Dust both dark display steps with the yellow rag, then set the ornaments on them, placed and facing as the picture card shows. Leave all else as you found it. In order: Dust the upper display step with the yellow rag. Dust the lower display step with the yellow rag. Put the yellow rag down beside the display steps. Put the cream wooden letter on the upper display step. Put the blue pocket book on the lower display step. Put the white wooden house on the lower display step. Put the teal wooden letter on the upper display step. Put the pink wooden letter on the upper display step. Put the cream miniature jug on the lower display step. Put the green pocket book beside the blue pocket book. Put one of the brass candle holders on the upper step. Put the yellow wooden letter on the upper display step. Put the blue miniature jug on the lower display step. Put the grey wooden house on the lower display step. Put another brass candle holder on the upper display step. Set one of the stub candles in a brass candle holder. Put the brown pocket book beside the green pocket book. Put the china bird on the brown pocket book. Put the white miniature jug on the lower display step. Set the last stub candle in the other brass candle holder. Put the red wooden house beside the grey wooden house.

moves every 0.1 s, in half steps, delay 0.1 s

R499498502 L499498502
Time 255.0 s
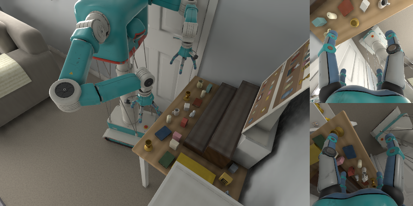C549 R496666377500600499531501595126t500427623i572500623m500572623r428500623e431608346 L551649450501600500468500405126t500573623i573500623m500427623r427500623e557594522

L485496496
L468494489
R498496499 L443492480
L420490473
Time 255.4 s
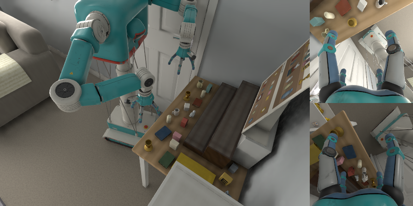C549 R497667377500600499531501595126t500427623i572500623m500572623r428500623e431608346 L546649448500600500468500405126t500573623i573500623m500427623r427500623e557594521

L404490465
L392490461
L399490464
L419490472
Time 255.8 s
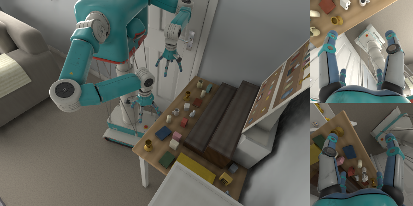C549 R496666377500600499531501595126t500427623i572500623m500572623r428500623e431608346 L525648441501600500468501405126t500573623i573500623m500427623r427500623e551594511

R499496502 L450494483
L479496494
hold
hold
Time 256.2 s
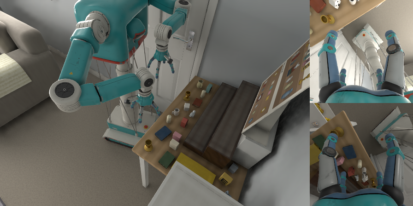C549 R496666377500600499532501595126t500427623i572500623m500572623r428500623e431608346 L516647438501600501468501405126t500573623i573500623m500427623r427500623e546593504

hold
hold
L497496500
L497494500
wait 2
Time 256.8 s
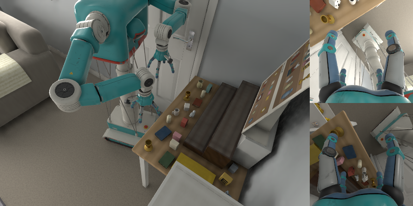C549 R496666377500600499531501595126t500427623i572500623m500572623r428500623e431608346 L516647438501600500468501405126t500573623i573500623m500427623r427500623e546593504

hold
B498500497
B494500489
B488500477
B482500465
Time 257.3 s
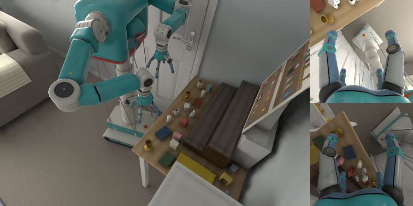C549 R495667377500600500532501595126t500427623i572500623m500572623r428500623e429608347 L515647438500600501467501406126t500573623i573500623m500427623r427500623e545593504

R492496501 B476499454
L496496499 B471499443
B467498430
R497498500 B464498419
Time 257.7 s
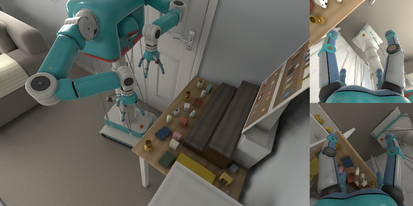C549 R473666378500600499542501591126t500427623i572500623m500572623r428500623e405608355 L500647437501600500457501409126t500573623i573500623m500427623r427500623e537593499

B461497408
R497496500 B458497398
L497496500 B457496394
B457494394
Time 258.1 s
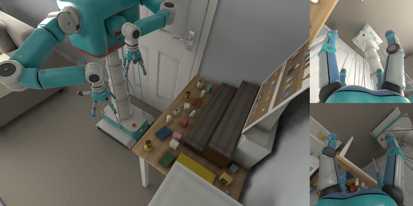C549 R443667383500600500556501583126t500427623i572500623m500572623r428500623e366608374 L479647437501600500444501417126t500573623i573500623m500427623r427500623e523593491

B458493393
B460492395
B463491401
B467489408
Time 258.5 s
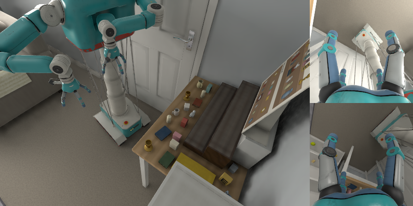C549 R399666399500600500574500567126t500427623i572500623m500572623r428500623e328608405 L447646442501600500425501434126t500573623i573500623m500427623r427500623e506593485

B471488414
B476487423
B483486434
L503498500 B490485446
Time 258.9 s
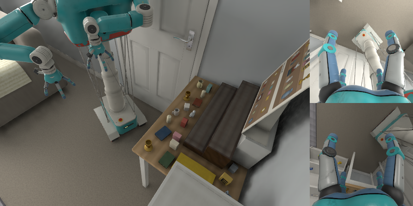C549 R374666415500600500584501554126t500427623i572500623m500572623r428500623e304608431 L428646450501600500416501446126t500573623i573500623m500427623r427500623e493593482

R502498497 B496485459
R502498497 B504484474
R503498500 B513483485
R504500498 L501498498 B522483499
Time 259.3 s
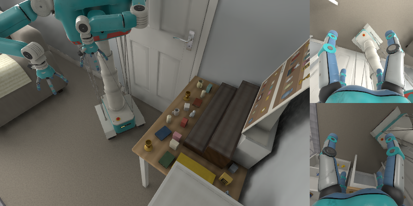C549 R361666422500600499589501545126t500427623i572500623m500572623r428500623e293608446 L418646451501600500410501456126t500573623i573500623m500427623r427500623e486593476

B530484508
B538485506
R500496500 B546485502
B553485500
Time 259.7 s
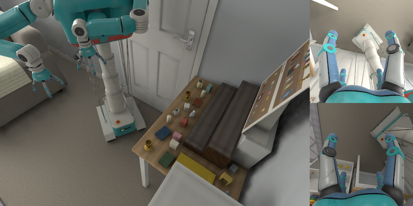C549 R360666415499600500592501540126t500427623i572500623m500572623r428500623e294609443 L419646440501600500408501461126t500573623i573500623m500427623r427500623e488593462

B560485497
L502498497 B565486495
B568486492
B572486492
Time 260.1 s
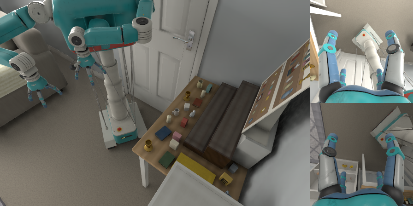C549 R362666396499600500594501533126t500427623i572500623m500572623r428500623e298608429 L422646418501600500405501467126t500573623i573500623m500427623r427500623e493593435

B574487492
B574487491
B574487490
B571487493
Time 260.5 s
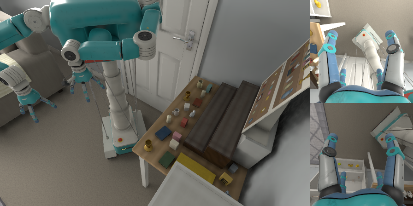C549 R363666374499600500597501525126t500427623i572500623m500572623r428500623e302608412 L425646390501600500403501476126t500573623i573500623m500427623r427500623e497593401

B568487495
B564487496
B558487498
B552487501
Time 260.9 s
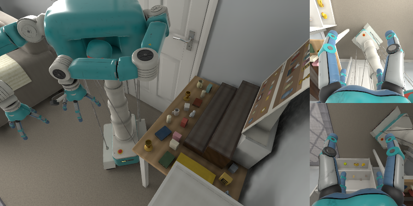C549 R362666352499600500599501517126t500427623i572500623m500572623r428500623e304608395 L426647363501600500401501484126t500573623i573500623m500427623r427500623e498593368

B545487505
B537487508
B528487511
B519487515
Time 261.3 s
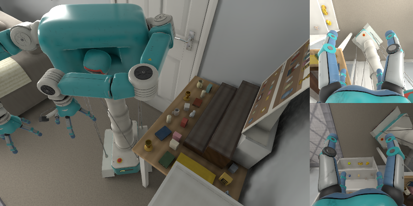C549 R361666339499600500599501512126t500427623i572500623m500572623r428500623e305608384 L425646347501600500401501489126t500573623i573500623m500427623r427500623e497593347

B510486519
B503486526
B500487530
B500488534
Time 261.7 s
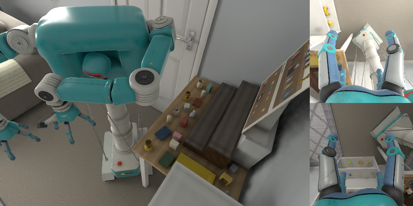C549 R364666331500600500599500514126t500427623i572500623m500572623r428500623e307608375 L427646340501600500401501486126t500573623i573500623m500427623r427500623e500593343

B500489545
R501498498 L501498498 B500490557
B499491565
R500496500 B500493570
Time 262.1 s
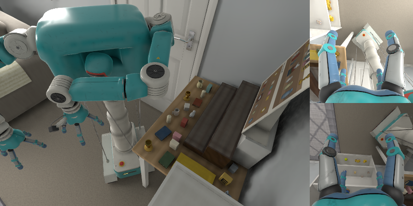C549 R375666321500600500596501527126t500427623i572500623m500572623r428500623e313608358 L436646339501600500404501474126t500573623i573500623m500427623r427500623e508593351

R500496500 B500496570
B501497569
L502498501 B501499565
B502501556
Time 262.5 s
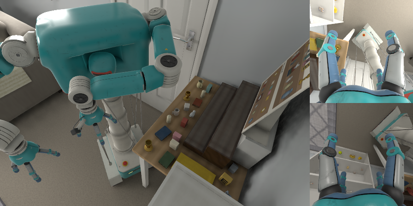C549 R394666309499600500589501546126t500427623i572500623m500572623r428500623e326609332 L451646338501600500411501455126t500573623i573500623m500427623r427500623e518593365

B502503544
B502505531
R499498502 B501506516
R496498502 L497496500
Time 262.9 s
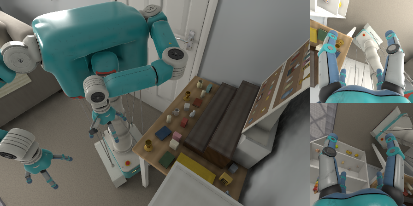C549 R408666302499600500582501557126t500427623i572500623m500572623r428500623e337609316 L461647339501600500418500443126t500573623i573500623m500427623r427500623e524593374

hold
R498496503
hold
L500498500
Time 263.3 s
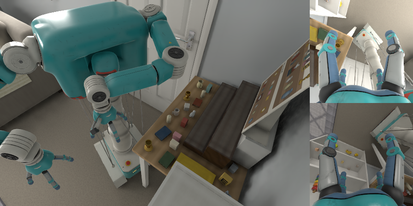C549 R409666302500600500581501558126t500427623i572500623m500572623r428500623e338608315 L461646339501600500418501443126t500573623i573500623m500427623r427500623e524593375

hold
hold
hold
hold
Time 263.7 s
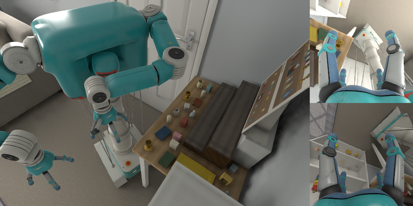C549 R409667301500600500581501558126t500427623i572500623m500572623r428500623e338608315 L461647339501600500418501442126t500573623i573500623m500427623r427500623e524593375

B500500500
R499502502 L499502502
R500512500e500518500 L500512500e501506498
R499522502e500532500 L499522502e501514498
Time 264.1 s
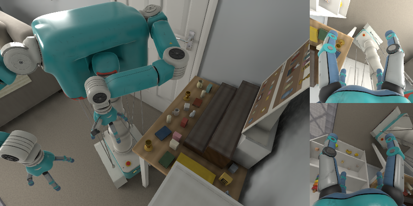C549 R410667301500600500581501558126t500427623i572500623m500572623r428500623e339609314 L462647338501600500418501442126t500573623i573500623m500427623r427500623e525593374

R498530503e499542502 L499530502e501524498
R500540500e500546503 L500540500e501532498
R500550500e500552503 L500550500e501538498
R499548502e502550501 L499548502e501538498
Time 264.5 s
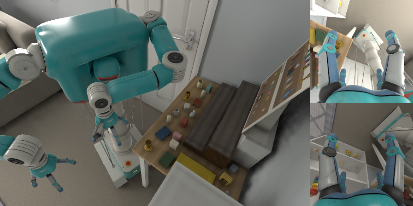C549 R409674301500600500581501558126t500427623i572500623m500572623r428500623e339617315 L461655339501600500418501443126t500573623i573500623m500427623r427500623e525598374

R499544502e500548500 L499544502e501540498
R500544500e500548500 L499544502e501542498
R500544500e500548500 L499542502e501540498
R499540502e500546500 L499540502e501540498
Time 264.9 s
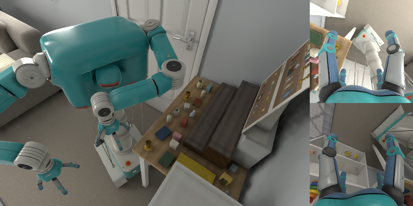C549 R409685301499600500581501558126t500427623i572500623m500572623r428500623e339628315 L461666339501600500418501442126t500573623i573500623m500427623r427500623e525607374

R499540502e500546500 L500540500e502540497
R500540503e501544498 L499540502e502540497
R500542503e501546498 L499544502e502542497
R499540502e500546500 L499542502e502542497
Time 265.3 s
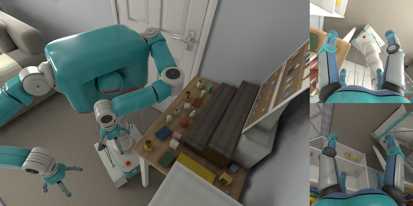C549 R409694301499600500581501558126t500427623i572500623m500572623r428500623e339638315 L461674339501600500418501442126t500573623i573500623m500427623r427500623e525616373

R499542502e500546500 L500540500e502542497
R500542500e501546498 L500540500e502540497
R500540500e501546498 L499540502e502540497
R499540502e500546500 L499540502e502540497
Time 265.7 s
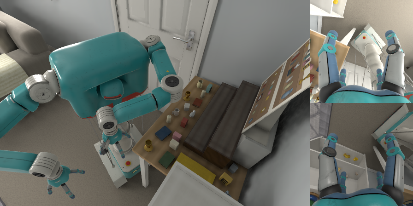C549 R409705301500600500581501558126t500427623i572500623m500572623r428500623e338648315 L461685339501600500418501442126t500573623i573500623m500427623r427500623e525625372

R499540502e500544500 L500538500e502540497
R500532500e501540498 L500532500e504534495
R500522500e500534497 L499522502e504526495
R499510502e500520497 L499510502
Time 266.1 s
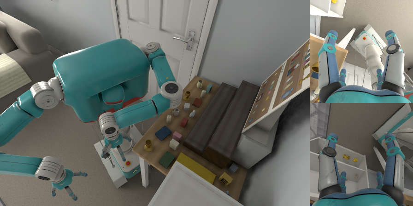C549 R409713301500600500581501558126t500427623i572500623m500572623r428500623e338657315 L461693339501600500418501442126t500573623i573500623m500427623r427500623e526633371

Re500508500
R500496500
hold
hold
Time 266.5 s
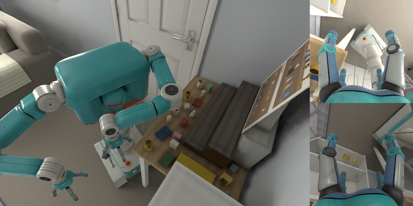C549 R409715301500600500581501558126t500427623i572500623m500572623r428500623e338660315 L461695339501600500418501442126t500573623i573500623m500427623r427500623e526635371

hold
L503480502t500492500i492500500m500508500r508500500
L513462502t500488500i488500500m500512500r512500500
L542454504500498500500t500489500i489500500m500511500r511500500
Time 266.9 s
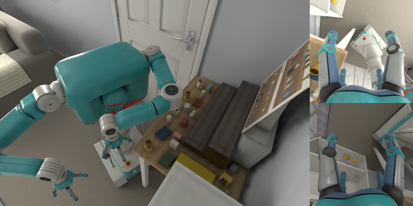C549 R409715301500600500581501558126t500427623i572500623m500572623r428500623e338660315 L462694339501600500418501442126t500571623i571500623m500429623r429500623e526634371

L572458507500494500500t500491499i489500499m500511499r511500499
L598466509500492500500t500494500i489500500m500511500r511500500
L613476510500490500500t500495500i489500500m500511500r511500500
L617484510500490500500t500495500i488500500m500512500r512500500
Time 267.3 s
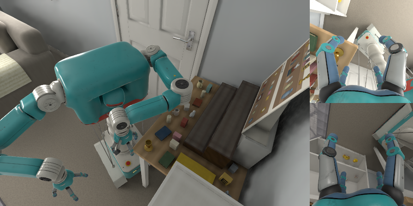C549 R409715301500600500581501558126t500427623i572500623m500572623r428500623e338660315 L476686340501600500420500440100t500557623i556500623m500444623r444500623e539629376

L618486509500490500500t500494500i488500500m500512500r512500500
L618486509502488501500t500492500i488500500m500512500r512500500
L620486507501488498500t500491500i495500500m500505500r505500500
L620488500501488498500t500491500i495500500m500505500r505500500
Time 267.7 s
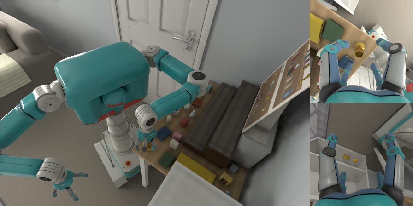C549 R409715301500600500581501558126t500427623i572500623m500572623r428500623e338660315 L501683342500600500425500433080t500551623i542500623m500458623r458500623e558628388

L617488490500488500500t500492500i497500500m500503500r503500500
L615490474500488500500t500498500i495500499m500505499r505500499
L611492458501488498500t500490498i481500495m500519495r519500495
L603496442501488498500t500498500i497500500m500503500r503500500
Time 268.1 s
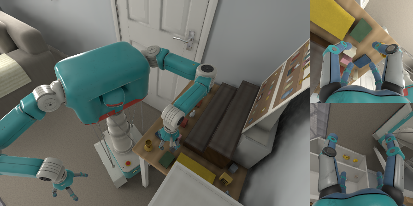C549 R409715301500600500581501558126t500427623i572500623m500572623r428500623e338660315 L527681339500600500432500427066t500541623i538500623m500462623r462500623e568628399

L596498432500488500500t500488498i488500497m500512497r512500497
L589506424498490499500t500500501i509500502m500491502r491500502
L580516427500492497500
L556528445
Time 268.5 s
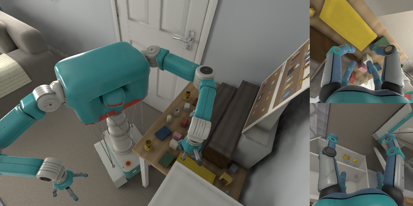C549 R409715301500600500581501558126t500427623i572500623m500572623r428500623e338660315 L546681327499600501438500422048t500534622i528500621m500472621r472500621e565629396

L531534468498498499500
L512524487
L504508495
hold
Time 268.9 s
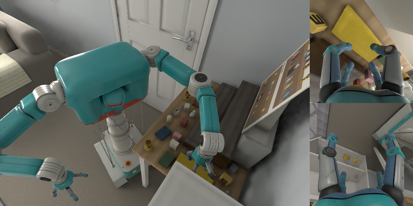C549 R409715301499600500581501558126t500427623i572500623m500572623r428500623e338660315 L557688317499600500440500420060t500536623i537500623m500463623r463500623e559633389

hold
hold
L497528500
L496560499
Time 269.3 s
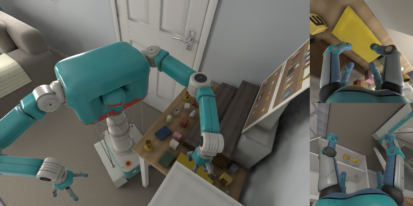C549 R409715301500600500581501558126t500427623i572500623m500572623r428500623e338660315 L557688316500600500440500420060t500536623i537500623m500463623r463500623e559633389

L496576499
L497570500
L498556503
L499538502
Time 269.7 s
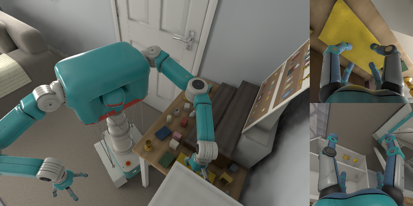C549 R409715301500600500581501558126t500427623i572500623m500572623r428500623e338660315 L556705316500600500440500420060t500536623i537500623m500463623r463500623e558641388

L500518500
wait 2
Lt500501500
L499500502t500496500i496500500m500504500r504500500
Lt500495500i495500500m500505500r505500500
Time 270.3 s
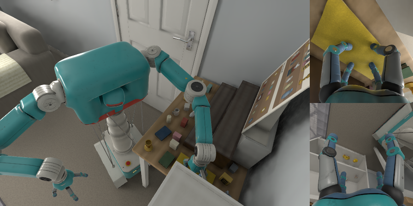C549 R409715301500600500581501558126t500427623i572500623m500572623r428500623e338660315 L556708316500600500440500420060t500536623i537500623m500463623r463500623e557644388

Lt500495500
Lt500495500i495500500m500505500r505500500
L499502502t500495500i495500500m500505500r505500500
Lt500495500r505500500
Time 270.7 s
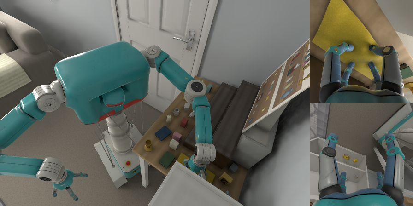C549 R409715301500600500581501558126t500427623i572500623m500572623r428500623e338660315 L556708316500600500440500420052t500531623i533500623m500466623r466500623e557644388

Lt500494500i495500500m500505500r505500500
Lt500494500i495500500m500505500r505500500
Lt500494500i495500500m500505500r505500500
Lt500494500i495500500m500505500r505500500
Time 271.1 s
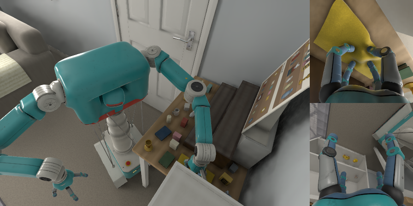C549 R409715301500600500581501558126t500427623i572500623m500572623r428500623e338660315 L556708316500600500440500420043t500526624i530500623m500470623r470500623e557644388

Lt500494500i495500500m500505500r506500500
Lt500494500i494500500m500505500r506500500
Lt500493500i494500500m500506500r506500500
Lt500493499i494500499r506500499
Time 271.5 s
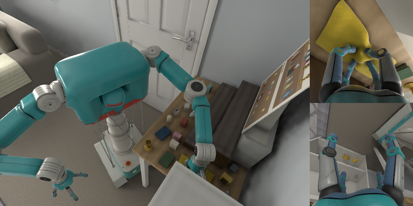C549 R409715301500600500581501558126t500427623i572500623m500572623r428500623e338660315 L556708316500600500440500420033t500520624i526500624m500473623r474500624e557644388

Lt500493499i493500499m500506499r507500499
L500502503t500493499m500506499r507500499
Lt500493500i494500500m500506500
Lt500493499i494500500m500506500r506500500
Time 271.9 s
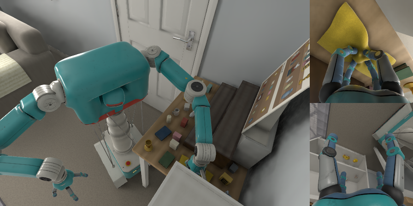C549 R409715301500600500581501558126t500427623i572500623m500572623r428500623e338660315 L556708316500600500440500420024t500514624i521500623m500477623r479500624e557644388

L499498502t500498499i494500500m500506500r506500500
L499486502t500499498i492500499m500508499r507500499
L499468502i492500499m500508499r508500499
L500444500i491500499m500508499r509500499
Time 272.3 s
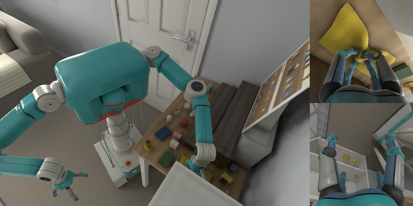C549 R409715301500600500581501558126t500427623i572500623m500572623r428500623e338660315 L556708316500600500440500420019t500512625i519500625m500479624r482500625e557643388

L500422500i492500498m500507499
L499398502i491500498m500508499r510500498
L499380502500504497500i491500498m500508498r511500497
L502370501496514492500i491500498m500509498r506500497
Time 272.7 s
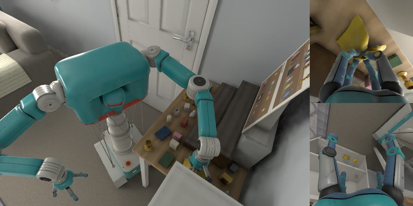C549 R409715301500600500581501558126t500427623i572500623m500572623r428500623e338660315 L556696316500600500440500420014t500512624i514500625m500485625r485500626e559635389

L510374507491528486500i495500497m500507498
L526386515488546476500t500490495i483500490m500516491r519500490
L548406526487558468500t500481489i470500479m500528480r532500479
L572438537489564464500t500474482i461500467m500537468r540500467
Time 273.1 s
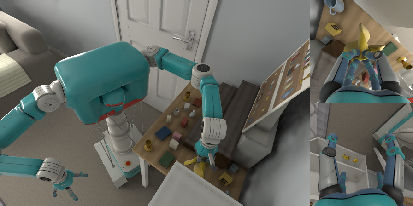C549 R409715301500600500581501558126t500427623i572500623m500572623r428500623e338660315 L559667317510599493425503434011t500512623i512500625m500488625r487500625e562621393

L586476542493562462500
L588522543496556462500i463500468
L572552537497544468500
L543564522499524482500
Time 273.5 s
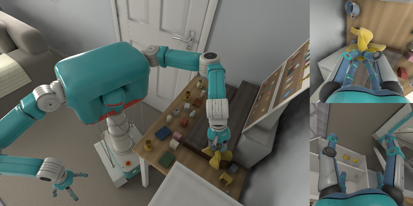C549 R409715301500600500581501558126t500427623i572500623m500572623r428500623e338660315 L577661325531592478407524472007t500510623i510500624m500489624r490500624e573617409

L522558504
L521542488
L527528480
L529522482t500477483
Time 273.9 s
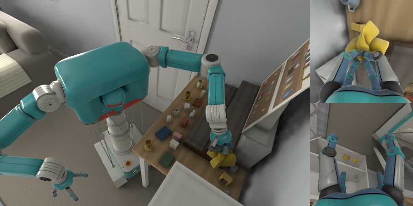C549 R409715301500600500581501558126t500427623i572500623m500572623r428500623e338660315 L584673326536590473407531481007t500510623i510500624m500489624r490500624e576623413

L524522485
L518518493m500536470r537500469
hold
hold
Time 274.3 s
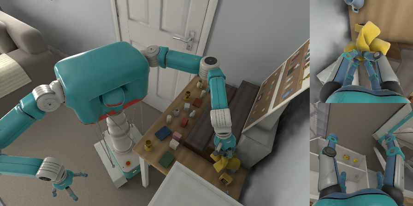C549 R409715302500600499581501558126t500427623i572500623m500572623r428500623e338660315 L588675323535590473407531481007t500510622i510500624m500489624r490500624e575624410

hold
hold
hold
hold
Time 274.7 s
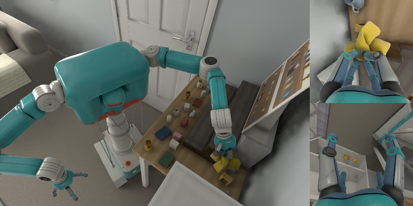C549 R409715302500600500581500558126t500427623i572500623m500572623r428500623e338660315 L588675323535590473407531481007t500510622i510500624m500489624r490500624e575624410

L530514530500498497500
L553512560499498494500
L578512593497498490500
L584512611496498489500
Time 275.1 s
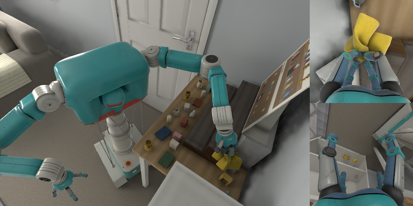C549 R409716301500600500581500558126t500427623i572500623m500572623r428500623e338660315 L590674325536589471407532481007t500510622i510500624m500489624r490500624e578624416

L586512619497498490500
L587512620
L590508620
L588506619501498498500e500488600
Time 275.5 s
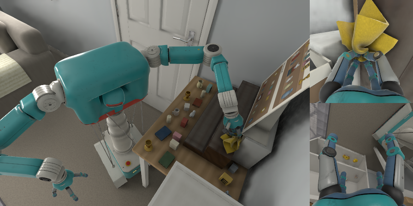C549 R409716301500600500581500558126t500427623i572500623m500572623r428500623e338660315 L609675350542585468409537479007t500510622i510500624m500489624r490500624e584623440

L586506619e493484592
L587506620
L588506619
L588506619503498500500
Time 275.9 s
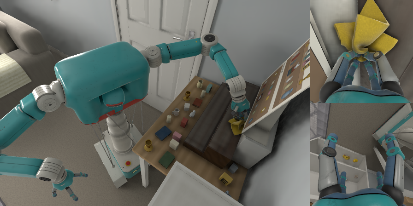C549 R409715301500600500581500558126t500427623i572500623m500572623r428500623e338660315 L624675371543584467410537479007t500510622i510500624m500489624r490500624e582620460

L587504618
L587504620
L588504619
L588504619503498500500
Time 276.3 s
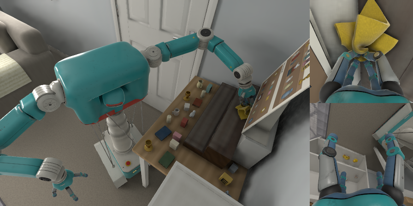C549 R409715301500600500581500558126t500427623i572500623m500572623r428500623e338660315 L644675397543584468410537479007t500510622i510500624m500489624r490500624e579618472

L585504616508496496500i464500469
L585504616512494491500
L585504616518492486500
L583504612523492482500
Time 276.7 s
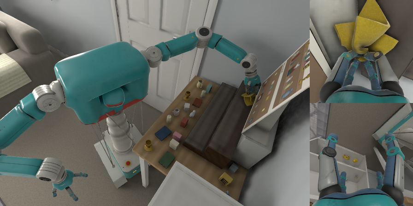C549 R409715301500600500581500558126t500427623i572500623m500572623r428500623e338660315 L659675418544585470411540479007t500510622i510500624m500489624r490500624e578619476

L571504596525492484500
L548504576521492488500
L501504556519494502500
L459504534516494515500
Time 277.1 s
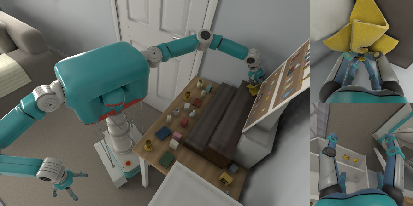C549 R409715301500600500581500558126t500427623i572500623m500572623r428500623e338660315 L675675439555582485417552481007t500509622i510500624m500489624r490500624e579622474

L444502495510496517500
L443504452502500517500e494480501
L436504415497502518500e500484490
L425504394494502521500e505492484
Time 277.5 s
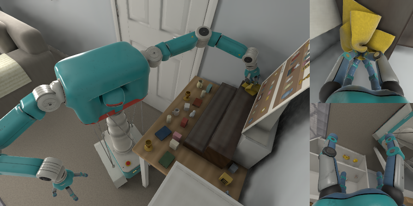C549 R409715302500600500581501558126t500427623i572500623m500572623r428500623e338660315 L667676441548588494413546484007t500509622i510500624m500489624r490500624e577618477

L418504386493502522500e507502480
L416504385491502518500e510502477
L418504386488502516500
L415504384486504515500
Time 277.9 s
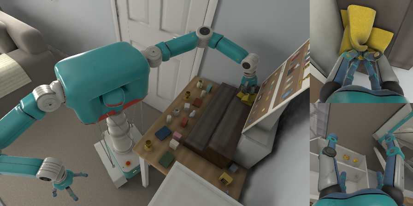C549 R409715301500600500581501558126t500427623i572500623m500572623r428500623e338660315 L650676419536593489407534483007t500509622i510500624m500489624r490500624e578617474

L414504385489504512500
L415504386491502508500
L415504384
L415504384498500503500e515504434
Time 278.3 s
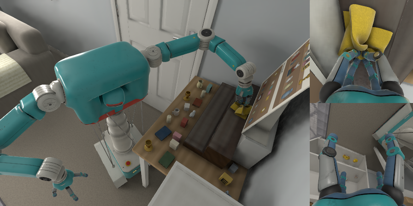C549 R409715301500600500581501558126t500427623i572500623m500572623r428500623e338660315 L633676395529594481405526483007t500509622i510500624m500489624r490500624e580618468

L412504384
L414504385
L414504385
L414504385
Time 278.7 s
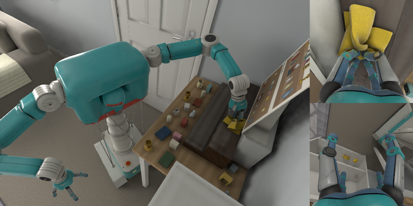C549 R409715301500600500581501558126t500427623i572500623m500572623r428500623e338660315 L618676374529594480405525483007t500509622i510500624m500489624r490500624e583619452

L414504385
L414506385
L415506386e474504391
L416504389
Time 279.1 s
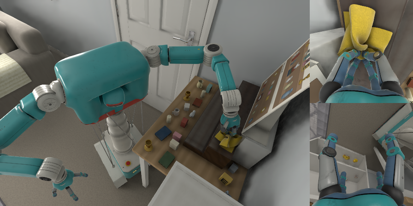C549 R409715302500600500581501558126t500427623i572500623m500572623r428500623e338660315 L598675348529594480405525483007t500509622i510500624m500489624r490500624e582622431

L425504404
L437506430
L442506487499500502500
L448504536
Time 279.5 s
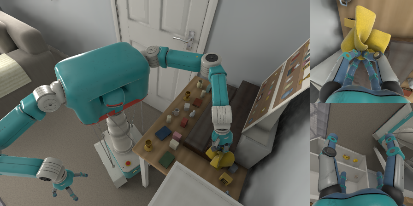C549 R409715301500600500581501558126t500427623i572500623m500572623r428500623e338660315 L584675328529594480405525482007t500509622i510500624m500489624r490500624e575622412

L485504564
L526504575
L559504592
L577504608
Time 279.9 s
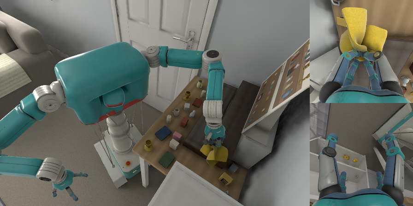C549 R409715301500600500581501558126t500427623i572500623m500572623r428500623e338660315 L580676338529593478405525483007t500509622i510500624m500489624r490500624e579621421

L584502615
L584502618
L582502617
L582502617e492484604
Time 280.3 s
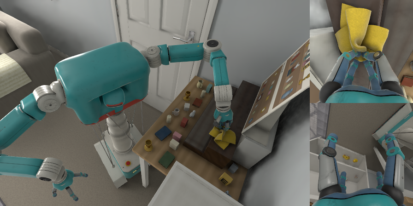C549 R409715301500600500581501558126t500427623i572500623m500572623r428500623e338660315 L597676360528593478405525483007t500509622i510500624m500489624r490500624e583619445

L582502617
L582502617
L584502615
L584502615
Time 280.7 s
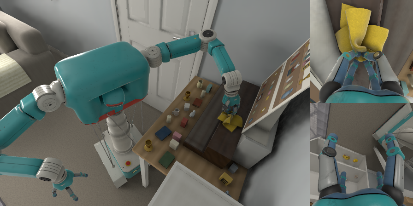C549 R409715301500600500581501558126t500427623i572500623m500572623r428500623e338660315 L614676384528594478405525483007t500509622i510500624m500489624r490500624e581616466

L582502617506498499500
L582500617508498496500
L584500615513498492500
L584502615514496491500
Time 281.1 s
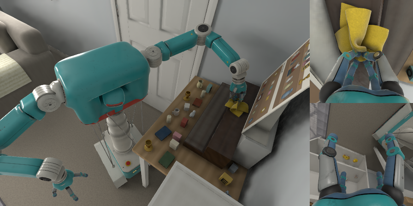C549 R409715301500600500581500558126t500427623i572500623m500572623r428500623e338660315 L631676408529594481405526483007t500509622i510500624m500489624r490500624e576615478

L582502614516496489500
L581500616516496489500
L581502616516496489500
L579502612514496491500
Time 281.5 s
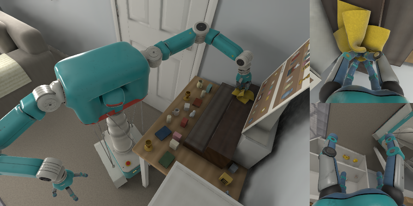C549 R409715301500600500581500558126t500427623i572500623m500572623r428500623e338660315 L647676428536593489407534484007t500509622i510500624m500489624r490500624e574615482

L568500596513496492500
L556502569509496492500
L551502516500500487500
L547502470490502483500e517512470
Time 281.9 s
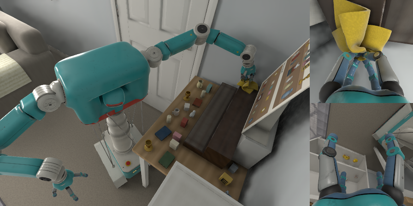C549 R409715301500600500581501558126t500427623i572500623m500572623r428500623e338660315 L663676450542591499410542485007t500509622i510500624m500489624r490500624e575617481

L532504464492502487500
L512500481
hold
hold
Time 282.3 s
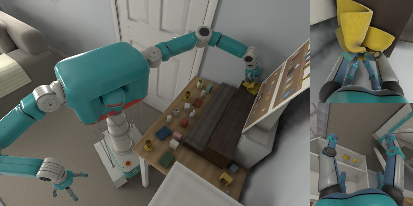C549 R409716301500600500581501558126t500427623i572500623m500572623r428500623e338660315 L670676446550587495414549484007t500509622i510500624m500489624r490500624e577618477

L497482500
L488466506497500500500
L462472527496500502500
L434492548494502505500
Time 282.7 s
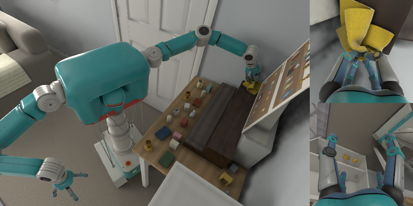C549 R409715301499600500581501558126t500427623i572500623m500572623r428500623e338660315 L669673447550587494414548484007t500509622i510500624m500489624r490500624e576617479

L420516560490502507500
L421538558490502507500
L436562549492502507500
L452576537492502507500
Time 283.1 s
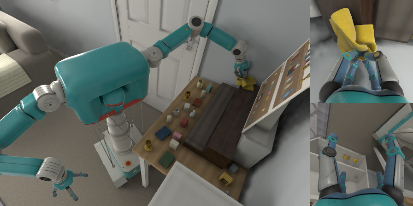C549 R409715301500600500581501558126t500427623i572500623m500572623r428500623e338660315 L654676458546588488412544482007t500509622i510500624m500489624r490500624e565610493

L472574521
L490558507
L509540492
L525526484
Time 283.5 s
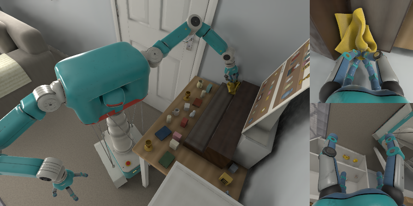C549 R409715301500600500581501558126t500427623i572500623m500572623r428500623e338660315 L647692463544589485411541481007t500509622i510500624m500489624r490500624e564610494

L528518479
L523514482
L513508490
hold
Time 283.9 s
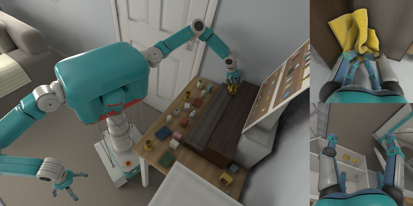C549 R409715301500600500581500558126t500427623i572500623m500572623r428500623e338660315 L652696459543589485411541481007t500509622i510500624m500489624r490500624e569614490

L506504495
hold
L503504490
L484506468496502502500
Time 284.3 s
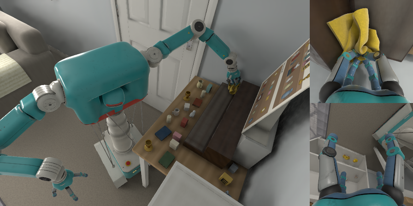C549 R409716301500600500581500558126t500427623i572500623m500572623r428500623e338660315 L652696459543589486411541481007t500509622i510500624m500489624r490500624e569614490

L463508440491504506500
L440508407488504509500
L425508386484506511500
L417508378487506510500
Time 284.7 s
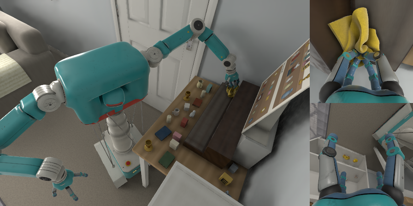C549 R409715302500600500581501558126t500427623i572500623m500572623r428500623e338660315 L645696450541589481409537481007t500509622i510500624m500489624r490500624e568613491

L415508376490504507500
L415508376
L415508376
L414508375498502503500
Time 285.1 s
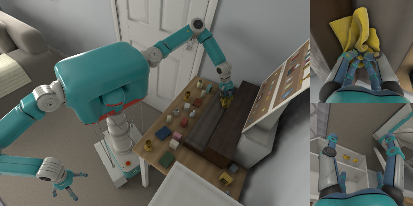C549 R409715302500600500581501558126t500427623i572500623m500572623r428500623e338660315 L630696429537590475407532480007t500509622i510500624m500489624r490500624e569613489

L414508375e538522443
L415510376
L414508375
L416510379
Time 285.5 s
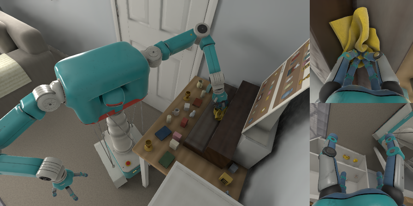C549 R409715302500600499581501558126t500427623i572500623m500572623r428500623e338660315 L610696402536590475407532480007t500509622i510500624m500489624r490500624e576617479

L414510378
L414508378
L414510378e522534381
L416510379e510530370
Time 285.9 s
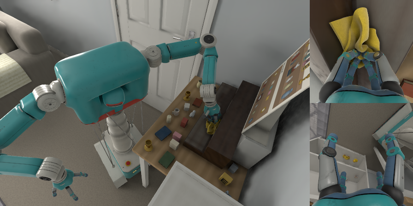C549 R409715302500600499581501558126t500427623i572500623m500572623r428500623e338660315 L593696378536590475407532480007t500509622i510500624m500489624r490500624e583624459

L417510380e498528369
L416510379
L416510382
L428510399
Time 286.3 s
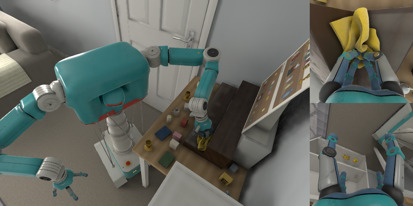C549 R409715302500600499581501558126t500427623i572500623m500572623r428500623e338660315 L576696355536590475407532481007t500509622i510500624m500489624r490500624e583629432

L441510426
L451510476
L460510523
L492510557501500506500
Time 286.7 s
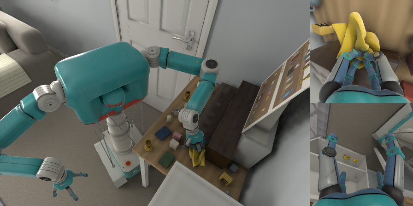C549 R409715301500600500581501558126t500427623i572500623m500572623r428500623e338660315 L563696340536590474407532481007t500509622i510500624m500489624r490500624e578632416

L529508574504500508500
L563506592508500509500
L580504607508500509500
L585504616508498509500e514470628
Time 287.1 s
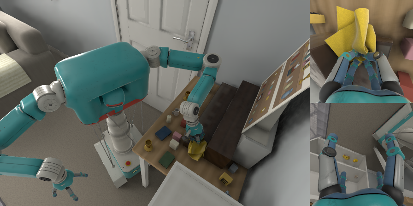C549 R409715301500600500581501558126t500427623i572500623m500572623r428500623e338660315 L565697351533591475406529482007t500509622i510500624m500489624r490500624e583630429

L586504619
L586504619
L584504618504500501500
L586504619
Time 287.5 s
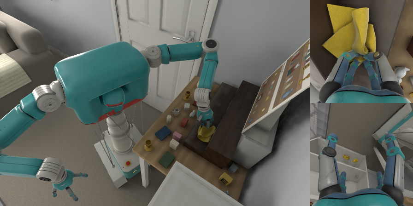C549 R409715301500600500581501558126t500427623i572500623m500572623r428500623e338660315 L584697377528593478405524482007t500509622i510500624m500489624r490500624e584624456

L584502618
L583502620
L584504621
L586502619505498496500
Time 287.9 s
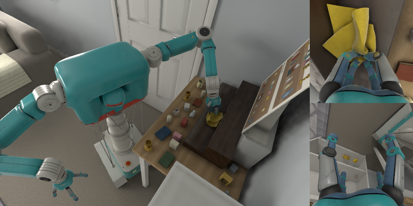C549 R409716301500600500581500558126t500427623i572500623m500572623r428500623e338660315 L599697398527594479404524483007t500509622i510500624m500489624r490500624e577617478

L586502619509498494500
L584502618513498492500
L584502618514496491500
L584502618517496490500
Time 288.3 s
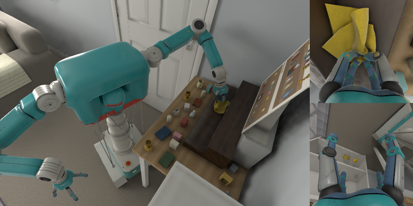C549 R409715301500600500581500558126t500427623i572500623m500572623r428500623e338660315 L618697424530594483405528483007t500509622i510500624m500489624r490500624e569613489

L582502617520496493500
L584502618522496497500
L581502616523496500500
L568502599520496500500
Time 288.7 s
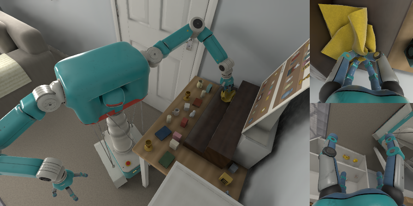C549 R409715301500600500581500558126t500427623i572500623m500572623r428500623e338660315 L634697445535593494407534484007t500509622i510500624m500489624r490500624e568612490

L547502580513498502500
L503502560498500509500
L464500545488502513500
L461502528490502510500
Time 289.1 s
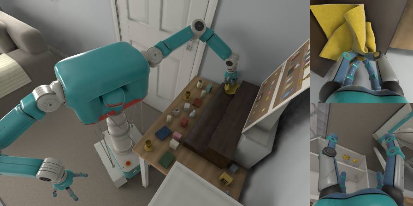C549 R409716301500600500581500558126t500427623i572500623m500572623r428500623e338660315 L646697463533594503407533486007t500509622i510500624m500489624r490500624e569613490

L482502511496500505500
hold
hold
L476504475496502505500
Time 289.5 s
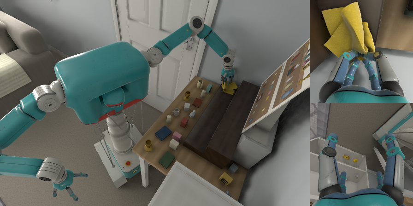C549 R409715301500600500581501558126t500427623i572500623m500572623r428500623e338660315 L640697467528596497405528484007t500509622i510500624m500489624r490500624e566611493

L455508444492502507500
L435508414490502510500
L424508395487502510500
L417508388487504508500
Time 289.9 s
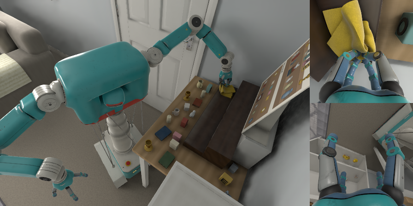C549 R409715301500600500581501558126t500427623i572500623m500572623r428500623e338660315 L633697457525596492404524483007t500509622i510500624m500489624r490500624e565609493

L414508385488504503500
L412508384488502499500
L412508384491500496500
L412508384492500494500
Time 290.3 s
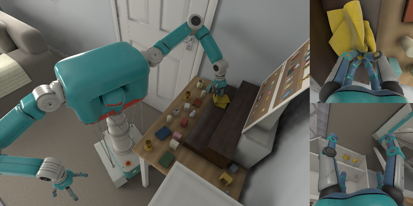C549 R409715301500600500581501558126t500427623i572500623m500572623r428500623e338660315 L616697434524596483404521483007t500509622i510500624m500489624r490500624e565609492

L412508384494502495500
L412508384
L412508384e553550430
L414508385e553552410
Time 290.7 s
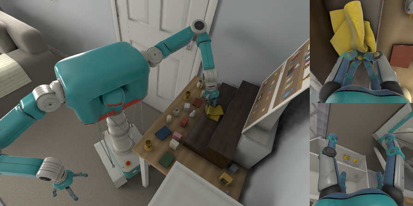C549 R409715302500600499581501558126t500427623i572500623m500572623r428500623e338660315 L598697410528594480405525482007t500509622i510500624m500489624r490500624e572615485

L414508385
L414508385
L414510385
L415510386
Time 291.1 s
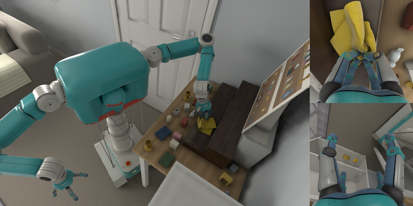C549 R409715302500600500581501558126t500427623i572500623m500572623r428500623e338660315 L581697386528594480405525482007t500509622i510500624m500489624r490500624e582626465

L415508386e504542358
L414510385
L416510389
L426510405
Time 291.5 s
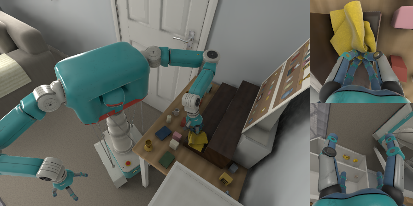C549 R409715302500600499581501558126t500427623i572500623m500572623r428500623e338660315 L564697363529594480405525483007t500509622i510500624m500489624r490500624e584634436

L446510425499500502500
L497510448
L542510467
L546508485
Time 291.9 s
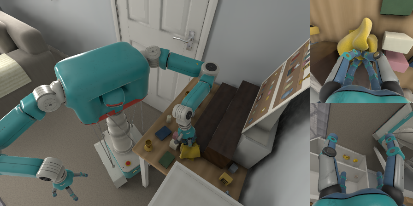C549 R409715301500600500581501558126t500427623i572500623m500572623r428500623e338660315 L554697346528594480405524483007t500509622i510500624m500489624r490500624e579638418

hold
hold
hold
hold
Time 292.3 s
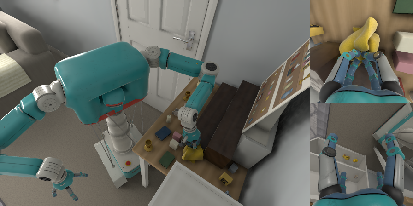C549 R409715301500600500581501558126t500427623i572500623m500572623r428500623e338660315 L558697344527594479404524483007t500509622i510500624m500489624r490500624e579638418

hold
L510484503
L509456502
L505422496500498500500
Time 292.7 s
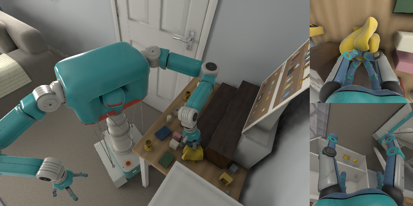C549 R409715301500600500581501558126t500427623i572500623m500572623r428500623e338660315 L558697344527594479404524483007t500509622i510500624m500489624r491500623e579637419

L498398489500494503500
L499398472500474513500
L497414450501452526500
L495442436504440531500
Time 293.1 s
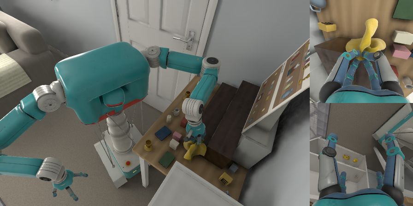C549 R409715301500600500581501558126t500427623i572500623m500572623r428500623e338660315 L559678341525595482405520475007t500509622i510500624m500489624r491500624e578629416

L494464428506438529500
L495482424508438526500
L495494424510442523500
L494500438508456516500
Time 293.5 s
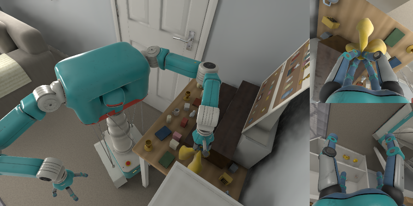C549 R409715301500600500581501558126t500427623i572500623m500572623r428500623e338660315 L558670326509599494423503436007t500509622i510500624m500489624r490500624e569627400

L496498455506470509500
L500498477502484504500
hold
hold
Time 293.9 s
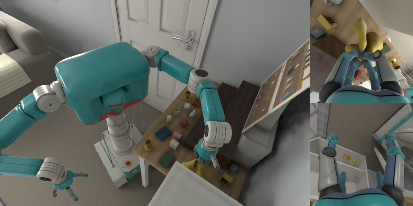C549 R409715301500600500581501558126t500427623i572500623m500572623r428500623e338660315 L556670316500600501441500420006t500509622i510500624m500489624r490500624e558627388

L502496501
hold
hold
hold
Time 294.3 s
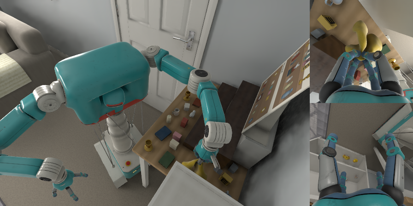C549 R409715301500600500581501558126t500427623i572500623m500572623r428500623e338660315 L557670316500600500441500419006t500509622i510500624m500489624r490500624e558627388

hold
hold
hold
hold
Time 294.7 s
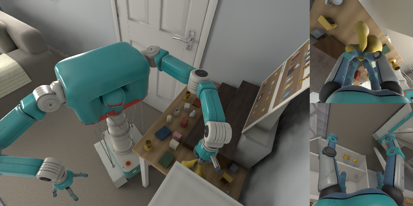C549 R409715301500600500581501558126t500427623i572500623m500572623r428500623e338660315 L557670316500600500441500420006t500509622i510500624m500489624r490500624e558627388

hold
hold
hold
hold
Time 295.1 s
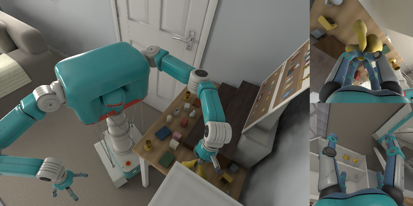C549 R409715301500600500581501558126t500427623i572500623m500572623r428500623e338660315 L557670316500600500441500420006t500509622i510500624m500489624r490500624e558627388

hold
hold
hold
hold
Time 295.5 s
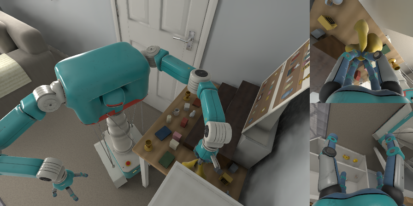C549 R409715301500600500581501558126t500427623i572500623m500572623r428500623e338660315 L557670316500600500441500420006t500509622i510500624m500489624r490500624e558627388

hold
hold
hold
hold
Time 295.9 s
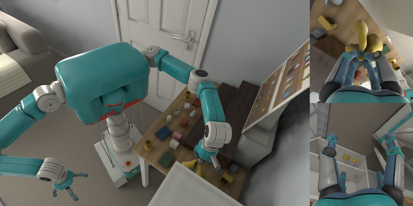C549 R409715301500600500581501558126t500427623i572500623m500572623r428500623e338660315 L557670316500600500441500420006t500509622i510500624m500489624r490500624e558627388

hold
hold
hold
hold
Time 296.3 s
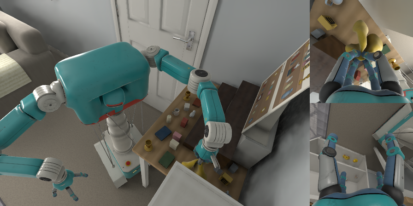C549 R409715301500600500581501558126t500427623i572500623m500572623r428500623e338660315 L557670316500600500441500420006t500509622i510500624m500489624r490500624e558627388

hold
hold
hold
hold
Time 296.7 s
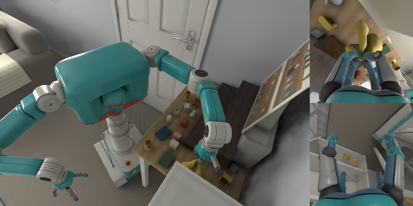C549 R409715301500600500581501558126t500427623i572500623m500572623r428500623e338660315 L557670316500600500441500420006t500509622i510500624m500489624r490500624e558627388

hold
hold
hold
L498522503
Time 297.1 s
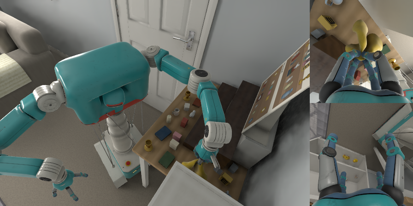C549 R409715301500600500581501558126t500427623i572500623m500572623r428500623e338660315 L557670316500600500441500420006t500509622i510500624m500489624r490500624e558627388

L498550503
L498568503
L496572502
L496574502
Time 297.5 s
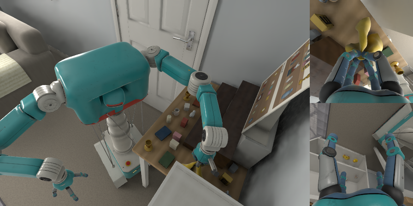C549 R409715301500600500581501558126t500427623i572500623m500572623r428500623e338660315 L557680316500600500441500419006t500509622i510500624m500489624r490500624e559632389

L499574502
L499572502
L499566502
L500550503
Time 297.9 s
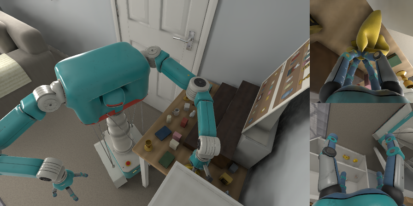C549 R409715301500600500581501558126t500427623i572500623m500572623r428500623e338660315 L556696316500600500441500419006t500509622i510500624m500489624r490500624e559641389

L499534502
L499518502
L499506502
hold
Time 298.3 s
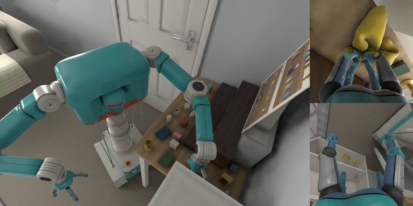C549 R409715301500600500581501558126t500427623i572500623m500572623r428500623e338660315 L556705316500600500441500419006t500509622i510500624m500489624r490500624e558645389

hold
L509498512
L519498522
L525498526
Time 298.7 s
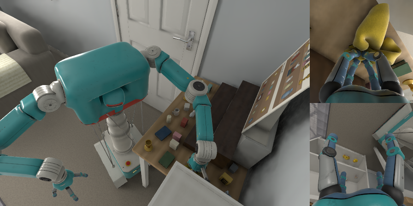C549 R409716301500600500581501558126t500427623i572500623m500572623r428500623e338660315 L557705318500600500441500419006t500509622i510500624m500489624r490500624e559645390

L524498525
L514496518
hold
hold
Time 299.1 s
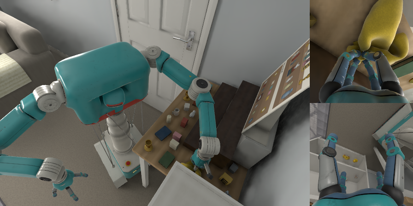C549 R409715301500600500581501558126t500427623i572500623m500572623r428500623e338660315 L561706322500600500441500419006t500509622i510500624m500489624r490500624e563645394

hold
Lt500482487i469500474m500531475r533500474
Lt500501497i491500491m500509491r510500491
Lt500523501i520500499m500480499r480500499
Lt500528502i531500499m500470499r469500499
Lt500531502i534500500m500466500r466500500
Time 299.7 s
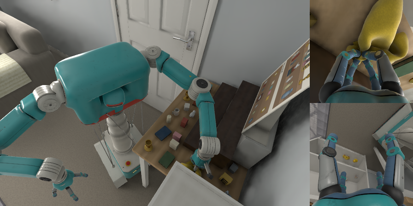C549 R409715301500600500581501558126t500427623i572500623m500572623r428500623e338660315 L561705322500600500441500419013t500513621i513500622m500487622r487500622e563645394

Lt500517500i521500500m500480500r479500500
Lt500507500i508500500m500492500r492500500
hold
Lr501500500
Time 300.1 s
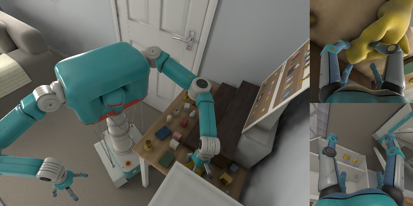C549 R409716301500600500581501558126t500427623i572500623m500572623r428500623e338660315 L561706322500600500441500419070t500542623i542500623m500458623r457500623e563645394

hold
hold
L500478500
L500460500
L499440502
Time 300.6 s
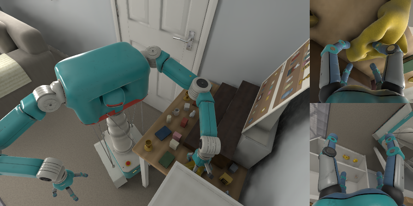C549 R409716301500600500581501558126t500427623i572500623m500572623r428500623e338660315 L562703321500600500441500419070t500542623i542500623m500458623r458500623e563645394

L499428502
L500418500
L499422502
L499450502
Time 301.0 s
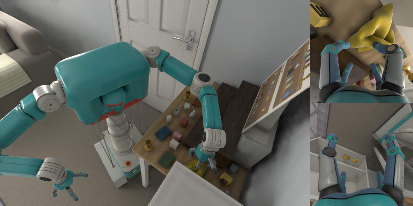C549 R409715301500600500581501558126t500427623i572500623m500572623r428500623e338660315 L562688322500600500441500419070t500542623i542500623m500458623r458500623e565637395

L499480502
hold
hold
L487496510498500503500
L473496522495500504500
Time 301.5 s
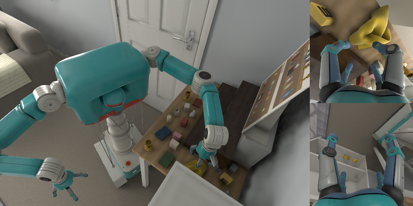C549 R409716301500600500581501558126t500427623i572500623m500572623r428500623e338660315 L561684322500600500441500419071t500542623i542500623m500458623r458500623e565634395

L461500538490502507500
L453504552486502512500
L446508569481502516500
L442512581480504517500
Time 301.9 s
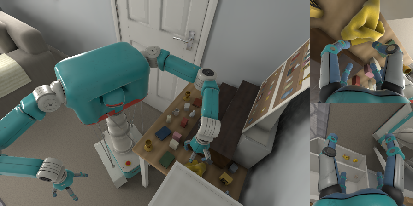C549 R409716301500600500581501558126t500427623i572500623m500572623r428500623e338660315 L555685327496600494440493420071t500542623i542500623m500458623r458500623e572636404

L442516587478504519500
L446518585480504517500
L456514569485502514500
L468508549490502510500
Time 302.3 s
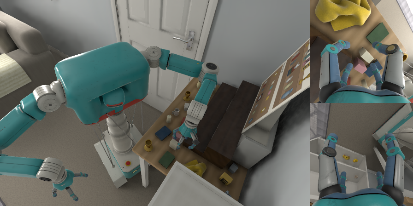C549 R409715301500600500581501558126t500427623i572500623m500572623r428500623e338660315 L543689344484596479441474424071t500542623i542500623m500458623r458500623e581642425

L484502525
L493500510
L499498502500500500500
L499498502
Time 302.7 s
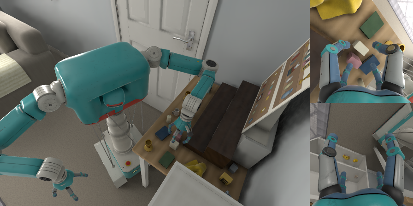C549 R409715301500600500581501558126t500427623i572500623m500572623r428500623e338660315 L537691353478594473441466427071t500542623i542500623m500458623r458500623e583643432

hold
hold
Lt500490500i494500500m500509500r505500500
Lt500488500m500506502
Lm500509501r505500500
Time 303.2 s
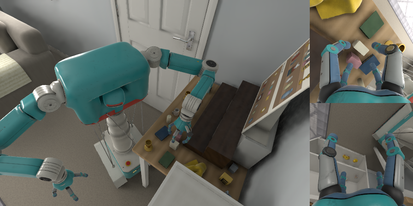C549 R409715301500600500581501558126t500427623i572500623m500572623r428500623e338660315 L537691353478594473441466427063t500537623i540500623m500461623r460500623e583644432

Lm500514497
Lm500514497
Lm500514496
Lm500513495
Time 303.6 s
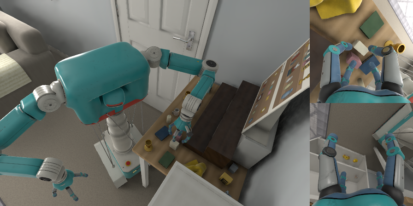C549 R409715301500600500581501558126t500427623i572500623m500572623r428500623e338660315 L537691353478594473441466427042t500530623i537500623m500475622r463500623e583644432

Lm500513494
Lm500513494
Lm500512493
Lm500512492
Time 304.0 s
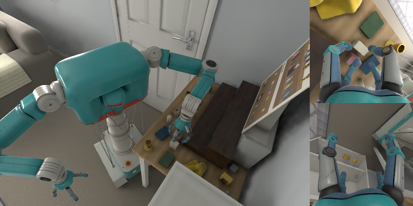C549 R409715301500600500581501558126t500427623i572500623m500572623r428500623e338660315 L537691353478594473441466427027t500530623i537500623m500490616r463500623e583644432

Lm500511492
Lm500510491
Lm500510491
Lm500509490
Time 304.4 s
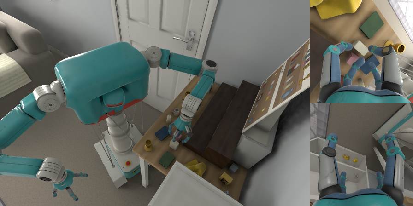C549 R409715301500600500581501558126t500427623i572500623m500572623r428500623e338660315 L537691353478594473441466427016t500530623i537500623m500501607r463500623e583644432

Lm500508490
Lm500508489
Lm500507489
Lm500506489
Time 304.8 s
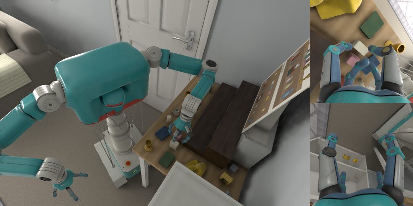C549 R409715301500600500581501558126t500427623i572500623m500572623r428500623e338660315 L537691353478594473441466427006t500530623i537500623m500511596r463500623e583644432

Lm500505490
Lm500503492
Lm500501493
L500498500
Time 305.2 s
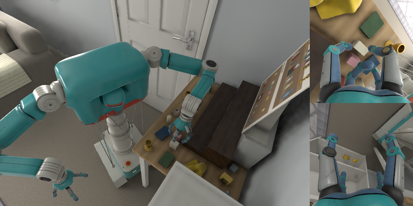C549 R409715301500600500581501558126t500427623i572500623m500572623r428500623e338660315 L537691353478594473441466427000t500530623i537500623m500518583r463500623e583644432

L495518496
L490542490
L488548489
L488540489
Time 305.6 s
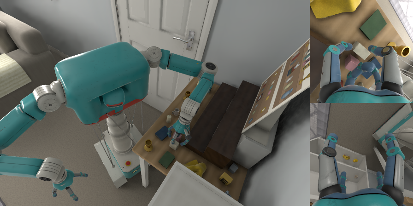C549 R409715301500600500581501558126t500427623i572500623m500572623r428500623e338660315 L537696352478594473441466427000t500530623i537500623m500517579r464500623e582646430

L492522494
hold
hold
hold
Li494500501r506500501
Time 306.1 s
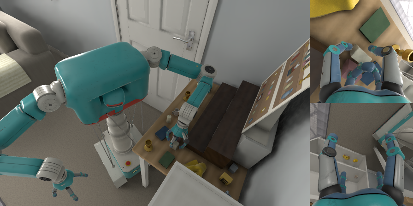C549 R409715301500600500581501558126t500427623i572500623m500572623r428500623e338660315 L535702350478594473441466427000t500530623i537500623m500517579r464500623e581650429

Li495500502r505500502
Li495500502r505500502
Li495500501r505500501
Li495500501r505500501
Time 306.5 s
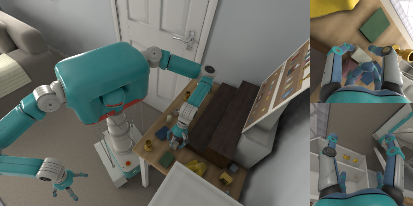C549 R409715301500600500581501558126t500427623i572500623m500572623r428500623e338660315 L535702350478594473441466427000t500530623i532500625m500517579r468500625e581650429

Li494500501r505500501
Li494500500r506500500
Li493500500r507500500
Li492500499r508500499
Li492500499
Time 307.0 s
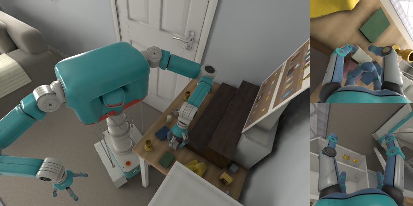C549 R409715301500600500581501558126t500427623i572500623m500572623r428500623e338660315 L535702350478594473441466427000t500530623i527500627m500517579r473500626e581650429

Lr509500498
Li492500498
L500496500
L500478500
L502456501
L508430503500498500500
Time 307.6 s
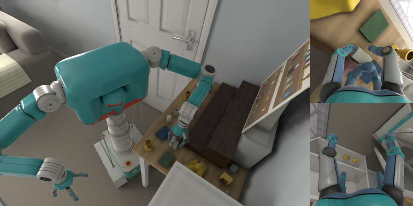C549 R409716301500600500581501558126t500427623i572500623m500572623r428500623e338660315 L535699350478594473441466427000t500530623i527500627m500517579r474500627e581649428

L517412508500494500500
L542408517500484500500
L567414528500472500500
L588432536500464500500
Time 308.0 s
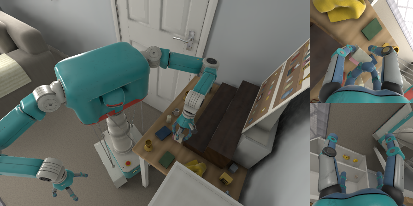C549 R409716301500600500581501558126t500427623i572500623m500572623r428500623e338660315 L542682352481594471448466422000t500530623i527500627m500517579r474500627e583640432

L602450541500458500500
L608462543502456501500
L609468544501454498500
L609470544501450498500
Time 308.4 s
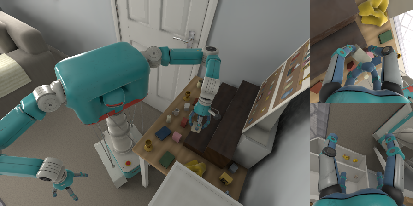C549 R409715301500600500581501558126t500427623i572500623m500572623r428500623e338660315 L564672361490594467475466410000t500530623i527500627m500517579r474500627e585632447

L606470545500450500500e492466554
L606472549500450500500
L605474554501448498500
L603480560501448498500
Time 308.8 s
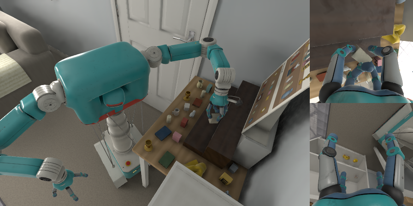C549 R409715301500600500581501558126t500427623i572500623m500572623r428500623e338660315 L585667369501594466505466406000t500530623i527500627m500517579r474500627e583625460

L602484564501448498500
L598488569500450500500
L595492574500452500500
L594496575501452498500
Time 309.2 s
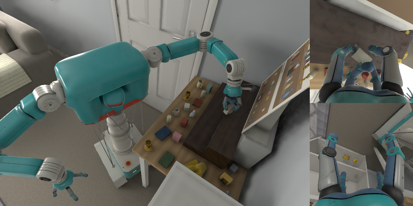C549 R409715301500600500581501558126t500427623i572500623m500572623r428500623e338660315 L610664385515594470544466417000t500530623i527500627m500517579r474500627e581621469

L592496577501454498500
L592496577501460498500
L588496573501464498500
L572496561500472497500
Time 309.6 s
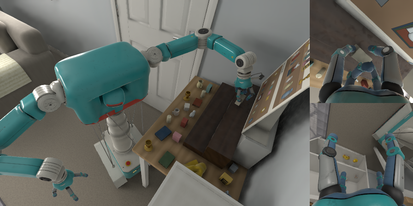C549 R409715301500600500581501558126t500427623i572500623m500572623r428500623e338660315 L630664401524594477568467435000t500530623i527500627m500517579r474500627e578619475

L550496543500480497500
L528496523
L510498510500496500500
hold
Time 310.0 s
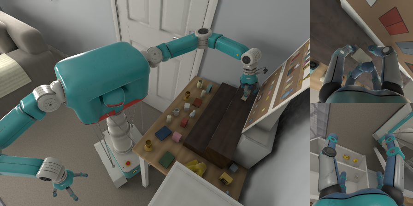C549 R409715301500600500581501558126t500427623i572500623m500572623r428500623e338660315 L640664409527594480576466444000t500530623i527500627m500517579r474500627e578620475

hold
hold
L495508494501498498500
L492520487501496498500
L491526488
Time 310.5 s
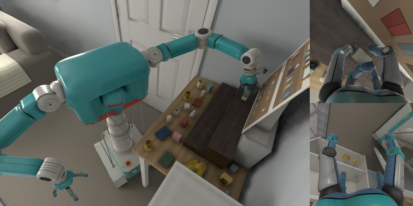C549 R409715301500600500581501558126t500427623i572500623m500572623r428500623e338660315 L640664409528594480576466445000t500530623i527500627m500517579r474500627e578620475

L495520496500498500500
L499510502
hold
hold
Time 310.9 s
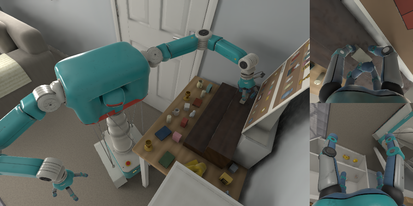C549 R409715301500600500581501558126t500427623i572500623m500572623r428500623e338660315 L639670407528594481577466446000t500530623i527500627m500517579r474500627e579621475

hold
L499500502
L499502502
L499502502
hold
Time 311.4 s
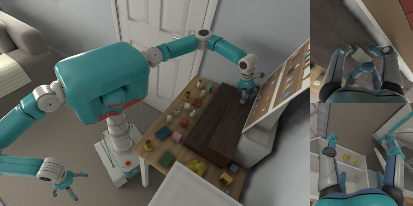C549 R409715301500600500581501558126t500427623i572500623m500572623r428500623e338660315 L639670407529594481577466446000t500530623i527500627m500517579r474500627e579621475

hold
Li508500500r492500500
hold
Li508500500r492500500
Li506500499r494500499
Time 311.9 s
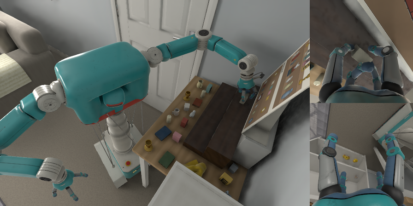C549 R409715301500600500581501558126t500427623i572500623m500572623r428500623e338660315 L639671407528594481577466446000t500530623i531500627m500517579r470500627e579622475

Li505500499r495500499
Li505500498r495500498
Lr496500498
Li502500498
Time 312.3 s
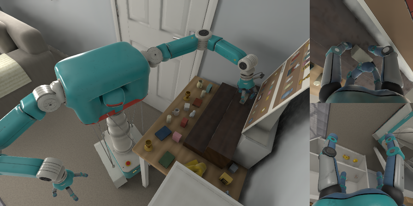C549 R409715301500600500581501558126t500427623i572500623m500572623r428500623e338660315 L639671407528594481577466446000t500530623i538500626m500517579r463500626e579622475

Li500500498r500500498
hold
Li499500499
hold
L499494502
L495478504
L485460506
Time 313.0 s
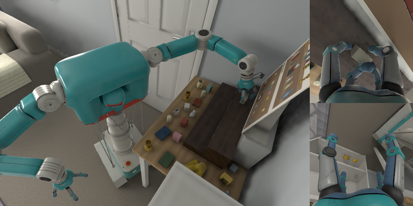C549 R409715301500600500581501558126t500427623i572500623m500572623r428500623e338660315 L639671407528594481577466446000t500530623i538500623m500517579r462500623e579622475

L465444506
L452442504502502501500
L464460501
L487484500
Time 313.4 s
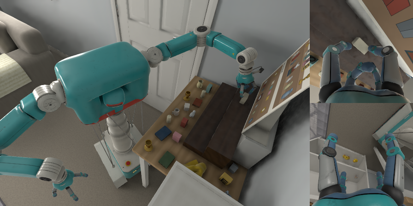C549 R409715301499600500581501558126t500427623i572500623m500572623r428500623e338660315 L634663408528594481577466446000t500530623i538500623m500517579r462500623e576617478

hold
hold
L452506487502502504500t500505500i497500500m500491518r503500500
L407516470505504506500t500513500i505500500m500455542r494500500
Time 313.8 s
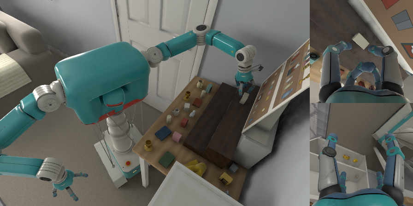C549 R409715301500600500581501558126t500427623i572500623m500572623r428500623e338660315 L631659408528594481577466445000t500530623i538500623m500517579r462500623e576616479

L390524463506506505500t500521500i514500500m500435541r486500500
L392528461505506506500t500522500i520500500m500441526r480500500
L392530461507506508500m500456507e509504482
L392530461508506509500m500477500
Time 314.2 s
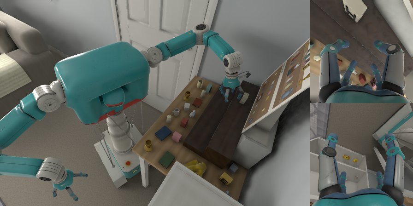C549 R409715301500600500581501558126t500427623i572500623m500572623r428500623e338660315 L609665401523596484576472441070t500549624i548500624m500466623r452500623e576616479

L393530460507508510500
L393532462507508510500
L393530462506508509500
L392530461507508508500
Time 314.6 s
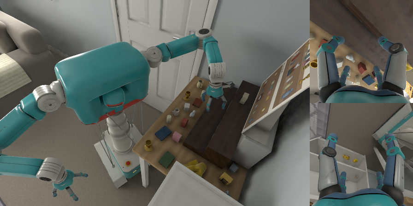C549 R409715301500600500581501558126t500427623i572500623m500572623r428500623e338660315 L586672393517598489574480436099t500557623i557500623m500444623r443500623e580620471

L393532462508508509500
L394532461507508510500
L394530461506508509500
L392530461506506509500
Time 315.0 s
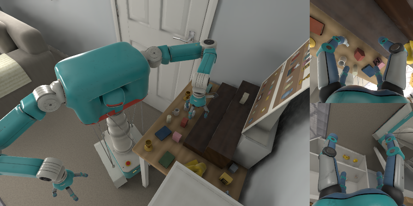C549 R409715301500600500581501558126t500427623i572500623m500572623r428500623e338660315 L563680384510599494571488431100t500557623i557500623m500443623r443500623e584628456

L390530463506506509500e497538400
L390532463506506509500e488536396
L393530462505506506500
L398530463505506506500
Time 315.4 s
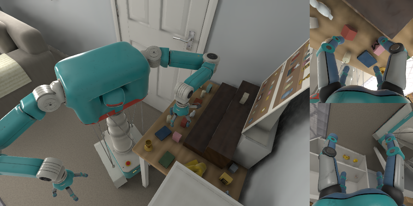C549 R409715301500600500581501558126t500427623i572500623m500572623r428500623e338660315 L540687376504600498568496427100t500557623i557500623m500443623r443500623e584637434

L416522469502506507500
L440516480
L467506490
L487500498
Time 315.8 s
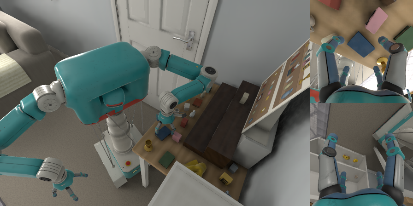C549 R409715301500600500581501558126t500427623i572500623m500572623r428500623e338660315 L522693370500600500566500424100t500557623i557500623m500443623r443500623e578644416

hold
hold
L500526503
L502554504
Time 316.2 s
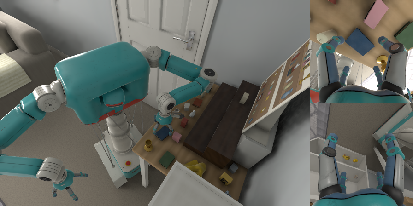C549 R409715301500600500581501558126t500427623i572500623m500572623r428500623e338660315 L520693369500600500565500424100t500557623i557500623m500443623r443500623e577645414

L502564504502500501500
L500558503
L499546502
L499532502
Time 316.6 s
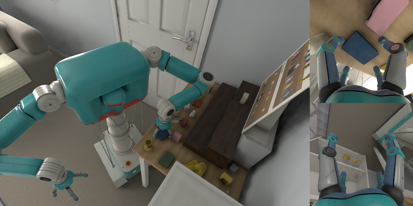C549 R409715301500600500581501558126t500427623i572500623m500572623r428500623e338660315 L520706370500600501566501424100t500557623i557500623m500443623r443500623e576652416

L499516502
hold
hold
Lt500494500i496500500m500504500r505500500
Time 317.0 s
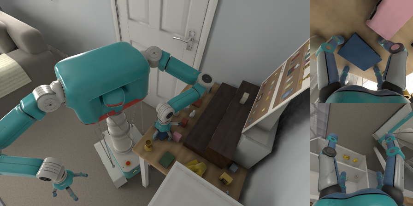C549 R409715301500600500581501558126t500427623i572500623m500572623r428500623e338660315 L520710370500600500566500424100t500557623i558500623m500443623r443500623e576655417

Lt500487500i488500500m500512500r512500500
Lm500512500r513500500
Li487500500m500512500r513500500
Lt500494500i487500500m500512500r512500500
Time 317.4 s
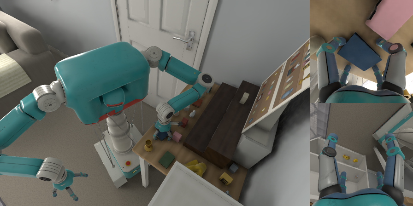C549 R409715301500600500581501558126t500427623i572500623m500572623r428500623e338660315 L520710369500600500566500424085t500550623i552500623m500451623r451500623e576655417

Lt500495500i496500500m500512500r504500500
Lt500494500i500500501m500512500r499500500
Lt500492500m500512500
Lt500488500m500512500
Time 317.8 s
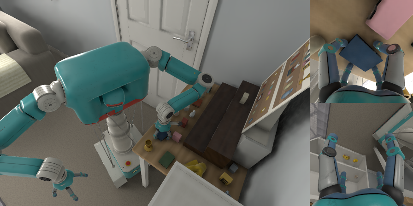C549 R409715301500600500581501558126t500427623i572500623m500572623r428500623e338660315 L520710370500600500565500424071t500545623i549500623m500460623r454500623e576655417

Lt500488500m500507500
Lt500488500m500505500
L500500503t500497499i495500500m500506499r506500500
L500482503t500494498i488500499m500513496r513500499
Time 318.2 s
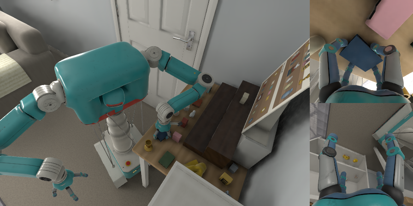C549 R409715301500600500581501558126t500427623i572500623m500572623r428500623e338660315 L520710369500600500566500424055t500536624i549500624m500468624r453500623e576655417

L502458504t500489496i481500498m500520493r520500498
L511424506500498500500t500488496i482500497r519500497
L526406512m500519493
L558416529500496500500r518499497
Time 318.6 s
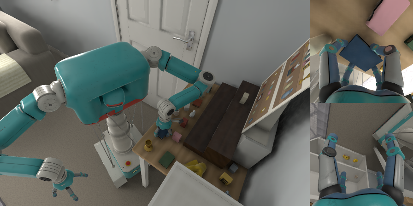C549 R409715301500600500581501558126t500427623i572500623m500572623r428500623e338660315 L521702370500600500566500425053t500536623i547500623m500469623r455500623e577650417

L589438544500494500500r518499497
L609466554500492500500r518499497
L614486558500492500500
L614496558500492500500e508458623
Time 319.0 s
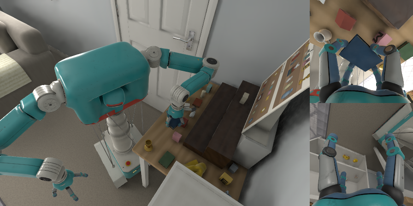C549 R409715301500600500581501558126t500427623i572500623m500572623r428500623e338660315 L538689378500600500569500428053t500536623i547500623m500469623r455500623e584639435

L615498556501490498500
L617498558501490498500
L616498559501490498500
L616498559501490498500i483499498r518499497
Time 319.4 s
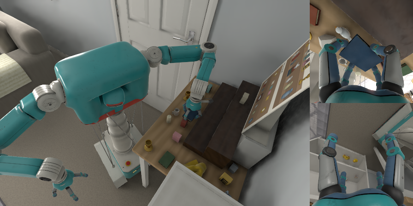C549 R409715301500600500581501558126t500427623i572500623m500572623r428500623e338660315 L563689390500600500574501433053t500536623i547500623m500469623r455500623e584631460

L614498558500492500500i483499498r518499497
L617498558500492500500i483499498m499519493r518499497
L612498554500492497500i483499498m499519493r518498497
L592498547500494497500i483499498m499518493r518498497
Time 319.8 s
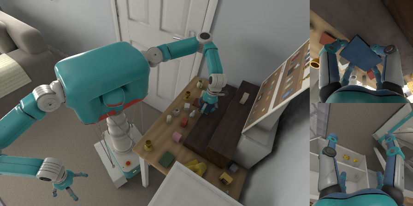C549 R409715301500600500581501558126t500427623i572500623m500572623r428500623e338660315 L589690403499600500578501438053t500536623i547500623m500470623r455500623e580624474

L566498535501496498500i483499498m499518493r518498497
L537496520i483498498m499518493r518498497
L512496507i483498498m499518494r518498497
L502496501i483498498m499518494r518498497
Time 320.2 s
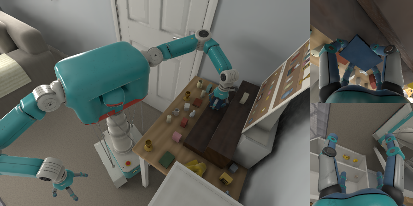C549 R409715301500600500581501558126t500427623i572500623m500572623r428500623e338660315 L604690410500600501580501441053t500536623i547500623m500470623r455500623e578623477

Li483498498m499518494r518498497
Lt500489497i483498498m499518493r518498497
Li483498498m499518493r518498497
L497500500i483498498m499518493r518498497
L496522502i483498498m499518494r518498497
L493544502497500500500i483498498m499518494r518498497
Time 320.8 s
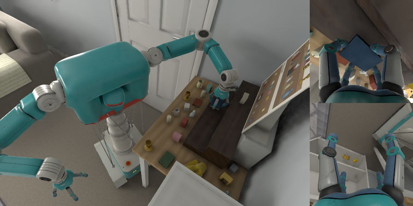C549 R409715301500600500581501558126t500427623i572500623m500572623r428500623e338660315 L604690410500600501580500440053t500536623i547500623m500470623r455500623e578623477

L496546502i483498498m499518494r518498497
L499534502i483498498m499518493r518498497
L499516502i483498498m499518493r518498497
hold
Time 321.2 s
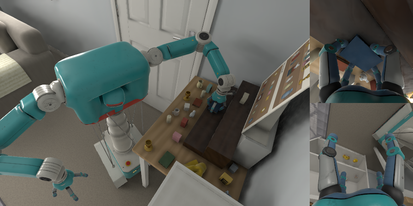C549 R409715301500600500581501558126t500427623i572500623m500572623r428500623e338660315 L603699410500600499580500441053t500536623i547500623m500470623r455500623e579626477

hold
Lt500508500i506500500m500497500r494500500
Lt500510500i507500500m500496500r493500500
Lt500510500m500495500r493500500
Li507500500m500495501r493500500
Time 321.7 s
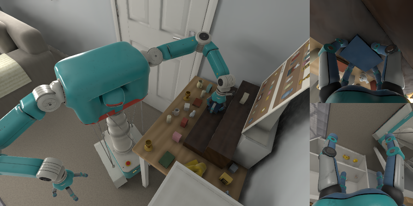C549 R409716301500600500581501558126t500427623i572500623m500572623r428500623e338660315 L603699410500600499580500441056t500539623i548500623m500469623r453500623e579626477

Lt500499500i507500500m500494501
Lt500497500r494500500
hold
hold
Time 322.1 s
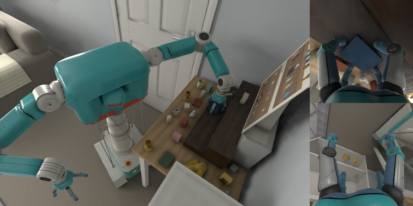C549 R409716301500600500581501558126t500427623i572500623m500572623r428500623e338660315 L603699410500600499580500441064t500544623i554500623m500466623r447500623e579626477

hold
L496484502t500499500i495500500m500501501r509500500
L492466501500504500500i493500500r513500500
L470454497503522500500i496500500m500502500r508500500
L442458497504542501500i501500500m500500499r499500500
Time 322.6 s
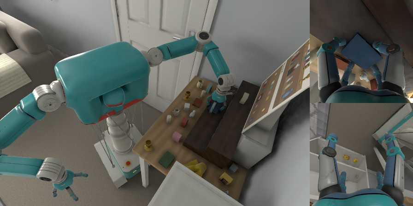C549 R409715301499600500581501558126t500427623i572500623m500572623r428500623e338660315 L603697410500600500580500440064t500543623i551500623m500466623r451500623e578625477

L424472501507556500500m500499500r495500500
L415486506507564500500r495500500
L416494509508568503500t500501500
L416498515509570504500i501500500
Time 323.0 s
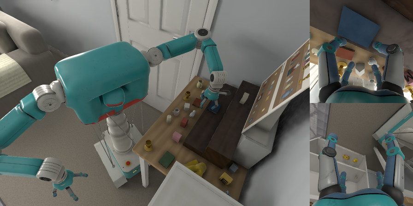C549 R409715301499600500581501558126t500427623i572500623m500572623r428500623e338660315 L590691410501600504556503417063t500542623i552500623m500466623r451500623e577621479

L415498516508568506500
L416496519508564506500
L425496516506554505500
L440496513505540504500e502496494
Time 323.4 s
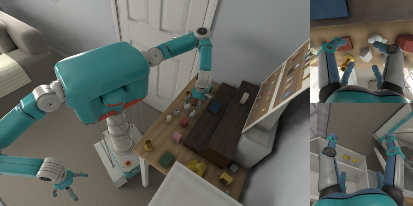C549 R409715301500600500581501558126t500427623i572500623m500572623r428500623e338660315 L570691414502599510503510401064t500543623i552500623m500465623r449500623e577621479

L467496508502520504500
L486496502
hold
L499498502
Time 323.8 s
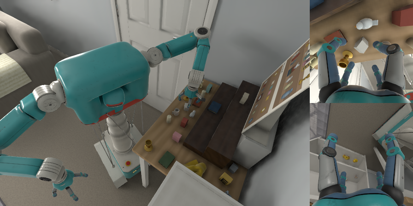C549 R409716301500600500581501558126t500427623i572500623m500572623r428500623e338660315 L562691416502599512484512402064t500543623i552500623m500465623r449500623e577620479

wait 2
Lt500496500i496500500m500498500r505500500
Lt500495500i488500500r513500500
Lt500495500i488500500m500498500
Lt500497500i488500500r505500500
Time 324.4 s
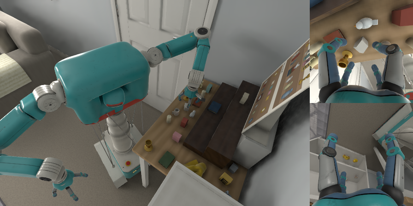C549 R409715301500600500581501558126t500427623i572500623m500572623r428500623e338660315 L561691416501599512484512402063t500542623i551500623m500465623r451500623e577620479

Lt500498500i495500500m500499500r505500500
Lt500499500i499500500m500501500r501500500
L499500502t500495499i495500499m500506498r507500499
L501520506501502498500t500499500i498500500m500499500r502500500
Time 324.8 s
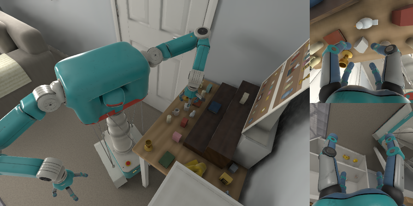C549 R409715301500600500581501558126t500427623i572500623m500572623r428500623e338660315 L561691416501599512484512402061t500537623i539500623m500464623r461500623e577620479

L501542508m500498500
L503552510500502500500t500502501
L501550508500502500500
L500538507t500501500
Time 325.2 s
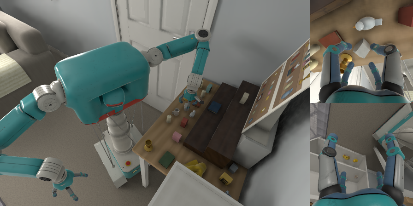C549 R409715301500600500581501558126t500427623i572500623m500572623r428500623e338660315 L562699417502599512483512402059t500536623i537500623m500464623r464500623e578624478

L499528504
L500512503
L500502503
hold
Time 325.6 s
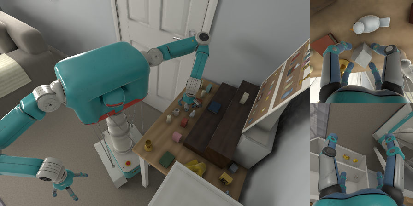C549 R409715301500600500581501558126t500427623i572500623m500572623r428500623e338660315 L562706418502599512483512402061t500537623i537500623m500463623r464500623e578627478

hold
Lt500496500i496500500m500504500r504500500
Lt500488500i488500500m500512500r512500500
Lt500488500i488500500
Lt500488500i488500500m500512500r512500500
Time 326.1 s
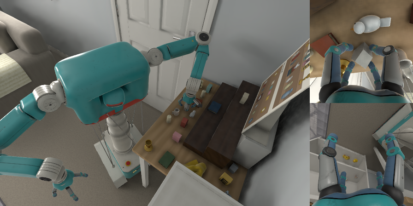C549 R409715301500600500581501558126t500427623i572500623m500572623r428500623e338660315 L562706418502599512483512402048t500530623i531500623m500469623r469500623e578627478

Lt500488500i488500500m500512500r512500500
Lt500496500i488500500m500504500r512500500
L499494502t500497499i494500500r505500500
L502480501t500493496i494500496m500511495r504500497
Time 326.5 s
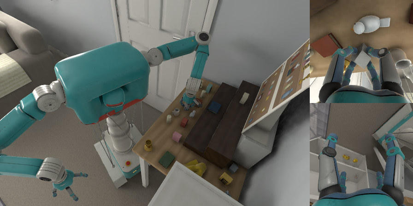C549 R409715301500600500581501558126t500427623i572500623m500572623r428500623e338660315 L562706418502599512483512402037t500524625i521500625m500474625r481500624e578627478

L509464504t500488494i488500493m500518492r510500493
L531452516500504500500t500486493i485500491m500521490r514500491
L556450529500510500500i486500493m500520491r513500493
L579456542500512500500m500519492r512500494
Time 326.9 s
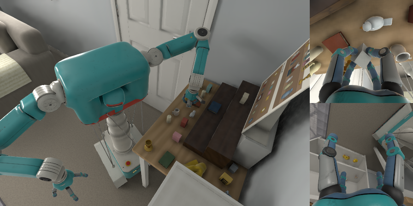C549 R409715301500600500581501558126t500427623i572500623m500572623r428500623e338660315 L567698421502599512481512403035t500523623i520500623m500475623r482500622e576622481

L594464548500516500500t500487495r511500495
L602470551500518500500
L603474552501520498500
L600474553501520498500
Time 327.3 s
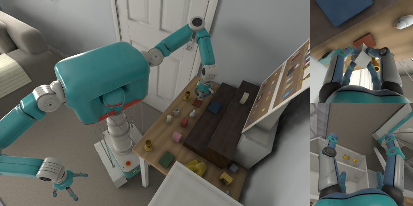C549 R409715301500600500581501558126t500427623i572500623m500572623r428500623e338660315 L584692429503599512471512405035t500523623i520500623m500475623r481500622e568610489

L602474554500520500500
L603474552500522500500
L602476551501522498500
L600476553501520498500
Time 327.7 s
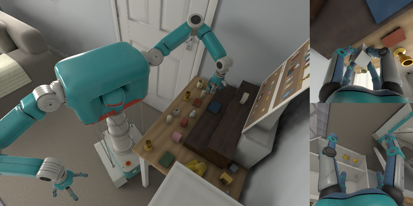C549 R409715301500600500581501558126t500427623i572500623m500572623r428500623e338660315 L609687442505599511455512411035t500523623i520500623m500475623r481500622e566607491

L600476553501518498500
L600482553501518498500
L596492549500516500500
L571512538500510500500
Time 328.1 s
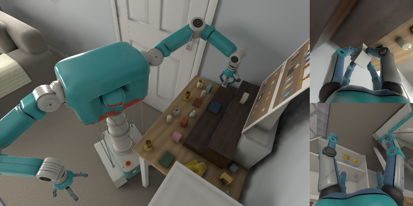C549 R409715301500600500581501558126t500427623i572500623m500572623r428500623e338660315 L631683453507599510444512418035t500523623i520500623m500475623r481500622e569611489

L542526521501506498500
L517520510
L506506505
hold
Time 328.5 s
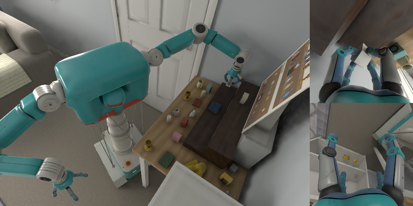C549 R409715301500600500581501558126t500427623i572500623m500572623r428500623e338660315 L639688457507599510441512420035t500523623i520500623m500475623r481500622e573617485

hold
hold
L495514496
L492532494500498500500
L494536495m500519491r510500495
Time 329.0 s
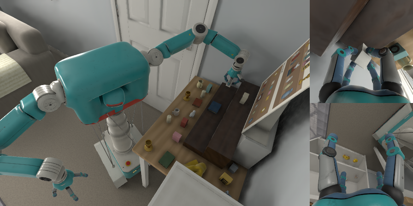C549 R409715301500600500581501558126t500427623i572500623m500572623r428500623e338660315 L639689457508599510441513420035t500523623i520500623m500475623r481500622e573618485

L498524499
L500512500
hold
hold
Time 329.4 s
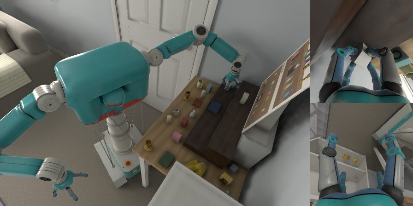C549 R409715301500600500581501558126t500427623i572500623m500572623r428500623e338660315 L638695456508599510442513420035t500523623i520500622m500475623r481500622e574620485

Lt500490496i490500495m500515494r508500497
Lt500497499i497500499m500505499r503500499
L500500500t500501500i501500500m500499500r499500500
Lt500502500i502500500m500498500r498500500
L498498499t500503500i503500500m500497500r497500500
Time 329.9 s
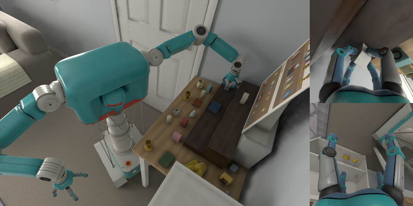C549 R409715301500600500581501558126t500427623i572500623m500572623r428500623e338660315 L638695456508599510442512420036t500524623i521500623m500474624r481500622e574620485

Lt500504500i504500500m500497500r496500500
Lt500507500i509500501m500493500r490500501
Lm500496500
Lm500498500r493500501
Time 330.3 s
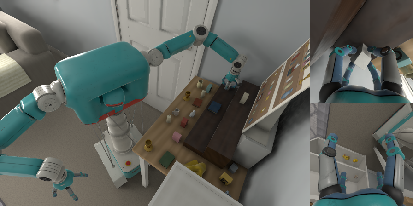C549 R409715301500600500581501558126t500427623i572500623m500572623r428500623e338660315 L638695456507599510442513420046t500529624i525500623m500470624r476500622e574620485

Lt500501500i503500500
L499494502i502500500r498500500
L498478499
L497458498499498502500
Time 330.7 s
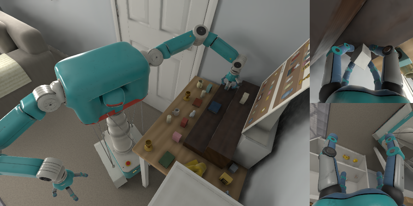C549 R409715301500600500581501558126t500427623i572500623m500572623r428500623e338660315 L638695456508599510442513420052t500532624i531500623m500467624r469500623e574620485

L495440496498484503500
L493436500495468506500
L486450509493450510500
L477474520493436512500
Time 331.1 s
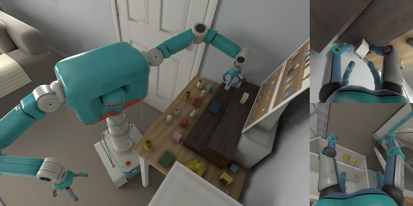C549 R409715301500600500581501558126t500427623i572500623m500572623r428500623e338660315 L638686455505599509448511415052t500532624i532500623m500468624r468500623e573617485

L470496520496430515500
L466506515498434513500
L478506506498458509500
hold
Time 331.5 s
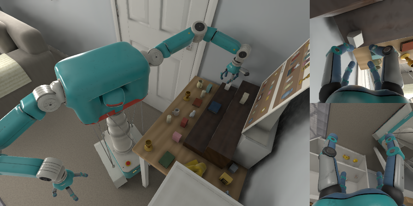C549 R409715301499600500581501558126t500427623i572500623m500572623r428500623e338660315 L631683458491599504497504400052t500532624i532500623m500468624r468500623e571615487

hold
L499498502500500500500
L499496502
Li501500500r499500500
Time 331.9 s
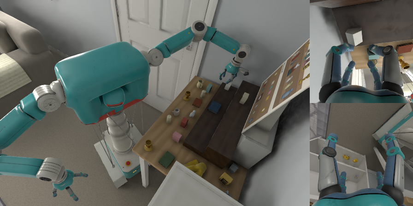C549 R409715301500600500581501558126t500427623i572500623m500572623r428500623e338660315 L630683459489599503503503400052t500532624i532500623m500468624r468500623e571615487

Lt500506501i510500502m500495501r491500502
Lt500519503i531500502m500482503r472500503
Lt500531502i546500496m500469502r448500493
Lt500530499i551500485m500466498r452500489
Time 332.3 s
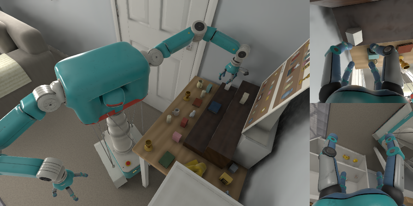C549 R409715301500600500581501558126t500427623i572500623m500572623r428500623e338660315 L630683459489599503503503400057t500535624i537500625m500465624r464500624e571615487

Lt500524496i538500483m500475496r462500483
Lt500512497
Li510500493r490500492
Lr495500496
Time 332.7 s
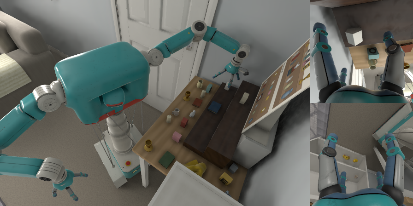C549 R409715301500600500581501558126t500427623i572500623m500572623r428500623e338660315 L630683459489599503503503400126t500570624i590500613m500431624r411500614e571615487

L497498500500496500500t500495500m500504500
L485504504502470507500t500487500m500512500
L470512507502444514500m500512500
L462516507504432518500t500490500m500511500
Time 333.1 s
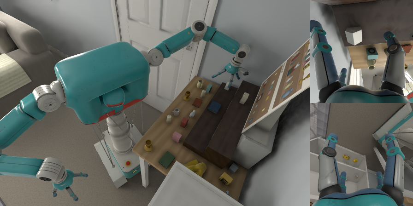C549 R409715301500600500581501558126t500427623i572500623m500572623r428500623e338660315 L629684459487599503512504401121t500567624i595500610m500433624r404500608e571615487

L461516508508430519500t500494500m500511500
L460516507510432520500t500495500m500511500
L458516506510434520500t500495500m500511500
L462514507510446517500t500494500m500511500
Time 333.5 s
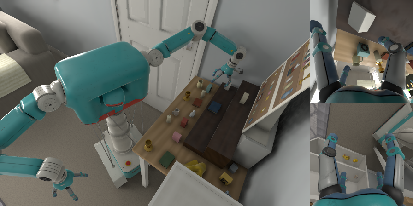C549 R409715301500600500581501558126t500427623i572500623m500572623r428500623e338660315 L621687460474597498553512416098t500557624i595500610m500445623r404500609e571615488

L471510506510460513500t500493500m500512500
L483506502507478508500t500492500m500512500
L492502501t500492500m500511500
Lt500492500m500505500
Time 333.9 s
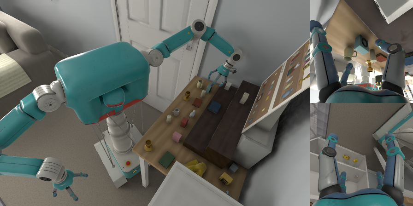C549 R409715301500600500581501558126t500427623i572500623m500572623r428500623e338660315 L614691461464593494577526442075t500548624i595500610m500460623r404500609e570614489

L499496502t500491500m500504500
Lt500498499m500505499
Lt500490498i499500500m500518495r503500502
L497500500t500494500i501500499m500501500r499500500
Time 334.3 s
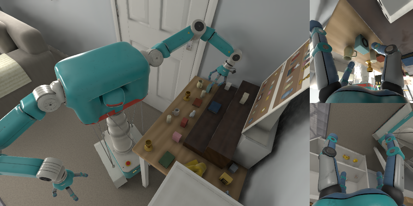C549 R409715301500600500581501558126t500427623i572500623m500572623r428500623e338660315 L613691461464593494577526442060t500539624i595500610m500466624r404500609e570614489

L490516497t500490498i501500499m500509497r501500501
L481534496498502499500t500499501m500492502r498500499
L481540496i503500497
L482538497498502499500
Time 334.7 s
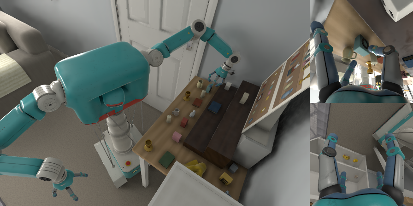C549 R409715301500600500581501558126t500427623i572500623m500572623r428500623e338660315 L612694461464593494577526442043t500531622i593500611m500475621r405500609e570614489

L486532499t500501500
L488522499i502500498m500498500
L493510500
Li502500498
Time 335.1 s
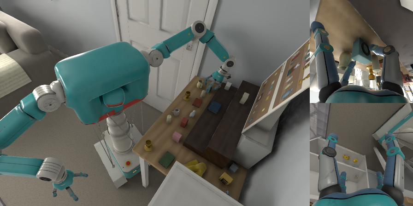C549 R409715301500600500581501558126t500427623i572500623m500572623r428500623e338660315 L608702460465593494577525441052t500533623i593500612m500468623r404500609e570615489

Li502500498
Li502500498
Lt500496500i505500496m500504500
Lt500488500m500512500
hold
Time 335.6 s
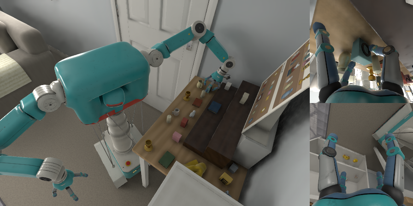C549 R409715301500600500581501558126t500427623i572500623m500572623r428500623e338660315 L608703460465593494577525441052t500532623i591500613m500467623r405500609e570616489

Lt500488500m500512500
Lt500488500m500512500
Lt500497499m500504499
Lt500495497i499500501m500509496r501500501
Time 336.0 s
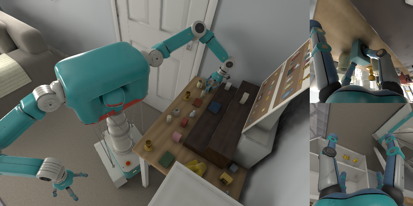C549 R409715301500600500581501558126t500427623i572500623m500572623r428500623e338660315 L608703460465593494577525441024t500518624i596500609m500480624r405500609e570616489

Lt500491494i496500503m500516491r504500503
L501494498500504500500t500489494i493500505m500516491r506500505
L500482490500514500500t500489495r506500505
L498466479500528500500i495500504m500515493r505500504
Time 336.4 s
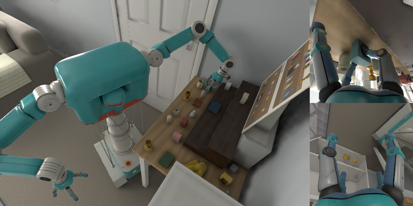C549 R409715301500600500581501558126t500427623i572500623m500572623r428500623e338660315 L608702459465593494575525439022t500518622i590500613m500482622r409500613e570616489

L496448469500544500500t500489495i494500504r505500504
L494438461500558500500r504500503
L494434458502566501500i494500504
L496436459502570501500i494500503r502500501
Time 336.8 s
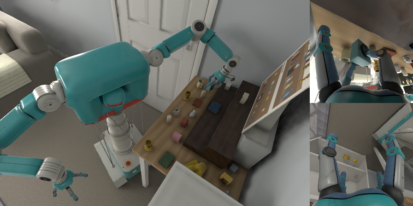C549 R409715301500600500581501558126t500427623i572500623m500572623r428500623e338660315 L607692453465593507549525416022t500517623i584500617m500482622r414500617e570615488

L496440462500570500500i494500503
L495444464500570500500
L496446462502570501500i495500502r503500501
L500450460502568501500r504500502
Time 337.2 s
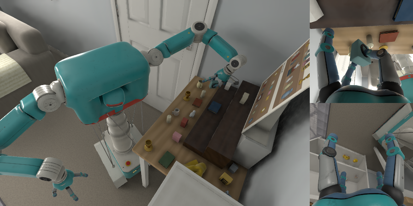C549 R409715301500600500581501558126t500427623i572500623m500572623r428500623e338660315 L607679445474594524500525403022t500517623i578500620m500482622r416500618e572616485

L501456458500568500500r505500503
L502458457499570502500r505500503
L508464453502570501500
L512470451502570501500
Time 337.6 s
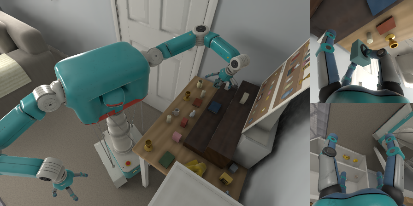C549 R409715301500600500581501558126t500427623i572500623m500572623r428500623e338660315 L607671437488593533458525413022t500517623i575500622m500482622r420500620e575618481

L514474451500568500500
L517478450500568500500e513506470
L520484447500570500500
L522488447500572500500
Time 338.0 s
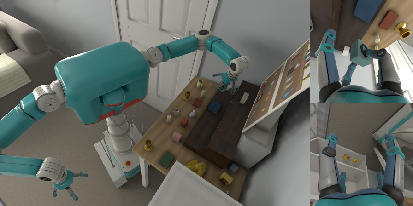C549 R409715301500600500581501558126t500427623i572500623m500572623r428500623e338660315 L612666425508593535417526451022t500517623i575500622m500482622r423500622e579621474

L524494448500570500500
L525496446500570500500
L528496443500570500500
L532498441500570500500
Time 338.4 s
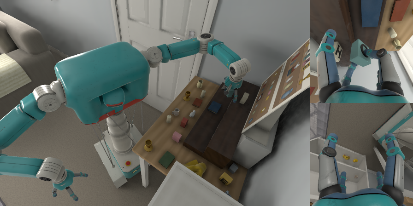C549 R409715301500600500581501558126t500427623i572500623m500572623r428500623e338660315 L618665413525593526403526500022t500517623i575500622m500482622r423500622e581624468

L531498438500570500500
L532496437500566500500
L529496444500556500500
L521496458500542500500
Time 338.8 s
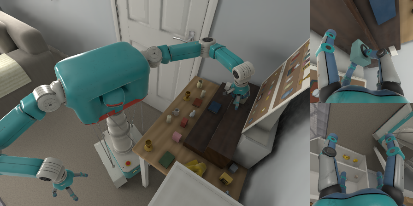C549 R409715301500600500581501558126t500427623i572500623m500572623r428500623e338660315 L625665399534593511415526546022t500517623i575500622m500482622r423500622e583626462

L511496478500522500500
L504496491
L501496498498502499500
hold
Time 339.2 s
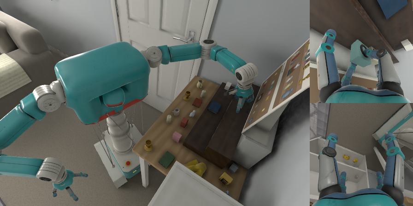C549 R409715301500600500581501558126t500427623i572500623m500572623r428500623e338660315 L627665394536593506422526557021t500517622i575500622m500482622r423500622e584627458

hold
hold
L501514506506498509500
L503530512509496514500
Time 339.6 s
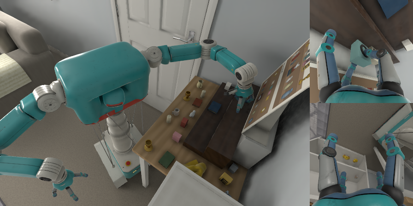C549 R409715301500600500581501558126t500427623i572500623m500572623r428500623e338660315 L627665394535593506423526558021t500517622i575500622m500482622r423500622e584627459

L503534510507496510500
L501524506504498505500
L499512502
hold
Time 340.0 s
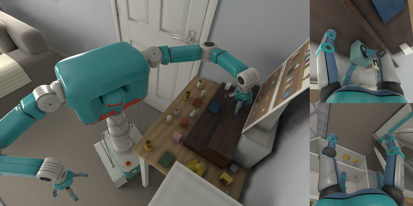C549 R409715301500600500581501558126t500427623i572500623m500572623r428500623e338660315 L628672396529595511420517557021t500517622i575500622m500482622r422500621e584630457

Lm500514494r501500500
hold
Lt500492496m500511495r501500500
Lt500498499m500504498r500500501
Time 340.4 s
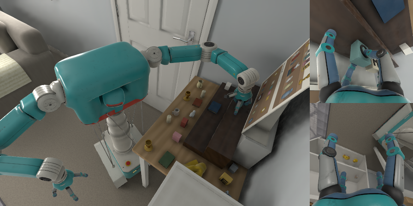C549 R409715301500600500581501558126t500427623i572500623m500572623r428500623e338660315 L628672396529595512420517557021t500516622i575500622m500482623r422500621e584630456

Lt500501500m500500499r501500501
L499498502t500503500m500499499r501500501
Lt500504500m500498500r499500499
Lt500505500m500496500r500500499
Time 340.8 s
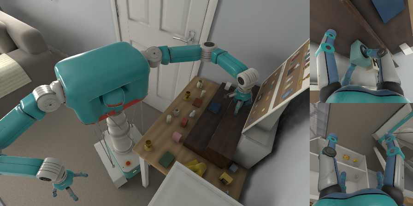C549 R409715301500600500581501558126t500427623i572500623m500572623r428500623e338660315 L628672396529595512420517557025t500518622i575500622m500480623r421500621e584630456

Lt500508501i509500495m500492501r497500498
Li514500492r491500494
Lm500496500r489500493
Lt500502500i513500492m500498500r488500492
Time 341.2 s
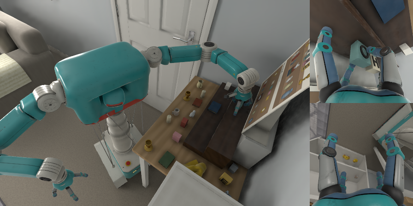C549 R409715301500600500581501558126t500427623i572500623m500572623r428500623e338660315 L628672396528595511420517557038t500526623i582500618m500474623r417500618e584630456

L498492499i509500494r491500493
L496476499t500501500i506500495
L491454498r497500497
L484426495i501500499
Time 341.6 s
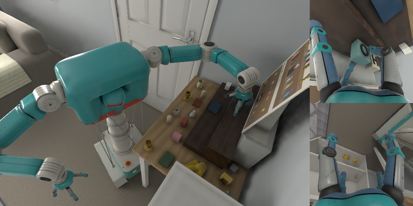C549 R409715301500600500581501558126t500427623i572500623m500572623r428500623e338660315 L628670396528595511420517557042t500528623i595500610m500472623r406500610e584629456

L473408490497498500500i503500497
L444410481490484500500i503500497e495454494
L416428475482470501500i503500497e492450504
L396470472474458505500e494470515
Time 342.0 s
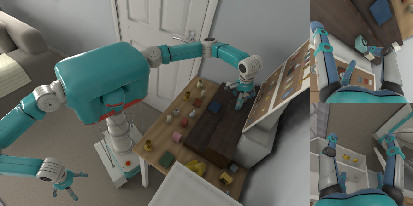C549 R409715301499600500581501558126t500427623i572500623m500572623r428500623e338660315 L621654393528596509417519553042t500528623i593500611m500472623r404500609e583622455

L387512470470450507500
L387538470467444510500
L386546469468440513500
L386548469466438515500
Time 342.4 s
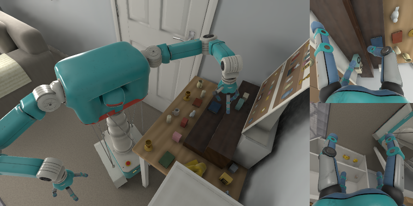C549 R409715301499600500581501558126t500427623i572500623m500572623r428500623e338660315 L598654386523597498404523517042t500528623i593500611m500472623r404500608e583620458

L386548469467438518500
L386546469467436520500
L386546469469438524500
L387548470472440524500
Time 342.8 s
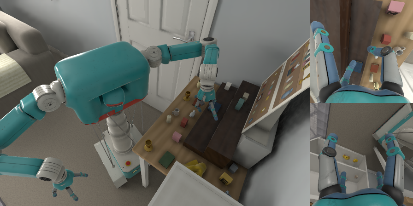C549 R409715301500600500581501558126t500427623i572500623m500572623r428500623e338660315 L570666378514597481408506462042t500528623i593500611m500472623r404500608e583624458

L388548469474444525500
L392552467476450525500
L401558468482456524500
L429556472488468516500
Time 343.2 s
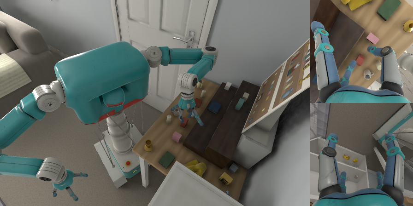C549 R409715301500600500581501558126t500427623i572500623m500572623r428500623e338660315 L546678371507594468430482431042t500528623i593500611m500472623r404500608e585633449

L461548476493482510500
L484530488
L495510496499498502500
hold
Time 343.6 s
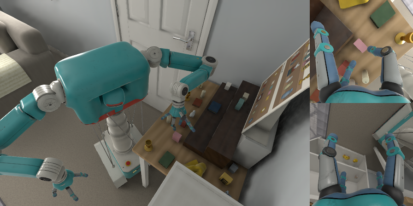C549 R409715301500600500581501558126t500427623i572500623m500572623r428500623e338660315 L539687367505593465440475424042t500528623i593500611m500472623r404500608e584643440

L500496500
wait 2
L502524494t500504500m500496500
L504550485t500505500m500495500
L503558482500498500500
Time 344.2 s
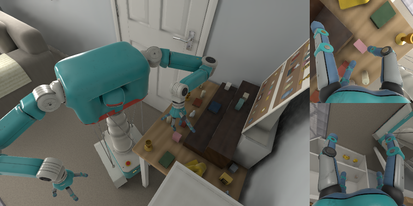C549 R409715301500600500581501558126t500427623i572500623m500572623r428500623e338660315 L539689366505593464440474424044t500529623i593500611m500472623r404500608e584645440

L503552482498498499500
L502542487
L503530490
L499514494
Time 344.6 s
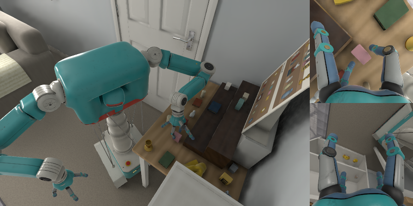C549 R409715301500600500581501558126t500427623i572500623m500572623r428500623e338660315 L540701362506593464441474423052t500533623i593500611m500467623r404500608e582652438

hold
L500496500
hold
Lt500496500m500504500
Lt500488500m500512500
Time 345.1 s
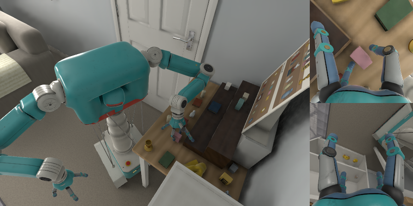C549 R409715301500600500581501558126t500427623i572500623m500572623r428500623e338660315 L540703361506593464441474424052t500533623i593500611m500467623r404500608e582654438

Lt500488500
Lt500488500m500512500
Lt500489500m500512500
Lt500497499i503500497m500505498
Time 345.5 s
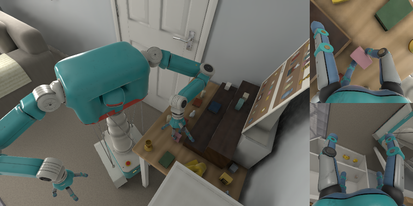C549 R409715301500600500581501558126t500427623i572500623m500572623r428500623e338660315 L540703361506593464441474424027t500519623i593500611m500479624r404500608e582654438

Lt500494496i501500499m500510495r502500502
Lt500490494i498500501m500516491r504500504
L499494502t500489494i496500503r505500504
L499476502t500489495i496500503m500516492r505500504
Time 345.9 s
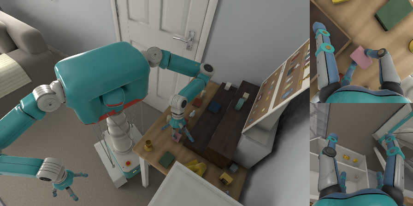C549 R409715301500600500581501558126t500427623i572500623m500572623r428500623e338660315 L540703361506593464441474423024t500518623i590500614m500481623r406500610e582654438

L504456501500498500500i497500502r505500504
L519434504500490500500r505500504
L537420510500480500500r506500504
L564422518500462500500e512440531
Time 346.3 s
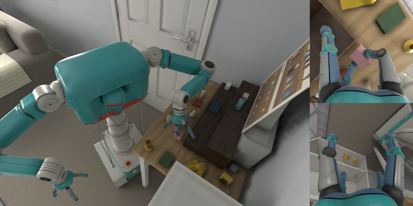C549 R409715301500600500581501558126t500427623i572500623m500572623r428500623e338660315 L543693362508593464445474421021t500517622i583500619m500482622r412500615e583649438

L588432523500448500500i502500499r505500503
L602442527500438500500r506500503
L607450530501434498500
L608454529501430498500r505500503
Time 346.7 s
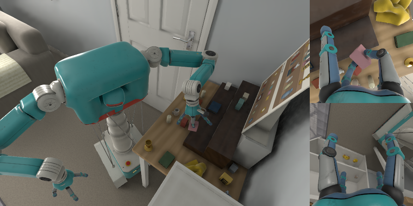C549 R409715301500600500581501558126t500427623i572500623m500572623r428500623e338660315 L562680367521593470480474406021t500517622i584500618m500482622r419500619e585638446

L607454528500428500500r505500502
L607454528500428500500
L607456528501428498500
L608456529501430498500
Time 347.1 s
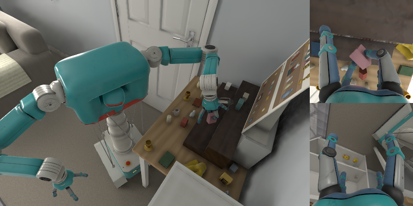C549 R409715301500600500581501558126t500427623i572500623m500572623r428500623e338660315 L586671373532593485531475408021t500517622i585500618m500482622r424500622e585632452

L610456527500434497500
L611460528500440497500
L607470528501446498500
L579496522501464498500
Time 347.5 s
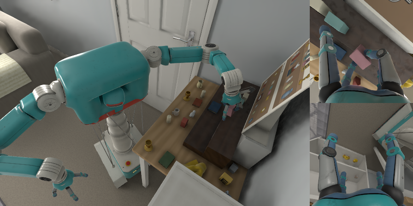C549 R409715301500600500581501558126t500427623i572500623m500572623r428500623e338660315 L610662380536593502570474433021t500517622i585500618m500482622r425500622e585629450

L549518514500482497500
L523518510498494499500
L508506503
hold
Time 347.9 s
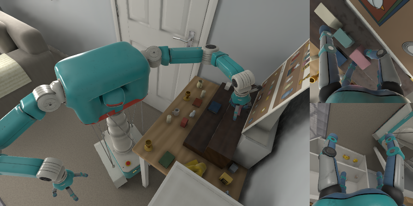C549 R409715301500600500581501558126t500427623i572500623m500572623r428500623e338660315 L619665383535593507578474443021t500517622i585500618m500482622r425500622e585630449

hold
hold
hold
L496514502502500501500
L493530502505500504500
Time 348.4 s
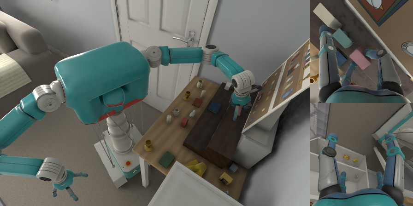C549 R409715301500600500581501558126t500427623i572500623m500572623r428500623e338660315 L619665382536593506578474443021t500517622i585500618m500482622r425500622e585630449

L494532501
L497522500
L499510502
Lm500513494
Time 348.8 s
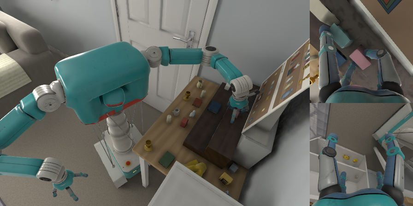C549 R409715301500600500581501558126t500427623i572500623m500572623r428500623e338660315 L619671382534594508578476442021t500517622i585500618m500483622r425500622e585632448

hold
hold
Lt500492496m500510496
Lt500497499m500503499
L499504502t500501500m500499500
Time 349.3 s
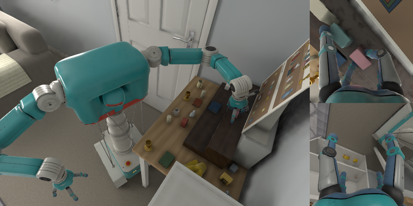C549 R409715301500600500581501558126t500427623i572500623m500572623r428500623e338660315 L619671382535593508578476442021t500517622i585500618m500483621r425500622e585632448

Lt500502500m500498500
Lt500503499m500496500
Lt500503499m500496500
Lt500507500i505500496m500492501r491500495
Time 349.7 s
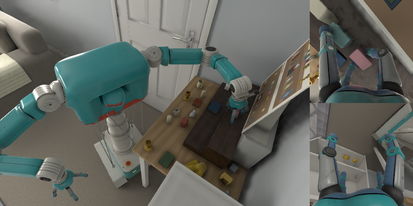C549 R409716301500600500581501558126t500427623i572500623m500572623r428500623e338660315 L619672382534594508578477442027t500521623i585500618m500481622r425500622e585632448

Li508500494r486500492
Li506500495
Lm500497501r488500492
L499492502i505500496r491500494
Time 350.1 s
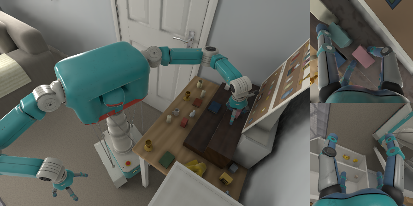C549 R409715301500600500581501558126t500427623i572500623m500572623r428500623e338660315 L619672382534594508578477442040t500527623i589500614m500474622r414500616e585632448

L494478501i506500495r493500495
L491458498
L486434499
L480416503i502500498e496456499
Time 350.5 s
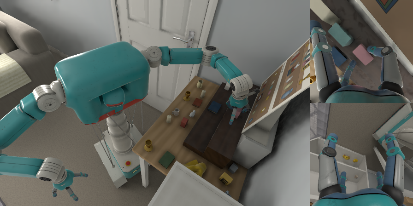C549 R409715301500600500581501558126t500427623i572500623m500572623r428500623e338660315 L618668382534594508578477442042t500528623i595500610m500472623r404500609e585631448

L471412526500500503500e494442518
L467420548501500506500e490438540
L477450538501500506500e492460531
L492480514
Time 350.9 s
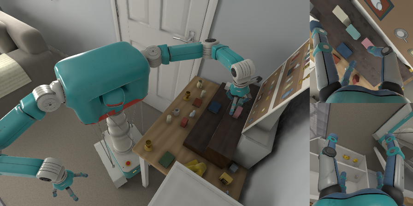C549 R409716301500600500581501558126t500427623i572500623m500572623r428500623e338660315 L613653385533594509578478442042t500528623i594500610m500472623r404500609e583620452

hold
hold
Lt500501501
L499496502t500507502i499500500m500493502r503500502
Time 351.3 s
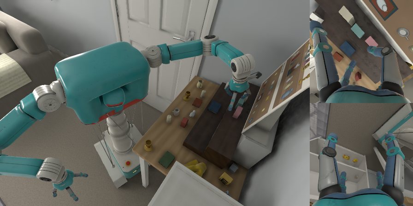C549 R409715301500600500581501558126t500427623i572500623m500572623r428500623e338660315 L611650389531595509579479442042t500528623i594500610m500472623r404500609e583618453

Lt500518504i492500506m500479504r510500508
Lt500535502i484500510m500465502r518500511
Lt500536499i482500510m500462498r520500512
Lt500524497i488500506r515500508
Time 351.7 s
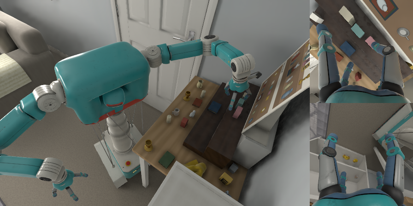C549 R409715301500600500581501558126t500427623i572500623m500572623r428500623e338660315 L611650389531595509579479442078t500546627i585500617m500454627r412500615e583618453

Lt500514496i495500501
Li500500499
Li502500498
L498498509t500495500i499500497m500503499r505500500
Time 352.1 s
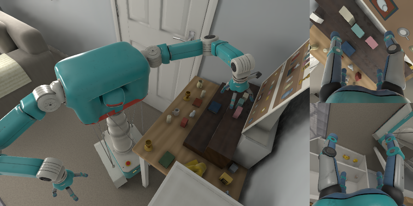C549 R409715301500600500581501558126t500427623i572500623m500572623r428500623e338660315 L611650389531595509579479442126t500572623i569500626m500428624r426500623e583618453

L488510546502502504500t500487500i492500497m500511499r513500500
L478522589503502510500t500487500m500511500
L476534609503502512500t500490500i495500498m500511500r511500500
L478540609502504514500t500493500i492500499m500512500r511500500
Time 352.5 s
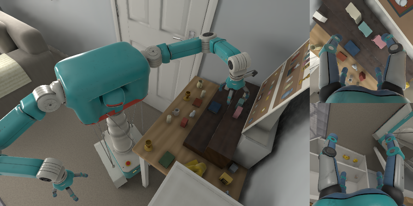C549 R409716301499600500581501558126t500427623i572500623m500572623r428500623e338660315 L609653398528595510579483441111t500562623i561500624m500437623r438500624e581617463

L479544604502504514500t500495500i490500499m500511500r511500500
L478544606502502514500t500495500i490500500m500511500r511500500
L478544609504502515500t500495500i489500500m500512500r511500500
L480544607504504515500t500493500i488500500m500512500r511500500
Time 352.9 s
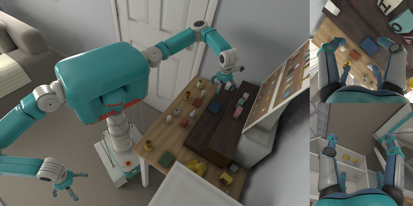C549 R409715301499600500581501558126t500427623i572500623m500572623r428500623e338660315 L604663421519598511579491439092t500554623i552500623m500450623r450500623e571611485

L481546606504504515500t500492500i488500500m500512500r512500500
L479546604502504514500t500492500i489500500m500505500r505500500e441466546
L479546604502502514500t500492500i495500500m500505500r505500500e446472539
L479546604503502512500t500489500i496500500r503500500e450476530
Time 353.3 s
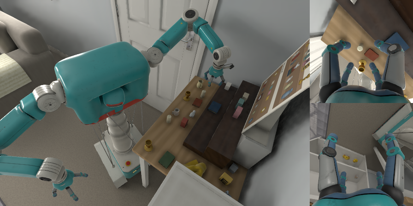C549 R409715301500600500581501558126t500427623i572500623m500572623r428500623e338660315 L600674444509599513578501437070t500546623i539500623m500462623r461500623e558602497

L480552603502502511500t500494499i490500498m500511498r512500498e459480522
L483556592503502510500t500498500i498500500m500501500r502500500
L488554566502502507500t500495499i493500499m500506499r507500499
L493548540t500498500i503500500m500496500r496500500
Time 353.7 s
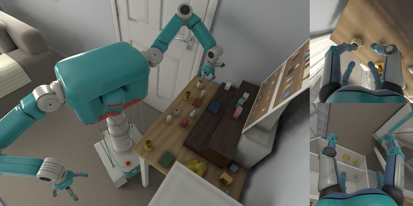C549 R409715301500600500581501558126t500427623i572500623m500572623r428500623e338660315 L596684463501599513576508436056t500537623i533500623m500468623r468500623e549598502

L497528518i503500500m500497500r497500500
L500508507
hold
hold
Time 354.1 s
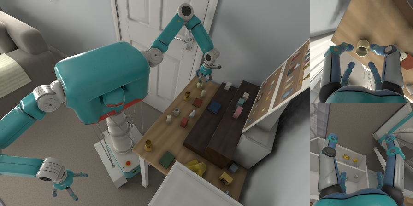C549 R409715301500600500581501558126t500427623i572500623m500572623r428500623e338660315 L594693470499599514576510435056t500535623i534500623m500466623r466500623e550598501

hold
L497522498
L495546496
L497556500499500502500
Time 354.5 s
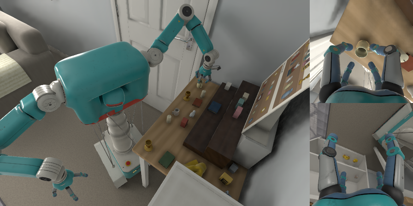C549 R409715301500600500581501558126t500427623i572500623m500572623r428500623e338660315 L594696470499599514576510435057t500535623i535500623m500465623r465500623e551598501

L498550506
L498538506
L499526504
L498514503
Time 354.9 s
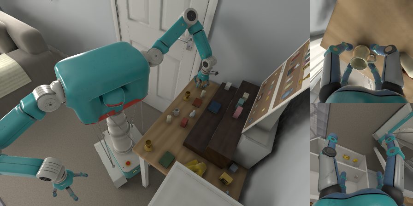C549 R409715301500600500581501558126t500427623i572500623m500572623r428500623e338660315 L594707471499599514576510435057t500535623i535500623m500465623r465500623e556602498

hold
L500496500
hold
hold
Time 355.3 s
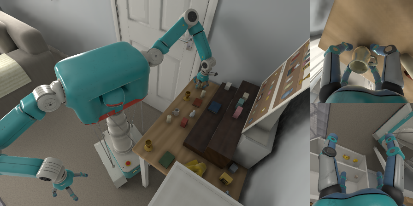C549 R409715301500600500581501558126t500427623i572500623m500572623r428500623e338660315 L594708471499599514576510435057t500535623i535500623m500465623r465500623e557603498

hold
Lt500492500i492500500m500508500r508500500
Lt500489500i489500500m500511500r512500500
Lt500489500i489500500m500511500
Lt500488500i488500500m500512500r512500500
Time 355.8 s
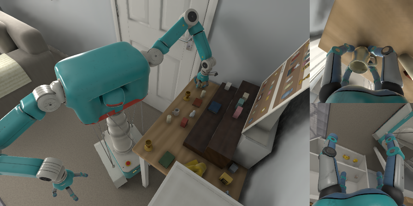C549 R409715301500600500581501558126t500427623i572500623m500572623r428500623e338660315 L594708471499599514576510435046t500529623i530500623m500470623r471500623e557603498

Lt500499499i497500499m500503499r503500499
Lt500495497i492500496m500509496r508500496
Lt500491495i486500493m500515493r514500493
Lt500489495i485500493m500515493r515500493
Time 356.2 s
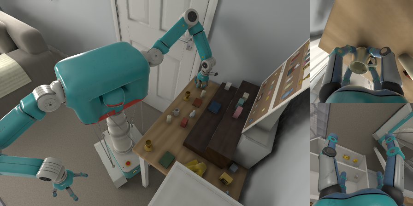C549 R409715301500600500581501558126t500427623i572500623m500572623r428500623e338660315 L594708471499599514576510435036t500525623i525500623m500475623r476500623e557603498

L498488499t500494497i491500496m500509496r509500496
L498470499t500494498i491500497
L492454484500504500500
L478446456500508500500r509500497
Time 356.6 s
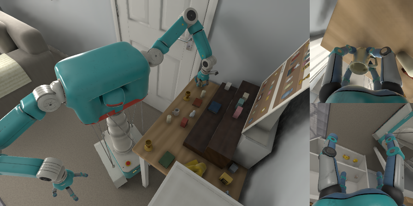C549 R409715301500600500581501558126t500427623i572500623m500572623r428500623e338660315 L594704471499599514576510435036t500524622i525500622m500475622r476500622e556602498

L467452428500514500500e494500505
L457464408500518500500
L451472398500520500500
L451474396499522502500
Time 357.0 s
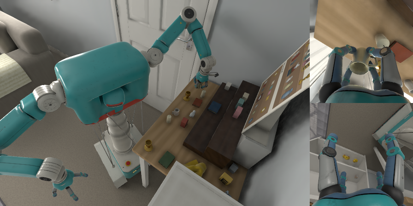C549 R409715301500600500581501558126t500427623i572500623m500572623r428500623e338660315 L587696457500599514569510428036t500524623i525500622m500475622r476500622e555601499

L453476392499524502500
L457480390499524502500
L470484387500526500500
L486488385500526500500
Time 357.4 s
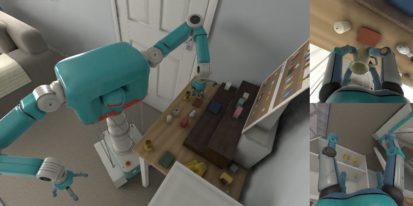C549 R409715301500600500581501558126t500427623i572500623m500572623r428500623e338660315 L576691431503599514553510416036t500524623i525500622m500475622r476500622e565608492

L498494383499526502500
L504496381499526502500e556554399
L509498382498526499500e543542392
L509498382498524499500e532538391
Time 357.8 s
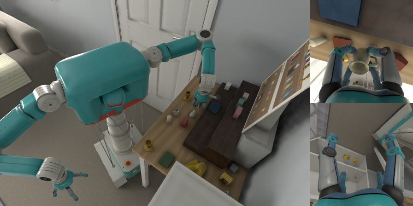C549 R409715301500600500581501558126t500427623i572500623m500572623r428500623e338660315 L576690405505599513536510407036t500524623i525500622m500475622r476500622e579621472

L508498383500522500500e523542390
L508496383500522500500e512534391
L507496398498518499500
L506498422498512499500t500492496i488501495m500511496r512501495
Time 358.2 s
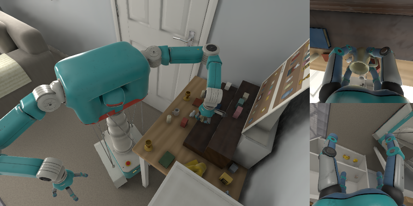C549 R409715301500600500581501558126t500427623i572500623m500572623r428500623e338660315 L578690383507599512522510403036t500524623i525500622m500475622r476500622e585629448

L503498452498508499500t500490496i486501495m500513495r513501495
L501496478t500493498i491501497m500509498r509501497
Lt500494498i491501497m500509497r509501497
Li491501497r509501497
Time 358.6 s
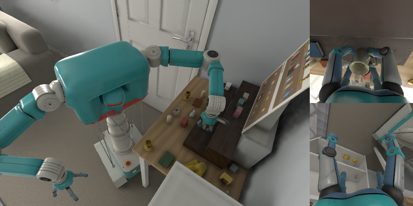C549 R409716301500600500581501558126t500427623i572500623m500572623r428500623e338660315 L579690371508599511515510402036t500524623i525500622m500475622r476500622e584632437

Li491501497r509501497
hold
hold
L502512504
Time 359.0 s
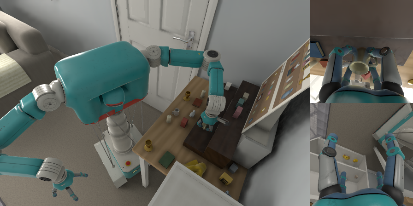C549 R409715301500600500581501558126t500427623i572500623m500572623r428500623e338660315 L579690371508599511515510402036t500524623i525500622m500475622r476500622e584632437

L504526508502500501500
L503528510
L501518506
L499508502
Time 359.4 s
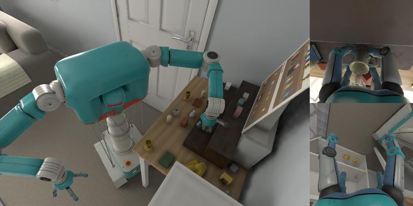C549 R409715301500600500581501558126t500427623i572500623m500572623r428500623e338660315 L580695372508599512515510402036t500524623i525500622m500475622r476500622e584634438

hold
Lt500493497i490501496m500510496r510501496
Lt500492497i488501496m500512496r511501496
Lt500493498i490501497m500510497r509501497
Lt500498499i497500499m500503499r503500499
Lt500501500i501500500m500499500r499500500
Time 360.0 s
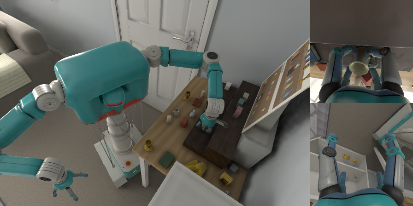C549 R409715301500600500581501558126t500427623i572500623m500572623r428500623e338660315 L580696372508599511515510402036t500524622i525500622m500475623r476500622e584634438

Lt500502500i502500500m500498500r498500500
Lt500503500i503500500m500497500r497500500
Lt500504500i504500500m500496500r496500500
Lt500510500i509500500m500491500r489500500
Li509500500
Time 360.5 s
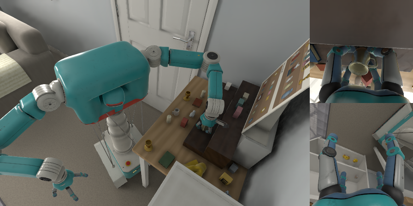C549 R409715301500600500581501558126t500427623i572500623m500572623r428500623e338660315 L580697372508599512515510402044t500528623i529500623m500471623r472500622e584635438

Lm500493500
hold
L500492500t500501500
L498478499
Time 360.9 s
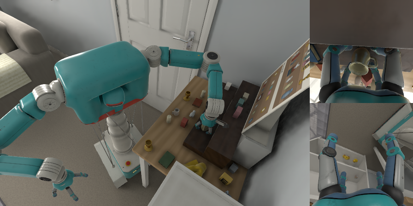C549 R409715301500600500581501558126t500427623i572500623m500572623r428500623e338660315 L580696372508599512515510402059t500536623i536500623m500464623r464500623e584635438

L495458496t500501501r499500501
L487436490500504500500
L479422482499510502500
L461430468501532506500
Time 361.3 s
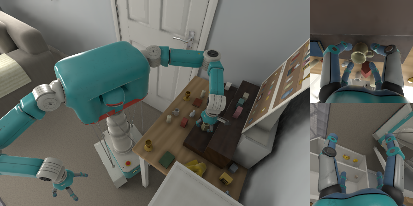C549 R409715301500600500581501558126t500427623i572500623m500572623r428500623e338660315 L578687370508599511513510401061t500537623i537500623m500463623r463500623e584631437

L448450459501556508500
L442476457501568508500
L441496458501570508500
L444506461501570508500
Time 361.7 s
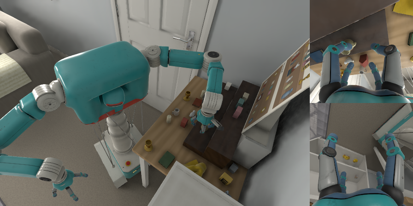C549 R409715301500600500581501558126t500427623i572500623m500572623r428500623e338660315 L569678363507599509479511403061t500537624i537500623m500463623r463500623e582628429

L448510463501568508500
L449514464501568508500
L451514466500570507500
L452512467498570509500
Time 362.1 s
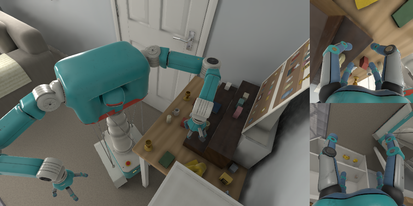C549 R409715301500600500581501558126t500427623i572500623m500572623r428500623e338660315 L556682354505600507428509431061t500537624i537500623m500463623r463500623e579631419

L452512467498570509500
L452512467498570506500
L451512466498570506500
L450512467498570506500
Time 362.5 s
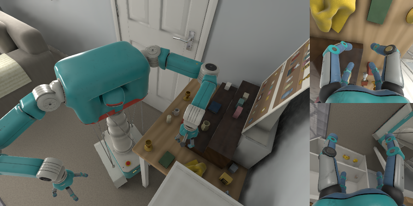C549 R409715301500600500581501558126t500427623i572500623m500572623r428500623e338660315 L546685346503600505403504477061t500537624i537500623m500463623r463500623e576634411

L449514464496570505500
L448516463498570503500
L446518462498570503500
L442526461496568505500
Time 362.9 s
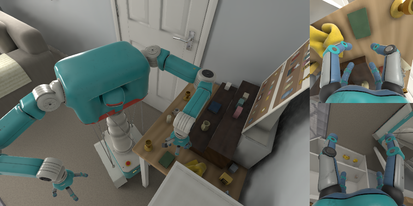C549 R409715301500600500581501558126t500427623i572500623m500572623r428500623e338660315 L536688339502600503402501522061t500537624i537500623m500463623r463500623e570637402

L443534462496564505500
L459540472496548502500
L475540484497526500500
L488526493500510500500
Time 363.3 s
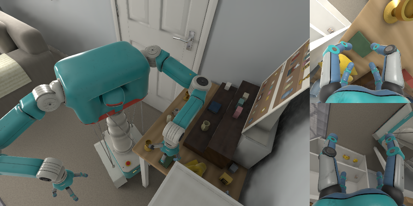C549 R409716301500600500581501558126t500427623i572500623m500572623r428500623e338660315 L525697331500600500423500564061t500537624i537500623m500463623r463500623e563641394

hold
hold
L499496502
hold
hold
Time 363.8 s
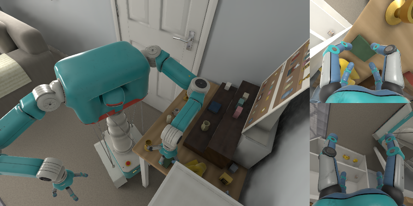C549 R409715301500600500581501558126t500427623i572500623m500572623r428500623e338660315 L524700330500600501425499566061t500537624i537500623m500463623r463500623e561643392

Lt500506499i515500500m500494500r486500500
hold
Li514500500r487500499
Lt500502500r493500499
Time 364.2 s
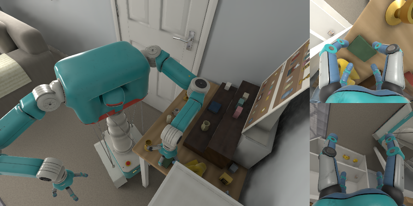C549 R409715301500600500581501558126t500427623i572500623m500572623r428500623e338660315 L524700330500600501424499566070t500542623i548500623m500459623r452500624e561643392

hold
hold
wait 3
L502522504
L505544506497500500500
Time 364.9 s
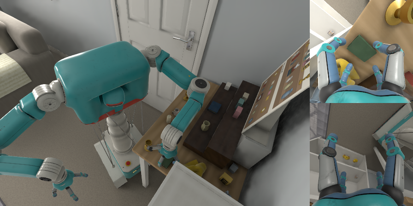C549 R409715301500600500581501558126t500427623i572500623m500572623r428500623e338660315 L524700330500600501424499566073t500543623i553500623m500457623r447500623e561643392

L504546505
L502532504
L498518503
L499504502
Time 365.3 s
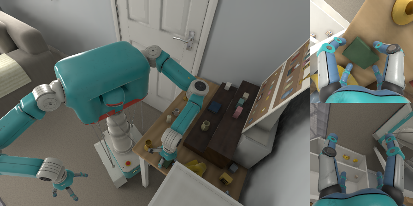C549 R409715301500600500581501558126t500427623i572500623m500572623r428500623e338660315 L524709331499600500424500565073t500543623i553500623m500457623r447500623e562648394

hold
hold
Lt500487500i488500500m500506501
Li489500500m500505502r511500500
Lt500487500i490500500
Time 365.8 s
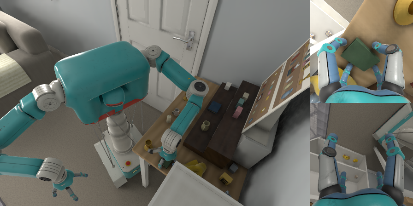C549 R409715301500600500581501558126t500427623i572500623m500572623r428500623e338660315 L524710331500600499424500565066t500537623i548500623m500458623r447500623e561649394

L499498502i491500500m500505502r510500500
Li492500501m500505502
Lt500497500i492500501r504500500
Lt500496500i491500500m500507501
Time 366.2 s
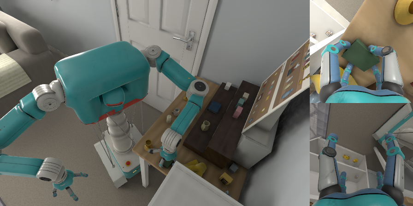C549 R409715301500600500581501558126t500427623i572500623m500572623r428500623e338660315 L525710331500600499424501565057t500530623i542500623m500460625r455500623e562648394

Lt500495499
Lt500494499m500506500r506500500
Lt500494498m500505500
Lm500504500
hold
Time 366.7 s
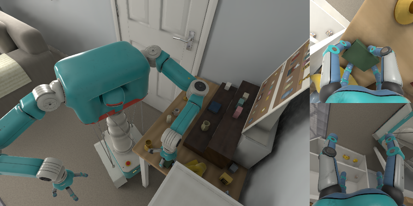C549 R409715301500600500581501558126t500427623i572500623m500572623r428500623e338660315 L525709331500600499424501565054t500528624i541500624m500461626r455500623e562648394

L498500503
L499484504
L503466512
L516450532t500502500
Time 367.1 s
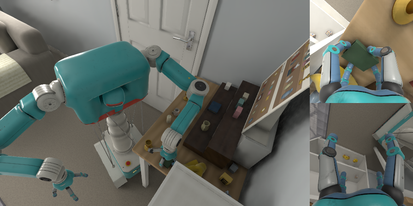C549 R409716301500600500581501558126t500427623i572500623m500572623r428500623e338660315 L525708331500600499424500566051t500527623i541500624m500463626r455500623e562648394

L531446558t500504500m500503500
L546452579502498501500t500504500m500504500
L553462592
L554468601500498500500t500499500m500504501
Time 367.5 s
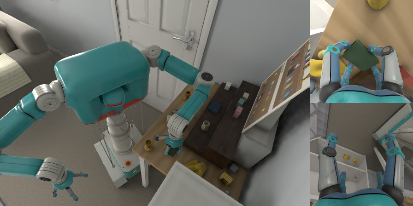C549 R409715301500600500581501558126t500427623i572500623m500572623r428500623e338660315 L532698345499600500424500565053t500531623i540500624m500464627r455500623e571642404

L556468602500498500500t500498500
L559472602
L562474597503498500500
L569476594501496498500
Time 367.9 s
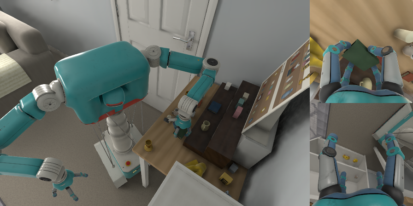C549 R409715301500600500581501558126t500427623i572500623m500572623r428500623e338660315 L545693366499600499423500564051t500529623i540500624m500464628r455500623e582637426

L576478589
L582484584502498501500
L591488576502496501500
L597492568
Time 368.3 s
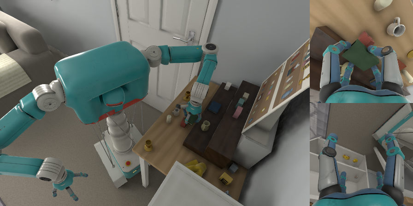C549 R409715301500600500581501558126t500427623i572500623m500572623r428500623e338660315 L562689385499600499422500562051t500529623i540500624m500464628r455500623e585630451

L599496564501498498500
L600498563501498498500
L602496561
L602496561501498498500
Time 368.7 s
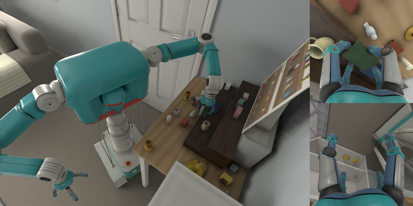C549 R409715301500600500581501558126t500427623i572500623m500572623r428500623e338660315 L584689398499600500420500561051t500529623i540500624m500464628r455500623e581624469

L596496559501498498500
L577496548
L556496535498498499500
L530498520
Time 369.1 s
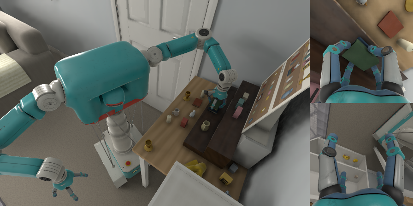C549 R409715301500600500581501558126t500427623i572500623m500572623r428500623e338660315 L602689409499600500420500560051t500529623i540500624m500464628r455500623e578621476

L511496508
hold
hold
hold
L492510497500500497500
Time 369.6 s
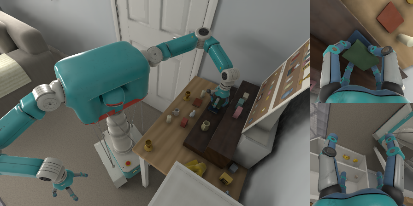C549 R409715301500600500581501558126t500427623i572500623m500572623r428500623e338660315 L605689411500600499419500559051t500529623i540500624m500464628r455500623e578620477

L486524495496500495500
L490526497
L494518501500498497500
L497510500
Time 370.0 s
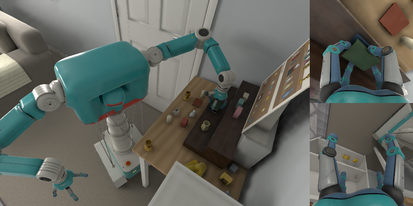C549 R409715301500600500581501558126t500427623i572500623m500572623r428500623e338660315 L603693410502600498419503559051t500529623i540500624m500464628r455500623e578621478

hold
hold
Lt500509500i508500500m500492500r491500500
Li511500500m500490500r488500499
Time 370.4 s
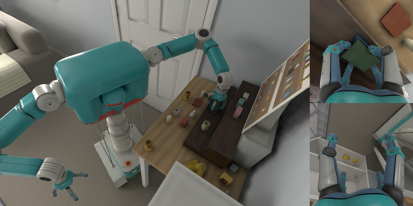C549 R409715301500600500581501558126t500427623i572500623m500572623r428500623e338660315 L603695410503600498419503559052t500529623i540500624m500464628r454500624e578622477

Li512500500m500490500r488500499
Li507500499m500495498
Li500500499m500495498r499500500
Lm500495498r502500500
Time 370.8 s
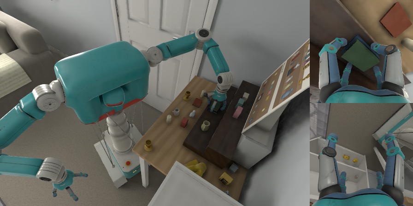C549 R409715301500600500581501558126t500427623i572500623m500572623r428500623e338660315 L603695410503600498419503559069t500538623i551500624m500455627r442500623e578622477

Li497500499m500497498
Lr502500500
Lm500501499
Lm500502499
Lm500502499
Lm500502498
L500494500
L497480500m500501499
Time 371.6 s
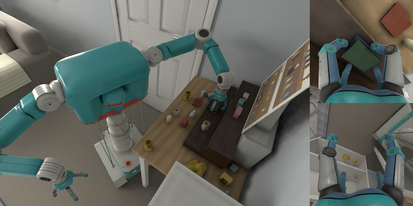C549 R409715301500600500581501558126t500427623i572500623m500572623r428500623e338660315 L603695410503600498419503559070t500538623i548500623m500455624r445500623e578622477

L491464498
L472452491
L447448480
L423450472
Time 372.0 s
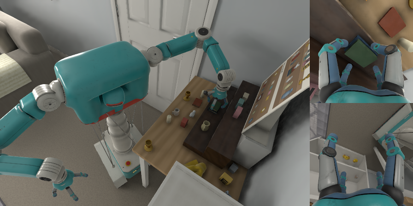C549 R409715301500600500581501558126t500427623i572500623m500572623r428500623e338660315 L600689409503600498419503558069t500538623i548500623m500455623r445500623e577620478

L408456466499500502500
L402462464e506494479
L403466462
L420474470
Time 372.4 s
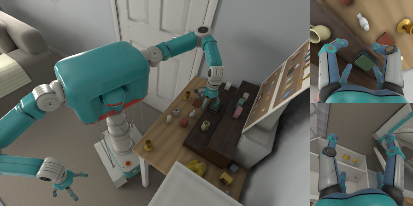C549 R409715301500600500581501558126t500427623i572500623m500572623r428500623e338660315 L585681404503600498419504559069t500538623i548500623m500455623r445500623e577618476

L443482480
L470488490
L490494497
hold
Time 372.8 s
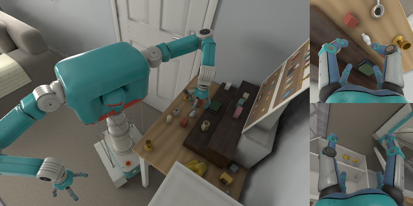C549 R409715301500600500581501558126t500427623i572500623m500572623r428500623e338660315 L569676398503600498419503559069t500538623i548500623m500455623r445500623e580619471

hold
B499500496
B498500486
B497500470
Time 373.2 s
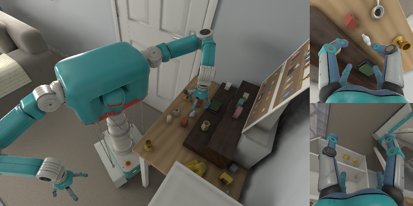C549 R409716302499600500582501558126t500427623i572500623m500572623r428500623e338660315 L569676397503600498419503559069t500538623i548500623m500455623r445500623e580619471

R496496502 L497496500 B494500454
B492499442
B492497433
R499498502 L501496498 B492496428
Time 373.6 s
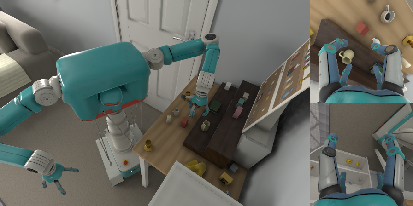C549 R393715310499600500589501546126t500427623i572500623m500572623r428500623e327660330 L565676384502600498428503569069t500538623i548500623m500455623r445500623e584619457

B491495425
B491493426
B492491431
L500498500 B494489439
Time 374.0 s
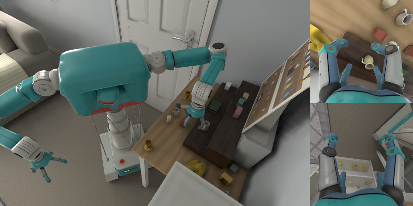C549 R374715325500600500596501529126t500427623i572500623m500572623r428500623e312660357 L556676366502600497442503581069t500538623i548500623m500455623r445500623e589619434

B497488452
L500498500 B499487469
R501498498
R503496500 L504496505
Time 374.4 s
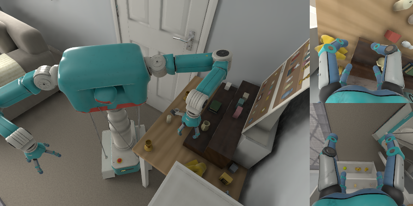C549 R364716334500600500598501519126t500427623i572500623m500572623r428500623e305660376 L550676355502600497451503587069t500538623i548500623m500455623r445500623e589619417

L502496507
hold
hold
hold
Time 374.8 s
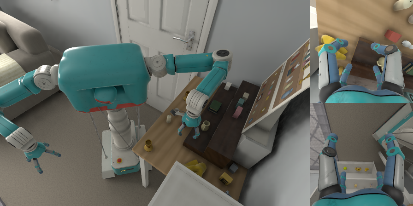C549 R364715334499600500598501519126t500427623i572500623m500572623r428500623e305660376 L550676355502600497451503587069t500538623i548500623m500455623r445500623e589619417

L499496502
R500496500
hold
hold
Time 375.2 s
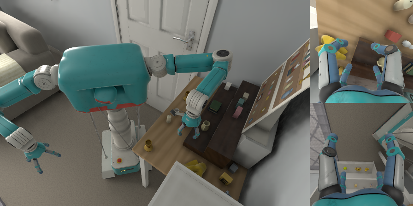C549 R364715334499600500598501519126t500427623i572500623m500572623r428500623e305660376 L550676355502600497451503587069t500538623i548500623m500455623r445500623e589619416

L478502499500508500500t500497500i491500500m500505500r509500500 B500500500
L456510495500518500500i488500500r513500500
L429516492502532501500i489500500m500505500r513500500
L407520488503546500500i495500500m500505500r512500500
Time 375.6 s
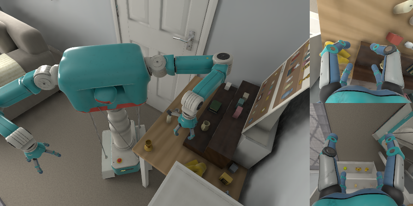C549 R364715334499600500598501519126t500427623i572500623m500572623r428500623e305660376 L545678354501600497457503590065t500536623i542500623m500458623r451500623e589620413

L389526484503560500500i497500500m500505500r505500500
L382528484502566501500r505500500
L379528484502568501500t500499500i499500500m500501500r501500500e444542385
L381528486502564501500t500495499i494500499m500505499r506500499e430536390
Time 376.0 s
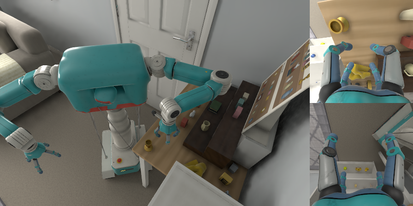C549 R364715334499600500598501519126t500427623i572500623m500572623r428500623e305660376 L523683351501600499497501600059t500535623i536500623m500463623r461500623e583630391

L401522488502550501500t500500499i499500500m500501500r503500500
L429514492500532503500t500501500
R500498503 L462506497499516502500
L486500499
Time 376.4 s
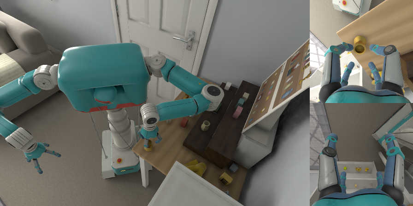C549 R364715334499600500598501519126t500427623i572500623m500572623r428500623e305660376 L501689348500600500535500594056t500534623i534500623m500465623r465500623e570637372

L496498502
hold
hold
hold
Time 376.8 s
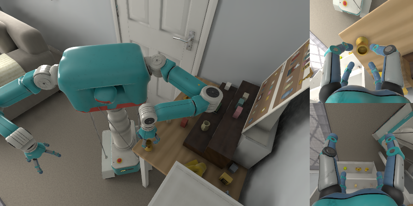C549 R364716334499600500598501519126t500427623i572500623m500572623r428500623e305660376 L500689348500600500536500593057t500535623i534500623m500465623r465500623e569637371

L503522500
L504546501
L503550502503500500500
L502536501
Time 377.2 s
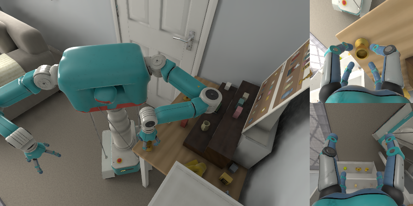C549 R364716334499600500598501519126t500427623i572500623m500572623r428500623e305660376 L500696348500600500536500593057t500535623i534500623m500465623r465500623e569640371

L499518502
hold
hold
hold
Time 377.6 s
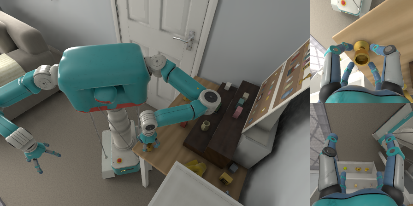C549 R364716334499600500598501519126t500427623i572500623m500572623r428500623e305660376 L500700348500600501536499593057t500535623i534500623m500465623r465500623e569644372

Lt500492500i492500500m500508500r508500500
Lt500488500i488500500m500512500r512500500
Lt500488500i488500500r512500500
Lt500488500i488500500m500512500r512500500
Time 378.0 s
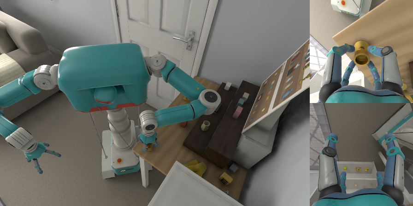C549 R364716334499600500598501519126t500427623i572500623m500572623r428500623e305660376 L500700348500600501536499593041t500526623i527500623m500472623r472500623e569644372

Lt500499499i499500499m500502499r502500499
Lt500497498i494500497m500506497r505500497
Lt500493495i488500493m500511494r511500494
Lt500494497i490500496m500509496r509500496
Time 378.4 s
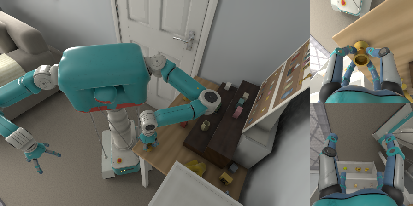C549 R364716334499600500598501519126t500427623i572500623m500572623r428500623e305660376 L500700348500600501536499593033t500523623i523500623m500477622r477500622e569644372

L510490500r507500497
L527482498500494500500i492500497m500507497
L551470498500486500500
L575458496498480499500
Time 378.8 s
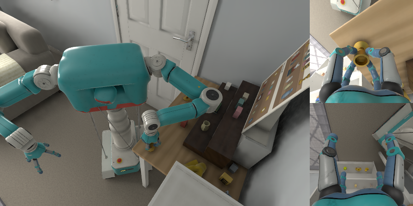C549 R364716334499600500598501519126t500427623i572500623m500572623r428500623e305660376 L504698347500600501533499594032t500522622i522500622m500477622r477500622e571642373

L594450495498474499500t500494498i490500496m500509497r509500497
L608444493500466500500t500492497i488500495m500511496r511500496
L613440492500462500500t500491496i487500494m500513495r512500495
L613440492500460500500
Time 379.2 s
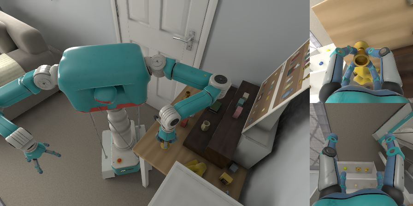C549 R364716334499600500598501519126t500427623i572500623m500572623r428500623e305660376 L525688346500600500512500599031t500522622i522500622m500477622r478500622e582633388

L612442494501458498500
L614442495501456498500
L613442492498456499500
L613440492498458499500
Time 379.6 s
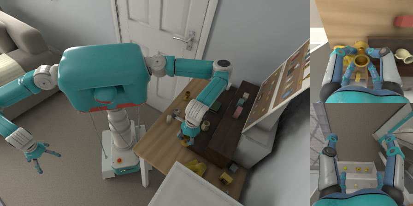C549 R364716334499600500598501519126t500427623i572500623m500572623r428500623e305660376 L550676344500600501480499598031t500522622i522500622m500478622r478500622e588624404

L612440494501460498500
L615442494501460498500
L615444494500462497500
L615448494500466497500
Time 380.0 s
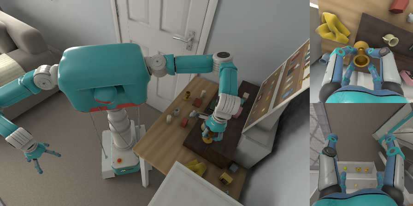C549 R364716334499600500598501519126t500427623i572500623m500572623r428500623e305660376 L571666343500600501455499589031t500522622i522500622m500477622r478500622e589619413

L598470496500474500500
L570502497500484500500e498498499
L540516500
L516506499500498497500
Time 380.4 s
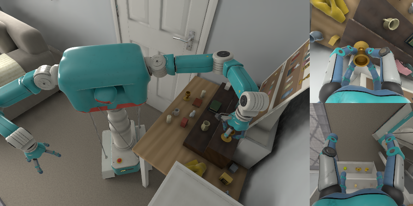C549 R364716334499600500598501519126t500427623i572500623m500572623r428500623e305660376 L592661342499600501438499578031t500522622i522500622m500477622r478500622e589618413

L504500501
hold
hold
hold
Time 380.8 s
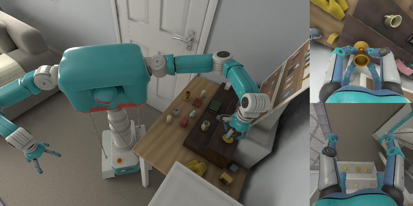C549 R364715334499600500598501519126t500427623i572500623m500572623r428500623e305660376 L594662341500600501437500578031t500522622i522500622m500477622r478500622e589618413

L495512504
L494530505497500500500
L496532505
L498522503
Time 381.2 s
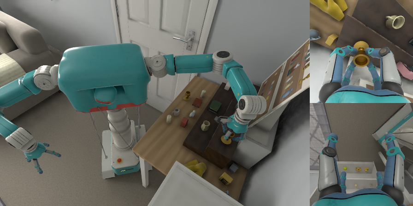C549 R364716334499600500598501519126t500427623i572500623m500572623r428500623e305660376 L593666342500600500437500578031t500522622i522500622m500477622r478500622e589619414

L499510502
L499500502
hold
hold
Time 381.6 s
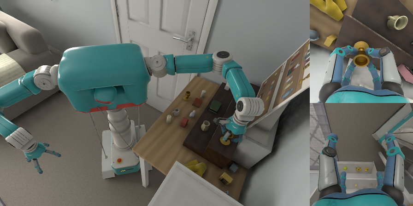C549 R364716334499600500598501519126t500427623i572500623m500572623r428500623e305660376 L593669342500600499437501578031t500521622i522500622m500477622r478500622e589619415

L499500502t500496499i494500498m500507498r506500498
Lt500501500i499500500m500501500r501500500
Lt500502500i501500500m500499500r499500500
Lt500503500i503500500m500497500r497500500
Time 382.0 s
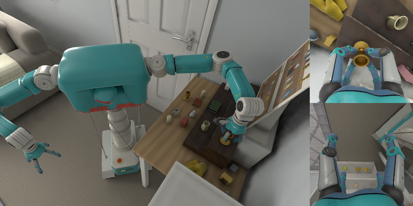C549 R364716334499600500598501519126t500427623i572500623m500572623r428500623e305660376 L593669342500600499437501578032t500522622i522500622m500477622r477500622e589619415

Lt500503500i504500500m500496500r496500500
Lt500508500i509500500m500492500r491500500
Lt500510501i510500501m500490501r490500501
Lt500509501i509500501
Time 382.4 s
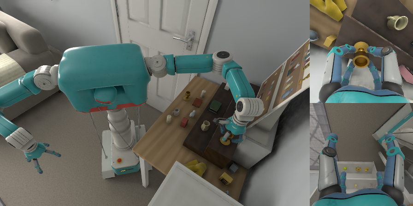C549 R364716334499600500598501519126t500427623i572500623m500572623r428500623e305660376 L593670342500600500437500578041t500527622i527500622m500472622r473500622e589620415

hold
hold
L500484500
L500466500r499500500
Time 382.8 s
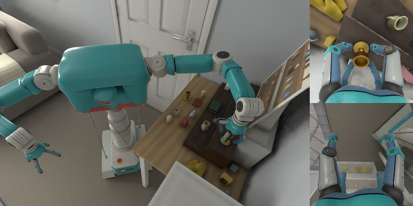C549 R364716334499600500598501519126t500427623i572500623m500572623r428500623e305660376 L593670342500600500437500578057t500535623i535500623m500465623r465500623e589620415

L495452486500500497500
L490446463500500493500
L482468434499498484500
L473510410498496476500
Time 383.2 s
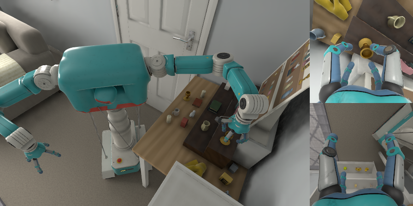C549 R364715334499600500598501519126t500427623i572500623m500572623r428500623e305660376 L592660336504600499437503578057t500535623i535500623m500465623r464500623e589619411

L470544397499496472500
L469554394498496469500
L474566405496496469500
L483584422494496471500
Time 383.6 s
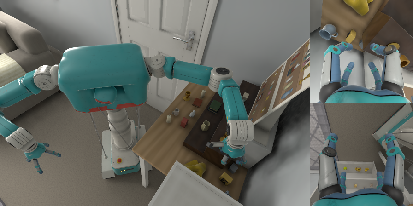C549 R364716334499600500598501519126t500427623i572500623m500572623r428500623e305660376 L587668317522598499437514576058t500535623i535500623m500465623r464500623e582624390

L497588450497498480500
L507576478
L509548494498500496500
L506522502
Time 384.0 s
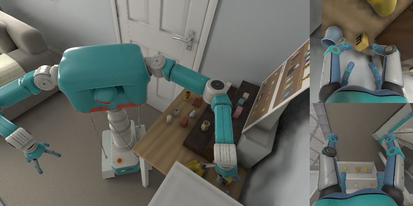C549 R364716334499600500598501519126t500427623i572500623m500572623r428500623e305660376 L586687305536593498438525574058t500535623i535500623m500465623r464500623e576633378

hold
hold
hold
Lt500489502i494500500m500497500r502500500
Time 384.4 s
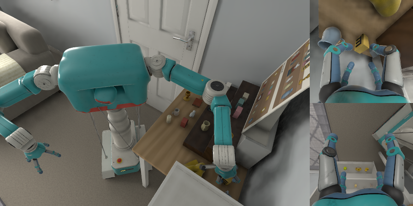C549 R364716334499600500598501519126t500427623i572500623m500572623r428500623e305660376 L586689305536593498438526574058t500535623i535500623m500465623r464500623e576635379

hold
Lt500481496i495500500r502500500
Lt500474487m500499500
Lt500475485
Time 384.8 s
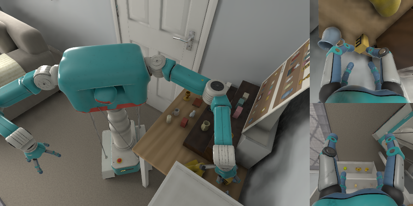C549 R364716334499600500598501519126t500427623i572500623m500572623r428500623e305660376 L586689305536593498438526574044t500520623i530500623m500462623r466500623e576635379

Lt500480487
Lt500484489
Lt500486490
Lt500487489
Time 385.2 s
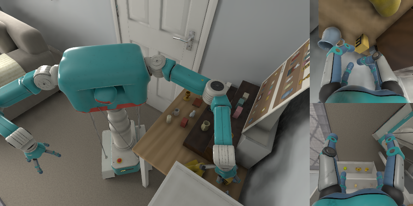C549 R364716334499600500598501519126t500427623i572500623m500572623r428500623e305660376 L586689305536593498438526574020t500496608i530500623m500462623r466500623e576635379

Lt500488485
Lt500490484
Lt500494489
L502500501
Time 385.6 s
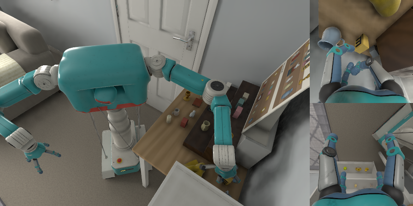C549 R364716334499600500598501519126t500427623i572500623m500572623r428500623e305660376 L586689305536593498438526574003t500478589i530500623m500462623r466500623e576635379

L509520502t500500496
L517540500
L521548498502498501500t500500497
L520546500
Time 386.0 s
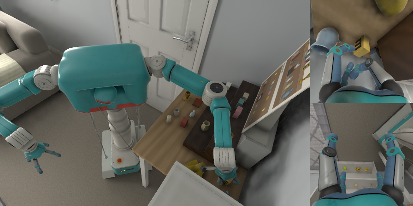C549 R364716334499600500598501519126t500427623i572500623m500572623r428500623e305660376 L589695305536593498438526574002t500477584i530500623m500462623r466500623e576637378

L514536501
L512524501t500500501
L506510502
hold
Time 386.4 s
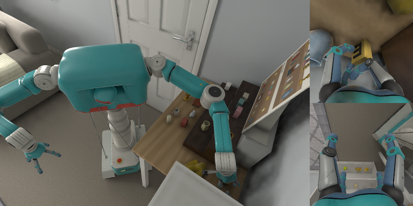C549 R364716334499600500598501519126t500427623i572500623m500572623r428500623e305660376 L592702304536593499437525574002t500477583i530500623m500462623r466500623e574641377

Lt500500501
L500496500
hold
hold
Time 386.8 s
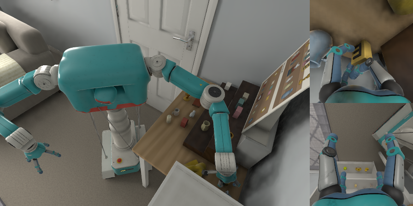C549 R364716334499600500598501519126t500427623i572500623m500572623r428500623e305660376 L592703304536593499437525574002t500477584i530500623m500462623r466500623e574641377

Li494500501r507500501
Li495500501r505500502
Li495500501r505500501
Li495500501r505500501
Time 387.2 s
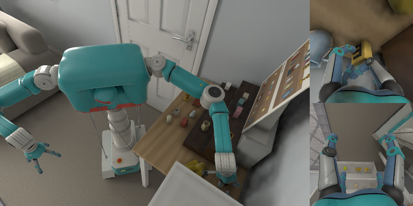C549 R364716334499600500598501519126t500427623i572500623m500572623r428500623e305660376 L592703304536593499437525574002t500477584i526500624m500462623r470500624e574641377

Li495500501r505500501
Li495500501r505500501
Li495500501r505500501
Li495500501r505500501
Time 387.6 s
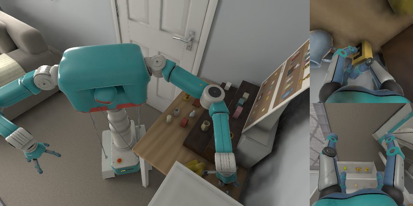C549 R364716334499600500598501519126t500427623i572500623m500572623r428500623e305660376 L592703304536593499437525574002t500477584i521500625m500462623r475500626e574641377

Li493500500r505500501
Li492500498r507500499
Li490500497r508500499
Lr510500498
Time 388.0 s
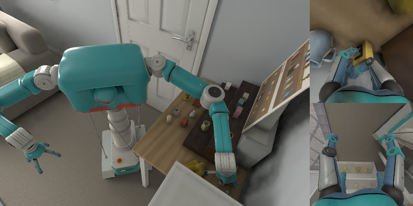C549 R364716334499600500598501519126t500427623i572500623m500572623r428500623e305660376 L592703304536593498437525574002t500477584i518500626m500462623r478500627e574641377

L500492503
L500476503i492500497r509500497
L499454502
L490428507500494500500
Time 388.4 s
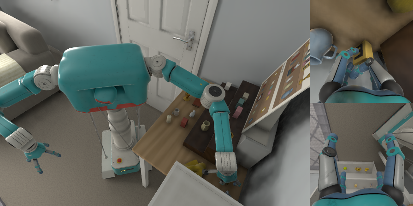C549 R364716334499600500598501519126t500427623i572500623m500572623r428500623e305660376 L592700305536593499437525574002t500477584i517500627m500462623r479500628e575641378

L478414516500484500500
L466418525500460500500
L462432531500436500500
L458446533500426500500
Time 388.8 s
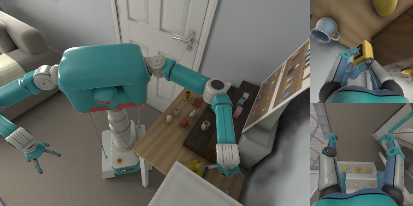C549 R364716334499600500598501519126t500427623i572500623m500572623r428500623e305660376 L587684309535593506423525559002t500477584i517500627m500462623r479500627e576633378

L456456535500426500500e490476487
L456462535500424500500e490460490
Re500496500 L459464534500424500500e488446493
L460466533500424500500e489448494
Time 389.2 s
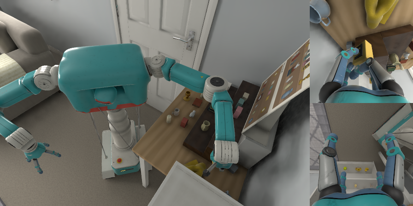C549 R364716334499600500598501519126t500427623i572500623m500572623r428500623e305660376 L578676316528593522405525516002t500477584i517500627m500462623r479500627e574627376

L460468533500424500500e493456500
L463468532500424500500e500466510
L463470532500424500500e504468515
L464472531502424501500e507474520
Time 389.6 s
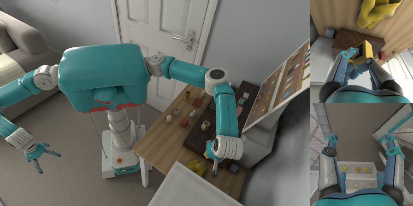C549 R364716334499600500598501519126t500427623i572500623m500572623r428500623e305660376 L569669324510593534414525457002t500477584i516500626m500462623r480500627e572617377

L466470532500424500500
L468470533500424500500
L471470536500426500500
L476472539500426500500
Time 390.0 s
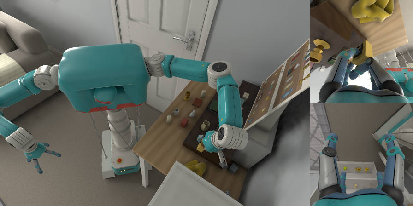C549 R364716334499600500598501519126t500427623i572500623m500572623r428500623e305660376 L561664330490593535450525417002t500477584i516500626m500462623r480500627e575613383

L483472542500424500500
L496476545500424500500
L510480547502424501500
L524488545502424501500
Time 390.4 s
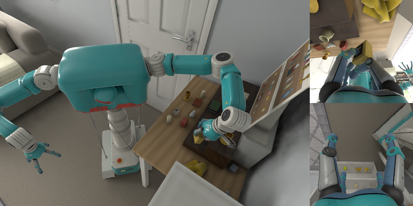C549 R364716334499600500598501519126t500427623i572500623m500572623r428500623e305660376 L558659339473593524501525403002t500477584i516500626m500462623r480500627e582610396

L533494542500424500500
L541498538500424500500
L545500534500426500500
L546502529500426500500
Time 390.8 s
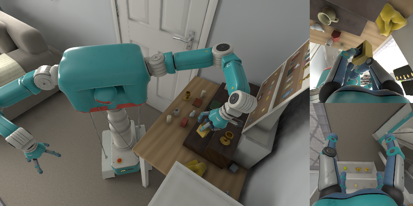C549 R364716334499600500598501519126t500427623i572500623m500572623r428500623e305660376 L565659347464593506553526419002t500477584i516500626m500462623r480500627e587609415

L546502529501426498500
L547502530503426500500
L548502529500426500500
L550504530500424500500
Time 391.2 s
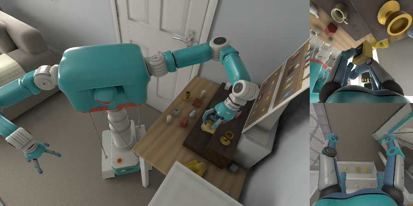C549 R364716334499600500598501519126t500427623i572500623m500572623r428500623e305660376 L574660352465593489585526453002t500477584i516500626m500462623r480500627e588610431

L549504532500424500500
L550504530500426500500
L553504532501426498500
L555504534501426498500e487506550
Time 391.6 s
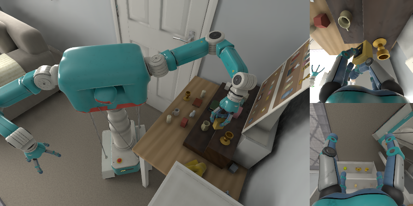C549 R364716334499600500598501519126t500427623i572500623m500572623r428500623e305660376 L585662358476593472596526506002t500477584i516500626m500462623r480500627e585610444

L558504533498426499500
L562504534498426499500
L565506536500428500500
L563504530500448500500
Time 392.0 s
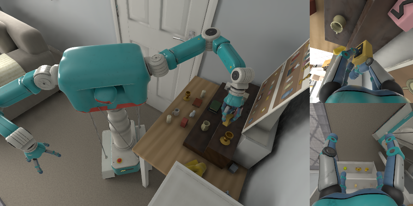C549 R364716334499600500598501519126t500427623i572500623m500572623r428500623e305660376 L600664366497593464575526561002t500477584i516500626m500462623r480500627e582610454

L555504524500472500500
L533502512
L512498507
L502496501501500498500
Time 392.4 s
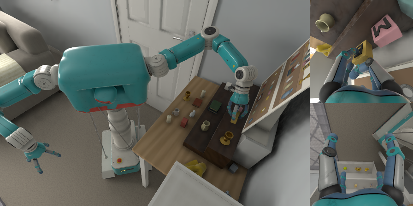C549 R364716334499600500598501519126t500427623i572500623m500572623r428500623e305660376 L610665369504593464562526574002t500477584i516500626m500462623r480500627e581609456

hold
hold
hold
L493516500508496506500
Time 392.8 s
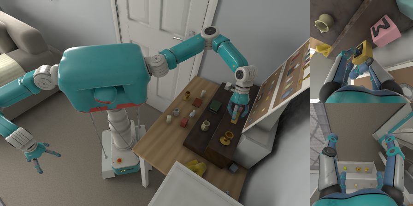C549 R364716334499600500598501519126t500427623i572500623m500572623r428500623e305660376 L610665370504593464562525574002t500477584i516500626m500462623r480500627e581609456

L488534499514494511500
L491536498513496510500
L496526499
L499512502
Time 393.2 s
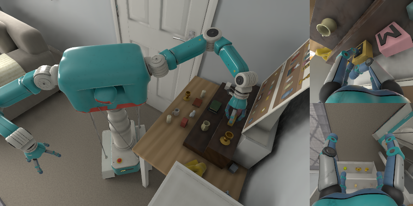C549 R364716334499600500598501519126t500427623i572500623m500572623r428500623e305660376 L608672369500596472559523578002t500477584i515500626m500462623r480500627e583609452

Li495500498
Li497500499r510500497
hold
Li505500500r495500500
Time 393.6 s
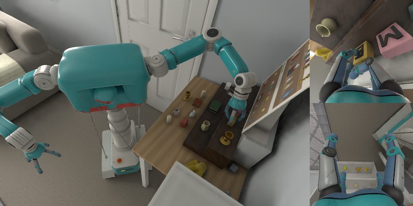C549 R364716334499600500598501519126t500427623i572500623m500572623r428500623e305660376 L608672369500596471558523578002t500477584i513500624m500462623r478500627e583609452

hold
Li505500500
Li504500500r496500499
Li501500500r496500499
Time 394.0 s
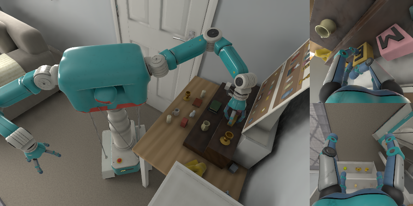C549 R364716334499600500598501519126t500427623i572500623m500572623r428500623e305660376 L608673369500596472558523578002t500477584i518500624m500462623r473500627e583609452

Li500500499r495500499
Lr496500499
Lr497500499
Lr498500499
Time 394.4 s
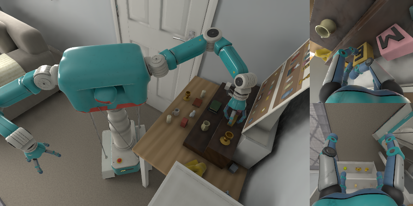C549 R364716334499600500598501519126t500427623i572500623m500572623r428500623e305660376 L608673369500596472559523578002t500477584i518500623m500462623r469500626e583609452

Lr500500499
Lr501500499
Lr501500498
Lr501500498
L499494502
L498478506
L497458510
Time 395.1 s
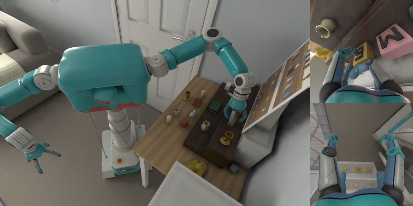C549 R364716334499600500598501519126t500427623i572500623m500572623r428500623e305660376 L608673369500596472559523578002t500477584i518500623m500462623r470500623e583609452

L486436515502508497500e494504518
L476422515506518495500e495506516
L472426514506520495500
L474440511505516496500
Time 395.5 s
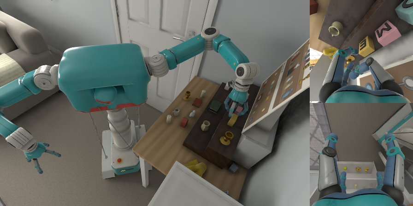C549 R364716334499600500598501519126t500427623i572500623m500572623r428500623e305660376 L605661372500596473564520574002t500477584i518500623m500462623r470500623e582610455

L484464505
L493486502500504500500
hold
L500498500500500500500
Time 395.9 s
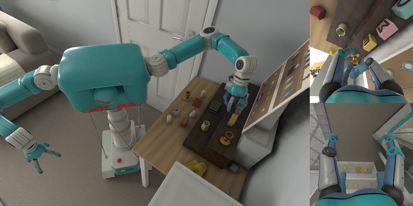C549 R364716334499600500598501519126t500427623i572500623m500572623r428500623e305660376 L602653374500597475570518569002t500477584i518500623m500462623r470500623e581609456

hold
B500500499
B499500493
B497500481
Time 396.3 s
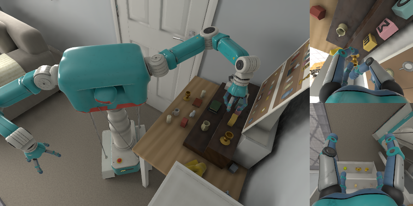C549 R364716334499600500598501519126t500427623i572500623m500572623r428500623e305660376 L602653373500597475570518570002t500477584i518500623m500462623r470500623e581609456

B494500466
L499496502 B492499453
R499498502 B491498442
R499498502 L500498497 B489498431
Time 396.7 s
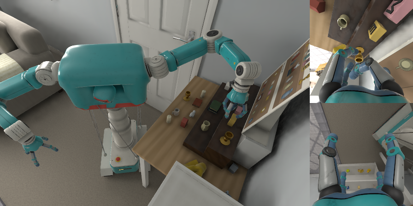C549 R356715345499600500600501509126t500427623i572500623m500572623r428500623e302660389 L596653361498597475576518562002t500477584i518500623m500462623r470500623e583609447

L498498499 B488497423
B488496418
R497498500 L498496499 B488494415
B488493413
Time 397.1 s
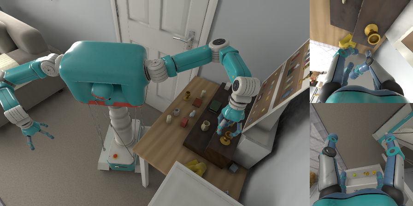C549 R343716368499600500599501490126t500427623i572500623m500572623r428500623e298660421 L581653338493597476587518547002t500477584i518500623m500462623r470500623e586609425

B488492417
B489490426
B490489435
B491488448
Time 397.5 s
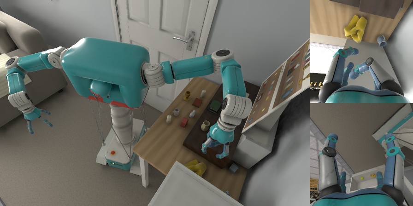C549 R334715393499600500596501471126t500427623i572500623m500572623r428500623e301659454 L562653316489597478594518529002t500477584i518500623m500462623r470500623e583609401

R501498498 L502498501 B493486465
B495485480
R500498497 L502498501
R502496497 L503498502
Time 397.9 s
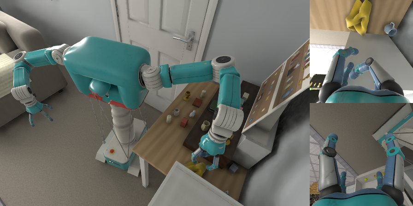C549 R331716402500600500593501463126t500427623i572500623m500572623r428500623e304660469 L553653308487597479596517522002t500477584i518500623m500462623r470500623e580609389

hold
hold
hold
hold
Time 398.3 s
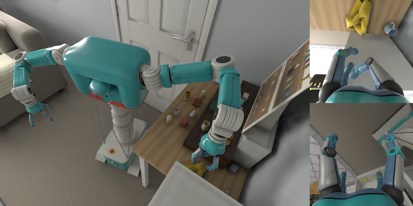C549 R332716402499600500593501463126t500427623i572500623m500572623r428500623e304660468 L553653308487597479596518522002t500477584i518500623m500462623r470500623e580609389

L502496501
hold
hold
L510508493501500498500 B500500500
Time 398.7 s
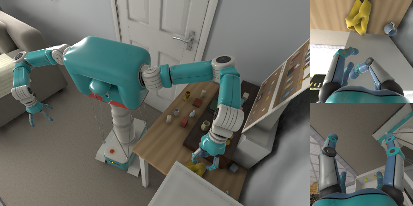C549 R332716402499600500593501463126t500427623i572500623m500572623r428500623e304660468 L554653308487597479596518522002t500477584i518500623m500462623r470500623e580609389

L521516486
L514514485501500498500
hold
hold
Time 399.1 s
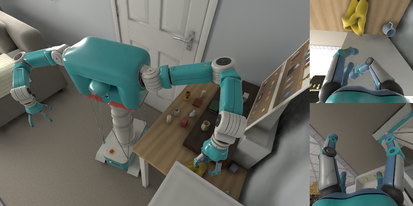C549 R331716401499600500593501463126t500427623i572500623m500572623r428500623e304660468 L556656305488597480596516522002t500477584i518500623m500462623r470500623e580609386

hold
L522518481502500497500t500508515i505500500m500515500r507500500
L544538465506500495500t500535534i513500500m500507500r499500500
L559554452509500492500t500555536i516500500m500501500r494500500
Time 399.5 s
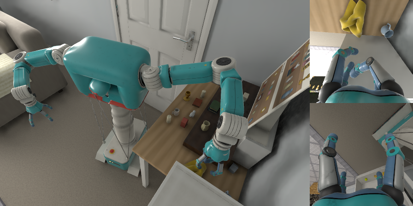C549 R332716402499600500593501463126t500427623i572500623m500572623r428500623e304660468 L559659303489598481596515522000t500481593i520500623m500468624r472500623e580609386

R500498500 L564560445508500489500t500547523
L566562445508500489500t500527508
L565564446510500490500t500511501
L563570450508500489500
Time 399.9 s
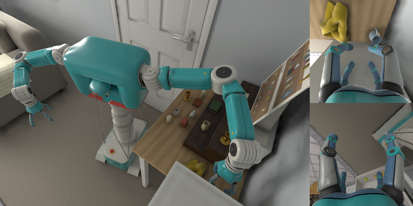C549 R332716402499600500593501463126t500427623i572500623m500572623r428500623e304660469 L573672292496599488597507523053t500532623i534500623m500466624r465500623e576611372

L554572455507502490500
L537560470505502494500
L519546484
L508524493
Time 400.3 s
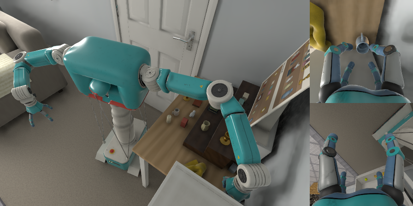C549 R332716402499600500593501463126t500427623i572500623m500572623r428500623e304660469 L583687283501600494598500522056t500535623i535500623m500465624r465500623e571617358

L501508498
hold
hold
L502496501
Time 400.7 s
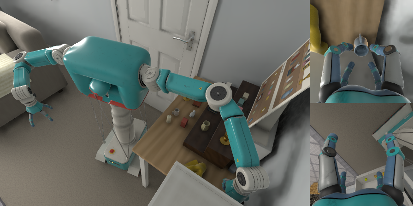C549 R332716402499600500593501463126t500427623i572500623m500572623r428500623e304660469 L583690283501600493598500522056t500535623i535500623m500465624r465500623e570618356

hold
L502500501500498500500
L502518504500496500500
L505534506498494499500
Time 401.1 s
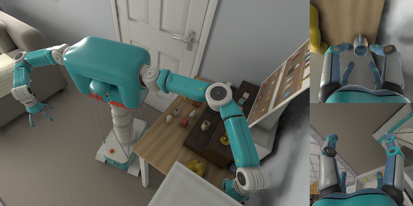C549 R332716402499600500593501463126t500427623i572500623m500572623r428500623e304660469 L583690283501600493597500523056t500535623i535500623m500465624r465500623e570618356

L504536505
L500528503500498500500
L500516500
hold
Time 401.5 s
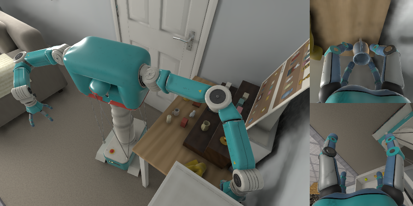C549 R332716402499600500593501463126t500427623i572500623m500572623r428500623e304660469 L584698284502600493597500525056t500535623i535500623m500465624r465500623e570620355

hold
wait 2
Lt500496500i495500500m500505500r504500500
Lt500488500i487500500m500513500r512500500
Lr512500500
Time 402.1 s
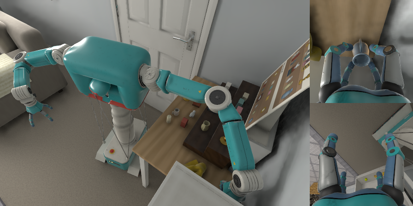C549 R332716402499600500593501463126t500427623i572500623m500572623r428500623e304660469 L584698283502600493597500525052t500533623i533500623m500467624r466500623e570621355

Lt500488500i487500500m500513500r512500500
Lt500489500i488500499m500512499r513500499
Lt500499499i496500498m500505497r504500498
Lt500496497i492500495m500511494r509500495
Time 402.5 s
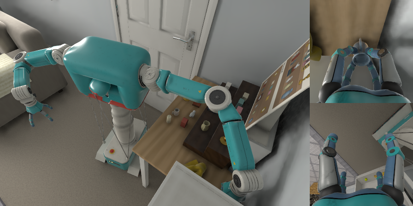C549 R332716402499600500593501463126t500427623i572500623m500572623r428500623e304660469 L584698283502600493597500525032t500522624i522500624m500476625r476500624e570621355

Lt500493494i487500492m500516491r514500492
L499492502t500492496i488500494m500514494r514500494
L496476505r513500495
L493458510
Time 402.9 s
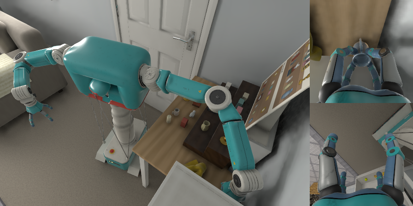C549 R332716402499600500593501463126t500427623i572500623m500572623r428500623e304660469 L584698284502600493597500525031t500522622i521500622m500478623r477500622e570621355

L476446532
L458440556t500492497i488500495m500514494
L442442577t500491496i486500494m500516493r515500494
L431448588
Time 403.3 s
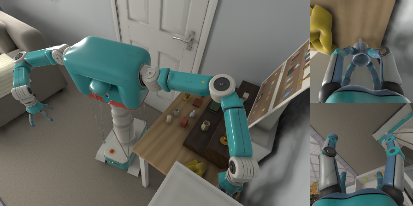C549 R332716402499600500593501463126t500427623i572500623m500572623r428500623e304660469 L577687292502600493597500525030t500522622i521500622m500478623r477500623e574615364

L428454593502506501500e526478589
L428458596502512501500e520488583
L426458595502518501500e516492579
L425458594502524501500e509494572
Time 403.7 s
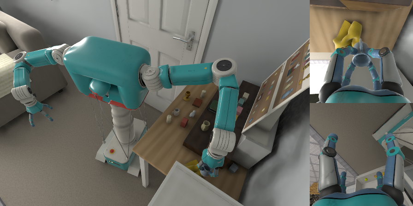C549 R332716402499600500593501463126t500427623i572500623m500572623r428500623e304660469 L562678312502600493598499520030t500521622i521500622m500478623r477500623e579609383

L414460581502528501500e506496552
L404464565502530501500e502500524
L389470534503532502500e498502476
L382480504503534502500
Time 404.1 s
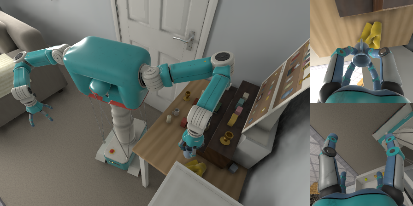C549 R332716402499600500593501463126t500427623i572500623m500572623r428500623e304660469 L543670328501600492600499499030t500521622i521500622m500478623r477500622e580608394

L382488474502532501500
L386496455502530501500
L389506444502528501500
L396516445500526503500
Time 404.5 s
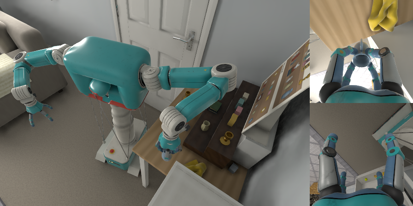C549 R332716402499600500593501463126t500427623i572500623m500572623r428500623e304660469 L521668323500600493598499478030t500521622i521500622m500478623r477500622e576609374

L426528459499518502500
L457534478499510502500
L482522491
L494508498500502500500
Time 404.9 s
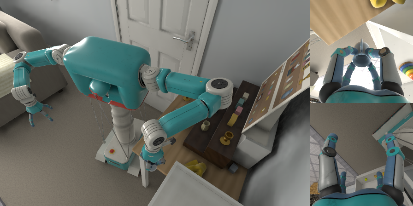C549 R332716402499600500593501463126t500427623i572500623m500572623r428500623e304660469 L504674314498600494594500465030t500521622i520500622m500478623r477500622e567612355

hold
hold
hold
B500500505
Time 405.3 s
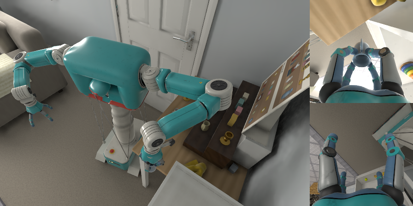C549 R332716402499600500593501463126t500427623i572500623m500572623r428500623e304660469 L504676314498600494593500464030t500521622i520500622m500478623r477500622e567613354

B500500519
B500500535
R503496500 L503494502 B500501544
L502496501i487501494m499515493r514501493 B500502541
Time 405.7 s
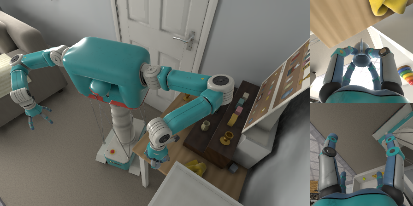C549 R334716395499600500595501469126t500427623i572500623m500572623r428500623e302660462 L511676318498600494595500470030t500521622i520500622m500478623r477500622e570613360

B500503528
B501504514
B503505516
Li487501494m499515493r514501494 B505506529
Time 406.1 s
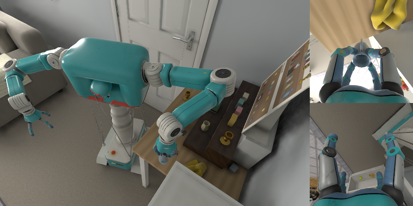C549 R336716386499600500597501476126t500427623i572500623m500572623r428500623e300660449 L519676323499600494597500477030t500521622i521500622m500479623r477500622e576612371

B508507542
L501498498 B511508551
Li487501494m499515493r514501494 B512508557
Li487501494m499515493r514501494 B513510559
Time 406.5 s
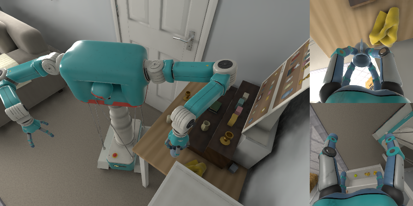C549 R344716366499600500600501492126t500427623i572500623m500572623r428500623e298660426 L534676332500600493600500493030t500521622i521500622m500479623r477500622e582612386

L500496503i487501494m499515493r514501494 B515512559
R501496498 Li487501494m499515493r514501494 B515514555
Li487501494m499514493r514501494 B513514544
Li487501495m499514494r514501494 B511516532
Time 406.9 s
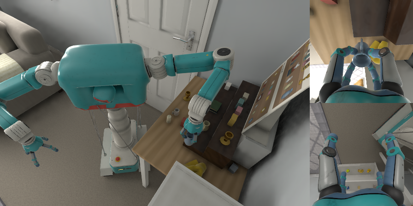C549 R359716340499600500599501513126t500427623i572500623m500572623r428500623e302660389 L552676348501600494599500514030t500522622i520500622m500479622r477500622e587612411

Li487502495m499514494r514502494 B509518518
R499498502 L500498497i487502495m499514494r514502495 B506519506
Li487502494m499514494r514502494
Li487502494m499514494r514502494
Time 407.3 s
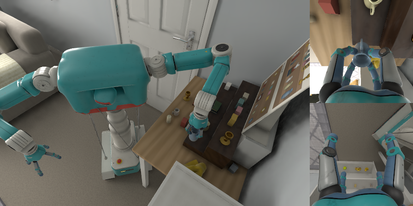C549 R365716331499600500598501520126t500427623i572500623m500572623r428500623e305660372 L557676351502600494598500521030t500522622i520500622m500479622r477500622e588613420

Li487502494m499514494r514502494
Li488502494m499514494r514502494
Li488502494m499514494r514502494
Li488502495m499514494r514502494
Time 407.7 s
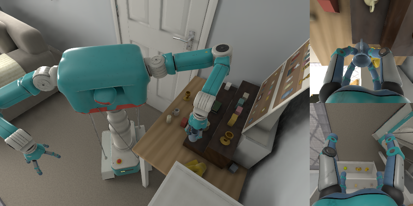C549 R364716333499600500598501519126t500427623i572500623m500572623r428500623e305660374 L556676351502600494598500520030t500522622i520500622m500479622r477500622e588613418

Li488502495m499514494r514502494
Li488502495m499514494r514502494
Li487502495m499514494r514502494
Li487502495m499514494r514502494
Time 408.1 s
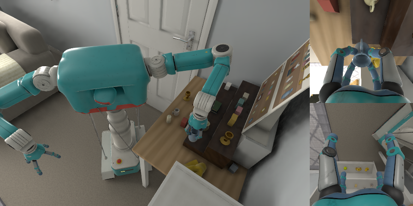C549 R364716333499600500598501519126t500427623i572500623m500572623r428500623e305660374 L556676350502600494598500520030t500522622i520500622m500479622r477500622e588613418

L502498501500508500500t500490496i487502495m499514494r514502494 B500500500
L505500504500526500500i487502495m499514494r514502494
L508500503500546500500i487502494m499514494r514502494
L509500504500560500500i487502494m499514494r514502494
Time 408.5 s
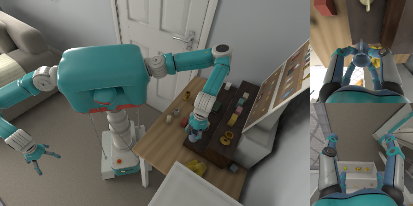C549 R364716332499600500598501519126t500427623i572500623m500572623r428500623e305660374 L557676350501600494599500511030t500522622i520500622m500479622r477500622e588613419

L511500506500568500500i487502494m499514494r514502494
L509500504500570500500i488502494m499514494r514502494
L508502506500570500500i488502494m499514494r514502494
L508502503500570500500i488502494m499514494r515502494
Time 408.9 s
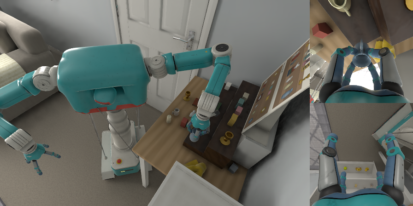C549 R364716333499600500598501519126t500427623i572500623m500572623r428500623e305660374 L559677351498600494591500458030t500521622i520500622m500479622r477500622e588613421

L508500503499570502500i488502495m499514494r515502494
L508500503500570500500i488502495m499514494r515502494
L508500503500570500500i488502495m499514494r514502494
L508500503500570500500i488503495m499514495r514502494
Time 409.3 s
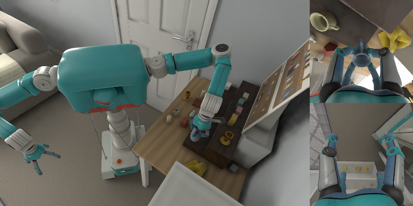C549 R364716333499600500598501519126t500427623i572500623m500572623r428500623e305660374 L561678352495600496558500418030t500521622i521500622m500479622r477500622e588614422

L508500503500570500500i488503495m498514495r514503494
L506500505500570500500i488503495m498514494r515503494
L506500505500570500500i488503495m498514494r515503494
L506500505500570500500i488503495m498514494r515503494e500498497
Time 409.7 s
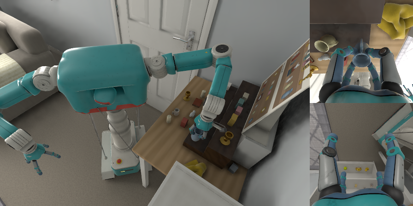C549 R364716333499600500598501519126t500427623i572500623m500572623r428500623e305660374 L562679353493600499509500400030t500521622i521500622m500478623r477500622e589614421

L508500503500570500500i488503495m498514494r514503494e500496497
L508500503500570500500t500490495i488503495m498514494r514503494e499498494
L508500503500570500500i488503495m498514494r515503494
L508500503500570500500i488503495m498514494r515503494
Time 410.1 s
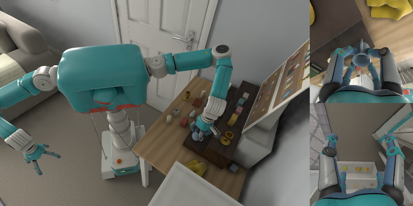C549 R364716333499600500598501519126t500427623i572500623m500572623r428500623e305660374 L564680353494600503458500409030t500521622i521500622m500478623r477500622e588614420

L508500503500570500500i488503495m498514494r515503494
L508502503500570500500i488503495m498514494r515503494
L508500503500570500500i488503495m498514494r515503494
L509500504500570500500i488503495m498514494r515503494
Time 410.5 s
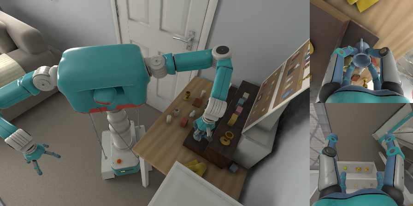C549 R364716333499600500598501519126t500427623i572500623m500572623r428500623e305660374 L565681354496600505423500437030t500521622i521500622m500478623r477500622e589615419

L508500506500564500500i488503495m498514494r515503494
L505500504500550500500i488503495m498514494r515503494
L503498502500534500500i488503495m498514494r515503494
L502498501i488503495m498514494r515503494
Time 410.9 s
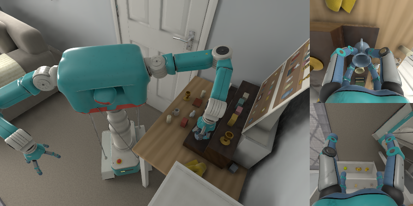C549 R364716333499600500598501519126t500427623i572500623m500572623r428500623e305660374 L567682354499600507402500480030t500521622i521500622m500478623r477500622e589615419

L502498501i488503495m498514494r515503494
L502496501500500500500i488503495m498514494r515503494
Li488503495m498514494r515503494
L499496502i488503495m498514494r515503494
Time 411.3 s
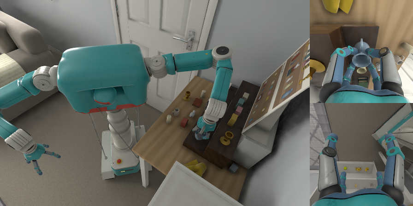C549 R364716333499600500598501519126t500427623i572500623m500572623r428500623e305660374 L568682354499600507401500484030t500521622i521500622m500478623r477500622e589615419

Li488503495m498514494r515503493
L500504503i488503495m498514494r515503493
L500520503i488503495m498514494r515503493
L500528503502500501500i488503495m498514494r515503494
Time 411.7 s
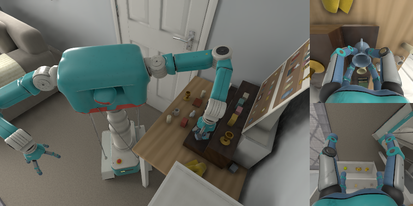C549 R364716333499600500598501519126t500427623i572500623m500572623r428500623e305660374 L567683355499600507401500484030t500521622i521500622m500478623r478500622e589616419

L500526503i488503495m498514494r515503494
L500516503i488503495m498514494r515503494
Li488503495m498514494r515503493
Li488503495m498514494r515503493
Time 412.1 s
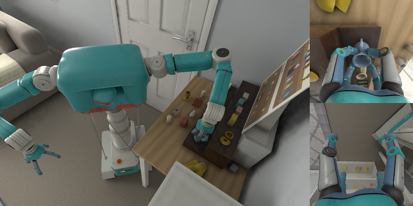C549 R364716333499600500598501519126t500427623i572500623m500572623r428500623e305660374 L567688355499600507401500484030t500521622i520500622m500479623r477500622e589617419

Li488503495m498514494r515503493
L500502500t500490496i489503495m498513494r515503493
Lt500495498i494502498m499508497r509502497
Lt500499500i499500500m500501500r501500500
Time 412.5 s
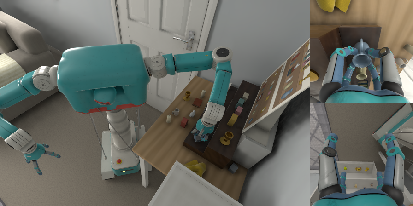C549 R364716333499600500598501519126t500427623i572500623m500572623r428500623e305660374 L567688355499600507401500484030t500521622i520500622m500479622r477500622e589617419

Lt500501500i501500500m500499500r499500500
Lt500503500i503500500m500498500r498500500
Lt500504500i504500500m500497500r497500500
L502500501t500508500i509500500m500491500r493500500
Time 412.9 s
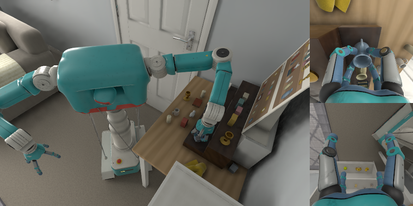C549 R364716333499600500598501519126t500427623i572500623m500572623r428500623e305660374 L567688355499600507401500484034t500524622i522500622m500476623r474500623e589617418

Lt500513501i513500501m500486500r487500500
Lt500510501m500489500r490500500
Li508500501r494500500
hold
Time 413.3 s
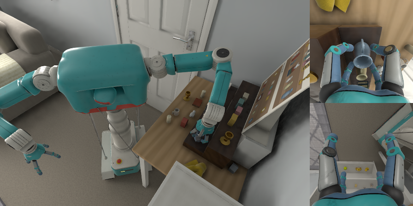C549 R364716333499600500598501519126t500427623i572500623m500572623r428500623e305660374 L568689355499600507401500484058t500536623i534500623m500465623r464500623e589617418

hold
hold
L500480500
L503462502
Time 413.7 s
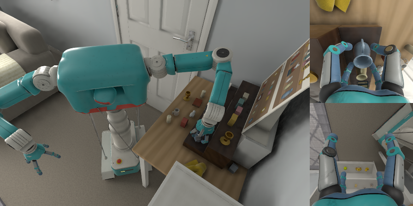C549 R364716333499600500598501519126t500427623i572500623m500572623r428500623e305660374 L568688355499600508401500484060t500537623i536500623m500463623r463500623e589617418

L512444517
L523436532
L538432553
L548434569
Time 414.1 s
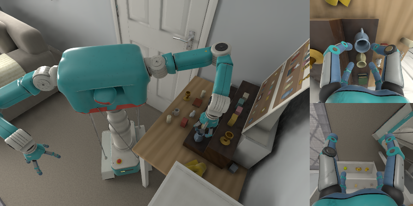C549 R364716333499600500598501519126t500427623i572500623m500572623r428500623e305660374 L570679358499600507401500484060t500537623i537500623m500463623r463500623e589614424

L554438575
L550442573
R500498500 L543452560e480490563
L532466544e486498545
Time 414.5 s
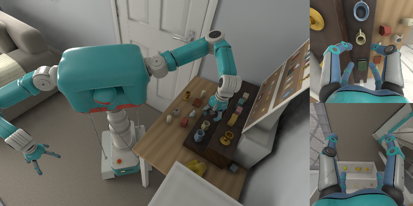C549 R364716333499600500598501519126t500427623i572500623m500572623r428500623e305660374 L582665375499600507401500484060t500537623i537500623m500463623r463500623e584607442

L518480523
hold
hold
hold
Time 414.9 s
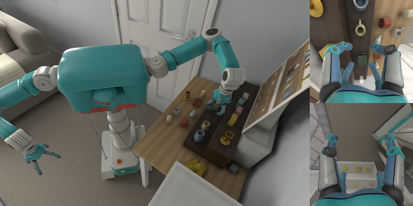C549 R364716332499600500598501519126t500427623i572500623m500572623r428500623e305660374 L585661379498600507401500484060t500537623i537500623m500463623r463500623e582607448

L499498502 B500500499
B498500493
B496500481
R499496504 L499496502 B493500464
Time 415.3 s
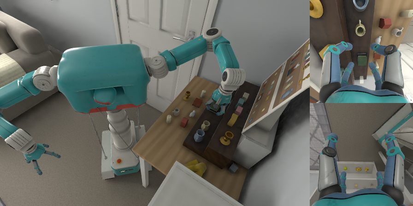C549 R364716333499600500598501518126t500427623i572500623m500572623r428500623e305660375 L585662379499600507401500485060t500537623i537500623m500463623r463500623e583607448

B490500450
R497498500 B488499440
R497498500 L500498497 B487498431
R499496502 B486497424
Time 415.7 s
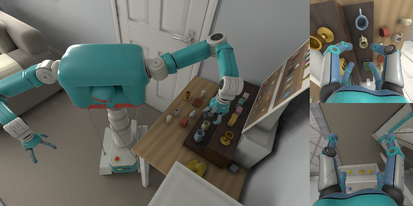C549 R352716350499600500600501504126t500427623i572500623m500572623r428500623e300660396 L578661364500600507400500499060t500537623i537500623m500463623r463500623e585607434

B485496418
B485494416
B485492416
L498498499 B486491418
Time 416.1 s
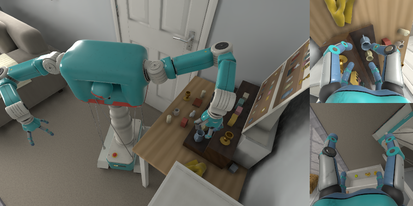C549 R340716375499600500599501485126t500427623i572500623m500572623r428500623e298660430 L565661345501600507402500518060t500537623i537500623m500463623r463500623e585607413

B488490423
B489489436
B491487453
L503496502 B494486471
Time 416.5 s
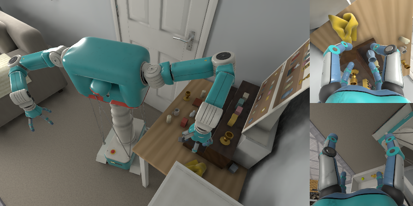C549 R334716396499600500595500469126t500427623i572500623m500572623r428500623e301660459 L550662330502600507406500534060t500537623i537500623m500463623r463500623e581607393

hold
R501498496 L502498501
hold
L504496505
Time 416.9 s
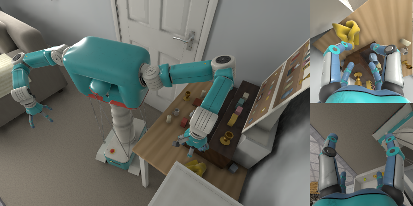C549 R332716400499600500594501466126t500427623i572500623m500572623r428500623e303660466 L546662326503600507407500537060t500537623i537500623m500463623r463500623e579607386

hold
hold
hold
L518502496500502500500 B500500500
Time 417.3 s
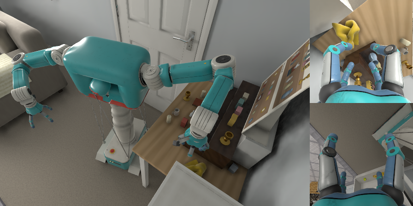C549 R332716400499600500594501466126t500427623i572500623m500572623r428500623e303660466 L546662326502600507407500537060t500537623i537500623m500463623r463500623e579607387

L533508492501504498500
L524508491
L510498503500502500500
hold
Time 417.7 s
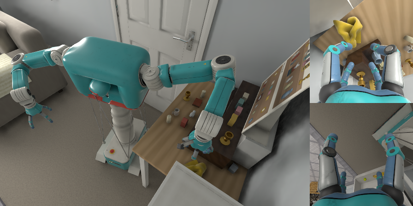C549 R332716399499600500594501466126t500427623i572500623m500572623r428500623e303660465 L551663324503600508408500539060t500537623i537500623m500463623r463500623e579607386

hold
hold
hold
hold
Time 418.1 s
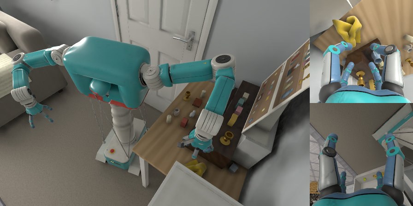C549 R332716399499600500594501466126t500427623i572500623m500572623r428500623e303660466 L551663325503600508408500539060t500537623i537500623m500463623r463500623e579607387

R500498500
hold
hold
hold
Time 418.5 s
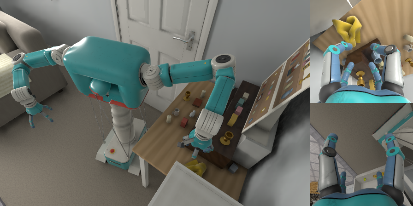C549 R332716400499600500594501466126t500427623i572500623m500572623r428500623e303660466 L551663325503600508408500539060t500537623i537500623m500463623r463500623e579607387

Lt500488501i492500501m500508501r492500500
Lt500490503
Lt500482497i492500501m500509501
Lt500475488i491500500m500509500
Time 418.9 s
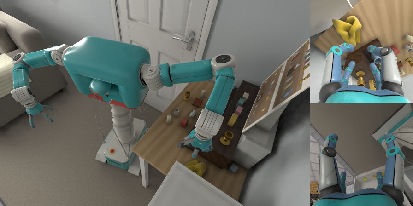C549 R332716400499600500594501466126t500427623i572500623m500572623r428500623e303660466 L551663325503600508408500539048t500529624i532500624m500468624r458500623e579607387

Lt500474485i490500499m500507499
Lt500479487
Lt500484489
Lt500486490
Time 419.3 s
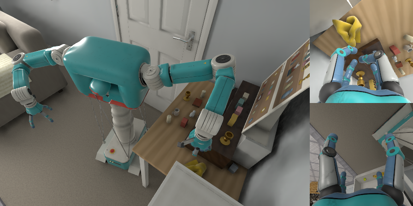C549 R332716400499600500594501466126t500427623i572500623m500572623r428500623e303660466 L551663325503600508408500539009t500499610i521500624m500476623r455500623e579607387

Lt500487489
Lt500488485
Lt500489483
Lt500493488
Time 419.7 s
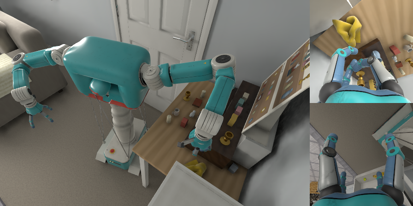C549 R332716400499600500594501466126t500427623i572500623m500572623r428500623e303660466 L551663325503600508408500539000t500484598i520500623m500477623r455500623e579607387

Lt500497492
Lt500499496
hold
L500498500
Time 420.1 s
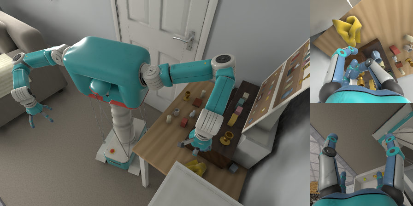C549 R332716400499600500594501466126t500427623i572500623m500572623r428500623e303660466 L551663325503600508408500539000t500477584i520500623m500477623r455500623e579607387

hold
hold
Lt500500501
hold
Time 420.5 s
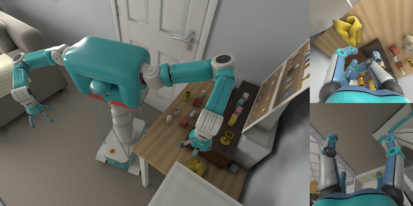C549 R332716400499600500594501466126t500427623i572500623m500572623r428500623e303660466 L551663325503600508408500539000t500477583i520500623m500477623r455500623e579607387

L521502496502502501500t500500501
L555514486503508500500
L586524479506516499500
L601530476507520498500
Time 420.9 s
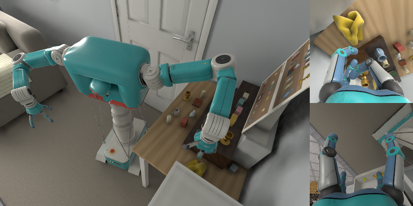C549 R332716400499600500594501466126t500427623i572500623m500572623r428500623e303660466 L558666323503600509410499543000t500477585i520500623m500477623r455500623e579607387

L608532473507522498500
L610532473510524497500
L610534473510524497500
L608538473508524499500
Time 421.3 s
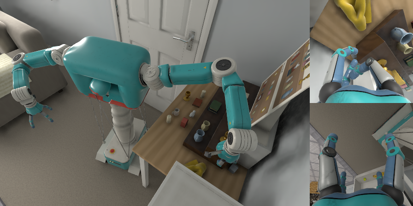C549 R332716400499600500594501466126t500427623i572500623m500572623r428500623e303660466 L579672318506599514417497556000t500477585i520500623m500477623r455500623e579608382

L598552479508522499500
L586570485507518498500
L562574491504512498500
L533564500
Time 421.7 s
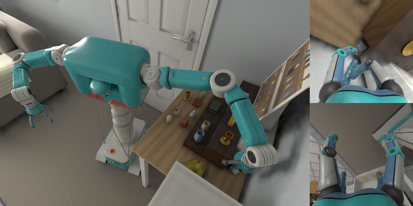C549 R332716400499600500594501466126t500427623i572500623m500572623r428500623e303660466 L602687313509598519427493568000t500477585i520500623m500477623r455500623e576615371

L512544504
L503520502498502499500
hold
hold
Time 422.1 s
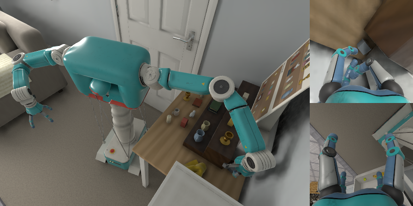C549 R332716400499600500594501466126t500427623i572500623m500572623r428500623e303660466 L604695313510598519428493569000t500477585i520500623m500477623r455500623e576619367

hold
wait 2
L502520504
L502544507502500501500
L503552510
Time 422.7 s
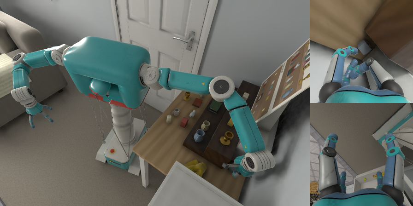C549 R332716400499600500594501466126t500427623i572500623m500572623r428500623e303660466 L604697313510598519428494569000t500477585i520500623m500477623r455500623e576619367

L504544511
L506534509
L504524505
L502512504
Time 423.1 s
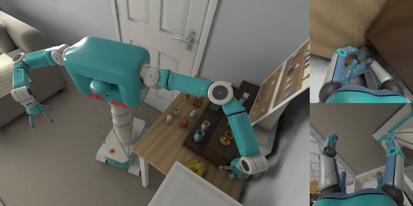C549 R332716400499600500594501466126t500427623i572500623m500572623r428500623e303660466 L605707315509598520428493569000t500477585i520500623m500477623r455500623e575623365

L500502503
hold
hold
Li495500500r509500500
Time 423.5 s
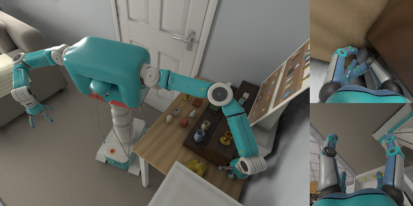C549 R332716400499600500594501466126t500427623i572500623m500572623r428500623e303660466 L605709315509598520428493569000t500477585i520500623m500477623r455500623e575624364

Lr507500501
Li494500500r507500501
Li493500499r507500501
Li493500498r508500500
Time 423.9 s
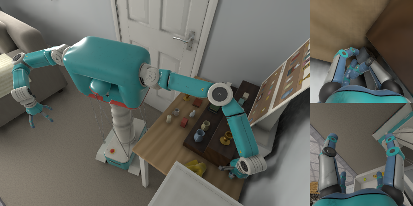C549 R332716400499600500594501466126t500427623i572500623m500572623r428500623e303660466 L605709315509598520428493569000t500477585i516500624m500477623r462500624e575624364

Li492500498r508500500
Li491500497r509500499
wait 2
L500480500i492500497
L500458500
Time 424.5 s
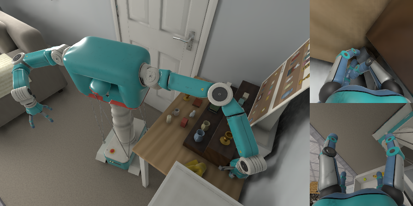C549 R332716400499600500594501466126t500427623i572500623m500572623r428500623e303660466 L605709315509598520428493569000t500477585i514500624m500477623r463500625e575624364

L500434500
L497416500499500502500
L491400498499504502500
L484388495500506500500
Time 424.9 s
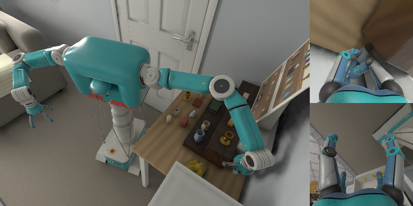C549 R332716400499600500594501466126t500427623i572500623m500572623r428500623e303660466 L605697315509598519429493570000t500477585i514500625m500477623r464500625e576618368

L475386494500508500500
L465392494500508500500
L442406504502510501500
L421426518502510501500
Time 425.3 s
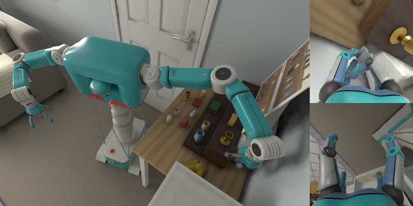C549 R332716400499600500594501466126t500427623i572500623m500572623r428500623e303660466 L598671314510598518433493574000t500477585i513500625m500477623r464500625e577612374

L409450532500508500500e510486543
L406472539500508500500
L420488537
L443496530502504501500
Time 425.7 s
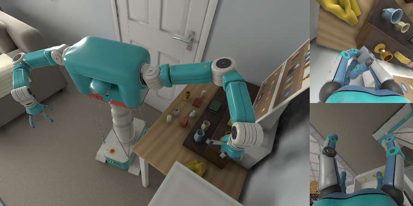C549 R332716400499600500594501466126t500427623i572500623m500572623r428500623e303660466 L581662320512598517438494578000t500477585i513500625m500477623r464500625e579608383

L468498516
L488498506
hold
hold
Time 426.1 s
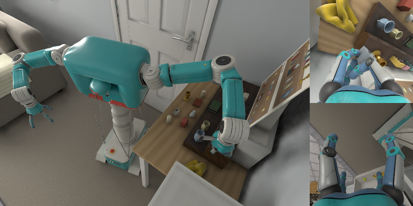C549 R332716400499600500594501466126t500427623i572500623m500572623r428500623e303660466 L573662324512598518440493579000t500477585i513500625m500477623r464500625e579607386

hold
L500496500
R500490500 L500490500
R500480500e502488501 L499480502e499478502
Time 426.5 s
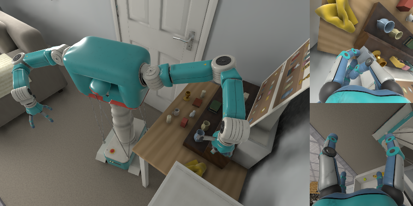C549 R332716400499600500594501466126t500427623i572500623m500572623r428500623e303660466 L573662324512598518440493579000t500477585i513500625m500477623r464500625e579607386

R500470500e503476502 L500470503e498460503
R499460502e503468502 L500460503e496450502
R500452503e502464501 L500452500e497452500
R502444501e502458501 L500444500e499454502
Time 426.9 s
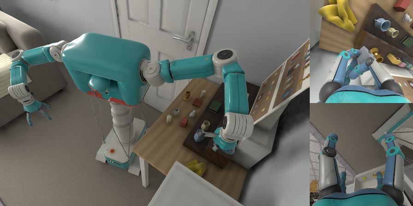C549 R332709400499600500594501466126t500427623i572500623m500572623r428500623e303656466 L573655324512598518439493579000t500477585i513500625m500477623r464500625e579601386

R502446501e502456501 L500444500e499452502
R500452500e502458501 L502452501e499452502
R500456500e502462501 L502456501e499456502
R500458500e502464501 L500458500e502460501
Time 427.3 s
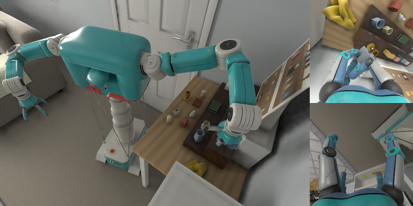C549 R332698400499600500594501466126t500427623i572500623m500572623r428500623e304647466 L573644324512598518439493579000t500477585i513500625m500477623r464500625e578590386

R500456500e502462501 L500456500e500458500
R500456500e502460501 L502454501e499456502
R502456501e502460501 L500456503e499456502
R500456503e502462501 L499456502e500458500
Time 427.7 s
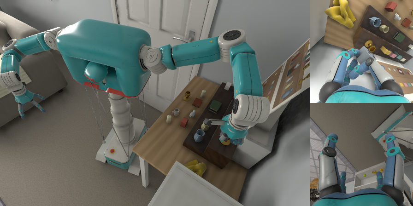C549 R332689399499600500594501466126t500427623i572500623m500572623r428500623e304638466 L573635324512598518439493579000t500477585i513500625m500477623r464500625e578581386

R499458502e502462501 L500458500e500458500
R500458500e502462501 L500458500e500458500
R500454500e502460501 L500454500e500456500
R502454501e502458501 L500454500e500454500
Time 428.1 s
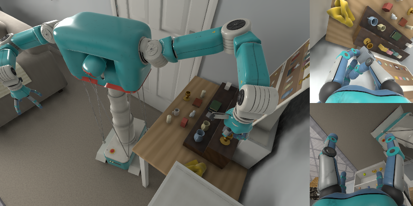C549 R332682400499600500594501466126t500427623i572500623m500572623r428500623e304630466 L573628324512598518439493579000t500477585i513500625m500477623r464500625e578572386

R502454501e502456501 L502452501e499452502
R500454500e502458501 L500452500e499452502
R499450502e500456500 L500452500e499452502
R499454502e500458500 L500454500e497454500
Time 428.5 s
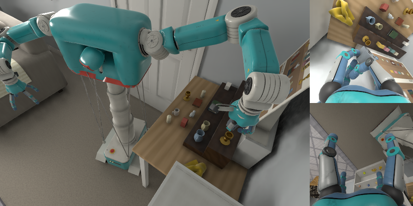C549 R332672400500600500594501466126t500427623i572500623m500572623r428500623e305621466 L573618324512598518439493579000t500477585i513500625m500477623r464500625e578562386

R500462500e502464501 L502462501e499458502
R500472500e504472501 L499472502e500460500
R502484501e503484502 L499484502e498474499
L500492500
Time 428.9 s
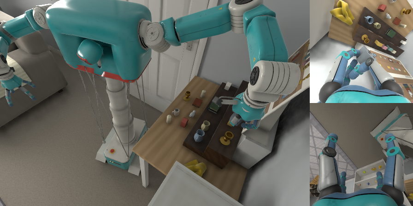C549 R332664400499600500594501466126t500427623i572500623m500572623r428500623e305613466 L573610324511598518439493579000t500477585i513500625m500477623r464500625e578552386

hold
hold
hold
hold
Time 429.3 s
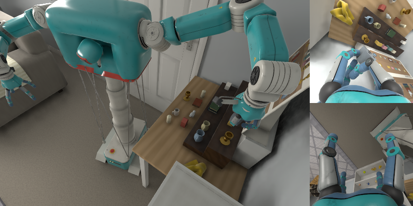C549 R333664400499600500594501466126t500427623i572500623m500572623r428500623e305612467 L573610324511598518439492579000t500477585i513500625m500477623r464500625e578551386

B497500500
B487500501
R500494503 B473500502
B460500503
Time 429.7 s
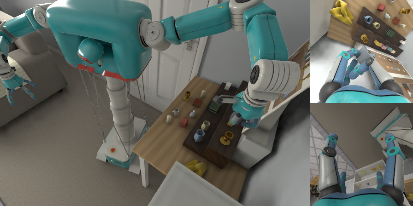C549 R334665402500600501594501466126t500427623i572500623m500572623r428500623e306612469 L574610326512598519439492579000t500477585i513500625m500477623r464500625e579551388

B450500504
B443500505
B440500506
B441500506
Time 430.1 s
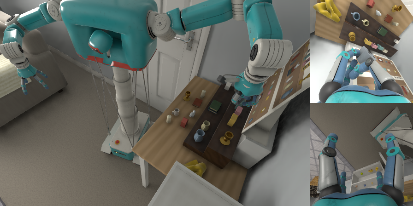C549 R341664423499600500594501467126t500427623i572500623m500572623r428500623e313612487 L583610349511598518439492579000t500477585i513500625m500477623r464500625e586551409

B445500506
B454500505
B466500504
B479500503
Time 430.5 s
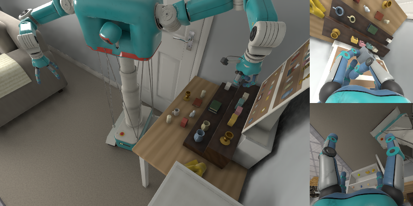C549 R349664441499600500595501468126t500427623i572500623m500572623r428500623e320612507 L591610371511598518438493578000t500477585i513500625m500477623r464500625e594551432

B493500504
B504500512
B512500525
L500498500 B519500539
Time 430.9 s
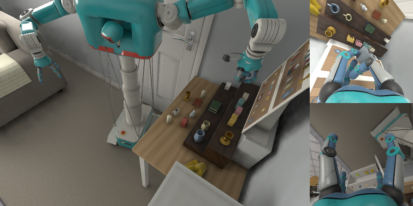C549 R351664441499600500595501470126t500427623i572500623m500572623r428500623e321612508 L595610377511598518436493576000t500477585i513500625m500477623r464500625e596551438

R501498498 B526501552
L502498501 B531502563
B534503571
B535503575
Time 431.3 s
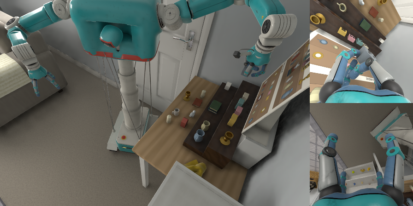C549 R356664413499600500599501485126t500427623i572500623m500572623r428500623e317613479 L607610387508598520425493566000t500477585i513500625m500477623r464500625e599551447

R499496502 L501494506 B536505573
L502496501 B535507564
B533508555
B529509543
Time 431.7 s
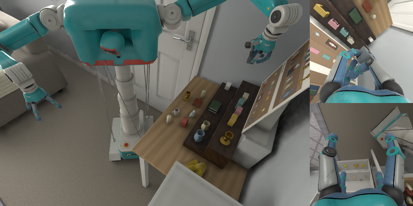C549 R372664374499600500600501510126t500427623i572500623m500572623r428500623e318612428 L622610411502598521411492545000t500477585i513500625m500477623r464500625e599551467

B524510529
L499496502 B518512515
R499496504 L500498497 B512513502
hold
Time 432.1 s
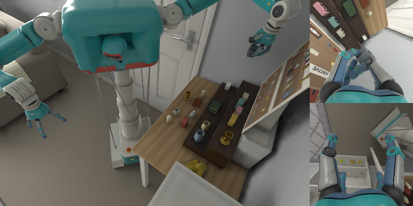C549 R383664355499600500597501522126t500427623i572500623m500572623r428500623e324613396 L627610423500598521406493534000t500477585i513500625m500477623r464500625e596551477

hold
hold
hold
hold
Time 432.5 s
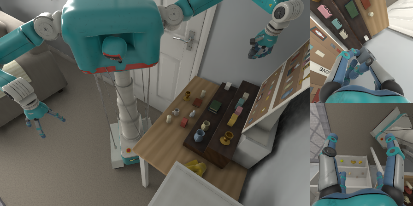C549 R382664355499600500598501521126t500427623i572500623m500572623r428500623e324612397 L627610419500598521407493535000t500477585i513500625m500477623r464500625e597551474

hold
hold
hold
hold
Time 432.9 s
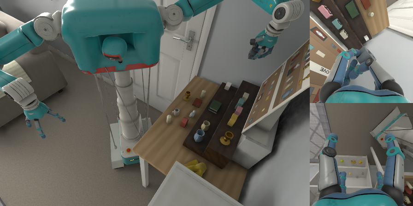C549 R382664355499600500598501521126t500427623i572500623m500572623r428500623e324612398 L627610418500598521407493535000t500477585i513500625m500477623r464500625e598551473

hold
R500498500 L498518503500502500500 B500500500
L496542509500504500500
L492570514500506500500
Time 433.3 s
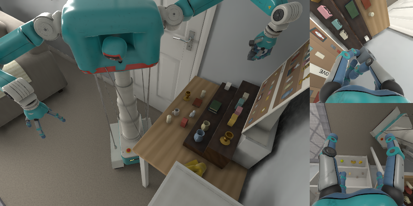C549 R382664355499600500598501521126t500427623i572500623m500572623r428500623e324612398 L626613419500598521407493536000t500477585i513500625m500477623r464500625e598551473

L490590517500508500500
L487606520500510500500
L487616520500514500500
L486620522500514500500
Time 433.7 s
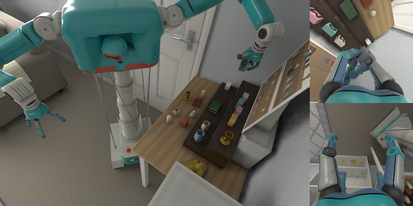C549 R382664355499600500598501521126t500427623i572500623m500572623r428500623e324612398 L625631422502598522409492541000t500477585i513500625m500477623r464500625e598552473

L488620523498514499500
L486622522498514499500
L486620522500514500500
L487620520500514500500
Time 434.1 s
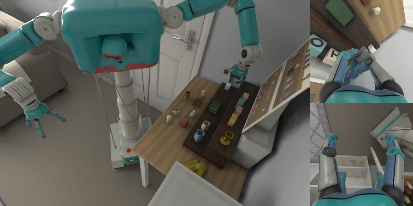C549 R382664355499600500598501521126t500427623i572500623m500572623r428500623e324612398 L621661427504598521414493551000t500477585i513500625m500477623r464500625e602560469

L490616517500512500500
L493596512500508500500
L496568509
L498534503498502499500
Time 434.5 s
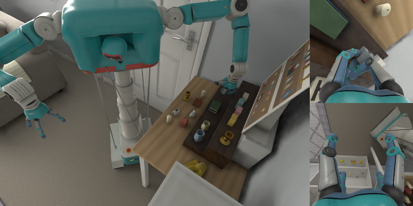C549 R382664355499600500598501521126t500427623i572500623m500572623r428500623e324612398 L620685430506598521418492557000t500477585i513500625m500477623r464500625e606576465

L499512502
hold
hold
hold
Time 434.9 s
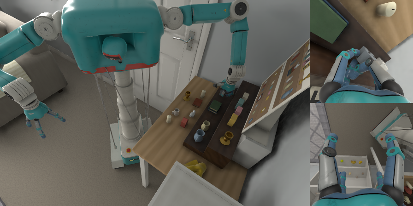C549 R382664355499600500598501521126t500427623i572500623m500572623r428500623e324612398 L619688430506598521419493558000t500477585i513500625m500477623r464500625e607579464

L501520498500498500500
L501544496500496500500
L500548497
L500534500
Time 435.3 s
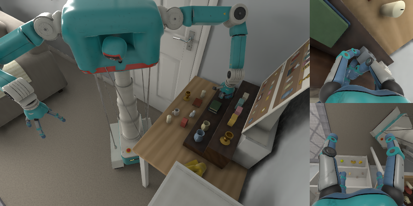C549 R382664355499600500598501521126t500427623i572500623m500572623r428500623e324612398 L620694429506598521418493556000t500477585i513500625m500477623r464500625e607584463

L499516502
hold
hold
hold
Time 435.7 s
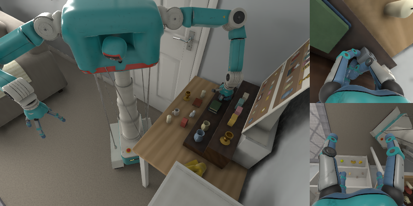C549 R382664355499600500598501521126t500427623i572500623m500572623r428500623e324612398 L620698429506598521418493556000t500477585i512500624m500477623r462500625e607588462

Li505500500r494500500
Lr492500500
Lr490500500
Li505500500r495500499
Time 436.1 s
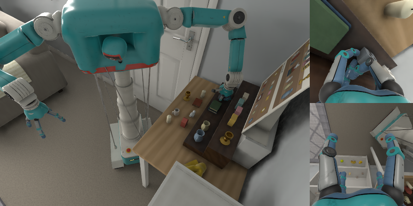C549 R382664355499600500598501521126t500427623i572500623m500572623r428500623e324612398 L620698429506598521418493557000t500477585i515500624m500477623r457500625e607588462

Li503500500r500500499
Lr503500499
Lr503500499
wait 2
L500480497
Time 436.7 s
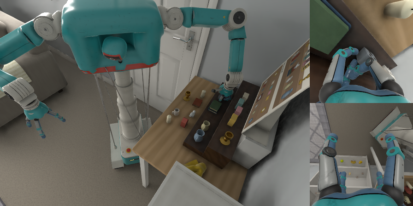C549 R382664355499600500598501521126t500427623i572500623m500572623r428500623e324612398 L620698429506598521418493557000t500477585i519500624m500477623r457500624e607588462

L495460494500498500500
L483442492496490499500
L474434495493484500500
L481454498496488499500
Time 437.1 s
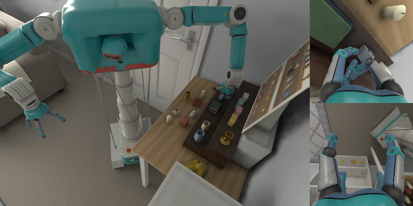C549 R382664355499600500598501521126t500427623i572500623m500572623r428500623e324612398 L618691428505598520416494554000t500477585i519500624m500477623r457500623e607582463

L493482500
hold
hold
L456484512493482502500t500509515i504500499r516500500
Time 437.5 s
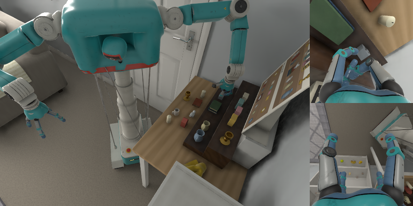C549 R382664355499600500598501521126t500427623i572500623m500572623r428500623e324612398 L616686428505598518413495550000t500477585i519500624m500477623r457500623e606577465

L413474522488464503500t500535533i513500499m500492500r511500499
L393478530486454505500t500555535i516500499m500488500r506500499
L392488531486452505500i513500500
L392496531488450506500t500527508
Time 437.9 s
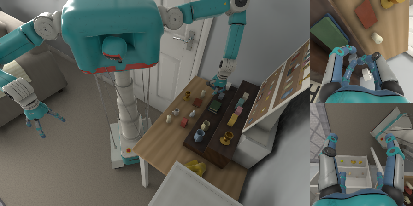C549 R382664355499600500598501521126t500427623i572500623m500572623r428500623e324612398 L601682431500599512405496530021t500506615i528500623m500472623r467500623e605570468

L393500530488452509500t500511502
L393508530488456509500
L401516528492460507500
L428526519495474506500t500501500
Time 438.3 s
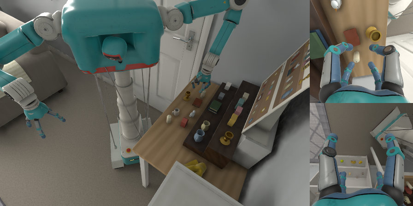C549 R382664355499600500598501521126t500427623i572500623m500572623r428500623e324612398 L578683438493600502400493497056t500534623i535500623m500465623r466500623e604569470

L460532510498486503500
L484524505e506530492
L493508502e502514491
hold
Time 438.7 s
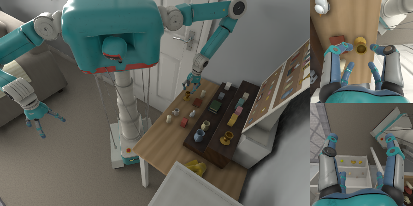C549 R382664355499600500598501521126t500427623i572500623m500572623r428500623e324612398 L567689440490599499402490484057t500535623i535500623m500465623r466500623e606578470

hold
hold
L500524500
L497548500499502502500
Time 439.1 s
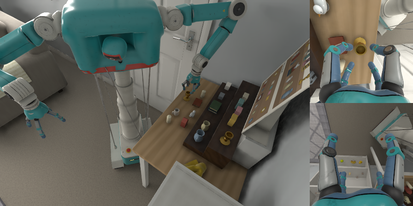C549 R382664355499600500598501521126t500427623i572500623m500572623r428500623e324612398 L567690440490599499402490484057t500535623i535500623m500465623r466500623e606578469

L497550500
L497538500
L497518500
L499504502
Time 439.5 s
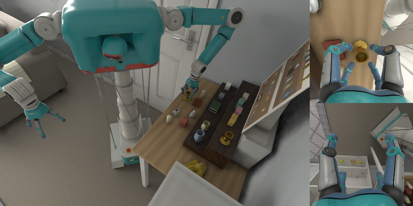C549 R382664355499600500598501521126t500427623i572500623m500572623r428500623e324612398 L566700440489599498402489485057t500535623i535500623m500465623r466500623e606589469

hold
hold
Lt500496500i496500500m500504500r503500500
Lt500488500i489500500m500512500r511500500
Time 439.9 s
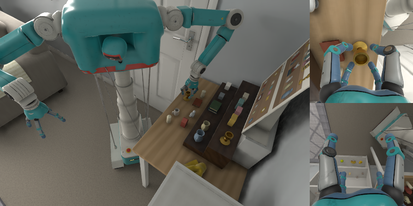C549 R382664355499600500598501521126t500427623i572500623m500572623r428500623e324612398 L566700440489599498402489485057t500535623i535500623m500465623r466500623e606589469

Lt500488500i488500500m500512500r511500500
Lt500488500i488500500m500512500r511500500
Lt500495500i489500500m500511500r511500500
Lt500499500i501500500m500501500r504500500
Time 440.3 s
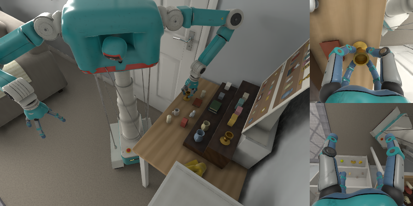C549 R382664355499600500598501521126t500427623i572500623m500572623r428500623e324612398 L566700440489599498402489485034t500523623i525500623m500476623r475500623e606589469

L503496500500498500500t500497499i497500499m500503499r501500500
L516488499500490500500t500492497i490500496m500510496r507500497
L535474496501478498500t500488495i483500493m500516493r513500494
L556458495501462498500t500490496i486500494m500514494r512500495
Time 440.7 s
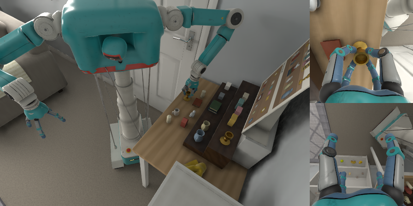C549 R382664355499600500598501521126t500427623i572500623m500572623r428500623e324612398 L567700440489599498402489482032t500522624i524500624m500477624r478500624e606588469

L573446492500448500500m500514494r511500495
L582442491500436500500t500490496i486500494m500515494r512500495
L583440490498430499500t500489495i484500493m500517492r514500494
L582442491498428499500t500488494i482500492m500519491r515500493
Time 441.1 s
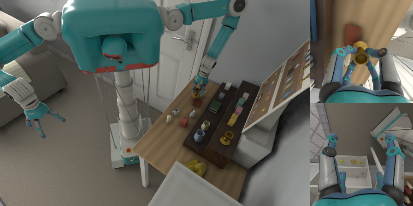C549 R382664355499600500598501521126t500427623i572500623m500572623r428500623e324612398 L582690438491599495415490448030t500521623i523500623m500477624r479500623e605573470

L578444493500428500500
L575446494500428500500
L573448492500428500500
L572450494501428498500
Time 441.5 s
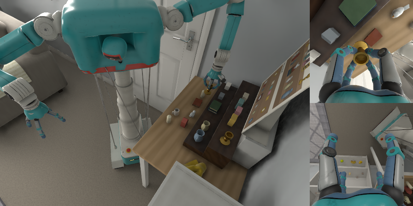C549 R382664355499600500598501521126t500427623i572500623m500572623r428500623e324612398 L597680437494599491448489415030t500521623i522500623m500478624r479500623e601559472

L572452494500428497500
L575456494498426499500
L576460495500426500500
L582466494500428500500
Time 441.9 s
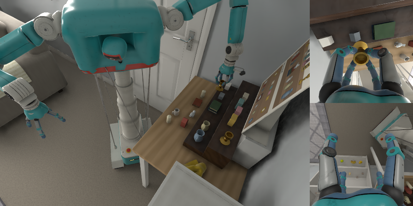C549 R382664355499600500598501521126t500427623i572500623m500572623r428500623e324612398 L615669435501599489507489401030t500521623i522500623m500478624r479500623e598552472

L585472494500428500500
L588478493498428499500
L595484494500428497500
L604490495501428498500
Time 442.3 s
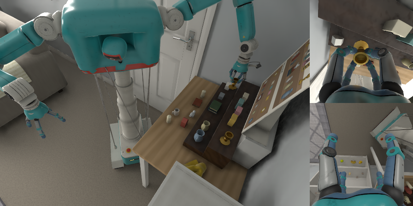C549 R382664355499600500598501521126t500427623i572500623m500572623r428500623e324612398 L633664433506599491557489419029t500520623i522500623m500478623r480500622e599554472

L605494496501430498500
L591496496498444499500
L568496499498460499500
L538494499501480498500
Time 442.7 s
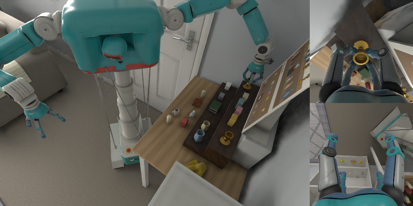C549 R382664355499600500598501521126t500427623i572500623m500572623r428500623e324612398 L654663432509599495589490456029t500520623i522500623m500478623r480500622e603565469

L514494501501494498500
hold
hold
L500496500
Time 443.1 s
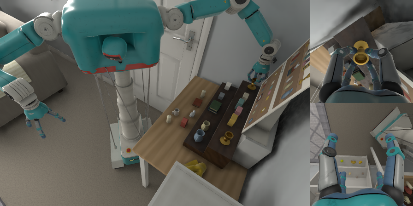C549 R382664355499600500598501521126t500427623i572500623m500572623r428500623e324612398 L660663432509599496593490464029t500520623i522500623m500478623r480500622e605569468

L500496500
L498498499
L494512501502500501500
L491526498503500502500
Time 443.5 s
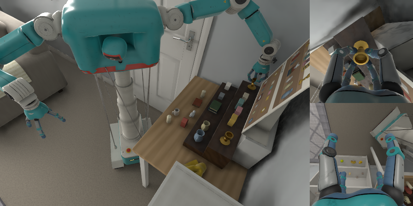C549 R382664355499600500598501521126t500427623i572500623m500572623r428500623e324612398 L660663432510599496593490464029t500520623i522500623m500478623r480500622e605569468

L493528500503500502500
L497520500
L499510502
Lt500489495m501517492
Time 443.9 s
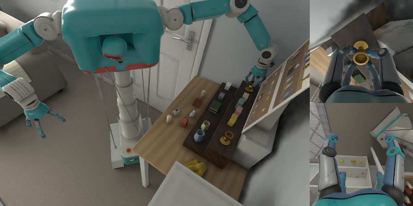C549 R382664355499600500598501521126t500427623i572500623m500572623r428500623e324612398 L659668432508600498593491464029t500521623i522500623m500479623r480500622e606573467

hold
hold
Lt500494498i491500497m501509497r507500497
Lt500499500i499500500m500500501r501500500
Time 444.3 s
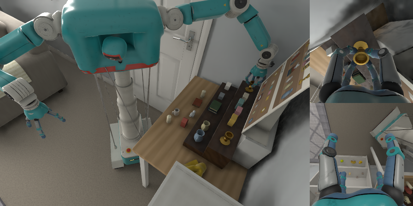C549 R382664355499600500598501521126t500427623i572500623m500572623r428500623e324612398 L659668432509600498593491464029t500521623i522500623m500479623r480500622e606573467

Lt500501500i501500500m500499500r499500500
Lt500503500i503500500m500497500r497500500
Lt500503500i504500500m500497500r496500500
Lt500508500i508500500m500492500r492500500
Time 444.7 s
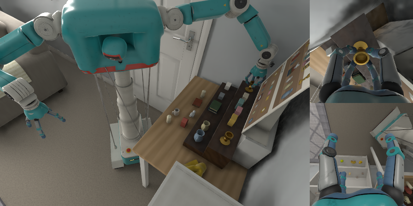C549 R382664355499600500598501521126t500427623i572500623m500572623r428500623e324612398 L659669432509600498593491464033t500523624i524500624m500477623r478500623e606573467

Lt500515499i513500499m500487500r485500500
Li510500500r488500501
Lt500507500
Lt500501500r497500500
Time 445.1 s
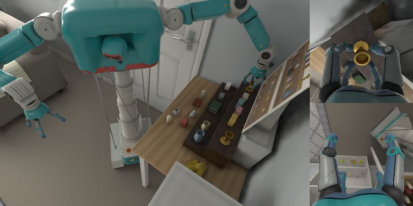C549 R382664355499600500598501521126t500427623i572500623m500572623r428500623e324612398 L658669432508600498593492464057t500536623i535500623m500466623r466500623e606574467

L500486500t500499500i501500500
L497468500
L488444503500504500500
L473424510502514501500
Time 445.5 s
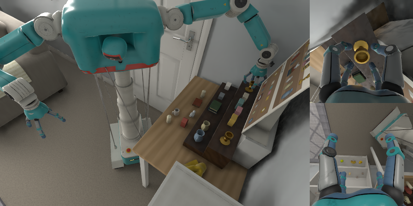C549 R382664355499600500598501521126t500427623i572500623m500572623r428500623e324612398 L658667432508600498593492464061t500538623i537500623m500463623r463500623e605571467

L445438516503530502500
L413480522503546502500
L394520525505556504500e477452518
L391542526506562505500
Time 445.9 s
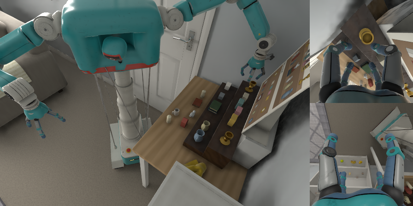C549 R382664355499600500598501521126t500427623i572500623m500572623r428500623e324612398 L646657435507600498583493445061t500537623i537500623m500463623r463500623e600556471

L392552521504568505500
L393558522504570505500
L393560520504570505500
L393562520504568505500
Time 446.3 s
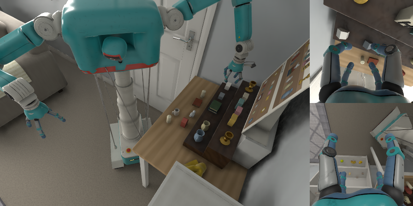C549 R382664355499600500598501521126t500427623i572500623m500572623r428500623e324612398 L623668440504600499547497412061t500537623i537500623m500463623r463500623e598553472

L397564518504562505500
L402568517502556504500
L422568514500544503500
L452560511500528503500
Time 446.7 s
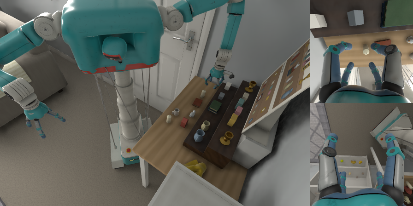C549 R382664355499600500598501521126t500427623i572500623m500572623r428500623e324612398 L603680443501600500507500400061t500537623i537500623m500463623r463500623e602561471

L478544506
L493520502500504500500
hold
hold
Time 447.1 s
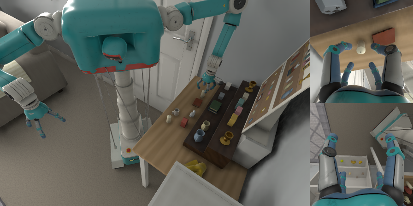C549 R382664355499600500598501521126t500427623i572500623m500572623r428500623e324612398 L594692445500600500490500401061t500537623i537500623m500463623r463500623e605572471

Lt500496500i495500500m500504500r504500500
L500498500t500495500m500505500r505500500
Lt500495500i495500500m500505500
Lt500495500i495500500m500505500r505500500
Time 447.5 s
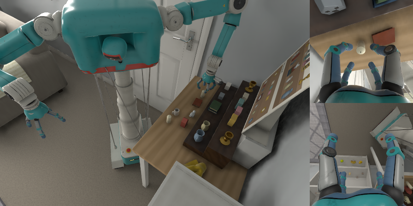C549 R382664355499600500598501521126t500427623i572500623m500572623r428500623e324612398 L594692445500600500489500401056t500535623i534500623m500465623r465500623e605572471

Lt500498499i495500499m500504499r504500499
Lt500490497i484500495m500516495r515500495
Lt500497500i495500499m500504499r504500499
Lt500491498i488500496m500512497r512500497
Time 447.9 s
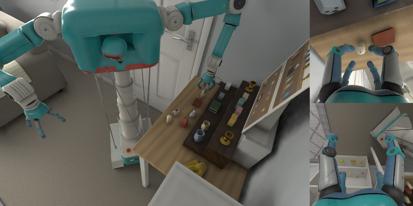C549 R382664355499600500598501521126t500427623i572500623m500572623r428500623e324612398 L594692445500600500489500401043t500529622i527500622m500472622r472500622e605572471

L499502502t500503502i507500503m500494503r494500503
L499526504i507500502m500494502
L499550504
L499554504
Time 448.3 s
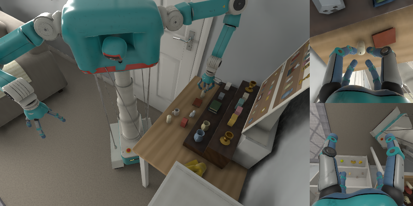C549 R382664355499600500598501521126t500427623i572500623m500572623r428500623e324612398 L594695445500600500489500401038t500527623i525500622m500475622r475500622e605574471

L499540502t500501500
L500520500
hold
hold
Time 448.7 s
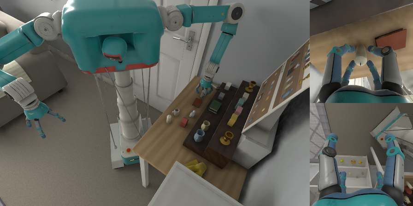C549 R382664355499600500598501521126t500427623i572500623m500572623r428500623e324612398 L594704445500600500489500401044t500529623i528500623m500471623r471500623e606584472

hold
Lt500492500i492500500m500508500r509500500
Lt500488500i488500500m500511500r512500500
Lt500488500i488500500m500512500r513500500
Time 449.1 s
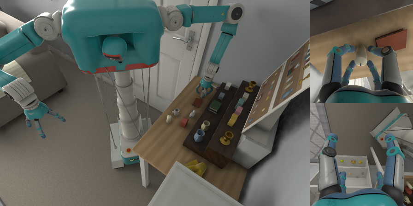C549 R382664355499600500598501521126t500427623i572500623m500572623r428500623e324612398 L594704445500600500489500401042t500527623i528500623m500472623r472500623e606584472

Lt500488500i488500500m500512500r513500500
Lt500498499i497500499m500503499r504500499
Lt500495497i492500496m500507496r507500496
Lt500492494i487500492m500512492r512500492
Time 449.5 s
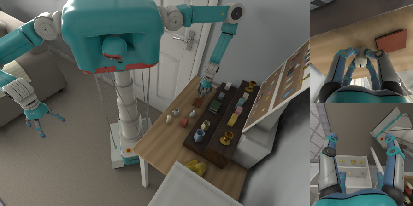C549 R382664355499600500598501521126t500427623i572500623m500572623r428500623e324612398 L594704445500600500489500401022t500517624i519500625m500481624r483500625e606583472

Lt500491495i486500492m500513493r513500492
L500486500
L503468500
L515448496500492500500i486500493m500513494
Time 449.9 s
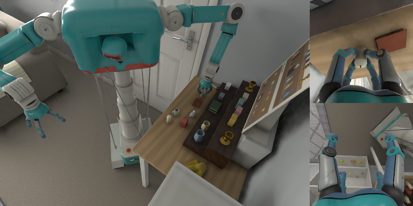C549 R382664355499600500598501521126t500427623i572500623m500572623r428500623e324612398 L594703446500600500489500401021t500516622i518500623m500482622r484500622e606583472

L538430493500478500500t500491496r513500494
L561420488500464500500m500514494
L578416486500454500500i485500493
L588416483498446499500t500491495m500514493r514500493
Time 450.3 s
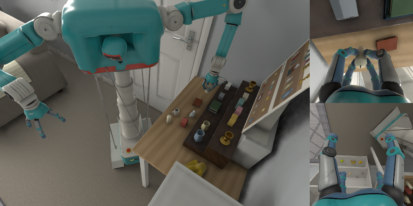C549 R382664355499600500598501521126t500427623i572500623m500572623r428500623e324612398 L601690444500600500504500400021t500516622i518500623m500482622r484500622e604569471

L592418484498440499500
L594420485500436500500t500490495i484500492m501515492
L593420482500436500500
L593422482500436500500
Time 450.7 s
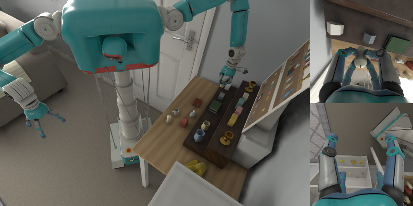C549 R382664355499600500598501521126t500427623i572500623m500572623r428500623e324612398 L618675441500600500540500408021t500516622i518500623m500482622r484500622e600557472

L593424482500436500500m501515493
L597430480500440500500
L604442478500444500500
L597460478501454498500
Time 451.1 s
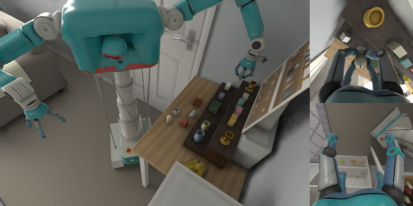C549 R382664355500600500598501521126t500427623i572500623m500572623r428500623e324612398 L641657437500600500581500441021t500516622i518500623m500482622r484500622e600555471

L576478482501468498500
L550490487500480497500
L524494495
L507496500
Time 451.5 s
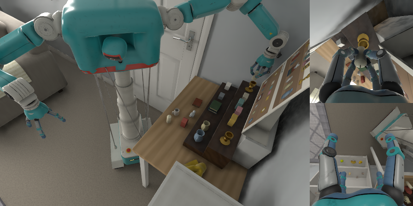C549 R382664355499600500598501521126t500427623i572500623m500572623r428500623e324612398 L657652433499600500593501462021t500516622i518500623m500482622r484500622e604566468

L502496501t500491496m501515493
Lm501515493
Lm501515493
Lm501515493
L498502499499500502500m501515493
L495514494499500504500i484499492m502515493r513499494
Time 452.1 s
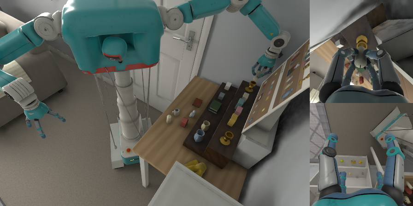C549 R382664355499600500598501521126t500427623i572500623m500572623r428500623e324612398 L659652432501600500593500464021t500516622i518500623m500482622r484500622e604566468

L493522492499502504500i484499492m502515493r513499494
L496518495i484499492m502515493r513499494
L500514500i484499492m502515493r513499494
L500512503i484499492m502515493r513499494
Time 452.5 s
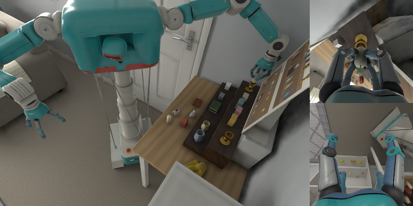C549 R382664355499600500598501521126t500427623i572500623m500572623r428500623e324612398 L658656431498600499593502463021t500516622i518500623m500482622r484500622e605569467

L500512503i483499492m502516492r513499494
L499516502i483499492m502516492r513499494
L499518502i484499492m502516493r513499494
L497518500i484499492m502515493r512499495
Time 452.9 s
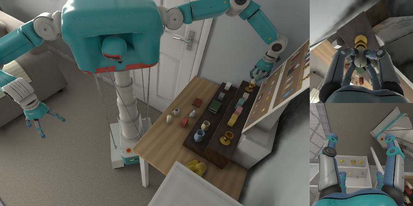C549 R382664355500600500598500521126t500427623i572500623m500572623r428500623e324612398 L658658431499600499593501464021t500516622i518500623m500482622r484500622e605571467

L497518500500500503500i484499492m502515493r512499495
Lt500491495r514500493
hold
L497510500
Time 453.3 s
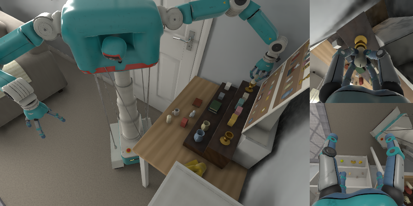C549 R382664355500600500598500521126t500427623i572500623m500572623r428500623e324612398 L658658431499600499593501464020t500516622i518500622m500482622r484500622e605571467

L497496500
L497488500
L497486500
hold
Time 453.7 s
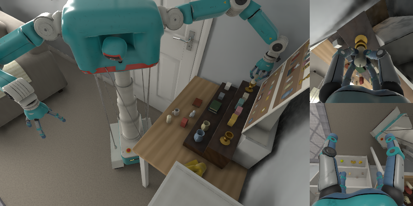C549 R382664355499600500598501521126t500427623i572500623m500572623r428500623e324613398 L658657431498600499593502464021t500516622i518500622m500482622r484500622e605570467

hold
hold
L502500501498500506500
L499502502494498511500
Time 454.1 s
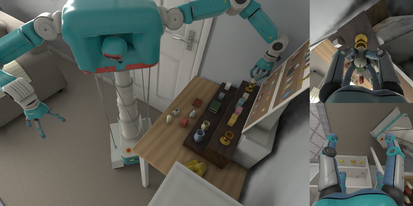C549 R382664355499600500598501521126t500427623i572500623m500572623r428500623e324612398 L658656431498600499593502464021t500516622i518500622m500482622r484500622e605570467

hold
L500502500498500503500
L500504500
L500510500
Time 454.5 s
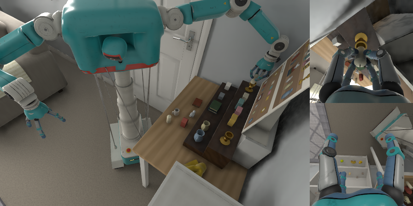C549 R382664355499600500598501521126t500427623i572500623m500572623r428500623e324612398 L658657431493600496593506464021t500516622i518500622m500482622r484500622e605572466

L499516502e502504491
L497520500e502508494
L497522500e501508496
hold
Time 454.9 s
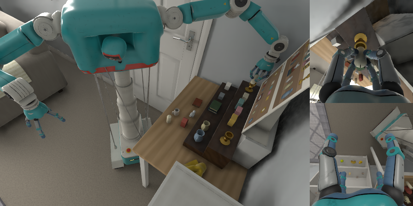C549 R382664355500600500598500521126t500427623i572500623m500572623r428500623e324612398 L658658431493600496593505464020t500515622i518500622m500482622r484500622e606573466

hold
hold
L497504500
L497488500
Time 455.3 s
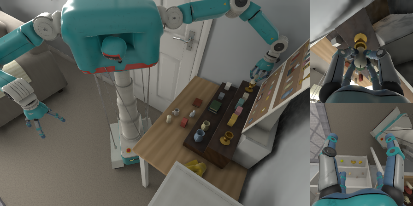C549 R382664355500600500598500521126t500427623i572500623m500572623r428500623e324612398 L658658431493600496593505464020t500515622i518500622m500482622r485500622e606572465

L499486502
L499486502
hold
hold
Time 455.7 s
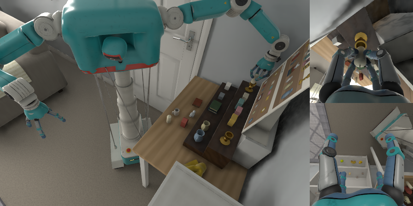C549 R382664355499600500598501521126t500427623i572500623m500572623r428500623e324612398 L658656431492600496593506464021t500515622i518500622m500482622r484500622e605571466

hold
hold
L499498502503500502500
L498502499505500504500
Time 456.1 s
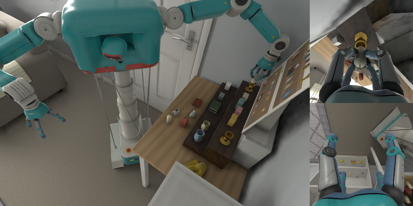C549 R382664355499600500598501521126t500427623i572500623m500572623r428500623e324612398 L658656431492600496593506464021t500515622i518500622m500482622r484500622e605571466

L498506499
L500508500502500501500
L499510502
L499514502
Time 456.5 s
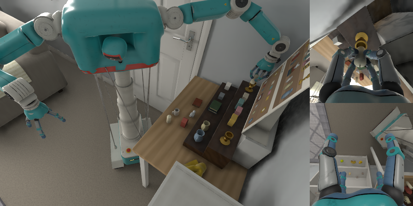C549 R382664355499600500598501521126t500427623i572500623m500572623r428500623e324612398 L657657430491600499593508464021t500515622i518500622m500482622r484500622e606573465

L499520502
L499526502
L499526502
hold
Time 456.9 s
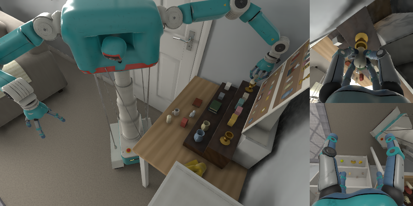C549 R382664355500600500598500521126t500427623i572500623m500572623r428500623e324612398 L658658430491600498593508464020t500515621i518500622m500482622r485500621e606574464

hold
L499508502
L499494502501500498500
L503488502502500494500
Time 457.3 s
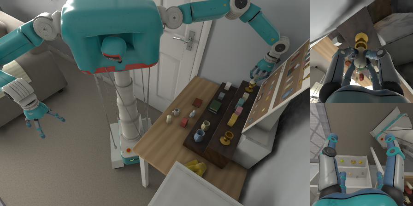C549 R382665355500600500598500521126t500427623i572500623m500572623r428500623e324612398 L658658431491600498593508464020t500515621i518500622m500482622r485500621e606574464

L505484504504500488500
L505486504505500486500
L506492502506500489500
L504498501505500494500
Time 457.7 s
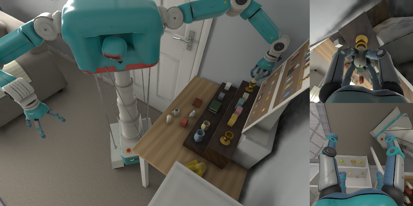C549 R382664355499600500598501521126t500427623i572500623m500572623r428500623e324612398 L659656431498600501593502464021t500515622i518500622m500481622r484500622e605570466

hold
hold
hold
hold
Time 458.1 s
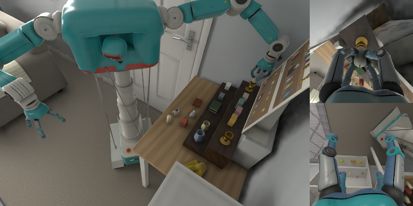C549 R382664355499600500598501521126t500427623i572500623m500572623r428500623e324612398 L659656431501600504593500465021t500515622i518500622m500481622r484500622e605570466

L499500502
hold
L499502502
L500506500
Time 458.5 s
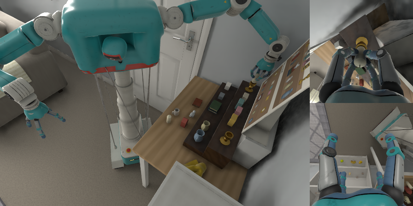C549 R382664355499600500598501521126t500427623i572500623m500572623r428500623e324612398 L659656431501600504594500465021t500515622i518500622m500481622r484500622e605570466

L500510500
L499510502
L499512502
L499512502
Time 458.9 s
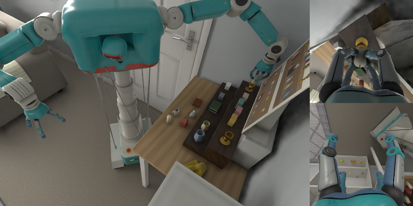C549 R382664355499600500598501521126t500427623i572500623m500572623r428500623e324612398 L659659431501600504594500465021t500515622i518500622m500481622r484500622e605571466

L500506500
hold
hold
Lt500496498i492500497m500508497r507500497
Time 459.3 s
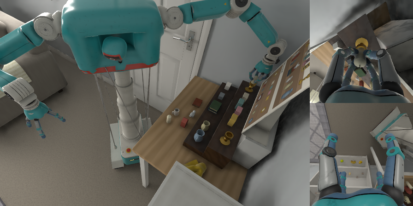C549 R382664355499600500598501521126t500427623i572500623m500572623r428500623e324612398 L659660431501600504594500465021t500515622i518500622m500481622r484500622e606572465

Lt500499500i499500500m500501500r501500500
Lt500502500i501500500m500499500r499500500
Lt500503500i502500500m500497500r497500500
Lt500504500i503500500m500496500r496500500
Lt500509500i508500500m500492500r490500500
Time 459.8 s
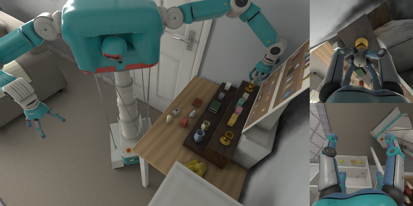C549 R382664355499600500598501521126t500427623i572500623m500572623r428500623e324612398 L659660431501600504594500465025t500518622i520500623m500480623r483500622e606572465

Lt500510501i509500500m500492500r489500501
Lt500508501
hold
Lt500502500
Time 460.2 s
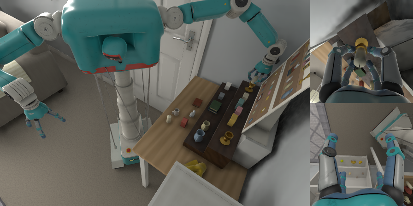C549 R382664355499600500598501521126t500427623i572500623m500572623r428500623e324612398 L659661431501600504593501465042t500527623i528500623m500472623r473500623e606572465

L500484500r498500500
L500466500t500501500
L491442506500504500500
L472422517500512500500
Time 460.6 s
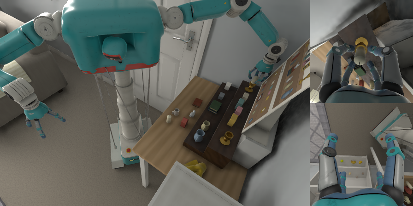C549 R382664355499600500598501521126t500427623i572500623m500572623r428500623e324612398 L659659431501600504593500465045t500529623i530500623m500471623r471500623e605570466

L448424533499526502500
L419448554499540502500
L399480562500552503500
L390510553499558504500
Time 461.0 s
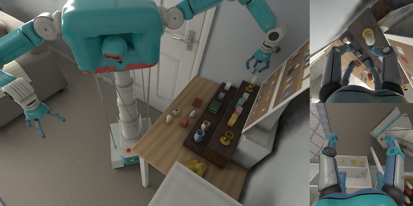C549 R382664355499600500598501521126t500427623i572500623m500572623r428500623e324612398 L651645436501600503588500452046t500530623i530500623m500471623r470500623e598552473

L389536534501564506500
L392556511499566504500
L400570490499568504500
L406578475500570503500
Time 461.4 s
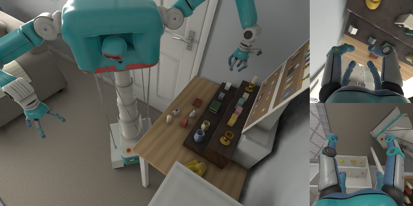C549 R382664355499600500598501521126t500427623i572500623m500572623r428500623e324612398 L625651446501600502553501415046t500530623i530500623m500471623r470500623e591542477

L410584467500570503500
L412584464499568504500
L413584462498566503500
L414586465499564502500
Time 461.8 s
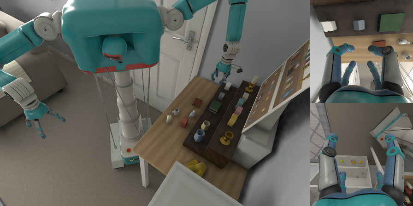C549 R382664355499600500598501521126t500427623i572500623m500572623r428500623e324612398 L608667440500600502510502401046t500530623i530500623m500471623r470500623e598552472

L418588466499560502500
L422590467497554500500
L439584474498542499500e518610479
L462570484498526499500e508588476
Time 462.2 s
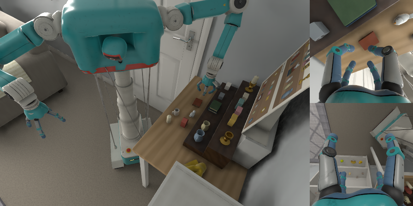C549 R382664355499600500598501521126t500427623i572500623m500572623r428500623e324612398 L587689431500600501460500408046t500530623i530500623m500471623r470500623e606576469

L482548491500512500500
L491522498500504500500
hold
L500498503
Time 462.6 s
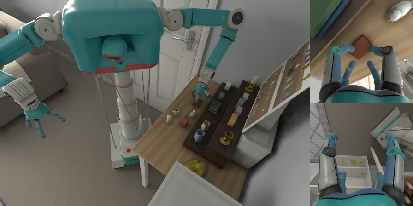C549 R382664355499600500598501521126t500427623i572500623m500572623r428500623e324613397 L582700429500600500449500414046t500530623i530500623m500471623r470500623e607589465

hold
hold
hold
Lt500518500i508500500m500487501r492500500
hold
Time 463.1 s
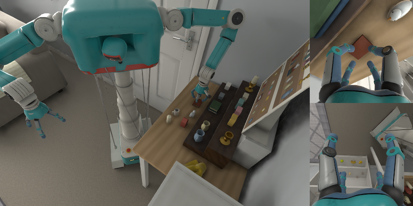C549 R382664355499600500598501521126t500427623i572500623m500572623r428500623e324613397 L582700429500600500449500414046t500530623i530500623m500470623r470500623e607589465

Lm500487501
Lm500489500
hold
hold
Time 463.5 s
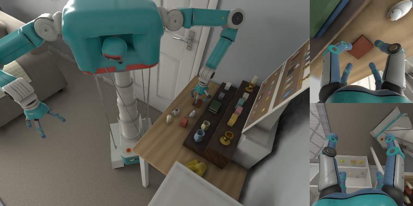C549 R382664355499600500598501521126t500427623i572500623m500572623r428500623e324613397 L582700429500600500449500414077t500547623i537500623m500457624r462500623e607589465

hold
hold
hold
L503522502
L506546502
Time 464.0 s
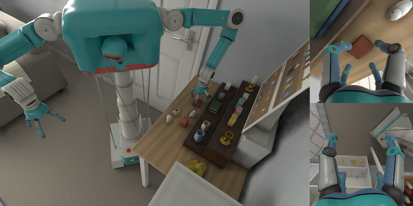C549 R382664355499600500598501521126t500427623i572500623m500572623r428500623e324613397 L582701429500600500449500414082t500548623i538500623m500452624r462500623e607589466

L503550502
L502538501
L500520503
hold
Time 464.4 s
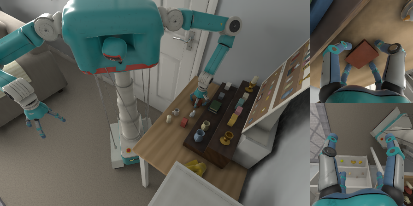C549 R382664355499600500598501521126t500427623i572500623m500572623r428500623e324613397 L583711429500600500449500414082t500548623i538500623m500452624r462500623e606597465

hold
Lt500491501i493500501m500510500r507500501
Lt500487500i495500502r505500502
hold
Lr505500502
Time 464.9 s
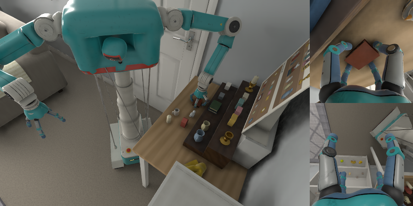C549 R382664355499600500598501521126t500427623i572500623m500572623r428500623e324613397 L583711429500600500449500414069t500541624i537500624m500458624r464500624e606598465

Lt500494500m500504500
Lt500492500
Lt500491499i499500500m500505500
hold
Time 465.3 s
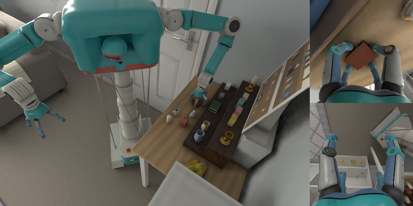C549 R382664355500600500598501521126t500427623i572500623m500572623r428500623e324613397 L582710429500600500449500414065t500536624i535500625m500458624r466500625e606598465

hold
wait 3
L503500500
L503484500
L504464498t500501499
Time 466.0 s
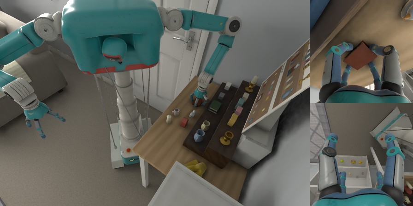C549 R382664355500600500598501521126t500427623i572500623m500572623r428500623e324613397 L582710429500600501449500414064t500534624i535500625m500457624r466500626e606598465

L504438495
L511420488t500502498
L530414470500504500500t500499498
L550422453500508500500t500496498
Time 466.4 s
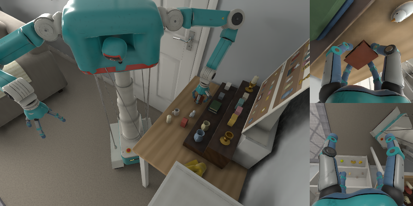C549 R382664355499600500598501521126t500427623i572500623m500572623r428500623e324613397 L584699428500600500449500414065t500537623i535500625m500459624r469500626e607587466

L568442439500510500500t500493499
L575464434500512500500
L563480442499510502500
L546490459
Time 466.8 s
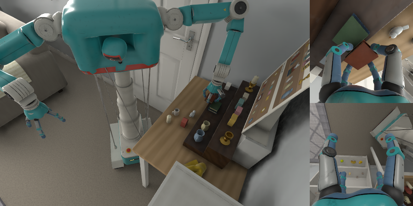C549 R382664355499600500598501521126t500427623i572500623m500572623r428500623e324613397 L597687416500600500443500418064t500536622i535500625m500458624r469500626e607579464

L527494478500502500500
L510496493
hold
hold
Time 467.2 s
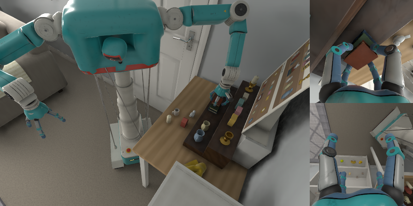C549 R382664355499600500598501521126t500427623i572500623m500572623r428500623e324613397 L604686410499600500441500419064t500536622i535500625m500458624r469500626e607581462

L500512497500500497500
L501528496
L500530497
L500522500
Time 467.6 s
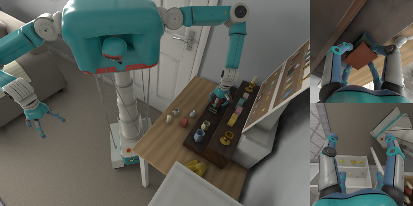C549 R382664355499600500598501521126t500427623i572500623m500572623r428500623e324613397 L604688410500600500441500419064t500536622i535500625m500458624r469500626e607584461

L499510502
hold
hold
Lt500504500i505500498m500494500r495500498
Lt500507500m500489499
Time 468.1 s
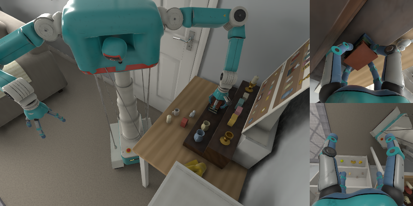C549 R382664355499600500598501521126t500427623i572500623m500572623r428500623e324613397 L604692409501600500441500419064t500536622i535500625m500458624r469500626e607586460

Lt500510500m500488500
Lt500505500m500494499r497500498
Lt500500501m500501500r499500499
Lm500504499
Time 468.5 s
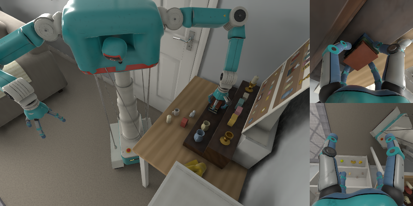C549 R382664355499600500598501521126t500427623i572500623m500572623r428500623e324613397 L604692410501600500441500419083t500544622i539500623m500447624r464500624e607586460

hold
Lt500499500
Lm500501500
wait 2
L498480499
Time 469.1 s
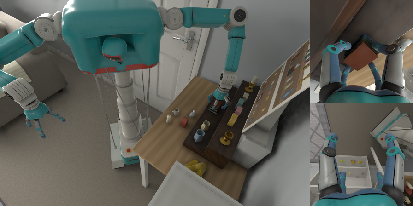C549 R382664355499600500598501521126t500427623i572500623m500572623r428500623e324613397 L604692410501600500441500419077t500541623i539500623m500451623r464500623e607586460

L491462498500504500500
L469456494500518500500
L444460491500536497500
L428472486501552496500e501492486
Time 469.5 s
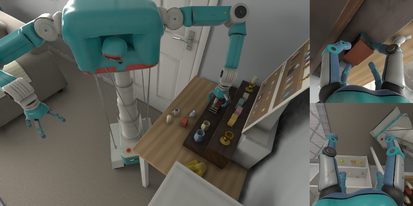C549 R382664355499600500598501521126t500427623i572500623m500572623r428500623e324613397 L601687409501600500437500423076t500541623i540500623m500452623r464500623e607582461

L419486484502562494500e502510477
L418494483504566495500
L416498485504566495500
L415502484504564495500
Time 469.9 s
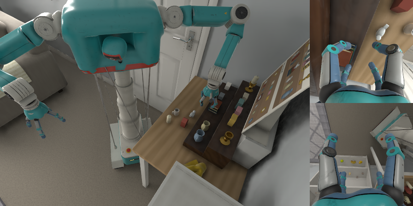C549 R382664355499600500598501521126t500427623i572500623m500572623r428500623e324612398 L587683406505600500413504451076t500541623i540500623m500452623r464500623e607584457

L415510486504560495500
L440526490504542495500
L469536494502522497500
L488526499
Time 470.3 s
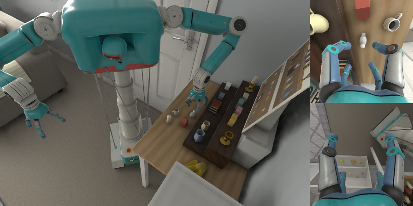C549 R382664355499600500598501521126t500427623i572500623m500572623r428500623e324612398 L568686403509600500400509497076t500541623i540500623m500452623r464500623e606595449

hold
L499500502
hold
hold
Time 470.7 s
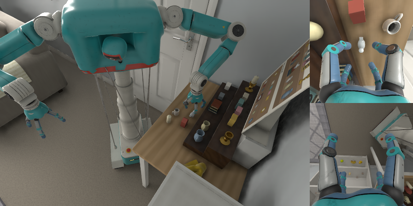C549 R382664355499600500598501521126t500427623i572500623m500572623r428500623e324612398 L567690402510600500400510500076t500541623i540500623m500452623r464500623e606599447

hold
Lt500495500i495500500m500508500r503500500
Lm500512500
Lt500495500i495500500m500512500
Lt500495500i496500500m500506500
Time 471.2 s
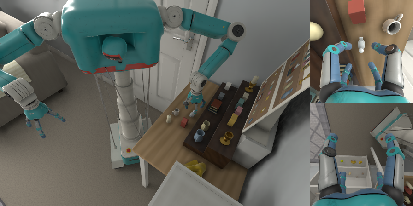C549 R382664355499600500598501521126t500427623i572500623m500572623r428500623e324612398 L567690402509600500400509500068t500538623i537500623m500457623r466500623e606599447

Lm500505500
Li496500499m500504499r505500499
Lt500493498i488500497m500512497r512500497
Lt500499500i500500501m500502500r499500500
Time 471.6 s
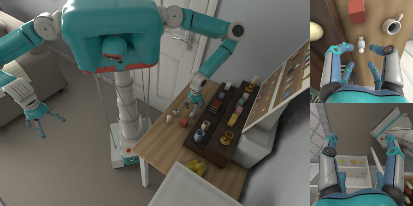C549 R382664355499600500598501521126t500427623i572500623m500572623r428500623e324612398 L567690402509600500400509500056t500534623i533500623m500464623r467500623e606599447

L502512501i503500501r496500501
L505540504t500503501
L508562503500500503500
L508566503
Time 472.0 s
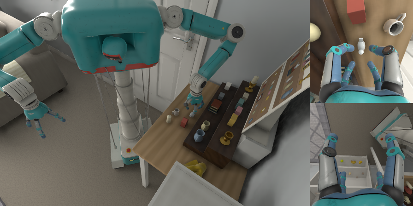C549 R382664355499600500598501521126t500427623i572500623m500572623r428500623e324612398 L567693402509600500400509500050t500532623i531500623m500468623r469500623e605602447

L506558502
L503544502
L502526501
L502508501
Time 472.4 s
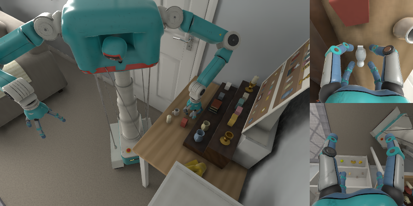C549 R382664355499600500598501521126t500427623i572500623m500572623r428500623e324612398 L569706403508600500400508500052t500533623i533500623m500467623r467500623e603610446

L500500500
hold
hold
Lt500492500i492500500m500508500r508500500
Lt500488500i488500500m500512500r512500500
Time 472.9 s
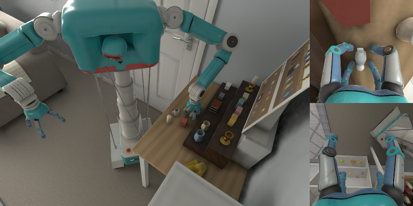C549 R382664355499600500598501521126t500427623i572500623m500572623r428500623e324612398 L569709403508600500400508500052t500533623i533500623m500467623r467500623e602611446

Lt500488500i488500500m500512500r512500500
Lt500489500i487500500m500513500r512500500
Lt500497499i495500498m500505498r505500498
Lt500494497i491500496m500510496r509500496
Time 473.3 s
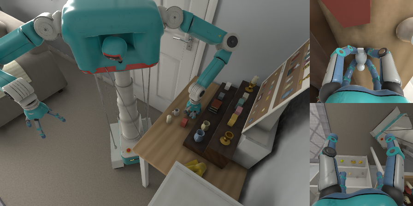C549 R382664355499600500598501521126t500427623i572500623m500572623r428500623e324612398 L569709403508600500400508500029t500520623i522500624m500478624r479500623e602611446

Lt500490494i485500492m500515492r514500492
Lt500489495i484500492m500516492r515500493
L502486501
L503466502
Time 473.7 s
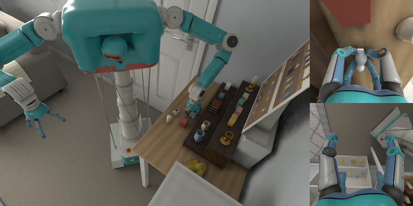C549 R382664355499600500598501521126t500427623i572500623m500572623r428500623e324612398 L569709403508600500400508500026t500519622i520500622m500480623r480500622e602611446

L509456502500486500500
L515458504500462500500
L519462504500442500500
L524466505501432498500
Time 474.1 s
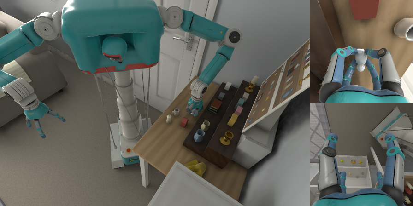C549 R382664355499600500598501521126t500427623i572500623m500572623r428500623e324612398 L570703403508600500401508492025t500519622i520500622m500480623r480500622e604606448

L524470505501428498500
L525472504500426500500e506476512
L525472504500426500500e506474512
L524474505500428500500e505478514
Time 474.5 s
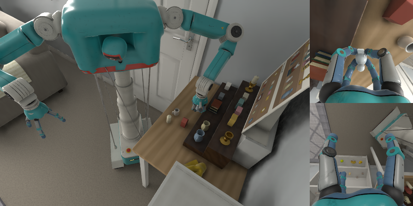C549 R382664355499600500598501521126t500427623i572500623m500572623r428500623e324612398 L576696404507600505421509439025t500519622i520500622m500480623r480500622e606601451

L522478507500428500500e505478516
L524478505500428500500
L525478504501428498500
L524478505501428498500
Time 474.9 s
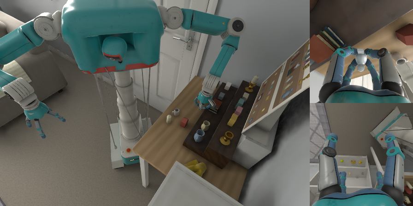C549 R382664355499600500598501521126t500427623i572500623m500572623r428500623e324612398 L580692405503600508458508410025t500519622i520500622m500480623r480500622e607596454

L522478507500428500500
L524478505500426500500
L524480505500426500500
L524480505500428500500
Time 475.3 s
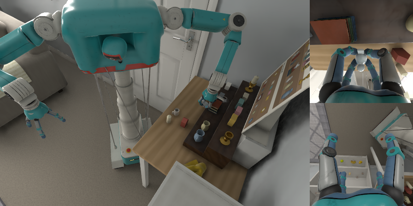C549 R382664355499600500598501521126t500427623i572500623m500572623r428500623e324612398 L585688406498600509510509401025t500519622i520500622m500480623r480500622e607592458

L524478505500428500500
L522478507501428498500
L524478505501428498500
L527478508500428500500
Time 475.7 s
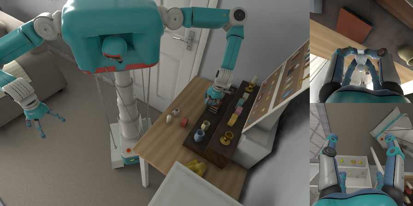C549 R382664355499600500598501521126t500427623i572500623m500572623r428500623e324612398 L590684407494600507560509421025t500519622i520500622m500480623r480500622e607587461

L528478506498428499500
L530478507501428498500
L531480508500428500500
L534480508498428499500i488500495
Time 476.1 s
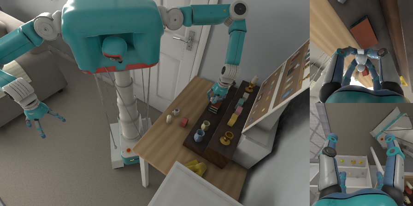C549 R382664355499600500598501521126t500427623i572500623m500572623r428500623e324612398 L597679408491600503595509470024t500518622i519500622m500480622r480500622e607581464

L534490508500440500500
L530508507500462500500
L521516506500480500500
L509508504
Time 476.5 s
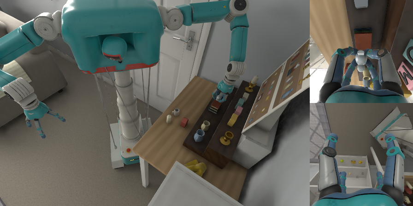C549 R382664355499600500598501521126t500427623i572500623m500572623r428500623e324612398 L604678410491600499599509512024t500518622i519500622m500480622r480500622e606578466

L502500501
hold
hold
hold
L500516500501500498500
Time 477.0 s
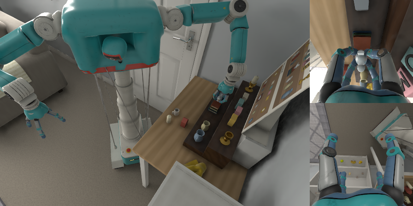C549 R382664355499600500598501521126t500427623i572500623m500572623r428500623e324612398 L605680410491600499598509515024t500518622i519500622m500480622r480500622e606579466

L498534499
L498536499
L500526500
L500514503
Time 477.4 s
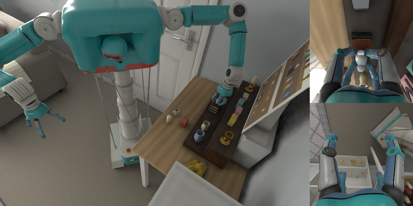C549 R382664355499600500598501521126t500427623i572500623m500572623r428500623e324612398 L605686410491600499598509515024t500518622i519500622m500480622r480500622e607584465

hold
L499502502
hold
Lt500493497i491500496m499511495r510500496
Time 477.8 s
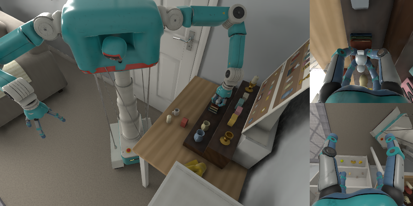C549 R382664355499600500598501521126t500427623i572500623m500572623r428500623e324612398 L605688410491600499598509515024t500518622i519500622m500481622r481500622e607586464

Lt500498499i497500499m500504499r504500499
Lt500501500i501500500m500499500r499500500
Lt500502500i502500500m500498500r498500500
Lt500503500i503500500m500497500r497500500
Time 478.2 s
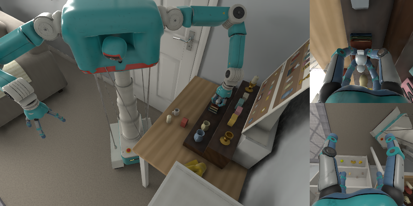C549 R382664355499600500598501521126t500427623i572500623m500572623r428500623e324612398 L605688410491600499598509515026t500519622i520500622m500480622r480500622e607586464

Lt500504500i504500500m500496500r496500500
Lt500515501i512500501m500488501r487500501
Lt500518501i512500501m500488501
Lt500518501
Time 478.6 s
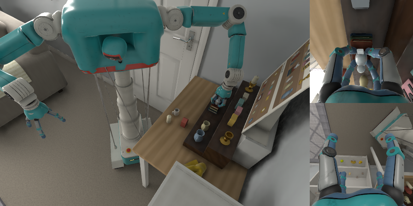C549 R382664355499600500598501521126t500427623i572500623m500572623r428500623e324612398 L605688410491600499598509515035t500523622i525500623m500475622r475500622e607586464

Lt500514500i505500500r495500500
Lt500510500i503500500
Lt500501500
Lt500494501m500499500
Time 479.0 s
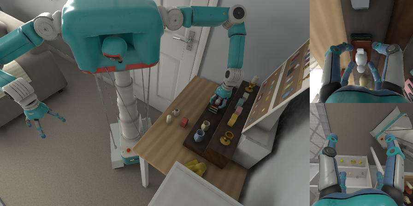C549 R382664355499600500598501521126t500427623i572500623m500572623r428500623e324612398 L605688410491600499598509515063t500542622i534500623m500466623r466500623e607586464

Lt500493501
hold
Lt500497500
L500492500
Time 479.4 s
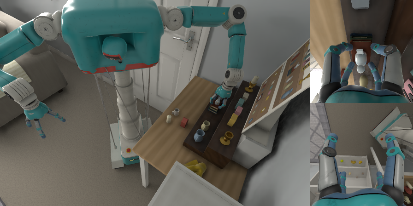C549 R382664355499600500598501521126t500427623i572500623m500572623r428500623e324612398 L605688410491600499598509515058t500537623i535500623m500465623r465500623e607586464

L502476501t500498500
L500454500
L488428499498502499500
L470416497498508499500t500501500
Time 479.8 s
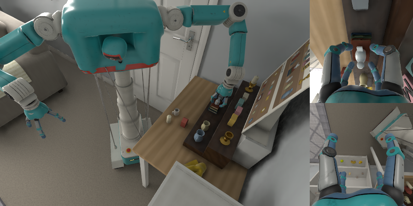C549 R382664355499600500598501521126t500427623i572500623m500572623r428500623e324612398 L605684410491600499598509515056t500534623i535500623m500465623r465500623e607582465

L431444496498518499500t500501500
L395486494500528497500
L380518493500536497500
L382536491499542494500e510576470
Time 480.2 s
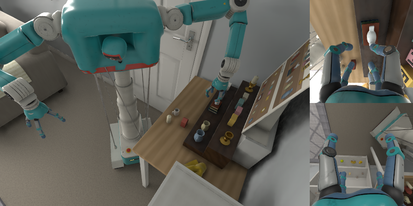C549 R382664355499600500598501521126t500427623i572500623m500572623r428500623e324612398 L591673409493600499600507503057t500535623i535500623m500465623r465500623e606575466

L382544491499542494500
L380544490498542496500
L379546492498540496500
L385544494501536496500
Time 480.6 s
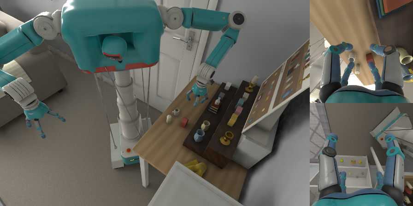C549 R382664355499600500598501521126t500427623i572500623m500572623r428500623e324612398 L566682407497600500596503472057t500535623i535500623m500465623r465500623e607595458

L405534494501528496500
L431524496500520497500e474566458
L461512498
L484502501
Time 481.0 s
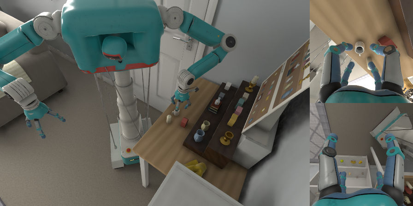C549 R382664355499600500598501521126t500427623i572500623m500572623r428500623e324612398 L547690405500600500588500453057t500535623i535500623m500465623r465500623e601616447

hold
hold
hold
L502520504t500497499i496500499m500503499r503500499
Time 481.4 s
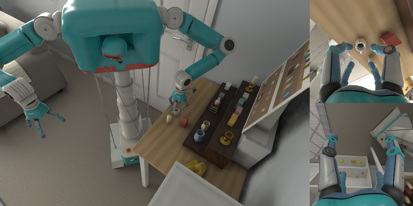C549 R382664355499600500598501521126t500427623i572500623m500572623r428500623e324612398 L543691405500600500587500451057t500535623i535500623m500465623r465500623e600617446

L502544507t500489497i485500496m500515496r515500496
L501550506t500497499i496500499m500504499r504500499
L500544503t500489497i485500496m500515496r515500496
L499534502t500503501i505500502m500496502r495500502
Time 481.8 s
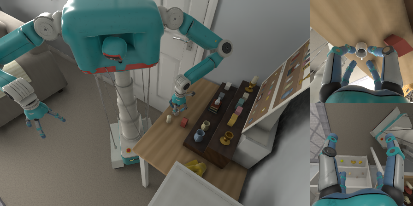C549 R382664355499600500598501521126t500427623i572500623m500572623r428500623e324612398 L544699406500600500587500451042t500528622i526500621m500473621r474500621e598621448

L499526502i505500502m500495502
L500512503r492500503
L502502501t500502501
hold
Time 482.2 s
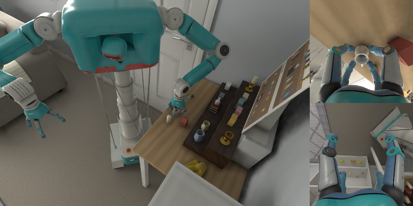C549 R382664355499600500598501521126t500427623i572500623m500572623r428500623e324612398 L543705406500600500587500451047t500530622i529500623m500471623r470500623e596624448

hold
Lt500497500i496500500m500504500r504500500
Lt500489500i488500500m500512500r512500500
L500496500502500501500t500489500r512500500
Lt500488500i488500500m500512500r513500500
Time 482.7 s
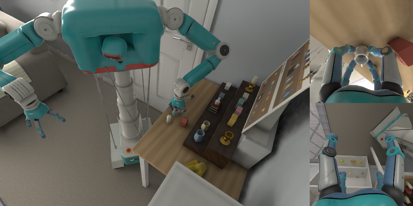C549 R382664355499600500598501521126t500427623i572500623m500572623r428500623e324612398 L544705406500600500587500451041t500527623i527500623m500473623r473500623e596624448

Lt500488500i488500500m500512500r513500500
Lt500498499i497500498m500503498r503500498
Lt500496496i490500494m500508495r509500494
Lt500491493i484500490m500514491r515500490
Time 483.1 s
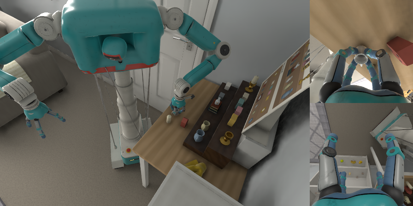C549 R382664355499600500598501521126t500427623i572500623m500572623r428500623e324612398 L544704406500600501587500451025t500519624i520500624m500481624r481500625e597624448

L502496501t500490494m500515492r516500491
L514488495500494500500m500513493
L531480488500488500500t500491496r514500493
L553470480498482499500
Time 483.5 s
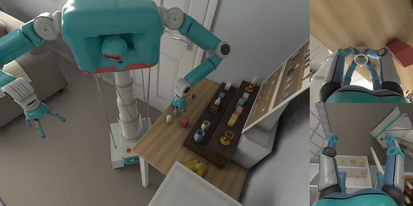C549 R382664355499600500598501521126t500427623i572500623m500572623r428500623e324612398 L545704406500600501588501452023t500518622i519500623m500482622r482500623e597623448

L569460474498474499500e527444508
L582452467500464500500
L593448462500456500500
L598446463500454500500
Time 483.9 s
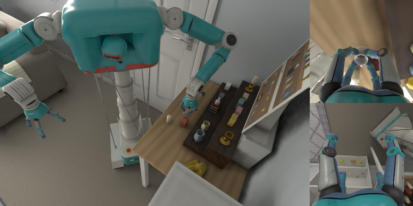C549 R382664355499600500598501521126t500427623i572500623m500572623r428500623e324612398 L559697400500600500595500470023t500518622i519500623m500482622r482500623e602613450

L598448463500456500500
L599452462500458500500
L595462464501462498500
L572488474500476497500
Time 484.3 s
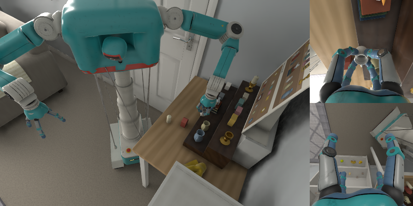C549 R382664355499600500598501521126t500427623i572500623m500572623r428500623e324612398 L583685391499600501600501507023t500518622i518500623m500482622r482500623e606602452

L542514484498488499500
L519516494
L507506498
hold
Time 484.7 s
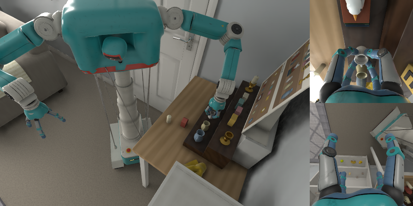C549 R382664355499600500598501521126t500427623i572500623m500572623r428500623e324612398 L591687387499600500599500516023t500518622i518500623m500482622r482500623e605602452

hold
hold
L502512501
L503526500
L501530498
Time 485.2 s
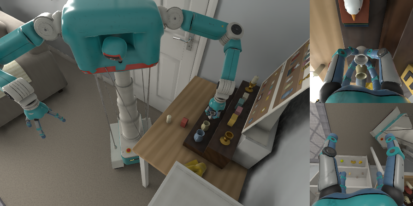C549 R382664355499600500598501521126t500427623i572500623m500572623r428500623e324612398 L591688387500600500599500515023t500518622i518500623m500482622r482500623e605603451

L500522500
hold
L499500502
hold
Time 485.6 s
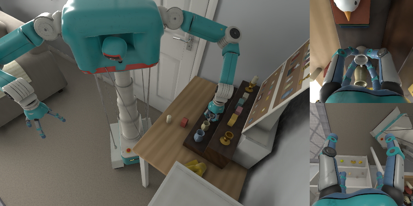C549 R382664355499600500598501521126t500427623i572500623m500572623r428500623e324612398 L591694387500600500599500515023t500518622i518500622m500483622r482500623e604606450

hold
Lt500493497i488501495m500509496r511501495
Lt500498499i496500499m500503499r504500499
Lt500501500i501500500m500499500r499500500
Lt500502500i502500500m500498500r498500500
Lt500503500i503500500m500497500r497500500
Lt500504500i504500500m500496500r496500500
Lt500508500i508500500m500492500r491500500
Lt500506501m500493501
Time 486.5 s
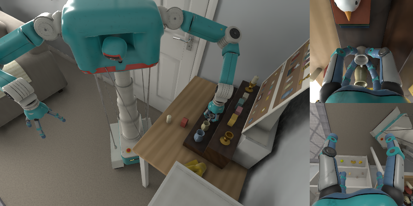C549 R382664355499600500598501521126t500427623i572500623m500572623r428500623e324612398 L591694387500600500599500515029t500522622i521500623m500480622r479500623e604606450

Lm500494501
hold
L500492500t500501500
L500478500
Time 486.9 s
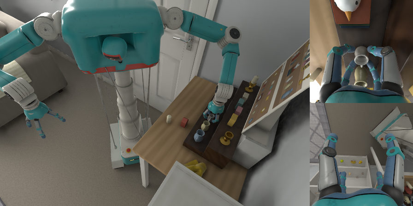C549 R382664355499600500598501521126t500427623i572500623m500572623r428500623e324612398 L591694387500600500599500515043t500528623i528500623m500472623r471500623e604606450

L497460500500502500500
L477446500500506500500
L453442502500512500500
L421460506500524500500
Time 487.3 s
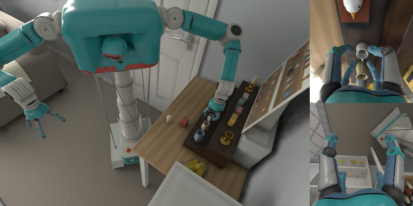C549 R382664355499600500598501521126t500427623i572500623m500572623r428500623e324612398 L591689387500600500599500514044t500529623i529500623m500472623r471500623e605602451

L397484508500536500500e495512476
L385506506502544501500
L385514506502548501500
L384518508499548502500
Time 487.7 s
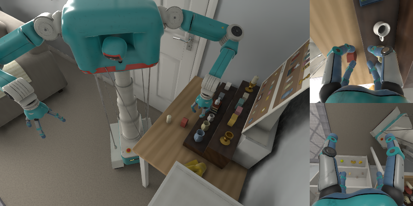C549 R382664355499600500598501521126t500427623i572500623m500572623r428500623e324612398 L569683388500600500599500489044t500529623i529500623m500472623r471500623e604604447

L385518506499548502500
L385518506500546500500
L392518507500540500500e456556442
L412514507500530500500e460542453
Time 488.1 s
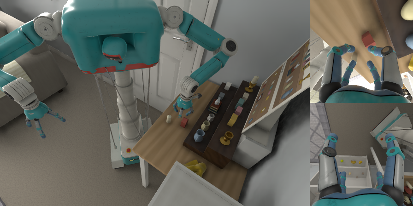C549 R382664355499600500598501521126t500427623i572500623m500572623r428500623e324612398 L545688390500600500589500455044t500529623i529500623m500472623r471500623e598617437

L436508505500520500500
L465502504500510500500
L486500502
hold
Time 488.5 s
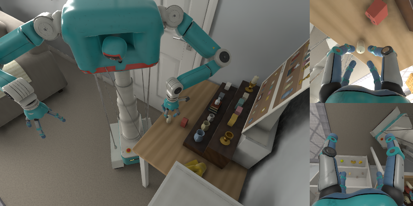C549 R382664355499600500598501521126t500427623i572500623m500572623r428500623e324612398 L530690390501600500581500441044t500529623i529500623m500472623r471500623e591625429

hold
hold
L500526503
L500554503499500502500
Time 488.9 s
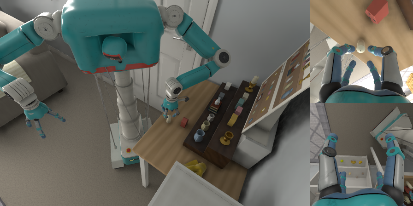C549 R382664355499600500598501521126t500427623i572500623m500572623r428500623e324612398 L530691390501600500581500441044t500529623i529500623m500472623r471500623e591625429

L499556504
L500542503
L500522503
hold
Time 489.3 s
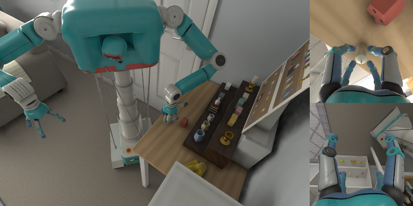C549 R382664355499600500598501521126t500427623i572500623m500572623r428500623e324612398 L530702391500600500581500441044t500529623i529500623m500472623r471500623e588630431

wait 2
Lt500492500i492500500m500508500r508500500
Lt500488500i489500500m500512500r511500500
Lt500488500i489500500m500512500r512500500
Lt500488500i488500500m500513500r512500500
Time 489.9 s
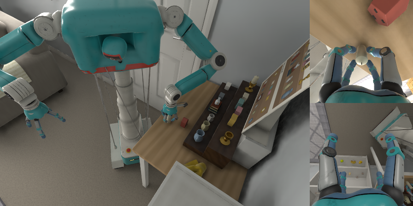C549 R382664355499600500598501521126t500427623i572500623m500572623r428500623e324612398 L530703391500600500581500441033t500523623i524500623m500477623r476500623e588630431

Lt500495500i490500500m500506500r511500500
Lt500497498i496500498m500505497r503500498
Lt500493495i490500493m500511493r508500494
Lt500488493i484500490m500517490r514500491
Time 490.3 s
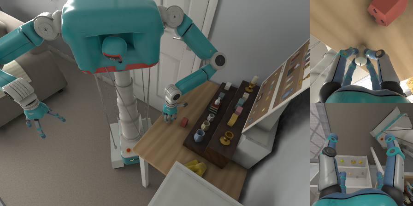C549 R382664355499600500598501521126t500427623i572500623m500572623r428500623e324612398 L530702391500600499581500441022t500517625i518500625m500482625r483500625e588630431

L500488500t500492496i489500494m500512494r509500495
L502468497i490500495
L515446486500494500500
L535432474500484500500
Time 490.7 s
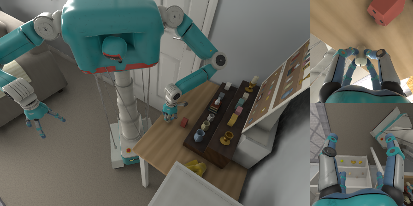C549 R382664355499600500598501521126t500427623i572500623m500572623r428500623e324612398 L530700391500600499581500441021t500517623i518500623m500483623r483500623e589629431

L556426459502474501500e532446494
L571426446500468500500
L578428439500462500500
L582430437501458498500
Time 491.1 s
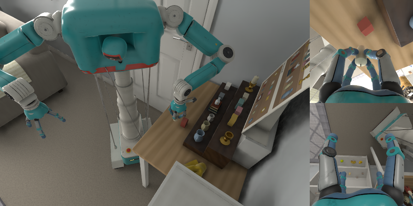C549 R382664355499600500598501521126t500427623i572500623m500572623r428500623e324612398 L539687384499600500588500453021t500517623i518500623m500483623r483500622e595619430

L584430435501456498500
L584432435500454500500
L582432437500454500500
L582432437500454500500
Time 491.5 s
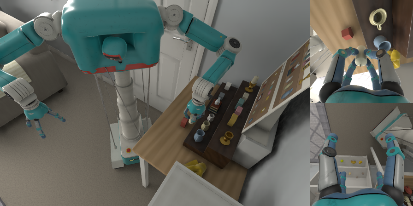C549 R382664355499600500598501521126t500427623i572500623m500572623r428500623e324612398 L559671368499600500599501487021t500517623i518500623m500483623r483500622e599609429

L582430437498456499500
L582432437500458497500
L582434437501460498500
L584438435500464500500
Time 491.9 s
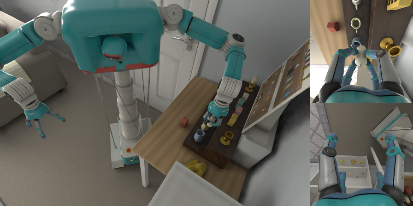C549 R382664355499600500598501521126t500427623i572500623m500572623r428500623e324612398 L577657354500600500598500520021t500517623i518500623m500483623r483500622e599602424

L574460445498472499500
L553492462498484499500
L530510480500494497500t500490495i488500494m500514493r511500495
L512508491t500492496i489500495m500512494r509500496
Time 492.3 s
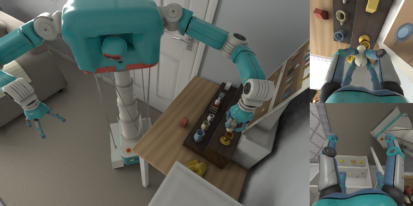C549 R382664355499600500598501521126t500427623i572500623m500572623r428500623e324612398 L592649343499600500592501539021t500517623i518500623m500483623r483500623e596598416

L504500498i490500496r508500497
L502498501500498500500r508500496
Lm500511495
hold
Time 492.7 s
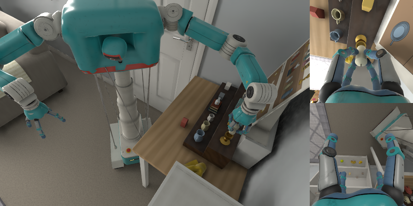C549 R382664355499600500598501521126t500427623i572500623m500572623r428500623e324612398 L594651341500600500591500541021t500517623i518500623m500483623r483500623e595599414

hold
L498508503497500500500
L498522503496500502500
L499522502
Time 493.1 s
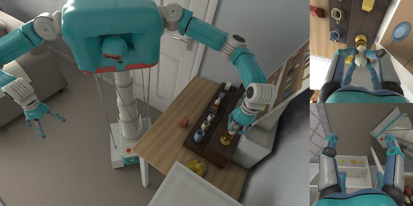C549 R382664355499600500598501521126t500427623i572500623m500572623r428500623e324612398 L593652341500600500591501541021t500517623i518500623m500483623r483500622e595599415

L499516502499500502500
L499512502
L499510502
L499512502
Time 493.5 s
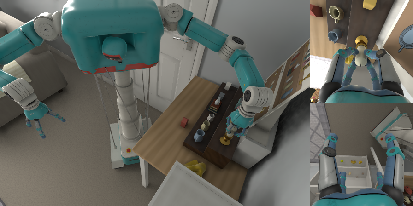C549 R382664355499600500598501521126t500427623i572500623m500572623r428500623e324612398 L593656341498600498591502541021t500517623i518500623m500483623r483500622e595601415

L499514502
L500508503
hold
Lt500491495i489501494m500513494r509501496
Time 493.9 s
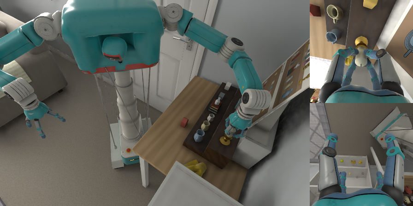C549 R382664355499600500598501521126t500427623i572500623m500572623r428500623e324612398 L593659341499600498591502541021t500517623i518500623m500483623r483500622e594603415

Lt500489494i487501493m500514492r511501495
Lt500492496i490500495m500512495r509500496
Lt500497499i497500499m500504499r503500499
Lt500501500i501500500m500499500r499500500
Lt500502500i502500500m500498500r498500500
Lt500503500i503500500m500497500r497500500
Lt500504500i504500500m500496500r496500500
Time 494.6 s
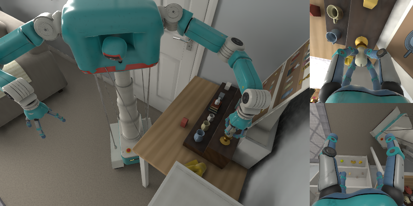C549 R382664355499600500598501521126t500427623i572500623m500572623r428500623e324612398 L593659341498600498591502541024t500518623i519500622m500481623r482500622e594603416

Lt500512500i512500500m500488500r487500500
Lt500516500i516500501m500484500r483500501
L500494500m500486500
Lt500508500
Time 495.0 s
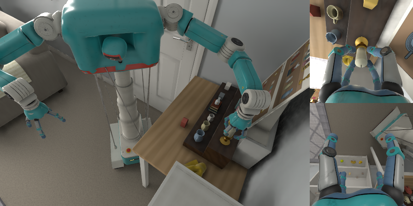C549 R382664355499600500598501521126t500427623i572500623m500572623r428500623e324612398 L593659342498600498591502541044t500529623i528500623m500472623r471500623e594603416

Lt500503500i504500500
hold
L499494502
L499476502
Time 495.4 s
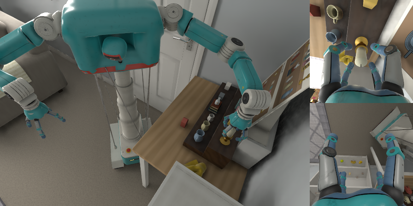C549 R382664355499600500598501521126t500427623i572500623m500572623r428500623e324612398 L593659341498600498591502541060t500537623i537500623m500463623r463500623e594603415

L498454503500502500500
L484432508500508500500
L464426515500518497500
L436462532501530496500
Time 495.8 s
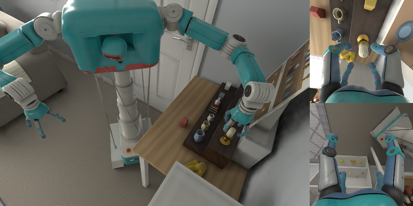C549 R382664355499600500598501521126t500427623i572500623m500572623r428500623e324612398 L591649342499600498593502537060t500537623i537500623m500463623r463500623e595599416

L415510554502540494500
L416546569504548495500
L425562576504552495500
L432572581505554494500
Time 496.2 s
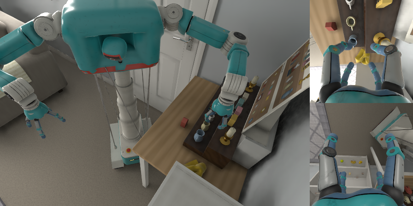C549 R382664355499600500598501521126t500427623i572500623m500572623r428500623e324612398 L574653354503600499600497507060t500537623i537500623m500463623r463500623e598599422

L437572580505556494500
L440572580506554495500
L440572580506552495500
L441578578506548495500
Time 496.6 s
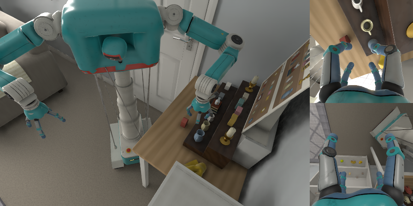C549 R382664355499600500598501521126t500427623i572500623m500572623r428500623e324612398 L561669371509600501594492466060t500537623i537500623m500463623r463500623e600606429

L447580570505540496500
L466572549504528498500
L483558530503516500500
L495534514
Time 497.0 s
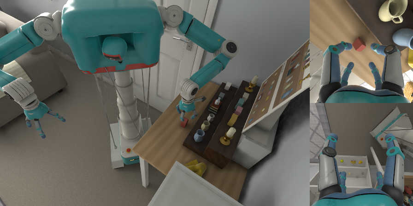C549 R382664355499600500598501521126t500427623i572500623m500572623r428500623e324612398 L552684383512599501582491444061t500537623i537500623m500463623r463500623e597615432

L499512504
hold
hold
hold
L506526502500500497500
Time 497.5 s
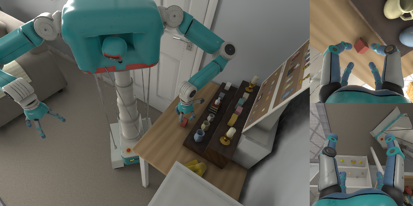C549 R382664355499600500598501521126t500427623i572500623m500572623r428500623e324612398 L551689385511599502581492442061t500537623i537500623m500463623r463500623e597617432

L510556503
L509558504e489522502
L506544502
L503522500
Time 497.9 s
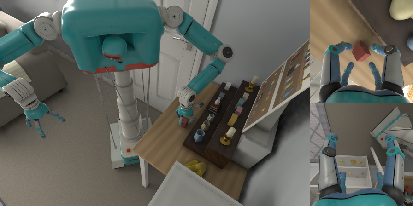C549 R382664355499600500598501521126t500427623i572500623m500572623r428500623e324612398 L553699385513599502581491442061t500537623i537500623m500463623r463500623e595621433

hold
hold
hold
Lt500492500i491500500m500508500r509500500
Lt500488500i488500500m500512500r512500500
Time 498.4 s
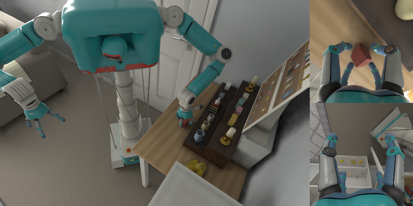C549 R382664355499600500598501521126t500427623i572500623m500572623r428500623e324612398 L553702385513599502581491442061t500537623i537500623m500463623r463500623e594622433

Lt500488500i488500500m500512500r512500500
Lt500488500i487500500m500512500r513500500
Lt500488500i487500500m500512500r513500500
Lt500489500i500500499m500512500r501500499
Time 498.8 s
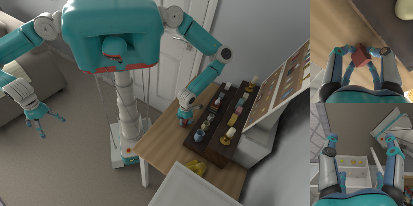C549 R382664355499600500598501521126t500427623i572500623m500572623r428500623e324612398 L553702385513599502581491442035t500524623i526500624m500475623r475500624e594622433

Lt500499498i492500496m500503498r508500496
Lt500495495i485500492m500508494r515500492
Lt500491493i479500490m500513491r520500490
Li481500492m500513493r519500492
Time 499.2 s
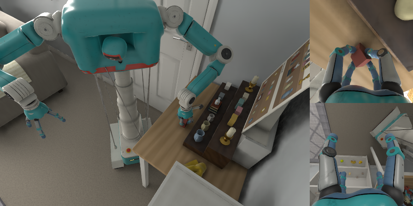C549 R382664355499600500598501521126t500427623i572500623m500572623r428500623e324612398 L553702385513599502581491442027t500520624i525500624m500480624r476500624e594622433

L502486501t500492496m500512494r518500492
L505466504
L518448513
L539436532m500511495
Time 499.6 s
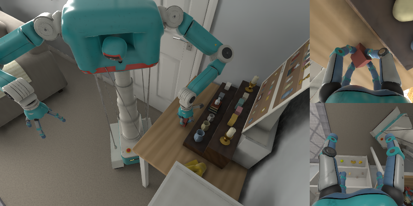C549 R382664355499600500598501521126t500427623i572500623m500572623r428500623e324612398 L554699385513599502581491442026t500519622i524500623m500481622r476500623e595621433

L561432548
L577432558
L585434564
L587438568
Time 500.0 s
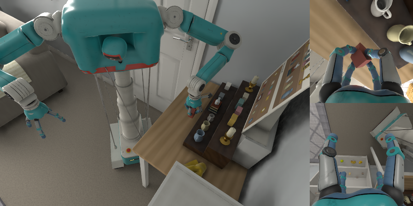C549 R382664355499600500598501521126t500427623i572500623m500572623r428500623e324612398 L564688393513599501581490442026t500519622i524500623m500481622r476500623e604606445

L588440569
L590440567
L590444567500502500500
L593450570
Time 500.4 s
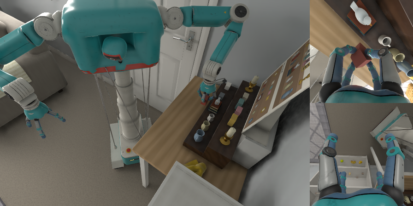C549 R382664355499600500598501521126t500427623i572500623m500572623r428500623e324612398 L585674409512599501581491442026t500519622i524500623m500481622r476500623e607580462

L593464572
L598478573
L599498574
L598518573
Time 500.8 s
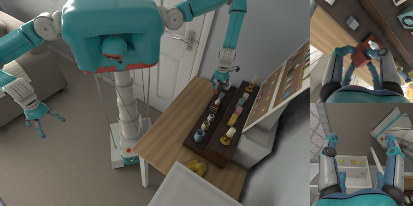C549 R382664355499600500598501521126t500427623i572500623m500572623r428500623e324612398 L605667424512599501581491441026t500519622i524500623m500481622r476500623e601558470

L593538570
L587552568
L569558554501502498500
L542556534
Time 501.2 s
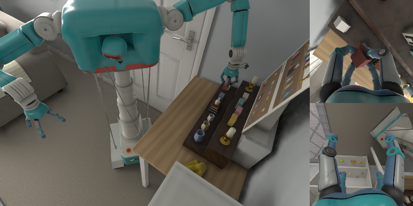C549 R382664355500600500598501521126t500427623i572500623m500572623r428500623e324612398 L623673437512599501581491442026t500519622i524500623m500481622r476500623e601559471

L520542517
L508520506
hold
L500496500
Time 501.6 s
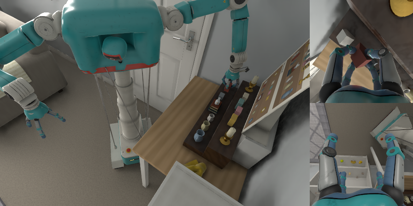C549 R382664355499600500598501521126t500427623i572500623m500572623r428500623e324612398 L631684444512599501580491441025t500519622i524500623m500481622r476500623e604567471

hold
hold
L496516499502498501500
L492534497
L495536496
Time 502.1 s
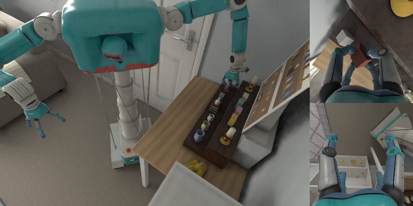C549 R382664355499600500598501521126t500427623i572500623m500572623r428500623e324612398 L631684444513599502580491441025t500519622i524500623m500481622r476500623e604568471

L497526500
L499512502
hold
hold
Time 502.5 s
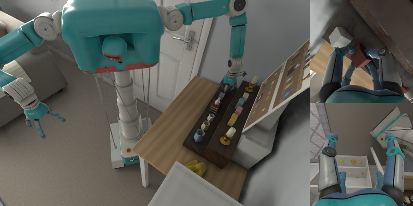C549 R382664355499600500598501521126t500427623i572500623m500572623r428500623e324612398 L630692443512599502581491442025t500519622i524500623m500481622r476500623e605574470

hold
Lt500496499i490501497m500506498r509501497
Lt500501500i499500500m500501500r501500500
Lt500501500i501500500m500499500r499500500
Lt500503500i502500500m500497500r497500500
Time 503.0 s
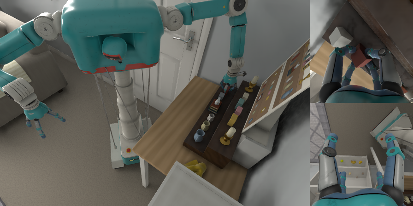C549 R382664355499600500598501521126t500427623i572500623m500572623r428500623e324612398 L630692443512599502581491442028t500521622i526500624m500480622r475500623e605574470

Lt500503500i503500500m500496500r496500500
Lt500509500i507500499m500491500r492500499
Lm500491501r494500500
Lt500507501i503500500r496500500
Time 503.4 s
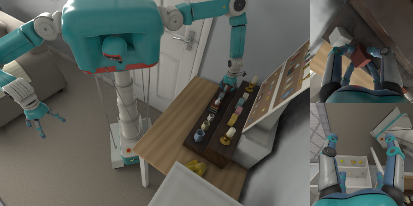C549 R382664355499600500598501521126t500427623i572500623m500572623r428500623e324612398 L630692443512599502581491442039t500527622i530500623m500474622r470500623e605574470

Li501500500m500496501r499500500
hold
L497486500
L496466499m500499500
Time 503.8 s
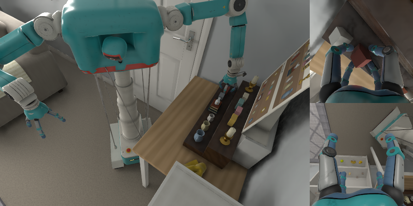C549 R382664355499600500598501521126t500427623i572500623m500572623r428500623e324612398 L630692443512599502581491442049t500532623i532500623m500469623r468500623e605574470

L484444495499500502500
L462426487499500504500
L437420478500500507500
L412430467498500509500
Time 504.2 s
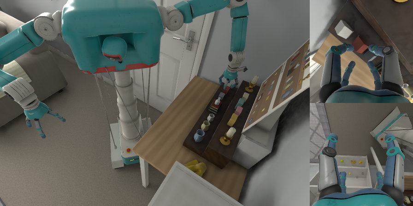C549 R382664355499600500598501521126t500427623i572500623m500572623r428500623e324612398 L625679441510599502581493442050t500532623i532500623m500468623r468500623e603564471

L396444462499500512500
L390452460498500513500e486470509
L402460464499500512500
L422470471498500509500
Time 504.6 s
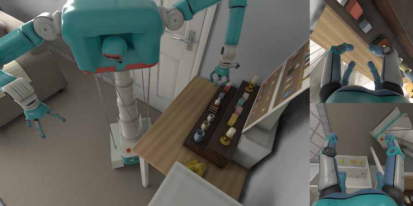C549 R382664355499600500598501521126t500427623i572500623m500572623r428500623e324612398 L602668433503600500581498442050t500532623i532500623m500468623r468500623e599553472

L450482483
L476490492
L492496497
hold
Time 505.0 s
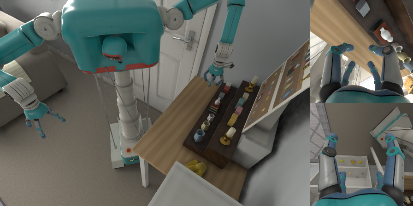C549 R382664355499600500598501521126t500427623i572500623m500572623r428500623e324612398 L593665430500600500581500442050t500532623i532500623m500468623r468500623e598552472

hold
hold
Lt500508500i508500500m500492500r492500500
Lt500517500i516500500m500483500r483500500
Lt500524500i523500500m500476500r476500500
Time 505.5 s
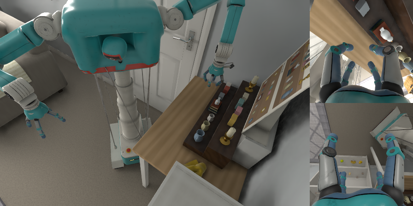C549 R382664355499600500598501521126t500427623i572500623m500572623r428500623e324612398 L593665430500600500581500442053t500533623i533500623m500467623r467500623e598552472

Lt500525500i527500500m500473500r473500500
Lt500524500i525500500m500476500r476500500
Li519500499m500481499r481500499
hold
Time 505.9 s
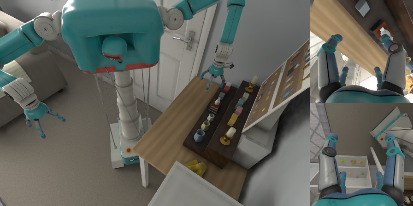C549 R382664355499600500598501521126t500427623i572500623m500572623r428500623e324612398 L593665430500600500581500442118t500566624i566500624m500435624r435500624e598552472

Lt500505499
Lt500503499r499500500
Lt500501499
hold
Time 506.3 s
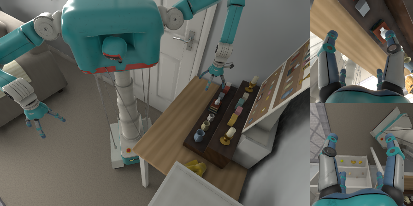C549 R382664355499600500598501521126t500427623i572500623m500572623r428500623e324612398 L593665430500600500581500442126t500573623i573500623m500427623r427500623e598552472

hold
hold
hold
hold
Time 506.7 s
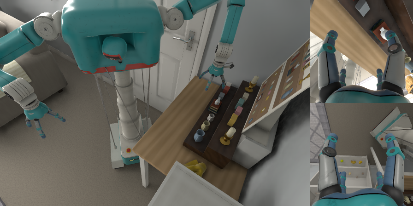C549 R382664355499600500598501521126t500427623i572500623m500572623r428500623e324612398 L593665430500600500581500442126t500572623i573500623m500427623r427500623e598552472

hold
hold
hold
hold
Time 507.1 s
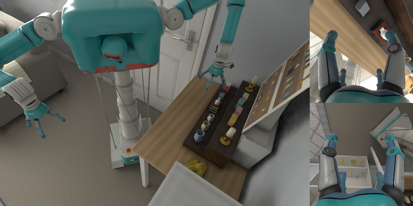C549 R382664355499600500598501521126t500427623i572500623m500572623r428500623e324612398 L593665430500600500581500442126t500572623i573500623m500427623r427500623e598552472

done
